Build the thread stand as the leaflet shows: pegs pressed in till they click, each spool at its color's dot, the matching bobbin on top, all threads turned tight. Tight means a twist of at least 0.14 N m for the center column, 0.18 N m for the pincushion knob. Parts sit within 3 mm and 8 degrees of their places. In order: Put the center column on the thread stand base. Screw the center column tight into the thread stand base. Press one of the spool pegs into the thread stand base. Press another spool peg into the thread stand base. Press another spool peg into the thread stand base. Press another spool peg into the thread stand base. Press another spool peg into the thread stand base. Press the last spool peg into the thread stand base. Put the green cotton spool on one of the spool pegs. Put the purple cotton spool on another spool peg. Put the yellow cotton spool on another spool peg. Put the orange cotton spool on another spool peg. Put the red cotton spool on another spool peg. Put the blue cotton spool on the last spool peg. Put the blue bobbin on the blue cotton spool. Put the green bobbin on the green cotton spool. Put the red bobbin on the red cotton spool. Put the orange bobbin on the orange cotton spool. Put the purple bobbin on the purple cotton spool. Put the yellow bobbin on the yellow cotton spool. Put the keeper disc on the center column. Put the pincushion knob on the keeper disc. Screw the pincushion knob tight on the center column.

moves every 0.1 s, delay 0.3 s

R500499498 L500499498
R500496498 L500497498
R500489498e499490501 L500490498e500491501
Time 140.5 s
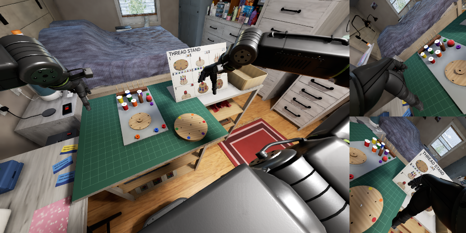C548 R536570357500600500453500588081t513490603i518589604m503590605r489590602l476588586e610527295 L422567331500600500547500412080t513510603i518411604m503410605r489410602l476412586e394516245 E472548

R500481498e499481501 L499481499e500482501
R500475498e500474501 L499475499e500475501
R500476498e500475501 L499476498e500476501
R500482498e499482501 L500482498e500483501
Le500491501
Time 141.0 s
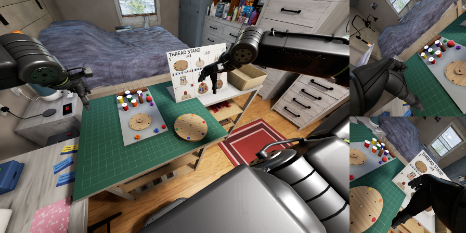C548 R536570357500600500453500588081t513490603i518589604m503590605r489590602l476588586e610527294 L422567331500600500547500412080t513510603i518411604m503410605r489410602l476412586e394516245 E472548

L500496499
hold
hold
hold
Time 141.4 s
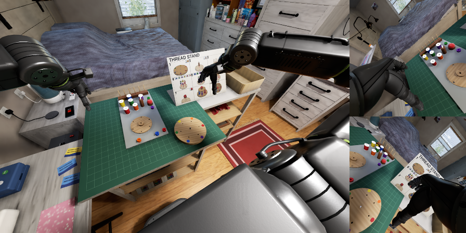C548 R536570357500600500453500588081t513490603i518589604m503590605r489590602l476588586e610527295 L422568331500600500547500412080t513510603i518411604m503410605r489410602l476412586e394516245 E472548

B500500499
B501498492
B503496479
B505494466
B507492454
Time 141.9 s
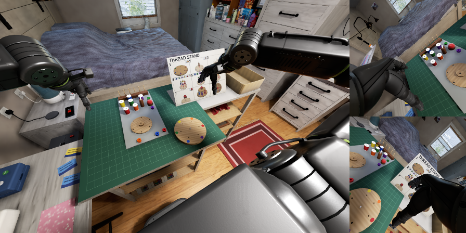C548 R536570357500600500453500588081t513490603i518589604m503590605r489590602l476588586e610527295 L422568331500600500547500412080t513510603i518411604m503410605r489410602l476412586e394516245 E472548

B508489443
B509488434
B509487428
B510486424
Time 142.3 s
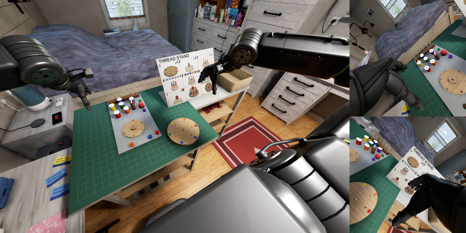C548 R536570357500600500453500588081t513490603i518589604m503590605r489590602l476588586e610527295 L422568332500600500547500412080t513510603i518411604m503410605r489410602l476412586e394516245 E472548

B511485422
B511485423
B510486425
B509487430
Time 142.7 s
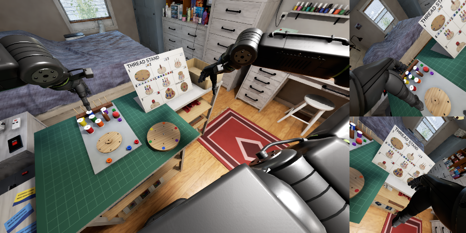C548 R536570357500600500453500588081t513490603i518589604m503590605r489590602l476588586e610527294 L422568331500600500547500412080t513510603i518411604m503410605r489410602l476412586e394516245 E472548

B508488438
B507490448
B506492459
B504495471
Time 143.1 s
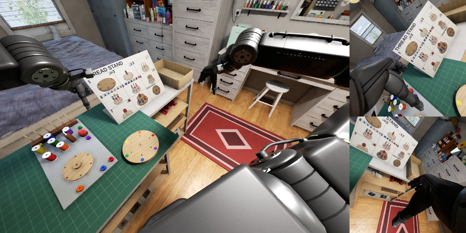C548 R536571357500600500453500588081t513490603i518589604m503590605r489590602l476588586e610527294 L422568331500600499547500412080t513510603i518411604m503410605r489410602l476412586e394516244 E472548

B502497484
hold
hold
hold
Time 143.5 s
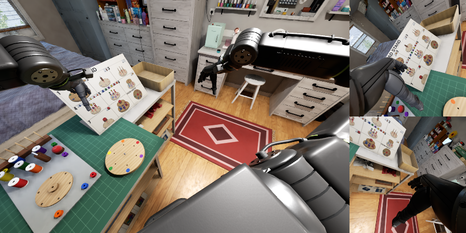C548 R536570357500600500453500588081t513490603i518589604m503590605r489590602l476588586e610527294 L422568331500600500547500412080t513510603i518411604m503410605r489410602l476412586e393516244 E472548

hold
hold
hold
hold
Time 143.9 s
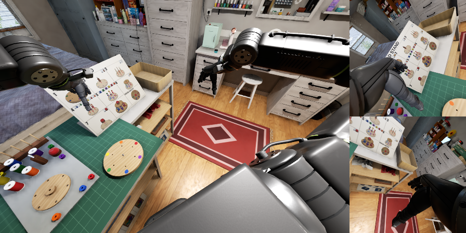C548 R536570357500600500453500588081t513490603i518589604m503590605r489590602l476588586e610527295 L422568331500600500547500412080t513510603i518411604m503410605r489410602l476412586e394516245 E472548

hold
R500500498
R499503499499501503500
R497509501497503508500e504520504
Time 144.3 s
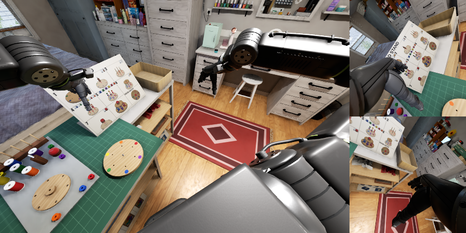C548 R536570357500600500453500588081t513490603i518589604m503590605r489590602l476588586e610527294 L422568331500600500547500412080t513510603i518411604m503410605r489410602l476412586e394516245 E472548

R492516503494504515500e505536508
R482525503491505521500e505556513
R467531502488503526500
R446535498485501529500e486580530
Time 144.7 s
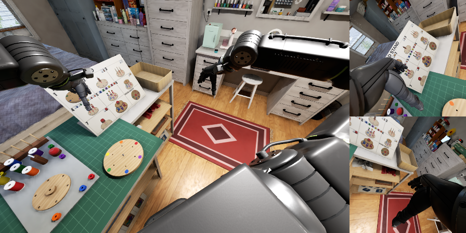C548 R536572358496600498455500589081t513490603i518589604m503590605r489590602l476588586e611529295 L422568331500600500547500412080t513510603i518411604m503410605r489410602l476412586e394516245 E472548

R423534492484496530500e472582537
R400527483483491529500e455578545
R382517471484485526500e438568551
R375506459486481522500e425553552
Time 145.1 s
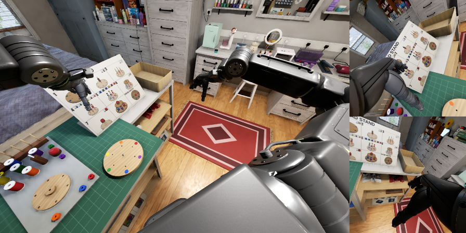C548 R524581358468594485458500591081t513490603i518589604m503590605r489590602l476588586e611548300 L422568331500600500547500412080t513510603i518411604m503410605r489410602l476412586e394516245 E472548

R378497450490479517500e421536548
R391491445493480513500e423521541
R410489446496482509500e433510532
R434490454498486505500e447503523
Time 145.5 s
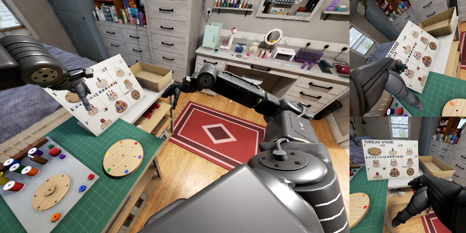C548 R489587349449578464445503583081t513490603i518589604m503590605r489590602l476588586e595570314 L422568331500600500547500412080t513510603i518411604m503410605r489410602l476412586e394516245 E472548

R459492468500490503500e464498515
R479495482e482500507
hold
hold
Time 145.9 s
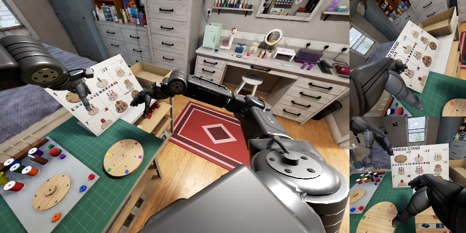C548 R462584334450571450430501571081t513490603i518589604m503590605r489590602l476588586e573575325 L422568331500600500547500412080t513510603i518411604m503410605r489410602l476412586e395516245 E472548

hold
hold
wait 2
R501499498
hold
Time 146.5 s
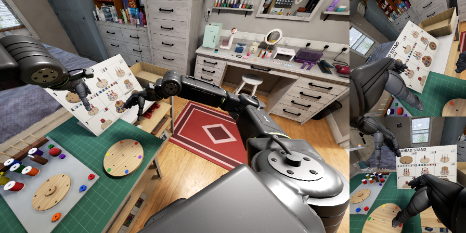C548 R458583331451571449428500569081t513490603i518589604m503590605r489590602l476588586e569575327 L422568331500600500547500412080t513510603i518411604m503410605r489410602l476412586e394516245 E472548

hold
R500499498
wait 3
Lr500503501
Li501500500m501500500r500520500l501510505
Li502500500r501549484l504536503
Lm502500500r502551462l506553484
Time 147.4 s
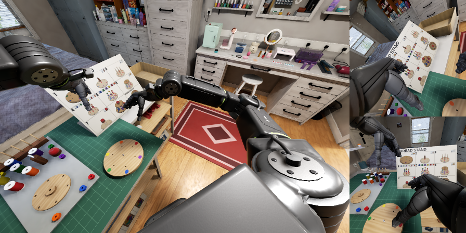C548 R459583330451571449428500569081t513490603i518589604m503590605r489590602l476588586e569575327 L422568331500600500547500412080t513510603i518411604m503410605r489410602l476412586e394516245 E472548

Lr502533458l505543462
Ll502519463
Ll500502479
Ll500499495
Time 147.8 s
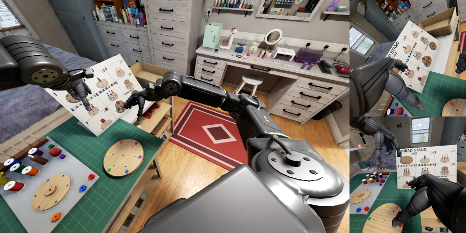C548 R459583330451571449428500569081t513490603i518589604m503590605r489590602l476588586e569575327 L422568331500600500547500412080t513510603i520411604m505410605r491463577l481459582e394516245 E472548

R500502499 L498501498t500497501i500507501m500504500r500499496l500499497
R501509499 L491505495t500491501i500512501m500510500
R500520499 L481510490t500489501i500514501m500512500
R500534499 L468518484t500488500i500512500m500512500r500500499
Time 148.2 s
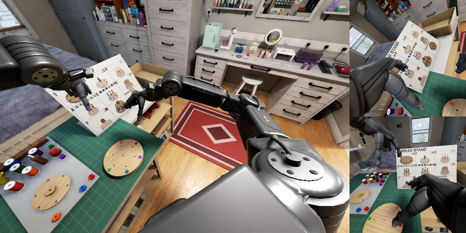C548 R459583330451571449428500569081t513490603i518589604m503590605r489590602l476588586e569575327 L422568331500600500547500412080t513511603i520411604m505411605r492467559l482468552e394516245 E472548

R500547498 L456524479t500489500i500511500m500512500
R500557498 L448530475500499500500t500488500i500505500m500512500e475522466
R500563498 L443533472t500493500i500505500m500505500e476523463
R501563498 L441534471t500495500m500505500e478524462
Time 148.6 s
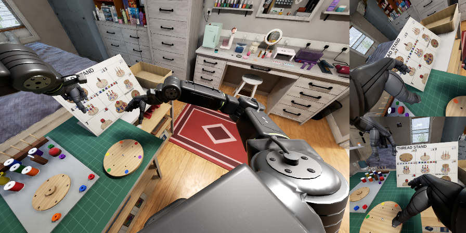C548 R458590331451571449427500569081t513490603i518589604m503590605r489590602l476588586e569577326 L416571328500600500547500412059t513498604i520428606m505424605r492466556l482467550e391518242 E472548

R501559499 L441534471t500499500i500501500m500501500e481525463
R501548499 L441534472500499500500t501486498i500507499m500508498r500500498l501500499e483526462
R501536499 L441534472t500498500i500501500m500501500r500500499l501500500e487524466
R501521499 L440534472
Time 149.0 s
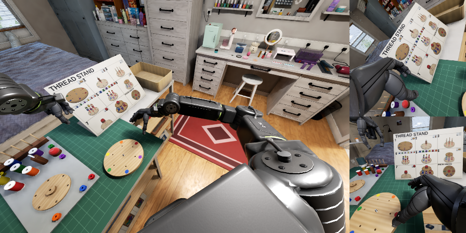C548 R459609330451571449427500569081t513490603i518589604m503590605r489590602l476588586e571585322 L399581321500600500547500412042t513489605i520434606m505433605r492466556l482467550e384525230 E472548

L441534471r500500501
L440534471
L441534471500499501500
L443533472
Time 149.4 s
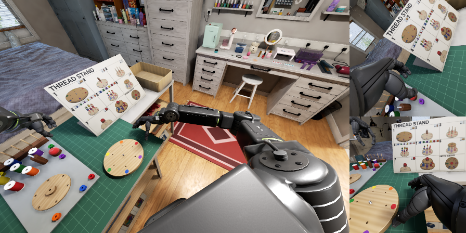C548 R459620330451571449427500569081t513490603i518589604m503590605r489590602l476588586e571589320 L380592312501600500548500412037t513485604i520436605m505436605r492466555l482467550e379533219 E472548

L447531474
L456525479
L467518484
L481510490
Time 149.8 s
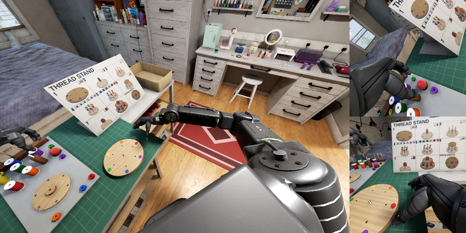C548 R459620330451571449428500569081t513490603i518589604m503590605r489590602l476588586e571590320 L362603304501600500548499412038t513486605i520435606m505435605r492466556l482467550e377540211 E472548

hold
hold
hold
hold
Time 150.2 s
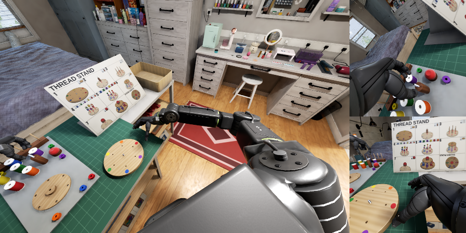C548 R459620330451571449428500569081t513490603i518589604m503590605r489590602l476588586e571590320 L351609299500600500548500413039t513486605i520435606m505435605r492466556l482467550e377543208 E472548

hold
hold
hold
R502500500 L503498499
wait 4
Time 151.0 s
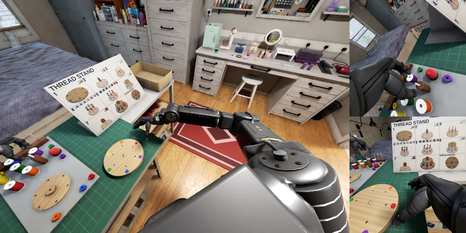C548 R459620330451571449428500569081t513490603i518589604m503590605r489590602l476588586e571590320 L351609299500600500549500413039t513486605i520435606m505435605r492466556l482467550e377544207 E472548

L501506499
L501513499
L502521499
L502525499
L502526499
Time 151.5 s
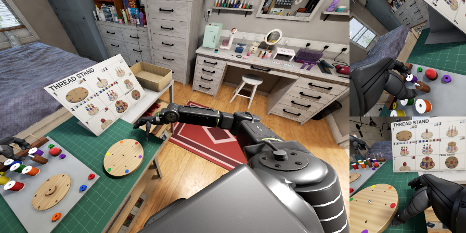C548 R459621331451571449428500569081t513490603i518589604m503590605r489590602l476588586e571590320 L351609299500600500549500413039t513486605i520435606m505435605r492466556l482467550e377544207 E472548

L501523499t500496500i500503500m500503500
L501517499t500494500i500505500m500505500
L501511500i500505500m500505500
L501506500501499500500t500495500i500506500m500505500
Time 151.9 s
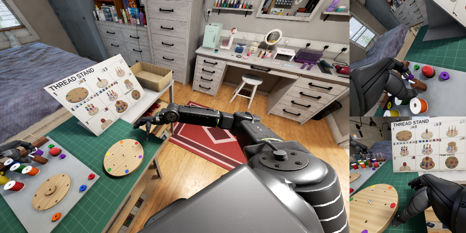C548 R459621331451571449428500569081t513490603i518589604m503590605r489590602l476588586e571590320 L351616298500600500549500413039t513486605i520435606m505435605r492466556l482467550e377546209 E472548

Lt500496500i500506500m500505500
Lt500496500i500506500m500505500
L501499499500500500500t500495500i500506500m500505500
Lt499500500i500501500m500505500
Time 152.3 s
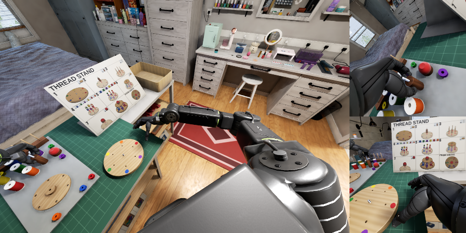C548 R459621331451571449428500569081t513490603i518589604m503590605r489590602l476588586e571590320 L351621299500600500549500413027t513481605i520441606m505440605r492466556l482467550e377548210 E472548

Lm500505500
Lt500495499i500504499m500501499
Lt501489497i500507498m500502498r500500498l500500499
Lt501487497l500500498
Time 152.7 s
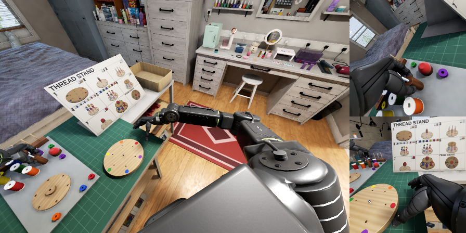C548 R459621331451571449428500569081t513490603i518589604m503590605r489590602l476588586e571590320 L351621299500600500549500413020t513479605i520445606m505446606r492466556l482467550e377548210 E472548

Lm500503499r500500497
Lt502490498i498507498m500504499l500500498
Lr500500498l501500498
L502498499r500500498
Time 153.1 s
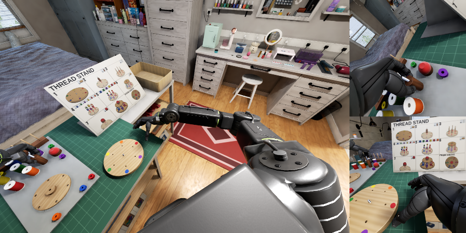C548 R459621331451571449428500569081t513490603i518589604m503590605r489590602l476588586e571590320 L351621299500600500549500413018t512478604i521446606m505447605r492466554l482467549e377548210 E472548

L502490499t502489497r500500498l500500498
L505480500500501500500r500500498l500500498
L516470501500504500500r500500498
R501499499 L531465502500507500500t502488497i499508498r500500498l500499498
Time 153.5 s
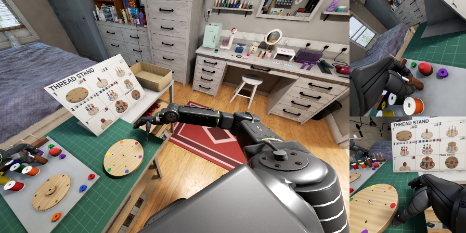C548 R459621331451571449428500569081t513490603i518589604m503590605r489590602l476588586e571590320 L351621299500600500549500413018t512478605i520446606m506447605r492466552l483467547e377548210 E472548

L549473502500511500500r500499498
L562483503500515500500t502487497i499509498m499505498e501492495
Re499498501 L570493504500517500500l500499499e500495501
L573498505500518500500i498509497r500499499e500496506
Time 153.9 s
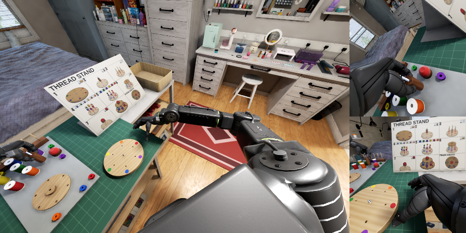C548 R459621331451571449428500569081t513490603i518589604m503590605r489590602l476588586e571590320 L355614299500600500546500411018t513477604i520446606m506447605r492467549l482466545e377546207 E472548

L575501504500518499500e500498511
L576502504500518499500
L576502504500519499500
L576501504500519499500m501503499r499499499
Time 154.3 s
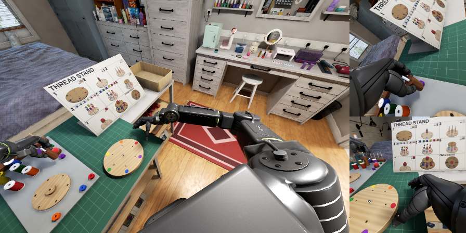C548 R459620331451571449427500569081t513490603i518589604m503590605r489590602l476588586e571589320 L374610300499600500532501405018t513477605i521446606m505448605r492465548l482465543e377544206 E472548

L576501504500519499500
L576502504500518499500e503497534
L576502505500518500500e504496539
L576502504500518500500e507497544
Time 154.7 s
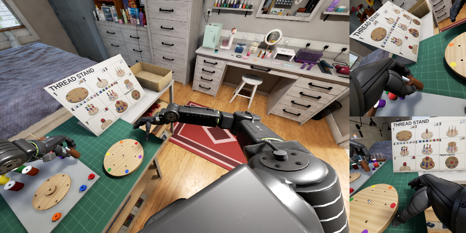C548 R459621331451571449428500569081t513490603i518589604m503590605r489590602l476588586e571589320 L397611302500600500513500401018t513477605i520446606m505448605r492465547l482465543e377544211 E472548

L574501504500518500500e509500545
L569502503500517499500e511500544
L557503502500514499500
L542505502500510499500
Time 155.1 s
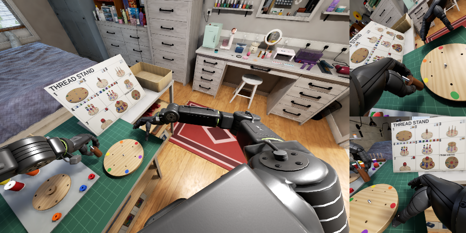C548 R459621331451571449428500569081t513490603i518589604m503590605r489590602l476588586e571589320 L420612304500600500493500400018t513477605i520446606m506448605r491464547l482465543e378543222 E472548

L526504500
hold
hold
hold
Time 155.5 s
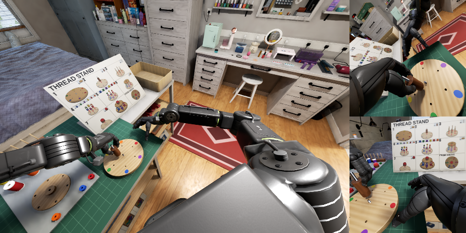C548 R459620331451571449428500569081t513490603i518589604m503590605r489590602l476588586e570589320 L439612305500600500478500403018t513477605i520446606m506448605r491464547l482465543e381543234 E472548

hold
hold
hold
hold
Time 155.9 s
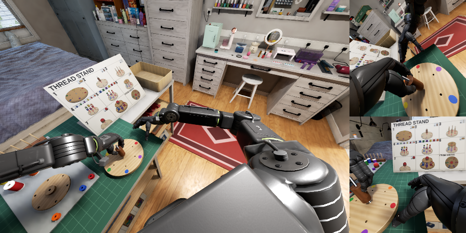C548 R459620331451571449428500569081t513490603i518589604m503590605r489590602l476588586e571589320 L442613305500600500475500403018t513477605i520446606m506448605r491464547l482465543e382544236 E472548

L499500499500501500500
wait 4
L500502499501500499500
L499504499501500498500t503487496
L499506500
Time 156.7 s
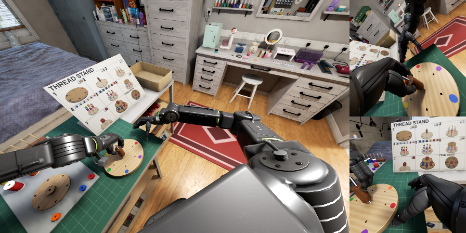C548 R459620331451571449428500569081t513490603i518589604m503590605r489590602l476588586e571589320 L442613305500600500475500403018t513477605i520446606m506448605r491464547l482465543e382544236 E472548

L499506500
hold
hold
hold
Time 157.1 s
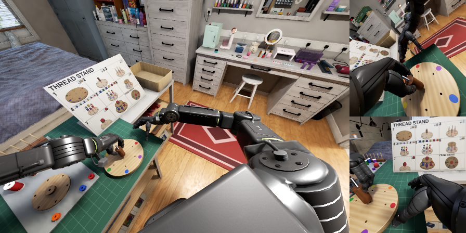C548 R459620331451571449428500569081t513490603i518589604m503590605r489590602l476588586e571589320 L441614305502600501475501403018t514477604i520446606m506448605r491464547l482465543e381545235 E472548

hold
L501502499
L501505499500501500500
L501505499500509500500
L501503499500519500500
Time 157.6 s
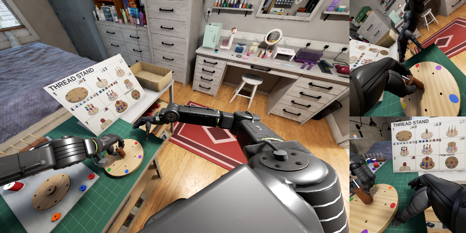C548 R459620331451571449428500569081t513490603i518589604m503590605r489590602l476588586e571589320 L441615306502600501475501403018t514477604i520446606m506448605r491464547l482465543e381546235 E472548

L501500499500527500500e503478504
L501500499500531500500e505477507
L501500499500536500500e506482510
L501500500500541500500e502502506
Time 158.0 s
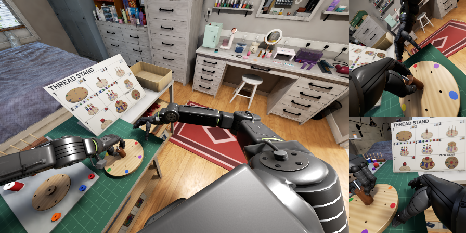C548 R459620331451571449428500569081t513490603i518589604m503590605r489590602l476588586e571589320 L441617306502600500464501407018t514477604i520446606m506447605r491464547l482465543e381545236 E472548

L501500500501545500500t501488497i498511497
L502500499501546499500t500491498i499508498m500503499
L502499499501537498500t500497500i500503500m500501500
L502499499500525498500t499500500i500499500m500499500
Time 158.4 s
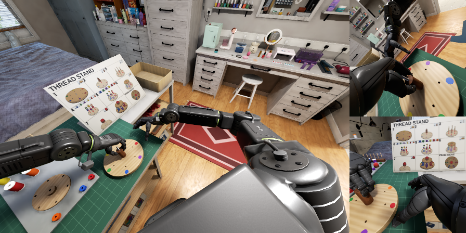C548 R459621330451571449428500569081t513490603i518589604m503590605r489590602l476588586e570589319 L441617306501600499431500427018t514477604i520445606m506447605r491464547l482465543e382540237 E472548

Lt500501500m500498500
L501500498t500501500i500498500m500497500
Lt500502500i500497500m500497500
Lt500505499i500493499m500493500r500501501l500500501
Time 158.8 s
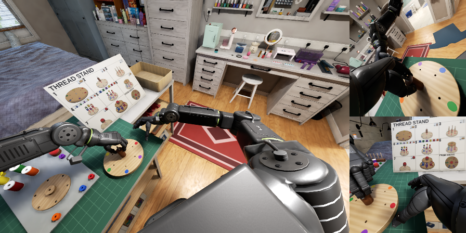C548 R459620331451571449428500569081t513490603i518589604m503590605r489590602l476588586e571589320 L442617306502600499410501457020t514479605i520444606m506446605r491464547l482465543e383547239 E472548

Lt499506499r500502503l500500502
Lt499503500i500496500r500501505l500501503
L500499499500498501500i500499500l501502505
L501500498498484505500r500500502l500501503
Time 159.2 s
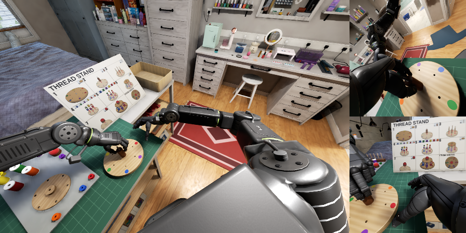C548 R459620331451571449428500569081t513490603i518589604m503590605r489590602l476588586e571589320 L442617306502600499408501460029t514482604i520440606m506441605r491465547l482465543e383548240 E472548

L501500498496468509500r500500502
L502500498493454511500l500500501e508463510
L502499499490444511500r500500502e509479514
L502498501488437510500l501500501
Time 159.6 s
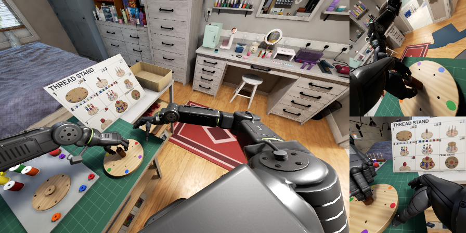C548 R459620331451571449428500569081t513490603i518589604m503590605r489590602l476588586e571589320 L442617306499600497412498453033t513484604i520437605m506438605r491466552l482467548e383547240 E472548

L501498503486431508500r500500502l501500501
L499499505484427506500
L497500504483426503500
L497500503483425500500l500501501e517499526
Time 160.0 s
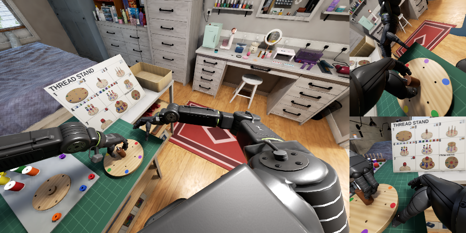C548 R459621331451571449428500569081t513490603i518589604m503590605r489590602l476588586e570589320 L442618305493598482453481414033t513484605i520437605m506438605r491466554l482467549e385540243 E472548

L496500500487425498500e516493521
L497500497493425498500e514492517
L497499495496425500500e514487515
L497499495498425500500e515485515
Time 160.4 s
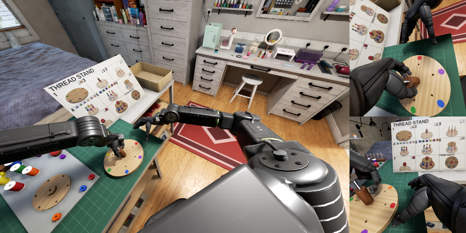C548 R459621330451571449428500569081t513490603i518589604m503590605r489590602l476588586e570589319 L442618305512593465526463411033t513484605i520437605m506438605r491466555l482467550e389540251 E472548

L498499495499425501500e519479517
L498499495500429501500t500496500i500503500m500503500e518481515
L499500495500447501500t500495500i500505500m500505500e514486511
L499499496500467501500t500495500i500505500
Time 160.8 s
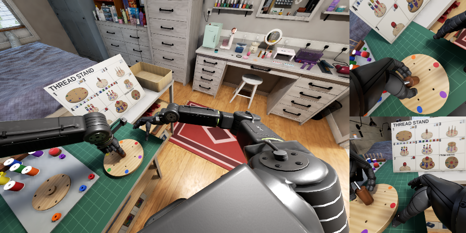C548 R459620331451571449428500569081t513490603i518589604m503590605r489590602l476588586e571589320 L442618305537591481581459458033t513484605i520437605m506438605r491466555l482468550e394536256 E472548

L500499497t500495500i500505500m500505500
Lt500501500i500505500m500505500
Li500501500m500502500
Lt501494499i499502499
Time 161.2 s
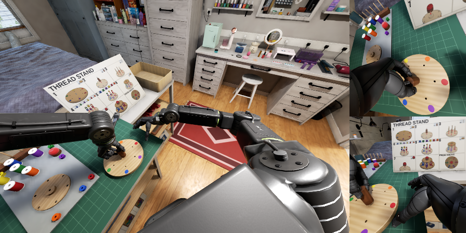C548 R459621330451571449428500569081t513490603i518589604m503590605r489590602l476588586e570589320 L441617305540591504591460507025t512480605i520442605m506443605r491466555l482468550e398531259 E472548

Lt501488497i499503499m500503498r500500498l501499498
L501500499500505500500t501485497i499505499m499504498
L500500500500525500500i499505499m499506498r500500498
L500500502500548499500i499506499r500500498l500500498
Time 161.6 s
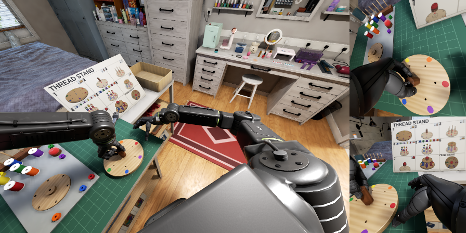C548 R459620330451571449428500569081t513490603i518589604m503590605r489590602l476588586e571589320 L441617305540592505591460510024t512481605i520444605m506444606r491466555l482468550e399531260 E472548

L500500503500566499500r500500498e493500492
L501500503500575499500r500500498l500500498
L503500503500578500500
L504500502500579500500r500500498l500499498e493501492
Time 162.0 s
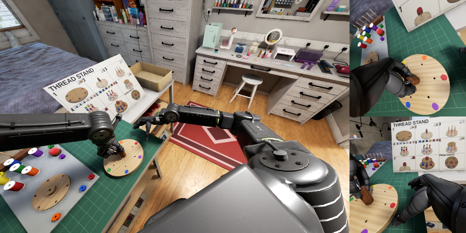C548 R459620331451571449428500569081t513490603i518589604m503590605r489590602l476588586e570589320 L441617305540591493590460483022t513478604i520443605m505444605r491466552l482467547e398531259 E472548

L504500501500579500500e494501493
L505500500501579499500e495503495
L505500499501579499500t499488497r500499498l500499498
L505500498500579499500
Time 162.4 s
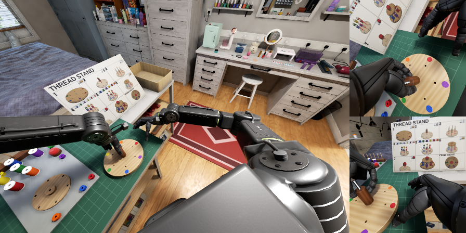C548 R459621330451571449428500569081t513490603i518589604m503590605r489590602l476588586e571589320 L441617305521591465549459423022t513478605i520443606m504444605r491466550l482466545e396531256 E472548

L505500497500579499500
L505500496500579499500
L504500495500579499500t499489497r500499499e499515503
L503500494500579499500
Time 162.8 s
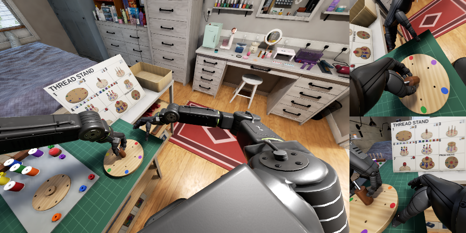C548 R459621330451571449428500569081t513490603i518589604m503590605r489590602l476588586e571589319 L442618305488591461474459412022t513478605i520443606m504443605r492465548l482465543e394532255 E472548

L503500494499580500500
L501500493499580500500e504516509
L500500493499580500500e505513509
L499500493499579500500e507509510
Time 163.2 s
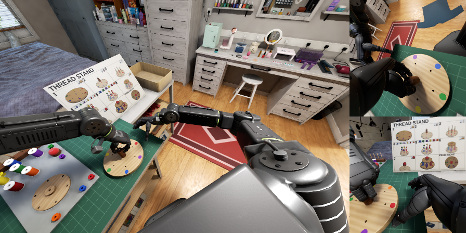C548 R459620330451571449428500569081t513490603i518589604m503590605r489590602l476588586e570589319 L442617305463591484417460461022t512478604i520443606m504443605r492464547l482465543e393536255 E472548

L498500494500579500500e507509510
L497500494500579500500e510497511
L496500495500580500500e514483512
L496500496500580501500e516476512
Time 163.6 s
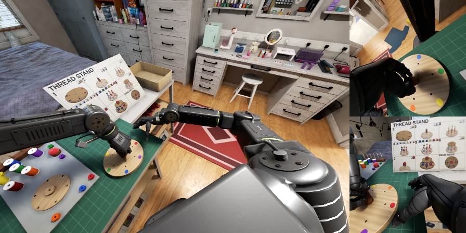C548 R459620330451571449428500569081t513490603i518589604m503590605r489590602l476588586e570589319 L442617305463591517416459537022t511478604i520444606m504443605r492464547l482465543e394540257 E472548

L495500497500579501500e516476511
L495499498500574501500t501491498i500504499m501504499e511483507
L496499498500555501500t500497500i500501500m500501500e507489504
L498500499500534500500t500501500i500499500m500499500
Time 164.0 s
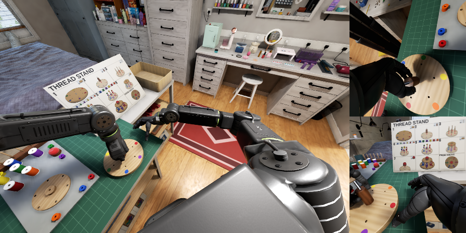C548 R459620330451571449428500569081t513490603i518589604m503590605r489590602l476588586e570589320 L442617305489591539473459587022t511479604i520444606m504444605r492464547l482465543e397537260 E472548

L499499499500516500500i500498500m500498500
Lt499501500i500498500m500497500
Lt499502500i500497500m500497500
Lt499504500i500496500m499496500
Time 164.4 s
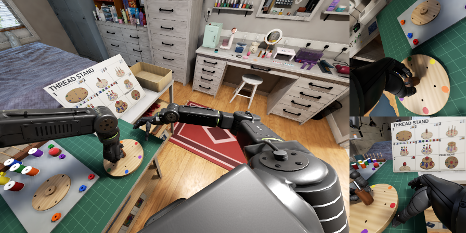C548 R459621330451571449428500569081t513490603i518589604m503590605r489590602l476588586e570589319 L442618304511591539525460588025t512481605i520443606m504444605r492464547l482465543e400533262 E472548

hold
L500500499t501502500i500497500m500498500r500500501l500501502
L500500499500495500500t501500500m501499500r500502505
L501500499500474500500t502499500r500501504l501502505
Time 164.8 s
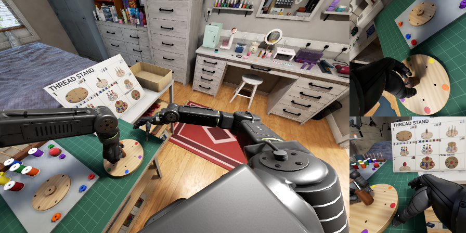C548 R459620330451571449428500569081t513490603i518589604m503590605r489590602l476588586e570589320 L442617304513591538528460587031t511484605i520440606m504440605r492464547l482465543e400533262 E472548

L503500499500452500500l500500503e501500501
L504499499500434500500r500500502l500500503
L505499500500426500500
L505499501500422500500r500500502e498497497
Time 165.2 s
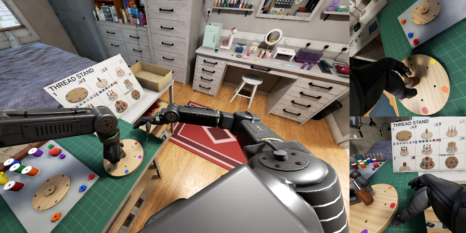C548 R459621330451571449428500569081t513490603i518589604m503590605r489590602l476588586e570589320 L442618305508591540517460590034t512484605i520437606m505438605r492466551l482467547e400533262 E472548

L504500502500421500500r500500502l501500501e498494496
L503500502500421500500e499491496
L502499503500421499500
L501499503500421499500r500500501l500501501e494495492
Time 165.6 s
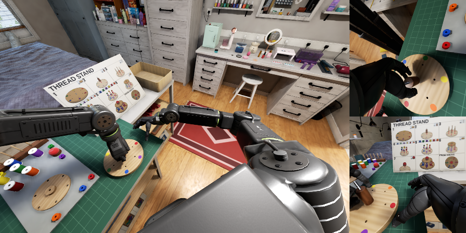C548 R459621330451571449428500569081t513490603i518589604m503590605r489590602l476588586e571589320 L442618305477591534449459575033t513484605i520437606m505438605r492466553l481466549e400533261 E472548

L500499503500421499500e491500490
L499499503500421499500r500501501e489504489
L499499503500421499500e489504489
L498499503501421499500e491504491
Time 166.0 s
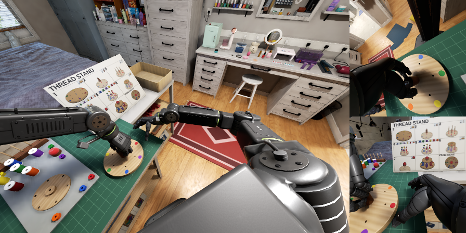C548 R459621330451571449428500569081t513490603i518589604m503590605r489590602l476588586e570589320 L442618305459591505410459511033t513484605i520437606m505438605r492466555l482467550e399530260 E472548

L497499502501421500500e492504492
L497500501501421500500
L496500501501420500500
L496500500501420500500
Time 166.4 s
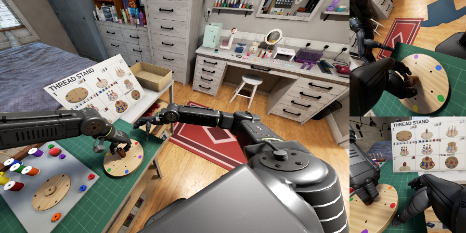C548 R459621330451571449428500569081t513490603i518589604m503590605r489590602l476588586e571589320 L442618305469591473432459440033t513484605i520437606m505438605r492467556l482467550e396531257 E472548

L496499499501420500500
L496499498501420500500
L496499497501421500500e507497507
L496499496501421500500
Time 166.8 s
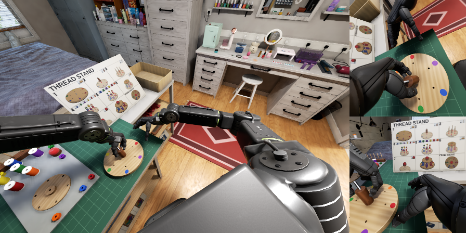C548 R459621331451571449428500569081t513490603i518589604m503590605r489590602l476588586e571589320 L442618305500591459500459409033t513484605i520437606m505438605r492467556l482467550e395530255 E472548

L497499496500421501500
L498499495500420501500e511499512
L499500495500425501500t500496500i500505500m501503500e513496513
L500500496500444501500t500494500i500506500m501505500e511496510
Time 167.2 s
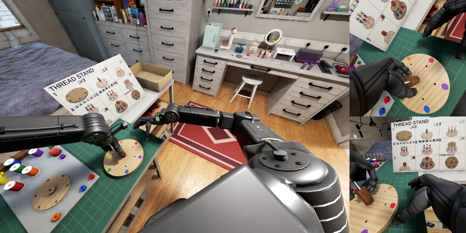C548 R459621331451571449428500569081t513490603i518589604m503590605r489590602l476588586e571589320 L441618305531591473569459440033t513484605i520437606m505438605r492467556l482467550e396530256 E472548

L500500497500466500500t500494500i500506500m500505500e507498506
L500500497500484500500t500497500i500507500m500505500
Lt500500499i500501500m500505500
Lm500505500
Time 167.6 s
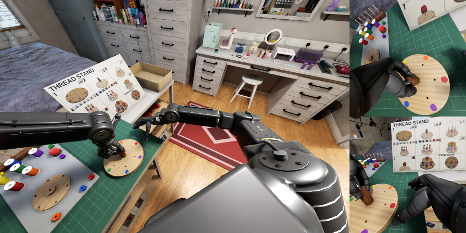C548 R459621330451571449428500569081t513490603i518589604m503590605r489590602l476588586e570589319 L441618305541591501591459502026t513480605i520442606m506441605r492467556l482467550e399529259 E472548

Lt501493499i499504499m500501499
L501499499t501487498i499507498m500503498r500500498l500500498
L501499500500505500500l501500498
L500499501500526500500t501489498r500500497
L500499503500549500500l501499498
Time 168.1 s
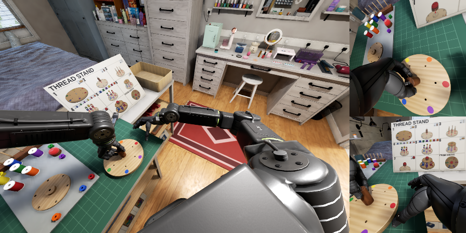C548 R459620330451571449428500569081t513490603i518589604m503590605r489590602l476588586e571589320 L441618305540591505591459510024t512481604i520444606m506445606r492467556l482467550e400528260 E472548

L501499503500566500500m500505498r500500498e492500492
L502499504500574500500i499507498r500500498l500500498
L503499503500577500500t501489497r500500498l500500498e493499492
L504499502500579500500i499508498m499506498r500500498
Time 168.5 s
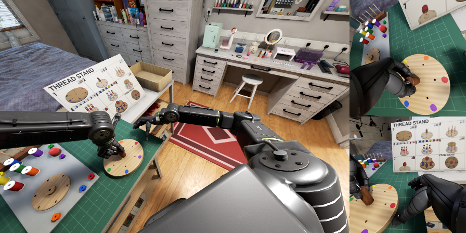C548 R459620331451571449428500569081t513490603i518589604m503590605r489590602l476588586e570589320 L441618305540591496591460491022t512479605i520444606m506444605r492467553l483467548e399528260 E472548

L504499501500579500500t502487497m499507498r500500498l500500498e493503493
L505500500500580499500i498509498r500500498e493505494
L505500499500579499500r500499498l500499498e494507496
L505500498500579499500t501488497e494511497
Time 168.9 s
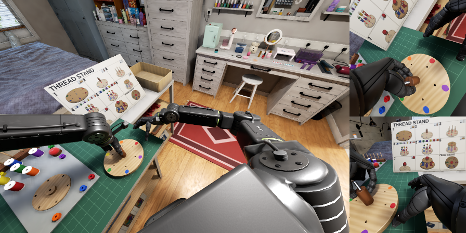C548 R459621330451571449428500569081t513490603i518589604m503590605r489590602l476588586e571589320 L442618305525591468557459428022t512478604i521444606m505443605r492467550l482467545e397529257 E472548

L505500497500579499500e495514499
L505500496500579499500e496517501
L504500495500579499500t500488497m501507497r499499499l500499500e496520502
L503500494500579499500e498520504
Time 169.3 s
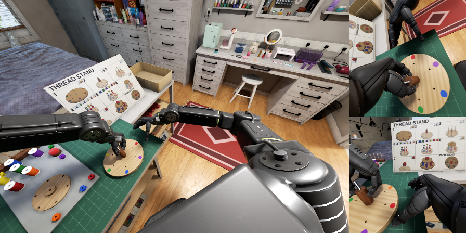C548 R459621330451571449428500569081t513490603i518589604m503590605r489590602l476588586e571589319 L442618305492591460484459410022t513478605i520443606m504443605r492466548l482466543e395530255 E472548

L503500493500580500500e500520506
L501500493500580500500e502517507
L500500493499580500500e504516509
L499500493499579500500e505513509
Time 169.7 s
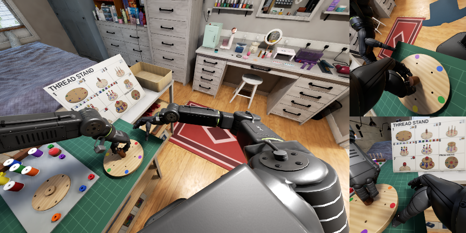C548 R459621330451571449428500569081t513490603i518589604m503590605r489590602l476588586e571589319 L442618305465591479422459453022t512478605i520444606m505443605r491465547l482465543e394535255 E472548

L498500493499579500500e506510509
L497499494500579500500e509499510
L496499495500580500500e512489511
L495499496500580501500e514481511
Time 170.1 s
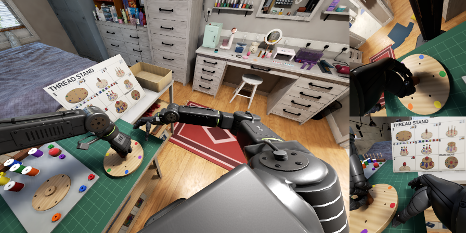C548 R459621330451571449428500569081t513490603i518589604m503590605r489590602l476588586e570589319 L442618305461591513413459528022t511478604i520444606m505443605r491465547l482465543e394540257 E472548

L495499497500580501500e515477510
L495499498500574501500t502491498i499505498m500505498r500499500e514478508
L496499498500555500500t500497500i500502500m500501500r500499500e510484505
L497499498500534500500t499500500i500499500m500499500r500501500
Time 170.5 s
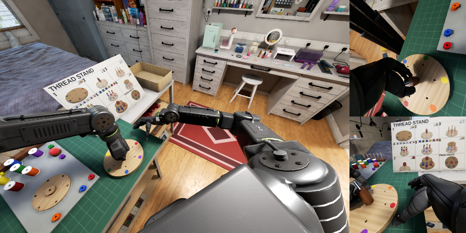C548 R459621330451571449428500569081t513490603i518589604m503590605r489590602l476588586e570589319 L442618305485591538464459584022t511479604i520444606m505443605r491465547l482465543e397538260 E472548

Lt499501500i500499500m500498500r500501500
Lt500501500i500498500m500497500
Lt500502499i500497500m500497500
Lt500504499i500494500m500496500r500500501l500500501
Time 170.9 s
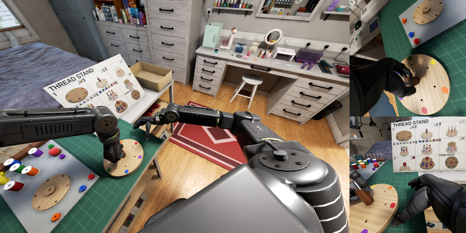C548 R459620330451571449428500569081t513490603i518589604m503590605r489590602l476588586e570589320 L442618304511591539523459588024t511480605i520444606m505443605r491465547l482465543e400532262 E472548

Lt501503499r500501503l500501503
Li500497500l501502504
L501500499500495500500t501500500r500501505l500501503
L502500499500474500500r500500504
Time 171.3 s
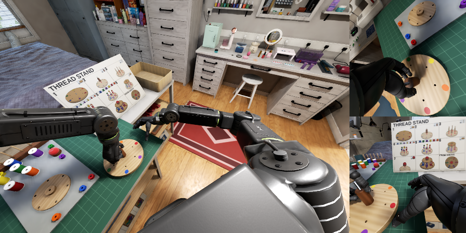C548 R459620330451571449428500569081t513490603i518589604m503590605r489590602l476588586e571589320 L442618304513591538528460587030t511483604i520440606m505440605r491465548l482465543e400532262 E472548

L504500499500452500500l500500501e501503502
L504500500500434500500t501499500r500500502l500500501e500500500
L505500500500426500500r500500502l500500501e500497499
L504499501500422500500l500500501e498497497
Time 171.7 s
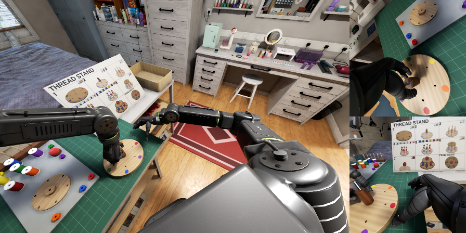C548 R459620330451571449428500569081t513490603i518589604m503590605r489590602l476588586e571589320 L442618304510591539522460589034t512485604i520437606m505438605r491467553l481466547e400532262 E472548

L504499502500421500500e498494496
L503499503500421500500l501500501e498492495
L502499503500421499500e494497493
L501499503500421499500e491501491
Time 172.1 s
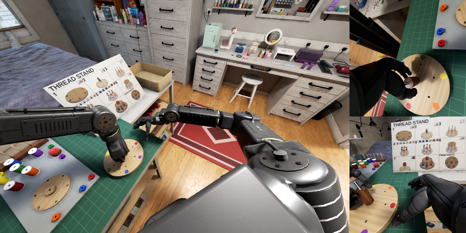C548 R459620330451571449428500569081t513490603i518589604m503590605r489590602l476588586e570589320 L442618305481591536457459581033t513484604i520437606m505438605r491467555l481466548e400532262 E472548

L500499503500421499500l500501501e488504489
L499499503500421499500e489503489
L499499503501421499500e490504490
L498499503501421500500e490504490
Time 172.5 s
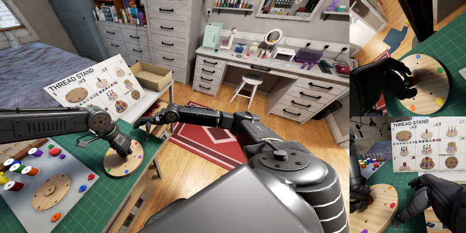C548 R459621330451571449428500569081t513490603i518589604m503590605r489590602l476588586e570589319 L442618305460591509411459521033t513484604i520437606m505438605r491466556l482466549e399530260 E472548

L498499503501421500500
L497500502501420500500
L496500501501420499500e496503496
L496499500501420499500e496506497
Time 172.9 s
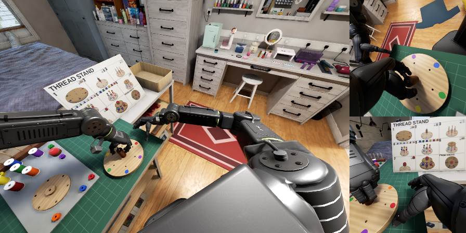C548 R459621330451571449428500569081t513490603i518589604m503590605r489590602l476588586e571589320 L442618305466591476426459447033t513484604i520437606m505438605r491466556l482467550e396531257 E472548

L495499499501420500500
L495499498501421500500
L496500497501421501500
L497500496501421500500e506502508
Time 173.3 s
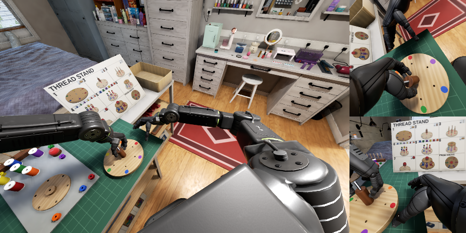C548 R459621330451571449428500569081t513490603i518589604m503590605r489590602l476588586e570589319 L442618305496591459491459409033t513484604i520437606m505438605r491466556l482467550e395531255 E472548

L498500495500420501500e510496511
L498499494500420501500e513494513
L499499494500425501500t500498500i500505499m500503500e512496512
L500499496500444501500t500496500i500507499m500505500e508500509
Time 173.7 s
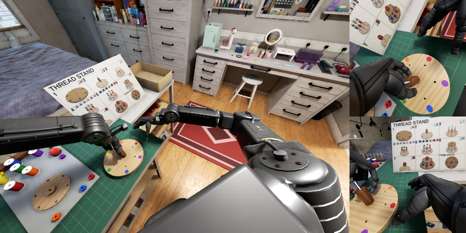C548 R459621331451571449428500569081t513490603i518589604m503590605r489590602l476588586e571589320 L441618305528591470562459433033t513484604i520437606m505438605r491466556l482467550e395532256 E472548

L500500497500466500500e506500506
Lt500496500i500504500m500505500
Lt500502500i500499500m500505500
L500499499500498500500
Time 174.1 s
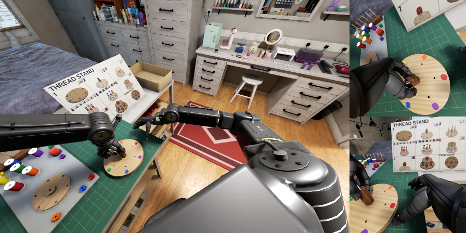C548 R459621330451571449428500569081t513490603i518589604m503590605r489590602l476588586e570589320 L441618305541591499591459497029t513482604i520441605m505440605r491466556l482467550e398531259 E472548

Lt500499500i499500500m501500500
Lt501493499i499503500m500502499r500500499l501500499
L501499499500505500500t501492499i499504500r500500497l501500498
L500500501500526500500t500495500i500503500
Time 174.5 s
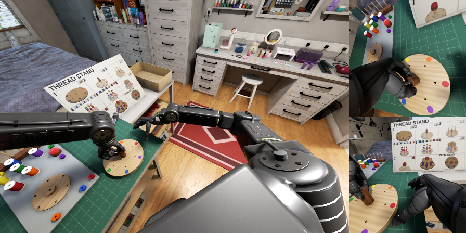C548 R459621330451571449428500569081t513490603i518589604m503590605r489590602l476588586e571589320 L441618305540591505591459510026t512482604i520443605m505445606r491466556l482467550e399530260 E472548

L500500502500549500500t500495499i500503499m500504498l500500498
L501500503500566500500t500494499i500504499r500500498l500500498e493499492
L502500503500575500500t500493499r500500498
L503499503500578500500i499504499m500504499r500500498l501499498
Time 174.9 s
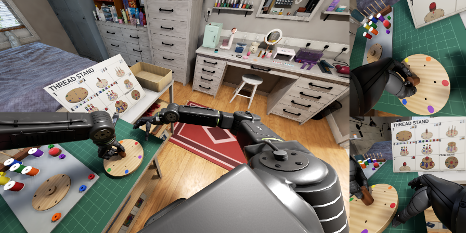C548 R459620331451571449428500569081t513490603i518589604m503590605r489590602l476588586e570589320 L441618305540591502591460504024t513480604i520443605m505444605r492467553l482467548e399530259 E472548

L504499502500579500500t500492498i499505499m500505499r500500498e493501492
L505499501501579500500t500491498i499506499m500506498r500500498l500499498e493503493
L505500500501579499500t500490498r500500498e495503495
L505500499501579499500r500499498l500500498
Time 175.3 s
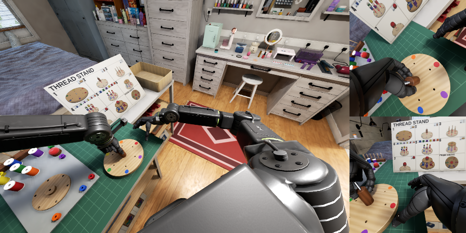C548 R459620330451571449428500569081t513490603i518589604m503590605r489590602l476588586e571589320 L441618305531591473570459442023t513479604i520443605m505444605r492467551l482467546e397530257 E472548

L505500498500579499500t499491498i499507498l500499499
L505500497500579499500
L505500496500579499500e497516502
L504500495500579499500r500499499l500500499e499516504
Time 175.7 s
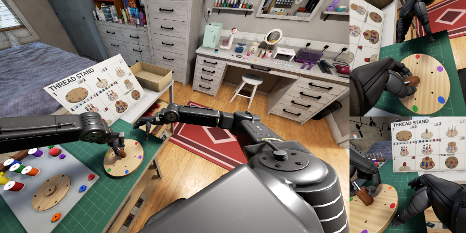C548 R459621330451571449428500569081t513490603i518589604m503590605r489590602l476588586e571589319 L442618305501591459503459409022t513479604i520443606m505444605r492466549l482466544e395531255 E472548

L504500494500579500500e500517505
L503500493500579500500e502517507
L501500493499580500500e503518508
L500500493499580500500e504514508
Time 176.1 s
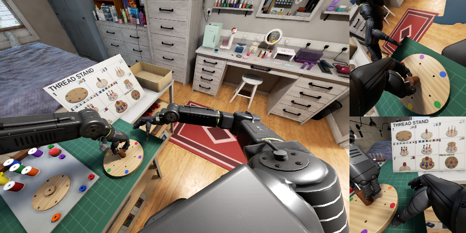C548 R459621330451571449428500569081t513490603i518589604m503590605r489590602l476588586e571589319 L442618305470591472433459438022t512479604i520443605m505444605r492466548l482465543e394535255 E472548

L499500493499580500500t501491498r499499499e505513509
L498500493499579500500e506510509
L497500494499579500500e509498510
L496500495499579500500e513487512
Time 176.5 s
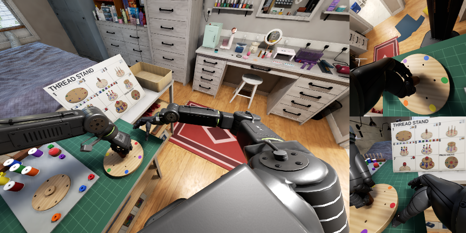C548 R459621330451571449428500569081t513490603i518589604m503590605r489590602l476588586e570589319 L442618305459591505409459509022t512479604i520444605m504444605r492465547l482465543e394540257 E472548

L495499496500580500500e514480511
L495499497500580500500e515475510
L495500497500574500500t501493498i500504499m501504499e513477507
L496499498500555501500t500498500i500501500m500501500e509486505
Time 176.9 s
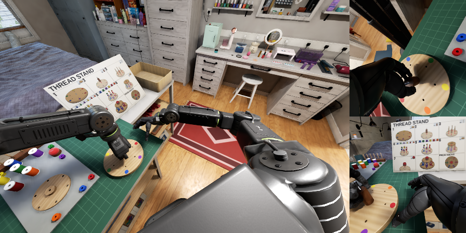C548 R459621330451571449428500569081t513490603i518589604m503590605r489590602l476588586e570589319 L442618305477591533447459574022t512479604i520444605m504444605r491464547l482465542e396540259 E472548

L497499499500534501500t500501500i500499500m500499500e504494502
L498499499t500501500i500498500m500498500
Lt500501500i500498500m500497500
L500500499500502500500t500502500i500497500m500497500
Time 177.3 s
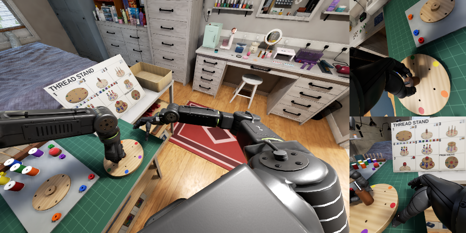C548 R459621331451571449428500569081t513490603i518589604m503590605r489590602l476588586e570589320 L442618304507591540515459590023t512480604i520444605m505444605r491464547l481465542e400534262 E472548

Lt500503500i500497500m500497500
hold
Lt500501500i500498500m500498500r500500501l500500502
L500499499500495500500m500498500r500502505l500501502
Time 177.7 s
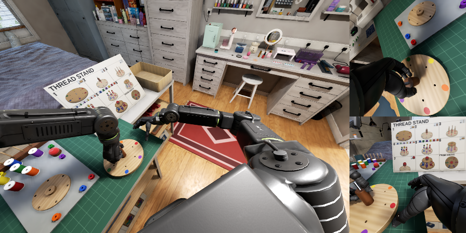C548 R459621330451571449428500569081t513490603i518589604m503590605r489590602l476588586e571589319 L442618304512591538528460587028t512482605i520441605m505442605r491464547l481465542e400533262 E472548

L502499498500474500500r500501504l501502505e501500501
L503499499500451500500r500501506l501501503
L504499499500434500500e500500500
L505500500500426500500m501500500r500501504l500500501e499499499
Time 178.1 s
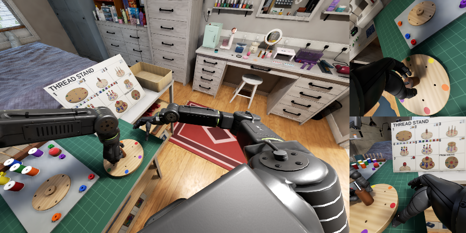C548 R459621330451571449428500569081t513490603i518589604m503590605r489590602l476588586e570589320 L442618304512592538527460587032t512484605i520439605m505439605r491465548l481465544e400533262 E472548

L504500501500423500500r500500502l500500501e499497498
L504499502500421500500l500500501e498495496
L503499502500421500500l500500501e498492495
L502499503500421500500l500500501e495495493
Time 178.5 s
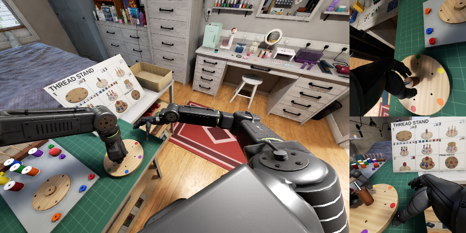C548 R459621330451571449428500569081t513490603i518589604m503590605r489590602l476588586e570589319 L442618305489591539475459588033t512484605i520438605m505438605r491466554l482467547e400533262 E472548

L502499503500421499500l500500501
L501500503500421499500l501500501e490501490
L499499503501421499500e488503488
L498499503501421499500l501500501e487507488
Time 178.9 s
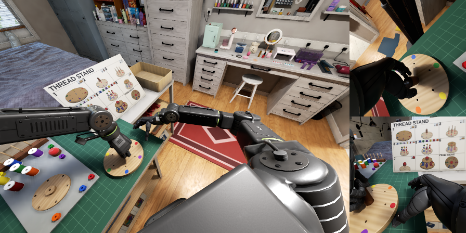C548 R459620330451571449428500569081t513490603i518589604m503590605r489590602l476588586e571589320 L442618305463591517418459539033t512484605i520438605m506438605r491466555l481467548e400531261 E472548

L498499503501421499500
L498499503501420500500e492504492
L497499502500420500500
L496499501501420500500
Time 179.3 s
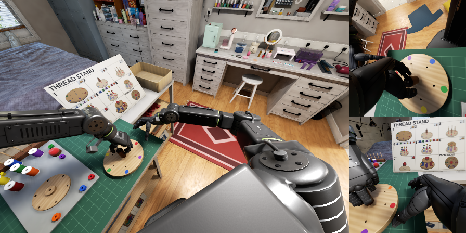C548 R459621330451571449428500569081t513490603i518589604m503590605r489590602l476588586e570589319 L442618305462591484416459464033t512484605i520438605m506438605r491466555l482467549e397531257 E472548

L496500500501421500500
L495500499501421500500e504495503
L496499498501420500500e506495505
L496499497501420500500e507496507
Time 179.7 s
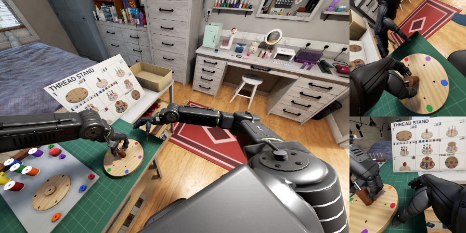C548 R459621330451571449428500569081t513490603i518589604m503590605r489590602l476588586e571589320 L442618305487591461472458413033t512484605i520438605m506438605r491466555l482467550e395531255 E472548

L497499496501420500500e509498509
L497500495500421501500e509499510
L498500495500421501500e509501511
L499499495500426501500t501496500i500503500m500503500e512498512
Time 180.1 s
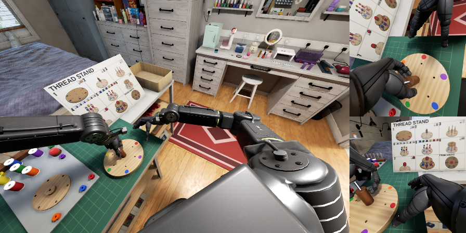C548 R459621331451571449428500569081t513490603i518589604m503590605r489590602l476588586e571589320 L441618305521591465547459422033t512484605i520438605m506438605r491466555l482467550e396529256 E472548

L500499496500444501500t501494500i500505500m500505500e509498509
L500499497500466501500e507497506
Lt500498500i500505500m500505500
L500500498500493500500t500501500i500505500m500505500
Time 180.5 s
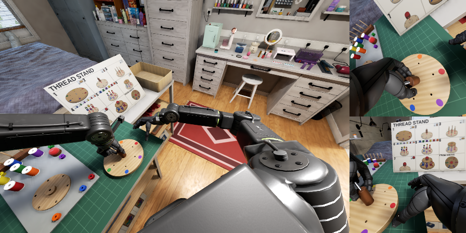C548 R459621331451571449428500569081t513490603i518589604m503590605r489590602l476588586e571589320 L441618305540591492590459483032t512483605i520439605m506439605r491466555l482467550e399529259 E472548

Li500499500m500505500
Lt501494499i500501499m500501499
Lt501488498i499503499m499502499r500500498l500500499
L501500499500506500500t501487497i499505499m499504498l500500498
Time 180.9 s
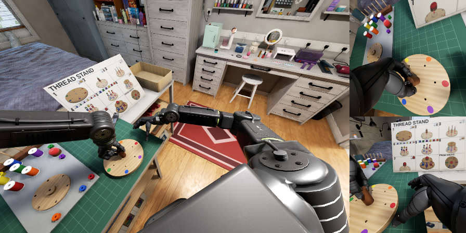C548 R459620330451571449428500569081t513490603i518589604m503590605r489590602l476588586e570589320 L441618305540592504591460510024t512481605i520444606m506444606r491466555l482467550e400528260 E472548

L500500501500526500500t501491498r500500497
L500500502500549500500l501500498e495499495
L500500503500566500500m500505498r500500498l501500498
L502499503500575500500t500492498r500500498
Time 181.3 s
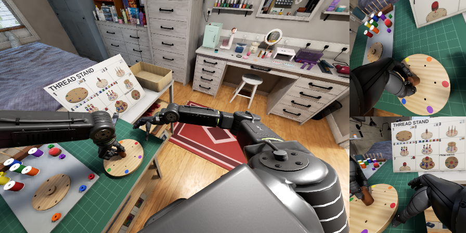C548 R459620330451571449428500569081t513490603i518589604m503590605r489590602l476588586e570589320 L441618305540592504591460510023t512479605i520443605m505444605r491466554l482467549e400528260 E472548

L503499503500578500500
L504499503500579500500t499491498i499506499m500505498r500500498l500500498e486513489
L504500502500579499500t499490498m500506498r500500498e487514490
L505500500500579499500t500489497i499507498m500507497r500500498e490512492
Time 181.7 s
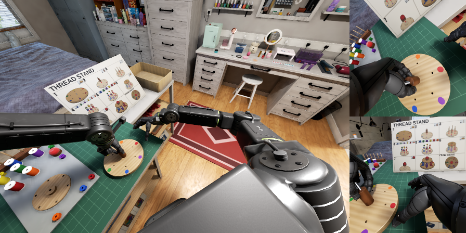C548 R459621331451571449428500569081t513490603i518589604m503590605r489590602l476588586e571589320 L441618305536591481581460458022t513479604i520444605m505444605r491466552l482467546e399528259 E472548

L505500499501579499500r500499498l500499498e494508495
L505500498501579499500m501507498
L505500497500579499500
L505499496500579499500
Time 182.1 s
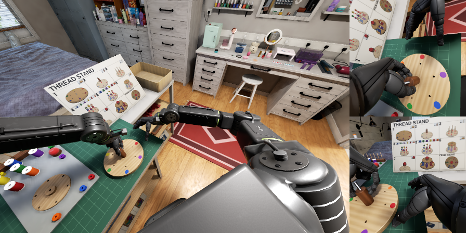C548 R459621330451571449428500569081t513490603i518589604m503590605r489590602l476588586e571589319 L442618305509591460522459412022t512479604i520444605m505444605r492466549l482467545e395531255 E472548

L504500495500579500500m500506498r500499499l500499500
L504500494500579499500e500517505
L503500493499580500500e502516507
L501500493499580500500e504513508
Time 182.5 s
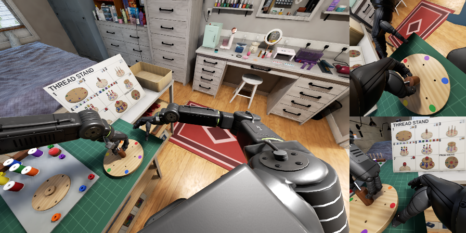C548 R459620330451571449428500569081t513490603i518589604m503590605r489590602l476588586e571589319 L442618306476591467448459425022t512479604i520444605m505443605r492465548l482466543e394534255 E472548

L500500493499580500500t499491498r500499499e505513509
L499500493499579500500e507507510
L498500493499579500500t500489498m500507498e508503510
L497500494500579500500t501491498m500506498e509498510
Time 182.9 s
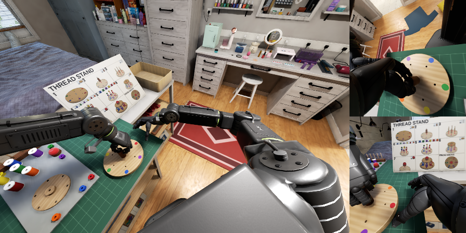C548 R459621330451571449428500569081t513490603i518589604m503590605r489590602l476588586e570589319 L442618305459591496409459490022t512479604i520444605m505443605r492465547l482465543e393539256 E472548

L496500495500580500500t501492499i500505499e512488511
L495499496500580500500e514482511
L495499497500579501500m501505499e515477510
L495499498500574501500t501494498i499503499m501503499e511483507
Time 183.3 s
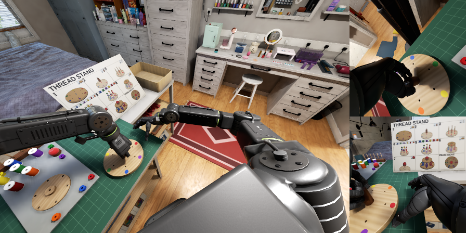C548 R459621330451571449428500569081t513490603i518589604m503590605r489590602l476588586e570589319 L442618305470591528432459561022t510479604i520444605m505444605r492464547l482465543e395541259 E472548

L496499499500555501500t500498500i500501500m500501500e508488505
L497500499499534501500t500501500i500499500m499500500
Lt500501500i500499500m499499500
L500500499500507500500t500502500i500498500m500497500
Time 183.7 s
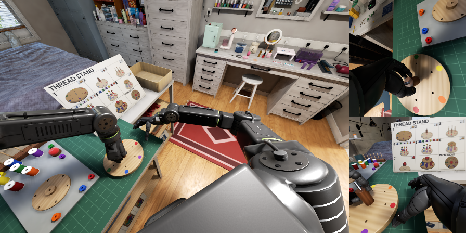C548 R459620330451571449428500569081t513490603i518589604m503590605r489590602l476588586e570589320 L442618305501591541501459591023t511479605i520444605m505444605r492464547l482465543e399535262 E472548

Lt500502500i500497500m500496500
Lt500503500i500496500m500496500
Lm500497500r500500501l500500501
Lt501501500i500498500r500503503l500502504
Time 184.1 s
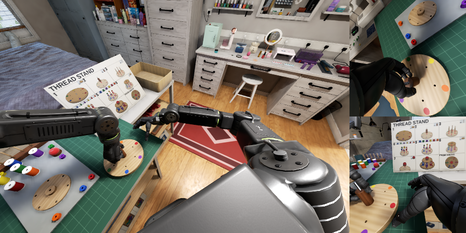C548 R459621330451571449428500569081t513490603i518589604m503590605r489590602l476588586e571589319 L442619304512592538528460587026t511482605i520443605m504443605r492464547l482465543e400534262 E472548

L500499499500494500500m501499500r500501504l500501503
L501499498500474500500i500499500r500502504l501502504
L503499499500451500500t501500500r500501505l501501503e500501500
L504499499500434500500r500501504l501501503
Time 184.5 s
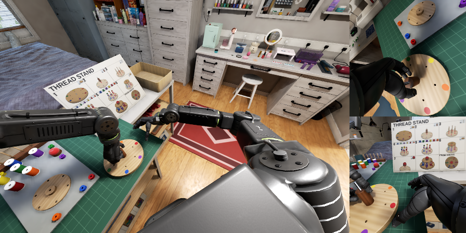C548 R459621330451571449428500569081t513490603i518589604m503590605r489590602l476588586e570589320 L442619305513591538528460587033t511484605i520439605m504438605r492464548l481465544e400534262 E472548

L505499500500426500500r500499503e500498499
L504499501500423500500r500500501l500500501e498497497
L504500502500421500500r500500501l500500501e498494496
L503500502500421500500e498491495
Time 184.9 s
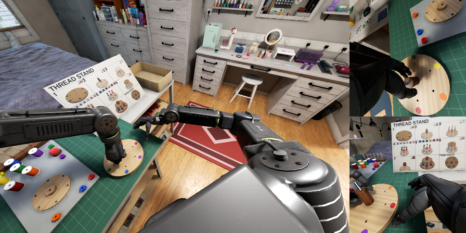C548 R459621330451571449428500569081t513490603i518589604m503590605r489590602l476588586e571589320 L442618305497591540493459591033t512484605i520438605m505438605r492467554l482467549e400534262 E472548

L502500503500421499500
L501499503500421499500e494495492
L500499503500421499500e490501490
L500499503500421499500e488505489
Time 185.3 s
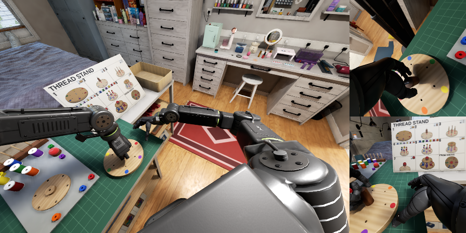C548 R459620330451571449428500569081t513490603i518589604m503590605r489590602l476588586e571589320 L442618305467591525428459556033t512484605i520438605m505438605r492466555l482467550e400532261 E472548

L499499503500421499500e489505489
L498499503501421500500e492502491
L497499503501420500500e491505491
L497499502501420500500
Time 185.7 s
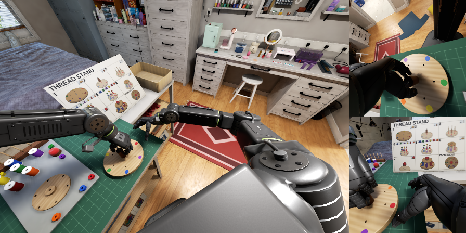C548 R459621330451571449428500569081t513490603i518589604m503590605r489590602l476588586e570589319 L442618305460591492411459483033t512484605i520438605m505438605r492466555l482467550e397531258 E472548

L496500501501420500500
L496500500501421500500
L496500499501421500500
L496499498501420500500e504498504
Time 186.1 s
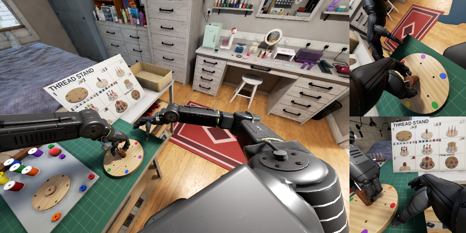C548 R459621330451571449428500569081t513490603i518589604m503590605r489590602l476588586e571589320 L442618305479591464454459421033t512484605i520438605m505438605r492466555l482467550e395532255 E472548

L496499497501420500500e506498506
L496499496501420500500e508497508
L497499495501421501500
L498499495500421501500e511498512
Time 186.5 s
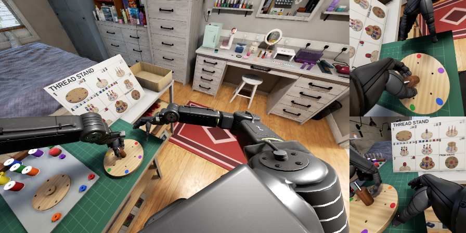C548 R459621330451571449428500569081t513490603i518589604m503590605r489590602l476588586e571589320 L441618305513591461529459414033t512484605i520438605m505438605r492466555l482467550e395531256 E472548

L499500495500426501500t500496500i500503500m500504500e512496512
L500500496500444501500t500494500i500505500m500505500
L500500497500466501500t500494500m500505500
L500499497500484500500t500494500i500505500m500505500
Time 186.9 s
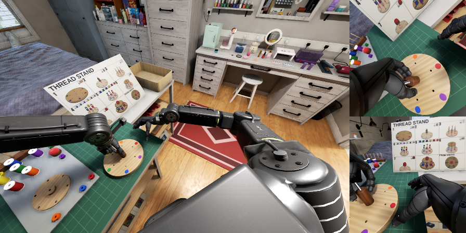C548 R459620331451571449428500569081t513490603i518589604m503590605r489590602l476588586e571589320 L441618305538591485584459465033t512484605i520438605m505438605r492466555l482467550e397530258 E472548

Lt501500500i500505500m500505500
Lt501497499i499500500m500501499
L500500499500499500500t501492498i499502499m500503498r500500499l500500499
Lt501486497i499503499m500504498r500500498l500500498
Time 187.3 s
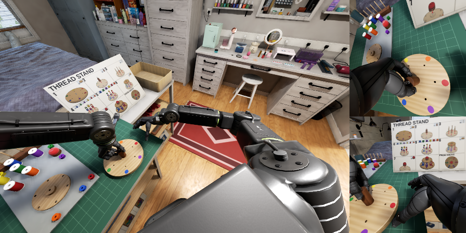C548 R459620330451571449428500569081t513490603i518589604m503590605r489590602l476588586e570589320 L441618305540592504591460508024t512480605i520443605m505443606r492466555l482467550e399529260 E472548

L500499500500505500500t501485496i499505498m500505498r500500497l501500498
L500499501500525500500i499505499l501500498
L500500502500548500500t502487497r500500498l501499498
L500500503500565500500m500506498r500500498e493499492
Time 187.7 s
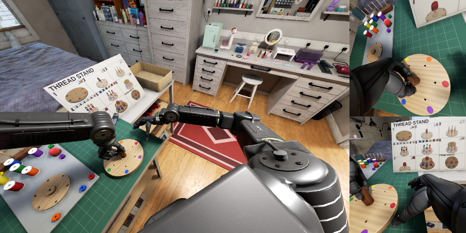C548 R459620330451571449428500569081t513490603i518589604m503590605r489590602l476588586e570589320 L441618305540591505591460510023t512479605i520443605m505444605r492466554l482467549e400529260 E472548

L501500504500573500500t501488497r500500498l500500498
L502499504500576500500e493499492
L503499503500577499500r500500498l500500498e493500492
L504499502500578499500
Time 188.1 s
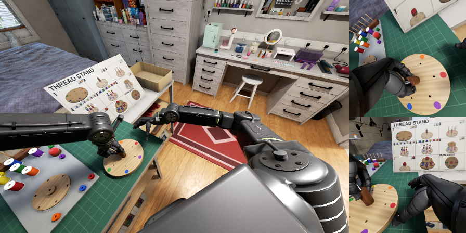C548 R459620331451571449428500569081t513490603i518589604m503590605r489590602l476588586e570589320 L441618305539592489588460475022t513478605i520443605m505444605r492466552l483467547e398529259 E472548

L505500501500578499500
L505500500501577500500t500488497r500499498l500499499e494507496
R500499497 L506500498501577500500e495510498
R498501489501500501500 L505499497500577500500e496510499
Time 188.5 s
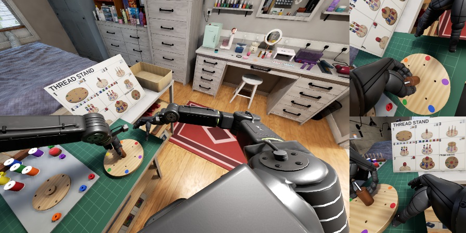C548 R459621331451571449428500569081t513490603i518589604m503590605r489590602l476588586e571589320 L441618305519591463542459419022t513478605i520443605m505443605r492466549l482467545e397529257 E472548

R494503479503500503500 L505500496500578499500e496514500
R491505470505500504500 L504500495499578499500i500506498r499499499l500499499
R489506464507500505500 L504500494500578499500
R488506461508500505500 L503500494500578500500
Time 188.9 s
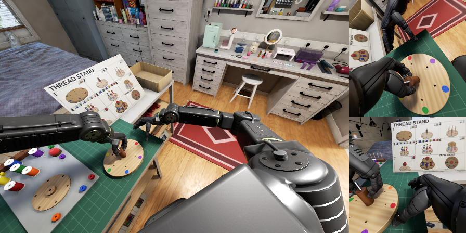C548 R459621330451571449428500569081t513490603i518589604m503590605r489590602l476588586e571590319 L442618305485591462469459414022t512478604i520443605m505443605r492466548l482466544e395531255 E472548

R489506462507500505500 L502500493500578500500e502517507
R491506468506500505500 L501500493499578500500e504513508
R494507477 L500500493499578500500e506512510
R496507486 L499500493499578500500e506509509
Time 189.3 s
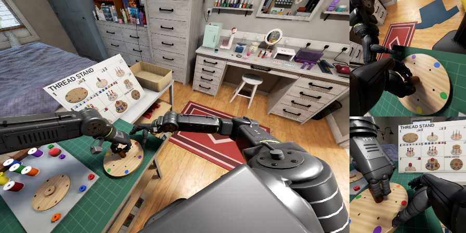C548 R455623320448572454428492569081t513490603i518589604m503590605r489590602l476588586e570595315 L442618305462591485415460465022t511478604i520444605m505443605r491465547l482465543e394537255 E472548

R498507492501500501500 L497500494500578501500e507505509
R499508496 L497499494500578501500e510495510
R500507498 L496499495500572501500e512486510
L496499496499552501500e510486508
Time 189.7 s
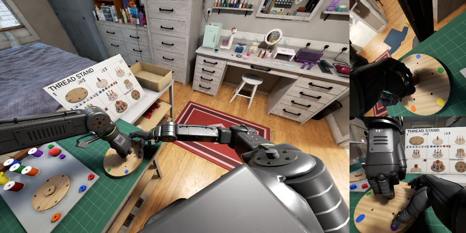C548 R453625313445572457428486568081t513490603i518589604m503590605r489590602l476588586e569601311 L442618305464592518417460539022t511478604i521444605m505443605r491465547l482465543e395541258 E472548

L498499497499530501500
R499503498 Lt497487497i499504500r500499500
Rt496500500
Lt495487496
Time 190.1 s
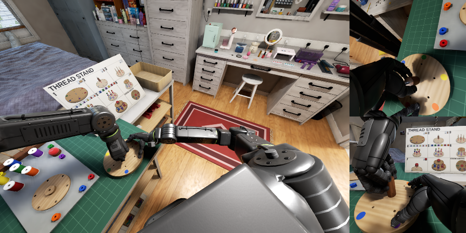C548 R453627312445571457428485568081t515489603i518589604m503590605r490590602l476588586e569602310 L442618305486591538468460586022t515479605i520444604m505444605r491465547l482465543e397538260 E472548

Rt495501500
Rt494502500 L500500499501502500500t495483495i499505499m500507498
Rr499499500 L501500499501508500500t497474491i499509497m500512496
Rt493502500r498499500 L501500499501514500500t497470488i499511496m500514495
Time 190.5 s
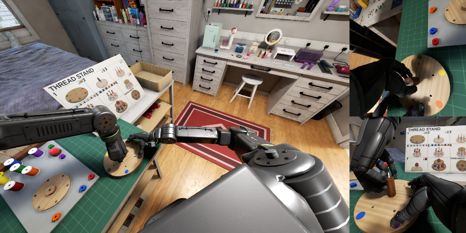C548 R453627312445572457428485568081t516488603i518589604m503590605r490590602l476588586e569602310 L442618305490592538478460589022t515479605i520445605m505444605r491464547l482465543e398537261 E472548

L501500499501519500500e506492504
Rt493503501 L501500498501522501500
Rt493503501r499499501 L500499498501523501500e507488504
Rt492504501 L500499498501523501500
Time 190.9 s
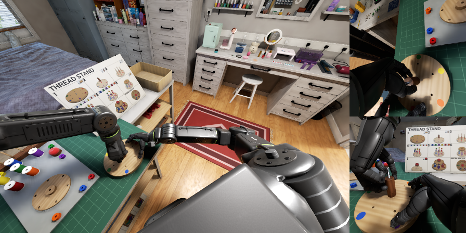C548 R453627312445572457428486568081t515488603i518589604m503590605r490591602l476588586e569602311 L442618305494592539485460591020t515478605i520446605m505444605r491464547l482465543e398537261 E472548

L500499498501523501500t493471488
Rt491504500 L500500498501522501500
L500499498501516500500t491471487
hold
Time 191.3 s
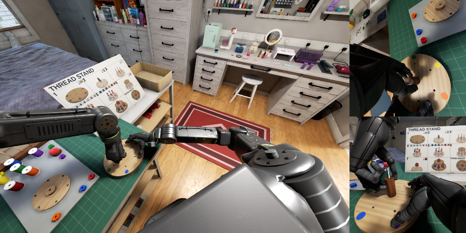C548 R453627312445572457428485568081t515489603i518589604m503590605r490591602l476588586e569602310 L442619305503592540506460592020t518478605i521446605m505445605r491464547l482465543e400535262 E472548

Rt490505500r499498501 Lt490471487
L501500498501502501500
Lt489471487m500513494
Rt490506501
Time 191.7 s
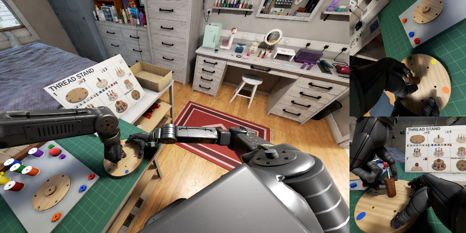C548 R453627312445571457428486568081t515488603i518589604m503590605r490591602l476588586e569602310 L442619304510592538520460590020t518478604i521446605m505445605r491464547l482465543e400535262 E472548

Rt489506501 L501499498501503501500
L501499498502510500500t488471487i498510497
Rt489506500 L500499498502518500500e501497500
Rt489506500r498497500 L500499498502524500500
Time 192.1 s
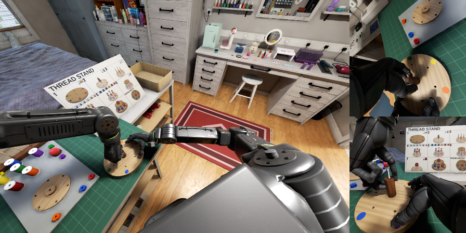C548 R453627312445572457428486568081t514488603i518589604m503590605r490591602l476588586e569602310 L442619304510592538521461589020t517478604i521446604m505445605r491464547l482465543e400535262 E472548

L499499498501525501500
Rt488507500 L498499500501519501500t513477491i498514496m500512495
Rt489506500 L498500502501511500500t513492499i498513496
Rr500499500 Lm499509497
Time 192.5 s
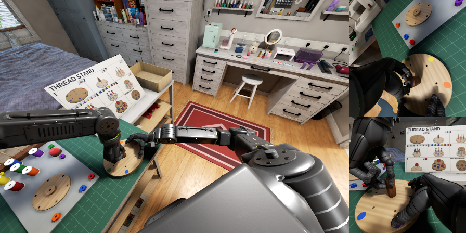C548 R453627312445571457428486568081t514489603i518589604m503590605r489590602l476588586e568602311 L442619304516592536536460584001t500463598i520446604m505450603r491464547l482465543e400534263 E472548

Lt511492498i498512496m498510496
Rt490507500 Lt510491497i498513496m498512495
Rr500499501
Rt491507500
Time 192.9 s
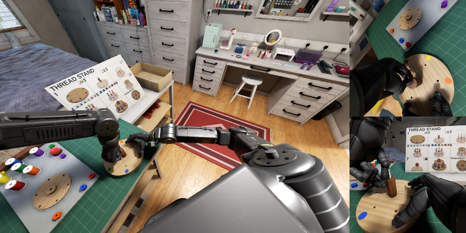C548 R452627313445572457428486568081t513490603i518589604m503590605r489589602l476588586e568602312 L442619304521592534547460579000t504455597i520450604m506451604r491464547l482465543e399534263 E472548

Rr500499501 Lt509501501i498506498m501505497r500500501l500500501
Rt492506500 Lt506517506i499494500m501494500r500502505l501502504
Rt493505500r500499500 Lt504528507i500487501m501486501r500501505
Rt495505500 L500500505t505531507i500486501m501486501r500501504l501502505
Rt498503500 Lt508533505i500490500
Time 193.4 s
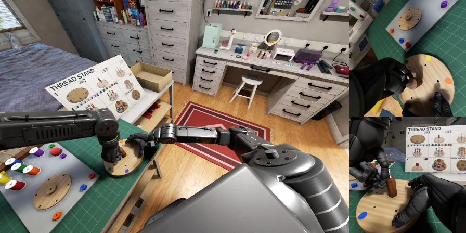C548 R452627313445572457428486568081t513490603i518589604m503590605r489590602l476588586e568602312 L442619304521592534547460579000t504456598i520450605m504451605r491464547l482465543e399534263 E472548

Rt496503500r500500501 Lt514522501i500497500r500500502l500500503
Rr498500501 Lt507507500
Rr497501500 Lt501496500r500500502
Lt497492501
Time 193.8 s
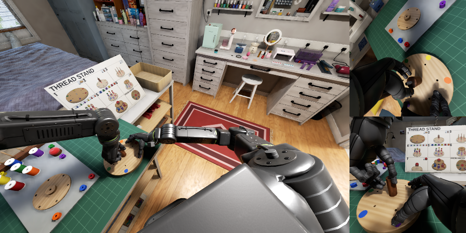C548 R452627312445571457428486568081t515490603i518589604m503590605r491589602l476588586e568602311 L442619305521592534547460578034t508484604i520437606m505437606r492466552l482467548e399534262 E472548

Lt497494500
Rt499503500 Lr500501501
Rt495503500r497500500
hold
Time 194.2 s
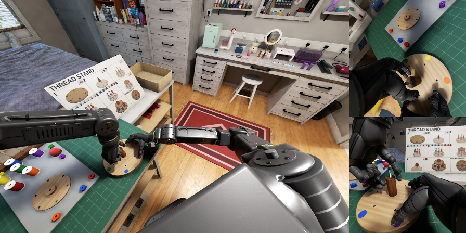C548 R452627312445571457428485568081t515491603i518589604m503590605r490590602l476588586e569602311 L442619304521591535547460578039t514488604i520437606m505436606r492466555l482467550e400534262 E472548

hold
L500500501500480500500i500501499m500501499
L500500502500461500500t500495500i500504499m500503499r500500499l500500499e502501502
L501500502500444500500t500498500i500501500m500502500r500499500l500501500
L502500501500438500500t500497500i500501500m500502500l500500499
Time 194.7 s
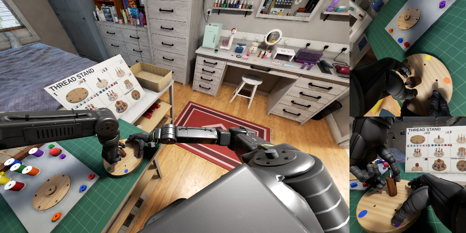C548 R452627312445571457428485568081t515491602i518589604m503590605r490590602l476588586e569602311 L442619304521591535547460579036t512485604i520437606m505436606r492466556l482467550e400534262 E472548

Rr497499501 L504499501500435500500t500501500i500499500m500499500r500500501l500500501e499500499
L504499501500435500500m500499500e499499499
L504499501500434500500t500501500e499497498
L503500501500438500500t500498500i500502500m500503500e498497497
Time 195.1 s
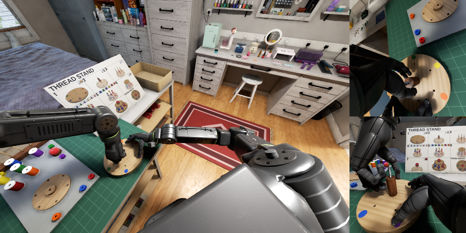C548 R452627312445571457428485568081t515491602i518589604m503590605r490591602l476588586e569602311 L442618305499591541498459591031t512483604i520439605m505439605r492466555l482467550e400534263 E472548

Rt496503500 L502500501500454499500t500495500i500504500m500505500
Rt495503500 L501500501500473499500
Rt499503501 Lt500496500i500504500m500505500
Rt495503501r497499500 Lt500501500i500504500m500505500
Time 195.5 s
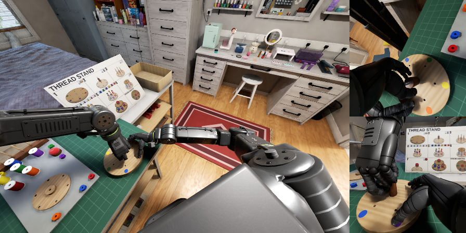C548 R452627312444571457428485568081t515491602i518589604m503590605r490590602l476588586e569602310 L442618306473591531440459569031t512483604i520439605m505439605r492466556l482467551e399534262 E472548

Li500504500m500505500
Rr497499500 Lt501498500i500499500m500501500l500500499
Rt497503500 Lt501491499i499500500m500502499r500500499
Rt495503500r497498500 Lt502487497i499502499m500503498r500500497l501500498
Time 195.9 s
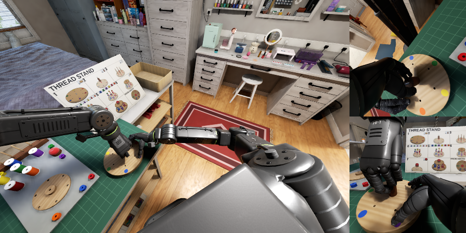C548 R452627312444571457428485568081t515491603i518589604m503590605r490590602l476588586e569602310 L442618306469592526430460559025t512482605i520444605m505444606r492466556l482467551e399533261 E472548

L499500499t501486497i499505499m500505498l501500498
L499500499500502500500t501488497m500506498
L499500498500514500500t501488497i500506499m500508497r500500498l501500498
L499500497500529501500i500505499r500500498e502502503
L498500497500540501500r500500498l500500498
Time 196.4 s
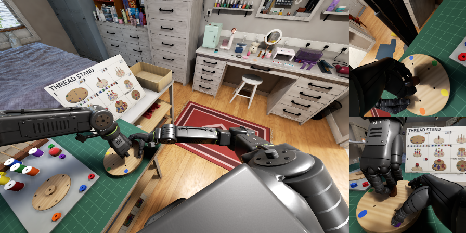C548 R452627312445571457428485568081t515491602i518589604m503590605r489590602l476588586e569602311 L442618306469592526430460559023t512479604i519444605m505443605r492466554l482467549e399534261 E472548

L497499497500544501500
L497500497500533500500t498488497r500500498l500500498
L498500498500520500500
Rt497503500r498497501 Lt495488497m500506498r500500498l500499498e502498501
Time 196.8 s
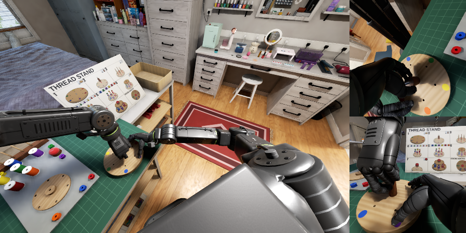C548 R452627312444571457428485568081t515491603i518589604m503590605r489591602l476588586e568602310 L442619306476592532445460573022t514479604i520444605m505444605r492466552l483467547e399534262 E472548

Rt495503500
Lt494488497r500499498
Rr498497502
L501500500500501501500t494485496i499504499m500508498l500499499
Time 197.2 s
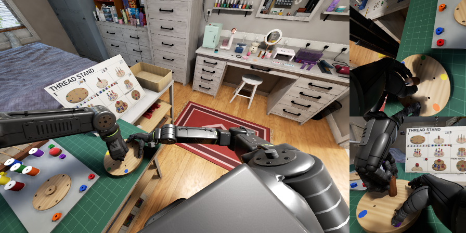C548 R452627312444571457428485568081t515491602i518589604m503590605r489590602l476588586e569602310 L442619305486592537467460586022t516479604i520445605m505444605r492467550l482467545e399535262 E472548

L502500500501507501500t495476491i499509497m500512495r500499500
L502500500501514501500t496471488i499511496m500514494
Rt497503500 L502500499501519500500r499499499
Rt496503500 L502500499500522500500t495471489m500515494
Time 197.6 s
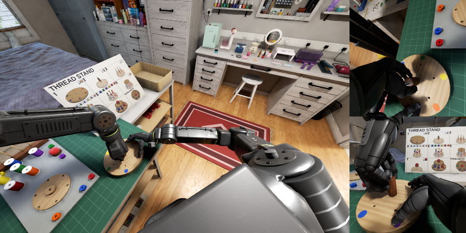C548 R453627312444572458428484568081t515491602i518589604m503590605r489590602l476588586e569602310 L442618305486592537468460586021t516479604i520446605m504444605r492466548l482466543e399534262 E472548

Rt495503501 L501499499500523500500t493472489r500499499
Rt499503501r498498500 L501499498501523501500e502499502
Rt495503501 L501499498501524501500t491472488
Rt496503500 L500499498501523501500
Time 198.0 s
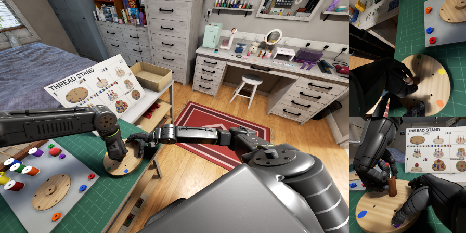C548 R453627312444572458429484568081t515491602i518589604m503590605r489590603l476588586e569602310 L442618305494592539485460590019t518478604i521446604m504445605r491465547l482465543e400535262 E472548

Rt495503500 L500499498501517501500
Rt497503500
Rt495503500 Lt500474490i498513497m501511495
Rt496502500 Lt513481493i497514496m500509496
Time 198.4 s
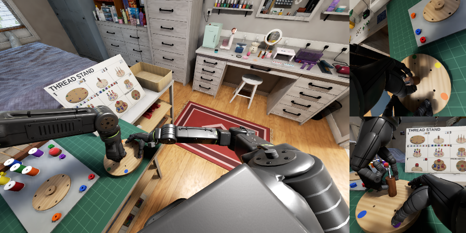C548 R453627312444571457428485568081t515491603i518589604m503590605r490590602l476588586e569602310 L442619305504592539507460592019t513478604i521445604m504447605r492464547l482465543e400535262 E472548

Rt495501500 Lt512489497i497514496m500508497
Lt512489496i497514495m500510496
Rt496501500 Lt511490497m500510496
Rt497501500 Lt510498500i498508497m500504498r500501501l500500501
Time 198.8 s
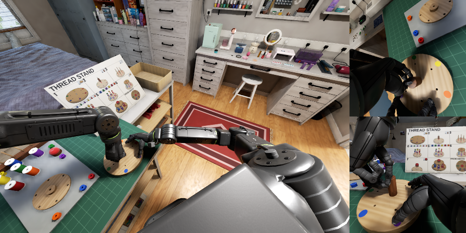C548 R452627313444572458428485568081t515492603i518589604m503590605r489590602l476588586e568602311 L442618305505592540512460591000t503458597i520448605m505453603r492464547l482465543e399535263 E472548

Lt507514505i500496500m499493501r500501503l500501503
Rr499497501 Lt507525506i500489500m500485501r500502507l500501504
Lt508528506i500487500m500486501r500501505
L498501503t510531506i500490501m500490501
L498501501t513521502i500496500r500500502l500500501
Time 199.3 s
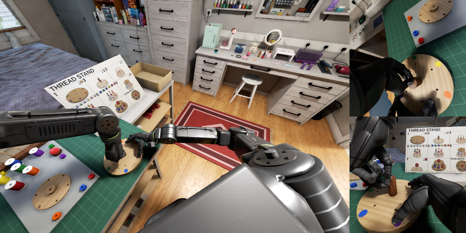C548 R452627313444572458428485568081t515493603i518589604m503590605r489590602l476588586e568602311 L442618305505592540512460591000t504459598i520448605m506451604r492465548l482465544e399535263 E472548

Rt494501500 Lt505506500l500500501
Lt500497500i500501500r500500502l501501503
Lt497493500
Rt496501499
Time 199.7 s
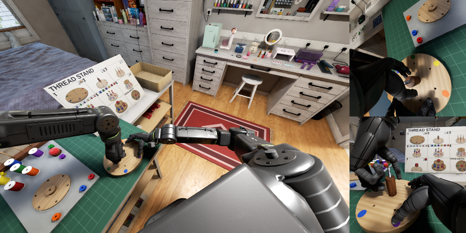C548 R452627312444571458429484568081t516492603i518589604m503590605r490589602l476588586e569602310 L442619305505592540512460591041t513490604i520436605m506437605r492466553l482466547e400535263 E472548

Rt499501499
Rt495501500
Rt496502500r498498501
Rt495502500
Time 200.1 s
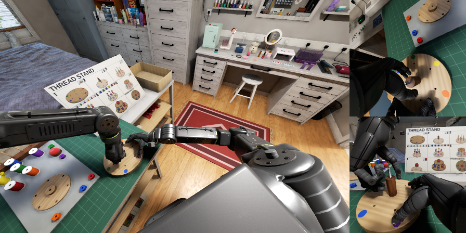C548 R452627312444571458428485568081t515492603i518589604m503590605r489590602l476588586e569602310 L442619305505591540512460591037t513486604i520436605m505436605r492466555l482467550e400535263 E472548

Rt496502500 L500500499500497500500t500498500i500501500m500501500
Rt495502500 L499500500500482500500t500496500i500502500m500502499e501497500
Rt499501500 L499500501500463500500t500499500i500501500m500501500
Rt495501500 L500499501500449500500t500497500i500502500m500502500
Rt496501500 L501499501500441500500t500501500i501500500m500500501e497500497
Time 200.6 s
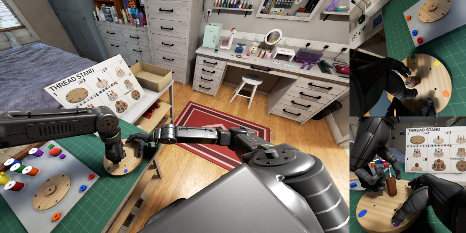C548 R453627312444572458428485568081t515492603i518589604m503590605r489590602l476588586e569602310 L442619305505591540512460591036t513485604i520437605m505436605r492466555l482467550e400535263 E472548

Rt495501500 L502500501500439500500i500499500
L502500502500441500500t500498500i500502500m500503500e498496497
L502500501500456499500t500496500i500505500m500506499
Rt496501500
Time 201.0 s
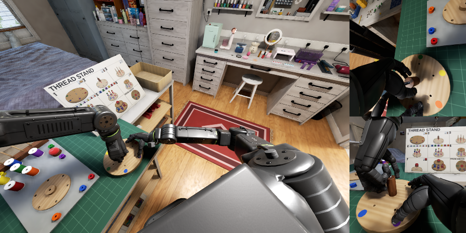C548 R452627312444571458428484568081t515492603i518589604m503590605r490590602l476588586e569602310 L441618306487591538471460587031t513482604i520439605m505438605r492466555l482467550e399535262 E472548

Rt495501500 Lt500496500i500505500m500505500
Rt497501500 Lt500501500i500505500m500505500
Rt495501500 Li500505500m500499500
Rt496501499 Lt501496499i500501500m500501499
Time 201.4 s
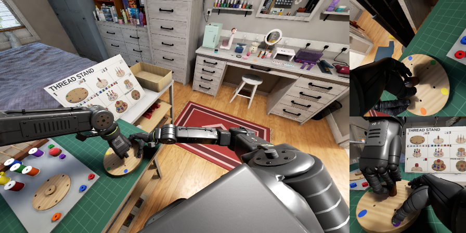C548 R453627312444571458428485568081t515492603i518589604m503590605r490590602l476588586e569602310 L442619306470592527432460561026t513481604i520442605m505443605r492466555l482467550e399534261 E472548

Rr498498500 Lt501490498i499501499m500503498r500500499l500500499
Rt495501500 L499499500500502500500t501489498i499502499m500504499r500500497l500500498
Rt495502500 L499499499500514500500t501492499
Rt496502500 L499500498500528501500t501492499i499504499m500505499l501500498
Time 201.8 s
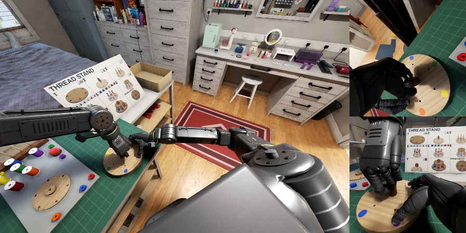C548 R452627312444571458428485568081t515492603i518589604m503590605r489590602l476588586e569602310 L442619306469592526430460559025t512482604i521445606m505443605r492466555l482467550e399534261 E472548

Rt495502500 L498500497501540501500r500500498l501500498e503501503
Rt496502500 L497500497500543501500t499492498m500506498r500500498
Rt495502500r498498501 L498500498500533500500t498491498i500505499r500500498l500500498
L499500499500520500500t497489497m500506498r500500498l500500498
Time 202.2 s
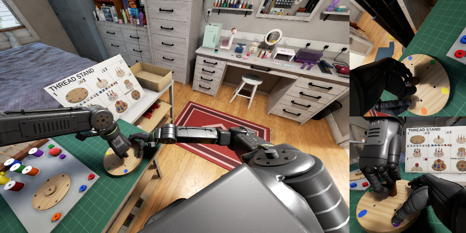C548 R452627312445572457428485568081t515492603i518589604m503590605r489590602l476588586e569602310 L442618306473592529437460566023t514479604i520444605m505443605r492466553l482467548e399534261 E472548

Rt495501500 L499500499t496489497r500500498
Lt495489497r499500498l500499498
hold
hold
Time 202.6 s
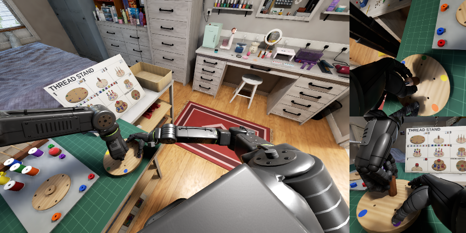C548 R452627312444571457428485568081t515493603i518589604m503590605r489590602l476588586e569602311 L441618306485592537466460585022t516479605i520445605m505444605r492466550l483467545e399535262 E472548

L501500499500507501500t494486496i499506498m500508497r500499499l500499499
L501500499500514501500t496477492i498510497m500512495
L501500499500520500500t496472489i498512496m500514494
L500499499501522500500t496471489i498513496m500515494r500499499e502499502
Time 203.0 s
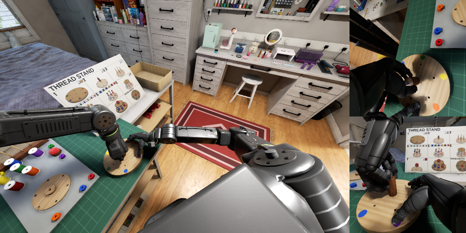C548 R453627312444572458428485568081t515492603i518589604m503590605r489590602l476588586e569602311 L441618306486592538468460586022t516479604i520445605m505444605r491466548l482466544e399535262 E472548

L500499499501523500500
L500499499501523501500r500499499
Rt497501500 L499499499501523501500t493472488r500499500
Rt495501500 L499500499501522501500
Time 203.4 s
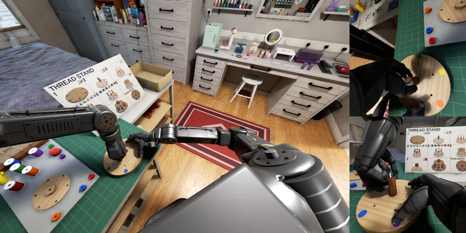C548 R453627312444572458428485568081t515492603i518589604m503590605r489590602l476588586e569602310 L442618306494592539485460591020t516478605i520446605m504445605r492465547l482465543e400535262 E472548

Rt496501500r499499501 L499500499501517501500
Lt488473488
Rt499501500
Rt495501499 Lt485473488i499514495
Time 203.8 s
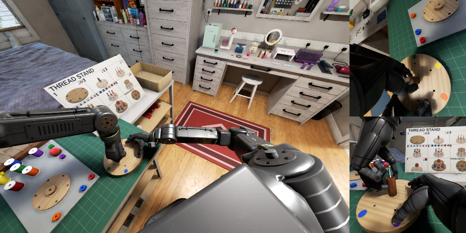C548 R453627312444571458428485568081t515492603i518589604m503590605r489590602l476588586e569602310 L442619305504592540506460592019t520477604i520445605m504446605r492464547l482465543e400535262 E472548

Rt496501499
Rt495501500
Rt495502500 Lt491478492i498510497m501511495
Rt496502500r498499500 Lt495493498i499503499m501504498
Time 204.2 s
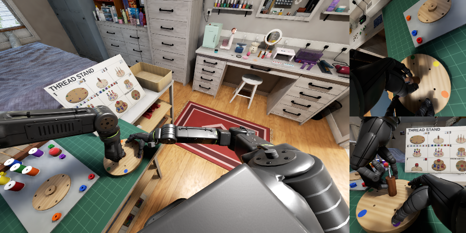C548 R453627312444572458428485568081t516492603i518589604m503590605r490590603l476588586e569602310 L441619305506592539511460591018t520477604i521445605m503446605r492464547l482465543e399536262 E472548

Rt495502500 Lt500501500i500499500m500499500
Lt500501500i500499500m500498500
Lt499501500i500498500m500497500
L501499499t499502500i500498500m500497500
Rr498498501 Lt498505500i500494500m500494500r500501501l500500501
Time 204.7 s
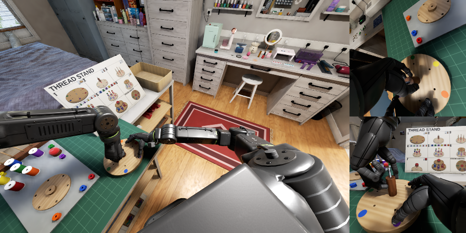C548 R453627312444572458428485568081t515492603i518589604m503590605r490590602l476588586e569602310 L441619305506592540512460591021t521479604i521444605m503446605r492464547l482465543e400536262 E472548

Lt494507500i499493500m501493500r500501504l501502502
Rt497501500 Lt493505500i499495500r500501503l500501504
Rt495501500 Lt494502500m502497500r500501506l500501503
R500502499t497501500 L500498499499497500500
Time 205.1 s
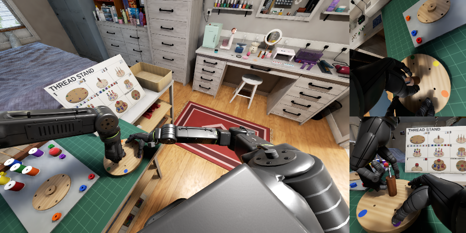C548 R453627312445572457428485568081t515493603i518589604m503590605r490590602l476588586e569602310 L442618305505591540512460591029t520482604i521440605m503441605r492465548l482465543e400535263 E472548

R501496500t495501500 L500490500497483500500r500501504l500500501e505491502
R502490503499500499500t499501500 L500481500494467500500l500500501e508482502
R505487514497500498500r498498500 L501473501491454499500l500500501e507480500
R508486525495500496500t498499500r500500499 L501469502490448497500l500500501e502483496
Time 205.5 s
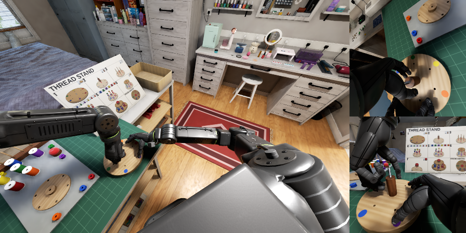C548 R453627312445572457428485568081t515493603i518589604m503590605r490590602l476588586e569602310 L442618305505592540511460591036t513486604i520436605m505436605r492466554l482467547e400535263 E472548

R512488535493500495500t499497500r501501499 L501468502490446496500l501500502e497487492
R513489539493500494500t498497500 L500469502490445494500e492492489
R513491539493500495500t498498500r501501500 L500477502491445493500e486501486
R511492534494500495500 L500486501492445492500e482506483
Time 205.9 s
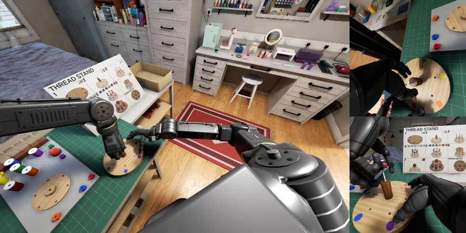C548 R454624317446572455428489568081t513493603i518589604m503590605r488589602l476588586e569599313 L441610305489595530468468589036t513485604i520436605m505436605r492467555l482467548e401529262 E472548

R507495523t501499500 L499494501493444491500
L499498501495444490500e475516475
L499499500496444489500
R501499500 L499499499498445488500
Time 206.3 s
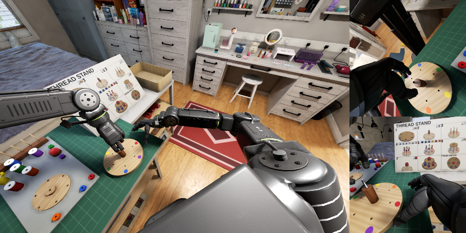C548 R458621328451571450427498569081t510490603i518589604m503590605r489590602l476588586e571590319 L441604306483598512421479557036t513485604i520436605m505436605r492467555l483467549e398528258 E472548

L498499499500445488500
L499499499502447489500
L499499499502461491500
hold
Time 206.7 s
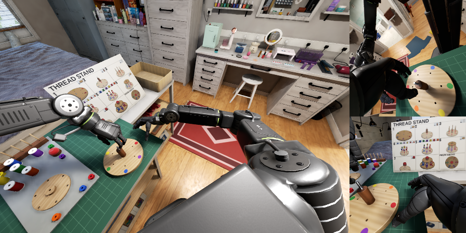C548 R459621330451571449427500569081t512490603i518589604m503590605r489590602l476588586e571588320 L441603306491600500400491502036t513485604i520436605m505436605r492467555l483467549e391531249 E472548

hold
hold
hold
hold
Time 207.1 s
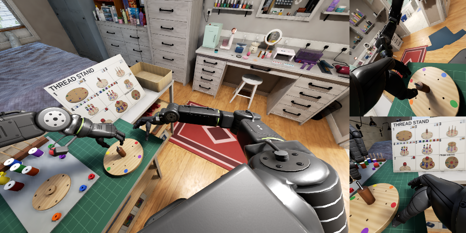C548 R459620331451571449427500569081t513490603i518589604m503590605r489590602l476588586e571588320 L441603306500600500407500463036t513485604i520436605m505436605r492467555l483467549e386531240 E472548

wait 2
E508500
E530500
E562500
E596500
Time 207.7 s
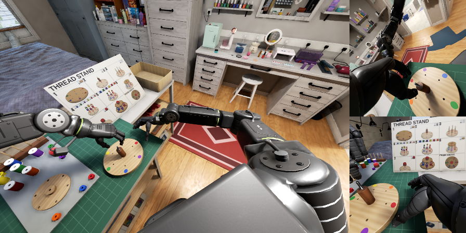C548 R459621331451571449428500569081t513490603i518589604m503590605r489590602l476588586e571588320 L441603306501600500408501462036t513485604i520436605m505436605r492467555l483467549e385531240 E472548

E623500
E637500
E635500
E618500
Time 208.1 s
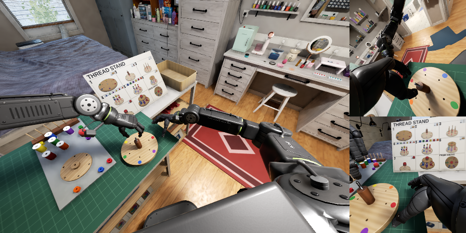C548 R487621338440571464448500586081t513490603i518589604m503590605r489590602l476588586e592588299 L464603319501600500401501488036t513485604i520436605m505436605r492467555l483467549e392531270 E488548

E588500
hold
hold
hold
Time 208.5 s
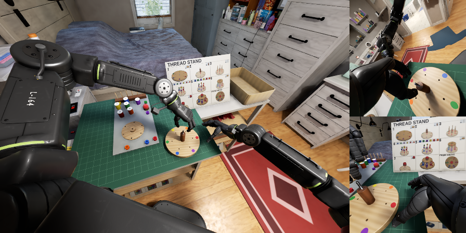C548 R546621330430571501501500600081t513490603i518589604m503590605r489590602l476588586e615588241 L516603326500600500409501542036t513485604i520436605m505436605r492467555l483467549e429531322 E519548

hold
hold
hold
hold
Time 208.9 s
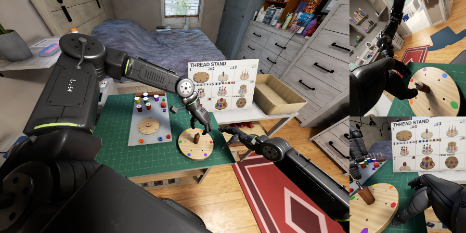C548 R558621324430571509513500599081t513490603i518589604m503590605r489590602l476588586e615588227 L528603324500600500415501553036t513485604i520436605m505436605r492467555l483467549e441531330 E527548

hold
Lt499503501i499495502m500506498
Lt499512501i497486501m499518487
Lt500520500i496479500m499526470
Lt500521498i495481497m500520464
Li495488497m501509475
Lm501501487
Lm500500494
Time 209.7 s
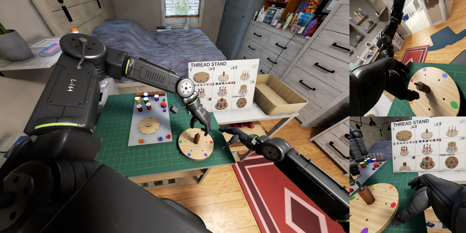C548 R558621324430571509513500599081t513490603i518589604m503590605r489590602l476588586e615588227 L528603324500600500415501553045t512496606i518423607m504455591r492467555l483467549e441531330 E527548

hold
hold
hold
hold
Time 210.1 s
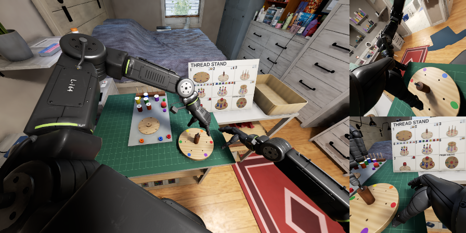C548 R558621324430571509513500599081t513490603i518589604m503590605r489590602l476588586e615588227 L528603324500600500415501553059t513510603i513413604m505463564r492467555l483467549e441531330 E527548

L492500506500496500500t500492501i500505501
L484501514500491500500t500489498i500510497
L473501526501485500500t500486492i500512491e467511494
L463502535501480499500t500488487i500509489e458513490
L457502542501477499500t500490489i500508489e453516487
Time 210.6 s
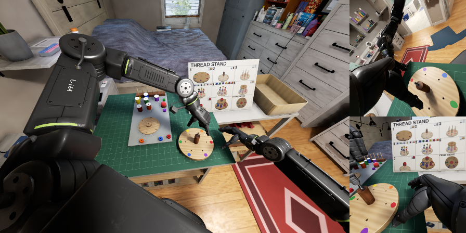C548 R558621324430571509513500599081t513490603i518589604m503590605r489590602l476588586e615588227 L527603325500600500414501551053t513506604i513416606m505463562r492467555l483467549e441531330 E527548

L454503545500475499500t501489493i501510494e453516484
L453503546500474499500t501490497i501510496e457517483
L453503546500474500500t501490499i501509499e460518482
L453503546501474500500t501490500i501511500
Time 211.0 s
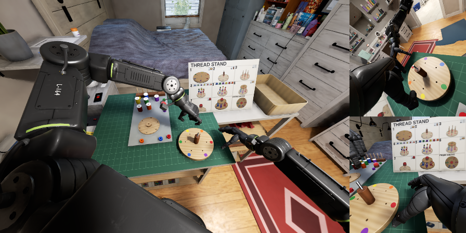C548 R558621324430571509513500599081t513490603i518589604m503590605r489590602l476588586e615588227 L517604335501600500405501532030t513490592i513431594m505463562r492467555l483467549e429535327 E527548

L453503546501474500500i501505500
L452502546501473500500i501505500
L452502546501473499500t500502500i501503499
L453502546501474499500t499501498i501509497m500500499r500499499l500500499
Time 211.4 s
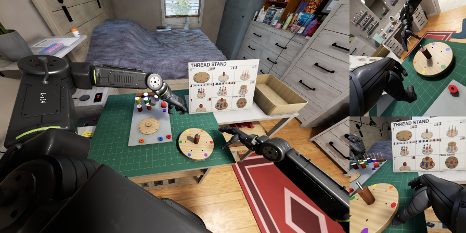C548 R558621324430571509513500599081t513490603i518589604m503590605r489590602l476588586e615588227 L502605350502600500400502505012t514478591i514443592m505464562r492467555l483467549e416540322 E527548

L453503547501474499500t500501500i500501500m501500500r500499500l500500501
L453503547501474500500t500499499i500501500
L453503547501474500500t501492498i501505498m500500499r500500499l500500499
L454502546501474500500t500498500i500499500m500500501r500501500l500501500
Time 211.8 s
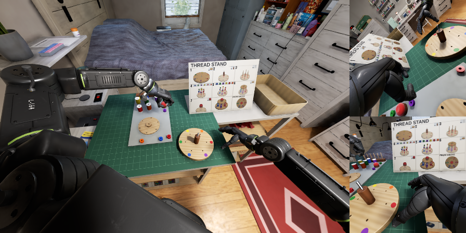C548 R558621324430571509513500599081t513490603i518589604m503590605r489590602l476588586e616588227 L487606365503600502403503477007t514477590i515449590m505464562r492466555l482467549e408543316 E527548

L454501546501473500500t500495499i500504499m500500499r500500499l500500499
L454501546501473499500t500502501i499495502m500500501r500500501l500500501
L454502547501474499500
L454502547501474500500
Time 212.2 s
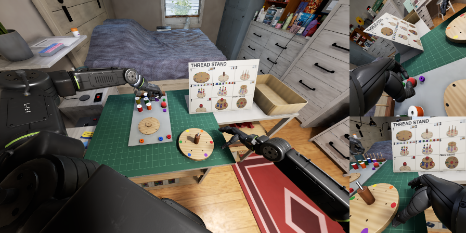C548 R558621324430571509513500599081t513490603i518589604m503590605r489590602l476588586e616588227 L473608379503600502413504451003t515472589i516451590m505464562r492466555l482467549e405545313 E527548

L454502547502474500500t500501501e511498509
R500499499500500501500 L454501547502473500500
L454501547502473500500
L455501546502474500500
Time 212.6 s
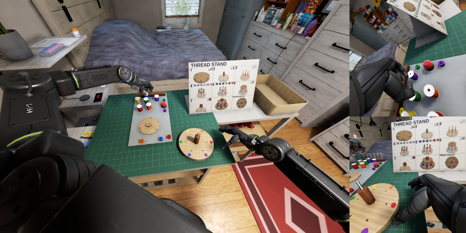C548 R558621324430571510513500599081t513490603i518589604m503590605r489590602l476588586e616588227 L458609394503600503430505428006t515474590i515447591m505464562r492466555l482467550e405547314 E527548

L457501545501475500500
L463501539501478500500
L471500531501482500500
L482500519
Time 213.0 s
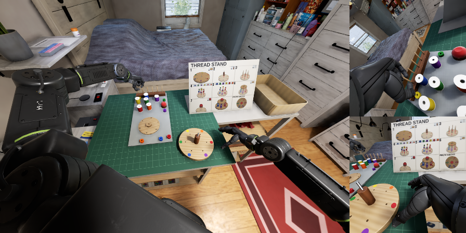C548 R558621324430571509513500599081t513490603i518589604m503590605r489590602l476588586e616588227 L443610409503600505453506412006t515474591i515447592m505464562r492466555l482467550e409547317 E527548

L492499509502494500500
hold
hold
hold
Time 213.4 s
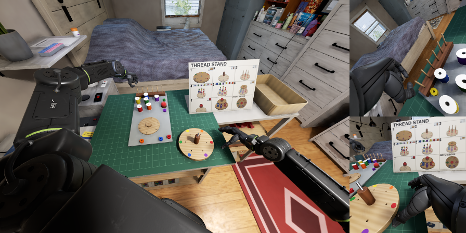C548 R558621324430570509513500599081t513490603i518589604m503590605r489590602l476588586e616588227 L434610418503600505470506405006t515474591i515447592m505464562r492466555l482467550e416549322 E527548

hold
hold
hold
L502498498
hold
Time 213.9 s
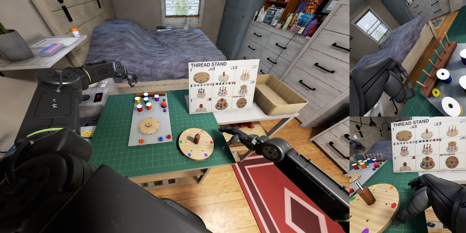C548 R558621324430570509513500599081t513490603i518589604m503590605r489590602l476588586e616588227 L434610419502600507471507404006t515474591i515447592m505464562r492466555l482467550e417549322 E527548

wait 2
L502504498
L504509497
L505515496
L505518497500500501500
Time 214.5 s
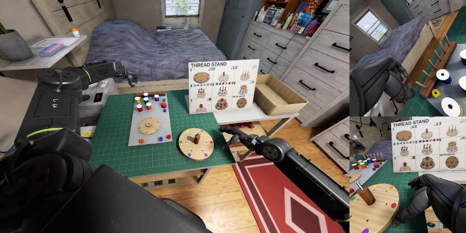C548 R558621324430570509513500599081t513490603i518589604m503590605r489590602l476588586e616588227 L434610419502600507471507404006t515474591i515447592m505464562r492466555l482467550e417549322 E527548

L503519497
L502517497e507507505
L501511498500500500500e507503504
Le505502502
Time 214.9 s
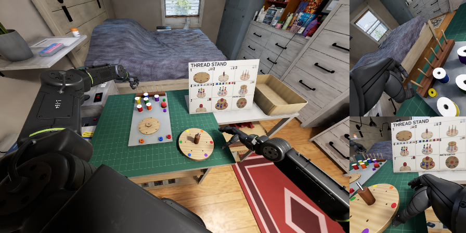C548 R558621324430570509513500599081t513490603i518589604m503590605r489590602l476588586e616588227 L435615418502600506471507404006t515474591i515447592m505464562r492466555l482467550e417551323 E527548

hold
Lt500497500i500503500
Lt500495500i500505500
hold
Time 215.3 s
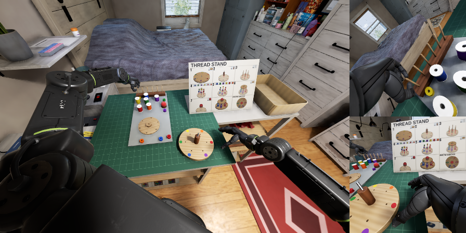C548 R558621324430570509513500599081t513490603i518589604m503590605r489590602l476588586e616588227 L436619418502600506471507404006t515474591i515447592m505464562r492466555l482467550e419552324 E527548

Lt500497500i501505500
L501499498t500498500i501505500
Lt500498500i501505500
Lt500501500i500501500
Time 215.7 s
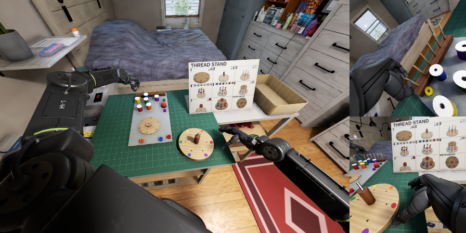C548 R558621324430570509513500599081t513490603i518589604m503590605r489590602l476588586e616588227 L436619418502600506471507404000t515470591i515451592m505464562r492466555l482467550e419552324 E527548

Lt501496497i501504497m500500499r500500499l500500499
Lt501491494i501508494m500500497r500500497l500500498
Lt502487492i502511492
L500498498m500500497l501500498
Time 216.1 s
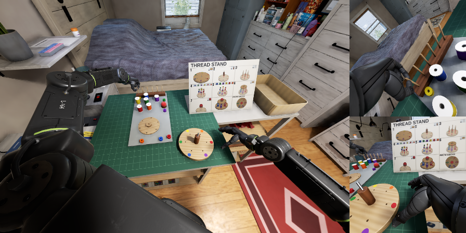C548 R558621324430570509513500599081t513490603i518589604m503590605r489590602l476588586e616588227 L436619418502600506471507404000t515470591i516454592m505464562r492466555l482467550e419552324 E527548

L500493498i503511493m500500497r500500498l501500498
L500489498r500500498
L501489498m500500497r500500498l500500498
Lr500500498l500500498
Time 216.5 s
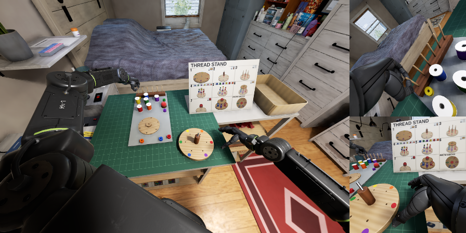C548 R558621324430570509513500599081t513490603i518589604m503590605r489590602l476588586e616588227 L436619418502600506471506404000t515468590i516455591m506464559r492466553l482467548e419552324 E527548

hold
Lm500500498r499500498l500500498
hold
hold
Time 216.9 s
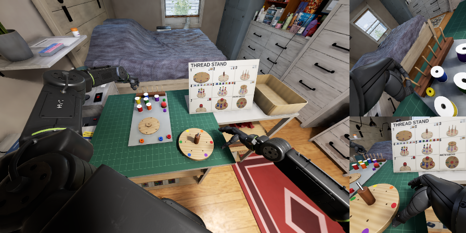C548 R558621324430570509513500599081t513490603i518589604m503590605r489590602l476588586e616588227 L436616418502600506471507404000t515468590i516455591m506464556r492466550l482467545e418551323 E527548

L500489499m500499499r500499499l500499499
L501478498
L505462493500502500500
L511453485500504500500
L523460471500509500500
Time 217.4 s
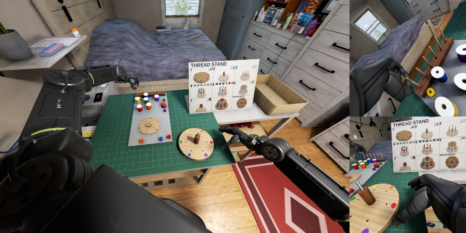C548 R558621324430570509513500599081t513490603i518589604m503590605r489590602l476588586e616588227 L436615418502600506471507404000t515468590i516455591m506463554r492466548l482466543e418551323 E527548

L534475457500514500500m500500499r500499499l500499499
L543490447500517500500
L547499442500519500500e473505478
L549504441499520500500
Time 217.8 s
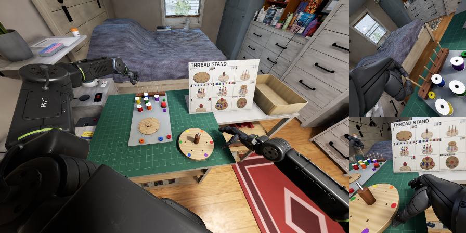C548 R558621324430570509513500599081t513490603i518589604m503590605r489590602l476588586e616588227 L440603414502600506466507406000t515468590i516455591m506463553r492465548l482466543e413545320 E527548

L549506440499520499500
L549506440499520499500
L549507440499520499500
L549507439499520499500
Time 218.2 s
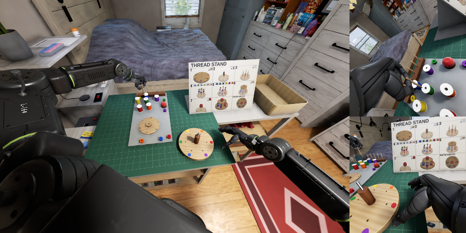C548 R558621324430570509513500599081t513490603i518589604m503590605r489590602l476588586e616588227 L454603397503600506448507415000t515468590i516455591m506463552r492465547l482465542e404545313 E527548

L550508439499521500500
L550507439499521500500
L550507440499521500500
L549508440499520499500e507497507
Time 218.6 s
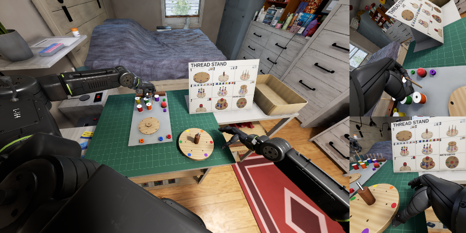C548 R558621324430570509513500599081t513490603i518589604m503590605r489590602l476588586e616588227 L469605379504600505432507427000t515468590i516455591m506463552r492465547l482465542e400547309 E527548

L549508440499520499500e512496512
L549508440499520499500e515495515
L549508439499520500500e520495519
L549508439499520500500e524495522
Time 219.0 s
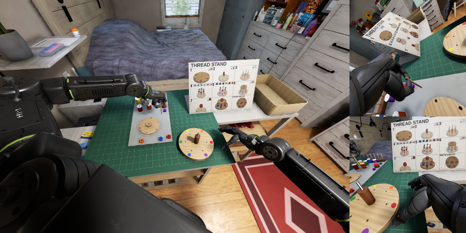C548 R558621324430570509513500599081t513490603i518589604m503590605r489590602l476588586e616588227 L484607362505600504418506443000t515468590i516455591m506463552r492465547l482465542e400547309 E527548

L549508439499520500500
L548507441499520499500
L545507445499519499500
L537508454499515499500
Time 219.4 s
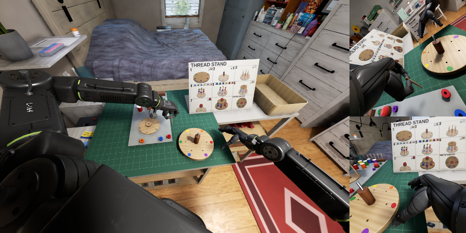C548 R558620324430570509513500599081t513490603i518589604m503590605r489590602l476588586e616588227 L499610344505600503408506462000t515468590i516455591m506463552r492465547l482465542e405546314 E527548

L527509465500511499500
L516507478500507499500
hold
hold
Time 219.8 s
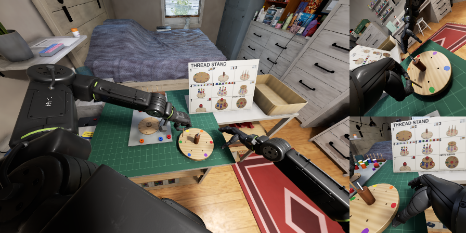C548 R558621324430570509513500599081t513490603i518589604m503590605r489590602l476588586e615589227 L513612328506600501402506479000t515468590i516455591m506463552r492465547l482465542e415546322 E527548

hold
hold
hold
hold
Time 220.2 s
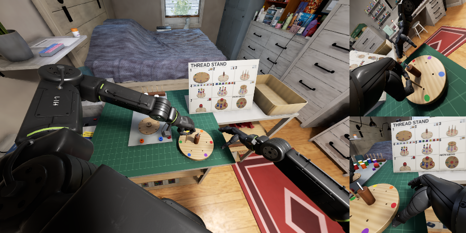C548 R558621324430570509513500599081t513490603i518589604m503590605r489590602l476588586e615589227 L516614324507600501402507484000t515468590i516455591m506463552r492465547l482465542e419547324 E527548

hold
L499500499
L498500499
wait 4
L499502500497500501500
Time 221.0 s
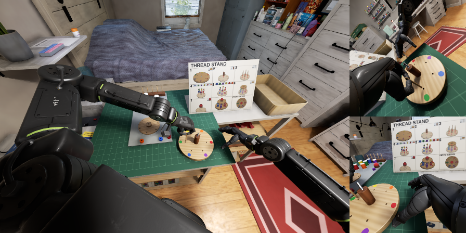C548 R558621324430570509513500599081t513490603i518589604m503590605r489590602l476588586e615589227 L515614324507600501402507484000t515468590i516455591m506463552r492465547l482465542e419547324 E527548

L499504501495500502500e506493503
L499505502495500502500
L499504501496500501500
L500503500
L500502499
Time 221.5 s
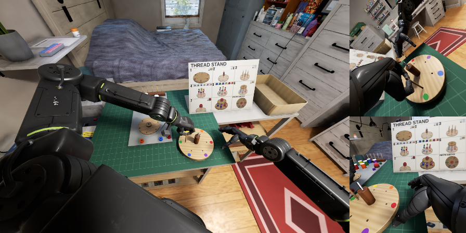C548 R558621324430570509513500599081t513490603i518589604m503590605r489590602l476588586e615588227 L515615324506600498401505484000t515468590i516455591m506463552r492465547l482465542e419547324 E527548

hold
hold
hold
hold
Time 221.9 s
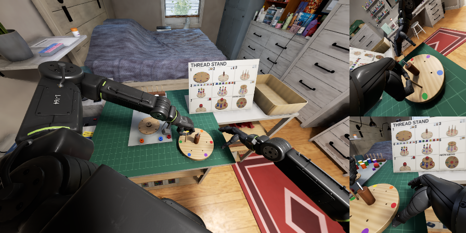C548 R558620324430570509513500599081t513490603i518589604m503590605r489590602l476588586e615588227 L515616325505600495401504484000t515468590i516455591m506463552r492465547l482465542e420545325 E527548

L500502499t503482488i504517488m500500501r500499500l500500501
L500504499t503477484i505520483
L500505499t503477483
L499507499t504476482i506521481
L499508499m500500499
L499508499
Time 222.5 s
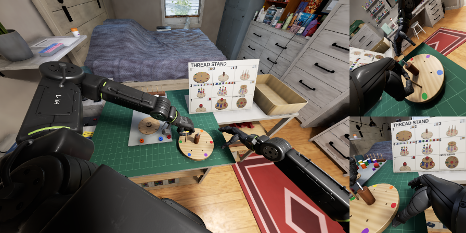C548 R558620324430570509513500599081t513490603i518589604m503590605r489590602l476588586e615588227 L515616325505600495401504484000t515468590i516455591m506463553r492464547l481465543e420546325 E527548

L499507499
hold
hold
hold
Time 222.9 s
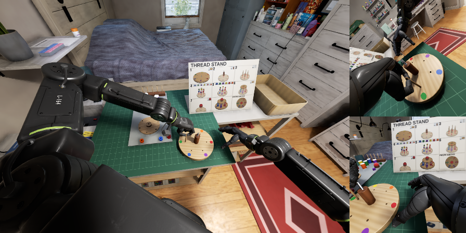C548 R558620324430570509513500599081t513490603i518589604m503590605r489590602l476588586e615588227 L515618325505600495401505484000t515467590i516455591m506463553r492464547l481465543e421547325 E527548

hold
hold
L499504499
L499505500
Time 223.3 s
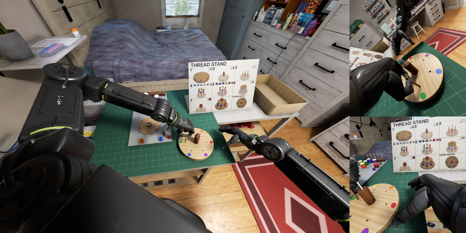C548 R558620324430570509513500599081t513490603i518589604m503590605r489590602l476588586e615588227 L515618325505600495401504484000t515467590i516455591m506463552r492464547l481465543e421547325 E527548

L499506500
L499507500
hold
hold
hold
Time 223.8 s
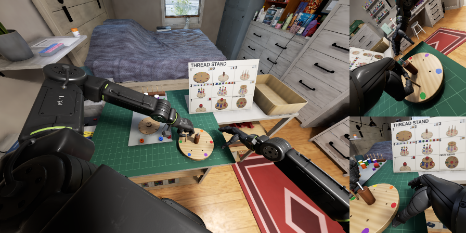C548 R558620324430570509513500599081t513490603i518589604m503590605r489590602l476588586e615588227 L515619325505600496401505484000t515467590i516455591m506463552r492464547l481465543e421547325 E527548

L499504499
L499502499
L499499499
L499497499
hold
L499497499
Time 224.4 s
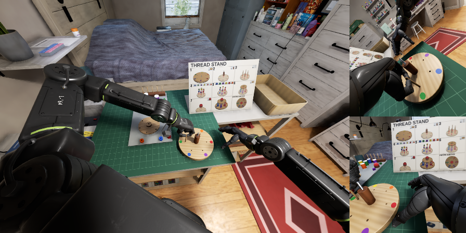C548 R558620324430570509513500599081t513490603i518589604m503590605r489590602l476588586e615588227 L515619325505600495401504484000t515467590i516455591m506463552r492464547l481465543e421547326 E527548

hold
hold
hold
L500498499t502487492i503513491
Lt500500499i500501500
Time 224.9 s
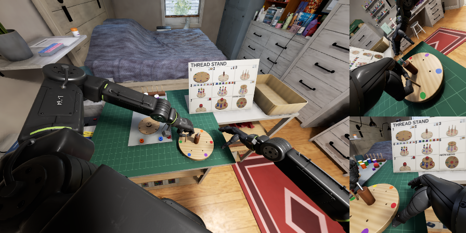C548 R558620324430570509513500599081t513490603i518589604m503590605r489590602l476588586e615588227 L515618325505600495401504484000t514467591i516455592m506463552r492464547l481465543e421547325 E527548

Lt500501500i500499500
Lt500502500i500498500
Lt501502500i500498500
Lt500503500i499497500
Lt500506499i499494499m500501504r500502502l501501502
Lt500504499m500501506r500502503l500501503
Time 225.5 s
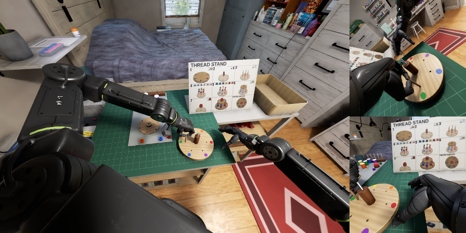C548 R558620324430570509513500599081t513490603i518589604m503590605r489590602l476588586e615588227 L515618325505600495401504484000t514469591i516453592m506463552r492464547l481465543e421547325 E527548

Lt500503500m500501507r500502505l501502504
Lm500500505l500500503
L499495499m500500504l500500502
L499486500r500500502l500500501
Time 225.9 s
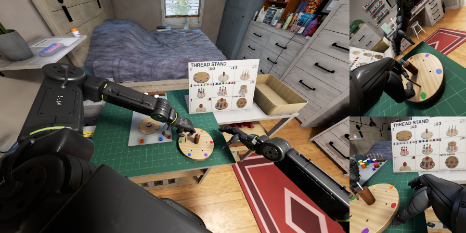C548 R558620324430570509513500599081t513490603i518589604m503590605r489590602l476588586e615588227 L515618325505600495401504484005t514474590i515448591m506464557r492466549l482466545e421547325 E527548

L493481509501497500500l500500501
L481483523501492500500r500500502l500500501
L469488539501486500500r500500502l500500501
L460493550501483501500l501501502e472498481
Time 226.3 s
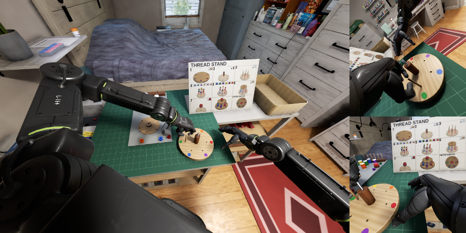C548 R558620324430570509513500599081t513490603i518589604m503590605r489590602l476588586e615588227 L515616325505600496401504484006t514475591i515447591m506464562r492466553l482466548e420546325 E527548

L456496556501481501500
L455497557501480501500
R500500499 L455498558501480500500
L455498558501480500500
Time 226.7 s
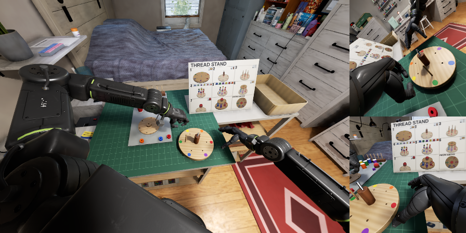C548 R558620324430570509513500599081t513490603i518589604m503590605r489590602l476588586e615589227 L506612337505600497405504470006t514475591i515447591m506464562r492466555l482467550e413545320 E527548

L454498559502480501500
L454498559502479501500
L454497559502479501500
L454497559502479501500e500498499
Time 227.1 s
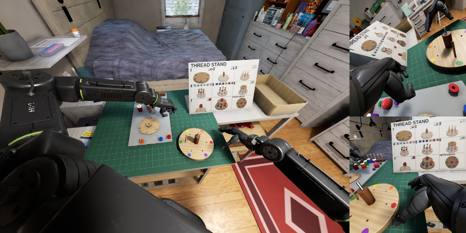C548 R558621324430570509513500599081t513490603i518589604m503590605r489590602l476588586e615589227 L492612355506600499413504451006t514475591i515447591m506464562r492466555l482467550e406546314 E527548

L454497559502479501500
L455497559502480501500
L455497559502480501500
L455497559502480501500
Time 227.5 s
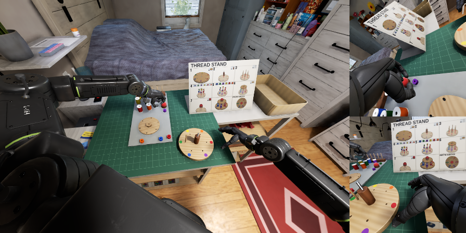C548 R558621324430570509513500599081t513490603i518589604m503590605r489590602l476588586e616588227 L478612374505600501426505433006t514475591i515447591m506464562r492466555l482467550e403547312 E527548

L455497559502479501500
L455497559502479501500e522499518
L456497558502480501500e526501520
L457497556502480501500e531502523
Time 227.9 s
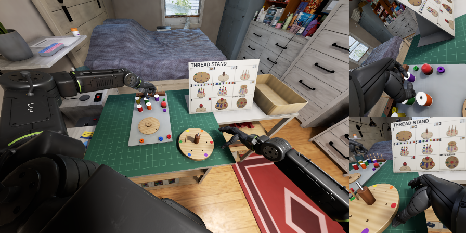C548 R558620324430570509513500599081t513490603i518589604m503590605r489590602l476588586e616588227 L464611392504600503442505419006t514475591i515447591m506464562r492466555l482467550e405546314 E527548

L462497550502482501500
L470497541502485501500
L480498528502490501500
L489498516
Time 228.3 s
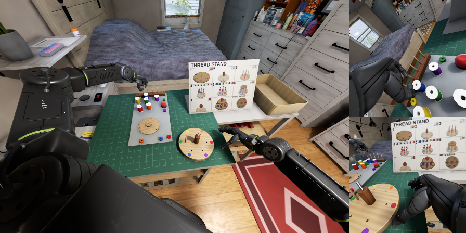C548 R558621324430570509513500599081t513490603i518589604m503590605r489590602l476588586e616588227 L449610410503600504460505408006t514475591i515447591m506464562r492466555l482467550e412547319 E527548

hold
hold
hold
hold
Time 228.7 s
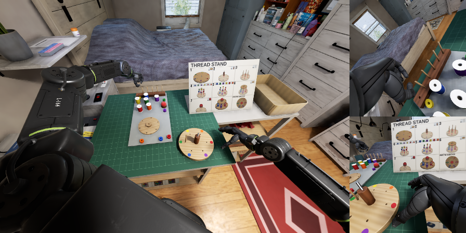C548 R558621324430570509513500599081t513490603i518589604m503590605r489590602l476588586e616588227 L443610419502600505470506405006t514475591i515447591m506464562r492466555l482467550e419549324 E527548

hold
L501499498
L501500498
L502504497
L504510497
L505515497
L505518497
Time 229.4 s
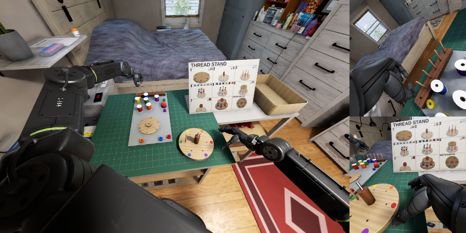C548 R558621324430570509513500599081t513490603i518589604m503590605r489590602l476588586e616588227 L442610420502600506471506405006t514475591i515447591m506464562r492466555l482467550e420549324 E527548

L504519497
L502517497
L501512498
hold
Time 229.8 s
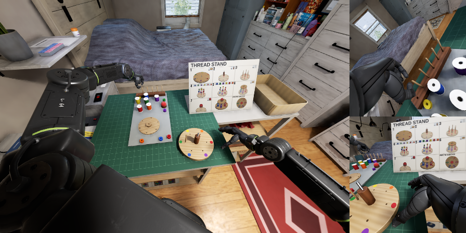C548 R558621324430570509513500599081t513490603i518589604m503590605r489590602l476588586e616588227 L444614420502600506471506405006t514475591i515447591m506464562r492466555l482467550e421551325 E527548

hold
Lt500498500i500503500
Lt500496500i500505500
Lt500496500
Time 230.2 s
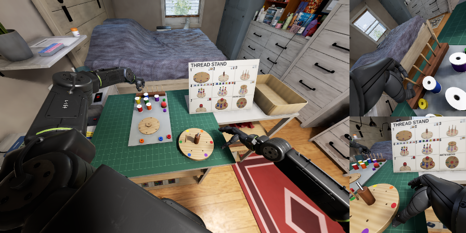C548 R558621324430570509513500599081t513490603i518589604m503590605r489590602l476588586e616588227 L444619419502600506471506405006t514475591i515447591m506464562r492466555l482467550e422553325 E527548

Lt500497500i500505500
Lt500497500i500505500
Li501505500
Lt500497500i501504500
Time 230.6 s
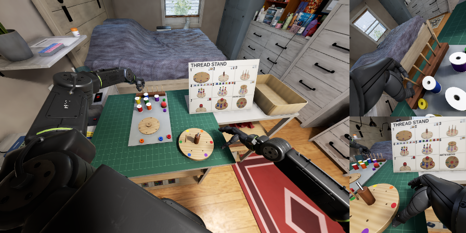C548 R558621324430570509513500599081t513490603i518589604m503590605r489590602l476588586e616588227 L444619420502600506471506405001t514471591i515451592m506464562r492466555l482467550e422553325 E527548

Lt500499499i500502499
Lt501495497i501505497m500500499r500500498l500500498
Lt501492494i501508494m500500497
L500498498t502491494i502508494r500500497
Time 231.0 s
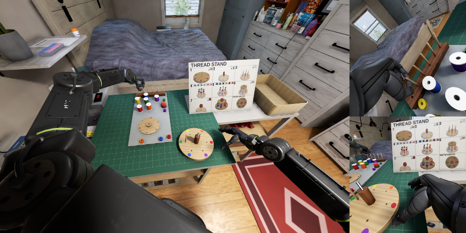C548 R558621324430570509513500599081t513490603i518589604m503590605r489590602l476588586e616588227 L444619420502600506471506405000t514469591i516455592m506464562r492466555l482467550e422553325 E527548

L500493498t501490495i500509494m500500497l501500498
L500489498t502491496i499507495m500500497r500500498
L501489498t501494498i500505498r500500498l501500498
Lm500500497r500500498l500500498
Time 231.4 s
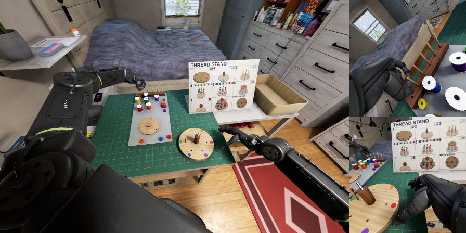C548 R558621324430570509513500599081t513490603i518589604m503590605r489590602l476588586e616588227 L444619420502600506471506405000t514469590i519456591m506464559r492466553l482467548e422553325 E527548

L501496498t501494497i501505497r500500498l500500498
Lt501493497i501506497m500500497r500500498l500500498
hold
Lt501493496i501507496m500499499r500499498l500499499
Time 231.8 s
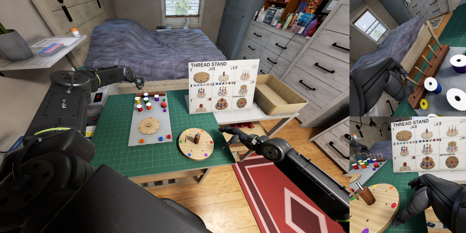C548 R558621324430570509513500599081t513490603i518589604m503590605r489590602l476588586e616588227 L444617419502600506471506405000t515468590i516456592m506464556r492467551l483467546e421552325 E527548

Lt501492496m500499499l500499499
Li502508495
L501498498m500499499r499499499l500499499
hold
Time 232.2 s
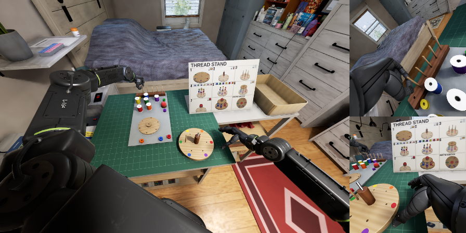C548 R558621324430570509513500599081t513490603i518589604m503590605r489590602l476588586e616588227 L444616419502600506471506405000t515468591i516456592m506463553r492466548l482467544e421552325 E527548

L501497498t501491495
Li502509494r500499499
L501498498
Lt501490495
Lr500499500
Lt502490494
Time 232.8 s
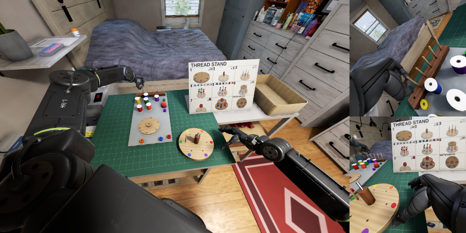C548 R558621324430570509513500599081t513490603i518589604m503590605r489590602l476588586e616588227 L444616419502600506471506405000t515468591i516456592m506462552r491465547l482465543e421552325 E527548

L500501498t502489494i502510493
L500506498
L500508498t501494497i501506497
Lt499500500i499500500
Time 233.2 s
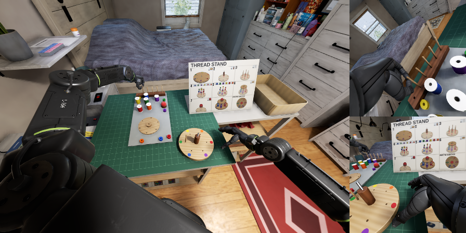C548 R558621324430570509513500599081t513490603i518589604m503590605r489590602l476588586e616588227 L444616419502600506471506405000t515468591i516456592m506462552r492464547l482465543e421552325 E527548

Lt500501500i500499500
Lt500502500i500498500
Lt500503500i499497500
Lt500504500i499497500
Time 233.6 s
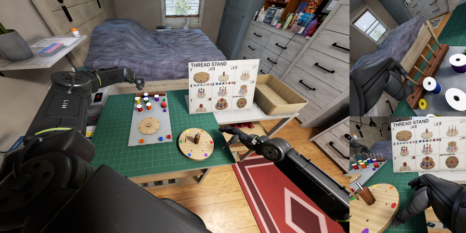C548 R558621324430570509513500599081t513490603i518589604m503590605r489590602l476588586e616588227 L444618419502600506471506405000t515468591i516456592m506462552r492464547l482465543e421553325 E527548

Lt500506500i499492500m500501504r500502502l500500502
Lt500503500m500502506r500502503l500501503
Lm500501507r500502506l501502503
Lm499500505l500501504
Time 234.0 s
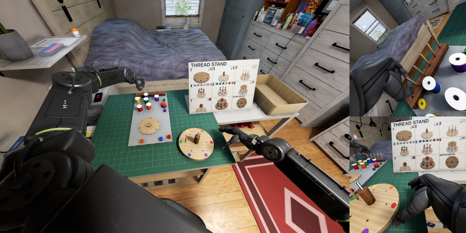C548 R558621324430570509513500599081t513490603i518589604m503590605r489590602l476588586e616588227 L444619419502600506471506405000t514471591i515453592m506462552r492464547l482465543e421553325 E527548

L501494498m499500504
L500486498r500500502l500500503
L499478498m500500502r500500502
L496473498
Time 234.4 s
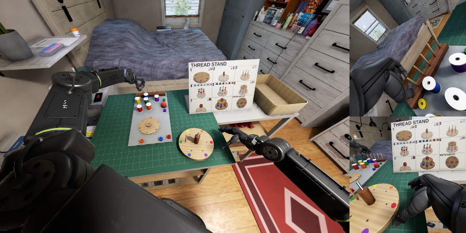C548 R558621324430570509513500599081t513490603i518589604m503590605r489590602l476588586e616588227 L444619419502600506471506405006t514474591i515447592m506464559r492466552l482467547e421553325 E527548

L495476499
L496484499r500500501
L498491499
hold
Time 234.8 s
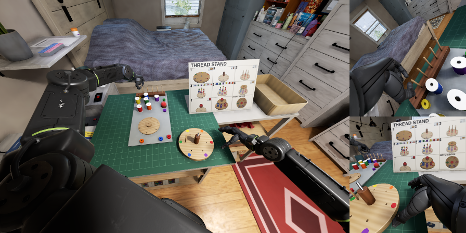C548 R558621324430570509513500599081t513490603i518589604m503590605r489590602l476588586e616588227 L444614419502600506471506405006t514474591i515446592m505464562r492466555l482467550e420551324 E527548

hold
hold
Re500500500 L503504497e504499502
L505510497
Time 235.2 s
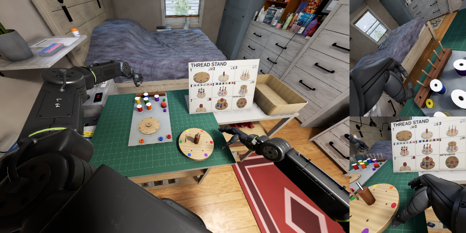C548 R558621324430570509513500599081t513490603i518589604m503590605r489590602l476588586e616588227 L443610419502600506471506405006t514474591i515446592m505464562r492466556l482467550e419550324 E527548

L507516496
L506518497
L505519497
L503517498
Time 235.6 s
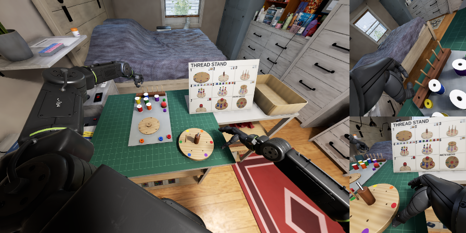C548 R558621324430570509513500599081t513490603i518589604m503590605r489590602l476588586e616588227 L444612419502600506471506405006t514474591i515446592m505464562r492466556l482467550e419549324 E527548

L502511498
L501506498
hold
Lt500498500i500504500
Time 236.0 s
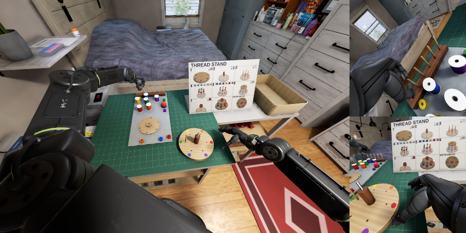C548 R558621324430570509513500599081t513490603i518589604m503590605r489590602l476588586e616588227 L445618419502600506471506405006t514474591i515446592m505464562r492466556l482467550e421552325 E527548

L500499498t500496500i501506500
hold
Lt500497500i501506500
Lt500498500i500506500
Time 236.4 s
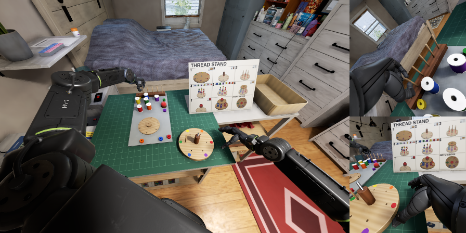C548 R558621324430570509513500599081t513490603i518589604m503590605r489590602l476588586e616588227 L445619419502600506471506405004t514473591i515448592m505464562r492466556l482467550e421553325 E527548

Lt500497500i500505499
Lt500501499i500502499
Lt501496497i501505496m500500499r500500499
Lt501491494i502510493m500500497r500500497l500500498
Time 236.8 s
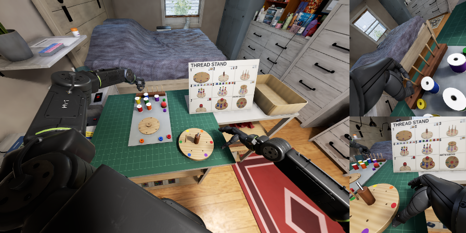C548 R558621324430570509513500599081t513490603i518589604m503590605r489590602l476588586e616588227 L445619419502600506471506405000t514470591i515455593m505464562r492466556l482467550e421553325 E527548

Lt502487492i503512491l501500498
L501497498t502488493m500500497
L501493498t502487493i502513492m500500497r500500498l501500498
L500489498r500500498
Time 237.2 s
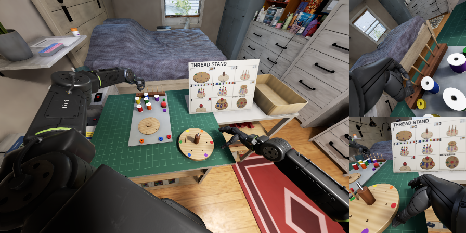C548 R558621324430570509513500599081t513490603i518589604m503590605r489590602l476588586e616588227 L445619419502600506471506405000t515469590i516456591m505464560r492466554l482467549e421553325 E527548

L500489498m500500497r500500498l500500498
Lr500500498l500500498
hold
Lm500500498r500500498l500500498
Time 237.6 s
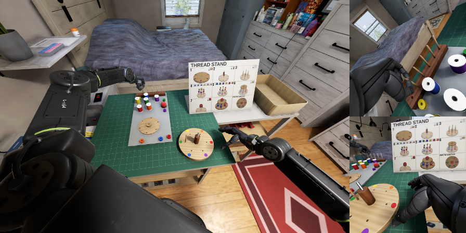C548 R558621324430570509513500599081t513490603i518589604m503590605r489590602l476588586e616588227 L445617419502600506471506405000t515469590i516456592m505464557r492466551l483467546e421552325 E527548

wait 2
L501489498m500499499r500499499l500499499
L502478496
L510468488500501500500
L519466478500502500500
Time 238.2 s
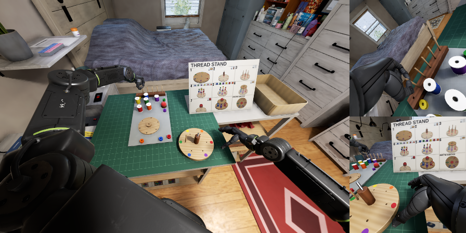C548 R558621324430570509513500599081t513490603i518589604m503590605r489590602l476588586e616588227 L445616419502600506471506405000t515469590i516456592m505464554r492467549l482467544e420551325 E527548

L531474464500504500500m500499499r499499499l500499500
L541485453500505500500
L549494446500506500500
L552499443500507500500
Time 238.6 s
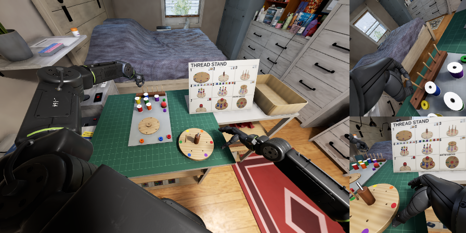C548 R558621324430570509513500599081t513490603i518589604m503590605r489590602l476588586e616588227 L447609416502600506470506405000t515469590i516456592m505463553r492466548l482466543e417547323 E527548

L553501441500507500500
L553502441499507499500
L553501441499507499500
L553502441499507499500e503497502
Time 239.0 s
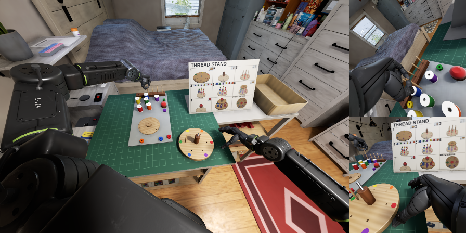C548 R558621324430570509513500599081t513490603i518589604m503590605r489590602l476588586e616588227 L460606402502600507465507407000t514469590i516456592m505462552r491465547l482465543e410544318 E527548

L553502441499508499500
L553502441500508500500
L553502441499508500500
L553502441499507500500
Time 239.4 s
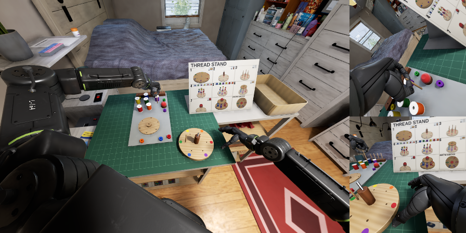C548 R558621324430570509513500599081t513490603i518589604m503590605r489590602l476588586e616588227 L476606385502600506458507409000t514469590i516456592m505462552r491465547l482465543e408544316 E527548

L553502441499507499500e528496518
L552503441499507499500e534495520
L552502442500507499500e538496521
L551502442500507500500e544497522
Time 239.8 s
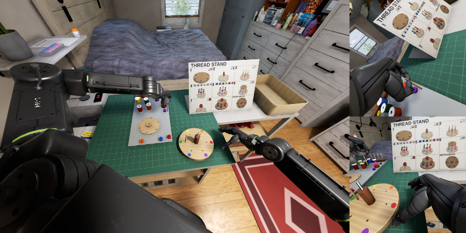C548 R558621324430570509513500599081t513490603i518589604m503590605r489590602l476588586e615588227 L493607367502600506451506413000t514469590i516456592m505462552r491465547l482465543e412543319 E527548

L549503445500507500500e548500521
L544505450500506500500e548501519
L533512463e538506515
L521517476499503499500e528510509
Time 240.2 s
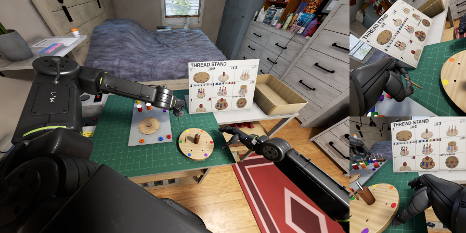C548 R558621324430570509513500599081t513490603i518589604m503590605r489590602l476588586e615588227 L509608350503600506445507417000t514469590i516456592m505462552r491465547l482465543e422542325 E527548

L510516487
hold
hold
hold
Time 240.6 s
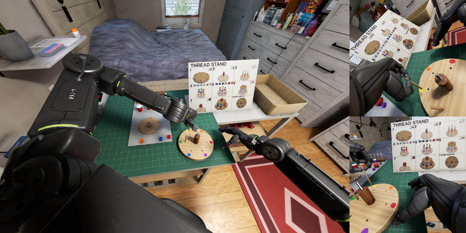C548 R558621324430570509513500599081t513490603i518589604m503590605r489590602l476588586e615588227 L521611337503600506441506420000t514469590i516456592m505462552r491465547l482465543e435543331 E527548

hold
hold
hold
hold
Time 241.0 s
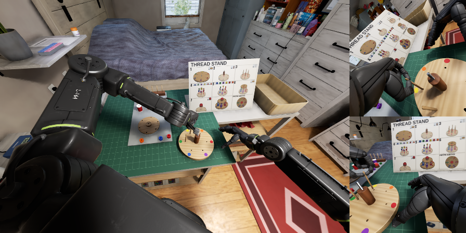C548 R558620324430570509513500599081t513490603i518589604m503590605r489590602l476588586e615588227 L522613336504600505440506420000t514469590i516456592m505462552r491465547l482465543e437544331 E527548

L499500500
L498500500
hold
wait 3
L499502499501500498500
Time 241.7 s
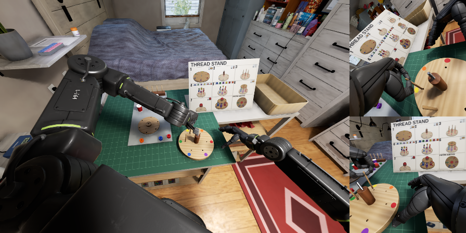C548 R558620324430570509513500599081t513490603i518589604m503590605r489590602l476588586e615588227 L522613336504600505440506420000t514469590i516456592m505462552r491465547l482465543e436544331 E527548

L498504499501500496500
L498505499
L498505499500500497500
hold
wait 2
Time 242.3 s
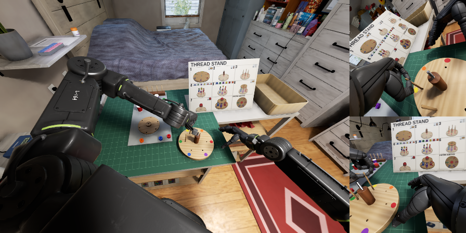C548 R558620324430570509513500599081t513490603i518589604m503590605r489590602l476588586e615588227 L521614336507600505441508420000t514469590i516456592m505462552r491465547l482465543e435545331 E527548

hold
L500501499t503485491i503515488r500499500
L500503499t505478485i505521481m500501501
L500504499t505477483i506521479
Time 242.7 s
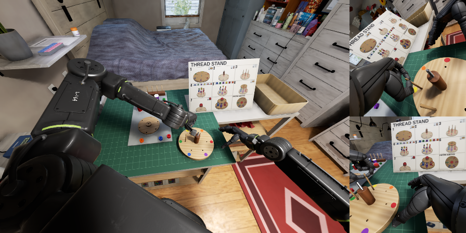C548 R558620324430570509513500599081t513490603i518589604m503590605r489590602l476588586e615588227 L521615336508600505441509420000t514469590i516456592m505462552r491465547l482465543e434546331 E527548

L500505500t505476482i506522478
L500506500
L500507500
L500507499
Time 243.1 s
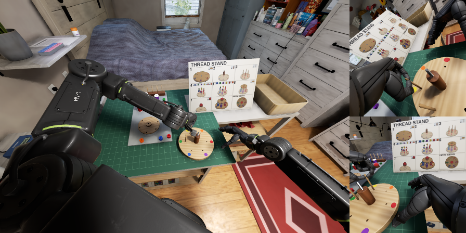C548 R558620324430570509513500599081t513490603i518589604m503590605r489590602l476588586e616588227 L521615336508600505441509420000t515469590i516456592m505463553r491464547l482465543e434547331 E527548

L499508499
L499509499
L499510500
hold
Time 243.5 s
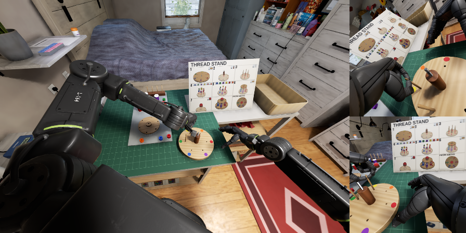C548 R558620324430570510513500599081t513490603i518589604m503590605r489590602l476588586e616588227 L522617336508600505441509420000t515468590i516456592m505463553r491464547l482465543e435547331 E527548

hold
L499506499
hold
hold
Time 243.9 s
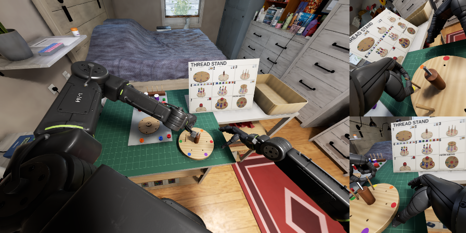C548 R558620324430570510513500599081t513490603i518589604m503590605r489590602l476588586e616588228 L522618337508600505441509420000t515468590i516456592m505463553r491464547l482465543e435548331 E527548

L499501499
L499498499
L499497499
hold
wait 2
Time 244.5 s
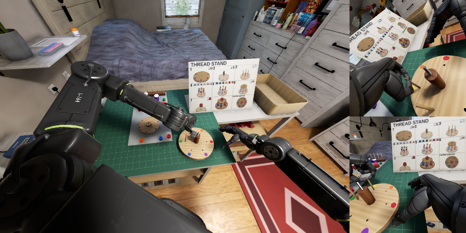C548 R558620324430570509513500599081t513490603i518589604m503590605r489590602l476588586e615588227 L522618336508600505441509420000t515468590i516456592m505463553r491464547l482465543e435548331 E527548

hold
Lt504481488i505519484
Lt501493497i501507496
Lt500501500i500499500
Lt500502500
Li500498500
Lt500502499i500498499
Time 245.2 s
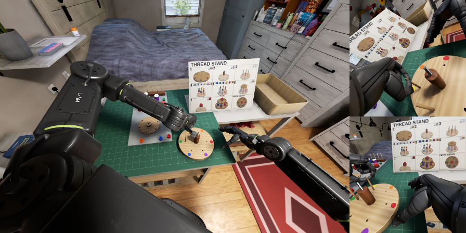C548 R558620324430570509513500599081t513490603i518589604m503590605r489590602l476588586e615588227 L521617336508600505441509420000t514468590i516456593m505463553r491464547l482465543e435548331 E527548

Lt500505499i499493499m500500501r500501501l500500501
Lt500506500i499493499m500501505r500501504l500501503
Lt500503501m500500505r500501503
Lt500500501m500500505r500502503l501502503
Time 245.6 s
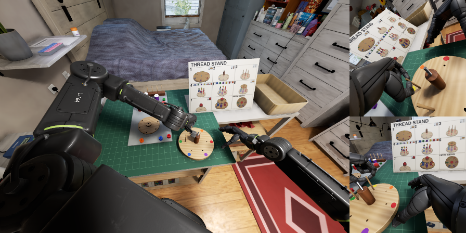C548 R558620324430570509513500599081t513490603i518589604m503590605r489590602l476588586e615588227 L521617336508600505441509420000t514471590i516453592m505463553r491464547l482465543e435548331 E527548

L500498500m500500505r500502503l501501503
L499490500l501501503
L497482503m500500502r500500502e495487498
L485481516500498500500m500500501e481484494
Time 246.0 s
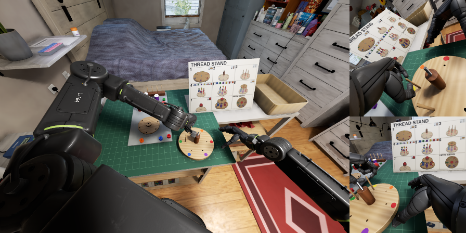C548 R558620324430570509513500599081t513490603i518589604m503590605r489590602l476588586e615588227 L521617336508600505441509420007t514475591i515447592m505463559r492466551l482467547e435548331 E527548

L473485532500496500500r500500501l500500501
L461491546500495501500r500500501
L454495553500494501500l500500501
L452496557500493501500r500499501
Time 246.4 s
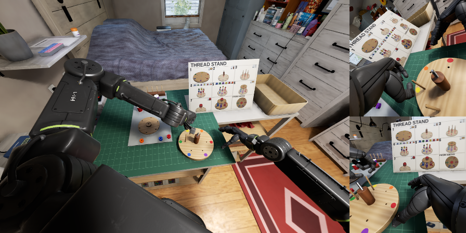C548 R558621324430570509513500599081t513490603i518589604m503590605r489590602l476588586e615589227 L519614338508600505441509420006t514474591i515447592m505464562r492467554l482467549e433546330 E527548

L451497558500493501500
L451497558500493501500e476497485
L451497558501493501500
L451497558501493501500
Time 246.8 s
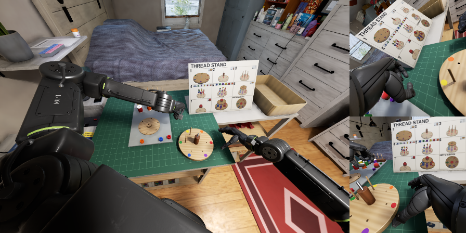C548 R558622324430570509513500599081t513490603i518589604m503590605r489590602l476588586e615589227 L506613355507600505447508416006t514474591i515447592m505464562r492467555l482467550e421545325 E527548

L451496558501492501500
L451497558500492501500
L451497558501492501500
L451497558501493501500
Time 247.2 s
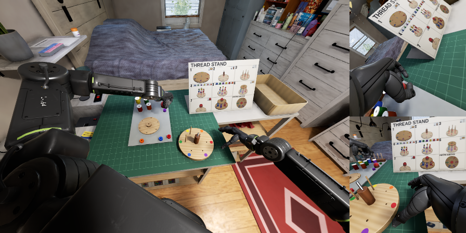C548 R558620324430570509513500599081t513490603i518589604m503590605r489590602l476588586e615588227 L491612373505600505453507412006t514474591i515447592m505464562r492466555l482467550e413544320 E527548

L451497558501493501500
L451496558501493501500
L452497558501493501500
L453496557501493501500
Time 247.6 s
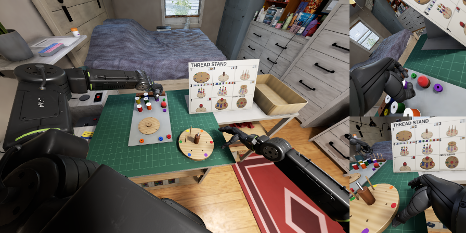C548 R558620324430570509513500599081t513490603i518589604m503590605r489590602l476588586e616588227 L476611392504600505460507409006t514474591i515447592m505464562r492466555l482467550e412544319 E527548

L455497553501493501500
L463497545501494501500
L471498534501495501500
L483499521
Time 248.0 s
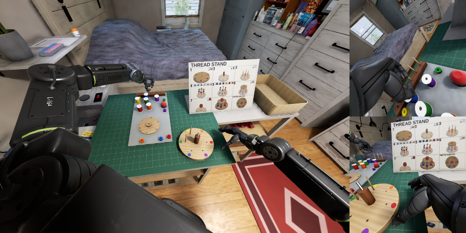C548 R558620324430570509513500599081t513490603i518589604m503590605r489590602l476588586e616588227 L460610410503600505466506406006t514474591i515447592m505464562r492466555l482467550e416546322 E527548

hold
hold
hold
hold
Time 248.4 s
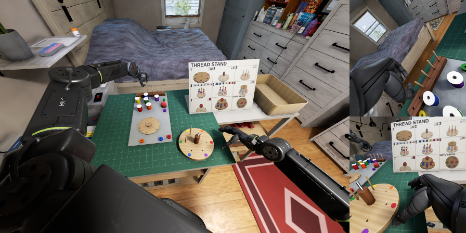C548 R558620324430570509513500599081t513490603i518589604m503590605r489590602l476588586e616588227 L451610420502600506471506405006t514474591i515447592m505464562r492466555l482467550e422550326 E527548

L500499498
L500500498
L502504497
L504510496
L505515496
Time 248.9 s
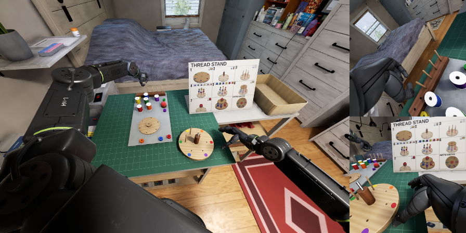C548 R558620324430570509513500599081t513490603i518589604m503590605r489590602l476588586e616588227 L451610421502600506471506404006t514474591i515447592m505464562r492466555l482467550e424550326 E527548

L504518496
L503519497
L502517498
L501512498
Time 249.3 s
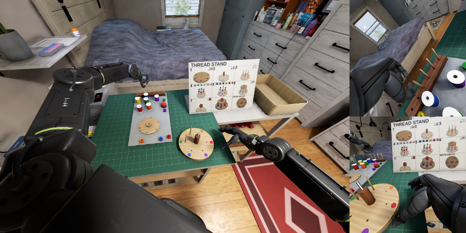C548 R558620324430570509513500599081t513490603i518589604m503590605r489590602l476588586e616588227 L452613421502600506471506404006t514474591i515447592m505464562r492466555l482467550e424551326 E527548

hold
hold
Lt500498500i500503500
Lt500496500i500505500
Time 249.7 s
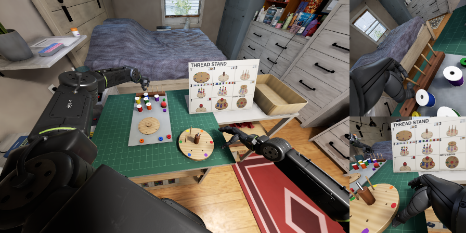C548 R558620324430570509513500599081t513490603i518589604m503590605r489590602l476588586e616588227 L452619421502600506471506404006t514474591i515447592m505464562r492466555l482467550e425554327 E527548

hold
Lt500497500i500505500
Lt500498500i500505500
Lt500497500i500505500
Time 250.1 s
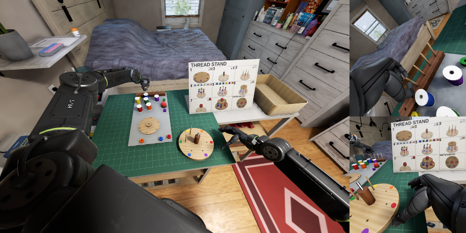C548 R558620324430570509513500599081t513490603i518589604m503590605r489590602l476588586e616588227 L452619421502600506471506404002t514472591i515450592m505464562r492466555l482467550e425554327 E527548

Lt500497499i501505499
Lt500498500i500501500
Lt501497498i501504498r500500499l500500499
Lt501494496i501507496m500500498r500500497l500500498
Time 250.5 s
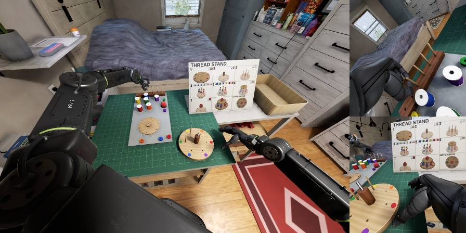C548 R558620324430570509513500599081t513490603i518589604m503590605r489590602l476588586e616588227 L452619421502600506471506404000t514469591i516455592m505464562r492466555l482467550e425554327 E527548

L500498498t502491494i502510493m500500497l501500498
L501494498t501493496i501507496l501500498
L501489498t501495498i501505497m500500497r500500498l501499498
L501489497r500500498
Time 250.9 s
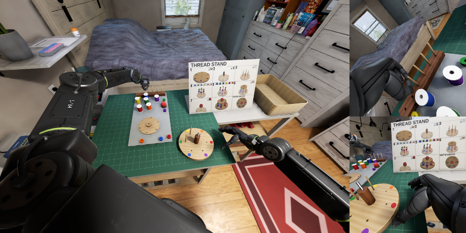C548 R558620324430570509513500599081t513490603i518589604m503590605r489590602l476588586e616588227 L452619421502600506471506404000t514467590i516458591m505464561r492466554l482467549e425554327 E527548

L501491497t501494497i499506496m500500497r500500498l500500498
Lt502492496i501508495m500500497r500500498l500500498
Lt502490495i501509494r500500498
Lt502489494i501510493m500500498r500500498l500500498
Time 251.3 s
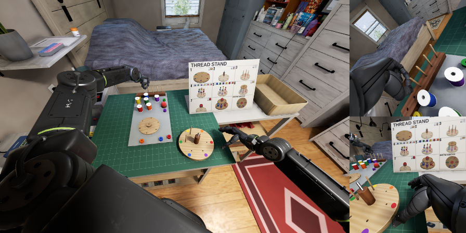C548 R558620324430570509513500599081t513490603i518589604m503590605r489590602l476588586e616588227 L452617420502600506471506404000t514466589i516458591m505464558r492466551l483467547e425553327 E527548

Lt503488493i502512492m500499498r500499498l500499498
Lt503488493
Lt502492496i501508495m500500498r500499498l500499498
L501499498t502497499i501502498m500500498r500499498
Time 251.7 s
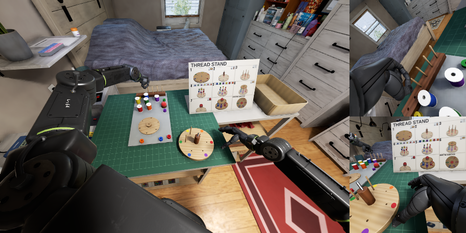C548 R558620324430570509513500599081t513490603i518589604m503590605r489590602l476588586e616588227 L452616420502600506471506404000t514466589i516458591m505464555r492466549l482467544e424553326 E527548

Lt501499500i500501499m500499499r499499499l500499500
L502498497i500501499m500500502r499499501l500500502
Lm500500503r500500503
Lt501499499m500501504l501501502
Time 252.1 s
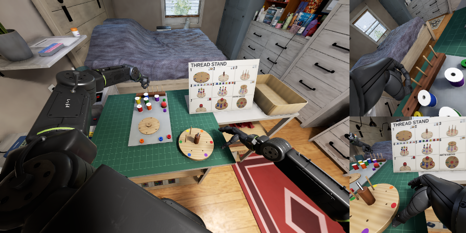C548 R558620324430570509513500599081t513490603i518589604m503590605r489590602l476588586e616588227 L452616420502600506471506404000t514466590i517458591m505463552r492465547l482465542e424553326 E527548

Lt501495497i501506496r500501502l501501502
Lt502490494i502511493m500500501r500500501l500500501
Lt502488493i501513491m500499499r500499499l500499499
Lm500500498r500499498
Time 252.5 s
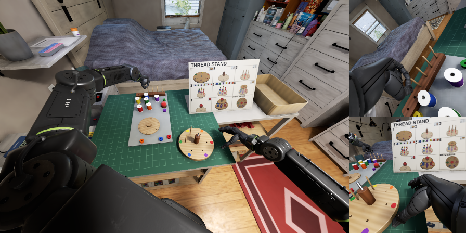C548 R558620324430570509513500599081t513490603i518589604m503590605r489590602l476588586e616588227 L453616420502600506471506404000t514466590i517457592m505463556r492465549l482466545e424553326 E527548

L500499498m500500498l500499498
L500503498t504487493m500500498r500500498e504500502
L500508499t504488493i503511492e507501503
L500508499t503492495i502507494m500500501r500500501l500501501e506503502
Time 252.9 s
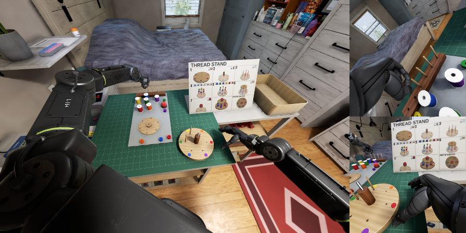C548 R558620324430570509513500599081t513490603i518589604m503590605r489590602l476588586e616588227 L453616420502600506471507404000t513465589i516459591m505463555r492464548l482465544e424553326 E527548

Lt502501498i500497498l501501503
Lt502509500i499488500m500500505r500501504l500501504
Lt502511501i499487501r500502507l500501503
Lt500509502m500500503l501502503
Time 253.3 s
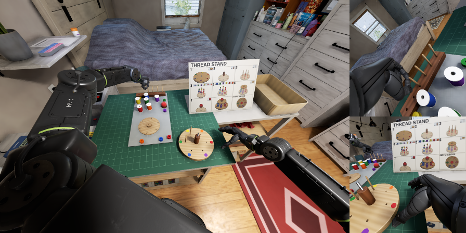C548 R558620324430570509513500599081t513490603i518589604m503590605r489590602l476588586e616588227 L453618420502600506471506404000t513465589i516458591m506463554r492464548l482465544e425553327 E527548

L500498498t500504501m500500505l501501503
L500491498i500500501
L500483498
L498476498t500499500i500501500l500500501
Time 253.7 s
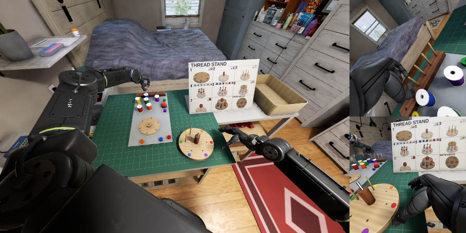C548 R558621324430570509513500599081t513490603i518589604m503590605r489590602l476588586e616588227 L453619420502600506471506404008t514475590i515445592m506463558r492467555l482467548e425553327 E527548

L496473498
L495478498
Li499501500
L499493499
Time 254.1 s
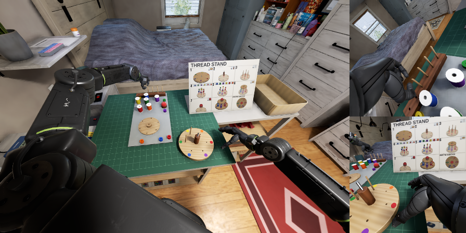C548 R558621324430570509513500599081t513490603i518589604m503590605r489590602l476588586e616588227 L452614420502600506471507404008t514475590i515446592m506463562r492466555l482467550e424552326 E527548

Li500501500
hold
hold
L503504497
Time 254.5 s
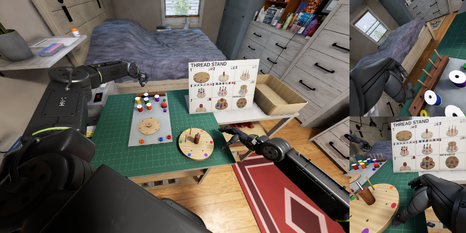C548 R558621324430570509513500599081t513490603i518589604m503590605r489590602l476588586e616588227 L451610420502600506471507404007t514475590i515447592m506463562r492466555l482467550e422550326 E527548

L506509496
L509515495
L509518495
L507519496
L504518497
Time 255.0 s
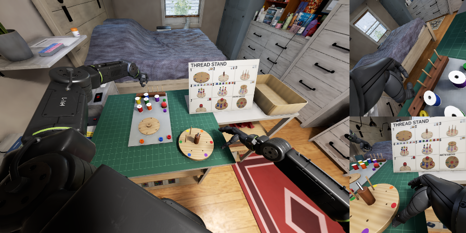C548 R558621324430570509513500599081t513490603i518589604m503590605r489590602l476588586e616588227 L452611420502600506471507404007t514474590i515447592m506463562r492466555l482467550e423550326 E527548

L501513497
hold
L500502498
Lt500498501i500503500
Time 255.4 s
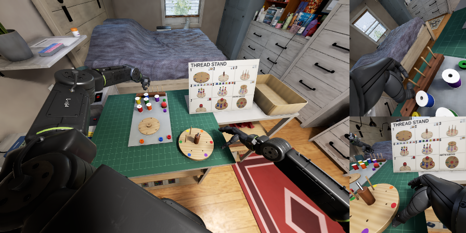C548 R558621324430570509513500599081t513490603i518589604m503590605r489590602l476588586e615588227 L454617419502600506471506404007t514474590i515447592m506463562r492466555l482467550e424552326 E527548

Lt500496501i500505500
Lt500496500i500505500
Lt500496500i501505500
Li501505500
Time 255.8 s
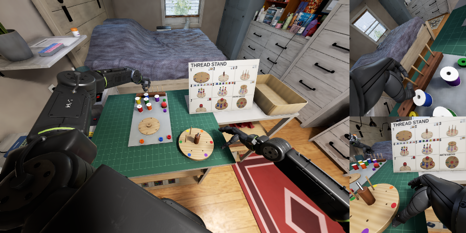C548 R558621324430570509513500599081t513490603i518589604m503590605r489590602l476588586e616588227 L454619419502600506471506404006t514474590i515448592m506463562r492466555l482467550e424553327 E527548

Lt500497500i501505500
Lt500497500i500501500
Lt500498498i500503498
Lt501493495i501508494m500500498r500500498l500500498
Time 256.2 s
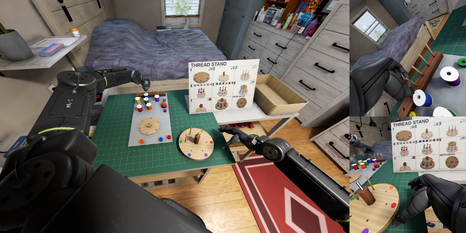C548 R558621324430570509513500599081t513490603i518589604m503590605r489590602l476588586e616588227 L454619419502600506471506404000t514470591i516454592m506463562r492466555l482467550e424553327 E527548

Lt502489492i503513491m500500497
L500498498t502488493r500500497l501500498
L501493498t502488493i503513492m500500497l501500498
L500488498r500500498
Lm500500497r500500498l500500498
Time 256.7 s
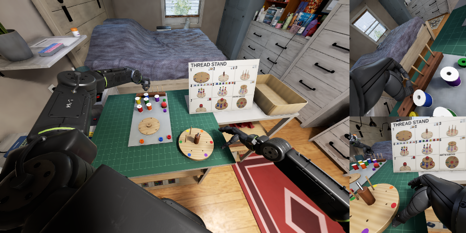C548 R558621324430570509513500599081t513490603i518589604m503590605r489590602l476588586e616588227 L454619419502600506471506404000t514468590i516455592m506463561r492466554l482467549e424553326 E527548

L500492498i503513491r500500498l500500498
hold
Lm500500498r500500498l500500498
hold
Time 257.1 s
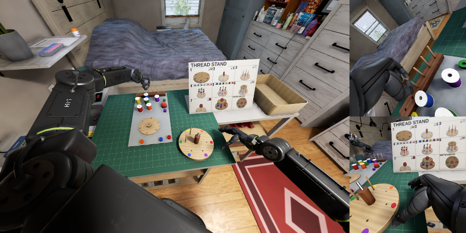C548 R558621324430570509513500599081t513490603i518589604m503590605r489590602l476588586e616588227 L454617419502600506471507404000t514469590i516456592m506463558r492467552l483467547e424552326 E527548

hold
L501489498m500500498r500499499l500499499
Re500500500 L502478496500501500500e497488499
L507467487500504500500e488480493
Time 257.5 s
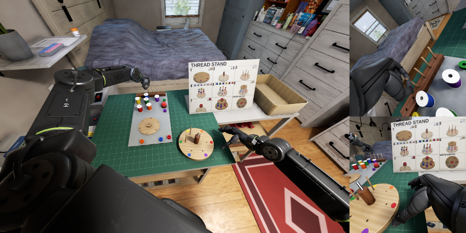C548 R558621324430570509513500599081t513490603i518589604m503590605r489590602l476588586e616588227 L454616419502600506471507404000t514469590i516456592m506463555r492467549l482467544e424552326 E527548

L515463474500508500500
L525468459500513500500m500499499r499499499l500499499
L533477446500517500500
L538485438500520500500
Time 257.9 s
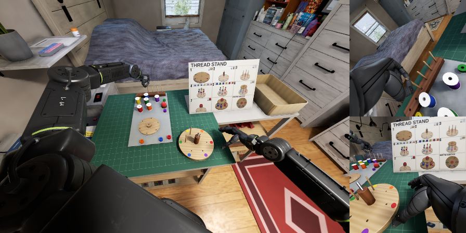C548 R558621324430570509513500599081t513490603i518589604m503590605r489590602l476588586e616588227 L455610418502600506469507405000t514468590i516456592m506463553r492466548l482466544e422549325 E527548

L541490434499522500500
L542491432499523500500r500499499
L542492432499523500500e483498486
L542491432499523500500e486498488
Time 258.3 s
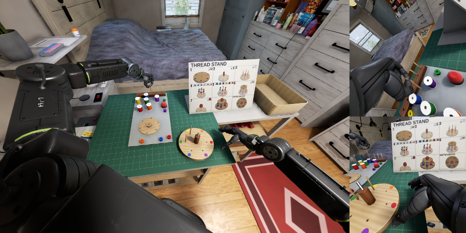C548 R558620324430570509513500599081t513490603i518589604m503590605r489590602l476588586e616588227 L465603403503600507454507412000t514468590i516456592m506462553r491465548l482465543e412544320 E527548

L542491432499523500500e490498491
L542492431499523499500e494499494
L542492432499523499500
L542493432499523500500
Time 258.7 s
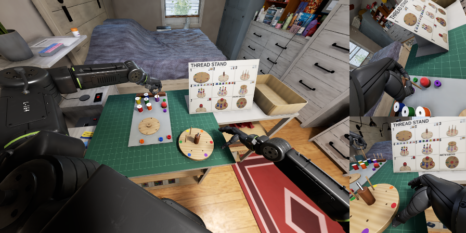C548 R558621324430570509513500599081t513490603i518589604m503590605r489590602l476588586e616588227 L478601383504600506434507425000t514468590i516456592m506462553r491464547l482465543e406544314 E527548

L542492432499523500500
L542492432499523500500
L542492432499522500500
L542492432499522500500e518489514
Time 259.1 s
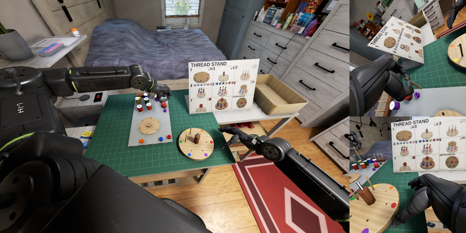C548 R558620324430570509513500599081t513490603i518589604m503590605r489590602l476588586e616588227 L491598362505600505418507443000t514468590i516456592m506462553r491464547l482465543e404543313 E527548

L542492432499523499500e521487516
L542493432499523499500e528485519
L541495433499523500500
L537502437499521500500
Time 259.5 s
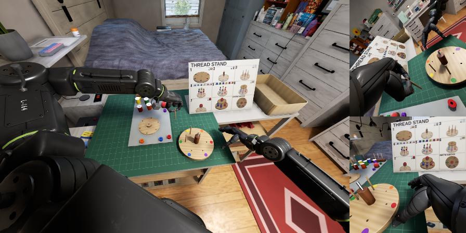C548 R558620324430570509513500599081t513490603i518589604m503590605r489590602l476588586e616588227 L504596342505600503407506464000t514468590i516456592m506462553r491464547l482465543e407542315 E527548

L533510444499518500500
L526520456499514499500
L519528469499510499500
L511534480499507499500
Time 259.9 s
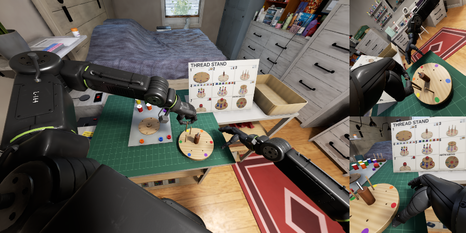C548 R558621324430570509513500599081t513490603i518589604m503590605r489590602l476588586e615588227 L516595323506600502401506486000t514468590i516456592m506462553r491464547l482465543e416538321 E527548

L505537488
L502536493e511520506
L500533496e507516505
L500523498e506513503
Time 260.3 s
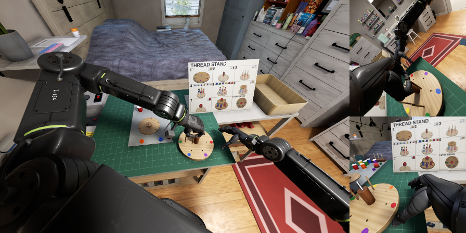C548 R558621324430570509513500599081t513490603i518589604m503590605r489590602l476588586e615588227 L522603313506600500400506497000t514468590i516456592m506462553r491464547l482465543e425540326 E527548

hold
hold
hold
hold
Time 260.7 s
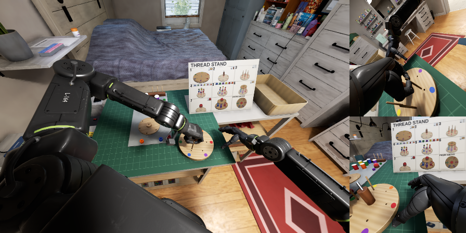C548 R558621324430570509513500599081t513490603i518589604m503590605r489590602l476588586e615588227 L522613312507600500400507498000t514468590i516456592m506462553r491464547l482465543e427546328 E527548

hold
hold
L499500499
L499500500
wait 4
L499503499498500500500
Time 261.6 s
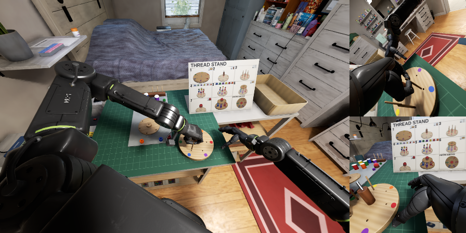C548 R558621324430570509513500599081t513490603i518589604m503590605r489590602l476588586e615588227 L522614312507600500400507498000t514468590i516456592m506462553r491464547l482465543e427547328 E527548

L499505499495500500500
L499507499
L499505499
L499504499
hold
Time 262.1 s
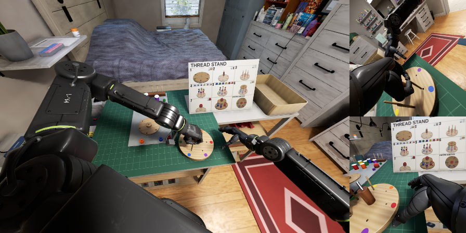C548 R558621324430570509513500599081t513490603i518589604m503590605r489590602l476588586e615588227 L522615312507600498400507498000t514468590i516456592m506462553r491464547l482465543e427547328 E527548

hold
hold
L500501499t502485492i504515488
L500502499t504478485i506521480
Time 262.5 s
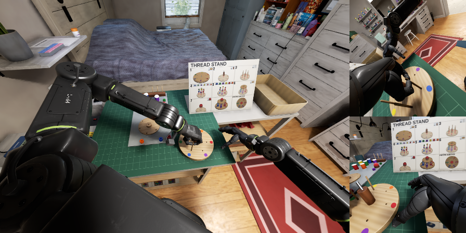C548 R558621324430570509513500599081t513490603i518589604m503590605r489590602l476588586e615588227 L522616312507600496400507498000t514468590i516456592m506462553r491464547l482465543e427547328 E527548

L500504499t504477484i506522479
L500505499t504476483i506523478
L500506499
L499507499
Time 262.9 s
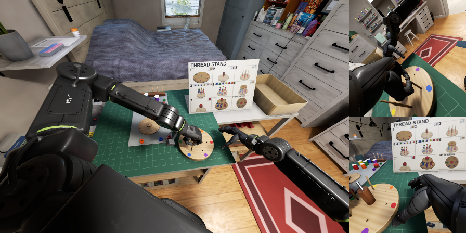C548 R558621324430570509513500599081t513490603i518589604m503590605r489590602l476588586e615588227 L522616312507600496400507498000t514468590i516456592m506462553r491464547l482465543e427548328 E527548

L499508499
L499509499
L499510500
L499509500
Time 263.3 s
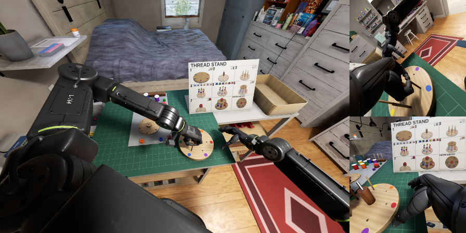C548 R558621324430570509513500599081t513490603i518589604m503590605r489590602l476588586e615588227 L522618312507600496400507498000t514468590i516456592m506462553r491464547l482465543e428548329 E527548

L499507500
hold
hold
hold
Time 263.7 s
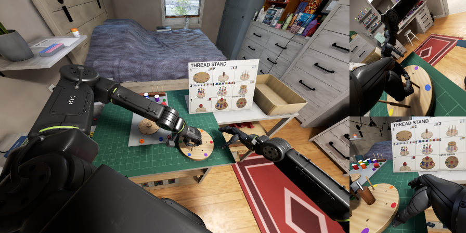C548 R558621324430570509513500599081t513490603i518589604m503590605r489590602l476588586e615588227 L522619313507600496400507498000t514468590i516455592m506462553r491464547l482465543e428549329 E527548

L499504500
L499502500
L499499500
L499497499
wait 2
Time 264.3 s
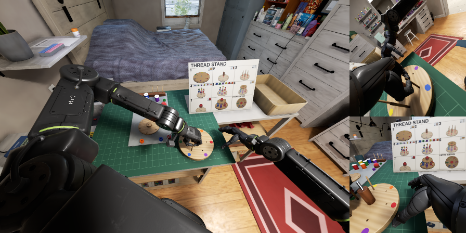C548 R558621324430570509513500599081t513490603i518589604m503590605r489590602l476588586e615589227 L522619313507600496400507498000t514468590i516456592m506462553r491464547l482465543e428549329 E527548

hold
L500498499t503482488i505519484
Lt501493496i502508495
Lt500501500i500499500
Lt500502500
Lt500502500i500498500
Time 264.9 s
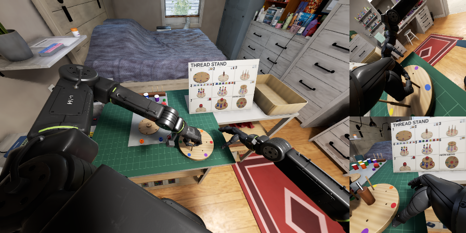C548 R558620324430570509513500599081t513490603i518589604m503590605r489590602l476588586e615588227 L522619312507600496400507498000t514468591i516456593m506462553r491464547l482465543e427549328 E527548

Lt500502499i500498499
Lt500505499i499493499m500500501r500501501l500500501
Lt500505499i499493499m500501505r500502503l501502502
Lt500503500r500501505l500501504
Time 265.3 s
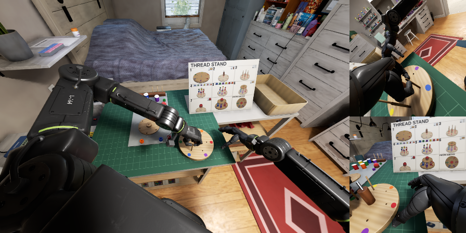C548 R558621324430570509513500599081t513490603i518589604m503590605r489590602l476588586e615588227 L522618312507600496400507498000t514470591i516454593m506462553r491464547l482465543e427549328 E527548

Li500498500m500500505r500501504l500501503
L499498499m499500505
L499490499t501500500r500500502l501501504
L498481501500499500500m500501503r500500502
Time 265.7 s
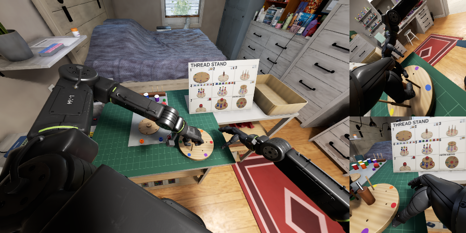C548 R558621324430570509513500599081t513490603i518589604m503590605r489590602l476588586e615588227 L522618312507600496400507498007t514475590i515447592m506463557r492466551l482467545e428549328 E527548

L493472510500496500500
L487469522500492500500r500500502e480478490
L478476538500487500500
L471486550500483500500
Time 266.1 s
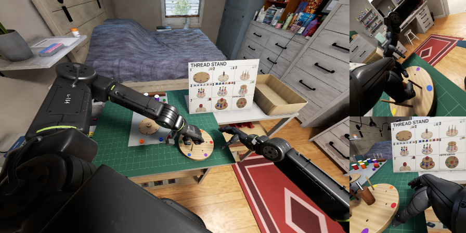C548 R558621324430570509513500599081t513490603i518589604m503590605r489590602l476588586e615588227 L522615313507600496400507497007t515475590i515446592m505463562r492466553l482468549e427548328 E527548

L466495558500481501500r500500501
L463499562501480501500
L463501563501479501500
L463501564501478501500
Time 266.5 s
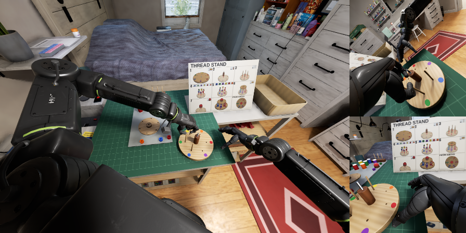C548 R558621324430570509513500599081t513490603i518589604m503590605r489590602l476588586e615589227 L515609325508600496402507484007t515475590i515446592m506464562r492466555l482468550e419543324 E527548

L463501564501478501500
L462501564501478501500e490501492
L462501563502479501500e494500495
L462501564502478501500e498499498
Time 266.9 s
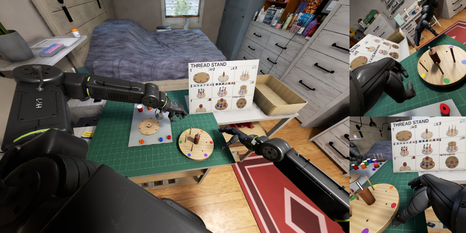C548 R558621324430570509513500599081t513490603i518589604m503590605r489590602l476588586e615589227 L504609344507600498408506462007t515475590i515446592m506464562r492466555l482468550e411545319 E527548

L463500564502478501500
L463500564501478501500
L464500564502479501500
L464500564502479502500
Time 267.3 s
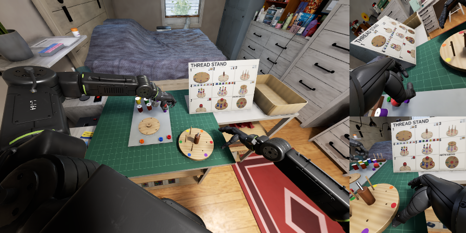C548 R558621324430570509513500599081t513490603i518589604m503590605r489590602l476588586e615588227 L492609364507600501419506442007t515475590i515446592m506464562r492466555l482468550e408544316 E527548

L464501564502478502500
L464500564502478502500e522499516
L464500564502478501500e525500517
L464500564502479501500e530501519
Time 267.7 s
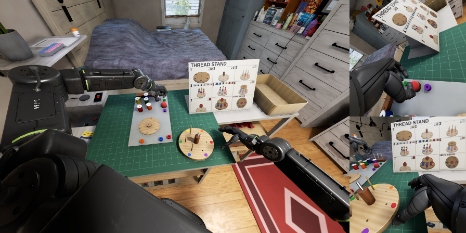C548 R558620324430570509513500599081t513490603i518589604m503590605r489590602l476588586e616588227 L481609385506600502434506425007t515475590i515446592m506464562r492466555l482468550e409545317 E527548

L465500562502479501500
L467500559502480501500
L473499549502483501500
L479500537502487501500
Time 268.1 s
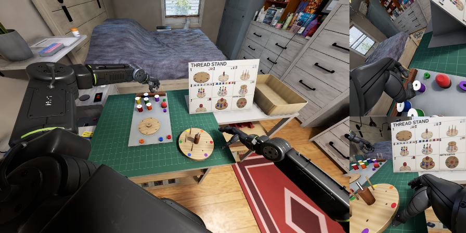C548 R558620324430570509513500599081t513490603i518589604m503590605r489590602l476588586e616588227 L469610405504600504452505412007t515475590i515446592m506464562r492466555l482468550e416545322 E527548

L488499523502491501500
hold
hold
hold
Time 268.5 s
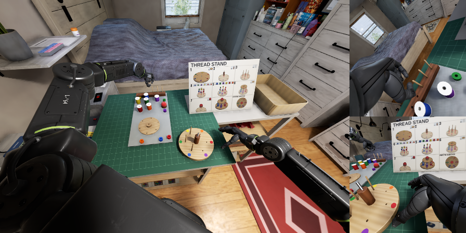C548 R558620324430570509513500599081t513490603i518589604m503590605r489590602l476588586e616588227 L460610420503600505468506405007t515475590i515446592m506464562r492466555l482468550e425548327 E527548

hold
hold
hold
hold
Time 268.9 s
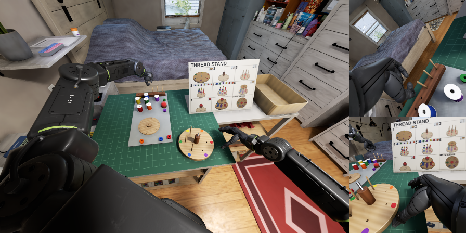C548 R558620324430570509513500599081t513490603i518589604m503590605r489590602l476588586e616588227 L459610422502600506471507404007t515475590i515446592m506464562r492466555l482468550e428549328 E527548

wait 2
L503504497
L505509496
L506515495
L506518495
L504519496
L503518497
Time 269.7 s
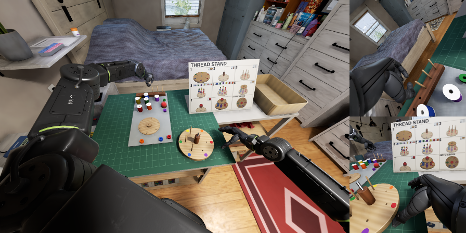C548 R558620324430570509513500599081t513490603i518589604m503590605r489590602l476588586e616588227 L460611422502600506471507404007t515475590i515446592m506464562r492466555l482468550e428549328 E527548

L501512497
hold
L500501498500500500500
Lt500498500i500503500
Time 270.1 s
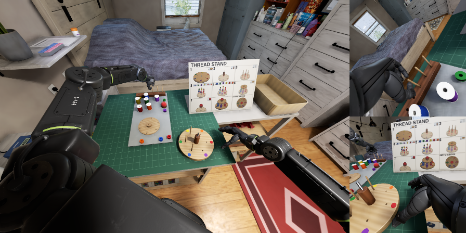C548 R558620324430570509513500599081t513490603i518589604m503590605r489590602l476588586e616588227 L462617421502600506471507404007t515475590i515446592m506464562r492466555l482468550e430552329 E527548

Lt500496500i501505500
Li501505500
Li501505500
L500499498t500498500i500505500
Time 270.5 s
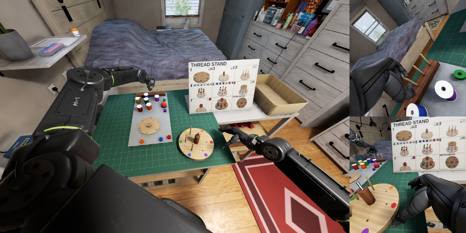C548 R558620324430570509513500599081t513490603i518589604m503590605r489590602l476588586e616588227 L462619421502600506471507404005t515474590i515448592m506464562r492466555l482468550e430552329 E527548

Lt500498500i500505499
Lt500497500i500504499
Lt500499499
Lt501494496i502506496m500500498r500500498l500499499
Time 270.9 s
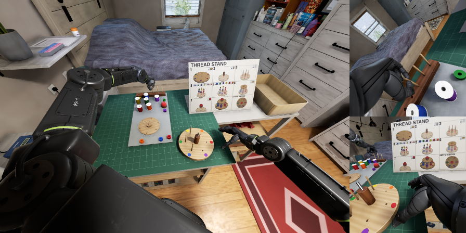C548 R558620324430570509513500599081t513490603i518589604m503590605r489590602l476588586e616588227 L462619421502600506471506404000t515470590i516454592m506464562r492466555l482468550e430553329 E527548

Lt501489493i502511492m500500497l500500498
L500498498t501488493i502511492r500500497
L500493498t502488493i501512492m500500497l501500498
L500489498m500500497r500500498l501499498
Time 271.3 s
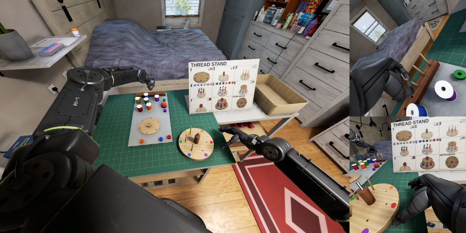C548 R558620324430570509513500599081t513490603i518589604m503590605r489590602l476588586e616588227 L462619421502600506471506404000t515469590i517456591m506464561r492466555l482467549e430553329 E527548

L500489498r500500498
Lt502489495i502510494m500500497r500500498l500500498
Lt501493497i501507496r500500498l500500498
Lt501495498i501506497m500500498r500500498
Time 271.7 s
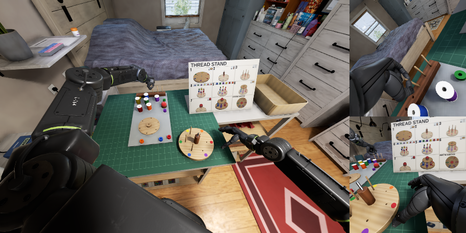C548 R558620324430570509513500599081t513490603i518589604m503590605r489590602l476588586e616588227 L461617421502600506471507404000t515469590i516456591m506464557r492466552l483467547e429552329 E527548

Lm500499498r500500498l500500498
Lr500499498l500499498
L501497498t501494497
L501489498i501506496
L502479497r500499499l500499499
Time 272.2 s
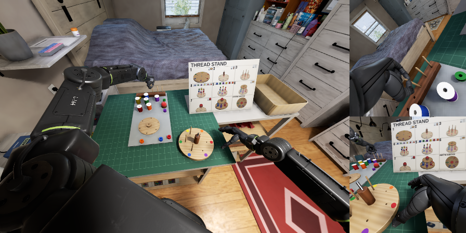C548 R558620324430570509513500599081t513490603i518589604m503590605r489590602l476588586e616588227 L461616421502600506471507404000t515469590i516456592m506463554r492466549l482467544e429551329 E527548

L510470490500502500500t501493497i501507496e493481496
L520466481500505500500e489476494
L535474469500508500500t501493496r499499499e489477494
L546486460500511500500t502491495i502509494e491485496
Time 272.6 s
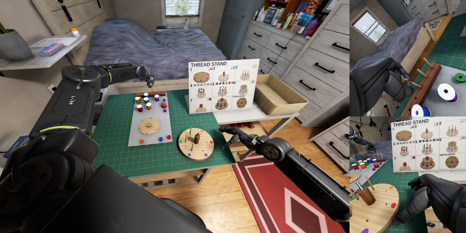C548 R558620324430570509513500599081t513490603i518589604m503590605r489590602l476588586e616588227 L462613421502600506471507404000t515469590i516456592m506463553r492465547l482465543e429550328 E527548

L554496453499512500500t501490494i502510493e492494496
L557501451499513500500t502489494i503511493e496498498
L559503449499513500500t502487493i503512492e500497499
L559503449500513500500e507497503
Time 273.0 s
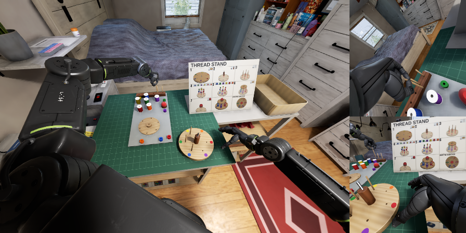C548 R558621324430570509513500599081t513490603i518589604m503590605r489590602l476588586e616588227 L472606412502600507463507407000t515469590i516456592m506463553r491464547l482465542e425543327 E527548

L559503449500514500500e510497504
L560503449500514499500i503512491e515496506
L560503449499514499500
L558503448499513499500
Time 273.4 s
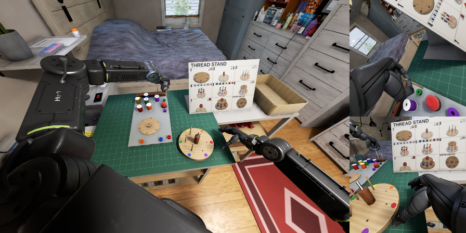C548 R558621324430570509513500599081t513490603i518589604m503590605r489590602l476588586e615588227 L490607397502600506451506413000t515469590i516456592m506463553r491464547l482465542e424542326 E527548

L556504446499514500500
L552504444500514500500
L547505440500514500500e521500507
L542505436500513499500e520500506
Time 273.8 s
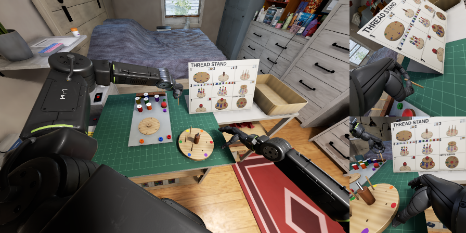C548 R558620324430570509513500599081t513490603i518589604m503590605r489590602l476588586e615588227 L509608382503600505439506421000t515469590i516456592m506463553r491464547l482465542e428541328 E527548

L537506433499513499500
L532506431499513499500
L528506431499513500500
L525506434500513500500
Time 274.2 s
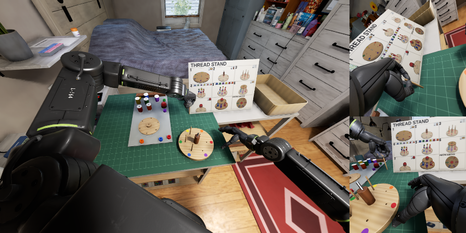C548 R558621324430570509513500599081t513490603i518589604m503590605r489590602l476588586e615588227 L523609364504600505428507431000t515469590i516456592m506463553r491464547l482465542e434541330 E527548

L520508445499510500500
L515508459499508499500
L509507475
hold
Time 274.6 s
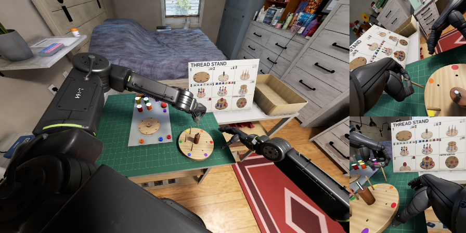C548 R558620324430570509513500599081t513490603i518589604m503590605r489590602l476588586e615588227 L533611344505600504419506441000t515469590i516456592m506463553r491464547l482465542e440543332 E527548

L501501494500501500500t502491495i502509494
Lt501495497i501506496m500499499
hold
hold
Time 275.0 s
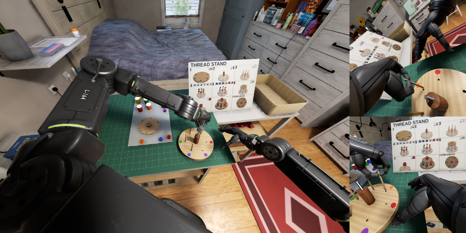C548 R558620324430570509513500599081t513490603i518589604m503590605r489590602l476588586e615588227 L536613336505600503417506445000t515469590i516456592m506463553r491464547l482465542e443545333 E527548

hold
hold
L499500500t501493497
L498500500
Li501507496
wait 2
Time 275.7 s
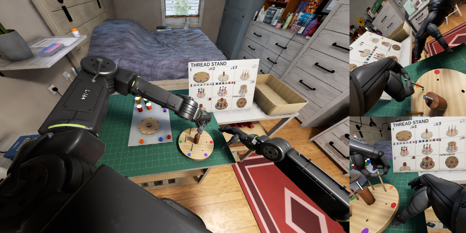C548 R558620324430570509513500599081t513490603i518589604m503590605r489590602l476588586e615588227 L536613335505600504416506445000t515469590i516456592m506462552r491464547l482465542e443545333 E527548

Lt501492496
Lt501491496i502508495
Li502509495
L499501499502500501500i502509494e503497501
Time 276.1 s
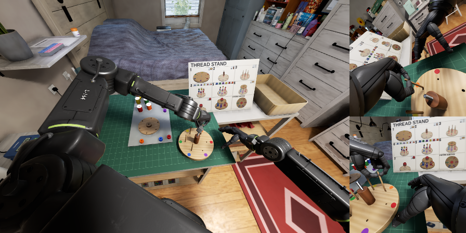C548 R558620324430570509513500599081t513490603i518589604m503590605r489590602l476588586e615588227 L535614336505600504416506445000t515469590i516456592m506462552r491464547l482465542e443545333 E527548

L499504499505500502500t502490495
L499505499506500502500i502510494
L499506499i502510493
hold
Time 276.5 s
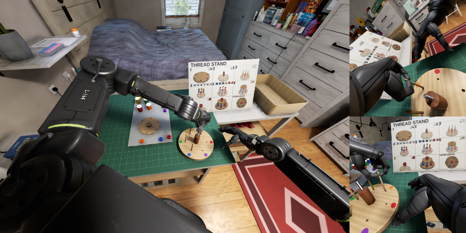C548 R558620324430570509513500599081t513490603i518589604m503590605r489590602l476588586e615588227 L535614336505600504416506445000t515469590i516456592m506462552r491464547l482465542e443545333 E527548

hold
hold
L500500499
hold
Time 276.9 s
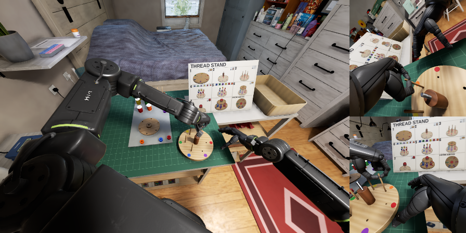C548 R558622324430570509513500599081t513490603i518589604m503590605r489590602l476588586e615589227 L535617336503600509416507446000t515469590i516456592m506462552r491464547l482465542e445547333 E527548

hold
L499501500t502485491i503514489m500501501r500500501l500500501
L499503500501500501500t503480487i504518485
L499505500
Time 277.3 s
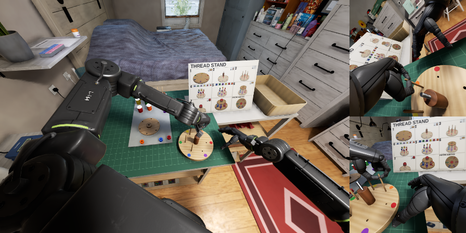C548 R558622324430570509513500599081t513490603i518589604m503590605r489590602l476588586e615589227 L535617336503600509416508446000t515469590i516456592m506462552r491464547l482465542e445547333 E527548

L500505499t503481488i504517486r500499499
L500506499500500500500i504518486
L499507499t504479485i505520483
L499507499t504477483i505521481
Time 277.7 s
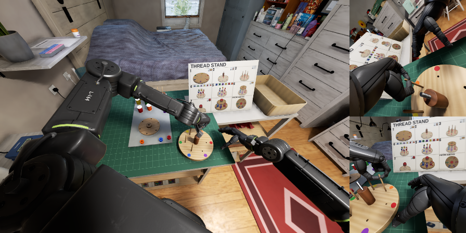C548 R558622324430570509513500599081t513490603i518589604m503590605r489590602l476588586e615589227 L535618336503600510416507446000t515469590i516456592m506463553r491464548l481465543e445548333 E527548

L499508499t505475481i506522479
L499509499t505475482
L499510500
L499509500
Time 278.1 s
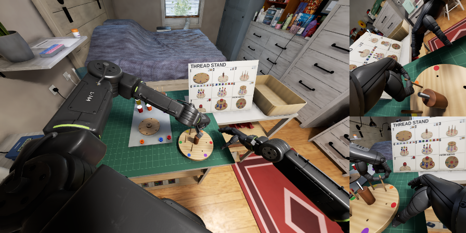C548 R558622324430570509513500599081t513490603i518589604m503590605r489590602l476588586e615589227 L535619336503599510416508446000t515469590i516456592m506463553r491463547l481465543e445548333 E527548

hold
hold
hold
L499504500
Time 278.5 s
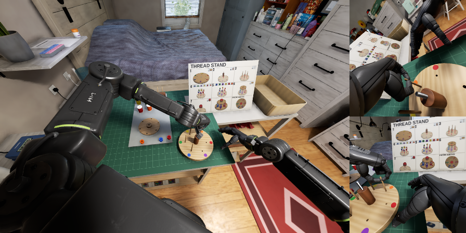C548 R558622324430570509513500599081t513490603i518589604m503590605r489590602l476588586e615589227 L536620336503599510416508446000t515469590i516456592m506463553r491463547l481465543e446549334 E527548

L499502500
L499499500
L499497500
hold
hold
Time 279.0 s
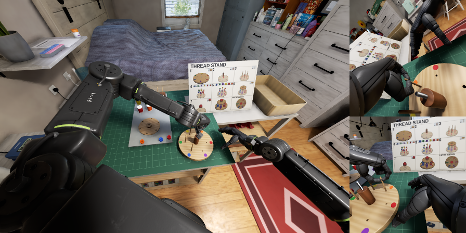C548 R558622324430570509513500599081t513490603i518589604m503590605r489590602l476588586e615589227 L536620336503600510416508446000t515469590i516456592m506463553r491463547l481465543e446549334 E527548

Lt504479485i505520482m500499499l500500499
Lt503483489i504517487
Lt503482487i504518485
Lt504480486i505520483
Lt503483489i504516487
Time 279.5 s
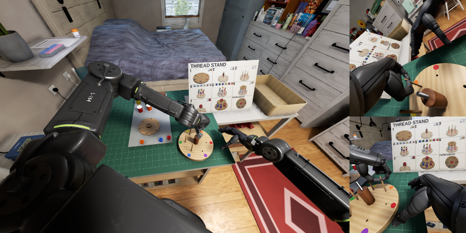C548 R558622324430570509513500599081t513490603i518589604m503590605r489590602l476588586e615589227 L535620336503600509416507446000t515468591i516456593m506462553r491463547l481465543e445549333 E527548

Lt501494497i501506496
Lt500501500i500499500
hold
Lt500502500i500498500
Lt500502500i500498500
Lt500506499i499493499m500501502r500501501l500500501
Li499492499m500501505r500503503l500501503
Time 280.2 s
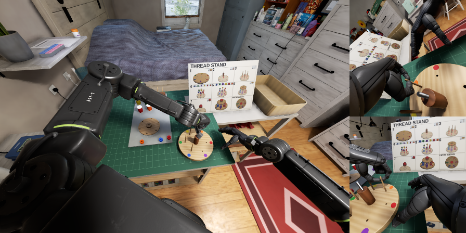C548 R558622324430570509513500599081t513490603i518589604m503590605r489590602l476588586e615589227 L535619336503600510416507446000t515470591i516454593m506462552r491463546l481465542e445549333 E527548

Lt500503500i499494499r500503505l501503504
Lt500499500m500500505r500501506l501501503
L499498499t500499500m499500505l501502503
L499490499i500501500r500500503l501501502
L496482503500499500500i500501500m500501503l501501502
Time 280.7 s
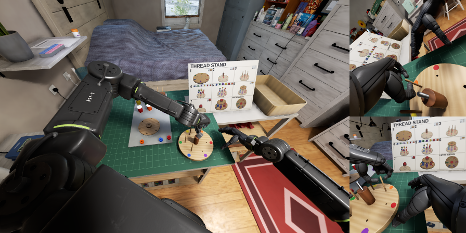C548 R558622324430570509513500599081t513490603i518589604m503590605r489590602l476588586e615589227 L535619336503600509416507446008t515475590i515447592m506463556r491466549l481466545e445549333 E527548

L486481517500495500500m500500501r500500502e485486497
L473485533500490499500m500500501e474488494
L463491547499486499500m500500501l500499501e466492492
L457494554499483499500e466496491
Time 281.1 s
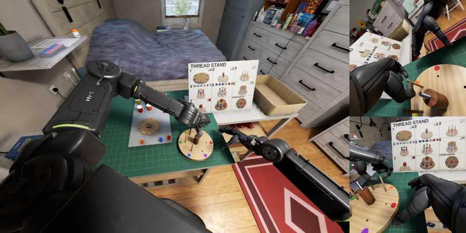C548 R558622324430570509513500599081t513490603i518589604m503590605r489590602l476588586e615589227 L535617336503600510416507446007t515474590i515447592m505463561r491466554l482468548e445548333 E527548

L454496558499482499500e466498490
L453497559500482499500l500500501e470500490
L452498559500482499500e476499491
L453498559500482499500
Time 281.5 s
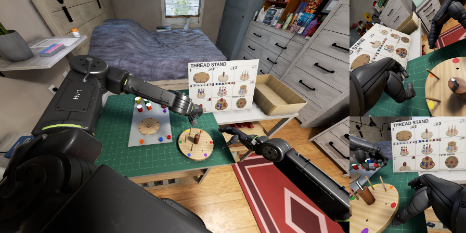C548 R558621324430570509513500599081t513490603i518589604m503590605r489590602l476588586e615589227 L526613348503600509424508436006t515474590i515447592m505464562r491466555l482467549e436544331 E527548

L453497560500481499500
L452497560499481500500
L452497560499481500500
L453497559500482500500
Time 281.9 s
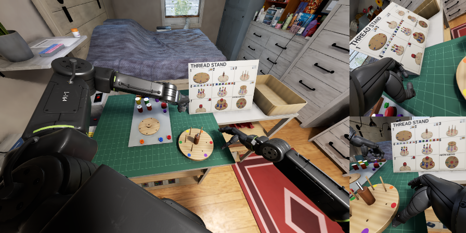C548 R558621324430570509513500599081t513490603i518589604m503590605r489590602l476588586e615589227 L512613367502600508438508422006t515474590i515447592m505464562r491466555l482467550e427544328 E527548

L453497559500482499500e503501502
L453497559500482499500e506501503
L453497559500482499500e511501505
L453497559500482499500e516503507
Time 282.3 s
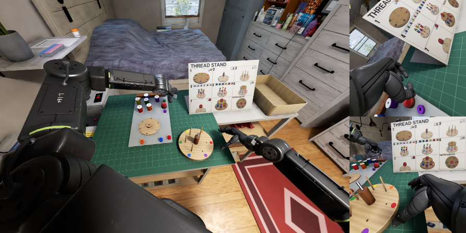C548 R558622324430570509513500599081t513490603i518589604m503590605r489590602l476588586e615589227 L497612386501600507454507411006t515474590i515447592m505464562r491466555l482467550e423545326 E527548

L455497558501482500500
L457497555501483500500
L464497546501485500500
L472498535501489500500
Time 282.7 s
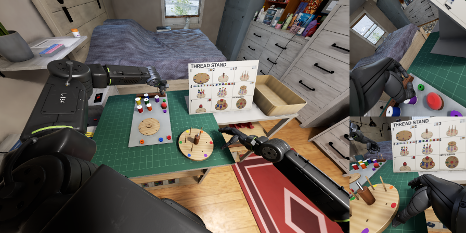C548 R558622324430570509513500599081t513490603i518589604m503590605r489590602l476588586e615589227 L482612404501600506472506404006t515474590i515447592m505464562r491466555l482467550e425545327 E527548

L483498521501493500500
hold
hold
hold
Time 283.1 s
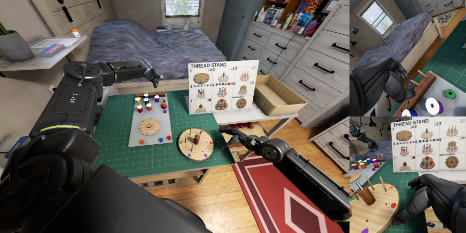C548 R558622324430570509513500599081t513490603i518589604m503590605r489590602l476588586e615589227 L470611420501600506488506401006t515474590i515447592m505464562r491466555l482467550e432548330 E527548

hold
hold
hold
hold
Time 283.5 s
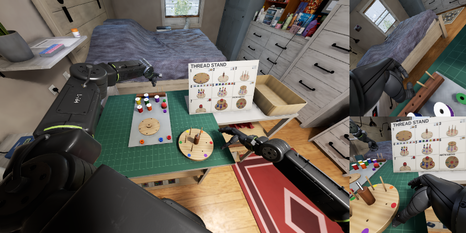C548 R558622324430570509513500599081t513490603i518589604m503590605r489590602l476588586e615589227 L468611423500600507491507401006t515474590i515447592m505464562r491466555l482467550e434549330 E527548

L501498498
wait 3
L503504497
L505510496
L506516496
L505519496
L504519497
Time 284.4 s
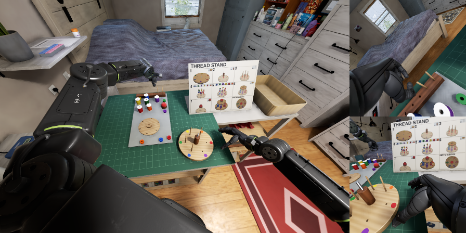C548 R558622324430570509513500599081t513490603i518589604m503590605r489590602l476588586e615589227 L468611423500600507491507401006t515474590i515447592m505464562r491466555l482467550e434549330 E527548

L502517497
L501511498
hold
L500502498
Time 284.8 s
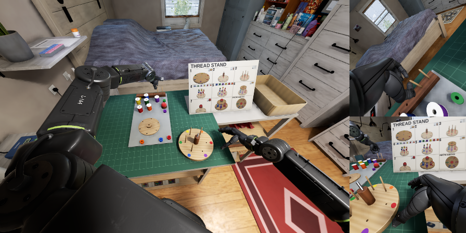C548 R558622324430570509513500599081t513490603i518589604m503590605r489590602l476588586e615589227 L470617422500600506491506401006t515474590i515447592m505464562r491466555l482467550e436552331 E527548

Lt500498500i500503500
Lt500496500i501505500
Li501505500
Lt500497500i501505500
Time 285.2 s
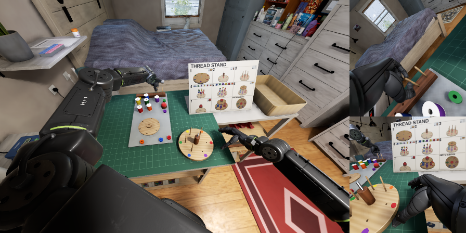C548 R558622324430570509513500599081t513490603i518589604m503590605r489590602l476588586e615589227 L470620422500600507491507401006t515474590i515447592m505464562r491466555l482467550e436553331 E527548

Lt500498500i500505500
Lt500498500i500505499
Lt500497500i500504499
Lt500498499i500503498
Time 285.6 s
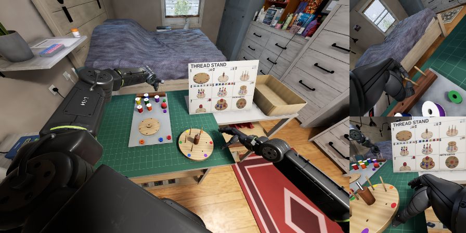C548 R558622324430570509513500599081t513490603i518589604m503590605r489590602l476588586e615589227 L470620422500600507491507401000t515471590i516452592m505464562r491466555l482467550e436554331 E527548

Lt501493495i502507495m500500498r500500498l500499498
Lt502489493i503511492m500500497l501500498
L500498498t502488493i502511492r500500497l501500498
L500494498i501512492m500500497l501499498
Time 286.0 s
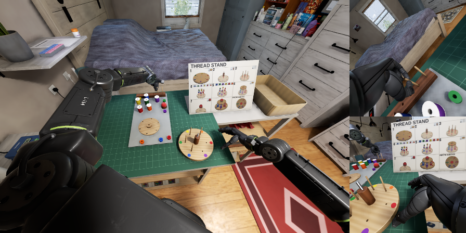C548 R558622324430570509513500599081t513490603i518589604m503590605r489590602l476588586e615589227 L470620422500600507491507401000t515470591i516455592m505464562r491466555l482467550e436554331 E527548

L500489498m500500497r500500498l501500498
L500489498r500500498l500500498
Lt502488493m500500497r500500498l500500498
hold
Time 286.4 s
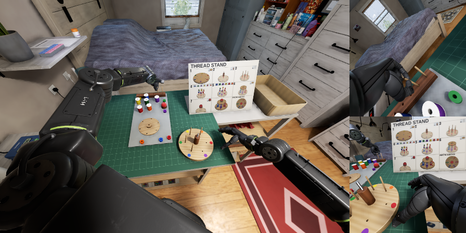C548 R558622324430570509513500599081t513490603i518589604m503590605r489590602l476588586e615589227 L470620422500600507491507401000t514469590i516456591m505463559r492466553l482467548e436553331 E527548

Lm500500498r500500498l500500498
Lm500500498r500500498l500499498
hold
L500497498
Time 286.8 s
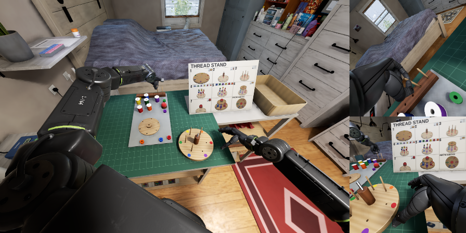C548 R558622324430570509513500599081t513490603i518589604m503590605r489590602l476588586e615589227 L470618422500600507491507401000t514469590i516456591m505463556r492466551l482467545e435552331 E527548

L500489498m500499499r500499499l500499499
Re499501501 L500478499e500488500
L500460499
L501446497
L506436492r500499499
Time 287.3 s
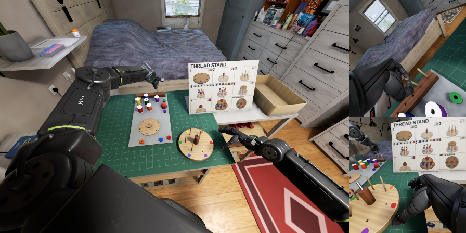C548 R558622324430570509513500599081t513490603i518589604m503590605r489590602l476588586e615589227 L470617422500600507491507401000t514469590i516456591m505463553r492466548l482466543e435552331 E527548

L514434484499501500500
L527446473e491470492
L538461461499502500500
L547479452500503500500
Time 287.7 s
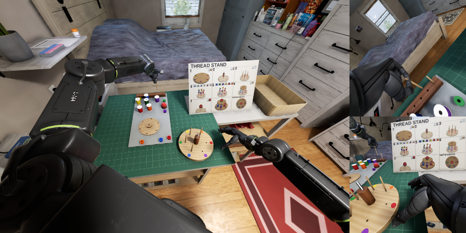C548 R558622324430570509513500599081t513490603i518589604m503590605r489590602l476588586e615589227 L470603421500600507491507401000t514469590i516456591m505462553r492465548l482465543e433545330 E527548

L552491447500504500500
L554498445500504500500
L555501445499504500500e510492502
L555503444499504500500e516491504
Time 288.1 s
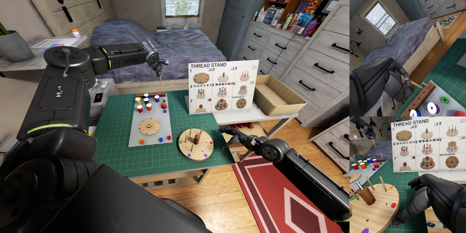C548 R558622324430570509513500599081t513490603i518589604m503590605r489590602l476588586e615589227 L480589412500600507490507401000t514469590i516456591m505462553r492464547l482465542e429537328 E527548

L555504444e521490505
L555504443499504500500e525491506
L553503443e527492506
L550503440499504499500e527492505
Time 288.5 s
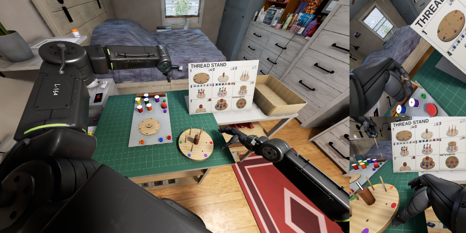C548 R558622324430570509513500599081t513490603i518589604m503590605r489590602l476588586e615589227 L497589396500600507486507401000t514469590i516456591m505462553r492464547l482465542e430534327 E527548

L545503437500504499500
L537503433500504500500
L530503430500504500500e525487501
L524504427499504500500e526480498
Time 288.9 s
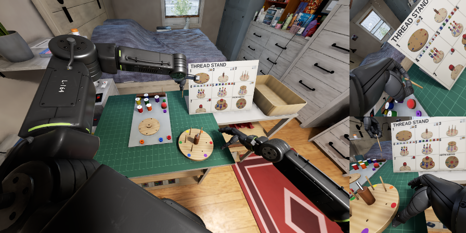C548 R558622324430570509513500599081t513490603i518589604m503590605r489590602l476588586e615589227 L513590379501600507482507402000t514469590i516456591m505462553r492464547l482465542e438531329 E527548

L519504425499504500500e530471494
L517504424499504500500e536467491
L516504424e543460486
L515505425499503500500e549460482
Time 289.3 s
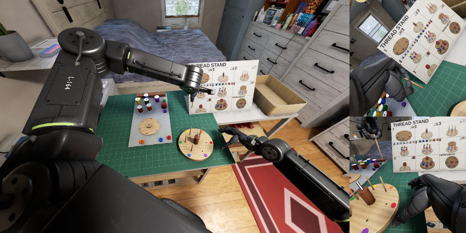C548 R558622324430570509513500599081t513490603i518589604m503590605r489590602l476588586e615589227 L524591358501600507478507403000t514469590i516456591m505462553r492464547l482465542e445527330 E527548

L514507427499503501500e556460476
L512514434499503501500e557470476
L509521445e553486482
L507528459499502500500e545503491
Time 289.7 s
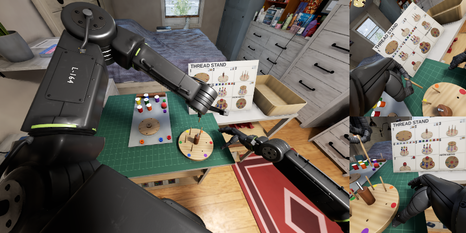C548 R558622324430570509513500599081t513490603i518589604m503590605r489590602l476588586e615589227 L530592335502600507475507404000t514469590i516456591m505462553r492464547l482465542e457516326 E527548

L504533472e537515498
L502536483
L500538490
L500536494
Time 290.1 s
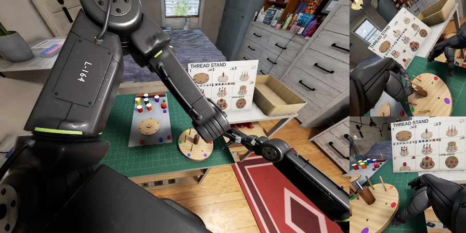C548 R558622324429570509513500599081t513490603i518589604m503590605r489590602l476588586e615589227 L534598317502600507472507404000t514469590i516456591m505462553r492464547l482465542e474510321 E527548

L499532497
L499522498
hold
hold
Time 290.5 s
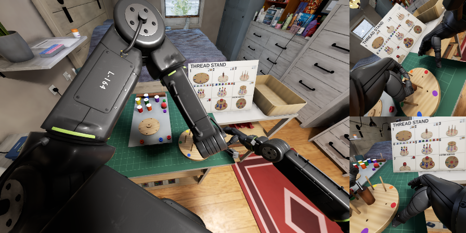C548 R558622324430570509513500599081t513490603i518589604m503590605r489590602l476588586e615589227 L535609313502600506471506404000t514469590i516456591m505462553r492464547l482465542e483517322 E527548

hold
hold
hold
hold
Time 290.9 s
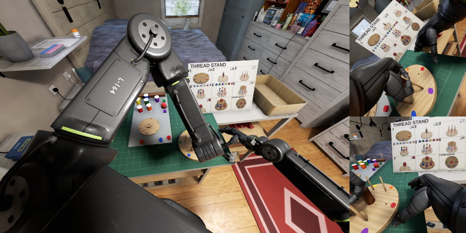C548 R558622324430570509513500599081t513490603i518589604m503590605r489590602l476588586e615589227 L535615312502600506471506404000t514469590i516456591m505462553r492464547l482465542e485522323 E527548

L498500500
L498500501
hold
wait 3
L498502499501500500500t503488493i502512493
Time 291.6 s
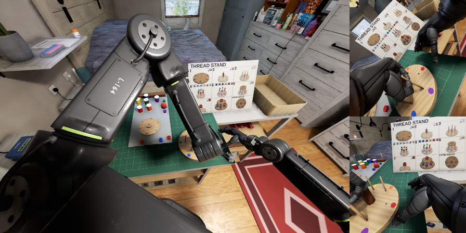C548 R558622324430570509513500599081t513490603i518589604m503590605r489590602l476588586e615589227 L535615313502600506471506404000t514469590i516456591m505462553r492464547l482465542e485522323 E527548

L497505499
L497506499
L498506500501500500500
Le503501499
hold
L499500499
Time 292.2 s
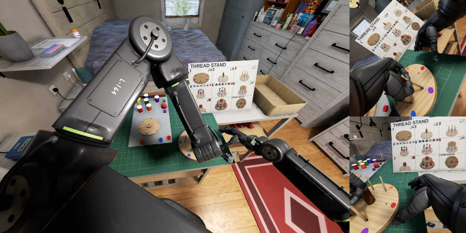C548 R558622324430570509513500599081t513490603i518589604m503590605r489590602l476588586e615589227 L534616313502600507471507405000t515469590i516456592m505462553r492464547l482465542e485523323 E527548

hold
hold
hold
L499501499t504481487i504517486
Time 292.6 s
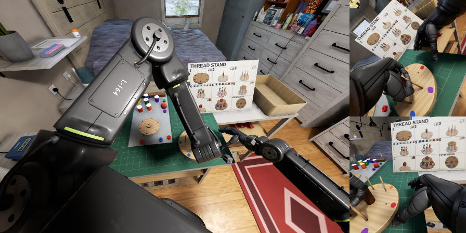C548 R558622324430570509513500599081t513490603i518589604m503590605r489590602l476588586e615589227 L534617313502600507471507405000t515469590i517456592m505462553r492464547l482465542e486523323 E527548

L499503499500500499500t505477482i505521481
L499504499
L499505499t505475481i506522480
L499506500
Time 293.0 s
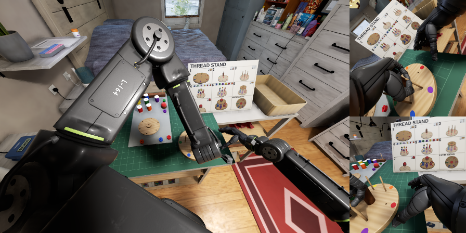C548 R558622324430570509513500599081t513490603i518589604m503590605r489590602l476588586e615589227 L534617313502600507471508405000t515469590i516456592m505462553r492464547l482465542e486523323 E527548

L499507500
L498507500
L498508500
L498509500
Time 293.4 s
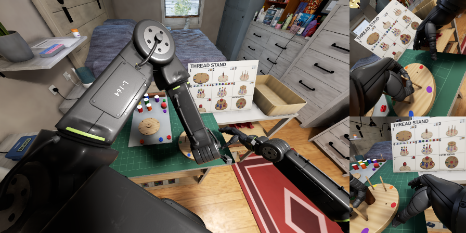C548 R558622324430570509513500599081t513490603i518589604m503590605r489590602l476588586e615589227 L534618313503600507471508405000t515468590i516456592m505462553r492464547l482465542e487524323 E527548

L499510500
hold
hold
hold
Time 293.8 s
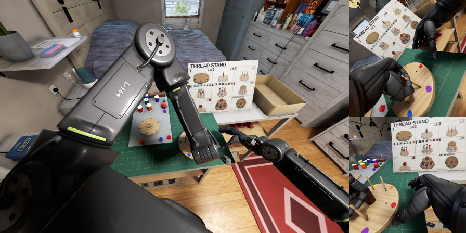C548 R558622324430570509513500599081t513490603i518589604m503590605r489590602l476588586e615589227 L534620313503600507471508405000t515468590i516456592m505462553r492464547l482465542e487525324 E527548

hold
L498504500
L498501499
L498499499
L498497499
hold
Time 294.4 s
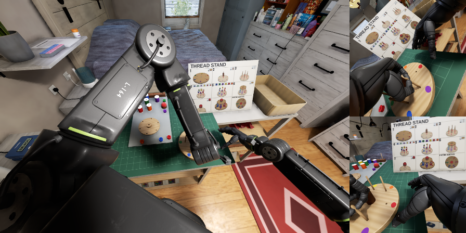C548 R558622324430570510513500599081t513490603i518589604m503590605r489590602l476588586e615589228 L534620313503600508471508405000t515468590i516456592m505462553r492464547l482465542e487526324 E527548

hold
hold
Lt503481487i504519485
Lt501493496i502507496
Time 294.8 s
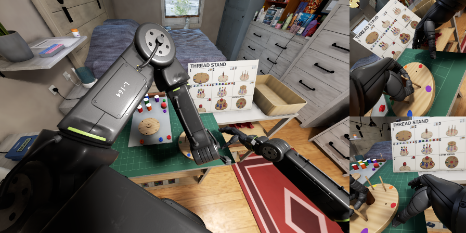C548 R558622324430570509513500599081t513490603i518589604m503590605r489590602l476588586e615589227 L534620312503600507471508405000t515468590i516456592m505462553r492464547l482465542e487525323 E527548

Lt500501500i500499500
Lt499502500
Lt500502500i498498500
Lt500502499i499498499
Lt500505499i499493499m500500501r500500501l500500501
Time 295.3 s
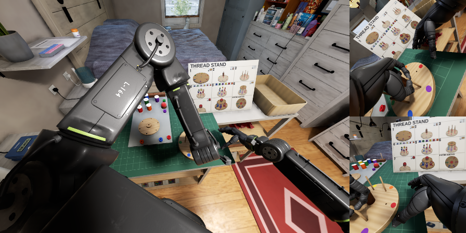C548 R558622324430570509513500599081t513490603i518589604m503590605r489590602l476588586e615589227 L534619312503600507471508405000t516468591i518456593m505462553r492464547l482465542e487525323 E527548

Lt500506500i499493499m500501505r500502503
Lt500503500m500500505r500501505l500501503
Lm500500505r500501503l501502505
L499498500t499499500m500500505r500500502
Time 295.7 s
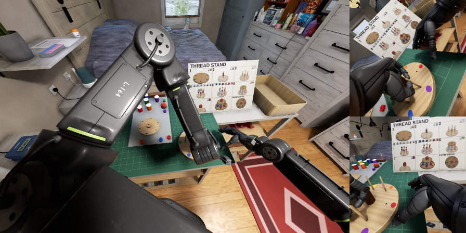C548 R558622324430570509513500599081t513490603i518589604m503590605r489590602l476588586e615589227 L534619312503600507471508405002t515472590i516452592m505462553r492464547l482465543e487525323 E527548

L499490500r500500502l500500502e498491497
L499479501l500500501e492482496
L495465507m500500501r500500502l500500501e479470496
L490456516500499500500r500500502
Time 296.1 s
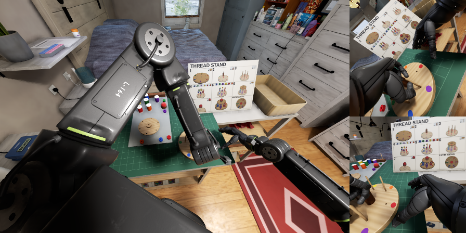C548 R558622324430570509513500599081t513490603i518589604m503590605r489590602l476588586e615589227 L534619312503600507471508405007t515475590i515447592m505463559r492466551l482467547e487525323 E527548

L481463532500498500500l500500501
L474476547500497500500r500500502l500500501
L468490559500497500500
L466498565500497500500e436511514
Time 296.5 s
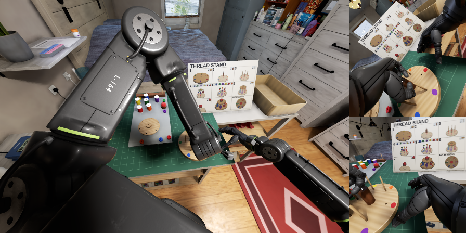C548 R558622324429570509513500599081t513490603i518589604m503590605r489590602l476588586e615589227 L533611314503600507471508405007t514474590i515447592m505463562r492466554l482467549e481518322 E527548

L464501566500496500500e431526516
L464503566e429538515
L463504566501496500500e431545511
L462505567501496501500e437548506
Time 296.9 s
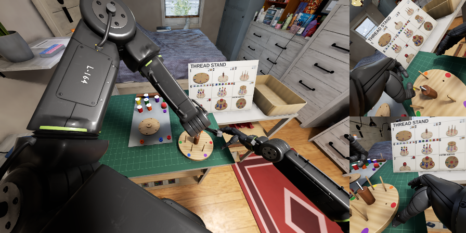C548 R558622324430570509513500599081t513490603i518589604m503590605r489590602l476588586e615589227 L525605331503600507474507404007t514474590i515447592m505463562r492466556l482467549e464515325 E527548

L462505567501496501500e444546501
L463504567501496500500e453544498
L463504567501496500500
L463504567501496500500
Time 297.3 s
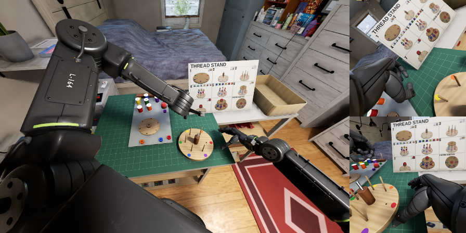C548 R558622324430570509513500599081t513490603i518589604m503590605r489590602l476588586e615589227 L515606351502600507477507403007t514474590i515447592m505463562r492466556l482467550e442526329 E527548

L463504567501496500500
L464504566500496500500
L465503566501496500500
L466503566501496500500e509505504
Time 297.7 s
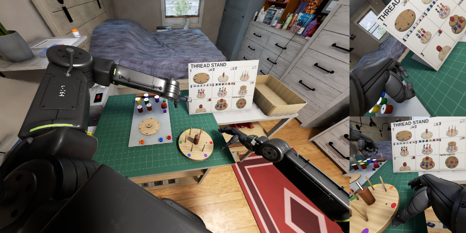C548 R558622324430570509513500599081t513490603i518589604m503590605r489590602l476588586e615589227 L503608372501600506481507402007t514474590i515447592m505463562r492466556l482467550e430538328 E527548

L466502566501496500500
L467502566501496500500
L467502565501496500500
L470502561
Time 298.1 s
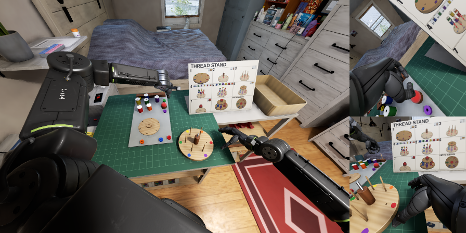C548 R558622324430570509513500599081t513490603i518589604m503590605r489590602l476588586e615589227 L492610393501600506485506401007t514474590i515447592m505463562r492466556l482467550e428541328 E527548

L475501552502497499500
L481500539
L489499524
L495499511501499500500
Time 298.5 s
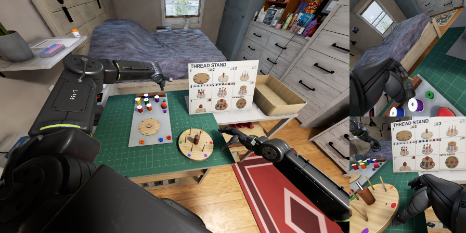C548 R558622324430570509513500599081t513490603i518589604m503590605r489590602l476588586e615589227 L481611413500600505489505401007t514474590i515447592m505463562r492466556l482467550e434544330 E527548

hold
hold
L502499499
hold
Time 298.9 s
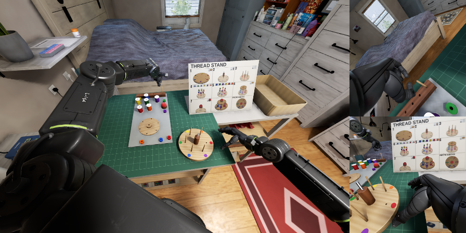C548 R558622324430570509513500599081t513490603i518589604m503590605r489590602l476588586e615589226 L476611423501600506491506401007t514474590i515447592m505463562r492466556l482467550e440549332 E527548

hold
L503504498
L505510497
L506516496
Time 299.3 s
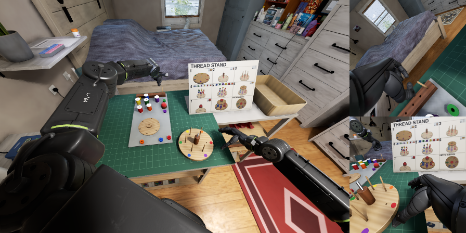C548 R558622324430570509513500599081t513490603i518589604m503590605r489590602l476588586e615589227 L476611424500600506491506401007t514474590i515447592m505463562r492466556l482467550e441549332 E527548

L506518496
L504519496
L503517497
L501512498
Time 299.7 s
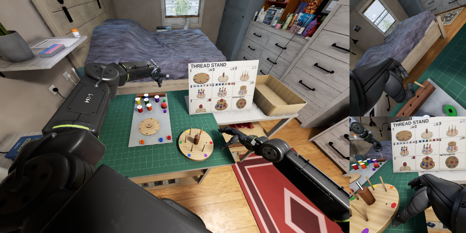C548 R558622324430570509513500599081t513490603i518589604m503590605r489590602l476588586e615589227 L477614424501600506491506401007t514474590i515447592m505463562r492466556l482467550e442551332 E527548

hold
hold
Lt500498500i500503500
Lt500496500i500505500
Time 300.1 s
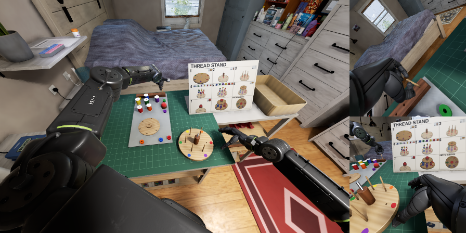C548 R558622324430570509513500599081t513490603i518589604m503590605r489590602l476588586e615589227 L478620423500600506491506401007t514474590i515447592m505463562r492466556l482467550e444554333 E527548

Li500505500
Lt500497500i500505500
Lt500498500i501505500
Lt500498500i501505499
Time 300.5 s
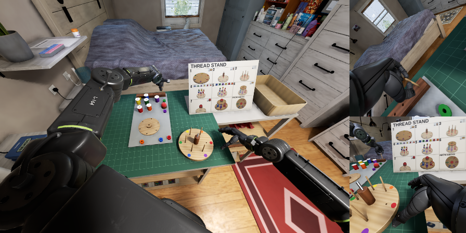C548 R558622324430570509513500599081t513490603i518589604m503590605r489590602l476588586e615589227 L478620423500600506491506401004t514473590i515449592m505463562r492466556l482467550e444554333 E527548

Lt500497500i501505499
Lt500499499i500502499
Lt501494496i501506496m500500498r500500498l500500499
Lt502489493i502511492m500500497l501500498
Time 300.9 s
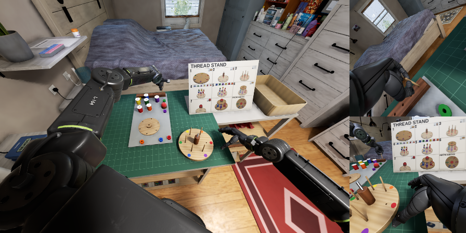C548 R558622324430570509513500599081t513490603i518589604m503590605r489590602l476588586e615589227 L478620423500600506491506401000t514470591i516454592m506463562r492466556l482467550e444554333 E527548

L500498498t502488493r500500497
L500493498t501491496i501508495m500500497l501500498
L500489498t501495498i501505498r500500498l500500498e502492501
L500489498m500500497r500500498e502493501
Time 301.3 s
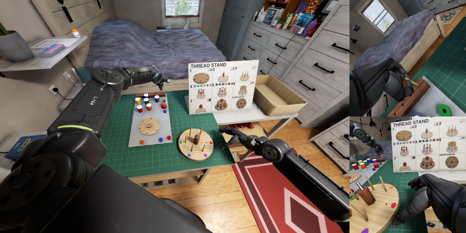C548 R558622324430570509513500599081t513490603i518589604m503590605r489590602l476588586e615589227 L478620423500600506491506401000t514469590i516456591m506463560r492466554l482467549e444554333 E527548

Lr500500498l500500498
Li499506497m500500497r500500498
hold
Li500505497m500500498r500500498l500499498
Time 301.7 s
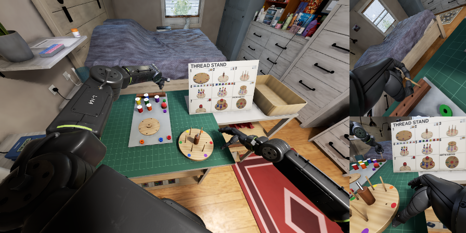C548 R558622324430570509513500599081t513490603i518589604m503590605r489590602l476588586e615589227 L478618423500600506491506401000t514469590i518456592m506463557r492466552l482467546e444552333 E527548

hold
hold
Lm500499499r499499499l500499499
L500499497
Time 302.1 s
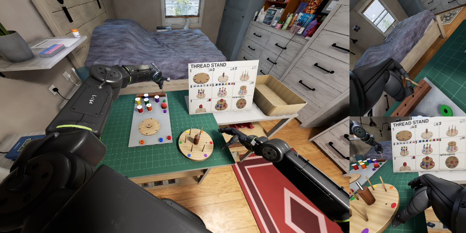C548 R558622324430570509513500599081t513490603i518589604m503590605r489590602l476588586e615589227 L478618423500600506491506401000t514469590i516456592m506463554r492466549l482466544e444552333 E527548

L501498497
hold
Lr500499499
hold
hold
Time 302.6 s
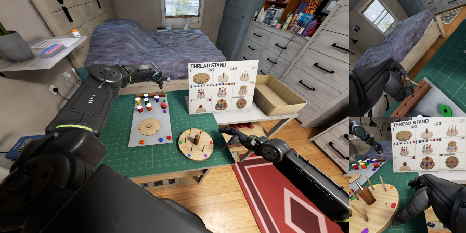C548 R558622324430570509513500599081t513490603i518589604m503590605r489590602l476588586e615589227 L478618423500600506491506401000t514469590i516456592m506462553r491465548l482465543e444552333 E527548

L500489497
L502480495
L511476481500503500500
L522477464500506500500
L531482448500509500500t502493497i501505497
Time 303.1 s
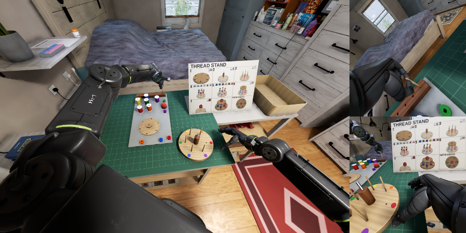C548 R558622324430570509513500599081t513490603i518589604m503590605r489590602l476588586e615589226 L478617423500600506491506401000t514469590i516456592m506462553r491464547l482465543e443551333 E527548

L536484439500511500500t502492496i502507496
L539486435500512500500t502491495i502508495
L541487433500512500500t502490494i501509494
L541488433499512499500t502488493i501511493
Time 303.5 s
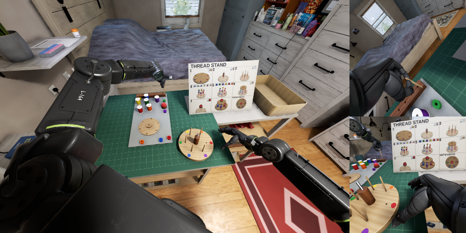C548 R558622324430570509513500599081t513490603i518589604m503590605r489590602l476588586e615589226 L483610415500600507487507401000t514469590i516456592m506462553r491464547l482465543e437545331 E527548

L541488433499512499500t502487492i502511492
L541488433499512500500
L541488433499512500500
L542488433499512500500e509491502
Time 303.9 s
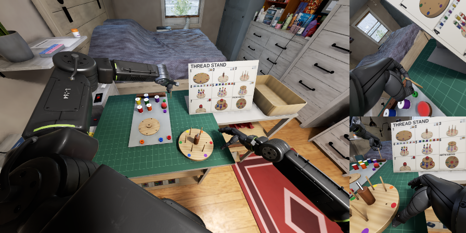C548 R558622324430570509513500599081t513490603i518589604m503590605r489590602l476588586e615589227 L496607396501600507475507404000t515469590i516456592m506462553r491464547l482465543e430541328 E527548

L542488433499512500500e513489503
L541488433499512500500e518488504
L541489433499512500500
L541488434499512500500
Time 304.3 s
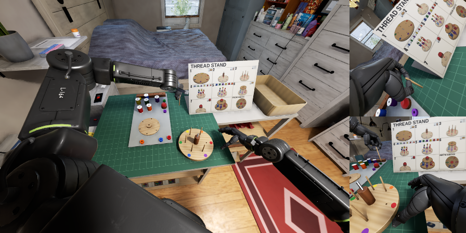C548 R558622324430570509513500599081t513490603i518589604m503590605r489590602l476588586e615589227 L509603376502600507463507407000t515469590i516456592m506462553r491464547l482465543e430539328 E527548

L541489433499512500500
L541489433499512500500e538489506
L540491434499512500500e543484504
L537497439499512500500e544487503
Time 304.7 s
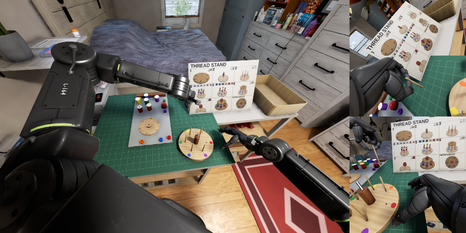C548 R558622324430570509513500599081t513490603i518589604m503590605r489590602l476588586e615589227 L522599356503600506452507413000t514469590i516456592m506462553r491464547l482465543e436535330 E527548

L532506446500510500500e545494502
L525517458500508500500e538505503
L517527470e530514504
L510534481499504499500e522521504
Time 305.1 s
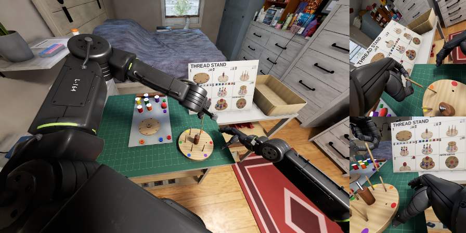C548 R558622324430570509513500599081t513490603i518589604m503590605r489590602l476588586e615589227 L534596336503600506441507420000t514469590i516456592m506462553r491464547l482465543e448531331 E527548

L505537489t502491495i501508495r500499499
L502536495t502494497i500505497
L500532497
L499523498500500500500
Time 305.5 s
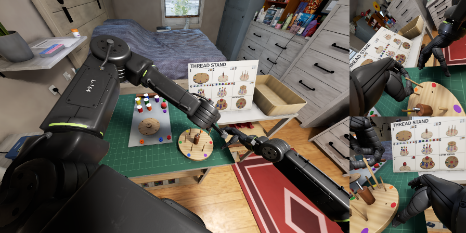C548 R558622324430570509513500599081t513490603i518589604m503590605r489590602l476588586e615589227 L541603325504600505436507424000t514469590i516456592m506462553r491464547l482465543e458534332 E527548

hold
hold
hold
hold
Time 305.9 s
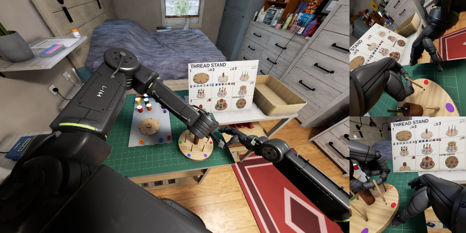C548 R558622324430570509513500599081t513490603i518589604m503590605r489590602l476588586e615589227 L542614324504600505435506425000t515469590i516456592m506462553r492464547l482465543e461541333 E527548

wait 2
L499499500
L499499501
hold
L499500500
hold
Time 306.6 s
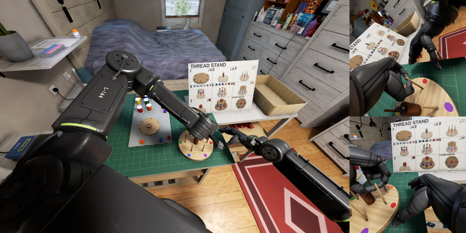C548 R558622324430570509513500599081t513490603i518589604m503590605r489590602l476588586e615589227 L542615324504600505435506425000t515469590i516456592m506462553r492464547l482465543e461542333 E527548

hold
L497502500499500497500
L495503500499500495500
L495505501
L497504501499500497500
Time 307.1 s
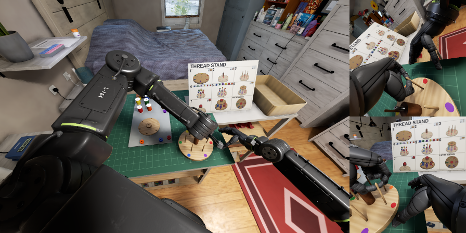C548 R558622324430570509513500599081t513490603i518589604m503590605r489590602l476588586e615589227 L542615324504600505435506425000t515469590i516456592m506462553r492464547l482465543e461542333 E527548

hold
hold
L499500499
L499500499
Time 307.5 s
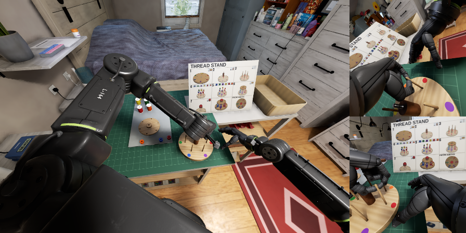C548 R558622324430570509513500599081t513490603i518589604m503590605r489590602l476588586e615589227 L541617324508600504435508425000t515469590i516456592m506462553r492464547l482465543e459544334 E527548

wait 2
L499501499t501491495i502508495r500500501
L499503499t501489494i502510494
L499504499i502510493
L499505499t501488493i502511493
L499505499r500500499e503500500
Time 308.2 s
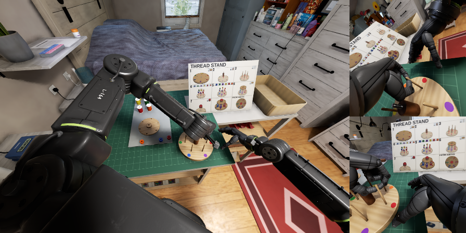C548 R558622324430570509513500599081t513490603i518589604m503590605r489590602l476588586e615589227 L541617324509600503435508424000t515469590i516456592m506462553r492464547l482465543e458545334 E527548

L499506499t501486492i502513491
L499507500t502484490i503515489
L499507500t503482488i504517487
L499508499t503480486i504519485
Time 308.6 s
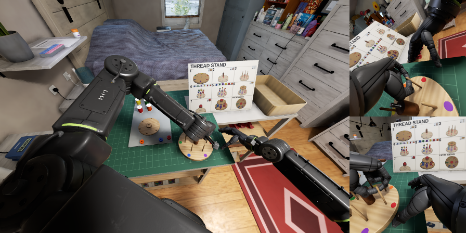C548 R558622324430570509513500599081t513490603i518589604m503590605r489590602l476588586e615589227 L541618324509600503435508424000t515468590i516456592m506462553r492464547l482465543e459546334 E527548

L499509499t504478484i505520483
Lt504476482i506522480
hold
hold
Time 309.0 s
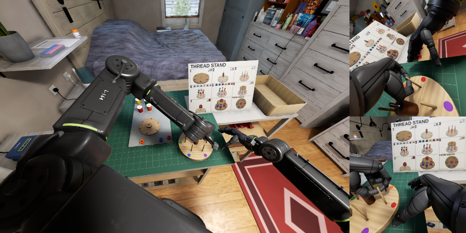C548 R558622324430570509513500599081t513490603i518589604m503590605r489590602l476588586e615589227 L541620325509600504435509424000t515468590i516456592m506462553r492464547l482465543e459546334 E527548

hold
L499501499
L499498499
L499497499
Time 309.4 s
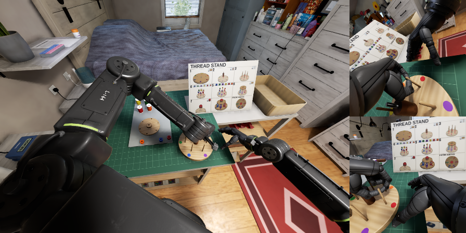C548 R558622324430570509513500599081t513490603i518589604m503590605r489590602l476588586e615589227 L541621325509600503435508424000t515468590i516456592m506462553r492464547l482465543e459547334 E527548

hold
Lt504478483i506521481
Lt503482487i505518485m500500499
Lt502484489i504516487
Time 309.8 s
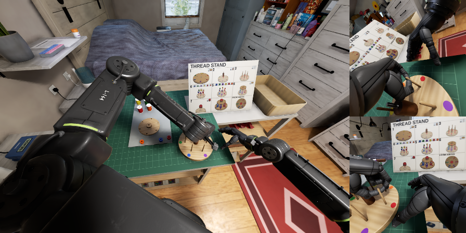C548 R558622324430570509513500599081t513490603i518589604m503590605r489590602l476588586e615589227 L541620324509600503435508424000t515468590i516456592m506462553r492464547l482465543e459546334 E527548

Lt503481487i505518485
Lt502485490i503515489
Lt501494497i501506497
Lt500501500i500499500
Lt500502500
Lt500502500i500498500
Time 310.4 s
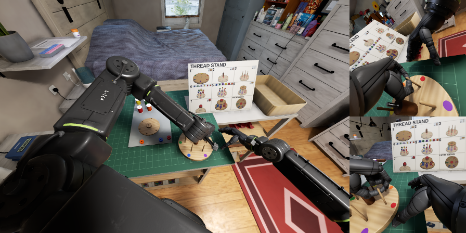C548 R558622324430570509513500599081t513490603i518589604m503590605r489590602l476588586e615589227 L541620324509600503435508424000t515468591i516456593m506462552r492464547l482465543e459546334 E527548

Lt500503500i499497500
Lt500506500i499493500m500500502r500501501l500501501
Li499493500m500501505
Lt500503500i499495499m500501507r500502505l500502504
Li500498499m500501506r500501504
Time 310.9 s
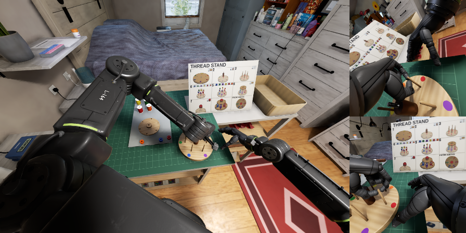C548 R558622324430570509513500599081t513490603i518589604m503590605r489590602l476588586e615589227 L541620324509600503435508424000t515470591i515454593m506462552r492464547l482465543e459546334 E527548

L499498499m500500505
L499490499r500500502
L497480501m500500502l501500501
L488470508499500503500r500500502l501500501
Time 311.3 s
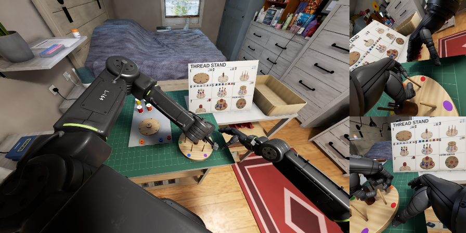C548 R558622324430570509513500599081t513490603i518589604m503590605r489590602l476588586e615589227 L541620324509600503435508424006t515474591i515447592m506463559r492466551l482467546e459546334 E527548

L478465515498500506500l500500501e473467496
L473467517497500507500r500500502l500500501e471467494
L475473515497500507500l500500501
L483482510l500500501
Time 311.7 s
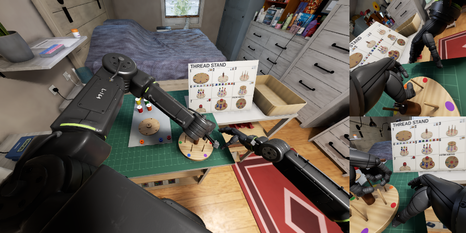C548 R558622324430570509513500599081t513490603i518589604m503590605r489590602l476588586e615589227 L540615325508600503435508424006t515475591i515447592m506464562r492466553l482467547e457543334 E527548

Lr500500501l500500502
hold
hold
hold
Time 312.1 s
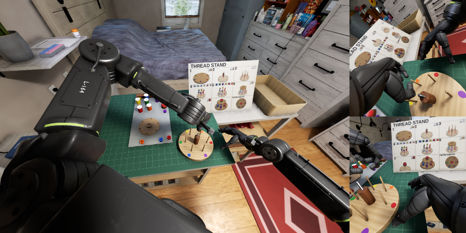C548 R558622324430570509513500599081t513490603i518589604m503590605r489590602l476588586e615589227 L533606330501600500435501424006t515474591i515447592m506464562r492466555l482467549e449534332 E527548

hold
Lt500500501i500499502m499500501
Lt500505506i499491508m499499510
Lt500519513i500478513m499490528
Lt501530512i503470510m498465540
Lt499529506i503476504m499454532
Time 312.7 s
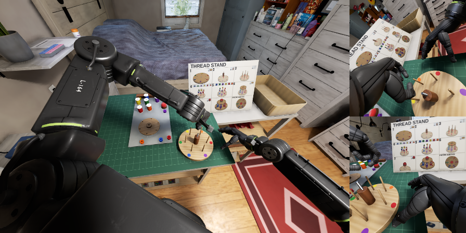C548 R558622324430570509513500599081t513490603i518589604m503590605r489590602l476588586e615589227 L532605330500600500435500424006t515475591i515447592m505464562r492466555l482467550e448533332 E527548

Lt498519500i502486499m501458515
Li503494499m502475502
hold
hold
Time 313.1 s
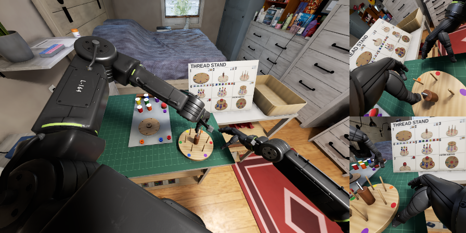C548 R558622324430570509513500599081t513490603i518589604m503590605r489590602l476588586e615589227 L532605330500600500435500424063t515502605i516417605m504435603r492466555l482467550e448533332 E527548

Li501500500m500499500
hold
hold
hold
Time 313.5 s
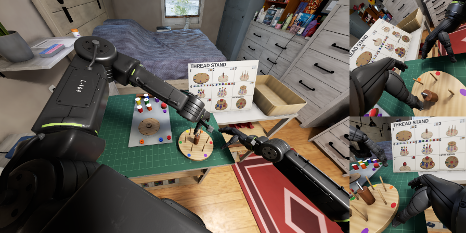C548 R558622324430570509513500599081t513490603i518589604m503590605r489590602l476588586e615589227 L532605330500600500435500424080t513510603i520411604m505410605r492466555l482467550e448533332 E527548

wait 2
L491501506t500491501i500508501m500505500
L482502514500502500500t500485501i500514501m500510500
L469504527500504500500t500485501i500514501m500512500
L458505536500505500500t500487500i500512500m500512500e450506490
L449507544500506500500t500493500i500506500m500512500e441511485
L444507548501507500500t500494500i500504500m500510500e439515481
L442508550501507500500i500504500m500505500e440521478
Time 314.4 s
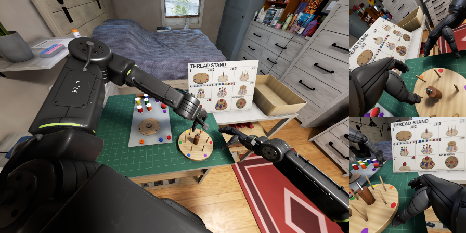C548 R558622324429570509513500599081t513490603i518589604m503590605r489590602l476588586e615589227 L528606334500600500433500425063t513497604i520424605m505419605r492466555l482467550e442534331 E527548

L442507551501507500500t500495500i500502500e447521477
L441508551500507500500t501481497i500509499m500507498r500500498l501500498
L441508551500507500500t500495500i500503500m500503500r500501500l501500500e464516479
L441508551501508500500t500504500i501500500m500500501e472513482
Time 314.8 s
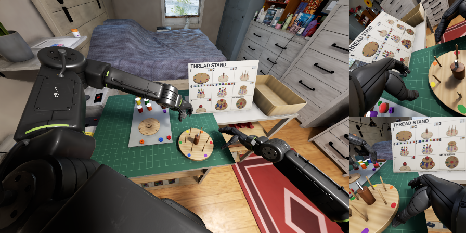C548 R558622324430570509513500599081t513490603i518589604m503590605r489590602l476588586e615589227 L512608348500600500428500430045t513489604i520431605m505432605r492466555l482467550e424538326 E527548

L442508551501508500500i500497500m500497501r500500501l500500501
L442507551501508500500i500498500
L442507551501507500500
L441507551501507500500
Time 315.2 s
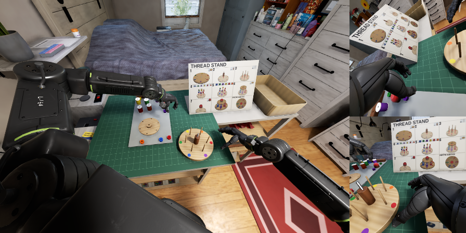C548 R558622324430570509513500599081t513490603i518589604m503590605r489590602l476588586e615589227 L494611364500600499423499436033t513481604i520435605m505435605r492467555l483467550e411543319 E527548

L442507551501507500500
L443507550501508500500
L447507547501507500500
L455505539502506500500
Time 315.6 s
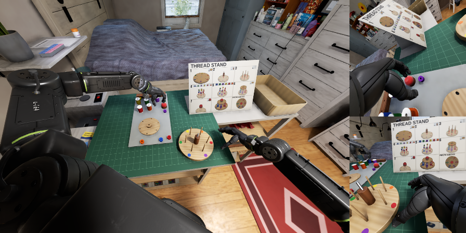C548 R558622324430570509513500599081t513490603i518589604m503590605r489590602l476588586e615589227 L476614380500600499418499442041t513487604i520434605m505433605r492466555l482467550e408547316 E527548

L466504530502505500500
L478502518
hold
hold
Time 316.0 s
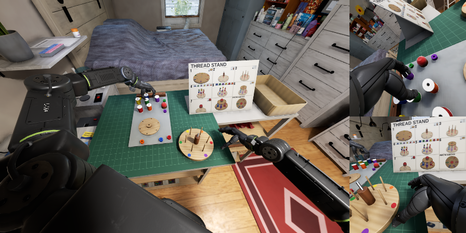C548 R558622324430570509513500599081t513490603i518589604m503590605r489590602l476588586e615589227 L459616396500600499414500449041t513488604i520434605m505433605r492466555l482467550e412552319 E527548

hold
hold
hold
hold
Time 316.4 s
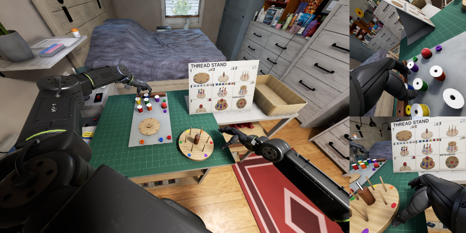C548 R558622324430570509513500599081t513490603i518589604m503590605r489590602l476588586e615589227 L453617400500600500413500451041t513488604i520434605m505433605r492466555l482467550e415554321 E527548

hold
L502498498
Le503495502
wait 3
L500499498
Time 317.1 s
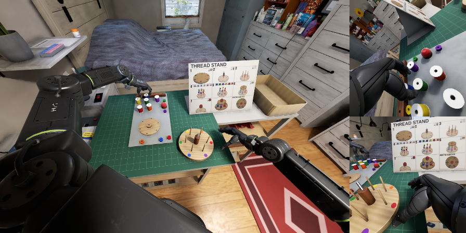C548 R558622324430570509513500599081t513490603i518589604m503590605r489590602l476588586e615589227 L453617400500600500413500451041t513488604i520434605m505433605r492466555l482467550e415554321 E527548

hold
L500500498
L502506496
L503514495
L503521495
L502523496t500497500i500503500m500503500
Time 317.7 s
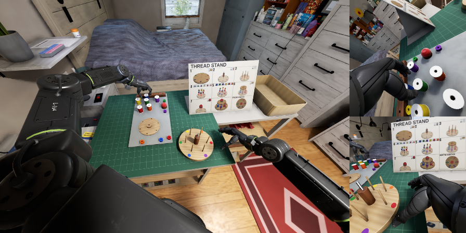C548 R558622324430570509513500599081t513490603i518589604m503590605r489590602l476588586e615589227 L453617400500600500413500451041t513488604i520434605m505433605r492466555l482467550e415553321 E527548

L501519497t500494500i500505500m500505500
L500512498500500500500i500505500m500505500
Li500505500m500505500
L501502498t500497500i500505500m500505500
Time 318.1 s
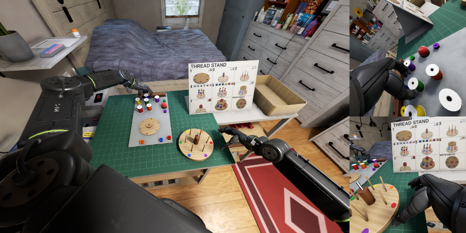C548 R558622324430570509513500599081t513490603i518589604m503590605r489590602l476588586e615589227 L454623399500600500413500451041t513487604i520434605m505433605r492466555l482467550e416555322 E527548

Lt500497500i500505500m500505500
Lt500497500i500505500m500505500
Lt500501500i500505500m500505500
L500499499t500498500i500501500m500501500
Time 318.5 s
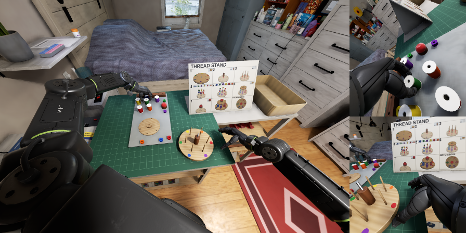C548 R558622324430570509513500599081t513490603i518589604m503590605r489590602l476588586e615589227 L454626399500600500413500451029t513482604i520441605m505440605r492466555l482467550e416557322 E527548

Lt500492498i500502499m500502498r500500499l500500499
Lt501486497i499503499m500503498r500500497l500500498
Lm500505498l501500498
Li499506499m500506499l501500498
Lm500507498r500500498l501500498
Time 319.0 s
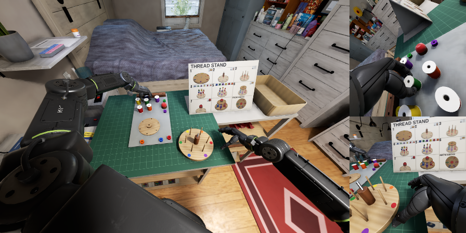C548 R558622324430570509513500599081t513490603i518589604m503590605r489590602l476588586e615589227 L454626399500600500413500451024t513480604i520444605m505443605r492466555l482467550e417557322 E527548

Lr500500498l500500498
L500497498i499506498r500500498l500500498
L500489498
L502478497r500500498l500500498
L506463492500501500500
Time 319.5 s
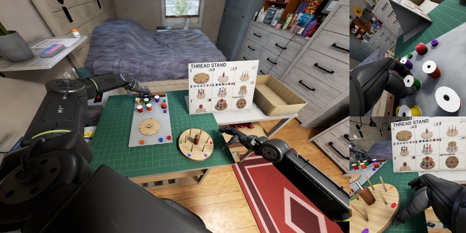C548 R558622324430570509513500599081t513490603i518589604m503590605r489590602l476588586e615589227 L454626399500600500413500451023t513479604i520444606m506443605r492466551l483467546e417557322 E527548

L512451484500503500500
L522452471500505500500r500499498l500499499
L532459458500508500500
L540472448500509500500e481486484
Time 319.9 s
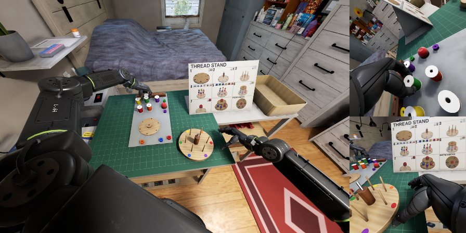C548 R558622324430570509513500599081t513490603i518589604m503590605r489590602l476588586e615589227 L455619398500600500413500452023t513480604i520444605m506443605r492466549l482467544e415555321 E527548

L545481443499511500500e484490486
L547488440499511500500r499499499l500499499e488493489
L548491439499511499500e493494493
L549492438499511499500
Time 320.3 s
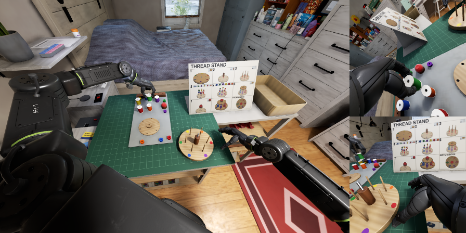C548 R558622324430570509513500599081t513490603i518589604m503590605r489590602l476588586e615589227 L464608387500600501409500458023t513480604i520444605m506443605r492466548l482466544e408549316 E527548

L549492437499512499500
L549492437499512500500
L548492438499512500500
L548493438499511500500
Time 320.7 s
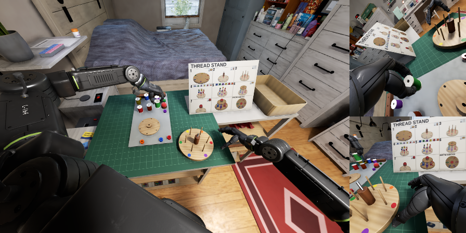C548 R558622324430570509513500599081t513490603i518589604m503590605r489590602l476588586e615589227 L479604369500600501405500469023t513480604i520444605m506443605r491465547l482465543e404546313 E527548

L548493438499511499500
L548493438500511499500e521489516
L548493438500511499500
L546494441499511499500
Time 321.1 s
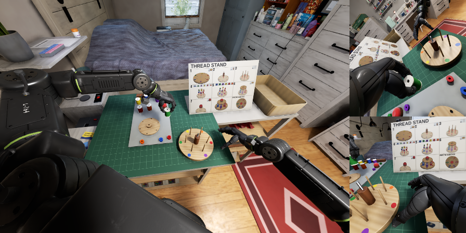C548 R558622324430570509513500599081t513490603i518589604m503590605r489590602l476588586e615589227 L494602350499600500402500481023t513480604i520444605m506443605r491465547l482465543e405545314 E527548

L542497446499510500500
L531505459499508500500
L519513473
L509514486
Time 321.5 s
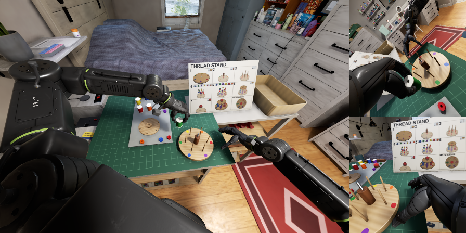C548 R558622324430570509513500599081t513490603i518589604m503590605r489590602l476588586e615589227 L509600332500600501400500492023t513480604i520444605m506443605r491465547l482465543e412542319 E527548

L503509493
hold
hold
hold
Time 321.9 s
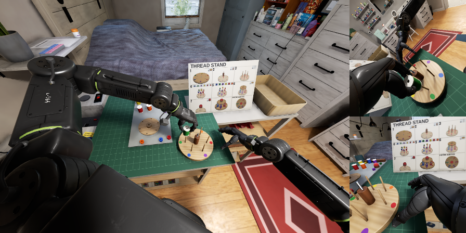C548 R558622324430570509513500599081t513490603i518589604m503590605r489590602l476588586e615589227 L515603324500600500400500498023t513480604i520444605m506443605r491465547l482465543e419541324 E527548

hold
hold
hold
L499500500
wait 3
L500501499501500501500
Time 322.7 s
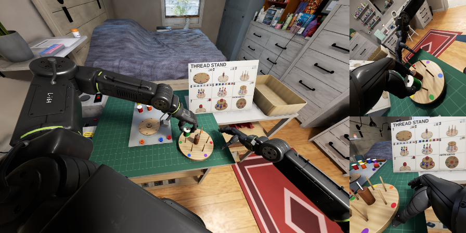C548 R558622324430570509513500599081t513490603i518589604m503590605r489590602l476588586e615589227 L515604324500600500400500498023t513480604i520444605m506443605r491465547l482465543e420542324 E527548

L500503499501500502500
L500505499
L500507499
L500512498
L500518498e505504503
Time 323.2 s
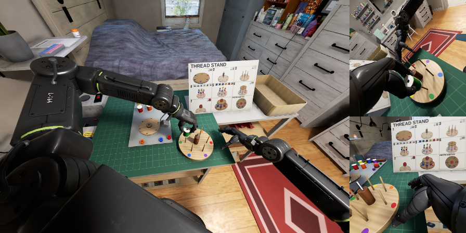C548 R558622324430570509513500599081t513490603i518589604m503590605r489590602l476588586e615589227 L515605324499600500400499498023t513480604i520444605m506443605r491465547l482465543e420542324 E527548

L499528498
L499535499
L500536499
L500533499t501492498i499504499m500504498r500499500
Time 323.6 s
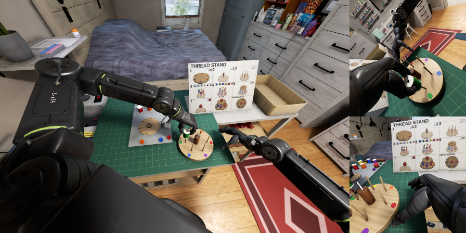C548 R558621324430570509513500599081t513490603i518589604m503590605r489590602l476588586e615589227 L515609324498600500400498498023t513480604i520444605m506443605r491465547l482465543e421543325 E527548

L499524499t500497500i500501500m500502500
L499515498t500501500i500499500m500499500r500501500
Lt500501500i500499500m500498500r500501500
L500503499t500501500i500498500
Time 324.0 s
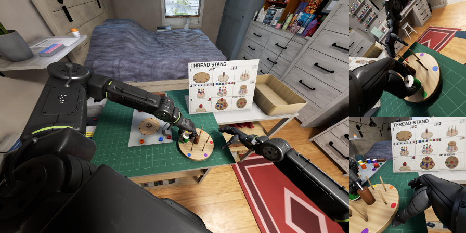C548 R558621324430570509513500599081t513490603i518589604m503590605r489590602l476588586e615589227 L515619324498600500400498498023t513480604i520444605m506443605r491464547l482465543e423547326 E527548

Lt500502500i500497500m500497500
Lt500505500i500494500m500493500r500500501l500500501
Lm500492500r500501503l501502502
Lt500502500i500496500m500490500r500499504l500501504
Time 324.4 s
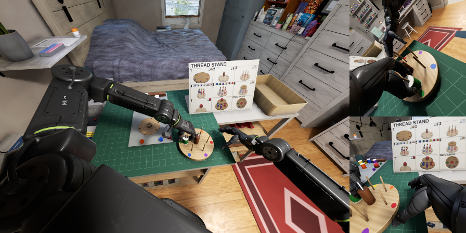C548 R558621324430570509513500599081t513490603i518589604m503590605r489590602l476588586e616589227 L515622324499600500400499497027t513482604i520442605m505442605r491465547l482465543e424549327 E527548

L502499498m500490500r500501505l500501503
L502490498
L502479499t499501500i500498500m501489500r500500502l500500503
L498466507500499501500t499502500i500497500m501489500r500500502
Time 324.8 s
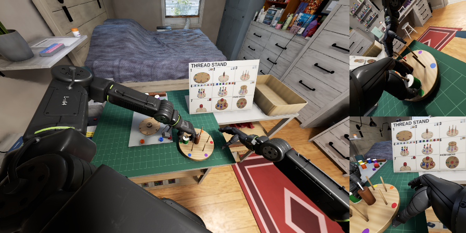C548 R559621324430571509513500599081t513490603i518589604m503590605r489590602l476588586e616589227 L515622324499600500400499497035t513486604i520436605m505440605r492465550l482467546e424549326 E527548

L491460518500496501500m501491500e486479492
L480469535500493500500t500502500m500498501r500500502
L471483550500489500500m500504501l501500501
L466496561500487500500m500506500r500500501
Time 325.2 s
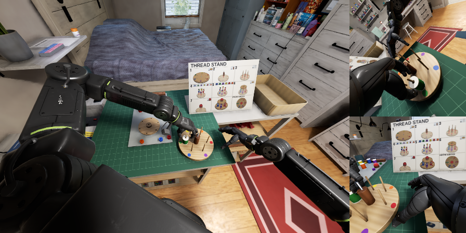C548 R558621324430570509513500599081t513490603i518589604m503590605r489590602l476588586e615589227 L514616325498600500400498497042t513487604i520434605m505429605r492466554l482467549e422547326 E527548

L463502567500486500500m500505500
L463505568501485500500
L462506568501485500500
L462506568501485500500e497505498
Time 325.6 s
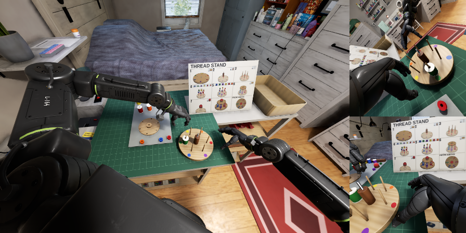C548 R558622324430570509513500599081t513490603i518589604m503590605r489590602l476588586e615589227 L506611340498600500401498486043t513488604i520433605m505432605r492466555l482467550e416545322 E527548

L462505568501485499500e501504501
L462505568501485500500e506503504
L462505568501485500500e510505507
L462506568501485500500e514508510
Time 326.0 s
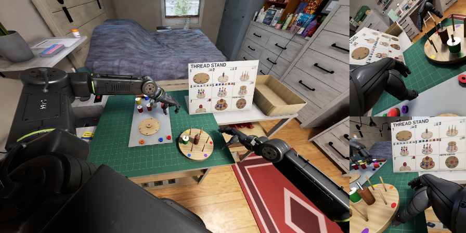C548 R558622324430570509513500599081t513490603i518589604m503590605r489590602l476588586e615589227 L495613362499600499405499470042t513488604i520433605m505433605r492466555l482467550e412547320 E527548

L463505568501485500500e519509513
L464505567501485500500
L465505563501485500500
L471505553502487500500
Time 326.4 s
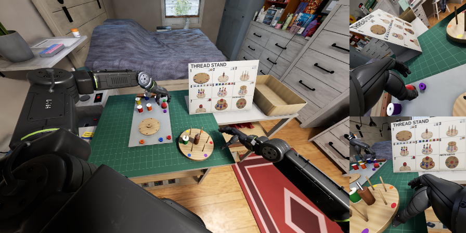C548 R558622324430570509513500599081t513490603i518589604m503590605r489590602l476588586e615589227 L483615383500600499410499456042t513488604i520433605m505433605r492466555l482467550e414548321 E527548

L477504540502490500500
L486502525
hold
hold
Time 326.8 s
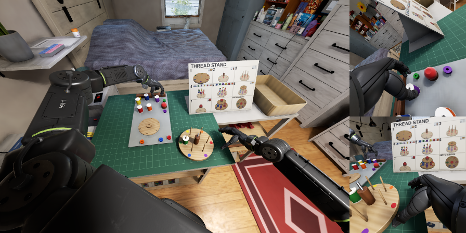C548 R558622324430570509513500599081t513490603i518589604m503590605r489590602l476588586e615589227 L472616402500600499418500443042t513488604i520433605m505433605r492466555l482467550e422552325 E527548

hold
hold
hold
hold
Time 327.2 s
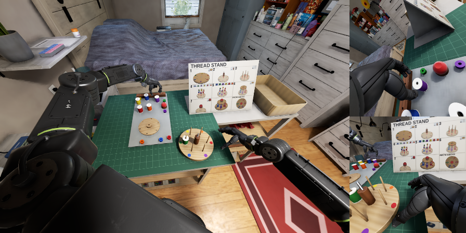C548 R558622324430570509513500599081t513490603i518589604m503590605r489590602l476588586e615589227 L470617407500600500420500440042t513488604i520433605m505433605r492466555l482467550e425554327 E527548

hold
hold
L501498498
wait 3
L502507497
L503515496
L504521496
L502523497t500498500i500503500m500503500
L501518498t500495500i500505500m500505500
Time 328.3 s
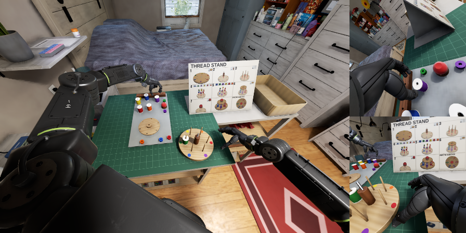C548 R558622324430570509513500599081t513490603i518589604m503590605r489590602l476588586e615589227 L470617407500600500420500440042t513488604i520433605m505433605r492466555l482467550e426554327 E527548

L500513498i500505500m500505500
Lt500496500i500505500m500505500
L501502498500500500500t500496500i500505500m500505500
Lt500496500i500505500m500505500
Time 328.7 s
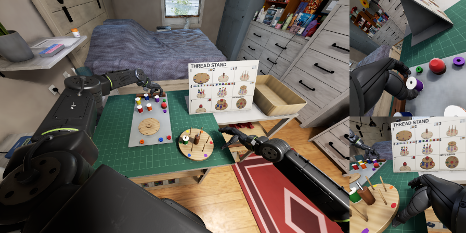C548 R558622324430570509513500599081t513490603i518589604m503590605r489590602l476588586e615589227 L471624407500600500420500440038t513486604i520436605m505436605r492466555l482467550e427558327 E527548

Lt500496500i500505500m500505500
Lt500496500i500505500m500505500
Lt500499500i500501500m500501500
Lt500494499i499502499m500502499
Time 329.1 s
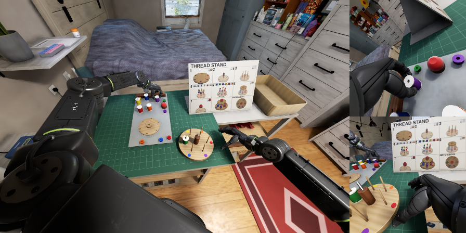C548 R558622324430570509513500599081t513490603i518589604m503590605r489590602l476588586e615589227 L471626406500600500420500440027t513482604i520442605m505442605r492466555l482467550e427559327 E527548

Lt501489498i499504499m500504498r500500497l500500498
Lt501487497i499505499m500506498
L500499499
Lt501487497i499507498m499507498r500500498l501500498
Li499508498r500500498
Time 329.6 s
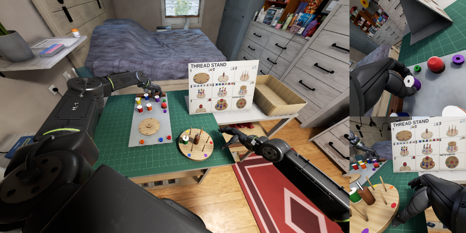C548 R558622324430570509513500599081t513490603i518589604m503590605r489590602l476588586e615589227 L471626406500600500420500440024t513480605i520444605m505444605r492466554l482467549e428559327 E527548

L500498498r500500498l500500498
L500490498
L502480496r500500498l500500498e496488500
L508467487500501500500e487478496
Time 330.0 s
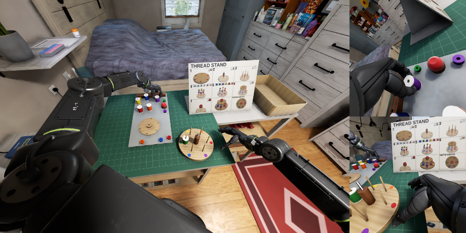C548 R558622324430570509513500599081t513490603i518589604m503590605r489590602l476588586e615589227 L471626407500600500420500440023t513480605i520444605m505444606r492466551l483467546e428559328 E527548

L515460476500503500500e481471494
L524464462500505500500t500487497r500499498l500499499
L532472450500507500500
L538480442499509500500
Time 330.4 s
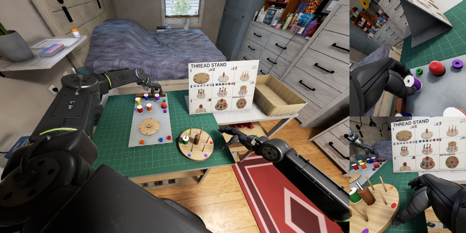C548 R558622324430570509513500599081t513490603i518589604m503590605r489590602l476588586e615589226 L472620405500600500420500440023t513480605i520444605m505444606r492466549l482467545e426556327 E527548

L540484439499509500500
L541486438499509500500i499506498r500499499l500499499
L541487437499509499500e492487494
L541487436499510499500e497487497
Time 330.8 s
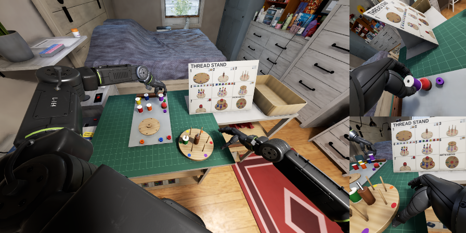C548 R558622324430570509513500599081t513490603i518589604m503590605r489590602l476588586e615589227 L482611391500600501416500446022t512480605i520445605m504444606r492465548l482466544e418548323 E527548

L541487436499510499500e502487500
L541487437499510500500
L541487437499509500500
L542487437500509500500
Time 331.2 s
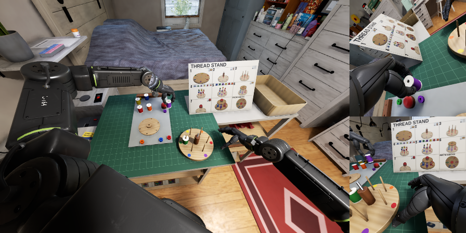C548 R558622324430570509513500599081t513490603i518589604m503590605r489590602l476588586e615589227 L494608372500600501411500454022t512480605i520445605m504444606r492465547l482465543e415544321 E527548

L542487437500509500500
L541487437500509500500e524489511
L541488438499509499500e528487512
L540488438499509499500e533487513
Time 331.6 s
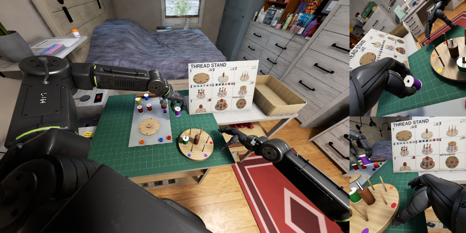C548 R558622324430570509513500599081t513490603i518589604m503590605r489590602l476588586e615589227 L507604353500600501407500463022t512480605i520445605m504444606r492465547l482465543e416541322 E527548

L540488438499509499500e537486513
L540488438499509500500
L539489440500509500500
L533498447500508500500
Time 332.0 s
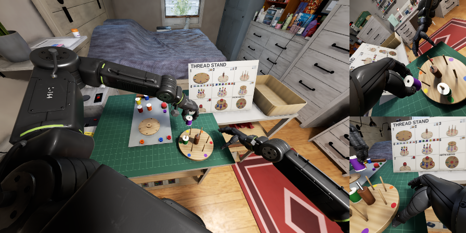C548 R558622324430570509513500599081t513490603i518589604m503590605r489590602l476588586e615589227 L520600335500600500404500472022t512480605i520445605m504444606r492465547l482465543e424537325 E527548

L527507457500507499500
L517517472
L509521484
L503518492
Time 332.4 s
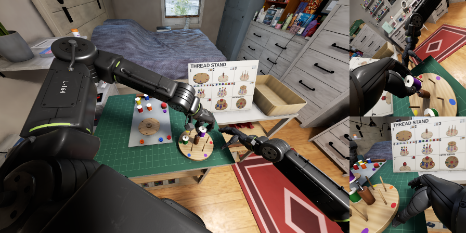C548 R558622324430570509513500599081t513490603i518589604m503590605r489590602l476588586e615589227 L532598317499600501402499481022t512480605i520445605m504444606r492465547l482465543e437533330 E527548

hold
hold
hold
hold
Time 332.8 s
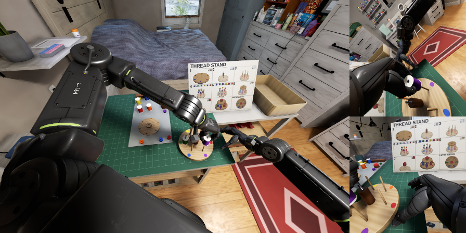C548 R558622324430570509513500599081t513490603i518589604m503590605r489590602l476588586e615589227 L535603312500600500401500484022t512480605i520445605m504444606r492465547l482465543e444536332 E527548

hold
hold
hold
L499500499
L498500500
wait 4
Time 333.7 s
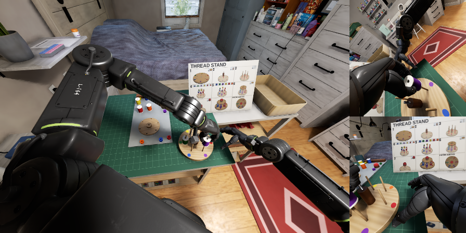C548 R558622324430570509513500599081t513490603i518589604m503590605r489590602l476588586e615589227 L535604312500600500401500484022t512480605i520445605m504444606r492465547l482465543e444538332 E527548

L500501498500500502500
L501503498500500504500
L501505498
L501507498
L500512499e507504501
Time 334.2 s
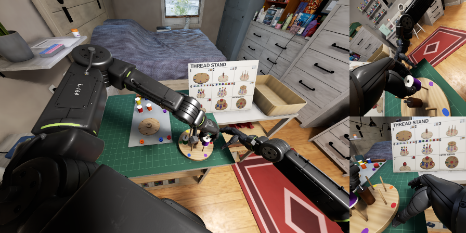C548 R558622324430570509513500599081t513490603i518589604m503590605r489590602l476588586e615589227 L535604312500600500401500484022t512480605i520445605m504444606r492465547l482465543e444538332 E527548

L499518499
L499528499
L499535499
L499537499
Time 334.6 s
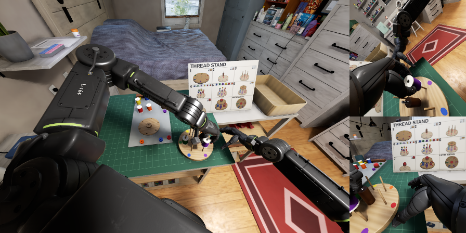C548 R558622324430570509513500599081t513490603i518589604m503590605r489590602l476588586e615589227 L535607312497600500401497484022t512480605i520445605m504444606r492465547l482465543e446538332 E527548

L499533499t500490498i499505499m501505498
L499524499t500497500i500502500m500502500
L499515499t500501500i500499500m500499500
Lt500501500i500499500m499499500
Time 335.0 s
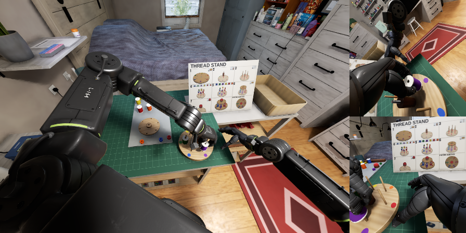C548 R558622324430570509513500599081t513490603i518589604m503590605r489590602l476588586e615589227 L535616312497600500401497484022t512480605i520445605m504444606r492465547l482465543e448544333 E527548

Lt500501500i500498500m500498500
Lt500502500i500497500m500497500
Lt500505500i500494500m500493500r500500501l500501501
Li500494500r500502503l500500502
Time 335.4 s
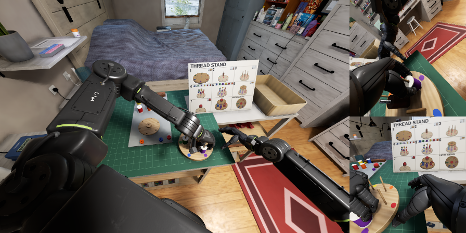C548 R558622324430570509513500599081t513490603i518589604m503590605r489590602l476588586e615589227 L535622312497600500401497484026t512482605i520443605m505443606r492465547l482465543e449549334 E527548

Lt500502500r500501505l500501503
Lm501499500l501502505
L499495499t501499500r500500502
L499485499r500500502l500500502
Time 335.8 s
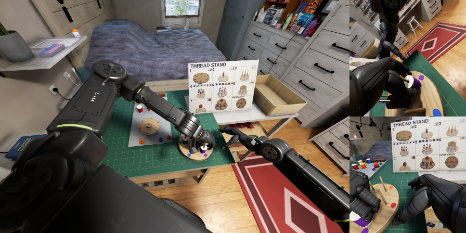C548 R558622324430570509513500599081t513490603i518589604m503590605r489590602l476588586e615589227 L535623312497600500401497484035t512486605i520438605m504437606r492465548l482465544e448549334 E527548

L499470499l500500502e499476498
L498454501r500500502
L491445507500499500500t500503500i500497500m500497500
L479446518500498500500r500500502
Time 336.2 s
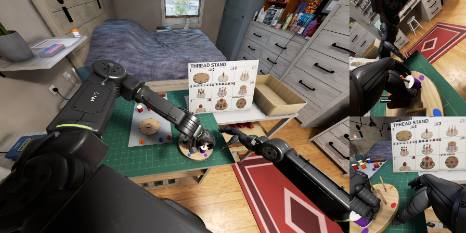C548 R558622324430570509513500599081t513490603i518589604m503590605r489590602l476588586e615589227 L535621312497600500401497484037t513485605i520436605m505436606r492466552l482467548e448548333 E527548

L466458529500496500500
L455476540500495500500
L448492546500494500500e440500480
L444503549500493500500e441507477
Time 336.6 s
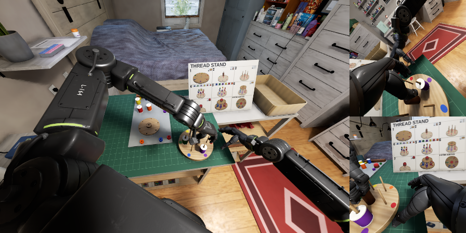C548 R558622324429570509513500599081t513490603i518589604m503590605r489590602l476588586e615589227 L533607314497600500402497483040t513487605i520434605m505434606r492466554l482467550e443537332 E527548

L444508550500493500500e446511476
L444510550500493500500e450514475
L444510550500493500500
L444511550500493500500
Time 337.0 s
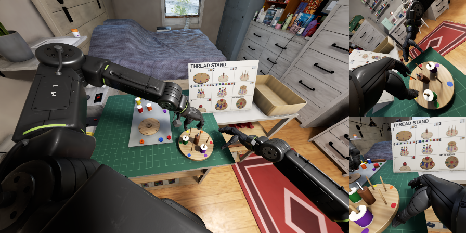C548 R558622324430570509513500599081t513490603i518589604m503590605r489590602l476588586e615589227 L519602327497600500403498477042t513488605i520433605m505433606r492466555l482467550e425536326 E527548

L443511550500493500500
L443511550501493500500
L443510550501493500500
L444510551501493500500
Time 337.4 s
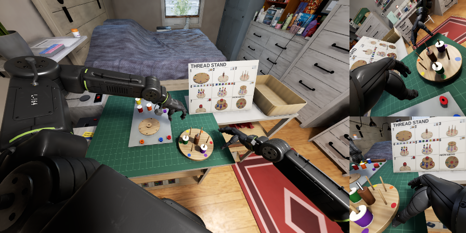C548 R558622324430570509513500599081t513490603i518589604m503590605r489590602l476588586e615589227 L501605343498600499405498470042t513488605i520433605m505433606r492466555l482467550e411540318 E527548

L444510550501493500500
L444510550501493500500
L444510550501493500500
L444510550501493500500
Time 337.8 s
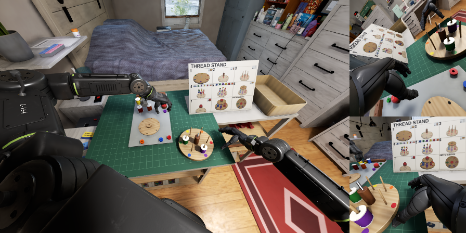C548 R558622324430570509513500599081t513490603i518589604m503590605r489590602l476588586e615589227 L484608359499600499407499463042t513488605i520433605m505433606r492466555l482467550e403545312 E527548

L445509550501493500500
L445510550501493500500
L446509550501493500500
L447509549501493500500e522507521
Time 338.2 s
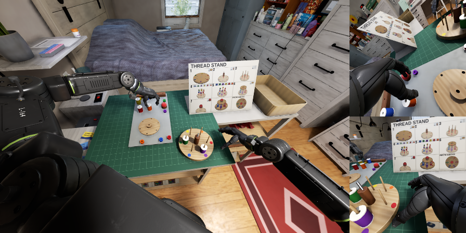C548 R558622324430570509513500599081t513490603i518589604m503590605r489590602l476588586e615589227 L466612375499600499410499456042t513488605i520433605m505433606r492466555l482467550e401548310 E527548

L453508543501493500500e524507520
L462506534
L474504523501496501500
hold
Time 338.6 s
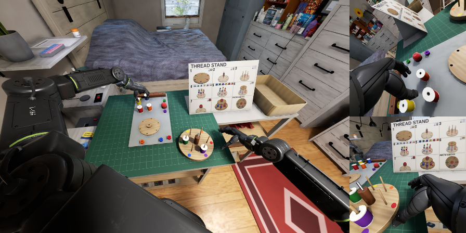C548 R558622324430570509513500599081t513490603i518589604m503590605r489590602l476588586e615589227 L449615391500600499413500450042t513488605i520433605m505433606r492466555l482467550e405550314 E527548

L495500505
hold
hold
hold
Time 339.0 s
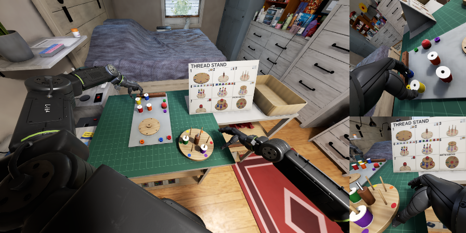C548 R558622324430570509513500599081t513490603i518589604m503590605r489590602l476588586e615589227 L439617400500600499416500446042t513488605i520433605m505433606r492466555l482467550e411552318 E527548

hold
hold
hold
L501498498
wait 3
L502506499
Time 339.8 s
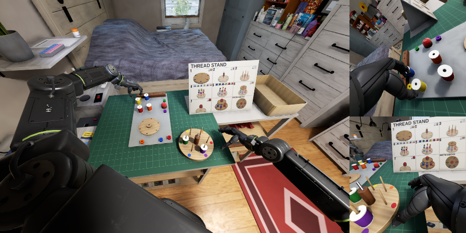C548 R558622324430570509513500599081t513490603i518589604m503590605r489590602l476588586e615589227 L439617400500600500416500445042t513488605i520433605m505433606r492466555l482467550e411552319 E527548

L503514500
L503521500
L502523500t500496500i500503500m500504500
L501519499t500494500i500505500m500506500
L500512498t500494500i500505500m500506500
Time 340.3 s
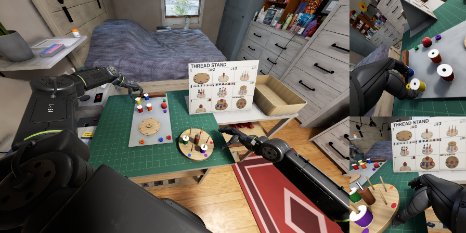C548 R558622324430570509513500599081t513490603i518589604m503590605r489590602l476588586e615589227 L439619401500600500416500445042t513488605i520433605m505433606r492466555l482467550e412553319 E527548

L500506498t500494500i500505500m500506500
Lt500495500i500506500m500506500
Lt500495500i500506500m500506500
Lt500499500i500506500m500502500
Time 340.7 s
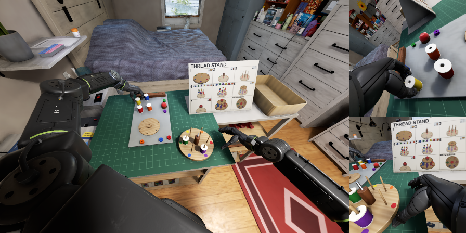C548 R558622324430570509513500599081t513490603i518589604m503590605r489590602l476588586e615589227 L439625401500600500416500445031t513483605i520438605m505439606r492466555l482467550e414557320 E527548

Lt500498499i500502500m500503499
Lt500493498i499502499m500504498
Lt501487497i499504499m500506498r500500498l500500498
Lt501488498m500505498
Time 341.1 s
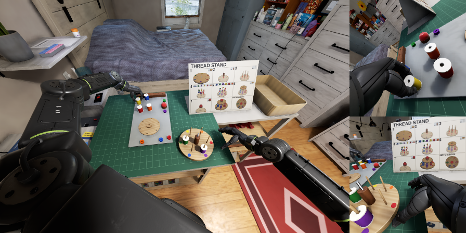C548 R558622324430570509513500599081t513490603i518589604m503590605r489590602l476588586e615589227 L439626401500600500416500445025t513481605i521444606m505443606r492466555l482467550e414557321 E527548

Lt501489498r500500497l501500498
Li499504499l501499498
Lm500506498r500500498
Lr500500498l500500498
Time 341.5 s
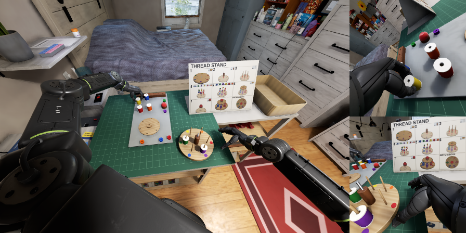C548 R558622324430570509513500599081t513490603i518589604m503590605r489590602l476588586e615589227 L439626401500600500416500445023t513479605i520443606m505443606r492466554l482467548e414557321 E527548

L501497498i499505498r500500498l500500498
L501490498t501489497r499500498
L503480497r499500498l500500498
L510469491r500500498
L520461482500501499500r500499498l500499498
L533465472500502499500t500488497m499507498
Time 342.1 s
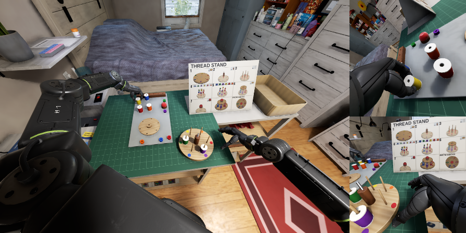C548 R558622324430570509513500599081t513490603i518589604m503590605r489590602l476588586e615589227 L439625401500600500416500445023t513479605i520444605m506443606r492466550l482466545e414557320 E527548

L544472463t500487497i499506499
L552481457500503500500r500499499
L556485455500503500500t501487497e488490488
L557487454500503500500r500499499e492490491
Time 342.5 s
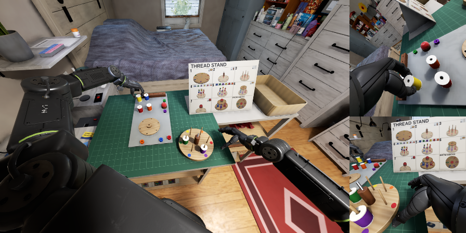C548 R558622324430570509513500599081t513490603i518589604m503590605r489590602l476588586e615589227 L444616397500600500416500446023t513479604i520443605m505443606r492465548l482466543e408551317 E527548

L557488453500503499500e496492496
L557488452500503499500e500491499
L557488452499503499500e503494503
L557489453499503499500e508492507
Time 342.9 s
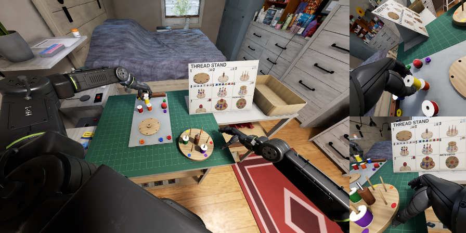C548 R558622324430570509513500599081t513490603i518589604m503590605r489590602l476588586e615589227 L460611384499600500415500448023t512479604i520443605m505444606r492464547l482465543e403548312 E527548

L557489453499503499500e513490511
L557489454500503499500e517489514
L557489453500503500500
L556488453500503500500
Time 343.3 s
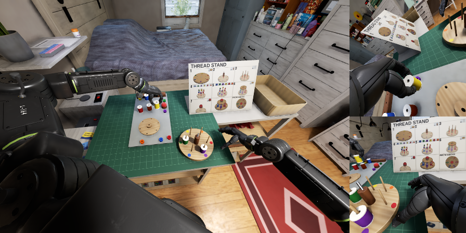C548 R558622324430570509513500599081t513490603i518589604m503590605r489590602l476588586e615589227 L478607370500600500413500451023t512479604i520443605m505444606r492464547l482465543e403546312 E527548

L556489453500503500500
L556489454500503499500
L555490454499503499500
L553491456499503499500e542487522
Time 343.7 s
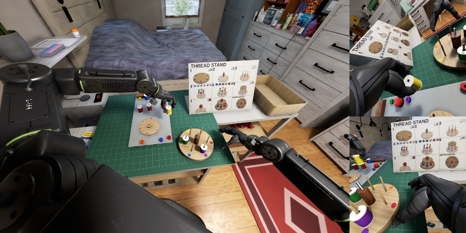C548 R558622324430570509513500599081t513490603i518589604m503590605r489590602l476588586e615589227 L496604357499600500412500453023t512479604i520443605m505444606r492464547l482465543e409542317 E527548

L548495460
L535503470500502499500
L521512481
L509513490
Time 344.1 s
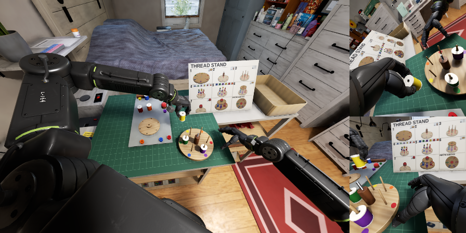C548 R558622324430570509513500599081t513490603i518589604m503590605r489590602l476588586e615589227 L513601343500600500410500456023t512479604i520443605m505444606r492464547l482465543e419539323 E527548

hold
hold
hold
hold
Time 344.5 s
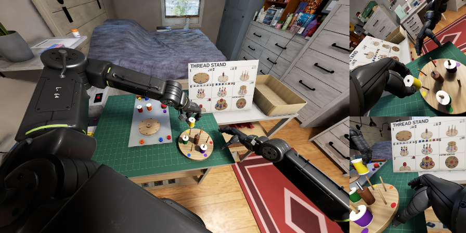C548 R558622324430570509513500599081t513490603i518589604m503590605r489590602l476588586e615589227 L522603336500600500410500457023t512479604i520443605m505444606r492464547l482465543e428538327 E527548

hold
hold
hold
L499500500
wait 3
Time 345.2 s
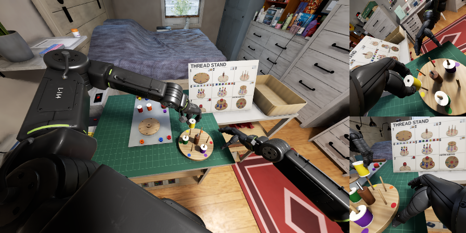C548 R558622324430570509513500599081t513490603i518589604m503590605r489590602l476588586e615589227 L522604335500600500409500458023t512479604i520443605m505444606r492464547l482465543e428539328 E527548

L499501499
L498502498t500488497
L498504498
L499506498
L499512499
L500519499
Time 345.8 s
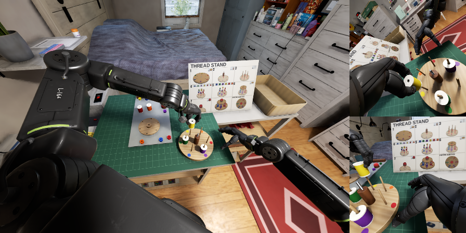C548 R558622324430570509513500599081t513490603i518589604m503590605r489590602l476588586e615589227 L522605336500600500409500457023t512479604i520443605m505444606r492464547l482465543e428539328 E527548

L500528499
L500535499
L499537499e508518504
Re500499501 L499533498t501491498i500505499m500506498
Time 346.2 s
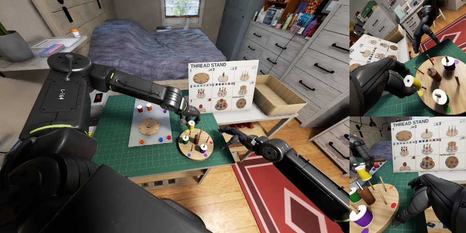C548 R558622324430570509513500599081t513490603i518589604m503590605r489590602l476588586e615589227 L522609335500600500409500458023t512479604i520443605m505444606r492464547l482465543e428541328 E527548

L499524498t500497500i500502500m500502500
L500515499t500501500i500499500m500499500
Lt500501500i499498500
Lt500501500i500498500m500498500
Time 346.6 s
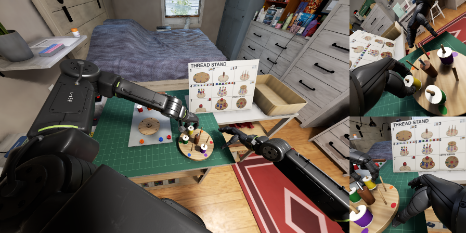C548 R558621324430570509513500599081t513490603i518589604m503590605r489590602l476588586e615589227 L521619335500600500409500458023t512479604i520444605m505444606r492464547l482465543e430546329 E527548

Lt500502500i500497500m500497500
Lt500505500i500495500m500493500r500501501l500500501
Li500495500r500502503l501502502
Lt501503500m500496499r500501505l500501504
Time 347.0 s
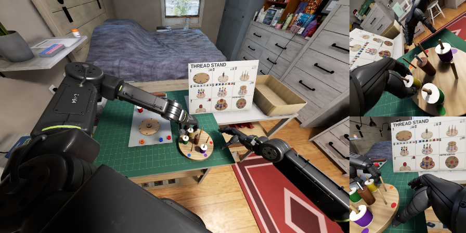C548 R558622324430570509513500599081t513490603i518589604m503590605r489590602l476588586e615589227 L522623335500600500409500458027t512481605i520441606m505442606r492464547l482465543e431548330 E527548

Ll500501503
L499495499r500500502
L499485499m501500500r500500502l500500503
L496474501t500502500i500497500m501498500
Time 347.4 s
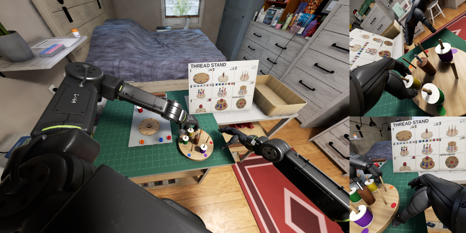C548 R558622324430570509513500599081t513490603i518589604m503590605r489590602l476588586e615589227 L522623335500600500409500458037t512486605i520436606m505435606r492466551l482467545e431548330 E527548

L490463507r500500502
L478464517t500502500r500500502l500500501
L463476529
L451490539
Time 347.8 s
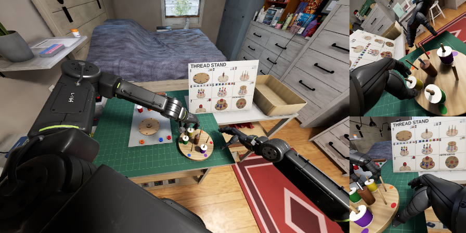C548 R558622324430570509513500599081t513490603i518589604m503590605r489590602l476588586e615589227 L521618336500600500409500458039t512486605i520435606m505434605r492466553l482467549e430547329 E527548

L444500545r500500501l501500501
L442504547e463510478
L441506548
L440507548
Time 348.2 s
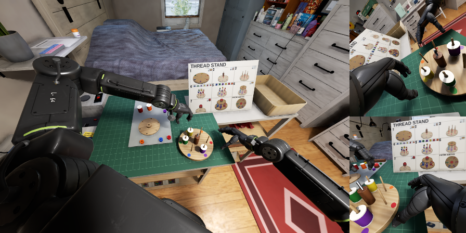C548 R558622324430570509513500599081t513490603i518589604m503590605r489590602l476588586e615589227 L510611345500600500409500458042t512488605i520433606m506433605r492466555l482467549e420542325 E527548

L440507548
L440506548
L441506548
L441506547
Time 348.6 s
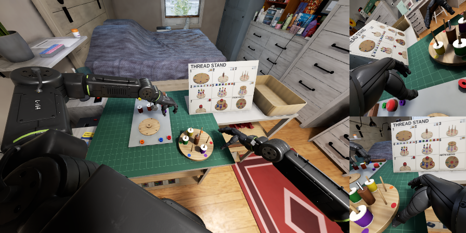C548 R558622324430570509513500599081t513490603i518589604m503590605r489590602l476588586e615589227 L492614360501600499410500457042t512488605i520433606m506433605r492466555l482467550e409546318 E527548

L443506546
L448505541
L457503534
L470502524
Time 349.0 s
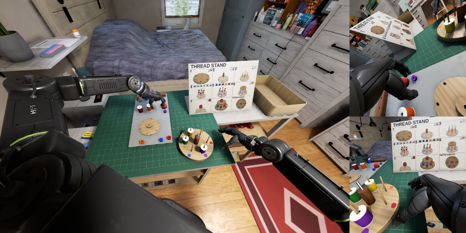C548 R558622324430570509513500599081t513490603i518589604m503590605r489590602l476588586e615589227 L474616375501600499410500457042t512488605i520433606m506433605r492466555l482467550e405549314 E527548

L482501513
L492500505
hold
hold
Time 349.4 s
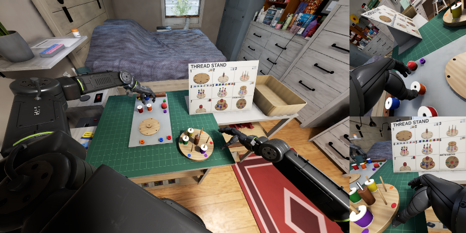C548 R558622324430570509513500599081t513490603i518589604m503590605r489590602l476588586e615589227 L461617386501600499409501458042t512488605i520433606m506433605r492466555l482467550e406551315 E527548

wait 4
L501499498
hold
hold
L503506498e504499504
L504514497e506501506
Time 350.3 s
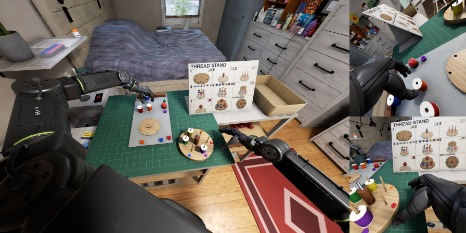C548 R558622324430570509513500599081t513490603i518589604m503590605r489590602l476588586e615589227 L459617386500600500409500457042t512488605i520433606m506433605r492466555l482467550e406552315 E527548

L504521497
L503523497t500497500i500503500m500503500
L501519498t500495500i500505500m500505500
L500513498t500495500i500505500m500505500
Lt500495500i500506500m500505500
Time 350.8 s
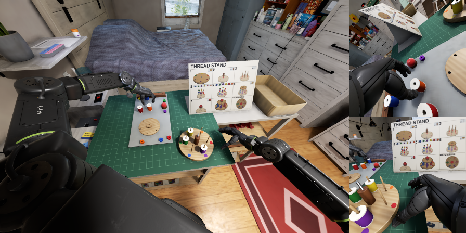C548 R558622324430570509513500599081t513490603i518589604m503590605r489590602l476588586e615589227 L460621386500600500409500458042t512488605i520433606m506433605r492466555l482467550e407552316 E527548

Lt500495500i500506500m500505500
Li500506500m500505500
Lt500495500i500506500m500505500
Lt500500499m500501500
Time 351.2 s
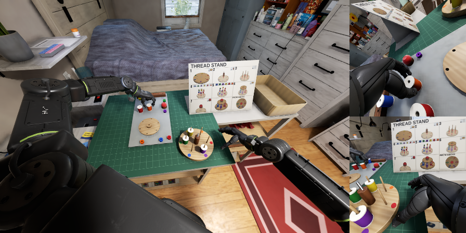C548 R558622324430570509513500599081t513490603i518589604m503590605r489590602l476588586e615589227 L460626386500600500409500457031t513483605i520439606m506439605r492466555l482467550e408553317 E527548

Lt500494499i499503499m500502499
Lt501489497i499504498m500503498r500500498l500500498
Lt502485497i499505498m499505498
Lt502487497r500500497
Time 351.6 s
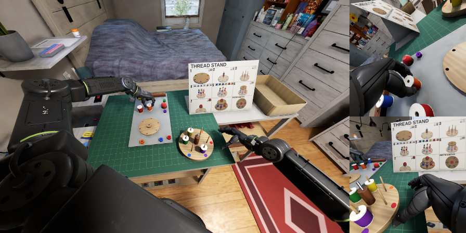C548 R558622324430570509513500599081t513490603i518589604m503590605r489590602l476588586e615589227 L460626386500600500409500457025t512481605i520444606m506443606r492466555l482467550e408553317 E527548

Li499506498m500506498l500500498
Lt501488497r500500498
Lr500500498l501500498
L501498498
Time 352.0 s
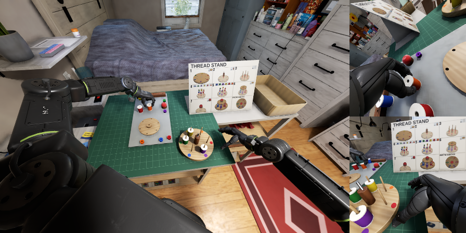C548 R558622324430570509513500599081t513490603i518589604m503590605r489590602l476588586e615589227 L460626386500600500409500457023t513479604i520444605m505443605r492466553l482467548e408553317 E527548

L506494495r500500498l500500498
L513489490
L526485481r500500498l500500498
L539483472
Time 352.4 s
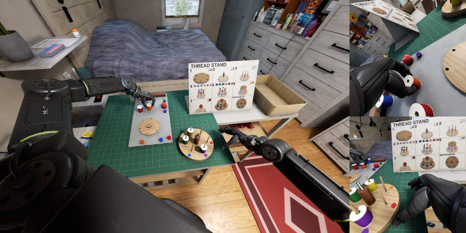C548 R558622324430570509513500599081t513490603i518589604m503590605r489590602l476588586e615589227 L460626386500600500409500458023t513479604i520444605m506443605r492466551l483467546e408553317 E527548

L550481465
L555480461r499499499l500499499e506485504
L558479459500500500500e511482508
L559479458
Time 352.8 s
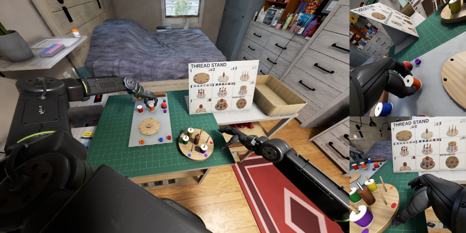C548 R558622324430570509513500599081t513490603i518589604m503590605r489590602l476588586e615589227 L467623382500600500410500457023t513479604i520444605m506443605r492466549l482467544e407551316 E527548

L559479458
L559478458r500499499l500499499
L559478458
L559479458
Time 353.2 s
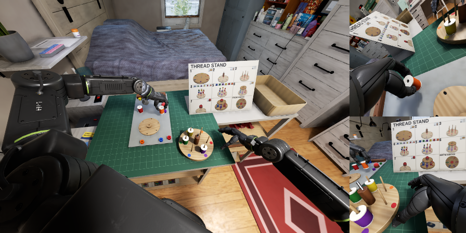C548 R558622324430570509513500599081t513490603i518589604m503590605r489590602l476588586e615589227 L484617370500600500410500457023t513479604i520444605m506443605r491465548l482466543e409546317 E527548

L559480458e537484519
L559479458e541483519
L559479458e544482518
L558480458
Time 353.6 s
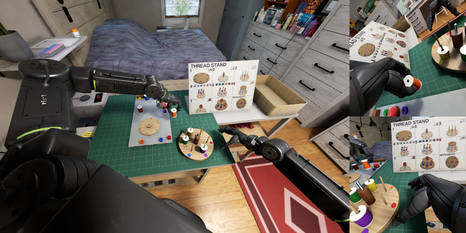C548 R558622324430570509513500599081t513490603i518589604m503590605r489590602l476588586e615589227 L502610358499600500410499457023t513479604i520444605m506443605r491464547l482465542e416542322 E527548

L556482460
L551486463
L538497472
L524508481
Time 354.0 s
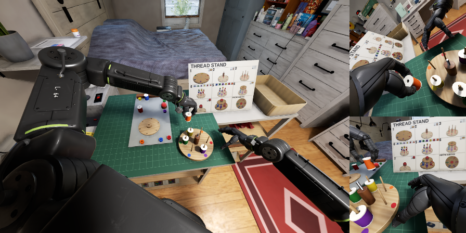C548 R558622324430570509513500599081t513490603i518589604m503590605r489590602l476588586e615589227 L521604345499600500410500457023t513479604i520444605m506443605r491464547l482465542e429536327 E527548

L511511490
hold
hold
hold
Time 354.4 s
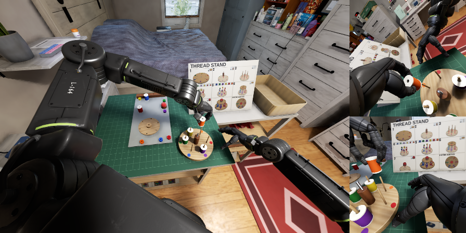C548 R558622324430570509513500599081t513490603i518589604m503590605r489590602l476588586e615589227 L534602336499600500410499457023t513479604i520444605m506443605r491464547l482465542e441535331 E527548

hold
hold
hold
L499500500
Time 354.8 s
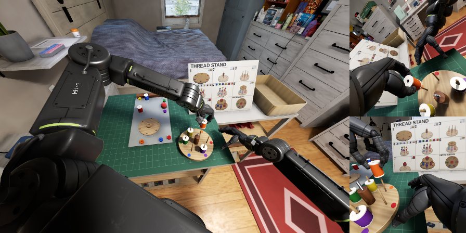C548 R558622324430570509513500599081t513490603i518589604m503590605r489590602l476588586e615589227 L535604335500600500410500457023t513479604i520444605m506443605r491464547l482465542e443536332 E527548

L498500500
hold
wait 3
L500501499500500501500
L501503499500500502500
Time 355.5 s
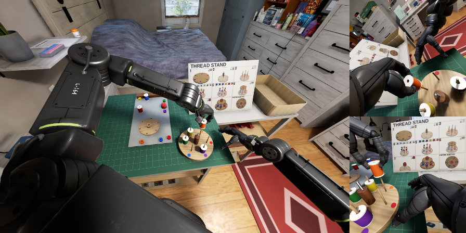C548 R558622324430570509513500599081t513490603i518589604m503590605r489590602l476588586e615589227 L535604335500600500410500457023t513479604i520444605m506443605r491464547l482465542e442537331 E527548

L501505499e508497501
L500507499e506499501
L499511499t500488497i500506499m499506498r500499500
L499518499
L499528499
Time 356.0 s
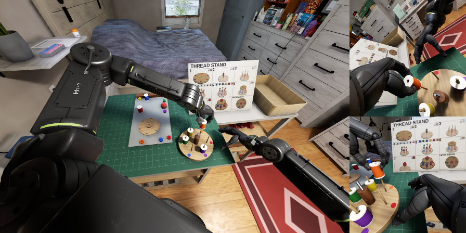C548 R558622324430570509513500599081t513490603i518589604m503590605r489590602l476588586e615589227 L535606335498600500410498457023t513479604i520444605m506443605r491464547l482465542e443537332 E527548

L499535498
L499536498
L499533498t501491498i499504499m500505499
L499524498t500497500i500501500m500502500
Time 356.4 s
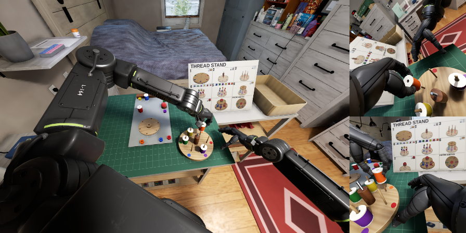C548 R558622324430570509513500599081t513490603i518589604m503590605r489590602l476588586e615589227 L535612335498600500410498457022t512479604i521444605m505443605r492464547l482465542e445539332 E527548

L499515499t500501500i500499500m500499500
Lt500501500i500499500
Lt500501500i500498500m500498500
Lt500502500i500497500m500497500
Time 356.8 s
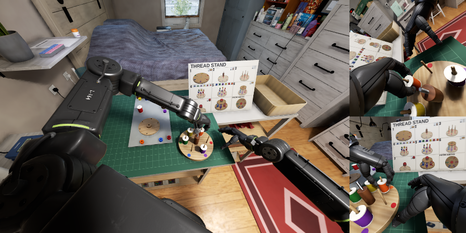C548 R558622324430570509513500599081t513490603i518589604m503590605r489590602l476588586e615589227 L535622335498600500410498457024t512480605i521444606m505442605r492464547l482465542e446546333 E527548

Lt500505500i500493500m500494500r500501501l500501501
Lt501504500m500496500r500500503l501502502
Li499496500r500501504l500501503
L500498499m500499500r500503504l500501503
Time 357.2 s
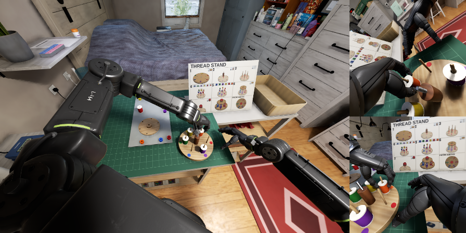C548 R558622324430570509513500599081t513490603i518589604m503590605r489590602l476588586e615589227 L535623335498600500410498457029t512482605i521441606m505440605r492464547l482465542e446547333 E527548

L500490499r500502504l500501505
L499479499r500501504e498483499
L495462501
L488451505t500502500i500498500m500498500
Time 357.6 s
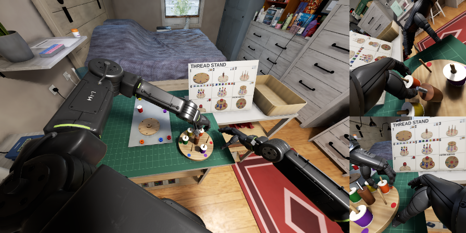C548 R558622324430570509513500599081t513490603i518589604m503590605r489590602l476588586e615589227 L535623335498600500410498457036t513485605i520436606m505436605r492466552l482467546e446547333 E527548

L472457513t500503500i500497500r500500501l500500501
L456471522m500498500
L442488529
L435499533e443502479
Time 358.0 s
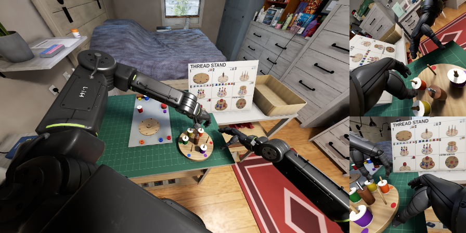C548 R558622324430570509513500599081t513490603i518589604m503590605r489590602l476588586e615589227 L533612336498600500410498457038t513486605i520435606m505435605r492466555l482467549e444541332 E527548

L433505534e443510476
L432508534500500500500e447515474
L432509534e449520472
L432509534e457517473
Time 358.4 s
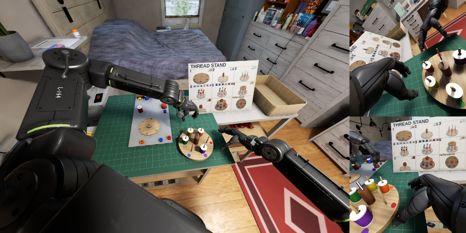C548 R558622324430570509513500599081t513490603i518589604m503590605r489590602l476588586e615589227 L516608345498600500410499457042t512488605i520433606m505433605r492466555l482467550e428538327 E527548

L432509534
L432509534
L432509534
L432509534501500500500
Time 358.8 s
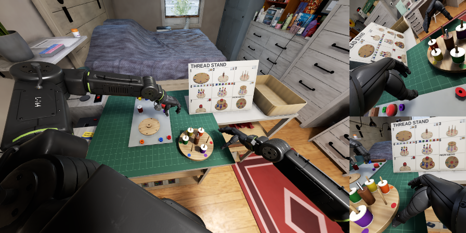C548 R558622324430570509513500599081t513490603i518589604m503590605r489590602l476588586e615589227 L496610356499600500410499457042t512488605i520433606m505433605r492466555l482467550e411543319 E527548

L432508534
L432509534
L434508533
L438508531500500500500
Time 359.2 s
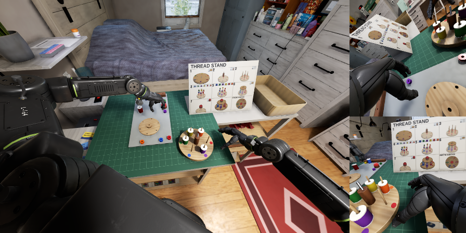C548 R558622324430570509513500599081t513490603i518589604m503590605r489590602l476588586e615589227 L475613367499600500410499457042t512488605i520433606m505433605r492466555l482467550e402547311 E527548

L447506526
L459504520501500500500
L475502512
L487501506501500500500
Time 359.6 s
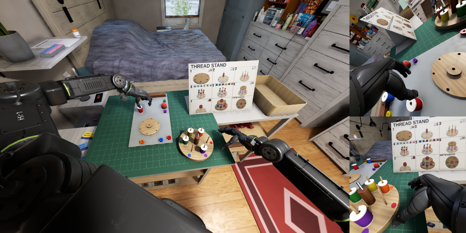C548 R558622324430570509513500599081t513490603i518589604m503590605r489590602l476588586e615589227 L454616377500600499410500457042t512488605i520433606m505433605r492466555l482467550e399550307 E527548

hold
hold
hold
hold
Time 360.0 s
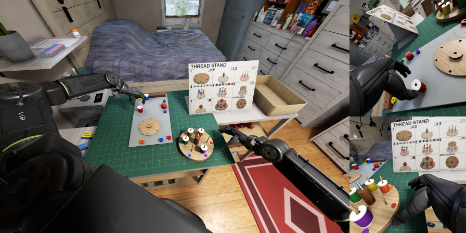C548 R558622324430570509513500599081t513490603i518589604m503590605r489590602l476588586e615589227 L446617381500600500409500457042t512488605i520433606m505433605r492466555l482467550e399551308 E527548

hold
L501498498
L501503498
L502510499
L502518499e506501508
L502522499
L501521499t500494500i500505500m500505500
L500516499
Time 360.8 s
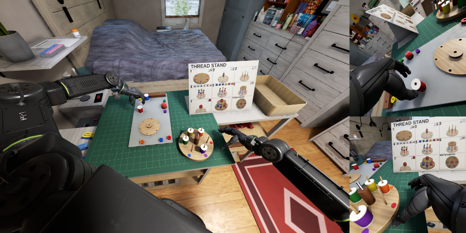C548 R558622324430570509513500599081t513490603i518589604m503590605r489590602l476588586e615589227 L446619382500600500410500457042t512488605i520433606m505433605r492466555l482467550e399551308 E527548

L500509499i500505500m500505500
Lt500495500i500506500m500505500
Lt500496500i500506500m500505500
Lt500496500i500506500m500505500
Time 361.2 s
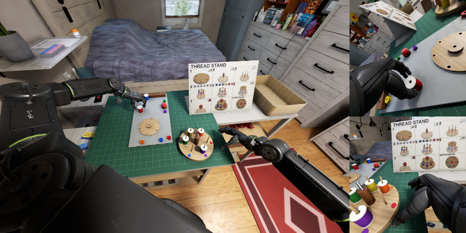C548 R558622324430570509513500599081t513490603i518589604m503590605r489590602l476588586e615589227 L446625382500600500409500457035t512484605i520437606m505437605r492466555l482467550e401552310 E527548

Lt500498500m500505500
Li500502499m500501499
Lt501492498i500503499m500502499r500500499l501500499
Lt501487497i499505499m500504498r500500497l501500498
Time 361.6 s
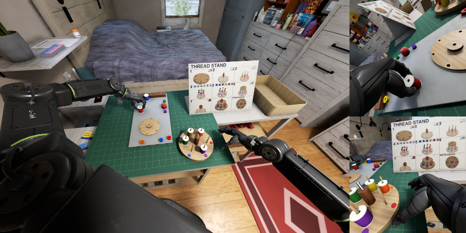C548 R558622324430570509513500599081t513490603i518589604m503590605r489590602l476588586e615589227 L446627382500600500410500457026t513481605i520442606m505442606r492466555l482467550e401553310 E527548

Lt501486496i499506498m500505498
Lt501487497i499508498m500506498l501500498
Lm500507498r500500498l501500498
Lr500500498
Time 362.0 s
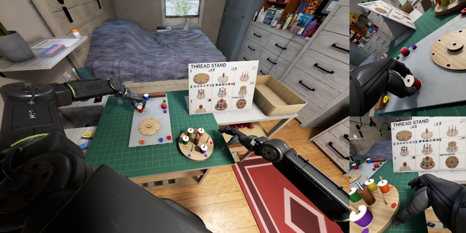C548 R558622324430570509513500599081t513490603i518589604m503590605r489590602l476588586e615589227 L446627382500600500410500457024t513479605i520443606m505443605r492466554l482467549e401553310 E527548

Lr500500498l500500498
hold
Lr500500498l500500498
L501498498
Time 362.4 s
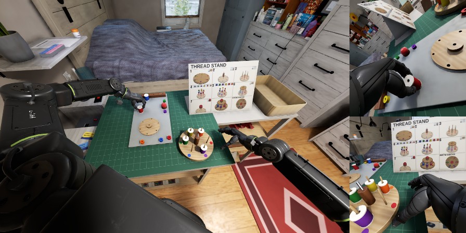C548 R558622324430570509513500599081t513490603i518589604m503590605r489590602l476588586e615589227 L446627382500600500410500457023t513479604i520444605m505443605r492466552l483467547e401553310 E527548

hold
Lr500499498l500499499
hold
L501499498
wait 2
L502489498
L506480495
L520473487
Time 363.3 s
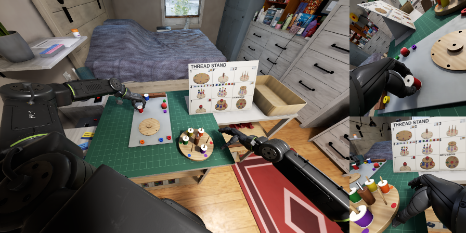C548 R558622324430570509513500599081t513490603i518589604m503590605r489590602l476588586e615589227 L446626382500600500410500457023t513479604i520444605m505443605r492466548l482466544e401553310 E527548

L535473477
L549475468
L558478463
Re501500501 L563481461e503492503
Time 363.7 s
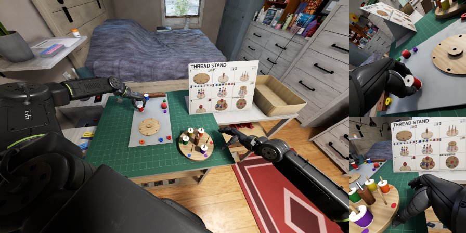C548 R558622324430570509513500599081t513490603i518589604m503590605r489590602l476588586e615589227 L448622380500600500410500457023t513479604i520444605m505443605r492466548l482466544e400551309 E527548

L565482460e509489509
L565482459
L564482458
L564483458
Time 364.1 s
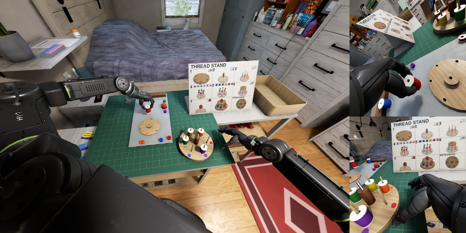C548 R558622324430570509513500599081t513490603i518589604m503590605r489590602l476588586e615589227 L464615371499600500410500457023t513479604i520444605m505443605r492466548l482466544e399550307 E527548

L565483458
L565483458
L565483458e538482528
L564483458
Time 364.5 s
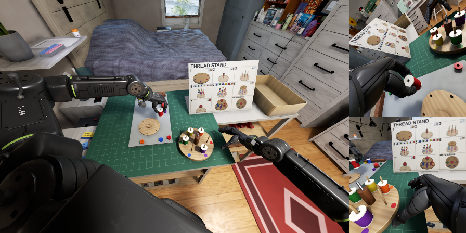C548 R558622324430570509513500599081t513490603i518589604m503590605r489590602l476588586e615588227 L484610359499600500410500457023t513479604i520444605m505443605r492466548l482466544e403546311 E527548

L564483459
L564483459
L564483459e560484525
L564483459e564485522
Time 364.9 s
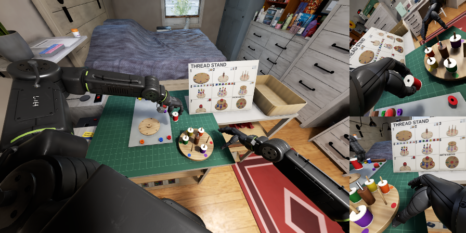C548 R558622324430570509513500599081t513490603i518589604m503590605r489590602l476588586e615588227 L505605346499600500410499457023t513479604i520444605m505443605r492466548l482466544e413541320 E527548

L563485459e566486518
L556493463e563491513
L546503469
L530514479
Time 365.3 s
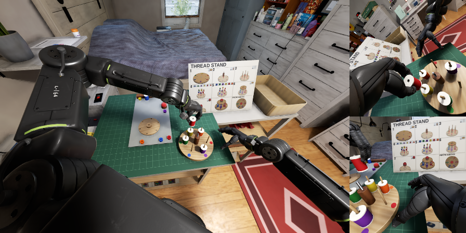C548 R558622324430570509513500599081t513490603i518589604m503590605r489590602l476588586e615589227 L524600334499600500410499457023t513479604i520444605m505443605r492466548l482466544e431536328 E527548

L517521488
L506518494
hold
hold
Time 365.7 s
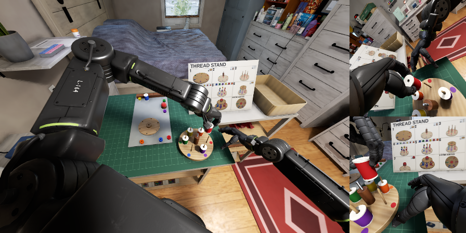C548 R558622324430570509513500599081t513490603i518589604m503590605r489590602l476588586e615588227 L540599325499600500410499457023t513479604i520444605m505443605r492466548l482466544e448534332 E527548

hold
Lt502487497r499499499l500499499
hold
hold
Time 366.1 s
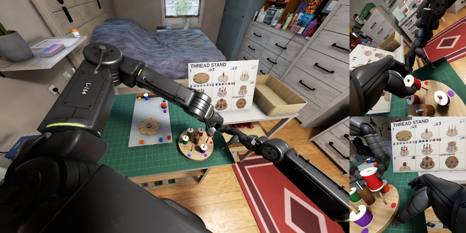C548 R558622324430570509513500599081t513490603i518589604m503590605r489590602l476588586e615588227 L542604323500600500410500457023t513479604i520444605m505443605r492466548l482466544e451537333 E527548

hold
L499500500
L498500500
hold
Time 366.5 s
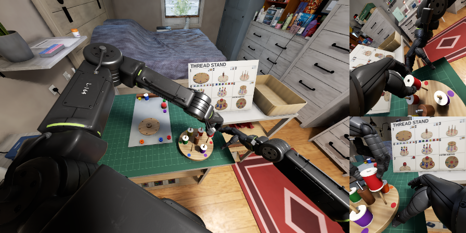C548 R558622324430570509513500599081t513490603i518589604m503590605r489590602l476588586e615588227 L542604323500600500410500457023t513479605i520444605m505444605r491465547l482465543e451537333 E527548

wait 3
L500501499499500500500
L500503499
L500505499498500501500
L500507499
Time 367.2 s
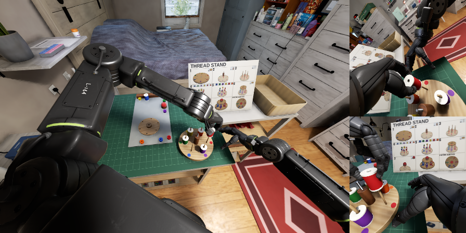C548 R558622324430570509513500599081t513490603i518589604m503590605r489590602l476588586e615588227 L542604323500600500410500457023t513479605i520444605m505444605r491465547l482465543e451537333 E527548

L500512499
L499519499500500500500
L499528499
L498535500e504521503
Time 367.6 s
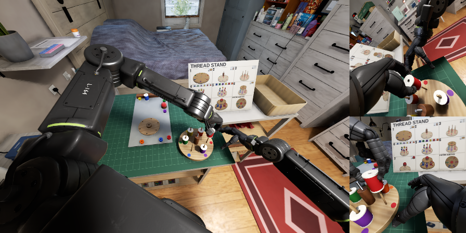C548 R558622324430570509513500599081t513490603i518589604m503590605r489590602l476588586e615588227 L542605323499600498410499457023t513479605i520444605m505444605r491465547l482465543e451538333 E527548

L499536500
L499533500t501490498i499505499m500504499r500499500
L499525499t500497500i500502500m500502500
L499516499t500501500i500499500m500499500r500501500
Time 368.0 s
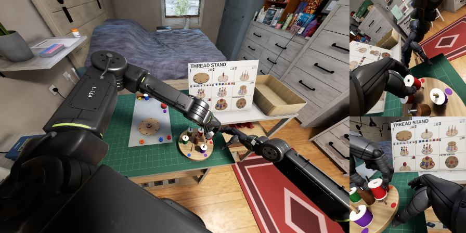C548 R558622324430570509513500599081t513490603i518589604m503590605r489590602l476588586e615588227 L542613324499600498410498457023t513479605i520444605m505444605r491465547l482465543e452543334 E527548

Lt500501500i500499500m500499500r500501500
Lt500501500i500498500m500498500
Lt500502500i500497500m500497500
Lt500505500i500494500m500494500r500500501l500500501
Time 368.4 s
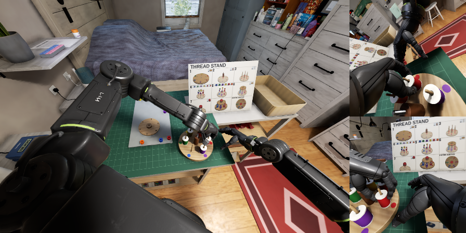C548 R558623324430570509513500599081t513490603i518589604m503590605r489590602l476588586e615589227 L542623324499600498410498457025t513481605i521443606m505443606r491465547l482465543e454549334 E527548

Ll500501503
Lt500503500r500501505
Lr500501503l501501505
L499495499l500500503
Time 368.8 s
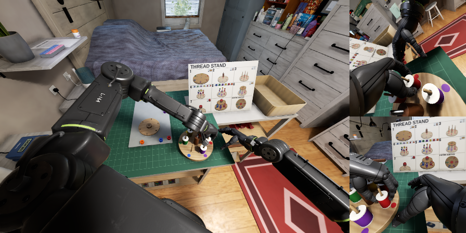C548 R558623324430570509513500599081t513490603i518589604m503590605r489590602l476588586e615589227 L542624324499600498410499457031t513483605i521440606m505439606r491465547l482465543e454550334 E527548

L499485499t500499500r500499503l500500503
L497471501t500502500i499497500m500497500r500499503
L494455504e488469497
L485452513500498500500r500500502l501500501e478466495
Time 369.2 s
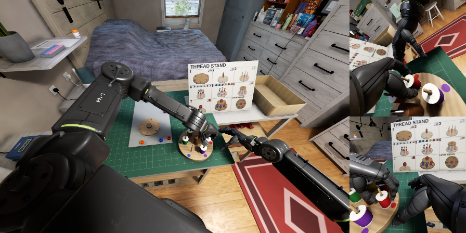C548 R558623324430570509513500599081t513490603i518589604m503590605r489590602l476588586e615589227 L542623324499600498410499457037t513486605i521436606m505436606r491466551l482467548e454550334 E527548

L471461526500496500500e464471492
L458477539500494500500
L450491547500492500500
L446500551500492500500l500501500
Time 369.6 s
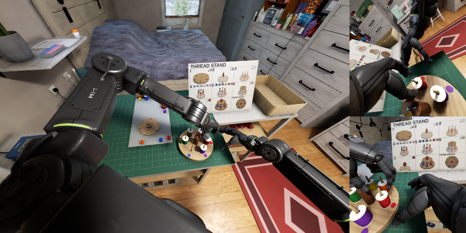C548 R558622324430570509513500599081t513490603i518589604m503590605r489590602l476588586e615589227 L540612325499600499410499457041t513488605i520434606m505433606r492465554l482467549e450542333 E527548

L445505552500491500500e451503485
L444507553501491500500
L444507553501491501500
L444507553501491501500
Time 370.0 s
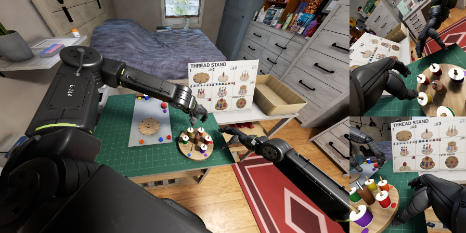C548 R558621324430570509513500599081t513490603i518589604m503590605r489590602l476588586e615588227 L527606338500600498413499451042t513488605i520434606m505433606r492466555l482467550e435538330 E527548

L444507553500491501500
L444507553501491500500e476505487
L444507553501491500500e480509489
L444507552501492500500e482513490
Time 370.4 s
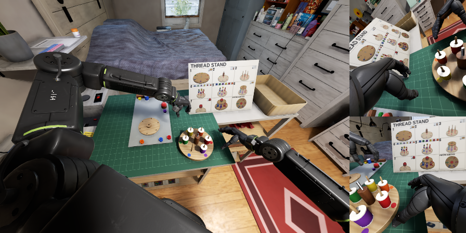C548 R558621324430570509513500599081t513490603i518589604m503590605r489590602l476588586e615588227 L510609355500600499418499443042t513488605i520434606m505433606r492466555l482468550e421540325 E527548

L444507552501491500500e486514492
L444507552501491501500e493510496
L444507553501491501500
L445506553501491501500
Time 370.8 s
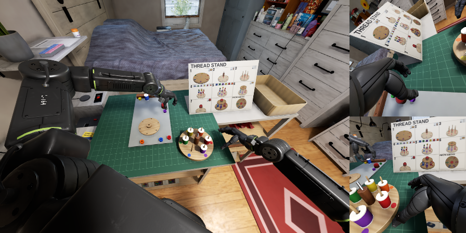C548 R558622324430570509513500599081t513490603i518589604m503590605r489590602l476588586e615589227 L493611372500600499424499435042t513488605i520434606m505433606r492466555l482468550e414543321 E527548

L445506553501491500500
L446506552501491500500
L447506551501492500500
L452506546502493500500
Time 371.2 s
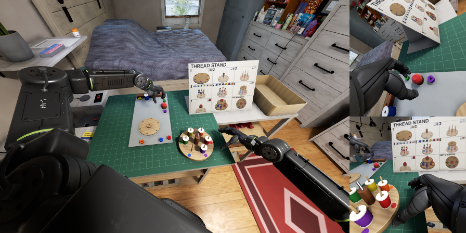C548 R558622324430570509513500599081t513490603i518589604m503590605r489590602l476588586e615589227 L475614388500600499430499429042t513488605i520434606m505433606r492466555l482468550e412547319 E527548

L461505537502494501500
L472503526501495501500
L485501514501497501500
hold
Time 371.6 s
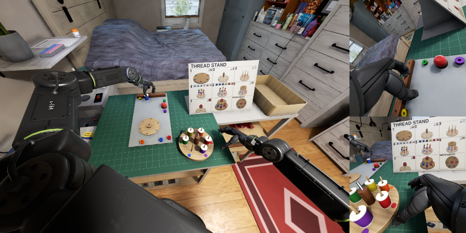C548 R558622324430570509513500599081t513490603i518589604m503590605r489590602l476588586e616588227 L458616405500600499436499423042t513488605i520434606m505433606r492466555l482468550e416551322 E527548

L498499501
hold
hold
hold
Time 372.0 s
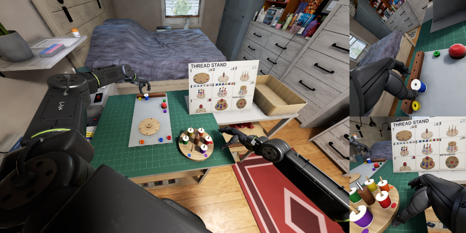C548 R558622324430570509513500599081t513490603i518589604m503590605r489590602l476588586e615588227 L451617411500600500440500420042t513488605i520434606m505433606r492466555l482468550e419554324 E527548

hold
L501499498
L502498498
L502498498
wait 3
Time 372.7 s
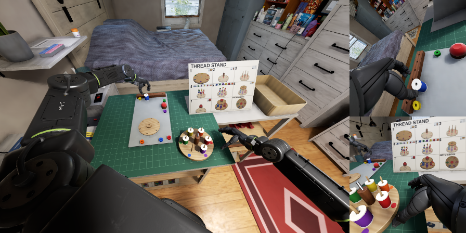C548 R558622324430570509513500599081t513490603i518589604m503590605r489590602l476588586e615588227 L451617412500600500440500420042t513488605i520434606m505433606r492466555l482468550e419554324 E527548

L501504499
L501509499
L501514499
L501516499
L501516499e508508503
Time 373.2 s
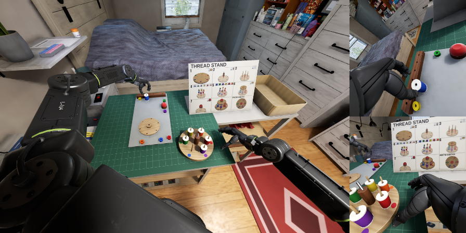C548 R558622324430570509513500599081t513490603i518589604m503590605r489590602l476588586e616588227 L451618412500600500440500420042t513488605i520434606m505433606r492466555l482468550e420554324 E527548

L501515498t500497500i500503500m500504500e508506504
L501512498t500495500i500505500m500506500
L500508498i500506500
L500505498t500495500i500506500m500506500
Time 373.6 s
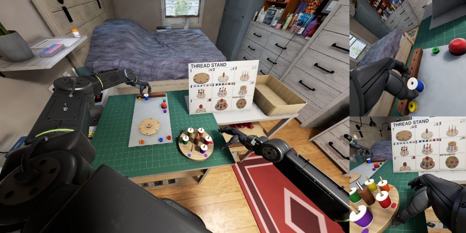C548 R558622324430570509513500599081t513490603i518589604m503590605r489590602l476588586e616588227 L452623412500600500440500420042t513488605i520434606m505433606r492466555l482468550e421557325 E527548

Lt500495500i500506500m500506500
Lt500495500i500506500m500506500
Lt500495500i500506500m500506500
Lt500497499i500502499m500502499
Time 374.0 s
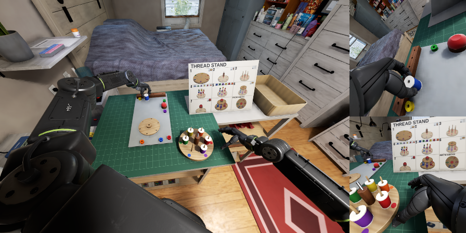C548 R558622324430570509513500599081t513490603i518589604m503590605r489590602l476588586e615588227 L452626412500600500440500420029t513483605i520441606m505441606r492466555l482468550e422558325 E527548

Lt500492498i500503499m500503498
Lt501487496i499505498m500504497r500500498l501500498
Lt501486497m500506498
Li499507498r500500498
Lr500500498l501500498
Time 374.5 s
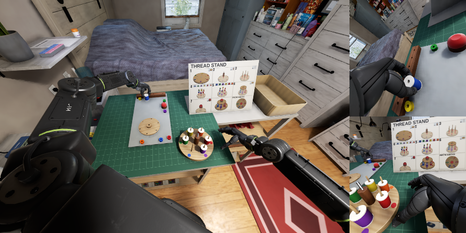C548 R558622324430570509513500599081t513490603i518589604m503590605r489590602l476588586e615588227 L452626412500600500440500420025t513481605i520444606m506444606r492466555l482468550e422558325 E527548

Lr500500498
Lr500500498l500500498
L501497498
L501489497t501487497m499506498r500500498l500500498
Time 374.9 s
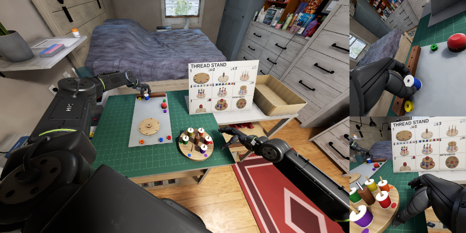C548 R558622324430570509513500599081t513490603i518589604m503590605r489590602l476588586e615588227 L452626412500600500440500420023t513480605i520444605m506444605r492466553l483468548e422558325 E527548

L504481494500501500500
L512476482500505500500
L522475468500509500500r500499498l500499499
L531478454500513500500
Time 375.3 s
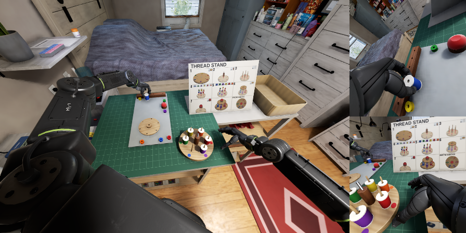C548 R558622324430570509513500599081t513490603i518589604m503590605r489590602l476588586e615588227 L452625411500600500440500420023t513480605i520444605m505444605r492466550l482467545e422558325 E527548

L537482445500515500500
Re500500501 L540485440500516499500e475486483
L542486438499517499500
L542486437499517499500r500499499l500499499
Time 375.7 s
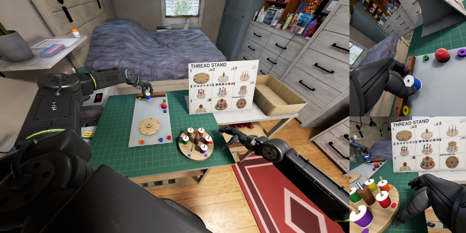C548 R558622324430570509513500599081t513490603i518589604m503590605r489590602l476588586e616588227 L458618403499600500433500426023t513480605i520444605m505444605r492465548l482467544e415552322 E527548

L542487437499517500500
L542487437499517500500
L542487438499517500500
L542487438499517499500
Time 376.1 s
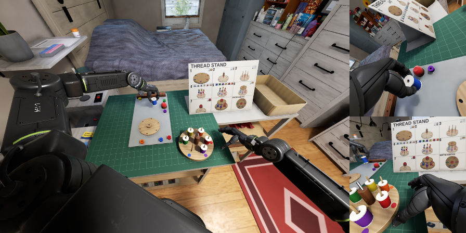C548 R558622324430570509513500599081t513490603i518589604m503590605r489590602l476588586e616588227 L471614384500600501421500439023t513480605i520444605m505444605r492465548l482466543e408548316 E527548

L542487438499517499500e502495501
L542487438499518500500e505492504
L542487437499518500500
L542488437499517500500
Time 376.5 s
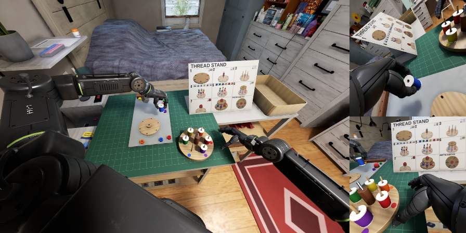C548 R558622324430570509513500599081t513490603i518589604m503590605r489590602l476588586e616588227 L484610366500600501411500454023t513480605i520444605m505444605r492464547l482466543e405548314 E527548

L542488437499517500500
L542488438499517500500
L542487438499517500500
L542487438499517499500e530488520
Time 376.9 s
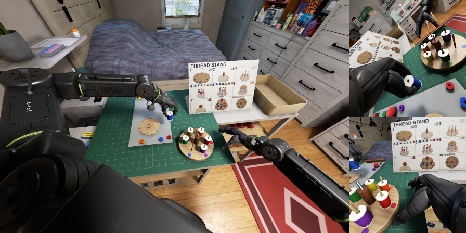C548 R558621324430570509513500599081t513490603i518589604m503590605r489590602l476588586e616588227 L497606347500600501404500470023t513480605i520444605m505444605r492464547l482466543e406545315 E527548

L541488439500517499500
L539490441500517499500
L535493446500515500500
L526503460499511500500
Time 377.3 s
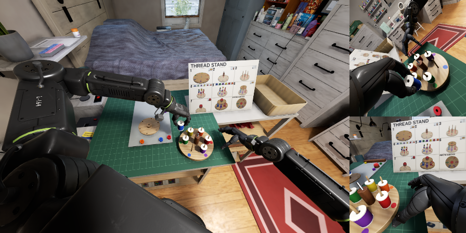C548 R558621324430570509513500599081t513490603i518589604m503590605r489590602l476588586e616588227 L510602329500600500401500488023t513480605i520444605m505444605r492464547l482466543e413543320 E527548

L516511474499507500500
L508512486
hold
L500504497
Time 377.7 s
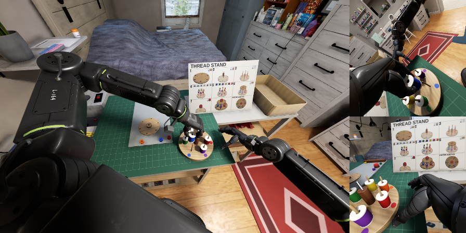C548 R558622324430570509513500599081t513490603i518589604m503590605r489590602l476588586e615588227 L520601314499600501400499503023t513480605i520444605m505444605r492464547l482466543e425540326 E527548

hold
hold
hold
L500499499
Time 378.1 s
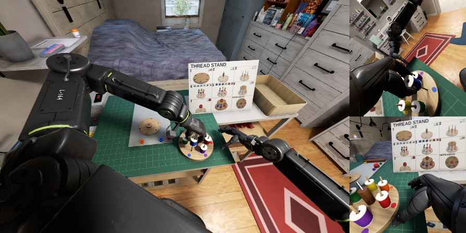C548 R558622324430570509513500599081t513490603i518589604m503590605r489590602l476588586e615588227 L522604312500600500400500505023t513480605i520444605m505444605r492464547l482466543e428541328 E527548

hold
L500500499500500501500
L501503500500500503500
L501506501500500504500
L501507500
L501506500
hold
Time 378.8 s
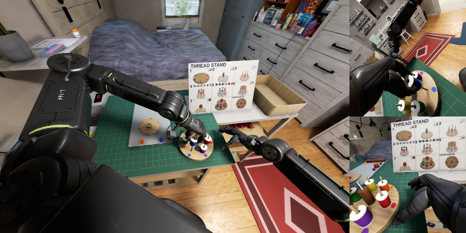C548 R558622324430570509513500599081t513490603i518589604m503590605r489590602l476588586e615588227 L522604312499600500400499505023t513480605i520444605m505444605r492464547l482466543e428541328 E527548

hold
hold
hold
hold
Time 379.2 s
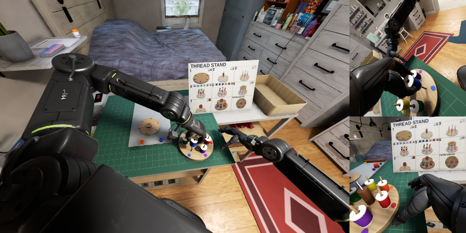C548 R558622324430570509513500599081t513490603i518589604m503590605r489590602l476588586e615588227 L522606312496600500400496505023t513480605i520444605m505444605r492464547l482466543e430542329 E527548

hold
L498500499
hold
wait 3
L500508499e505500501
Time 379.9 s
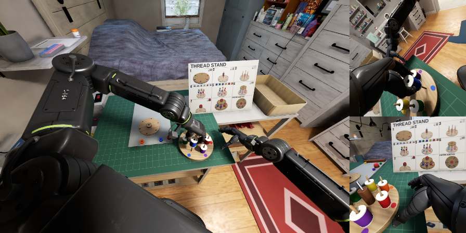C548 R558622324430570509513500599081t513490603i518589604m503590605r489590602l476588586e615588227 L522607312496600500400496505023t513480605i520444605m505444605r492464547l482466543e430542329 E527548

L500517499e507505502
L499528499
L499534498
L499535498
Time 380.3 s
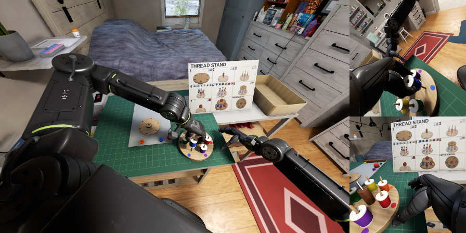C548 R558622324430570509513500599081t513490603i518589604m503590605r489590602l476588586e615588227 L522608312496600500400496505023t513480605i520444605m505444605r492464547l482466543e430542329 E527548

L499532498t500490498i499506499m500504499
L499523499t500497500i500502500m500502500
L499515499t500501500i500499500m500499500
L499507499t500501500i500499500m500499500
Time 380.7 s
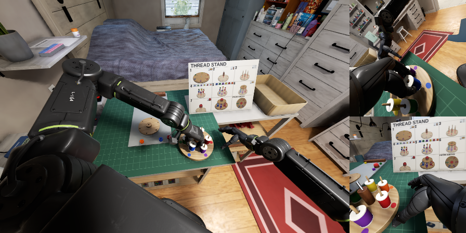C548 R558621324430570509513500599081t513490603i518589604m503590605r489590602l476588586e615588227 L522617312496600500400496505023t513480605i520444605m505444605r492464547l482466543e432546330 E527548

Lt500501500i500498500m500498500
Lt500502500i500497500m500497500
Lt500505500i500494500m500493500r500500501l500500501
Lr500501504l501502502
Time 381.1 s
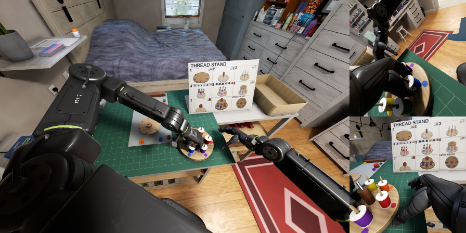C548 R558621324430570509513500599081t513490603i518589604m503590605r489590602l476588586e615588227 L522622312496600500400496505026t513482605i520443606m505443606r492464547l482466543e433550330 E527548

Lt500502500m500494500r500501503l500501504
Lr500501506
Lm500497500l500500502
Lm501497499l500500501
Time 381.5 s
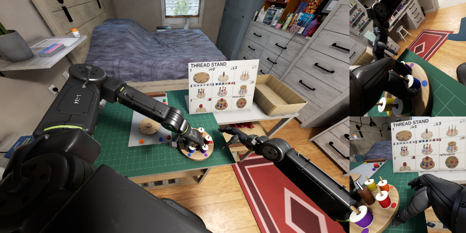C548 R558621324430570509513500599081t513490603i518589604m503590605r489590602l476588586e616588227 L522622312496600500400496505036t513486605i520437606m505438606r492465550l482467544e433550330 E527548

L500495499l500500501
L500486499r500500501l500500501
L499473499500501501500m500499500l500500501
L496459501500502501500l500500501
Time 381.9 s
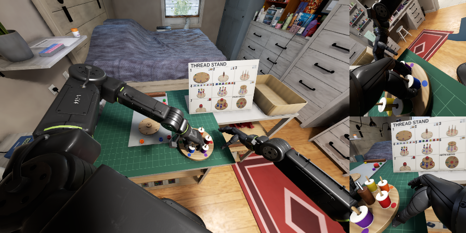C548 R558621324430570509513500599081t513490603i518589604m503590605r489590602l476588586e616588227 L522622312496600500400496505037t513486605i520436606m505435605r492466554l482467547e433550330 E527548

L487458504500507500500m500502501l501500502
L476469509500513500500
L465487513500519499500e466491484
L460503517499523498500e464504483
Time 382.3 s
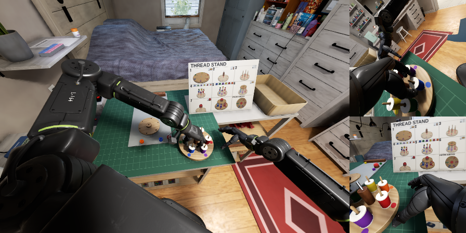C548 R558621324430570509513500599081t513490603i518589604m503590605r489590602l476588586e615588227 L521614312495600500400496506038t513486605i520436606m506434605r492466555l482467548e431546330 E527548

L457513518499524498500t500496499i500502499m499502499
L457518519499525498500t500498500i500502500m500502500
L456520518499525499500i500501500m500502500
L456521518499525499500
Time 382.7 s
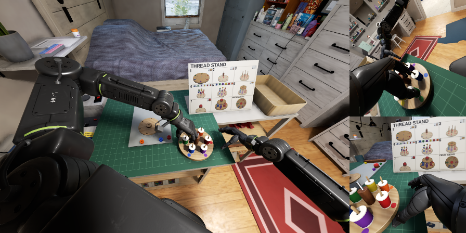C548 R558622324430570509513500599081t513490603i518589604m503590605r489590602l476588586e615588227 L511610317497600501403497525037t513486605i520436606m506436606r492466555l483467550e421543325 E527548

L456521518500525499500
L456521519500525499500
L459519517500523499500
L464517515499520499500
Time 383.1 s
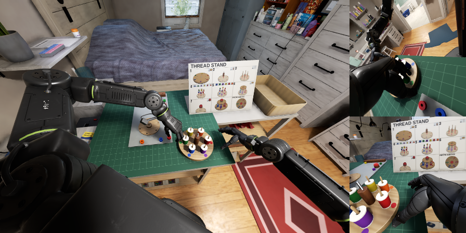C548 R558622324430570509513500599081t513490603i518589604m503590605r489590602l476588586e615588227 L498616323498600500413499550033t513484605i520438605m506438605r492466555l483467550e412548320 E527548

L474512511500515500500e498502499
L484508506500509500500e501499501
Le503499502
hold
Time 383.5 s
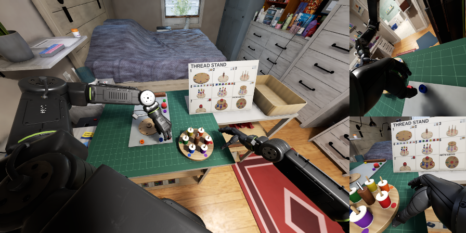C548 R558622324430570509513500599081t513490603i518589604m503590605r489590602l476588586e616588227 L486622328500600500427500569033t513484605i520438605m506438605r492466555l483467550e408552317 E527548

hold
hold
hold
L501506497
L502513495
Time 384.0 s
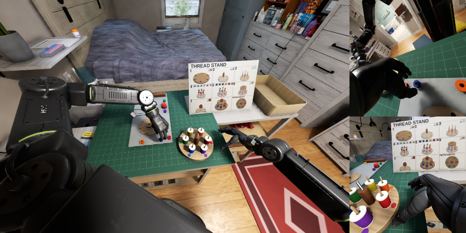C548 R558622324430570509513500599081t513490603i518589604m503590605r489590602l476588586e615588227 L483624329500600500431500573033t513484605i520438605m506438605r492466555l483467550e408552317 E527548

L502519496
L501520497t500496500i500503500m500503500
L500517498t500494500i500506500m500505500
L500512499m500505500
Lt500494500i500506500m500505500
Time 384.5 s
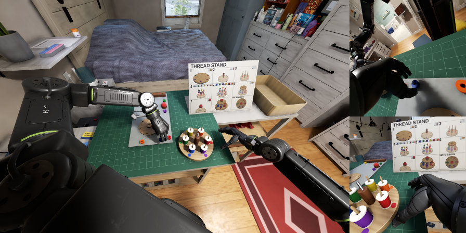C548 R558622324430570509513500599081t513490603i518589604m503590605r489590602l476588586e615588227 L483627328500600500431500573033t513484605i520438605m506438605r492466555l483467550e409553318 E527548

Lt500495500i500506500m500505500
Lt500495500i500506500m500505500
Lt500494500i500506500m500505500
Lt500498499i500502499m500501499
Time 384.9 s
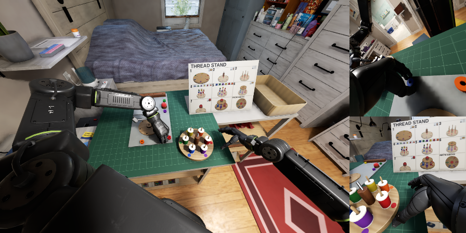C548 R558622324430570509513500599081t513490603i518589604m503590605r489590602l476588586e615588227 L483632328500600500431500573021t513478605i520444606m506443605r492466555l483467550e410554318 E527548

Lt500493498i499503499m500502499
Lt501489496i499504498m499504498r500500497l500500498
hold
Li499506498m500505498
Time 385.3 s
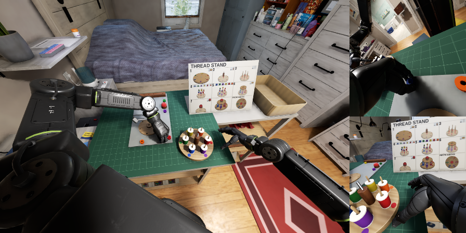C548 R558622324430570509513500599081t513490603i518589604m503590605r489590602l476588586e615588227 L483632328500600500431500573015t513475605i520449606m506447606r492466555l483467550e410554318 E527548

Lr500500498l500500498
Lt501491498r499500498
hold
Lr500500498l500500498
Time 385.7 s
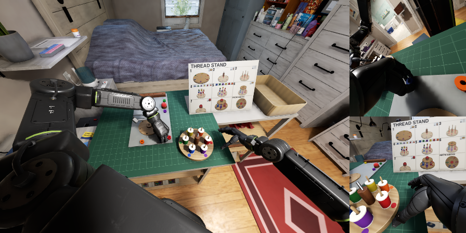C548 R558622324430570509513500599081t513490603i518589604m503590605r489590602l476588586e615588227 L483632328500600500431500573013t513473604i520448605m505447605r492466553l482467548e410555318 E527548

hold
L501498498500501500500
L505493496500504500500t501490497r500499498l500499498
L512486493500507500500
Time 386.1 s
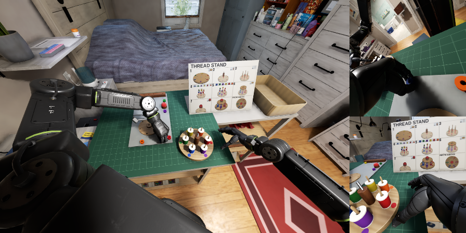C548 R558622324430570509513500599081t513490603i518589604m503590605r489590602l476588586e615588227 L483632328500600500431500573013t513474605i520448605m506447605r492466550l482467546e410555318 E527548

L523479489500513500500
L532475485500518501500e530490520
L539472482500523500500r499499499l500499499
L542471480500525500500
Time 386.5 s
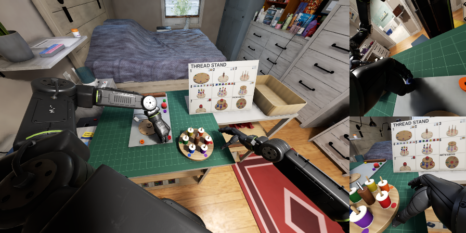C548 R558622324430570509513500599081t513490603i518589604m503590605r489590602l476588586e616588227 L485630327500600500435500576013t513474605i520448605m506447605r492465548l482466544e411554319 E527548

L543471479500525500500
L543471479500525500500
L543471479500525500500e555489519
Re499502500 L544470479500525500500e556487516
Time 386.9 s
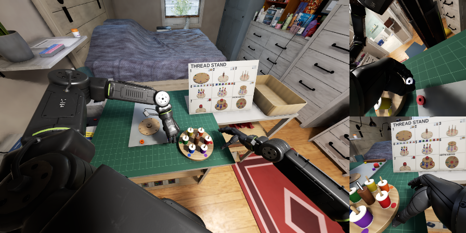C548 R558622324430570509513500599081t513490603i518589604m503590605r489590602l476588586e615588227 L497621322500600500454500589013t513474605i520448605m506447605r491464547l481465543e421551325 E527548

L544471480500525500500e560482513
L541475480500524500500e558479508
L533487485500519500500e549487505
L522502489500513500500e536495502
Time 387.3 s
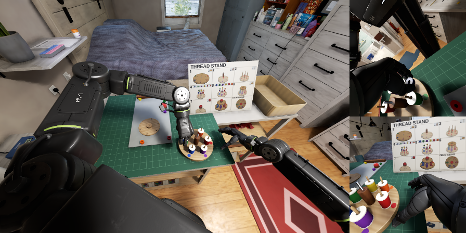C548 R558622324430570509513500599081t513490603i518589604m503590605r489590602l476588586e615589227 L510613316500600500480500598013t513474605i520448605m506447605r491464547l481465543e437548331 E527548

L511508494e520501501
L504507497500503499500e509504501
Le503501500
hold
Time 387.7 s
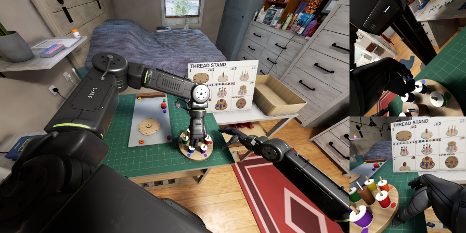C548 R558622324430570509513500599081t513490603i518589604m503590605r489590602l476588586e615589227 L520609312499600500500500600013t513474605i520449605m506447605r491464547l481465543e452543334 E527548

hold
hold
hold
L499501499
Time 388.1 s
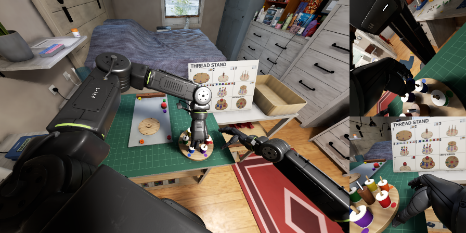C548 R558621324430570509513500599081t513490603i518589604m503590605r489590602l476588586e615588227 L521610312500600500501500600013t513474605i520449605m506447605r491464547l481465543e455543334 E527548

L499503500
L499505500
L499506500
L499508499
L499511499
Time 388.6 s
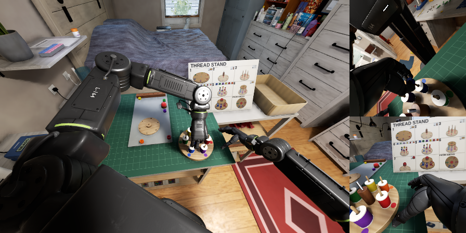C548 R558621324430570509513500599081t513490603i518589604m503590605r489590602l476588586e615588227 L521610312500600500501500600013t513474605i520449605m506447605r491464547l481465543e455543334 E527548

L499514499
L500516499t501493498i499504499m500504499
L500514499t500498500i500501500m500501500
L500510499t500501500i500499500m500499500
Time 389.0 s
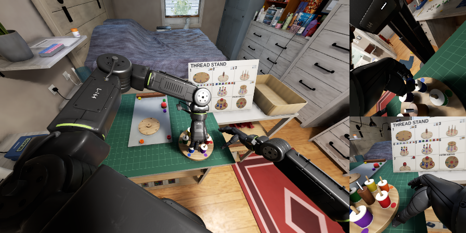C548 R558621324430570509513500599081t513490603i518589604m503590605r489590602l476588586e615588227 L521612312500600500501500600013t513474605i520449605m506447605r491464547l481465543e455544334 E527548

Lt500501500i500499500m500499500
Lt500502500i500498500m500498500
Lt500502500i500497500m500497500
Lt500505500i500494500m500494500r500501501l500500501
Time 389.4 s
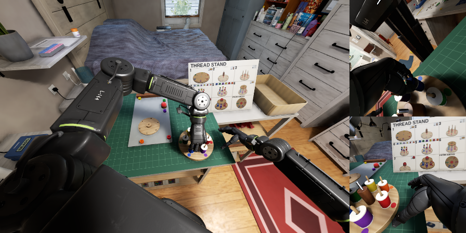C548 R558621324430570509513500599081t513490603i518589604m503590605r489590602l476588586e615589227 L521617312500600500501500600015t513475605i520448606m506447606r491464547l481465543e456547334 E527548

Li500494500r500501504
Lm500497500r500501503l501502504
Lr500501506l501502505
L499495499
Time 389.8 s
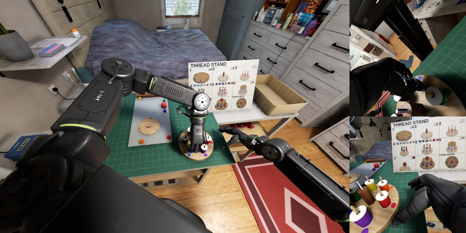C548 R558621324430570509513500599081t513490603i518589604m503590605r489590602l476588586e615589227 L521617312500600500501500600021t512478605i520444606m506443605r491465547l481465543e456547334 E527548

L499487499r500500504
L498475502500498500500t500503500i500498500m500498500l500500501
L496463508500495500500l500500501e489482499
L492462516500489500500l500500501e482481498
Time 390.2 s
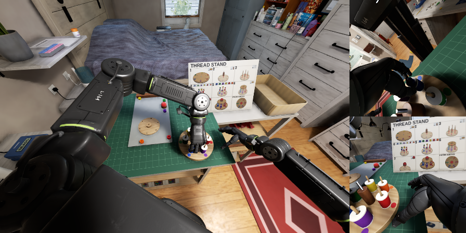C548 R558621324430570509513500599081t513490603i518589604m503590605r489590602l476588586e615589227 L521617312500600500501500600028t512481605i520440606m506440606r491466553l482467548e456547334 E527548

L488471525500483500500e475484497
L486485531500479500500l501500501
L485495536500476500500
L484502537500475500500
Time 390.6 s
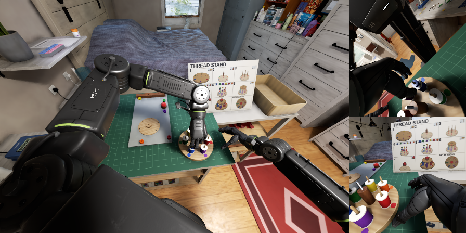C548 R558622324430570509513500599081t513490603i518589604m503590605r489590602l476588586e615589227 L520609314500600500497500600032t512483605i520438606m506438606r491466555l482467549e452544334 E527548

L483505538500475500500
L483506537500475500500
L483506537500475500500e478503495
L484506537500475500500
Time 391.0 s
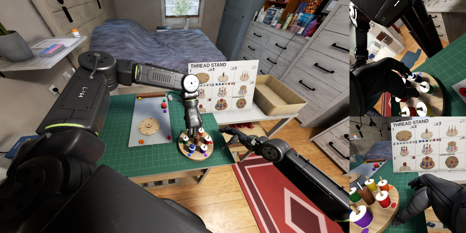C548 R558622324430570509513500599081t513490603i518589604m503590605r489590602l476588586e615589227 L516605324500600500473500596033t512484605i520438606m506438606r491466555l482467550e444542332 E527548

L484506538501475500500
L484506538501475500500
L484506537501475500500
L484506537501475500500
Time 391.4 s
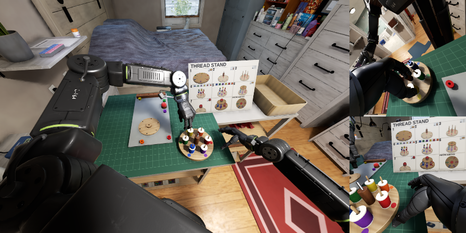C548 R558622324430570509513500599081t513490603i518589604m503590605r489590602l476588586e615589227 L511607336500600499448501586033t512484605i520438606m506438606r491466555l482467550e436543331 E527548

L484506537500475500500
L484506537500475500500e492501497
L484506537500474500500e494500498
L484506537501475501500e495500498
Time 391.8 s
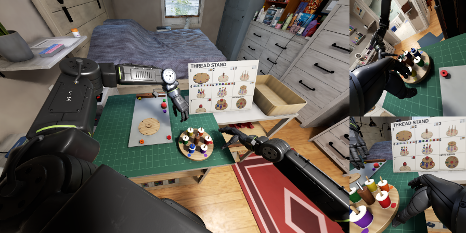C548 R558622324430570509513500599081t513490603i518589604m503590605r489590602l476588586e615589227 L507610348500600500427500569033t512484605i520438606m506438606r491466555l482467550e431545329 E527548

L484506537501475500500
L484506537501475500500
L484506537501474500500
L484506537501475500500
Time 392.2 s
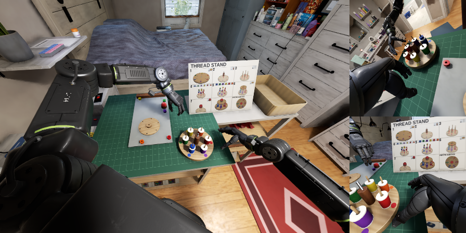C548 R558622324430570509513500599081t513490603i518589604m503590605r489590602l476588586e615589227 L502612360500600499411501546033t512484605i520438606m506438606r491466555l482467550e428546328 E527548

L484506537501475500500
L485506537501475500500
L485506537500475500500
Re500500500 L485506537500475500500e508502503
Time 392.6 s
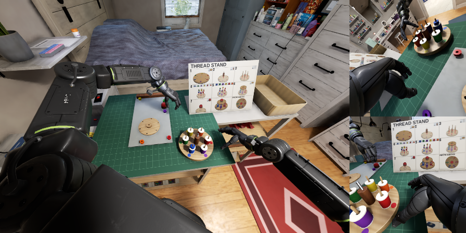C548 R558622324430570509513500599081t513490603i518589604m503590605r489590602l476588586e615589227 L497614372500600499402500521033t512484605i520438606m506438606r491466555l482467550e427547328 E527548

L485506537501474500500
L485506537501474501500
Re500500500 L485505537501474501500e510508504
L485506537501475500500
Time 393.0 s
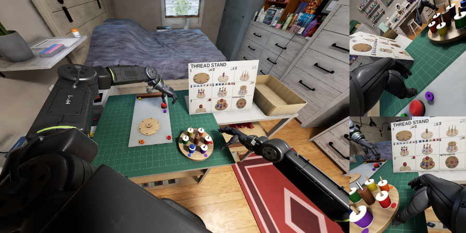C548 R558622324430570509513500599081t513490603i518589604m503590605r489590602l476588586e615589227 L492616384500600499400500494033t512484605i520438606m506438606r491466555l482467550e428549328 E527548

L485506537501475500500
L486509533501477500500
L489514526501482500500
L493516517501488500500
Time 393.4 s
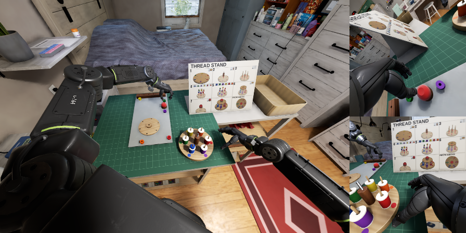C548 R558622324430570509513500599081t513490603i518589604m503590605r489590602l476588586e615589227 L487618396500600499406500467033t512484605i520438606m506438606r491466555l482467550e430550329 E527548

L497512508501493500500
hold
L500501500
hold
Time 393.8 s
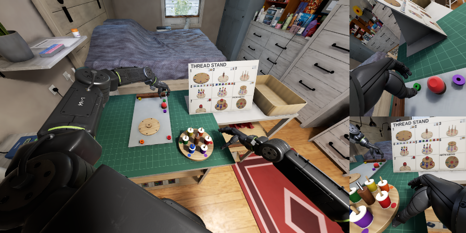C548 R558622324430570509513500599081t513490603i518589604m503590605r489590602l476588586e615589227 L483622405500600499415500448033t512484605i520438606m506438606r491466555l482467550e435554330 E527548

hold
hold
hold
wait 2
L501498498
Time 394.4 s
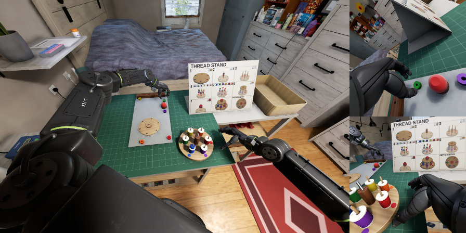C548 R558622324430570509513500599081t513490603i518589604m503590605r489590602l476588586e615589227 L483624406500600500416500445033t512484605i520438606m506438606r491466555l482467550e436555331 E527548

hold
hold
L500499498
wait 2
L500505498500496500500
L500512499500493500500
L500518499500493501500
L500521499t500496500i500504500m500504500
L500517499t500494500i500506500m500506500
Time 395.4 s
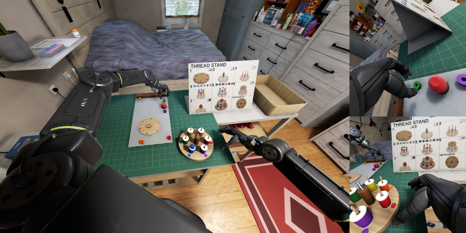C548 R558622324430570509513500599081t513490603i518589604m503590605r489590602l476588586e615589227 L483625406500600500417500444033t512484605i520438606m506438606r491466555l482467550e435555331 E527548

L500512498t500494500i500506500
Lt500494500i500507500m500506500
Lt500495500i500507500m500506500
Lt500495500i500507500m500506500
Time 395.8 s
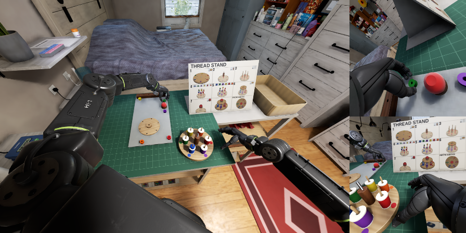C548 R558622324430570509513500599081t513490603i518589604m503590605r489590602l476588586e615589227 L483631406500600500420500440024t512480605i520442606m506442606r491466555l482467550e437558331 E527548

Lt500499499i500507499m500501499
Lt501494499i499503499m499502499
Lt501489497i499503498m499504498r500500498l500500498
Lt501490498i499501499m500503499
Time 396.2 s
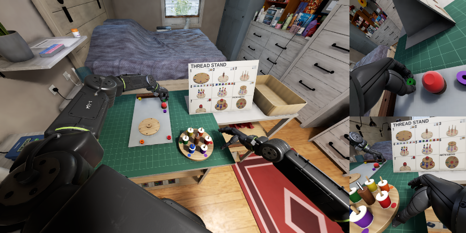C548 R558622324430570509513500599081t513490603i518589604m503590605r489590602l476588586e615589227 L483632406500600500420500440015t512476605i521449606m506448606r491466555l482467550e437559331 E527548

Lt501493498i499503499r500500497l500500498
Lt501493498i499504499l500500498
Lm500504499r500500498
Lr500500498l500500498
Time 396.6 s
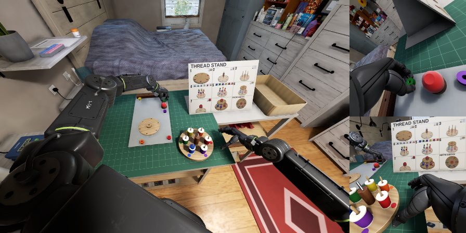C548 R558622324430570509513500599081t513490603i518589604m503590605r489590602l476588586e615589227 L483632406499600500420500440014t512475605i521449606m505448605r491466554l482467548e437559331 E527548

Lr500500498
Lt501492498r500500498l500499498
Lr500499498
L500497499i499505498
L500489498
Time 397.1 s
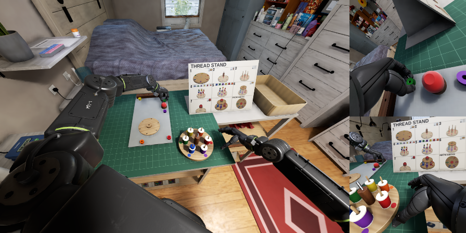C548 R558622324430570509513500599081t513490603i518589604m503590605r489590602l476588586e615589227 L483632406499600500420500440014t512475605i520449606m506448606r491466550l482467545e437559331 E527548

L501479495t501491498m499504498r500499499e494484500
L505467485500503500500l500499499e485473498
L510461471500505500500r500499499e475467493
L517464454500509500500t501490497m500504498
L522472440499511500500r500500499
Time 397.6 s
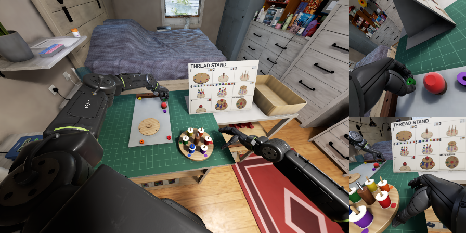C548 R558622324430570509513500599081t513490603i518589604m503590605r489590602l476588586e615589227 L483630406500600500420500440014t512475605i520449605m505448606r491465549l482466544e436557330 E527548

L525479432499513500500r500500499e469483486
L526484429499514499500e472489486
L527485428499514499500e475496487
L527486427499514499500e481493489
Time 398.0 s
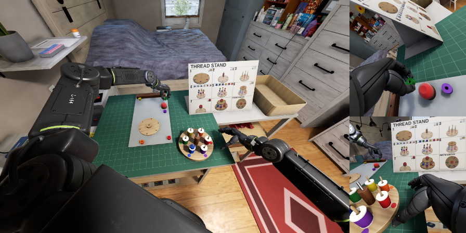C548 R558622324430570509513500599081t513490603i518589604m503590605r489590602l476588586e615589227 L487620396499600501416500446013t512474605i520449605m505448605r491464548l481465543e427547328 E527548

L527486427499514500500e487494492
L527486427499514500500e488499493
L527486427499514500500
L527486427499514500500
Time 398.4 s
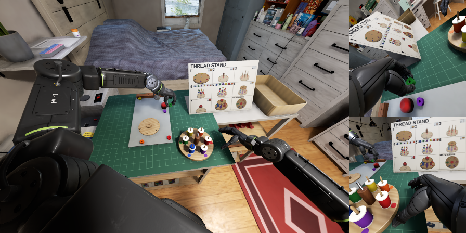C548 R558622324430570509513500599081t513490603i518589604m503590605r489590602l476588586e615589227 L495615374500600501409500458013t512474604i520449605m505448605r492464547l481465543e419543323 E527548

L527487427499514500500
L527487428499514500500
L526488430499514500500
L524492436500513500500e515493508
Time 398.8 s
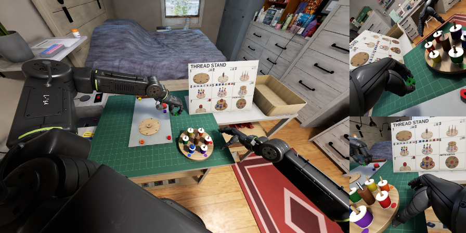C548 R558622324430570509513500599081t513490603i518589604m503590605r489590602l476588586e615589227 L504611352500600500404500472013t512474604i520449605m505448605r492464547l481465543e415543322 E527548

L518502452e517496509
L511511468499506500500
L505512483
L502509492
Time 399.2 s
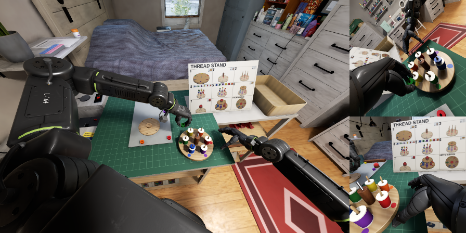C548 R558622324430570509513500599081t513490603i518589604m503590605r489590602l476588586e615589227 L512607332500600500401500486013t512474604i520449605m505448605r492464547l481465543e418541323 E527548

hold
hold
hold
hold
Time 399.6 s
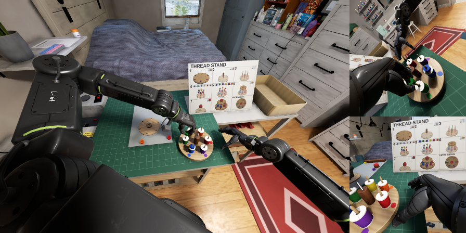C548 R558622324430570509513500599081t513490603i518589604m503590605r489590602l476588586e615589227 L515610324500600500400500491013t512474604i520449605m505448605r492464547l481465543e421541325 E527548

hold
hold
L499500500
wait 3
L499501499
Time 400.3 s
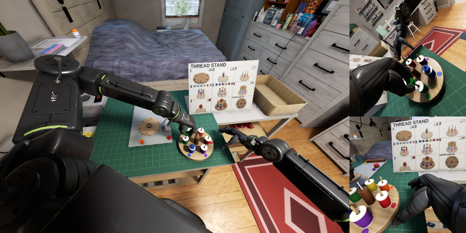C548 R558622324430570509513500599081t513490603i518589604m503590605r489590602l476588586e615589227 L515610324500600499400500491013t512474604i520449605m505448605r492464547l481465543e422541325 E527548

L499503498
L499505498
L500506498
L500508499
L500511499
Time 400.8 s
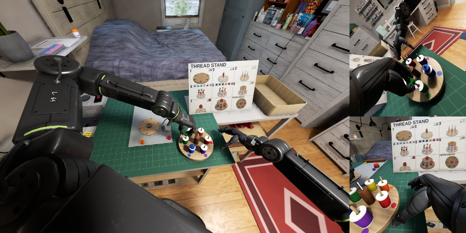C548 R558622324430570509513500599081t513490603i518589604m503590605r489590602l476588586e615589227 L515611324500600500400500491013t512474604i520449605m505448605r492464547l481465543e421542325 E527548

L500514499
L500516498t501493498m500503499
L500514498t500498500i500502500m500501500
L500510499t500501500i500499500m500499500
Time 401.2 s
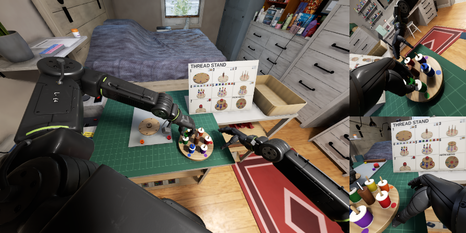C548 R558622324430570509513500599081t513490603i518589604m503590605r489590602l476588586e615589227 L515613324500600499400500491013t512474604i520449605m505448605r492464547l481465543e422543325 E527548

Lt500501500i500498500m500499500
Lt500501500i500498500m500498500
Lt500502500i500497500m500497500
Lt500505500i500493500m500494500r500501501l500500501
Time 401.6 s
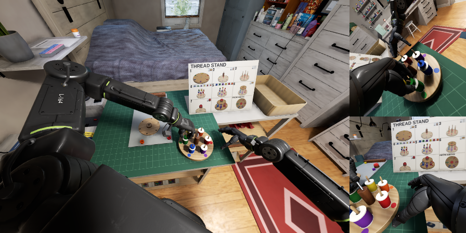C548 R558622324430570509513500599081t513490603i518589604m503590605r489590602l476588586e615589227 L515618324500600499400500491015t512476605i521449606m505447605r492464547l481465543e423545326 E527548

Lt501504500r500501504
Lr500501503l501502503
Li499499500r500502503l500501502
L499495498r500501504l501502504
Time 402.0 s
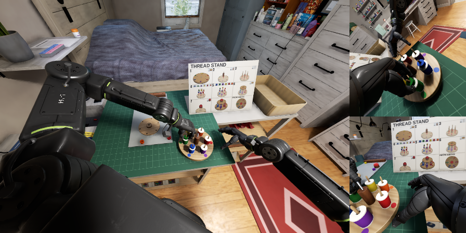C548 R558622324430570509513500599081t513490603i518589604m503590605r489590602l476588586e615589227 L515618324500600499400500491021t512478605i521445605m505444605r492464548l481465543e423546326 E527548

L499486498
L495476501t500503500i500497500m500497500r500499503l501501503
L487468504r500500502
L475476509l500500501
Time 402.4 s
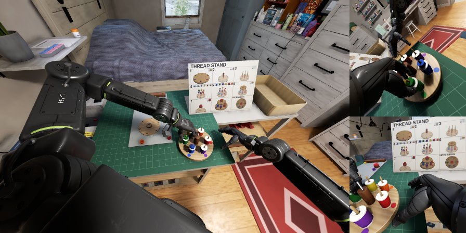C548 R558622324430570509513500599081t513490603i518589604m503590605r489590602l476588586e615589227 L515618324500600499400500491027t513481605i520441605m505440605r492467552l482466546e423546326 E527548

L462496515l500500501
L454518518500500500500
L451531520
L457535517
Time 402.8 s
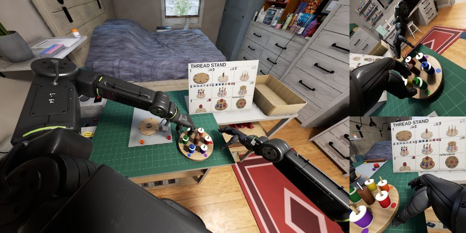C548 R558622324430570509513500599081t513490603i518589604m503590605r489590602l476588586e615589227 L512610325500600500400500491032t512483605i520438605m505438605r492466555l482467549e418543323 E527548

L470533511
L482526506e493512495
L492516502e498508499
Le499505500
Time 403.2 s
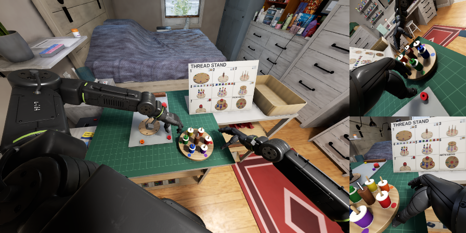C548 R558622324430570509513500599081t513490603i518589604m503590605r489590602l476588586e615589227 L498617331500600500400500491033t512483605i520438605m505437605r492467555l482467550e407547315 E527548

hold
hold
hold
L501506497
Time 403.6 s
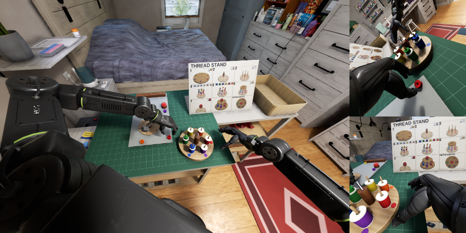C548 R558622324430570509513500599081t513490603i518589604m503590605r489590602l476588586e615589227 L493624333500600500400500491033t512483605i520438605m505437605r492467555l482467550e405550314 E527548

L502513496
L502519496
L502521497t500496500i500503500m500503500
L501517498t500494500i500505500m500505500
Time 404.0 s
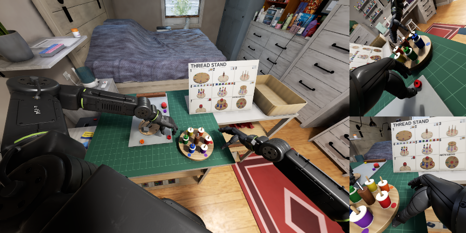C548 R558621324430570509513500599081t513490603i518589604m503590605r489590602l476588586e615589227 L493624333500600500400500491033t512483605i520438605m505437605r492467555l482467550e405550314 E527548

L500512498i500505500m500505500
Lt500495500i500506500m500505500
Lt500495500i500506500m500505500
L500500499i500506500m500505500
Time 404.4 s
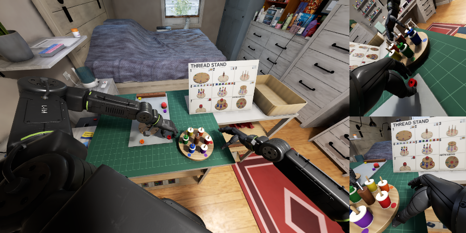C548 R558621324430570509513500599081t513490603i518589604m503590605r489590602l476588586e615589227 L494631332500600500400500491026t513479605i520441605m505441605r492467555l482467550e407552316 E527548

Lt500495500i500506500m500505500
Lt500500499i500501500m500505500
Lt500497499i500502499m500501499
Lt501491497i499504498m500502498r500500499l500500499
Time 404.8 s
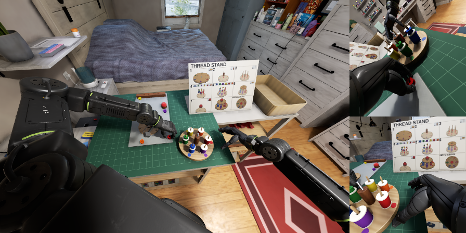C548 R558621324430570509513500599081t513490603i518589604m503590605r489590602l476588586e615589227 L494632332500600500400500491016t513475605i520447606m505446606r492467555l482467550e407552316 E527548

Lt501489497m500502498r500500497l501500498
Lt501492498i499503499
Li499504499l501500498
Lr500500498l500500498
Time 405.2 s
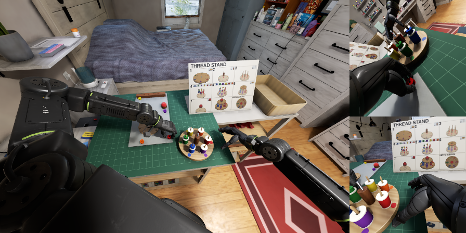C548 R558621324430570509513500599081t513490603i518589604m503590605r489590602l476588586e615589227 L494632332500600500400500491014t513475604i520449605m505447605r492466555l482467550e407552316 E527548

Lr500500498l500500498
Lr500500498l500500498
Lr500499498l500499498
L500498499m500504499
L500490499t501492498i499505499r500499498
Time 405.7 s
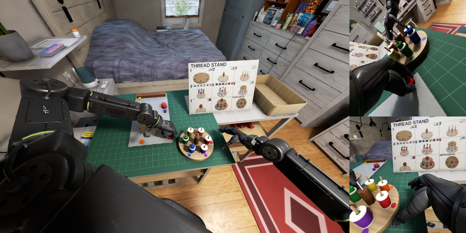C548 R558621324430570509513500599081t513490603i518589604m503590605r489590602l476588586e615589227 L494632332500600500400500491014t513474604i520448605m505447605r492467551l482467546e407552316 E527548

L500479499l500499499
L501461499r500499499
L505447498l500499499
L516440495t501491498r500499499
L529441493
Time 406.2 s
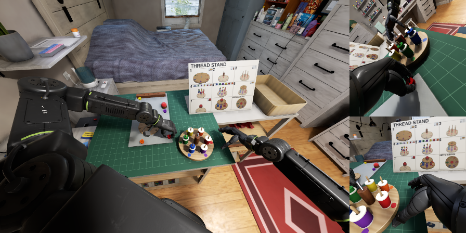C548 R558621324430570509513500599081t513490603i518589604m503590605r489590602l476588586e615589227 L494629332500600500400500491013t513474604i520448606m505448605r492466549l482466545e407552315 E527548

L546453489r499499499l500500499e533478525
L559467488m500504498r499499499e548477534
L568479486e562479538
L572486485e570484536
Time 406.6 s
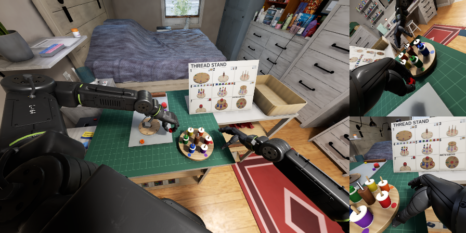C548 R558621324430570509513500599081t513490603i518589604m503590605r489590602l476588586e616589227 L498613332500600500400500491013t513474604i520448606m505448605r492465548l482465544e406548314 E527548

L574489484e573487531
L572493483e574491525
L563501485e566497518
L551510488
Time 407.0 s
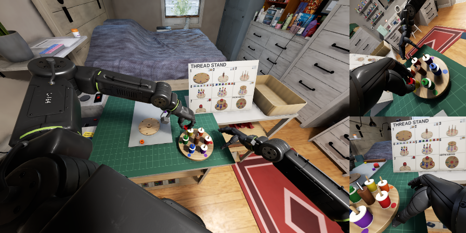C548 R558622324430570509513500599081t513490603i518589604m503590605r489590602l476588586e615589227 L517604328499600500400499491013t513474604i520448606m505448605r491464547l482465543e422541325 E527548

L534519492
L519523495
L508519498
hold
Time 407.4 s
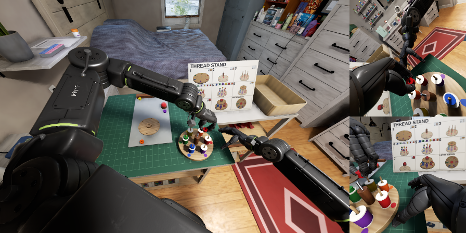C548 R558622324430570509513500599081t513490603i518589604m503590605r489590602l476588586e615589227 L537604324499600500400499491013t513474604i520448606m505448605r491464547l482465543e443539332 E527548

hold
hold
L499500499
hold
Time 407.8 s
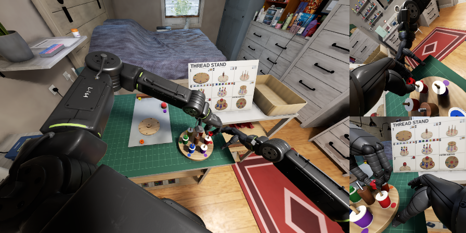C548 R558622324430570509513500599081t513490603i518589604m503590605r489590602l476588586e615589227 L542610323499600500400499491013t513474604i520448606m505448605r491464547l482465543e449543333 E527548

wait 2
L499501500497500499500
L498502501493500498500
L498504501
L498506500495500499500
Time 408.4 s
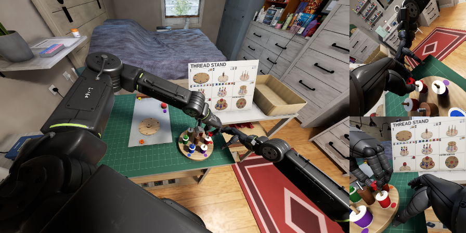C548 R558622324430570509513500599081t513490603i518589604m503590605r489590602l476588586e615589227 L542610323500600500400500491013t513474604i520448606m505448605r491464547l482465543e448543333 E527548

L499509499
L499512499
L499514499
L499515499t500493498m500502499
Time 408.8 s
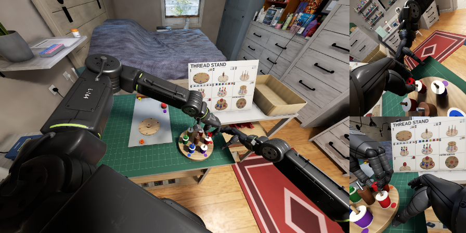C548 R558622324430570509513500599081t513490603i518589604m503590605r489590602l476588586e615589227 L542611323501600494400501491013t513474604i520448606m505448605r491464547l482465543e447544333 E527548

L499513499t500498500i500501500m500501500
L499510499t500501500i500499500m500499500
Lt500501500i500499500m500499500
Lt500502500i500498500m500498500
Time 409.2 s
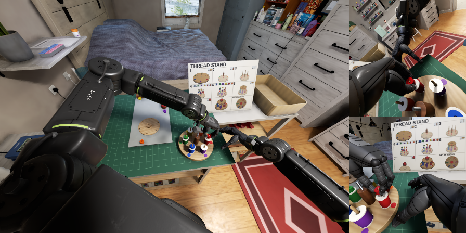C548 R558622324430570509513500599081t513490603i518589604m503590605r489590602l476588586e615589227 L542615323501600493400501491013t513474604i520448606m505448605r491464547l482465543e448547333 E527548

Lt500502500i500497500m500498500
Lt500505500i500493500m500494500r500501501l500500501
Lm500494500r500500503l501502502
Lr500502505l501502504
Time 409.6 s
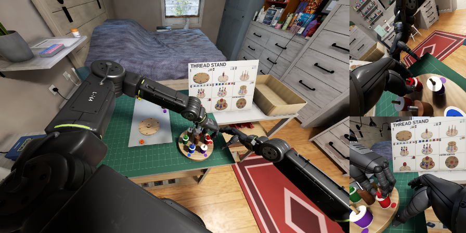C548 R558622324430570509513500599081t513490603i518589604m503590605r489590602l476588586e615589227 L541618323501600493400501491017t512476605i520447606m505446605r491464547l482465543e448548333 E527548

Li500499499m500499500r500501503l500501503
L500495499r500500502l500500502
L500486499r500500502l500500501e500488500
L498473499l500500501
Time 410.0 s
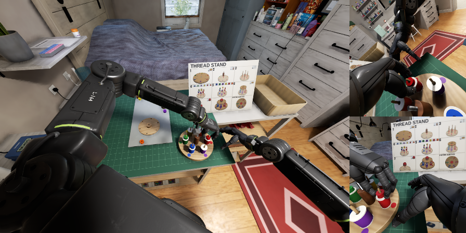C548 R558622324430570509513500599081t513490603i518589604m503590605r489590602l476588586e615589227 L541618323501600493400501491028t512480605i520440606m505440605r491465550l482467545e448548333 E527548

L493457499l500500501
L482453499501500500500t500503500i500498500m500498500r500500502l501500501
L463460500l501500501
L447477500501500501500l501500501
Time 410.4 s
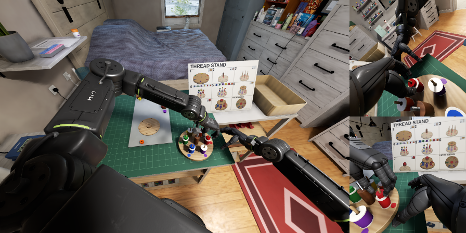C548 R558622324430570509513500599081t513490603i518589604m503590605r489590602l476588586e615589227 L541616323501600493400501491028t512481605i520440605m505440605r491465553l482467547e448547333 E527548

L435496501502501501500r500501501l500500502
L430510501
L428519501
L428522501501500501500
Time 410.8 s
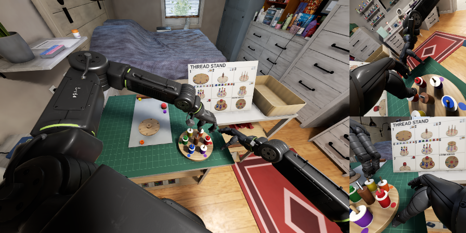C548 R558623324429570509513500599081t513490603i518589604m503590605r489590602l476588586e615589227 L533604324501600494400501491032t512483605i520438605m505438605r491465555l482467549e437541331 E527548

L428524501
L428524501502500501500
L428524500
L427524500502500501500
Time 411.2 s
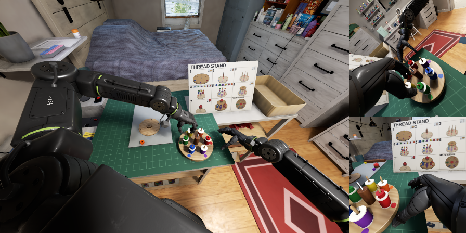C548 R558623324430570509513500599081t513490603i518589604m503590605r489590602l476588586e615589227 L512608324501600496400501491033t512484605i520438605m505438605r491466555l482467550e416545322 E527548

L428523500e454517439
L428523501502500501500e461517438
L430523501e468517439
L437520500
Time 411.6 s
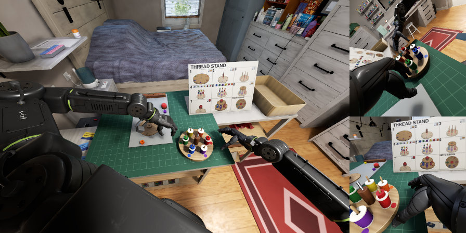C548 R558623324430570509513500599081t513490603i518589604m503590605r489590602l476588586e615589227 L490615325501600498400501491033t512484605i520438605m505438605r491466555l482467550e397551306 E527548

L449517499501500501500
L463513499
hold
hold
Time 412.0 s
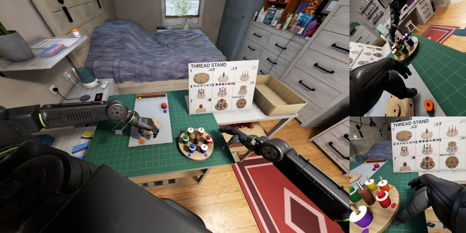C548 R558622324430570509513500599081t513490603i518589604m503590605r489590602l476588586e615589227 L468621326501600500400501491033t512484605i520438605m505438605r491466555l482467550e386555287 E527548

hold
hold
L499499499
hold
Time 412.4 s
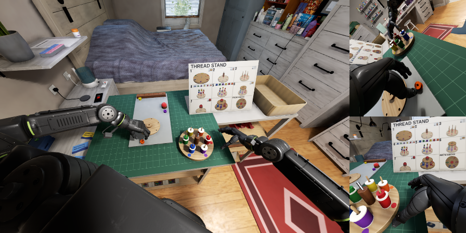C548 R559622324430570509513500599081t513490603i518589604m503590605r489590602l476588586e615589227 L459624326500600500400500491033t512484605i520438605m505438605r491466555l482467550e384556280 E527548

hold
L500506498500502500500
L501513497500504500500
L501519497
L501520498t500496500i500502500m500503500e504493515
L500517498t500494500i500504500m500505500
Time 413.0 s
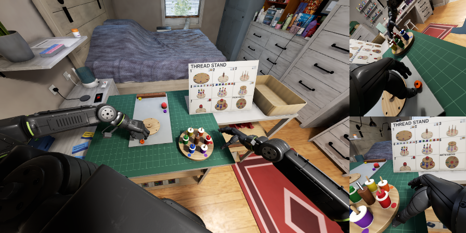C548 R558622324430570509513500599081t513490603i518589604m503590605r489590602l476588586e615589227 L459624326500600500400500491033t512484605i520438605m505438605r491466555l482467550e384556280 E527548

L500512498i500504500
Lt500495500i500504500m500505500
Lt500495500i500504500m500505500
Li500504500m500505500
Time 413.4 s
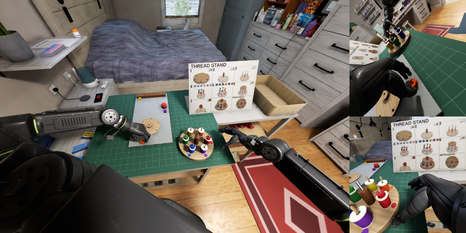C548 R558622324430570509513500599081t513490603i518589604m503590605r489590602l476588586e615589227 L459630326500600500400500495028t512481605i520440605m505441605r491466555l482467550e385555284 E527548

Lt500495500i500504500m500505500
Lt500499500i500504500m500505500
Li500503500m500500499
Lt501494498i499501499m500502498
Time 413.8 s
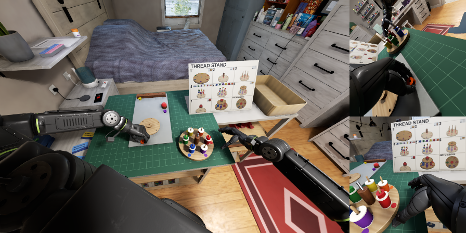C548 R558622324430570509513500599081t513490603i518589604m503590605r489590602l476588586e615589227 L459632326500600500400500495017t512475605i520445605m505446605r491466555l482467550e385554285 E527548

Lt501488497i499502499m500503498r500500498l501500498
Lt501490497
Lt500493498r500500497
Ll500500498
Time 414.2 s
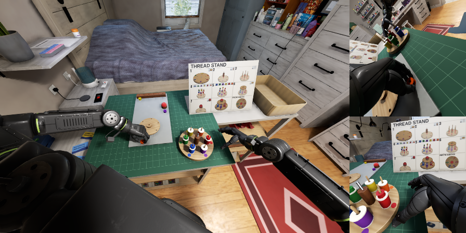C548 R558622324430570509513500599081t513490603i518589604m503590605r489590602l476588586e615589227 L459632326500600500400500495014t512474605i520447605m505448605r491466555l482467550e385554285 E527548

Lr500500498l500500498
Lr500500498l500500498
hold
L501498499
L507494500r500499498l500499499
L516488501
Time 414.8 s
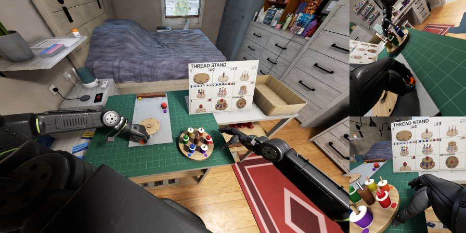C548 R558622324430570509513500599081t513490603i518589604m503590605r489590602l476588586e615589227 L459632326500600500400500495014t513473604i520446605m505448605r492467551l482467546e385554285 E527548

L532482503l500499499
L548478505t500493498r500499499l500499499
L560475507501499500500r500499499
L567474507i500504499
L570473507t500492498m500505499r500499499l500500499
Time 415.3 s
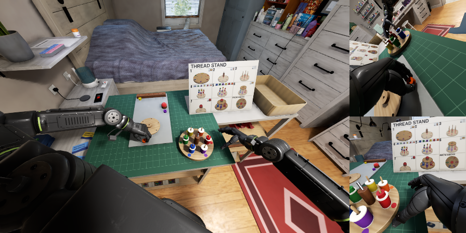C548 R558622324430570509513500599081t513490603i518589604m503590605r489590602l476588586e616589227 L463629326500600500400500495014t513473604i520446605m505448605r492466550l482466545e386554287 E527548

L572472507500499499500r500499499
L572472507i499504499m500505498e551487555
L572472507500499499500t501491498r500500499e557483551
L572472507l500499499e559484546
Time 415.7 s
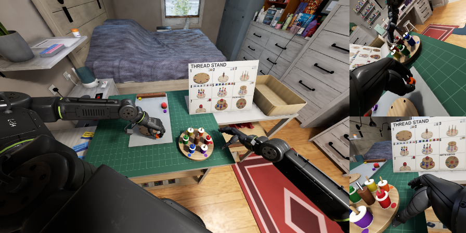C548 R558622324430570509513500599081t513490603i518589604m503590605r489590602l476588586e615589227 L482622329499600500400499494013t512473604i520446605m505448605r492465549l482465544e395552303 E527548

L572472507e563484541
L571472507501498500500e564484535
L570473507e564483529
L563483506
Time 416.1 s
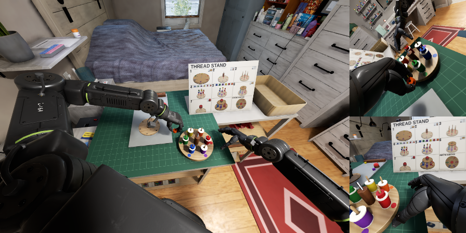C548 R558622324430570509513500599081t513490603i518589604m503590605r489590602l476588586e615589227 L504614332500600500400500493013t512473605i520447605m505448605r492464548l481465543e411548319 E527548

L553494505500499499500
L536507504
L521517502
L508516501
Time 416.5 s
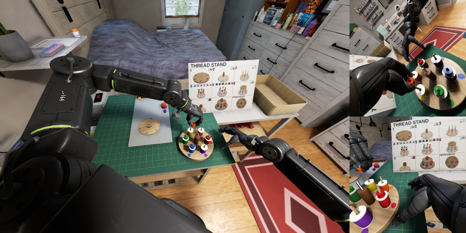C548 R558621324430570509513500599081t513490603i518589604m503590605r489590602l476588586e615589227 L526605334499600500400499492013t513473605i520447605m505448605r492464547l481465543e431542329 E527548

L502511500
hold
hold
hold
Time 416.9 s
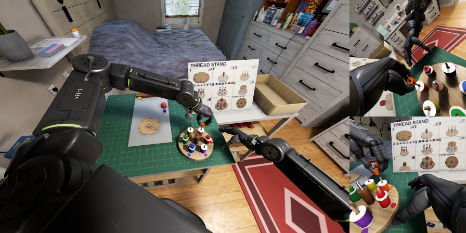C548 R558621324430570509513500599081t513490603i518589604m503590605r489590602l476588586e615588227 L535608335500600500400499491013t513473605i520447605m505448605r492464547l481465543e440544332 E527548

hold
L499501499499500500500
L498502499498500500500
L498504500497500500500
L499505500
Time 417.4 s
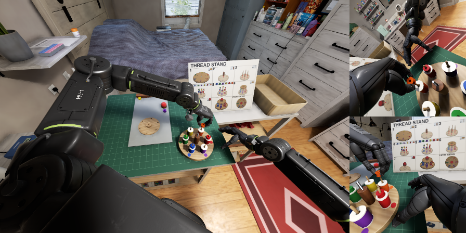C548 R558621324430570509513500599081t513490603i518589604m503590605r489590602l476588586e615588227 L535609336500600500400500491013t513473605i520447605m505448605r492464547l481465543e440545332 E527548

L499508499
L499511499
L499514498
L499516498t500493498i499503499m500503499
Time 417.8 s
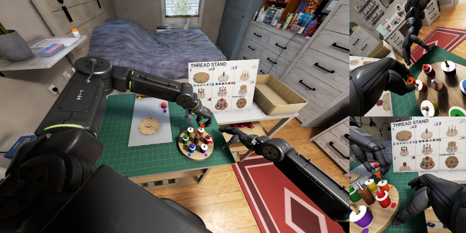C548 R558621324430570509513500599081t513490603i518589604m503590605r489590602l476588586e615588227 L535611336500600497400500491013t513473605i520447605m505448605r492464547l481465543e440545332 E527548

L500514498t500498500i500501500m500501500
L500510499t500501500i500499500m500499500
Lt500501500i500499500m500499500
Lt500502500i500498500m500498500
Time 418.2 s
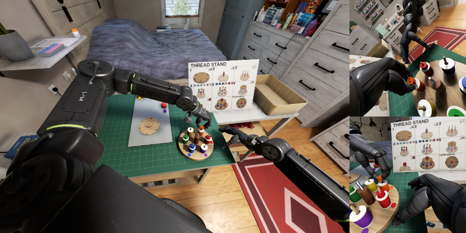C548 R558621324430570509513500599081t513490603i518589604m503590605r489590602l476588586e615588227 L535615335500600497400500491013t513473605i520446605m505448605r492464547l481465543e441548332 E527548

Lt500502500i500497500m500497500
Lt500506500i500494500m500494500r500500501l500501501
Li500496500r500501504l501502504
Li500498500r500501503l500501503
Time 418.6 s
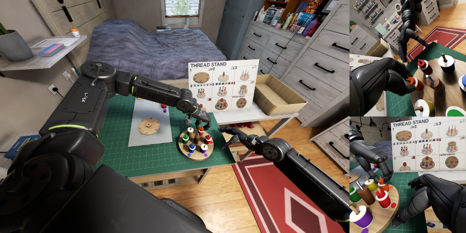C548 R558621324430570509513500599081t513490603i518589604m503590605r489590602l476588586e615588227 L535617335500600497400500491017t512475605i520445605m505446606r492464547l481465543e441549332 E527548

Lr500501506l501501504
L499494499r500501504l501501503
L499486499r500501504l501501503e501490500
L494478504t500502500i500498500m500497500r500500502e493486498
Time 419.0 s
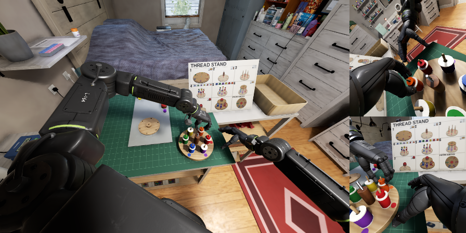C548 R558621324430570509513500599081t513490603i518589604m503590605r489590602l476588586e615588227 L535617335500600497400500491028t512481605i520440605m505441606r492465550l482466546e441549332 E527548

L484476513l500500501
L471483525501500501500l500500501
L459494536
L452505543501500500500
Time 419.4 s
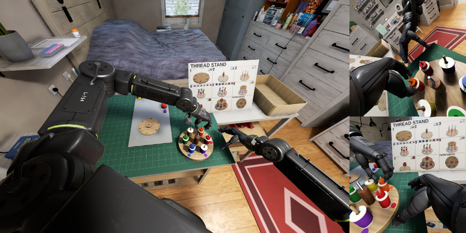C548 R558622324430570509513500599081t513490603i518589604m503590605r489590602l476588586e615589227 L535615336500600497400500491029t512481605i520440605m505440606r492466555l482467549e440547332 E527548

L447513546e467513489
L446515548501500500500e472514489
L446516548e475512489
L446517548502500500500e481513491
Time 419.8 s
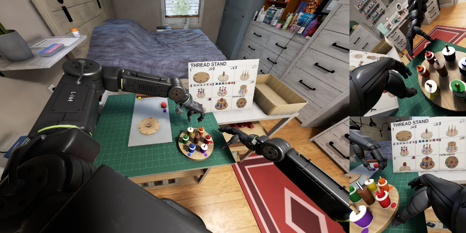C548 R558621324430570509513500599081t513490603i518589604m503590605r489590602l476588586e615588227 L524611345500600498400499491032t512483605i520438605m505438606r492466555l482467550e431546330 E527548

L446517548
L447516547
L448515546
L454514540
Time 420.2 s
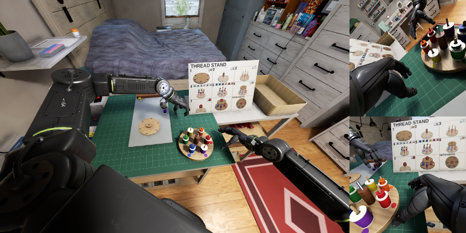C548 R558622324430570509513500599081t513490603i518589604m503590605r489590602l476588586e615589227 L508617360500600498400500491032t512483605i520438605m505438606r492466555l482467550e423552326 E527548

L463511533
L475507522
L486503512
hold
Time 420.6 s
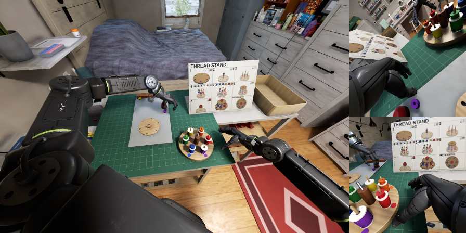C548 R558622324430570509513500599081t513490603i518589604m503590605r489590602l476588586e615589227 L492622375500600499400500491032t512483605i520438605m505438606r492466555l482467550e420556324 E527548

hold
L500499499501500500500
L500499499
hold
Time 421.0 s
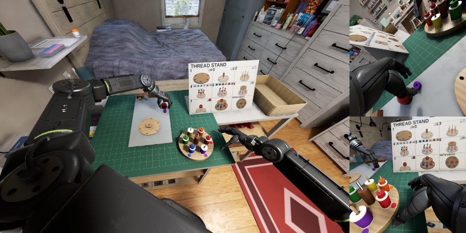C548 R558622324430570509513500599081t513490603i518589604m503590605r489590602l476588586e615589227 L485624381500600499400500491032t512483605i520438605m505438606r492466555l482467550e420558324 E527548

L500503499
L501510498
L501516498
L501520498
L500518499t500493500i500505500m500506500
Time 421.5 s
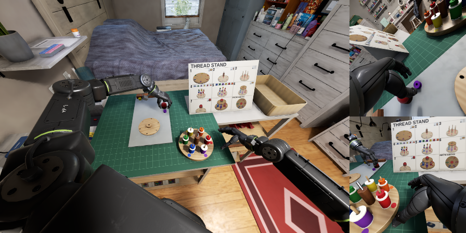C548 R558622324430570509513500599081t513490603i518589604m503590605r489590602l476588586e615589227 L485624381500600500400500491032t512483605i520438605m505438606r492466555l482467550e420558324 E527548

L500514499e506504502
L500508499t500493500i500505500m500506500
Lt500494500i500505500m500506500
Lt500494500i500505500m500506500
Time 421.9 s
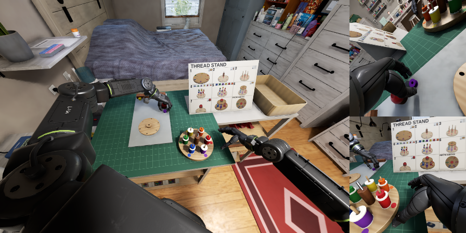C548 R558622324430570509513500599081t513490603i518589604m503590605r489590602l476588586e615589227 L485630381500600500400500491027t512480605i520441605m505440606r492466555l482467550e422561324 E527548

L500500498t500494500i500505500m500506500
Lt500497499i500501500m500502499
Lt501492497i499503499m500503498r500500499l500500499
Lt501488496i499504498m500504497r500500497l500500498
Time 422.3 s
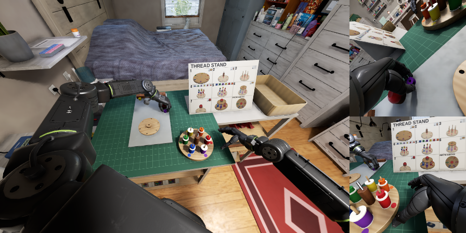C548 R558622324430570509513500599081t513490603i518589604m503590605r489590602l476588586e615589227 L485632381500600500400500491015t512474605i520446606m505447606r492466555l482467550e422561325 E527548

Ll501500498
Li499505499m500505498l501500498
Li499505499r500500498l501500498
Lr500500498
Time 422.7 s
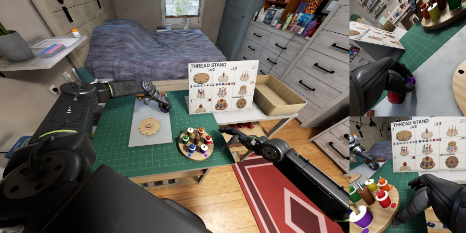C548 R558622324430570509513500599081t513490603i518589604m503590605r489590602l476588586e615589227 L485632381500600500400500491013t512473605i520446605m505447605r492466554l482467548e422561325 E527548

hold
Lr500500498l500500498
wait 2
L505493493r500499498l500499499
L510487485501499500500
L519480472501497500500
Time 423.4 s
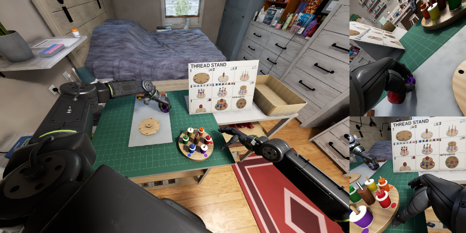C548 R558622324430570509513500599081t513490603i518589604m503590605r489590602l476588586e615589227 L485632381500600500400500491013t512473605i520446605m506447605r492466550l483467545e422561325 E527548

L528476459500496500500
L535473448500496500500t502490497r499499499l500499499
L540471442500495500500e493477498
L541470440500495500500
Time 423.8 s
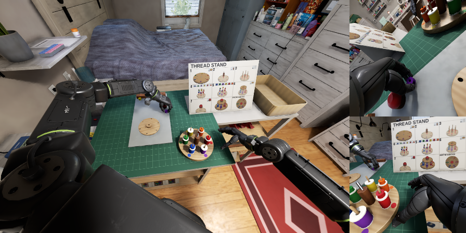C548 R558622324430570509513500599081t513490603i518589604m503590605r489590602l476588586e615589227 L488629377500600501400500490013t512473605i520446605m506447605r492465548l482466544e420559324 E527548

L542470439499495499500
L542470438499495499500
L542470438499495499500
L542470439499495500500
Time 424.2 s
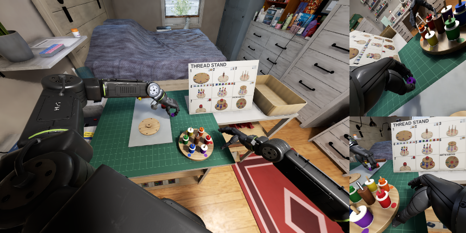C548 R558622324430570509513500599081t513490603i518589604m503590605r489590602l476588586e615589227 L499621362499600501401500485013t513473605i520446606m506447605r491464548l482465543e417552323 E527548

L542470439499495500500e527484513
L542470439499495499500
L541471439500495499500
L540476441500495499500
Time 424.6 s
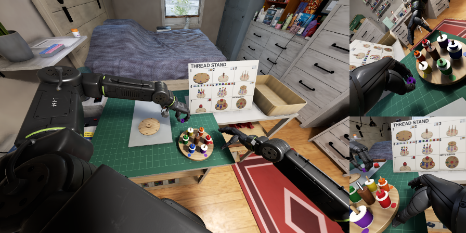C548 R558622324430570509513500599081t513490603i518589604m503590605r489590602l476588586e615589227 L512612343499600501402500480013t513473605i520446606m506447605r491464547l482465543e420548324 E527548

L537483445500495499500t500490497i499506498r500499499
L531498454499496499500
L522513466499497499500
L513524479e525513506
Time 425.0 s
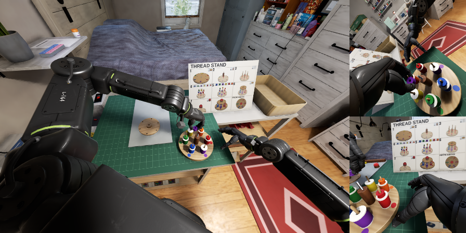C548 R558622324430570509513500599081t513490603i518589604m503590605r489590602l476588586e615589227 L525603325499600501403500475013t513473605i520446606m506447605r491464547l482465543e430544329 E527548

L506527489500499500500e515515504
L502521494
L500512497
hold
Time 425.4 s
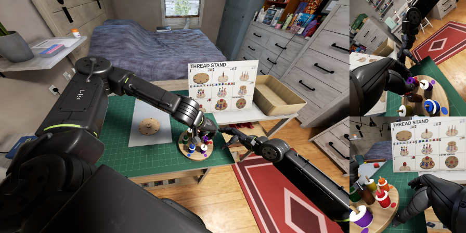C548 R558622324430570509513500599081t513490603i518589604m503590605r489590602l476588586e615589227 L534605313500600500404500471013t512473605i520446605m506447605r491464547l482465543e442546333 E527548

hold
hold
hold
L500501500498500500500
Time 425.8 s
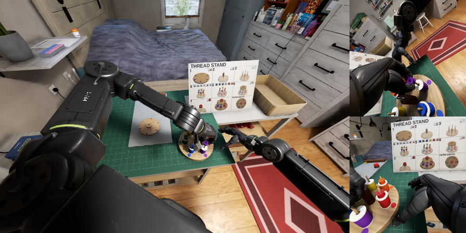C548 R558622324430570509513500599081t513490603i518589604m503590605r489590602l476588586e615589227 L534610312500600500404500471013t512473605i520446605m506447605r491464547l482465543e444548333 E527548

L501503500497500500500
L501504500
L500506499
L499508499
L499511499
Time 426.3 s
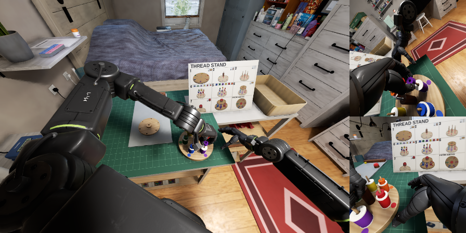C548 R558622324430570509513500599081t513490603i518589604m503590605r489590602l476588586e615589227 L535611312500600499404499471013t512473605i520446605m506447605r491464547l482465543e444549333 E527548

L499514499
L499516499t500492498i499504499m500503499
L499514499t500497500i500501500m500501500
L499510499t500501500i500499500m500499500
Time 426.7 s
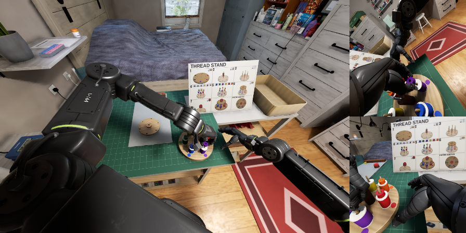C548 R558622324430570509513500599081t513490603i518589604m503590605r489590602l476588586e615589227 L535613312500600498404499471013t512473605i520446605m506447605r491464547l482465543e444550333 E527548

Lt500501500i500499500m500499500
L499502499t500502500i500498500m500498500
Lt500502500i500497500m500497500
Lt500506500i500494500m500494500r500501501l500500501
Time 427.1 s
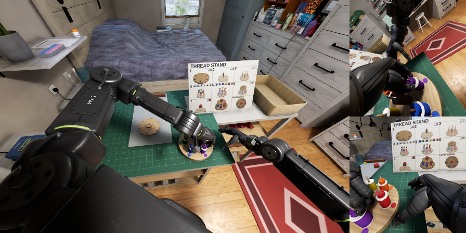C548 R558622324430570509513500599081t513490603i518589604m503590605r489590602l476588586e615589227 L535617312500600498404499471015t512474605i520446606m506447606r491464547l482465543e445553333 E527548

Li500496500l501502502
Li500498500m500497500r500502505l500502504
Lr500501503l500501503
L500495499r500502503l500500502
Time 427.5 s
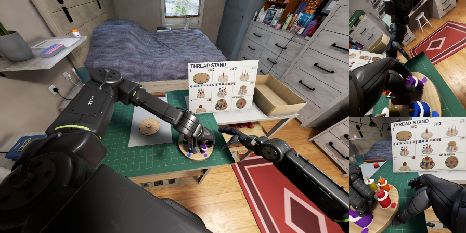C548 R558622324430570509513500599081t513490603i518589604m503590605r489590602l476588586e615589227 L535618312500600498404499471021t512477605i520442605m506443605r491464547l482465543e445554333 E527548

L500486499r500500504l500500501
L496473503500499500500t501503500i499498500m500498500r500500504l500500501
L489461511501498499500l500500501e483473496
L478460522502495498500l501500501
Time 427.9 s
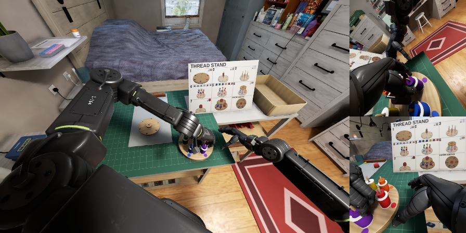C548 R558622324430570509513500599081t513490603i518589604m503590605r489590602l476588586e615589227 L535618312500600498404499471028t512481605i520440606m506440605r492466551l482467547e445554333 E527548

L466471535504493496500i500499500r500500501l501500501
L456486545505490495500l500500501
L449498552506489494500l500500502e437504475
L447504555506488493500
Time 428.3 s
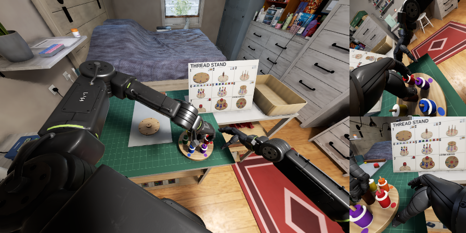C548 R558621324430570509513500599081t513490603i518589604m503590605r489590602l476588586e615589227 L532608315500600499405500469032t513483605i520438606m506438605r492466555l482467548e440547332 E527548

L446507556506488493500
L446508555506488493500
L446508555506488494500
L446508555507488494500
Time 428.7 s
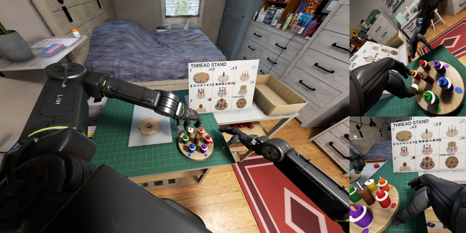C548 R558621324430570509513500599081t513490603i518589604m503590605r489590602l476588586e615589227 L519605330507600504409508459033t513483605i520438606m506438605r492466556l482467550e421547325 E527548

L446508556507487494500
L446508555507487494500
L446507556507487494500
L447507555506488493500
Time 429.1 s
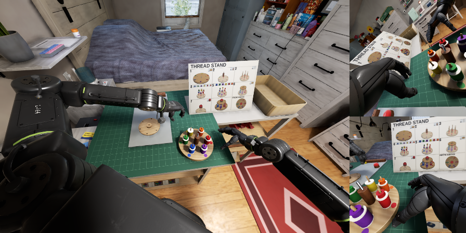C548 R558622324430570509513500599081t513490603i518589604m503590605r489590602l476588586e615589227 L502608348513598512416517448033t513483605i520438606m506438605r492466556l482467550e406551315 E527548

L447507555506488493500
L447507555507488493500
L447507556507487494500
L447507556507487494500
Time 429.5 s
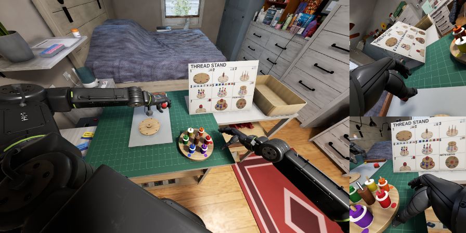C548 R558622324430570509513500599081t513490603i518589604m503590605r489590602l476588586e615589227 L486611366518596520425527439033t513483605i520438606m506438605r492466556l482467550e399552307 E527548

L447506556507487494500
L447507555506488493500e512495513
L446506556507488493500e516492520
L447504556507488494500e521495523
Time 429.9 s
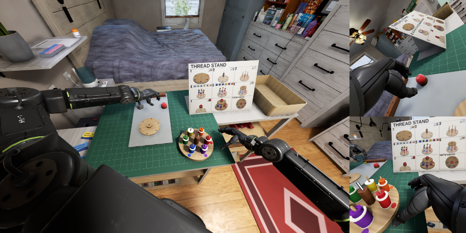C548 R558622324430570509513500599081t513490603i518589604m503590605r489590602l476588586e615589227 L470614383522593529436536432033t513483605i520438606m506438605r492466556l482467550e397553305 E527548

L448503555507488494500e523504522
L455506548506489495500e523512520
L467512535504492496500
L480514522503495498500
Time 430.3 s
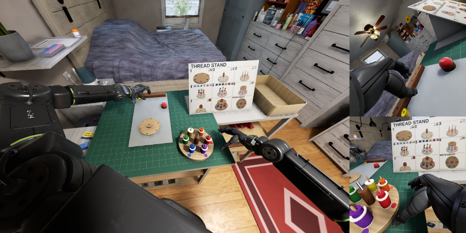C548 R558622324430570509513500599081t513490603i518589604m503590605r489590602l476588586e615589227 L454616401525589537448545427033t513483605i520438606m506438605r492466556l482467550e401551310 E527548

L490511511502497499500
L497506504
hold
hold
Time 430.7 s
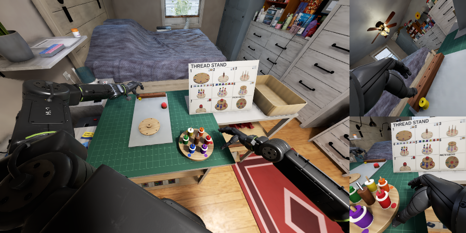C548 R558622324430570509513500599081t513490603i518589604m503590605r489590602l476588586e615589227 L441619414525586544457551425033t513483605i520438606m506438605r492466556l482467550e407555316 E527548

hold
hold
hold
L501498498
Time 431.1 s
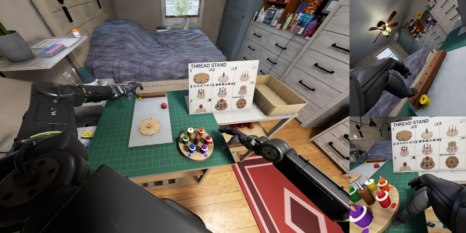C548 R558622324430570509513500599081t513490603i518589604m503590605r489590602l476588586e615589227 L440621415525586545459552425033t513483605i520438606m506438605r492466556l482467550e409557317 E527548

hold
hold
L501498498
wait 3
L501505499
L501511499
L501514499
L501514498
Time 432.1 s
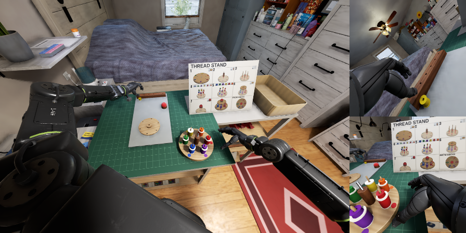C548 R558622324430570509513500599081t513490603i518589604m503590605r489590602l476588586e615589227 L441621415525586545459552425033t513483605i520438606m506438605r492466556l482467550e408557316 E527548

L500511498
L501508497
L501504494
L501502490
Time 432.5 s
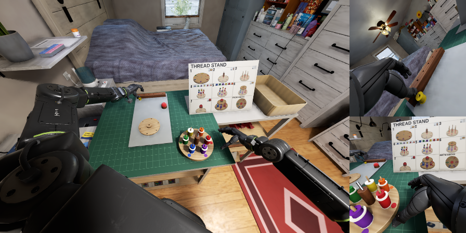C548 R558622324430570509513500599081t513490603i518589604m503590605r489590602l476588586e615589227 L441625415525586545459552425033t513483605i520438606m506438605r492466556l482467550e410559317 E527548

L501501487t500502500
L502501486t500504500
L502500485
L502500484t500505500
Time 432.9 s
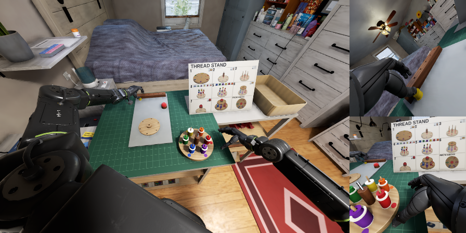C548 R558622324430570509513500599081t513490603i518589604m503590605r489590602l476588586e615589227 L441627414525586545459552425030t513481605i520438606m506438605r492466556l482467550e410560317 E527548

L502500484t500506500
L502499485499500501500t500506500
L502496488496501502500
L502492491492503505500t500507501
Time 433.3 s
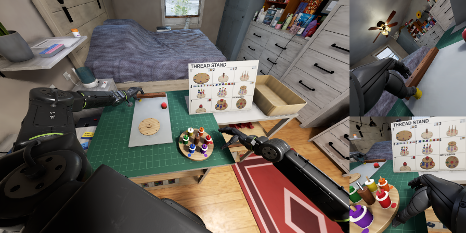C548 R558622324430570509513500599081t513490603i518589604m503590605r489590602l476588586e615589227 L441627410525586545459552425030t513481604i520438606m506438605r492466556l482467550e406560314 E527548

L502491494488504507500
L500491495485505510500t500501501
L498492496484505511500t500497500
L496493496484505512500t500496500
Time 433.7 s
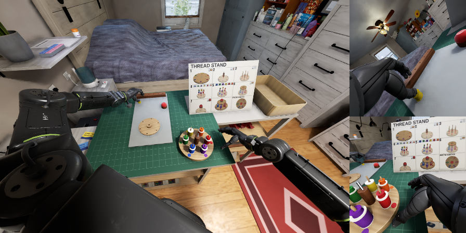C548 R558622324430570509513500599081t513490603i518589604m503590605r489590602l476588586e615589227 L442626406524588542457548424035t513485604i520438606m506438605r492466556l482467550e403558312 E527548

L495494497483504512500e513484510
L495496496482504512500e515490512
L495498496482504513500e517493513
L496498496482504513500e520493514
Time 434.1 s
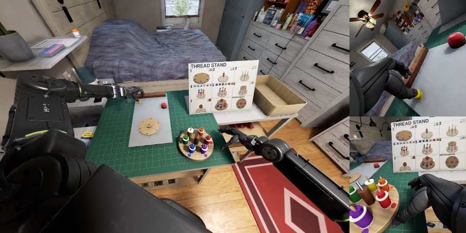C548 R558622324430570509513500599081t513490603i518589604m503590605r489590602l476588586e615589227 L442625405517595527448531420035t513485605i520438606m506438605r492466556l482467550e407549316 E527548

L497498497486503510500
hold
hold
L500499498499500502500
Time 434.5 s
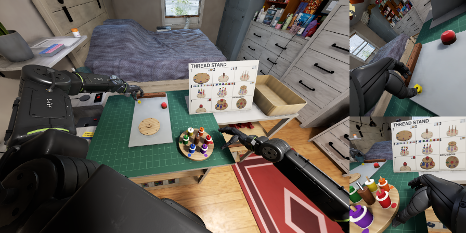C548 R558622324430570509513500599081t513490603i518589604m503590605r489590602l476588586e616589227 L441624403506600508441510420033t513484605i520438606m506438605r492466556l482467550e412545319 E527548

hold
hold
hold
L500505499
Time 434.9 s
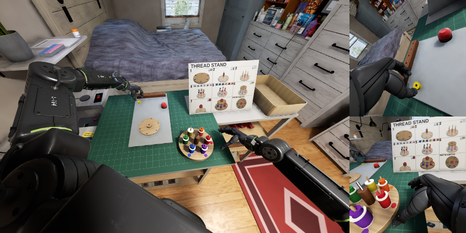C548 R558622324430570509513500599081t513490603i518589604m503590605r489590602l476588586e615589227 L440624403500600500440500420033t513484605i520438606m506438605r492466556l482467550e414545321 E527548

L499512500e502515503
L499518500e502520503
Re499501501 L499520499t500497500i500503500m500503500e502522502
L500516499t500495500i500506500m500506500e502519502
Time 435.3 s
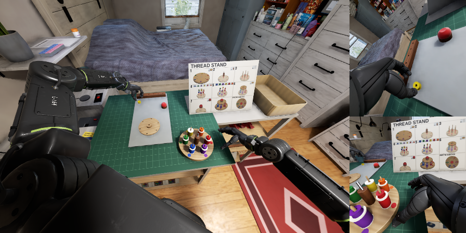C548 R558622324430570509513500599081t513490603i518589604m503590605r489590602l476588586e615589227 L440624403500600500440500420033t513484605i520438606m506438605r492466556l482467550e414545321 E527548

L500511498t500494500
Lt500495500i500506500m500506500
L500502498t500495500i500506500m500506500
Lt500495500i500506500m500506500
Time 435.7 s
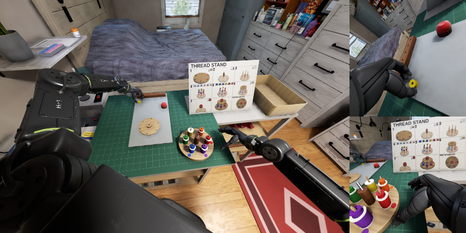C548 R558622324430570509513500599081t513490603i518589604m503590605r489590602l476588586e615589227 L440630403500600500440500420028t513482605i520440606m506441606r492466556l482467550e415550321 E527548

Lt500495500i500506500m500506500
Lt500499499i500503499m500502499
Lt500494498i500503499m499503498r500500499
Lt501488496i499504498m499504497r500500497l500500498
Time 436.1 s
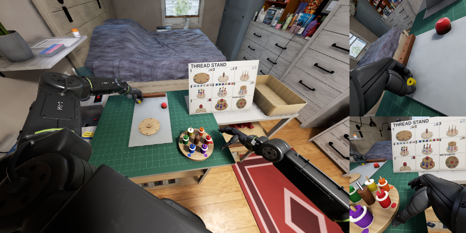C548 R558622324430570509513500599081t513490603i518589604m503590605r489590602l476588586e615589227 L439632403500600500440500420016t513476605i520447606m506448606r492466556l482467550e415552321 E527548

Lt501488497l501500498
hold
Lt501491498m500504499r500500498l501499498
Li499505499r500500498
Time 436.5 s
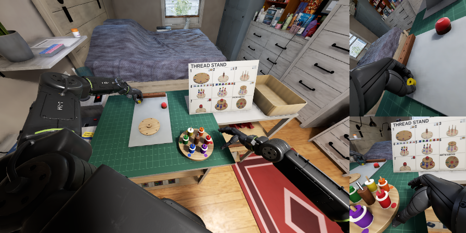C548 R558622324430570509513500599081t513490603i518589604m503590605r489590602l476588586e615589227 L439632403500600500440500420014t513476604i520449605m505449605r492466555l482467550e415552321 E527548

hold
Lr500500498l500500498
hold
L501498498
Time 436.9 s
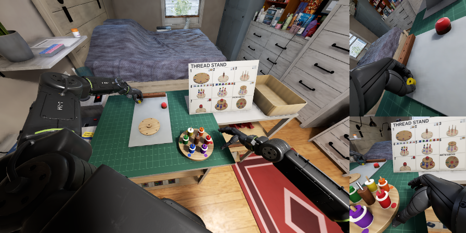C548 R558622324430570509513500599081t513490603i518589604m503590605r489590602l476588586e615589227 L439632403500600500440500420013t513475604i520448605m505449605r492466552l483466547e415552321 E527548

L503491496501500498500i499505498r500500498l500500498
L505484493504501496500e487496492
L510480488509501492500e475499481
L516481482513502489500e468503474
L521482478517503486500r500499499l500499499e466509470
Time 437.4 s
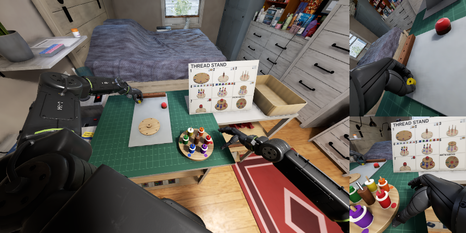C548 R558622324430570509513500599081t513490603i518589604m503590605r489590602l476588586e615589227 L440631403500600500440500420013t513475604i520449606m505449605r492466550l482466545e414552321 E527548

L523483476518503484500
L524483476518503484500
L523483476518502485500
L522484477515502488500t500491497r499499499
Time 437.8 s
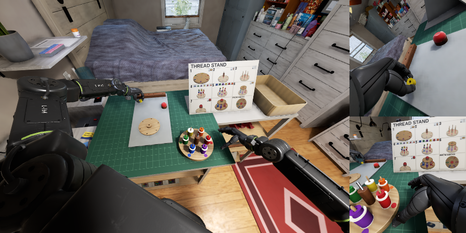C548 R558622324430570509513500599081t513490603i518589604m503590605r489590602l476588586e615589227 L444626399510599512439515422013t513475604i520449605m505449605r492466548l482466543e406552314 E527548

L520486478512502491500
L520488480509502493500
L520490481507502494500
L521491481507502494500
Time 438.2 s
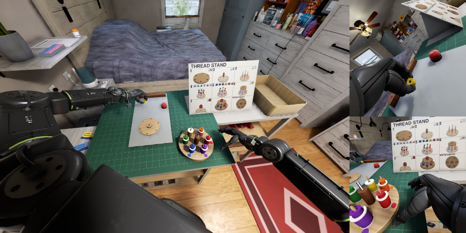C548 R558622324430570509513500599081t513490603i518589604m503590605r489590602l476588586e615589227 L452622393526592529441539429013t513475604i520449605m505449605r492465547l482465543e397557305 E527548

L528490474504503497500
L538488465501504501500
L548486458497504505500e498501497
L555485454493505508500e503502504
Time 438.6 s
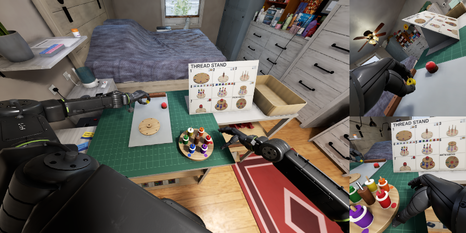C548 R558622324430570509513500599081t513490603i518589604m503590605r489590602l476588586e615589227 L459618387533587537443549434013t512475604i520449605m505449605r491464547l482465543e394560300 E527548

L557486452490506510500e507508508
L558487451489507511500
L558488450489507512500
L558487450489506512500
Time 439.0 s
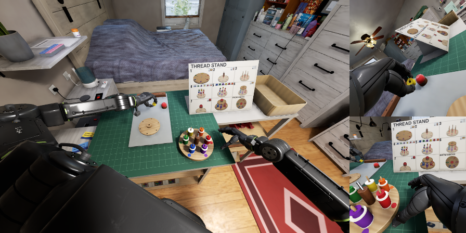C548 R558622324430570509513500599081t513490603i518589604m503590605r489590602l476588586e615589227 L472615377531588535440547435013t512475604i520449605m505449605r491464547l482465543e393562299 E527548

L558487451489506512500
L558487452489506512500
L558487453489506512500
L558487453489506512500e561528537
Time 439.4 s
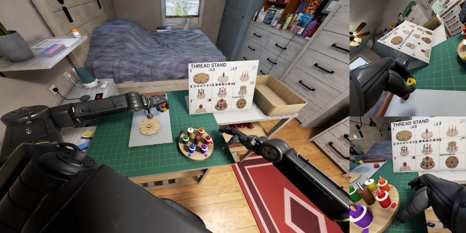C548 R558622324430570509513500599081t513490603i518589604m503590605r489590602l476588586e615589227 L490611362522595522431531435013t512475604i520449605m505449605r491464547l482465543e398568303 E527548

L555488455490506512500e563514538
L551492458491505511500e560501537
L538501468494504509500e545494528
L524511479496502506500e527493517
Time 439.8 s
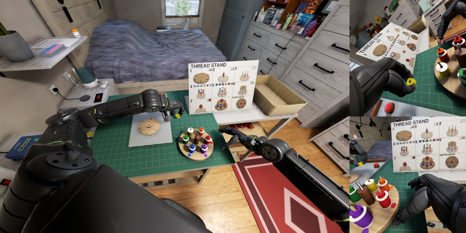C548 R558622324430570509513500599081t513490603i518589604m503590605r489590602l476588586e615589227 L507608347511599510424514436013t512475604i520449605m505449605r491464547l482465543e412580312 E527548

L511513489t502491498m500505498r500499500e512494508
L504510495
hold
hold
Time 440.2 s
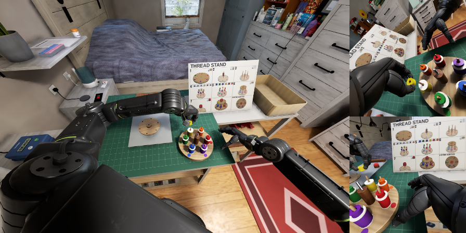C548 R558622324430570509513500599081t513490603i518589604m503590605r489590602l476588586e615589227 L520607336500600501421501439013t512475604i520449605m505449605r491464547l482465543e427580322 E527548

hold
hold
hold
L499499499
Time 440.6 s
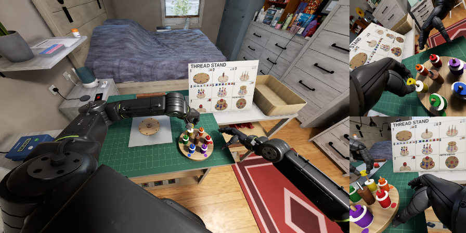C548 R558622324430570509513500599081t513490603i518589604m503590605r489590602l476588586e615589227 L522610335500600500420500439013t513475604i520449605m505449605r491464547l482465543e429579322 E527548

hold
L498499499
hold
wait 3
L500501499
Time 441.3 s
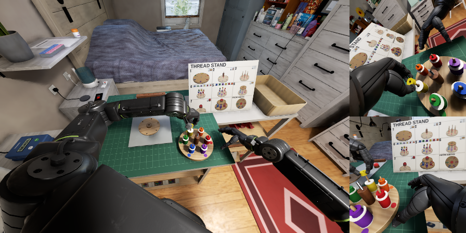C548 R558622324430570509513500599081t513490603i518589604m503590605r489590602l476588586e615589227 L521610335500600500420500439013t513475604i520449605m505449605r491464547l482465543e428579322 E527548

L500502499e499496502
L500504499e499494503
L500505500e498493503
L500508499
L500511499t500491498i499505498m500504498
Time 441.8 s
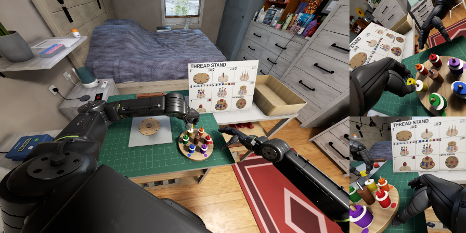C548 R558622324430570509513500599081t513490603i518589604m503590605r489590602l476588586e615589227 L521611335500600500421500439013t513475604i520449605m505449605r491464547l482465543e428579322 E527548

L500514499
L499516498t500493499i499504499m500503499
L499514499t500497499i500501500m500501500
L499510499t501500499i500499500m500499500
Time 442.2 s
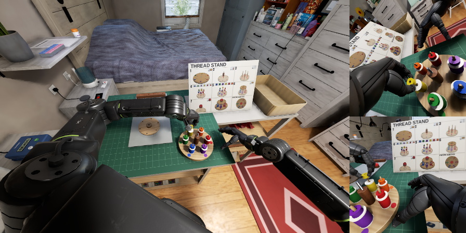C548 R558622324430570509513500599081t513490603i518589604m503590605r489590602l476588586e615589227 L521613336500600500420500439013t513475604i520449605m505449605r491464547l482465543e428577323 E527548

Lt501501500i500499500m500499500
L500502499t500502500i500498500m500498500
Lt500502500i500497500m500497500
Lt500505500i500493500m500493500r500501501l500500501
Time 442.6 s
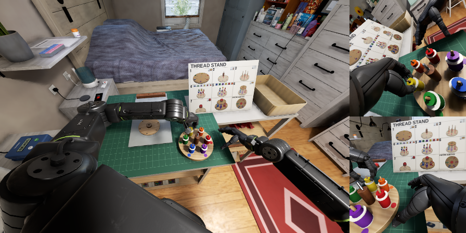C548 R558622324430570509513500599081t513490603i518589604m503590605r489590602l476588586e615589227 L521617335500600500420500439016t513476604i520448605m505448606r491464547l482465543e427579322 E527548

Lt500504500i500494500r500500503l501502502
Lt500502500r500502505l500502504
L500498499r500501503l500501503
L500489499r500502503l500500502
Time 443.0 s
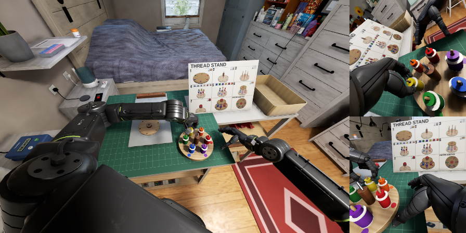C548 R558622324430570509513500599081t513490603i518589604m503590605r489590602l476588586e615589227 L521618335500600500420500439024t513480604i520443605m505443606r491464547l482465543e427579322 E527548

L497480500t500502500i500498500m500498500r500501503l501500501
L484475503t500508500i500493500m500492500l501500501
L467478508i500493500l500500501
L449489513r500500502l500500501
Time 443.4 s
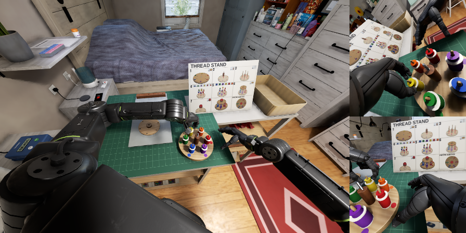C548 R558622324430570509513500599081t513490603i518589604m503590605r489590602l476588586e615589227 L522616335500600500420500439028t513481604i520440605m505441606r491466552l482467547e427579322 E527548

L437501517t500502500l500500501
L430509518l501500501
L427513519l501500501
L427515520l500500502
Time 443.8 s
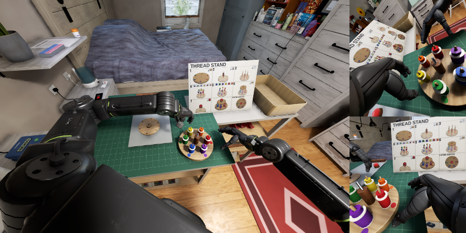C548 R558622324429570509513500599081t513490603i518589604m503590605r489590602l476588586e615589227 L511611338500600501420500439042t513488604i520433605m505433606r491467555l482467548e420574320 E527548

L427515520500500500500
L428514520l500500501
L431513518
L442511515
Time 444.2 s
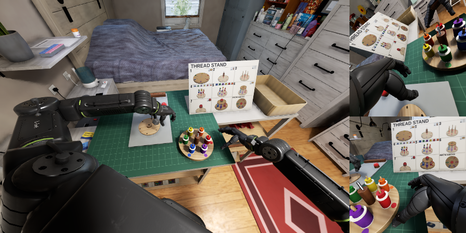C548 R558622324430570509513500599081t513490603i518589604m503590605r489590602l476588586e615589227 L490615344500600500420500440043t513489604i520433605m505433606r491467556l482467550e402564309 E527548

L455509512
L472505508
hold
hold
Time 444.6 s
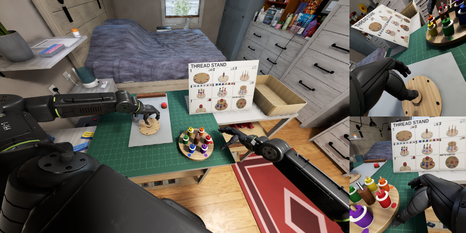C548 R558622324430570509513500599081t513490603i518589604m503590605r489590602l476588586e615589227 L469619350500600500420500440043t513489604i520433605m505433606r491467556l482467550e392553298 E527548

hold
hold
hold
hold
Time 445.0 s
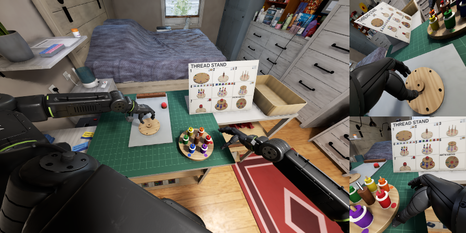C548 R558622324430570509513500599081t513490603i518589604m503590605r489590602l476588586e615589227 L464620352500600500420500440043t513489604i520433605m505433606r491467556l482467550e390550295 E527548

hold
L501500498
hold
hold
L501499498
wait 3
L501508499
L501517499
L501525499
L500527498t500497500i500503500m500503500
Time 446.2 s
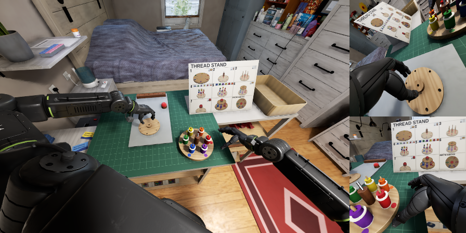C548 R558622324430570509513500599081t513490603i518589604m503590605r489590602l476588586e615589227 L464621351500600500420500440043t513489604i520433605m505433606r491467556l482467550e390550295 E527548

L500521498t500495500i500505500m500506500
L500514498t500495500i500505500
Lt500495500i500505500m500506500
Lt500496500i500505500m500506500
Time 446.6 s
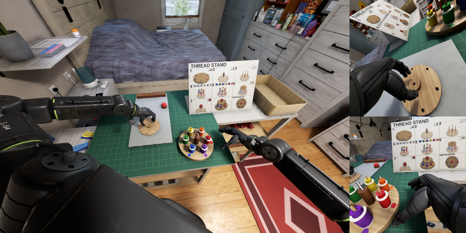C548 R558622324430570509513500599081t513490603i518589604m503590605r489590602l476588586e615589227 L465627351500600500420500440042t513488604i520434605m505433606r491467556l482467550e391553297 E527548

Lt500496500i500505500m500506500
Lt500496500i500505500m500501500
Lt500501500i500505500
L500500499t500497500i500501500m500503499
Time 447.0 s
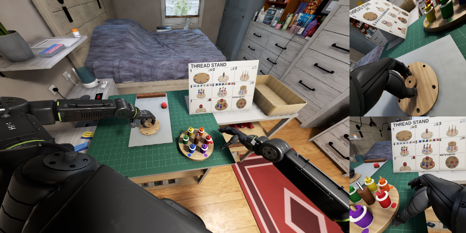C548 R558622324430570509513500599081t513490603i518589604m503590605r489590602l476588586e615589227 L464631351500600500420500440029t513482605i520440605m505440606r491467556l482467550e392554298 E527548

Lt500492498i499503499m500506498r500499498l500500499
Lt501490498r500500497l501500498
Lt500492498m500504499
Lr500500498l501500498
Lr500500498l500500498
Lr500500498l500500498
Li500503499r500500498l500500498
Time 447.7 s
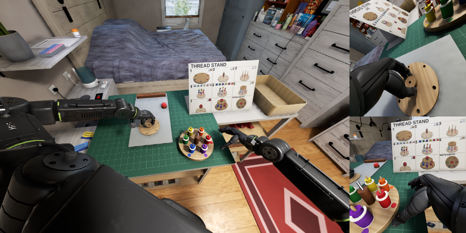C548 R558622324430570509513500599081t513490603i518589604m503590605r489590602l476588586e615589227 L464631351500600500420500440026t513482604i520443605m505443605r492466553l482467548e392555298 E527548

Lt501492499r500499498
L500498499l500499498
L501490499m500504499r500499498
L503479498500501500500t500491498
L513465494500503500500r500499499l500499499
L524457488500505500500m500505498r500499499
L540458481500508500500i499504499
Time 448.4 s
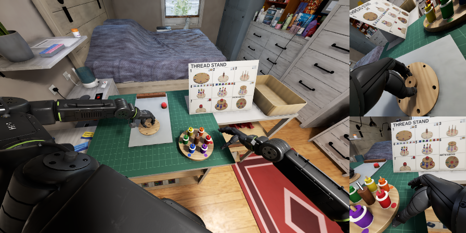C548 R558622324430570509513500599081t513490603i518589604m503590605r489590602l476588586e615589227 L464630351500600500420500440026t513482605i520443605m505443606r492466549l482466545e392554298 E527548

L552464475500510500500t501491498
L561470472500512500500r500499499l500500499e519521526
L564473471500513500500
L566474470500514500500
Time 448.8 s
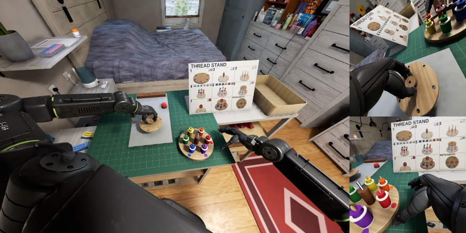C548 R558622324430570509513500599081t513490603i518589604m503590605r489590602l476588586e615589227 L471619349500600500418500443026t513481604i520443605m505443605r492465548l482465544e391553298 E527548

L566475469500514500500
L566475469500514500500
L566475469500514499500
L566475470500514499500
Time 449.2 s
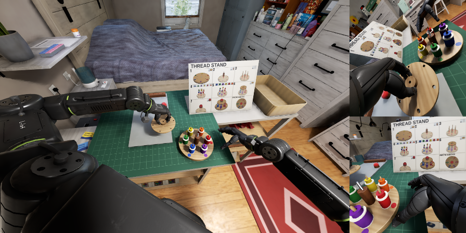C548 R558622324430570509513500599081t513490603i518589604m503590605r489590602l476588586e615589227 L490610341500600500411500454026t513481604i520443605m505443605r492464547l481465543e398560306 E527548

L564477470500513499500
L557486473500512499500
L548497477500510500500e550511520
L532510484
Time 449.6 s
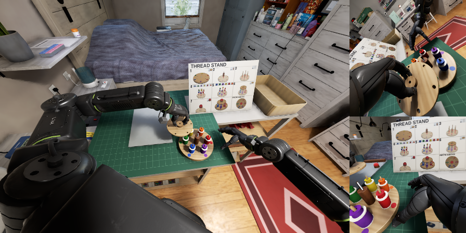C548 R558622324430570509513500599081t513490603i518589604m503590605r489590602l476588586e615589227 L510603332500600500405500468026t513481604i520443605m505443605r492464547l481465543e414568318 E527548

L518518490
L507517495
L502510497500501499500
L500504498
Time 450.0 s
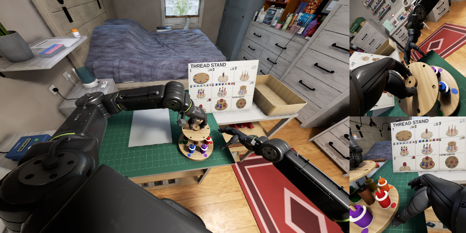C548 R558622324430570509513500599081t513490603i518589604m503590605r489590602l476588586e615589227 L526601325500600500402499479026t513481604i520443605m505443605r492464547l481465543e430572326 E527548

hold
hold
hold
hold
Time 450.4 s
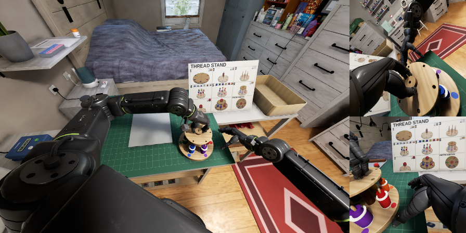C548 R558622324430570509513500599081t513490603i518589604m503590605r489590602l476588586e615589227 L528605323500600500402500481026t513481604i520443605m505443605r492464547l481465543e432575326 E527548

hold
hold
L499499500
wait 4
L500502498502500500500
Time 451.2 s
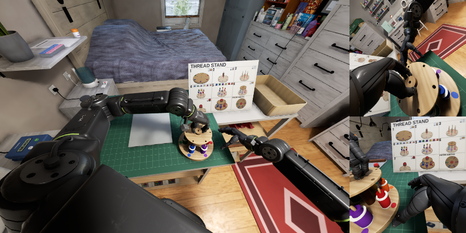C548 R558622324430570509513500599081t513490603i518589604m503590605r489590602l476588586e615589227 L528605324500600500402500481026t513481604i520443605m505443605r492464547l481465543e431575325 E527548

L501504497503500500500
L501505497t499491498i500504499
L501505498
L500504499
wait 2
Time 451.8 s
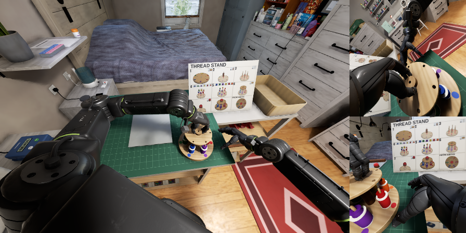C548 R558622324430570509513500599081t513490603i518589604m503590605r489590602l476588586e615589227 L528606323500600502402501481026t513481604i520443605m505443605r492464547l481465543e432575325 E527548

hold
hold
L500503499500497500500t502491499
L500507498500495500500
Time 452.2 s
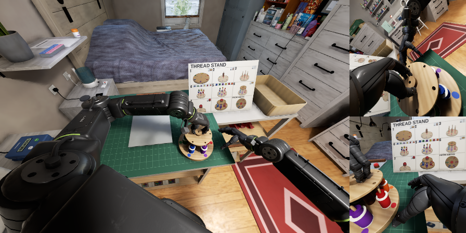C548 R558622324430570509513500599081t513490603i518589604m503590605r489590602l476588586e615589227 L528607323500600502402501481025t512481604i520443605m505443605r492464547l481465543e432576325 E527548

L500509498500495500500
L500508499
L500507499501498500500
L499506499
hold
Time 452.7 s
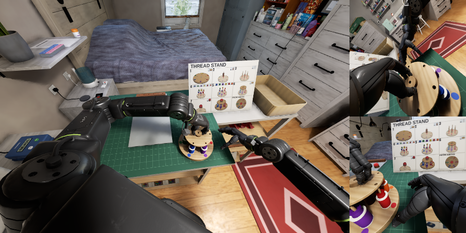C548 R558622324430570509513500599081t513490603i518589604m503590605r489590602l476588586e615589227 L529609323500600502403500477026t513481605i520443605m505443605r492464547l481465543e432577325 E527548

hold
hold
hold
L500501499
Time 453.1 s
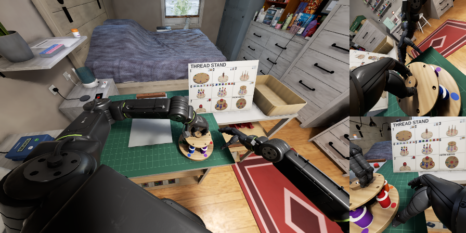C548 R558622324430570509513500599081t513490603i518589604m503590605r489590602l476588586e615589227 L529611323500600503403501475026t513481605i520443605m505443605r492464547l481465543e432578324 E527548

L500503499t500493498i499503499m500503499
L500505499t500498500i500501500m500501500
L500505499t500501500i500499500m500499500
Lt500501500i500499500m500499500
Lt500502500i500498500m500498500
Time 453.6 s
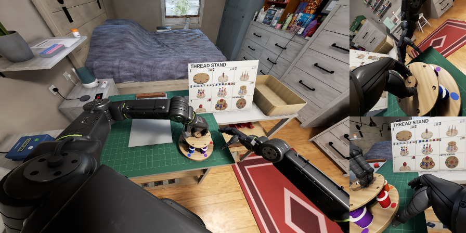C548 R558622324430570509513500599081t513490603i518589604m503590605r489590602l476588586e615589227 L529612323500600503403501475026t513481605i520443605m505443605r492464547l481465543e432578324 E527548

Lt500502500i500497500m500497500
Lt500506500i500494500m500493500r500501501l500500501
Li500494500m500493500r500500503l501502502
Li500495500m500494500r500502505l501501504
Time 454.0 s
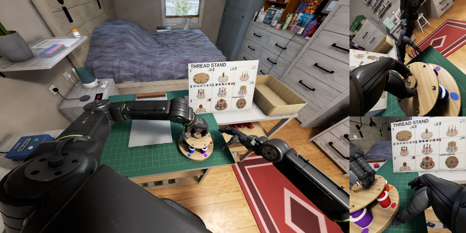C548 R558622324430570509513500599081t513490603i518589604m503590605r489590602l476588586e615589227 L529613323500600503403501475029t513483605i520442605m505441605r492464547l481465543e432579324 E527548

L499499500t500504500i500496501m500496500r500501503
L499491500r500502503l500500502
L497482502t500505500i499495500m500497500r500501503l500500501
L489479514500500500500t500505500i499494500m500496500r500501503l500500501
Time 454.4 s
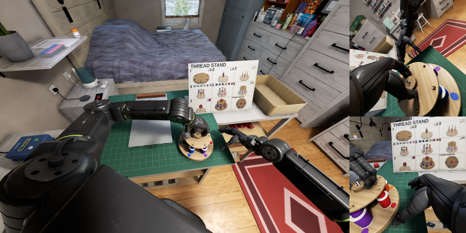C548 R558622324430570509513500599081t513490603i518589604m503590605r489590602l476588586e615589227 L529613323500600503403501475039t512487605i520436605m506434605r492464550l482467545e432579324 E527548

L480482529t500503500i500496500l500500501
L470493545499500500500t500501500i500498500r500500502l500500501
L464502554l500501503
L460509559
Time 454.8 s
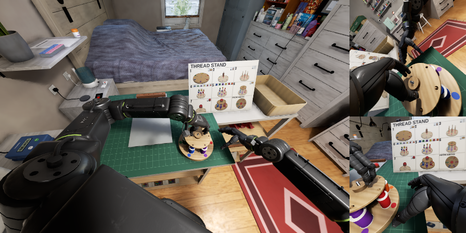C548 R558622324430570509513500599081t513490603i518589604m503590605r489590602l476588586e615589227 L528609324500600503403501476049t512492605i520431606m506430605r492466554l482467547e431577324 E527548

L458511561500500500500
L458512562500500500500
L458513562
L458513562500501500500
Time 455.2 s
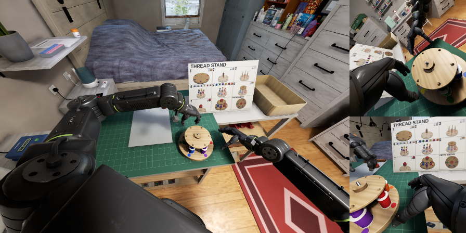C548 R558622324430570509513500599081t513490603i518589604m503590605r489590602l476588586e615589227 L518609339500600502403500476052t512493605i520429606m506429605r492467556l482468550e422573322 E527548

L459513561
L458514561e504499503
L459514560500500500500
L460513559
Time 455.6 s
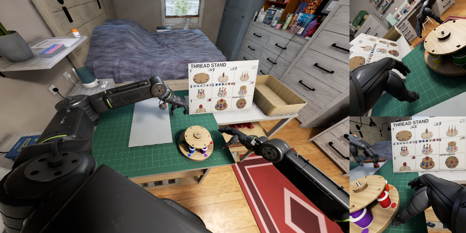C548 R558622324430570509513500599081t513490603i518589604m503590605r489590602l476588586e615589227 L505613359500600501403500476052t512493605i520429606m506429605r492466556l482468550e417571320 E527548

L462512556
L468510547
L476508535
L485504521
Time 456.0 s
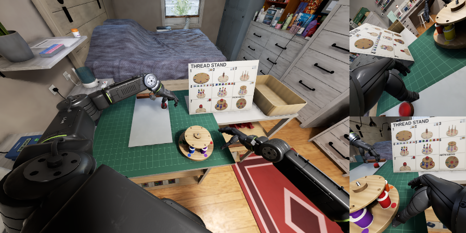C548 R558622324430570509513500599081t513490603i518589604m503590605r489590602l476588586e615589227 L492617378500600500403500477052t512493605i520429606m506429605r492466556l482468550e419571321 E527548

hold
L498500503
hold
hold
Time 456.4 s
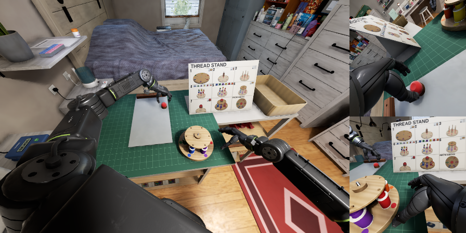C548 R558622324430570509513500599081t513490603i518589604m503590605r489590602l476588586e615589227 L484620391501600500403500477052t512493605i520429606m506429605r492466556l482468550e425572323 E527548

L500499499500501500500
hold
hold
hold
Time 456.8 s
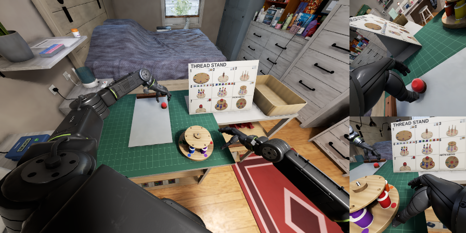C548 R558622324430570509513500599081t513490603i518589604m503590605r489590602l476588586e615589227 L483621392500600500403500477052t512493605i520429606m506429605r492466556l482468550e425572324 E527548

L501505499
L501511499
L501519499
L500523499
L500523499
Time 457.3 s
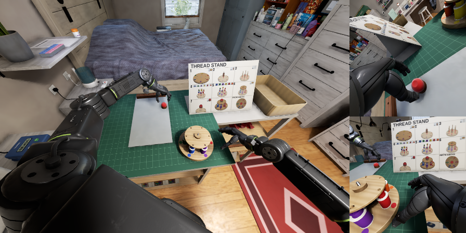C548 R558622324430570509513500599081t513490603i518589604m503590605r489590602l476588586e615589227 L483621392500600500403500478052t512493605i520429606m506429605r492466556l482468550e426572324 E527548

L500521498t500497500i500502500m500503500
L500515498t500495500i500504500m500505500
L501510499m500505500
L500505499t500496500i500504500m500505500
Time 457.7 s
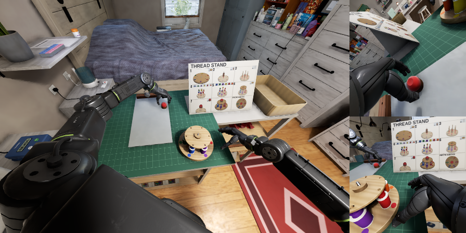C548 R558622324430570509513500599081t513490603i518589604m503590605r489590602l476588586e615589227 L483627392500600500403500478052t512493605i520429606m506429605r492466556l482468550e428575324 E527548

Lt500496500i500505500m500505500
Lt500496500i500505500m500505500
Lt500496500i500506500m500505500
Lt500496500i500506500m500505500
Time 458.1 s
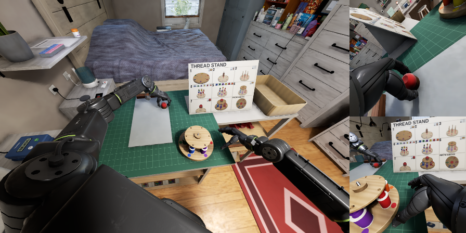C548 R558622324430570509513500599081t513490603i518589604m503590605r489590602l476588586e615589227 L483632392500600500403500478042t512488605i520433606m506434605r492466556l482468550e429577323 E527548

Lt500501500i500506500m500501500
Lt500497499i500502499m500501499
Lt501491499i500503499m500503499r500500498l501499498
Lt501488498m500504499
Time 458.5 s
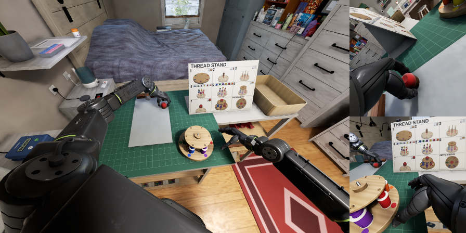C548 R558622324430570509513500599081t513490603i518589604m503590605r489590602l476588586e615589227 L483632392500600500403500478034t513485605i520439606m506439606r492466556l482468550e429577323 E527548

Li500504499r500500497
Li499505499m500506498l500500498
Li499506499r500500498
Lr500500498l500500498
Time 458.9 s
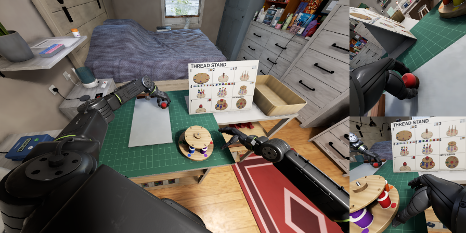C548 R558622324430570509513500599081t513490603i518589604m503590605r489590602l476588586e615589227 L483632392500600500403500478032t513485604i520440605m506439605r492466554l482467549e429577323 E527548

hold
Lm499505499r500500498l500500498
hold
Lr500500498l500499498
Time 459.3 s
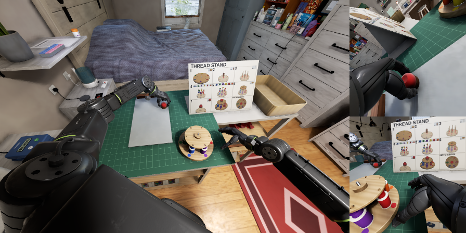C548 R558622324430570509513500599081t513490603i518589604m503590605r489590602l476588586e615589227 L483632392500600500403500478032t513484604i520440605m506440605r492467552l482467547e429577323 E527548

L501499498
hold
Lr499499499l500499499
hold
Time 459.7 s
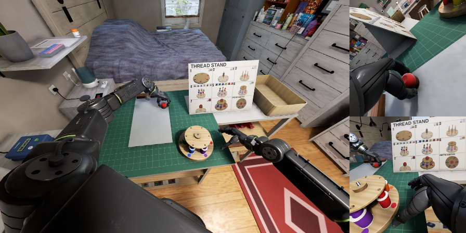C548 R558622324430570509513500599081t513490603i518589604m503590605r489590602l476588586e615589227 L483632392500600500403500478032t513485604i520440605m505440605r492467550l482466545e429577323 E527548

hold
L504493492r500499499l500500499
L509487484
L518481470e480492494
L527478458e477489493
L533476447
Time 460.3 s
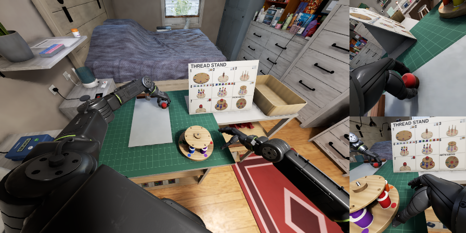C548 R558622324430570509513500599081t513490603i518589604m503590605r489590602l476588586e615589227 L484632392500600500403500478032t513485604i520440605m505440605r491466548l482465543e428577323 E527548

L537475441
L539474438r500499499
L540474437
L540473437
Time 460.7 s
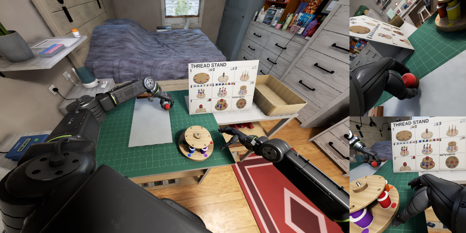C548 R558622324430570509513500599081t513490603i518589604m503590605r489590602l476588586e615589227 L490626382500600501403500477032t513485604i520440605m505440605r492465548l482465543e421574321 E527548

L541473436
L540473436
L540473436
L540473437
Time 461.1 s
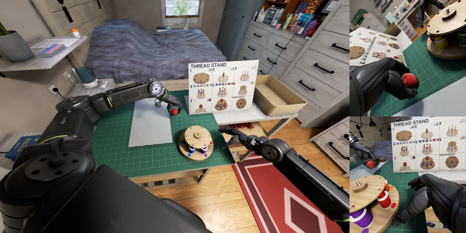C548 R558622324430570509513500599081t513490603i518589604m503590605r489590602l476588586e615589227 L502618363500600501403500477032t513485604i520440605m505440605r492464547l482465543e417571319 E527548

L540474438
L538475440e532502515
L535479445
L526492457
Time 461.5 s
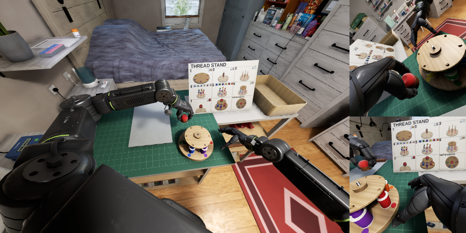C548 R558622324430570509513500599081t513490603i518589604m503590605r489590602l476588586e615589227 L515610344500600501403500478032t513485604i520440605m505440605r492464547l482465543e420571321 E527548

L517505472
L508509485
L503507493
hold
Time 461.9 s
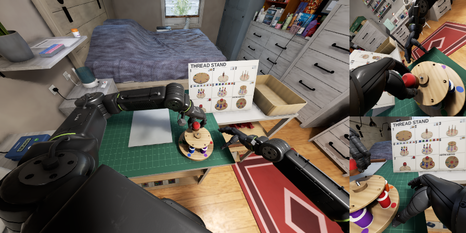C548 R558622324430570509513500599081t513490603i518589604m503590605r489590602l476588586e615589227 L526603327500600500403500478032t513485604i520440605m505440605r492464547l482465543e430572326 E527548

hold
hold
hold
Lt499490499m501505499
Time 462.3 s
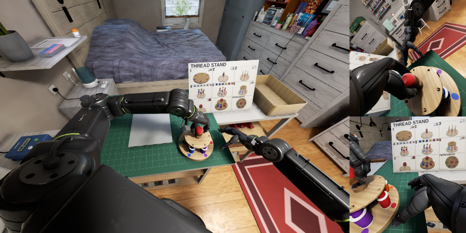C548 R558622324430570509513500599081t513490603i518589604m503590605r489590602l476588586e615589227 L528606323500600500403500478032t513485604i520440605m505440605r492464547l482465543e432574326 E527548

L499500499
L499500500
hold
L499500500
Lt502490498i499504499
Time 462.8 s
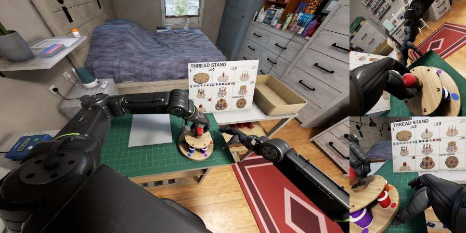C548 R558622324430570509513500599081t513490603i518589604m503590605r489590602l476588586e615589227 L528606323500600500403500478032t512485605i520440605m506440605r492464547l482465543e432574326 E527548

hold
hold
L500502499500499497500
L500504499500499494500
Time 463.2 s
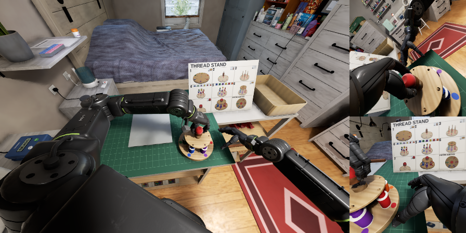C548 R558622324430570509513500599081t513490603i518589604m503590605r489590602l476588586e615589227 L528606324500600500403500478032t511485605i520440605m506440605r492464547l482465543e432574326 E527548

L500506499
L499506499
hold
hold
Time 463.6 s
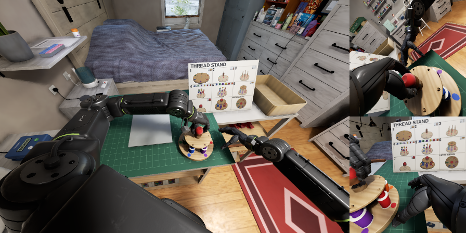C548 R558622324430570509513500599081t513490603i518589604m503590605r489590602l476588586e615589227 L528606324502600500403502477032t512485604i520440605m506440605r492464547l482465543e431575325 E527548

hold
L500500499
hold
hold
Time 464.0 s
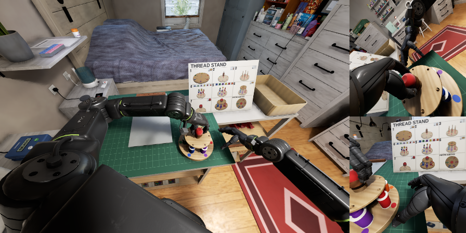C548 R558622324430570509513500599081t513490603i518589604m503590605r489590602l476588586e615589227 L529608324505600500403505477032t512485604i520440605m506440605r492464547l482465543e429576324 E527548

L500501499
L500503499501502500500
L500502499501510499500
L500501499500519499500
L500500500500527500500
L500500500500531500500
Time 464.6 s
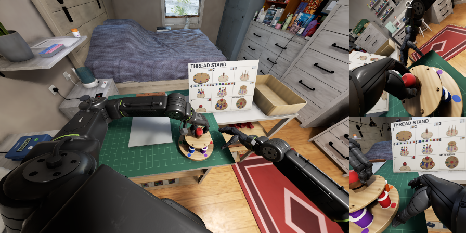C548 R558622324430570509513500599081t513490603i518589604m503590605r489590602l476588586e615589227 L529609324505600500403505477032t512485604i519440605m506440605r492464547l482465543e429576324 E527548

L500499500500537500500
L500499499500542499500
L500499499500546499500
L501499499500546499500t500493499i500504499m499504498
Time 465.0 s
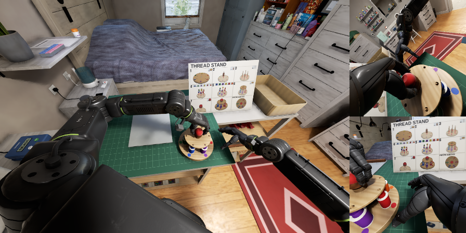C548 R558622324430570509513500599081t513490603i518589604m503590605r489590602l476588586e615589227 L529609324505600499400505501032t513485604i519440605m506440606r492464547l482465543e429575325 E527548

L501499499499536499500t500498500i500501500m500501500
L500499499499524499500t500501500i500499500m500499500
Lt499501500
Lt499502500i500498500m500498500
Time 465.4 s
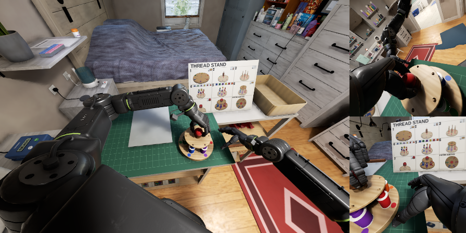C548 R558622324430570509513500599081t513490603i518589604m503590605r489590602l476588586e615589227 L529609324504600497411505545032t514484604i520439605m506440605r492464547l482465543e435574327 E527548

Lt499502500i500498500m500497500
L500500499t499505500i500494500m500493500r500501501l500500501
Lr500502503
Lt499502500i500496500r500501505l501502504
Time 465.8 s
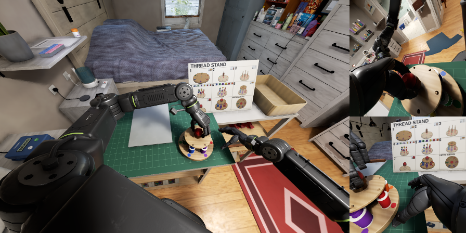C548 R558622324430570509513500599081t513490603i518589604m503590605r489590602l476588586e615589227 L529609324504600495422506562036t514487604i520438605m506439606r492464547l482465543e438575327 E527548

L500500499501497501500r500501504l500501503
L500499498505479508500l501501505
L500498498509457516500r500500502
L501497498509440520500r500500502l501501503e503478507
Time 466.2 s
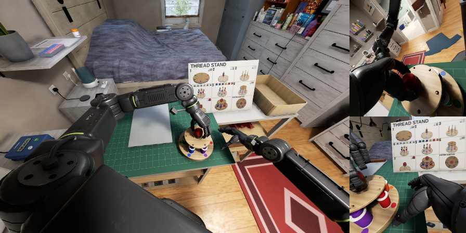C548 R558622324430570509513500599081t513490603i518589604m503590605r489590602l476588586e615589227 L529609324504600495422506563046t513491604i520432605m506432606r492466550l482466544e439575328 E527548

L503496499507432521500l500500501e512465512
L504496500502429519500r500500502l500500501e521452515
L503496502499428518500e529441515
L502497503495427517500e536438512
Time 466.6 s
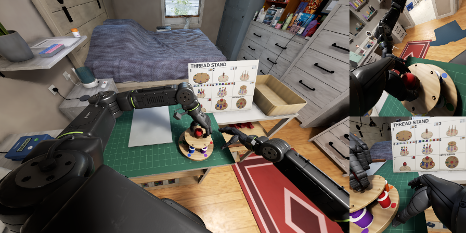C548 R558622324430570509513500599081t513490603i518589604m503590605r489590602l476588586e615589227 L528609324490600501406490533046t512490604i520432605m506432606r492466553l482467549e438572328 E527548

L500497504492427516500r500500501e538434506
L498497504493426511500e533433501
L496497504495426506500e530433495
L495497503498426502500e528435490
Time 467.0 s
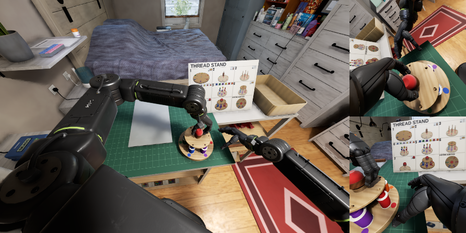C548 R558622324430570509513500599081t513490603i518589604m503590605r489590602l476588586e615589227 L529608323473595486413470461046t512490604i520432605m506432606r492466555l482467550e446556333 E527548

L494498502500426501500e527448489
L494499502501426501500e526459489
L494499501501426501500e523474491
L495499499501427500500e524476490
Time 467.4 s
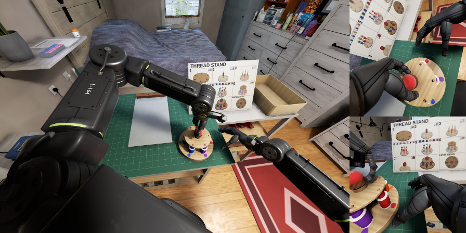C548 R558622324430570509513500599081t513490603i518589604m503590605r489590602l476588586e615589227 L529608323486591461468459415046t512490604i520432605m506432606r492466555l482467550e455535333 E527548

L495499498501430500500t500497500i500503500m499503500e521481491
L496499497501447500500t500495500i500505500m499506500e516487493
L497499497500466501500t500495500e510493496
Lt500495500i500505500m500506500
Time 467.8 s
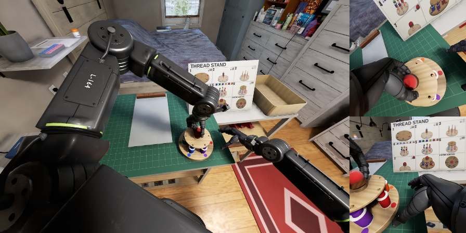C548 R558622324430570509513500599081t513490603i518589604m503590605r489590602l476588586e615589227 L528608324517591462538459417046t512490604i520432605m506431606r492466555l482467550e462525329 E527548

Lt500496500i500499500m500500499
Lt500499500i500501500m500502499
Lt501494499i500503499m500504498r500500499l500500499
L499500499t501490498i499507499m500507498r500500497l500500498
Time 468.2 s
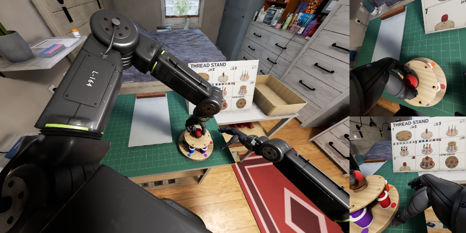C548 R558622324430570509513500599081t513490603i518589604m503590605r489590602l476588586e615589227 L528608324532591475572459444037t512486605i520436605m505436606r492466555l482467550e466521328 E527548

L499500499500504500500t501489498i499507499m500507499
L500500500500525499500t501489498i499507499m500508499l501500498
L502500501500548499500m500507499r500500498l501500498
L503500502500567499500r500500498e488505503
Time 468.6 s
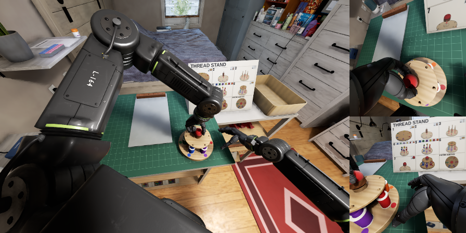C548 R558622324430570509513500599081t513490603i518589604m503590605r489590602l476588586e615589227 L528608324532591475573459445035t513485604i520436605m505436605r492466554l482467549e466521328 E527548

L504500502500577500500r500500498l500500498
L505500500500581500500
L505500499500582500500r500500498l500500498e486507504
L504500498500582499500e487509504
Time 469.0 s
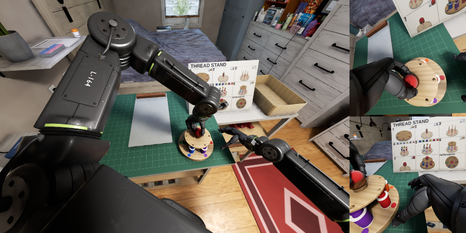C548 R558622324430570509513500599081t513490603i518589604m503590605r489590602l476588586e615589227 L528608324517591462538459417035t513485604i520437605m505437605r492466551l483467546e464522328 E527548

L504500497500582499500e489509504
L503500496500582499500t500488498r500499498l500499499
L503500495500582499500
L502500495500582499500
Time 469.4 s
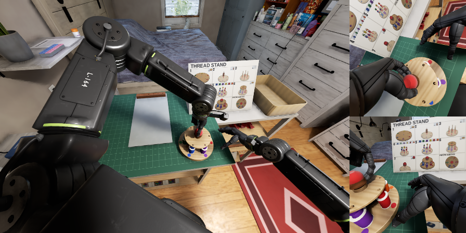C548 R558622324430570509513500599081t513490603i518589604m503590605r489590602l476588586e615589227 L529608324482591463461458418035t513485604i520437605m505437605r492466549l482467545e460523329 E527548

L501500495500583499500e496520506
L499500495500583499500t499488498m500505499r499499499l500499499e501519505
L499500495500583499500e505518504
L498500495500582500500
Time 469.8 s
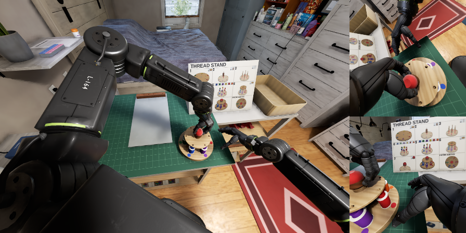C548 R558622324430570509513500599081t513490603i518589604m503590605r489590602l476588586e615589227 L529608323460591490412459478035t513485604i520437605m505438605r492466548l482466544e457528331 E527548

L497500496500582500500
L496500496499583500500e510517503
L495500497499583500500e512508501
L495500498499583500500e518490497
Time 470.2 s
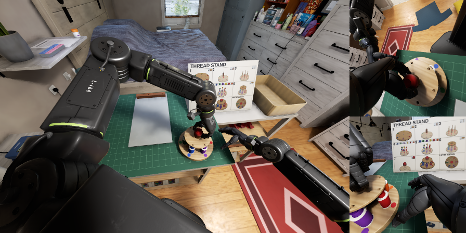C548 R558622324430570509513500599081t513490603i518589604m503590605r489590602l476588586e615589227 L529608323467591525427459554035t513485604i520437605m505438605r491465547l482465543e457533332 E527548

L495500499500583500500e521478494
L495500500500583501500e521472492
L495500501501582501500e520473491
L495500503501582501500e516476491
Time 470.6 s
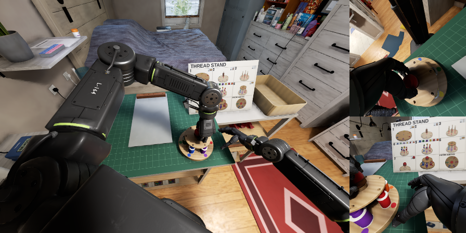C548 R558622324430570509513500599081t513490603i518589604m503590605r489590602l476588586e615589227 L529608323499591541495459591035t513485604i520437605m505438605r491465547l482465543e460537333 E527548

L496500504501579501500t499491498i500505499m500504499r500499500e511482493
L497499503500560501500t500497500i500502500m500501500
L498500502500538501500t500501500i500499500m500499500r500501500
Lt500502500m500499500r500501500
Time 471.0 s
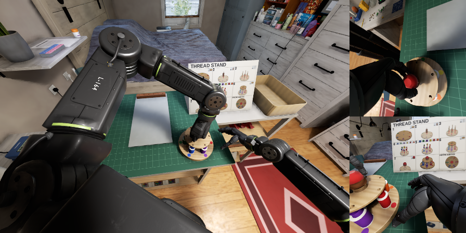C548 R558622324430570509513500599081t513490603i518589604m503590605r489590602l476588586e615589227 L528608323531591527567459562035t513485604i520437605m505438605r491465547l482465543e466528331 E527548

L499500500501508500500t500502500i500498500m500498500
Lt500503500i500498500m500498500
Lt500504500i500496500m500496500
Li500497500
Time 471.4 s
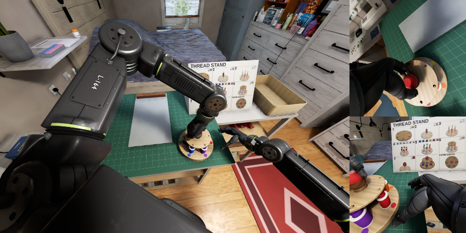C548 R558622324430570509513500599081t513490603i518589604m503590605r489590602l476588586e615589227 L528608323539592512587460529038t513486604i520435605m505436605r491465547l482465543e467526329 E527548

Li500499500r500500502l500501501
L500499499500496500500r500501503l500502504
L500499498500475500500r500501506l500501504
L501499497500451500500e501500500
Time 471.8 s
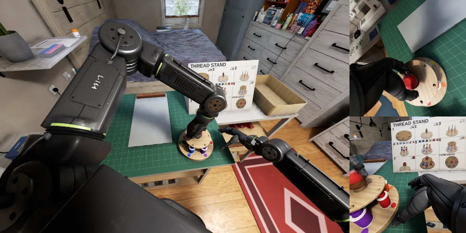C548 R558622324430570509513500599081t513490603i518589604m503590605r489590602l476588586e615589227 L528608323539591512587459527045t513490604i520431605m505432605r491465547l482465543e467526329 E527548

L502500496500432500500l500500501e502498499
L503500496500423500500m501500500r500500502l500500501e501495498
L504500497500420500500r500500502l500500501e499493498
L504499498500419500500e498491497
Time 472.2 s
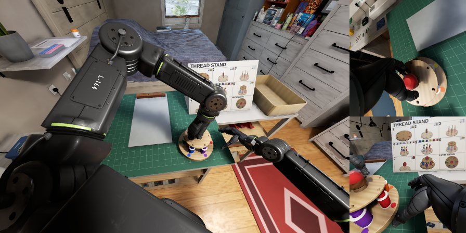C548 R558622324430570509513500599081t513490603i518589604m503590605r489590602l476588586e615589227 L528608323534591522576459551046t513490604i520432605m505432605r492466553l481466547e467526329 E527548

L504499499500418500500l501500501e493494499
L504499500500418500500r500500501l501501502e490499501
L503499501500418499500l500500501e487501502
L503499502500418499500l500500501e486501502
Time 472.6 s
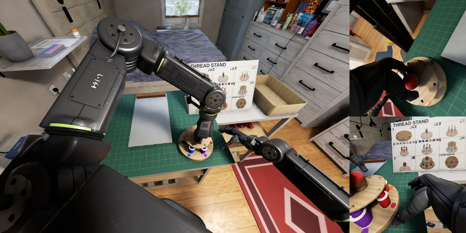C548 R558622324430570509513500599081t513490603i518589604m503590605r489590602l476588586e615589227 L529608323505591541512459590046t513490604i520432605m506432605r492466555l481466548e467524329 E527548

L502499503500418499500l500500501e485501502
L502499503499418499500e486502502
L501499503499418499500e487503502
L500499504500418499500e490501501
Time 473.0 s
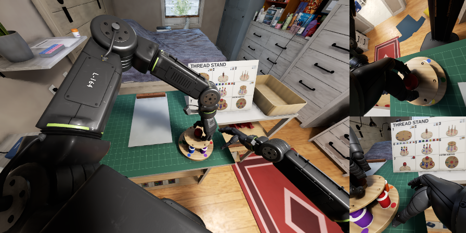C548 R558622324430570509513500599081t513490603i518589604m503590605r489590602l476588586e615589227 L529608323471591531438458566046t513490604i520432605m506432605r492466556l482467549e464523329 E527548

L499499504500417499500e493501501
L498499504501417499500e498496499
L497500503501417499500e498502501
L496500503501418499500
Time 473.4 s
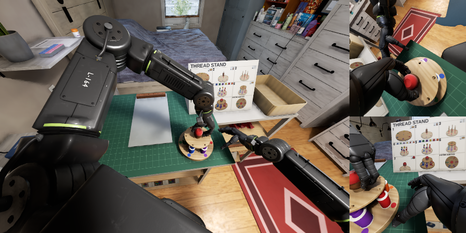C548 R558622324430570509513500599081t513490603i518589604m503590605r489590602l476588586e615589227 L529608324458591497409458494046t513490604i520432605m506432605r492466556l482467550e460523329 E527548

L496500502501417499500
L495499501501417500500e512494497
L495499500501417500500e516492496
L494499499500418500500e517492495
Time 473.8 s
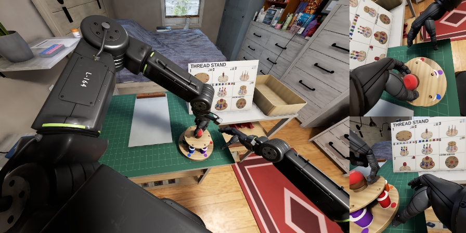C548 R558622324430570509513500599081t513490603i518589604m503590605r489590602l476588586e615589227 L528608324476591467447459426046t513490604i520432605m506432605r492466556l482467550e459523329 E527548

L494499498500418500500e520491494
L495499497500421501500t500497500i500503500m500503500e520492494
L496499497500440501500t500495500i500505500m500505500e517493495
L497500498501462501500i500505500m500505500
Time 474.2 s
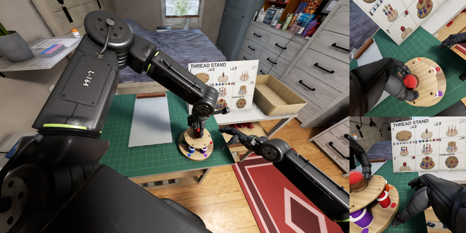C548 R558622324430570509513500599081t513490603i518589604m503590605r489590602l476588586e615589227 L528608324511591460523459412046t513490604i520432605m506432605r492466556l482467550e463521328 E527548

Lt499495500i499500500m499500500
Lt499496500i500499500m500499500
Lt500499500i500501500m500502499
Lt501495499i500504500m500505499r500500499l500500499
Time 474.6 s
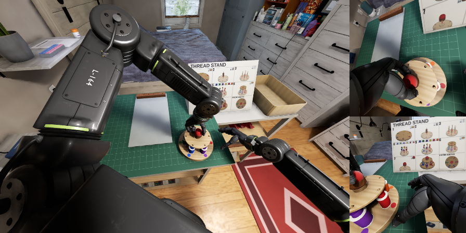C548 R558622324430570509513500599081t513490603i518589604m503590605r489590602l476588586e615589227 L528608324532591474571459442038t513486604i520435605m506435606r492466556l482467550e467519327 E527548

Lt501490498i499507499m500507498r500500497l501500498
L499500499500504500500t501488498
L501499500500524500500t501488498i500507499m500506499l501500498
L502499501500548500500i500506499r500500498l500500498
L503499502499567500500t500488498r500500498e487505504
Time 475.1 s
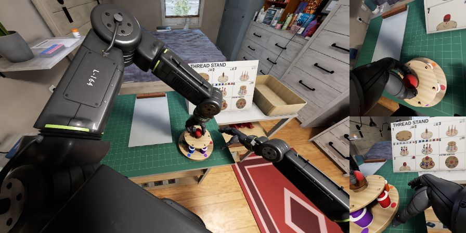C548 R558622324430570509513500599081t513490603i518589604m503590605r489590602l476588586e615589227 L528608324532591475573460445036t513485604i520436605m505436605r492466555l482467549e468518326 E527548

L504500501500577500500m500506499r500500498l500500498
L504500500500581499500e484507504
L504500499500582499500r500500498l500499498e484509505
L504500498500582499500e485511505
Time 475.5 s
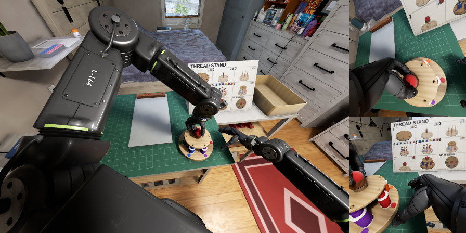C548 R558622324430570509513500599081t513490603i518589604m503590605r489590602l476588586e615589227 L528608324520591465547459422035t513484604i520436605m505436605r492467552l482467547e466519327 E527548

L504500498500582500500e487513506
L503500497500582500500r500499498l500499498e489515506
L503499496500582499500
L502500495500582499500
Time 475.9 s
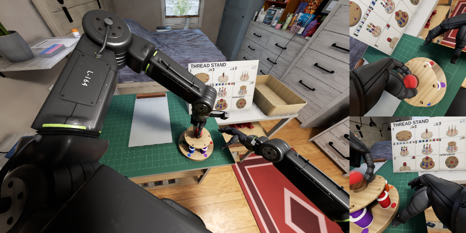C548 R558622324430570509513500599081t513490603i518589604m503590605r489590602l476588586e615589227 L529608324486591461470459414035t512484604i520437605m505436605r492467550l482466545e461521328 E527548

L501500495500583499500e496522507
L500500495500583499500t500488498r500499499e500522506
L499500495500583500500e504520505
L498500495500583500500e505521505
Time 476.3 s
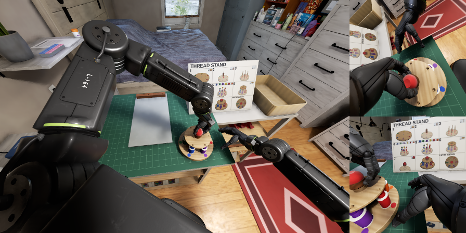C548 R558622324430570509513500599081t513490603i518589604m503590605r489590602l476588586e615589227 L529608324461591486415459468035t513485604i520437605m505437605r492466548l482465543e458526330 E527548

L497500495499582500500e508519504
L496500496499583500500e510517503
L495500497499583500500e510512502
L495500498500583500500e516496498
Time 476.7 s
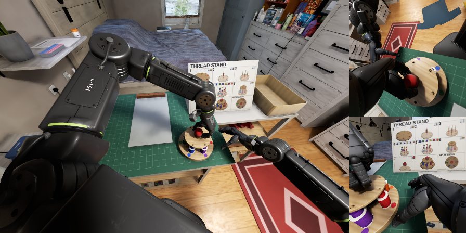C548 R558622324430570509513500599081t513490603i518589604m503590605r489590602l476588586e615589227 L529608323464591521421459546035t514485605i520437605m505437605r492465547l482465543e458532332 E527548

L495500499500583500500e519484495
L495500500500582501500t497488498r499499500e520477493
L495500501500582501500e519475492
L496500502500582501500e518475491
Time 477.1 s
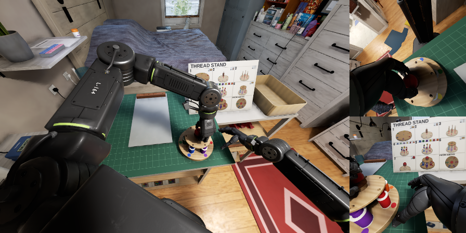C548 R558622324430570509513500599081t513490603i518589604m503590605r489590602l476588586e615589227 L529608323494591540485459590035t514485605i520437605m505437605r492465547l482465543e461536333 E527548

L496499503501579501500t498491498i499504499m500504499e513478492
L498499502501560501500t499497500i500502500m500502500e509485494
L499500501501538501500t500501500i500499500m499500500
L499500500t500502500m500499500
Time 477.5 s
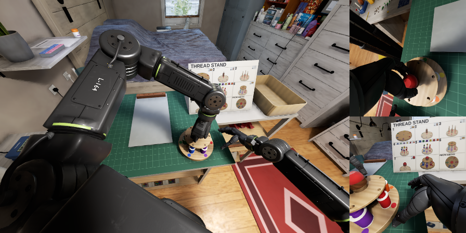C548 R558622324430570509513500599081t513490603i518589604m503590605r489590602l476588586e615589227 L528608323528591530560459569035t513484605i520437605m506437605r491464547l482465543e466529331 E527548

L499500500501508500500t500502500i500499500m500498500
Lt500503500i500499500m501498500
Lt500504500i500497500m500496500
Li500497500
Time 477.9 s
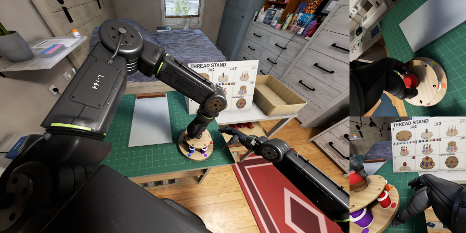C548 R558622324430570509513500599081t513490603i518589604m503590605r489590602l476588586e615589227 L528608323539591512587459529038t513486605i521434605m505436605r491464547l482465543e468525329 E527548

hold
L499499499500496500500i499500500r501502502l500501503
L500499498500475500500r501502503
L501499497500452500500r500501505l501501505e503499499
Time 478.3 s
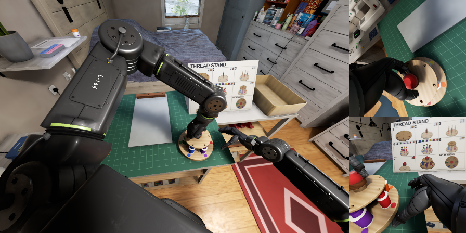C548 R558622324430570509513500599081t513490603i518589604m503590605r489590602l476588586e615589227 L528608323539591512587459527045t513489605i521432605m505432605r491464547l482465543e468525329 E527548

L502500496500433500500t499500500r500500504
L503500497500423500500l500500502e501495498
L504499497500419500500r500500502l500500501
L504499498500418500500r500500502l500500501
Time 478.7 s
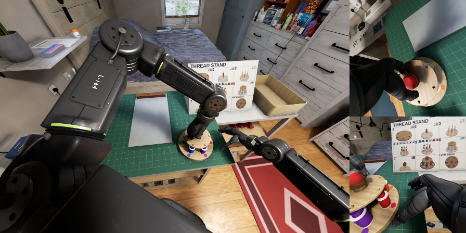C548 R558622324430570509513500599081t513490603i518589604m503590605r489590602l476588586e615589227 L528608323536591519580459544046t513490605i520431605m505431605r492466550l482466546e468525329 E527548

L504499499499418500500
L503499500499418499500r500500502l500500501e488501502
L503499501500418499500e487500502
L503499502500418499500e485504503
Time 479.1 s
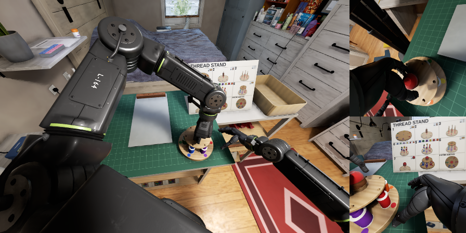C548 R558622324430570509513500599081t513490603i518589604m503590605r489590602l476588586e615589227 L529608323509591540521459588046t512490605i520431605m505431605r492466554l482466548e468523328 E527548

L503499503500418499500l500501501e485503503
L502500503499418499500e486503502
L501500503500418499500e488500501
L500499504500418499500e490502501
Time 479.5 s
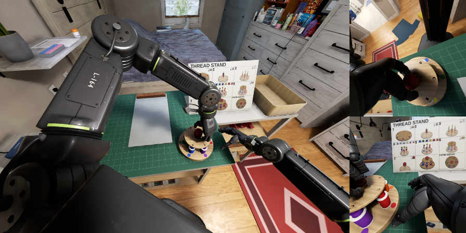C548 R558622324430570509513500599081t513490603i518589604m503590605r489590602l476588586e615589227 L529608324475591533445458573046t512490605i520432605m505431605r492466555l482466549e464523329 E527548

L499499503500418499500e492501501
L498499503500417499500e495502501
L497500503500417499500
L496500503501417499500
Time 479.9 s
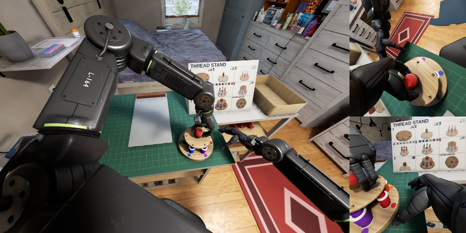C548 R558622324430570509513500599081t513490603i518589604m503590605r489590602l476588586e615589227 L529608324458591502409458504046t512490605i520432605m505431605r492466556l482467550e460523329 E527548

L496499502501417500500e511490496
L495499501501418500500e515489495
L495499500501418500500e517490495
L494499499501418500500e518493495
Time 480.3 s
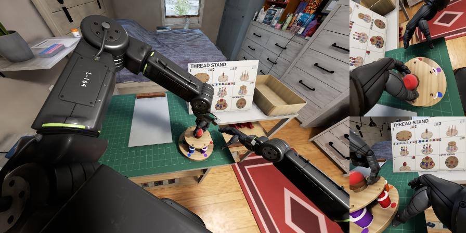C548 R558622324430570509513500599081t513490603i518589604m503590605r489590602l476588586e615589227 L528608324472591469439458432046t512490605i520432605m505431605r492466556l482467550e459523329 E527548

L494500498501417500500e518495495
L495499497501421501500t500497500i500503500m500503500e517496496
L496499497500440501500t500495500i500505500m500505500e513498497
L498499498500462501500i500505500m500505500
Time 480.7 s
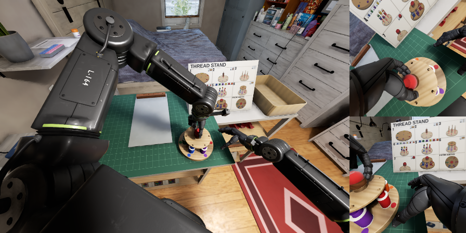C548 R558622324430570509513500599081t513490603i518589604m503590605r489590602l476588586e615589227 L528608324506591459513459410046t512490605i520432605m505431605r492466556l482467550e463520328 E527548

Lt500495500i500505500m500505500
Lt500496500i500499500m500500499
Lt501498500i500501500m500502499
Lt501494499i500503500m500504499r500500499l501500499
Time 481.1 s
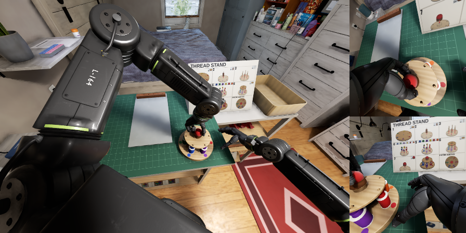C548 R558622324430570509513500599081t513490603i518589604m503590605r489590602l476588586e615589227 L528608324531591473569459440039t513486605i520435605m505435606r492466556l482467550e467518326 E527548

L499500499t501490498i499506499m500506499r500500497l501500498
L499500499500504500500t501489498i499507499m500507499
L500500500500524499500t501488498i499507499m500507499l501500498
L501500501500548499500r500500498l501500498e491503503
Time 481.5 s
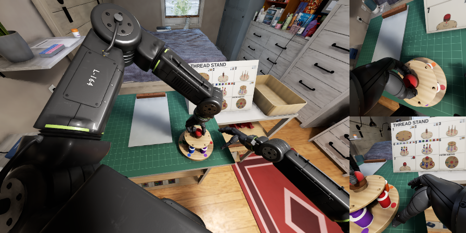C548 R558622324430570509513500599081t513490603i518589604m503590605r489590602l476588586e615589227 L528608324532591475573459445036t512485605i520435605m505436605r492466555l482467550e468518326 E527548

L503500502500568499500r500500498
L504500501500577500500r500500498l500500498
L504500500500581500500e485508505
L504500499500582500500r500500498l500500498e486507504
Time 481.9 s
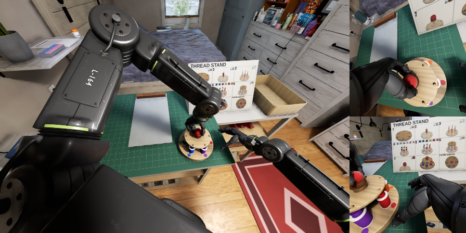C548 R558622324430570509513500599081t513490603i518589604m503590605r489590602l476588586e615589227 L528608324524591467554459427035t513485604i520436605m505437605r492466552l483467547e467519327 E527548

L504500498500582499500
L504500497500582499500
L503500497500582499500r500499498l500499499e489515506
L503500496500582499500
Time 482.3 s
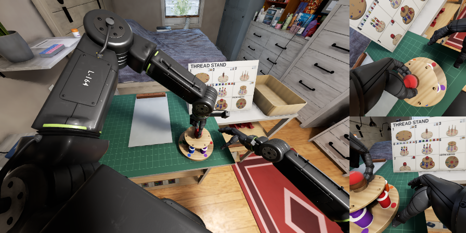C548 R558622324430570509513500599081t513490603i518589604m503590605r489590602l476588586e615589227 L529608324490591460480459411035t513485605i520436605m505437605r492466550l483467545e463521328 E527548

L502500495500582499500
L501500495500582499500
L500500495500583499500m500505499r499499499l500499499e499521506
L499500495500583499500
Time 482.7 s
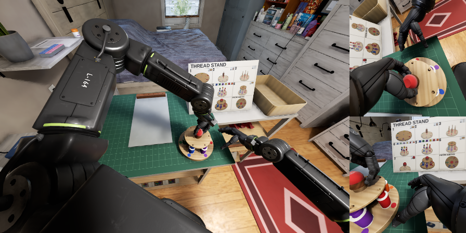C548 R558622324430570509513500599081t513490603i518589604m503590605r489590602l476588586e615589227 L529608324463591482419458459035t513485605i520437605m505437605r492466548l482466544e459524330 E527548

L498500495500583500500
L497500495500582500500t498487498r500499499e508520504
L496500496500583500500e510517503
L495500497499583500500e513509501
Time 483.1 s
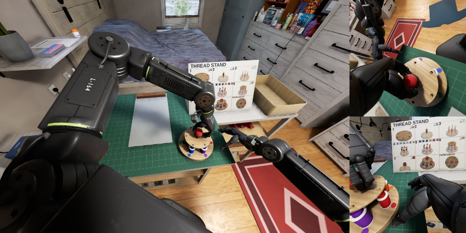C548 R558622324430570509513500599081t513490603i518589604m503590605r489590602l476588586e615589227 L529608323463591517417459537035t514485605i520437605m505438605r491465547l482465543e458531332 E527548

L495500498499583501500e515499499
L495500499500583501500e520484495
L495500500500582501500e520476493
L495500501500582500500e519473491
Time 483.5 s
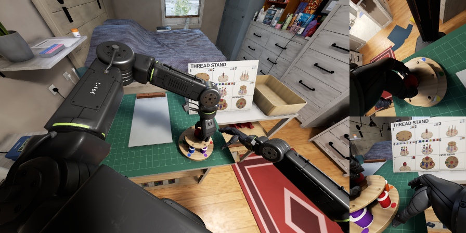C548 R558622324430570509513500599081t513490603i518589604m503590605r489590602l476588586e615589227 L529608323490591540475459588035t514485605i520436605m505437605r492464547l482465543e460536333 E527548

L496500502500582501500t497488497e518473490
L496500503501579501500t497491498i500505499m500504499e513479492
L497499503501560501500t499497500i500502500m500501500e509485494
L499499502501538501500t501501500i499500500m500499500
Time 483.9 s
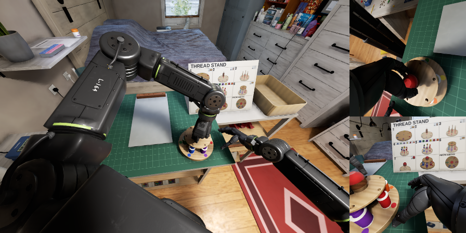C548 R558622324430570509513500599081t513490603i518589604m503590605r489590602l476588586e615589227 L528608323524591533552459575035t514484605i520436605m505437605r492464547l482465543e465531331 E527548

Lt501501500i500499500m500499500
L499500500501508500500t500502500i500498500m500498500
L499500500t500503500i500498500m500498500
Lt500505500i500497500m500496500
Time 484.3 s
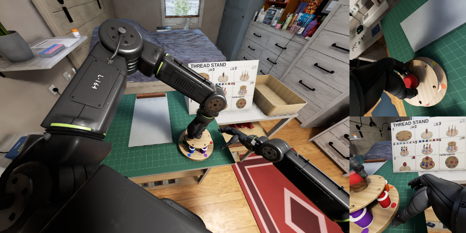C548 R558622324430570509513500599081t513490603i518589604m503590605r489590602l476588586e615589227 L528608323539591513586459531037t514485605i520435605m505436605r492464547l482465543e468525329 E527548

Li500497500m500496500
Li500499500
L499499499500496500500m500499500r500500501l500502502
L500499498500475500500t499500500i500501500r500502505l500502505
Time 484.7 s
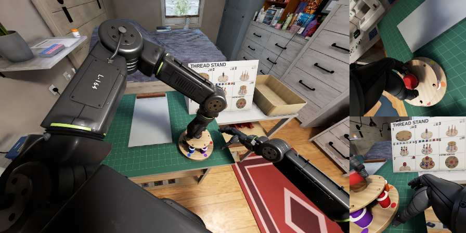C548 R558622324430570509513500599081t513490603i518589604m503590605r489590602l476588586e615589227 L528608323539591512587459527044t514489605i520432605m505432606r492464547l482465543e468525329 E527548

L501500497500452500500m500501500r500501504l500501503e504499499
L502500496500433500500r500501506l500500502
L503500496500423500500l501500501e501495498
L503499497500419500500r500501504e499494498
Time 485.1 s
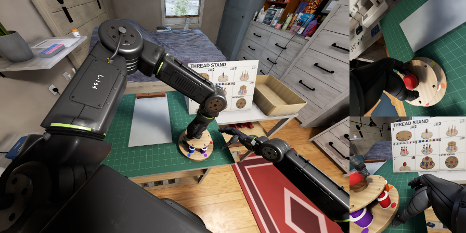C548 R558622324430570509513500599081t513490603i518589604m503590605r489590602l476588586e615589227 L528608323537591516583459537047t513491605i520431605m505431605r492465550l482467546e468525329 E527548

L504499498500418500500r500500502l500500501
L504499499499418500500r500500501l500500501e492499501
L504499500499418499500l500500501e489501502
L503499501499418499500l500500501e485505504
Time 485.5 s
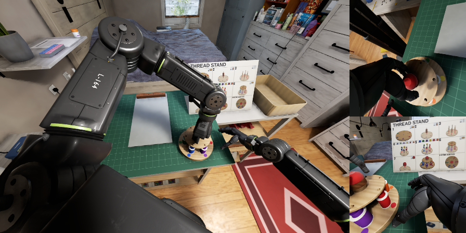C548 R558622324430570509513500599081t513490603i518589604m503590605r489590602l476588586e615589227 L528608323514591539531459586046t513490605i520431605m505431605r492466555l482467547e468524328 E527548

L503499502500418499500l500500501e484505504
L502499503500418499500l500500502e485504503
L502499503500418499500e487502502
L501499503500418499500e489501501
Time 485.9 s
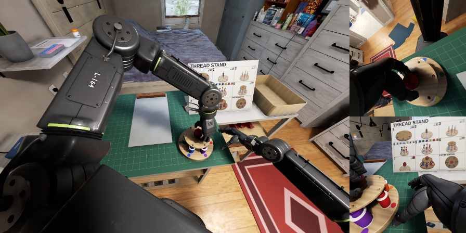C548 R558622324430570509513500599081t513490603i518589604m503590605r489590602l476588586e615589227 L529609323479591536454459578046t513490605i520431605m505431605r492466555l482467548e465523329 E527548

L500499503500418499500e490502501
L499500504500418499500e492502501
L498500504500417499500e495502501
L497500504500417499500e501497499
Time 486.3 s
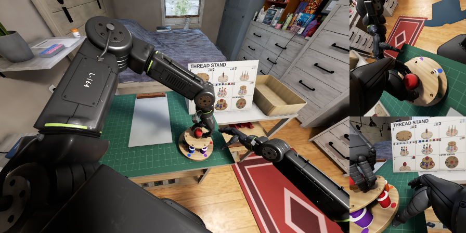C548 R558622324430570509513500599081t513490603i518589604m503590605r489590602l476588586e615589227 L529609324459591507410458514046t513490605i520431605m505431605r492466555l482467550e461524329 E527548

L496499503501417499500e507493497
L496499502501417499500e511489495
L495499500501418500500e515490495
L495499500501418500500e516491495
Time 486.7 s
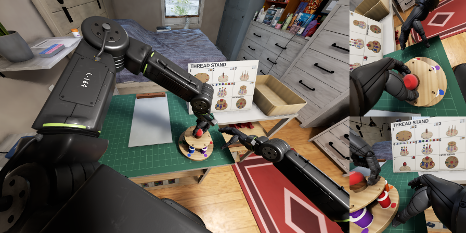C548 R558622324430570509513500599081t513490603i518589604m503590605r489590602l476588586e615589227 L528609324469591472432458440046t513490605i520431605m505431605r492466555l482467550e459524329 E527548

L495500499501418500500e518493495
L495500498500417500500e518496496
L495499497500421500500t500497500i500503500m501503500e517497496
L496499497500440501500t500495500i500505500m501505500
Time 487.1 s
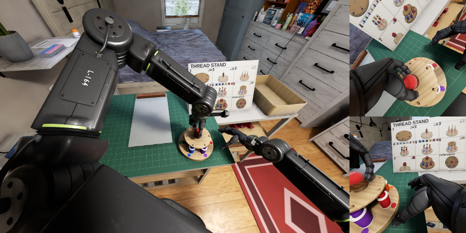C548 R558622324430570509513500599081t513490603i518589604m503590605r489590602l476588586e615589227 L528608324501591459504459409046t513490605i520431605m505431605r492466555l482467550e462520328 E527548

L497499497501463501500i500505500m500505500
L498500498500482501500t500495500i500505500m500501500
Lt500496500i499500500
Lt500500499i500501500m500501500
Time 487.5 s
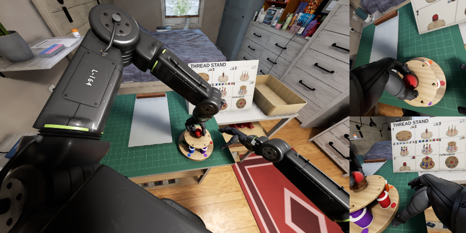C548 R558622324430570509513500599081t513490603i518589604m503590605r489590602l476588586e615589227 L528608324530591472566459438040t513487605i520435605m506434606r492466555l482467550e467519327 E527548

L499499499500499500500t500496499i499503499m500504499l501500499
Lt501492498i499506499m500506498r500500498l501500498
L499499499500504500500t501488498i499507499m500507498
L501499500500525500500r500500498l501500498
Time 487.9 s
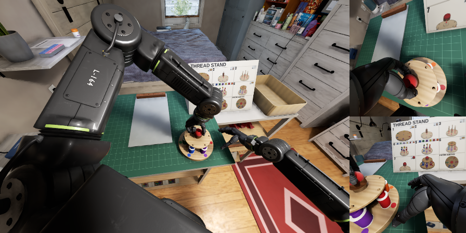C548 R558622324430570509513500599081t513490603i518589604m503590605r489590602l476588586e615589227 L528608324532591475573459445038t513486604i520436605m505434606r492466555l482467550e468519326 E527548

L502499501500548500500i499507499r500500498l501500498e492503503
L503500502500567499500r500500498
L504500502500577499500t500493499i499505499m500504499r500500498l500500498e485505504
L504500501500581499500t500492499i499506499m500505499r500500498l500500498e485506504
L504499499500582500500t500490498r500500498
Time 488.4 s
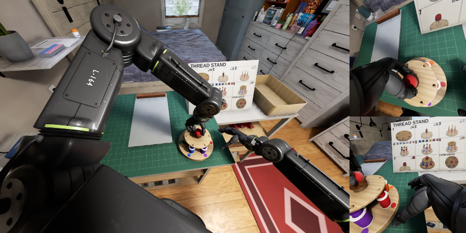C548 R558622324430570509513500599081t513490603i518589604m503590605r489590602l476588586e615589227 L528608324526591469561459432035t513484604i520436605m505436605r492466553l483467548e467519327 E527548

L504499498500582500500t500488498m500506499r500500498l500500498
L504500497500582499500r500500498e486513506
L503500497500582499500l500499499e488515506
L502499496500582499500r500499498l500499499
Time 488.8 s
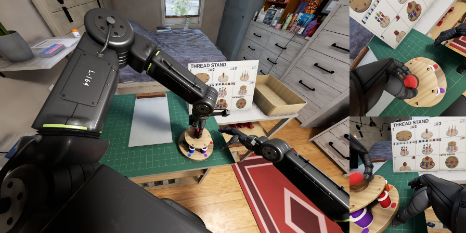C548 R558622324430570509513500599081t513490603i518589604m503590605r489590602l476588586e615589227 L529608324495591459490459410035t513485604i520437605m505436605r492466550l483467545e463520328 E527548

L501499496500582499500
L501500496500582499500e496521507
L500500495500583499500e500521506
L499500495500583499500t498488498m500505499r499499499l500499500e502522506
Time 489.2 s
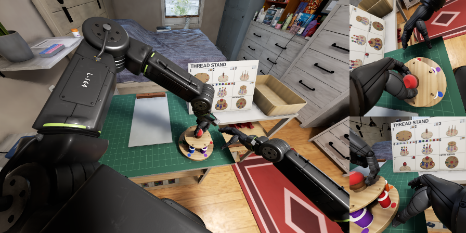C548 R558622324430570509513500599081t513490603i518589604m503590605r489590602l476588586e615589227 L529608324465591478424458450035t513485604i520437605m505436605r492466548l482466544e459524330 E527548

L498500495500583500500e505522505
L497500496499582500500e507519504
L496500497499583500500e510517503
L496500497499583500500t496488498i500506499r500499500e511512502
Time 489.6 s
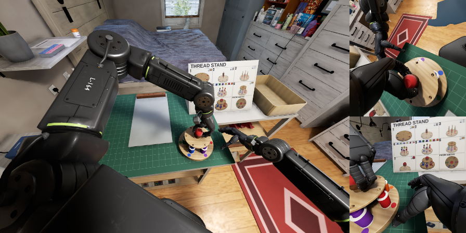C548 R558622324430570510513500599081t513490603i518589604m503590605r489590602l476588586e615589227 L529609324461591513413459527035t515485604i520437605m505437605r492465547l482466543e458531332 E527548

L496500498500583500500e515500499
L496500499500583500500e520484495
L495500500500582501500e520477493
L496500501500582501500e520472491
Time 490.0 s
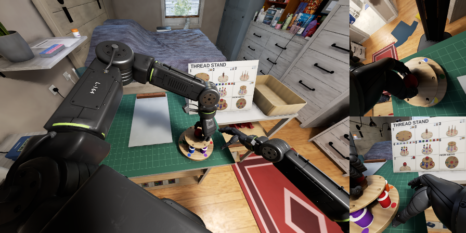C548 R558622324430570510513500599081t513490603i518589604m503590605r489590602l476588586e615589227 L529609323485591538466459585035t514484604i520437605m505437605r491464547l482465543e460536333 E527548

L496500502501582501500e517475491
L497500503501579501500t497492498i499505499m501504499e515477491
L498500502501560501500t499497500i500502500m500501500
L499500501500538501500t500501500i500499500m499500500
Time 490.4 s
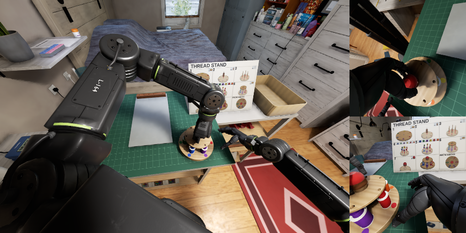C548 R558622324430570509513500599081t513490603i518589604m503590605r489590602l476588586e615589227 L528609323521591535543459580035t513484604i521437605m505436605r491464547l482465543e465531331 E527548

Lt501502500m500499500
L499500500501508501500t500502500i500499500m500498500
Lt500503500i500498500m500498500
Lt500504500i500497500m500497500
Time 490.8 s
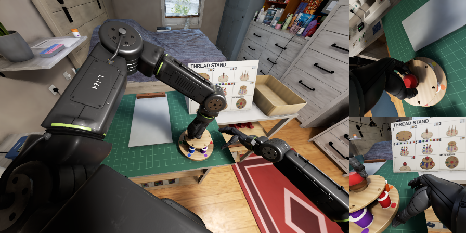C548 R558622324430570509513500599081t513490603i518589604m503590605r489590602l476588586e615589227 L528609323539591514585459533037t513485604i521436605m505435605r491464547l482465543e468526329 E527548

Lt500503500i500497500m500497500
L499499499t500502500i500499500m500498500
Li499500500m501500500r500500503l500501503
Lr500502505
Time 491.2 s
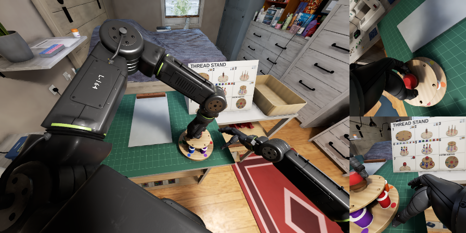C548 R558622324430570509513500599081t513490603i518589604m503590605r489590602l476588586e615589227 L528609323539591512587459527042t513488604i521433605m504433605r491464547l482465543e468525329 E527548

L499499498500487500500r500501503l501502503
L500500497500463499500r500502503l501502503e502499499
L501500496500441499500t499500500r500502503
L503500496500427500500e502495498
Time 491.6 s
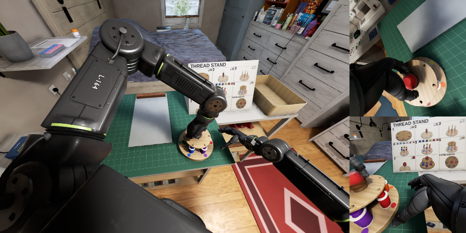C548 R558622324430570509513500599081t513490603i518589604m503590605r489590602l476588586e615589227 L528609323539591512587460527045t513489604i521432605m505431605r491465551l482466546e468525329 E527548

L503499496500421500500r500500502l500500501e500495498
L504499497500419500500e499493498
L504499498500418500500e492499501
L504499500499418499500r500499501l500499501e490501502
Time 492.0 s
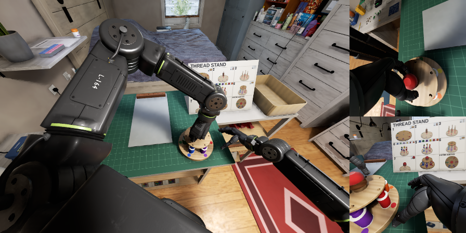C548 R558622324430570509513500599081t513490603i518589604m503590605r489590602l476588586e615589227 L528609323526591532557459571045t513490604i520432605m505432605r492467554l482468548e468525329 E527548

L504499501499418499500e487503503
L503499502499418499500r500500501e485503503
L503499502500418499500e486502502
L502499503500418499500e486502502
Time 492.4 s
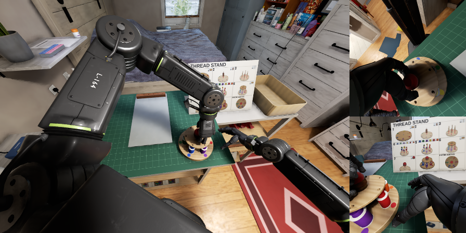C548 R558622324430570509513500599081t513490603i518589604m503590605r489590602l476588586e615589227 L529609323491591541482459589045t512490604i520432605m505432605r492466555l482468549e467523328 E527548

L501499503500418499500e486503502
L500499504500417499500e488504502
L499500504500417499500e492500501
L499500504500417499500e494502501
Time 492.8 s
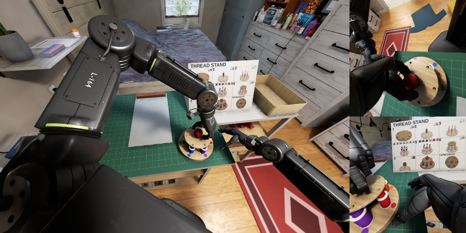C548 R558622324430570509513500599081t513490603i518589604m503590605r489590602l476588586e615589227 L529609324463591520420458543045t512490604i520432605m505432605r492466556l482467550e463523329 E527548

L498499503500418499500e499499500
L497499503501418499500
L496499502501418499500
L495500502501417500500e513490495
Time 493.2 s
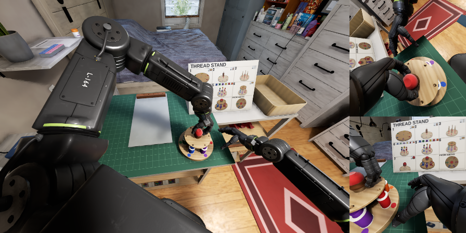C548 R558622324430570509513500599081t513490603i518589604m503590605r489590602l476588586e615589227 L529609324462591484416458465045t512490604i520432605m505432605r492466556l482467550e459523329 E527548

L495500500501417500500e516490495
L495499500501417500500e518491494
L495499498501417500500e518493495
L494500497500418500500e519495495
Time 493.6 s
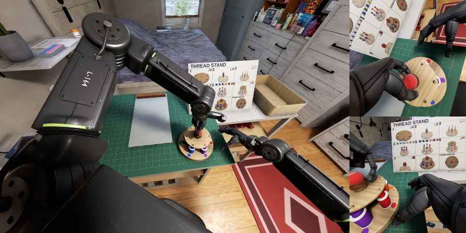C548 R558622324430570509513500599081t513490603i518589604m503590605r489590602l476588586e615589227 L528609324488591460474459413045t512490604i520432605m505432605r492466556l482467550e461522329 E527548

L495499497500430500500t500495500i500505500m500505500e515498497
L496499498500451501500e511499498
L498499499500473501500t500495500i500505500m500505500
Lt500496500i499505500m500499500
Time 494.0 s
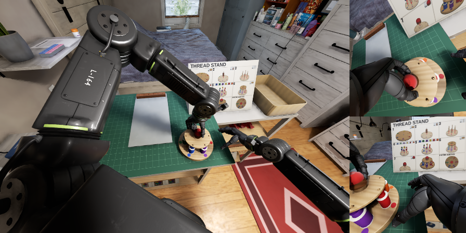C548 R558622324430570509513500599081t513490603i518589604m503590605r489590602l476588586e615589227 L528609324523591466551459424045t512489604i520432605m505432605r492466556l482467550e465519327 E527548

Lt501499500i499500500m500501500
Lt501494499i499502500m500504499r500500499
L499500498t502490498i499504499m500507498r500500497l501500498
Lt501492499i500504500m500505499
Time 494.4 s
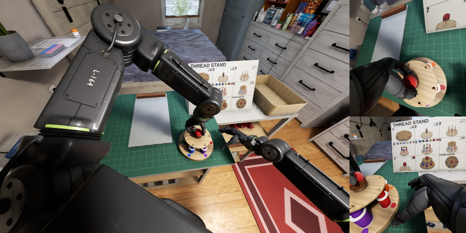C548 R558622324430570509513500599081t513490603i518589604m503590605r489590602l476588586e615589227 L528609324532591475572459444037t512486605i520437605m506434605r492466556l482467550e468519326 E527548

L499500499500513500500t501492499i500505499m499506499
L501500501500536500500r500500498l500500498
L502500501500558500500t500491499r500500498e490504503
L503500501500572499500t499489498i499505499r500500498l500500498
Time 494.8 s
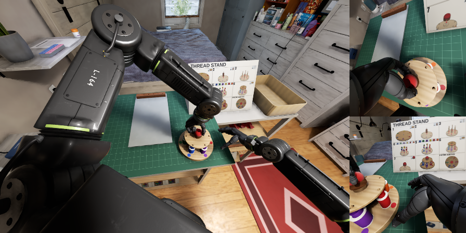C548 R558622324430570509513500599081t513490603i518589604m503590605r489590602l476588586e615589227 L528609324532591475572459444036t513484604i520436605m506435605r492466553l483467548e468519326 E527548

L504500501500578499500t499488498m501506499r500500498l500499498e485505504
L504500500500580499500r500500498e484508505
L504500499500580500500t499489498r500500498l500499498e486509505
L504500498501581499500r500499498e485512506
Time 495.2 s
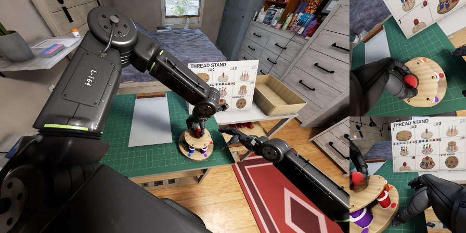C548 R558622324430570509513500599081t513490603i518589604m503590605r489590602l476588586e615589227 L528609324513591461530459414035t514484604i520437605m505436605r492467551l482467546e465519327 E527548

L503500497500581499500e488514506
L503500497500581499500
L502500496500581499500
L501500496500581499500t498488498r500499499l500499499e495519506
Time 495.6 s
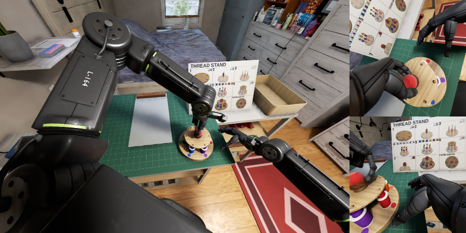C548 R558622324430570509513500599081t513490603i518589604m503590605r489590602l476588586e615589227 L529609324479591465454459421035t513484604i520437605m505436605r492466549l482466544e461522329 E527548

R494501499501500499500 L500500495500581499500
R486503498504500498500 L500500495500581499500
R476506497508500497500 L499500495500581499500e502523506
R468508496511500497500 L498500496500581500500e505521505
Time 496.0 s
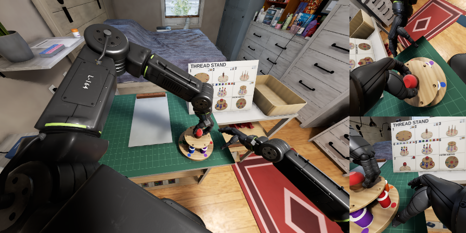C548 R558622324430570510513500599081t513490603i518589604m503590605r489590602l476588586e615589227 L529609324459591493410459484035t513485604i520437605m506436605r492465548l482465543e458527331 E527548

R468509496511500497500 L497500496499581500500e508519504
R474509496508500498500 L496500497499581500500e510514502
R483508498505500498500 L496500498499581500500e512510501
R491508499503500499500 L496500498500581500500e516496498
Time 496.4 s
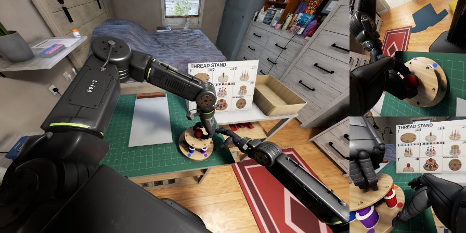C548 R552624323432572515513492599081t513490603i518589604m503590605r489590602l476588586e613592227 L529609323469591527430459558035t513485605i520437605m506437605r492465547l482465543e458533332 E527548

R495507499 L496500499500581501500e520484495
R498508499 L495500500500581501500e520476493
R499506499 L496500500500569501500t496489498i500505500r499499499e517477493
R500504499 L497500500500546501500e511485495
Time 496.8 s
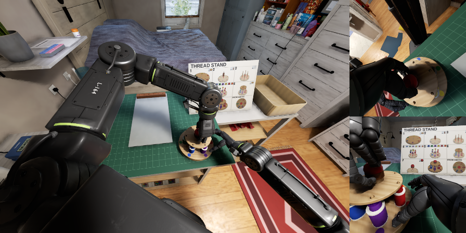C548 R546627323433572519513486598081t513490603i518589604m503590605r489590602l476588586e609598226 L529609323500591541498459591035t513484605i520437605m506437605r492465547l482465543e461536333 E527548

L498500500
hold
Lt501489498i500508499m500503499
Rt496499500
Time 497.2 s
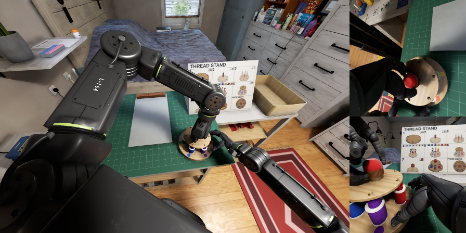C548 R546628323433571519513486598081t515490603i518589604m503590605r489590602l476588586e608599226 L528609323526591531556459572034t511484604i520436605m505438605r491464547l482465543e465530331 E527548

hold
Rt495499499 Lt500495499i500504499m500502499
Lt499500500i499500500m501500500
Rt494499499 Lt500501500i500499500m500499500
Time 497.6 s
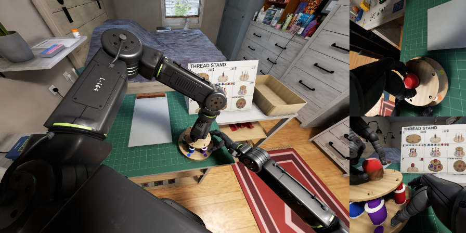C548 R546628323433572519513486598081t515490603i518589604m503590605r489590602l476588586e608598226 L528609323527592530560460569034t510484604i521436605m505438605r491464547l482465543e466529331 E527548

Lt500501500i500498500m500498500
Rt494499499 Lt500502500i500498500m500497500
Rt494499499 Lt500502500i500497500m500497500
Rt493499499 Lt501505500i500496500m500495500r500501503l500502502
Lt502503500i500499500l500501502
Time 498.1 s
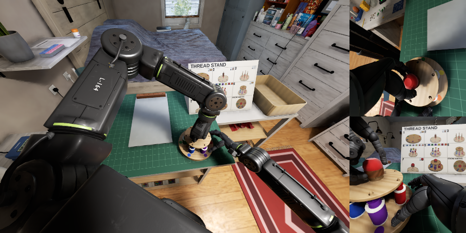C548 R546628323433572519513486598081t514490603i518589604m503590605r489590602l476588586e608599226 L528609323527592530560460569038t510486604i520434605m505436605r491464547l482465543e467529331 E527548

Lm500498500r500502506l501502505
Lt502501500r500500504l501501502
Rt493500499 L499499499500489500500r500500502l501502503
Rt492500498 L500499499500470500500r500500502e498499500
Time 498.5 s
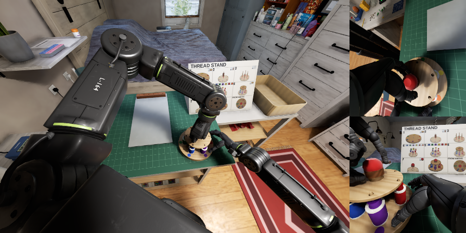C548 R546628323433572519513486598081t514489603i518589604m503590605r489590602l476588586e608599226 L528609323527591530560460569046t511490604i520431605m505431605r491465549l481466545e467529331 E527548

Rt491499498 L500499499500451500500l500500501
L502500499500440500500l500500501e497492498
Rt491498498 L502500498500446500500t500495500i500505500m500505500r500500502l500499502
Rt493498498 L502500498500463500500
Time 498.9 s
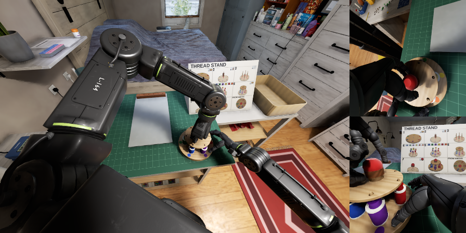C548 R546628323433572519513486598081t514490603i518589604m503590605r489590602l476588586e608599226 L528609323521591534548460578046t512490604i520432605m505431605r491466553l482468548e466529331 E527548

Rt492498498 Lt500495500i500505500m500505500
Rt496497498 Lt500496500i500505500m500505500
Rt495497498 Lt500499500i500501500m500501500
Rt497497498 Lt501494499i499502499m500502499r500500499l500500499
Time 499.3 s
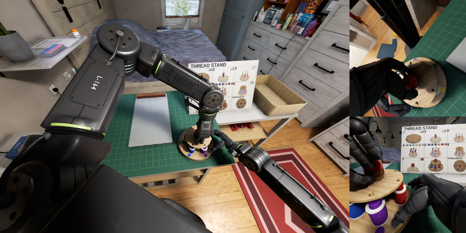C548 R546628323433572519513486598081t514489602i518589604m503590605r489590602l476588586e608599226 L528609323501591541502459591038t512487604i520435605m505435605r491466555l482467550e465527330 E527548

Rt495498498 Lt501489498i499504499m500504498r500500497l501500498
Lt501488498i499505499m500505498
L498499499500508500500t501488498i499507499m500506499l501500498
L498499499500522500500m500506499r500500498l501500498
Rt497499500 L497499500500535500500r500500498
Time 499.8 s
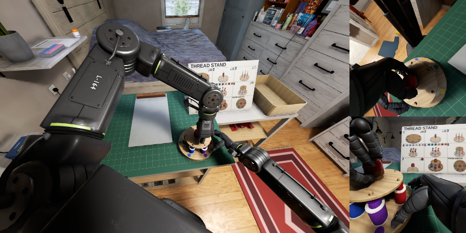C548 R546628323433572519513486598081t514488602i518589604m503590605r489590602l476588586e608599226 L528609323499591541498459591036t512485604i520436605m505436605r491466554l482467549e465527330 E527548

Rt497499499 L496500501500543500500r500500498l500500498e504505501
Rt495499499 L497500501500539500500e503504501
Rt497499499 L498500500500527500500t496489498r500500498l500500498
Rt495500500
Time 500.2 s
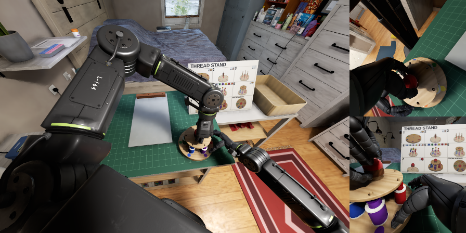C548 R546628323433571519513486598081t514487601i518589604m503590605r489590602l476588586e608599226 L528609323506591540514460590035t515485604i520437605m505437605r491466552l483467547e465528330 E527548

Rt499499500 L500500500t493489498i500505500r500499498l500499498
Rt496500500 L500500499501502500500
Rt495501500
Rt497501500
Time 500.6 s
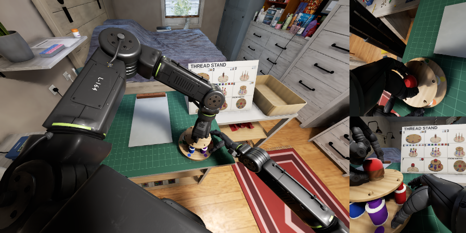C548 R546628323433572519513486598081t514487601i518589604m503590605r489590602l476588586e609599226 L528609323519592535543460581034t517484604i520438605m505437605r492466550l482467545e466529331 E527548

Rt496502500 Lt492489498r500499499l500499499
L501500499500504500500t493481495i500508498m500509497l500499500
Rt495502501 L502500499500511500500t494472491i499513497m500514496
Rt496503501 L502500499500518500500t494471491
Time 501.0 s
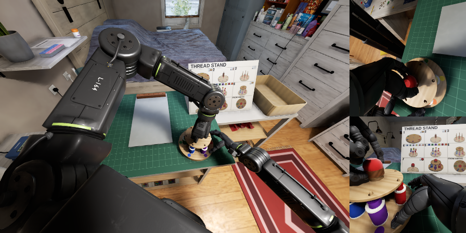C548 R546628323433572519513486598081t514487602i518589604m503590605r489590602l476588586e609599226 L528609323520591535545460580034t516484604i520438605m505437605r492465548l482466543e466529331 E527548

L501500499501523500500t494470490i498513497m500516495
Rt495504500 L501500499501525500500r500499499e505496498
Rt495505501 L501500499501526500500t493471490e507491496
L501500499500522500500e508488495
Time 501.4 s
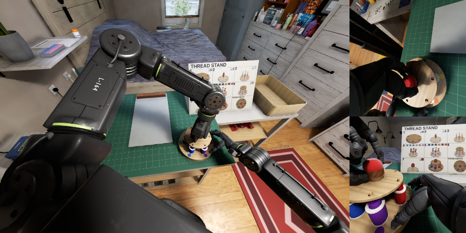C548 R546628323433572519513486598081t514487602i518589604m503590605r489590602l476588586e609598226 L528609323524592532553460574032t516483604i520439605m505437605r492464548l482465543e466529331 E527548

Rt497506502 L501500499500515500500
Rt496506501 Lt492470489i499514497l500500499
Rt495507501
Rt495507501
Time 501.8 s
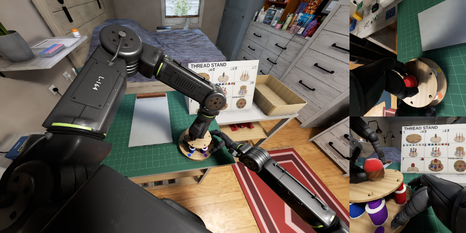C548 R546628323433572519513486598081t514487602i518589604m503590605r489590602l476588586e609598226 L528609324531591525570460559032t516483605i520439605m504438605r492464547l482465543e467527330 E527548

Rt495506501 Lt491471490
Rt496505501
Rt496506501 Lt490471489m501515495
Lt494473491i499513497m500514495
Rt496507502 Lt495488497i500506499m501506498
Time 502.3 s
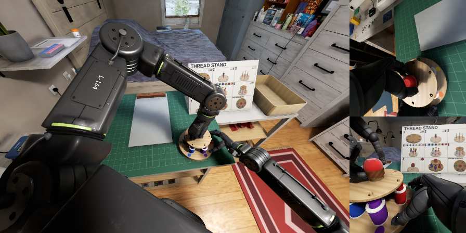C548 R546628323433572519513486598081t515490603i518589604m503590605r489590602l476588586e609598226 L528609324532592524573460556032t516483605i520439605m504438605r492464547l481465542e468526330 E527548

Lt501500500i499500500m499500500
Rt496507502 Lt500501500i500499500m500499500
Rt496507501 Lt500501500i500498500m500498500
Lt499501500i500498500m500498500
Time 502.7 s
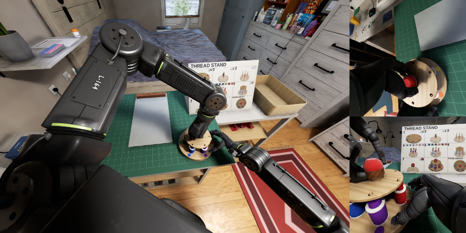C548 R546628323433572519513486598081t515491603i518589604m503590605r489590602l476588586e609598226 L528609324532592524573460556033t516484605i521438605m505437605r492464547l481465542e468526330 E527548

Lt499503500i500497500m500496500
Lt498508500i499492500m500493500r500502503l501502502
Rt495504500 Lt497506500m501495500r500501503l501501504
Li499497500r500502506l500501503
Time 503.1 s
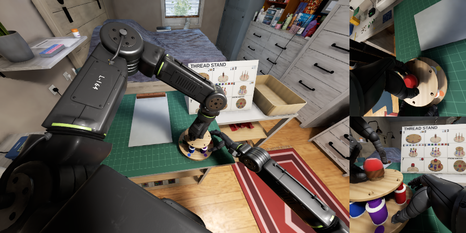C548 R546628323433572519513486598081t516493604i518589604m503590605r489590602l476588586e609598226 L528609323532592524573460555038t516486605i521435605m504435605r492464547l481465542e468526330 E527548

Rt495503500 Lt498500500r500500504l500500505
Rt494502500 L500491499498487502500r500500502
Rt494500499 L501481499496470504500r500500502
R503498500t494499499 L502471500493454506500e498492498
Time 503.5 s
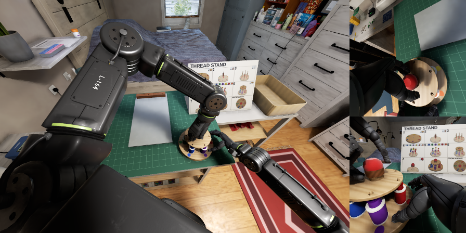C548 R546628323433572519513486598081t516495604i518589604m503590605r489590602l476588586e609598226 L528609323532591524573460555050t514492605i520429605m505430605r492466551l482467546e468526330 E527548

R508493499 L502466500490445506500l500500501e495489497
R514487499t494500499 L492458499488442505500r500500501
R517483498 L477450497487441504500r500500501
R518479498t501497501 L462451495487440502500e434482493
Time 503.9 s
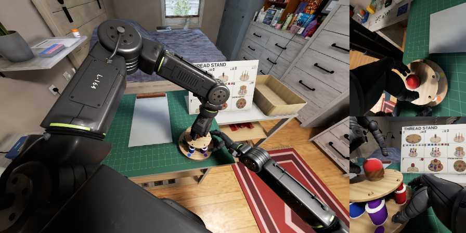C548 R546628323433572519513486598081t515494603i518589604m503590605r489590602l476588586e609598226 L528603323520594528554465577049t513492605i520429605m505430605r492466554l482467549e467525329 E527548

R519478498t503496501 L452458494486440500500r500501501
R519478498 L448467493486440497500e410503487
R520478499 L448471493487440495500e402519482
R520479499 L447474493488440494500e398531473
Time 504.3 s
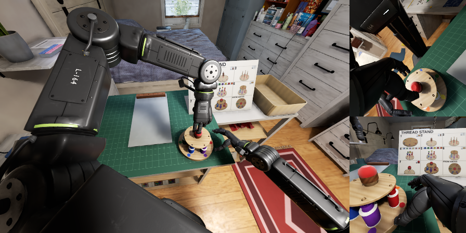C548 R551623322433572520513485598081t511492603i518589604m503590605r489590602l476588586e611594224 L521589322500598522497478597049t513492605i520429605m505430605r492466555l482467550e456520328 E527548

R518481499 L447475493489441492500e400540462
R513485498 L458480493491453493500
R508491498 L474488494494471495500
hold
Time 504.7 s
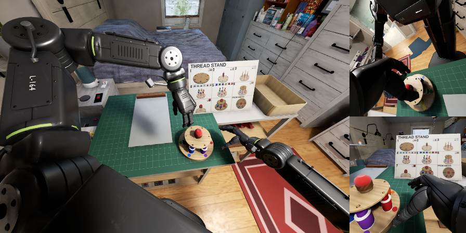C548 R558617322433572520513486598081t513490603i518589604m503590605r489590602l476588586e616589223 L505580320496600507437492577049t513492605i520429605m505430605r492467555l482467550e427522322 E527548

hold
hold
L500499499
hold
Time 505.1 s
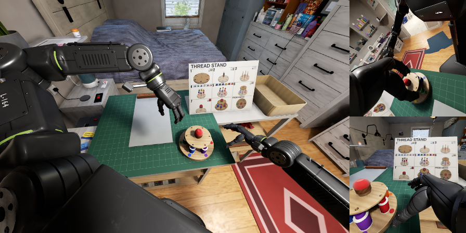C548 R561614322433572520513485598081t513490603i518589604m503590605r489590602l476588586e618586222 L497576319501600500415500553049t513492605i520429605m505430605r492467555l482467550e408531313 E527548

hold
R499499499
R499500499 L499499499
hold
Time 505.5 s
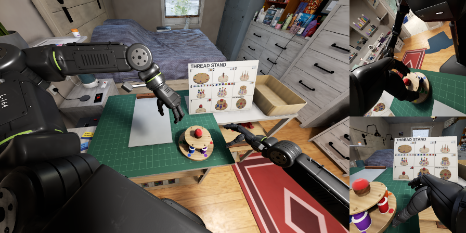C548 R561614322433572520513485598081t513490603i518589604m503590605r489590602l476588586e618586222 L496576319500600500415500553049t513492605i520429605m505430605r492467555l482467550e407532313 E527548

hold
R499499499
hold
hold
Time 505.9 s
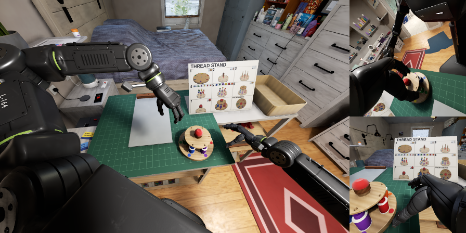C548 R561614322433572520513485598081t513490603i518589604m503590605r489590602l476588586e618586222 L496576319500600500415500553049t513492605i520429605m505430605r492467555l482467550e407532313 E527548

hold
hold
hold
hold
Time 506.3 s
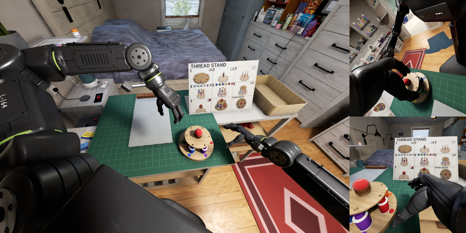C548 R561614322433572520513485598081t513490603i518589604m503590605r489590602l476588586e618586222 L496576319500600500415500553049t513492605i520429605m505430605r492467555l482467550e407532313 E527548

done
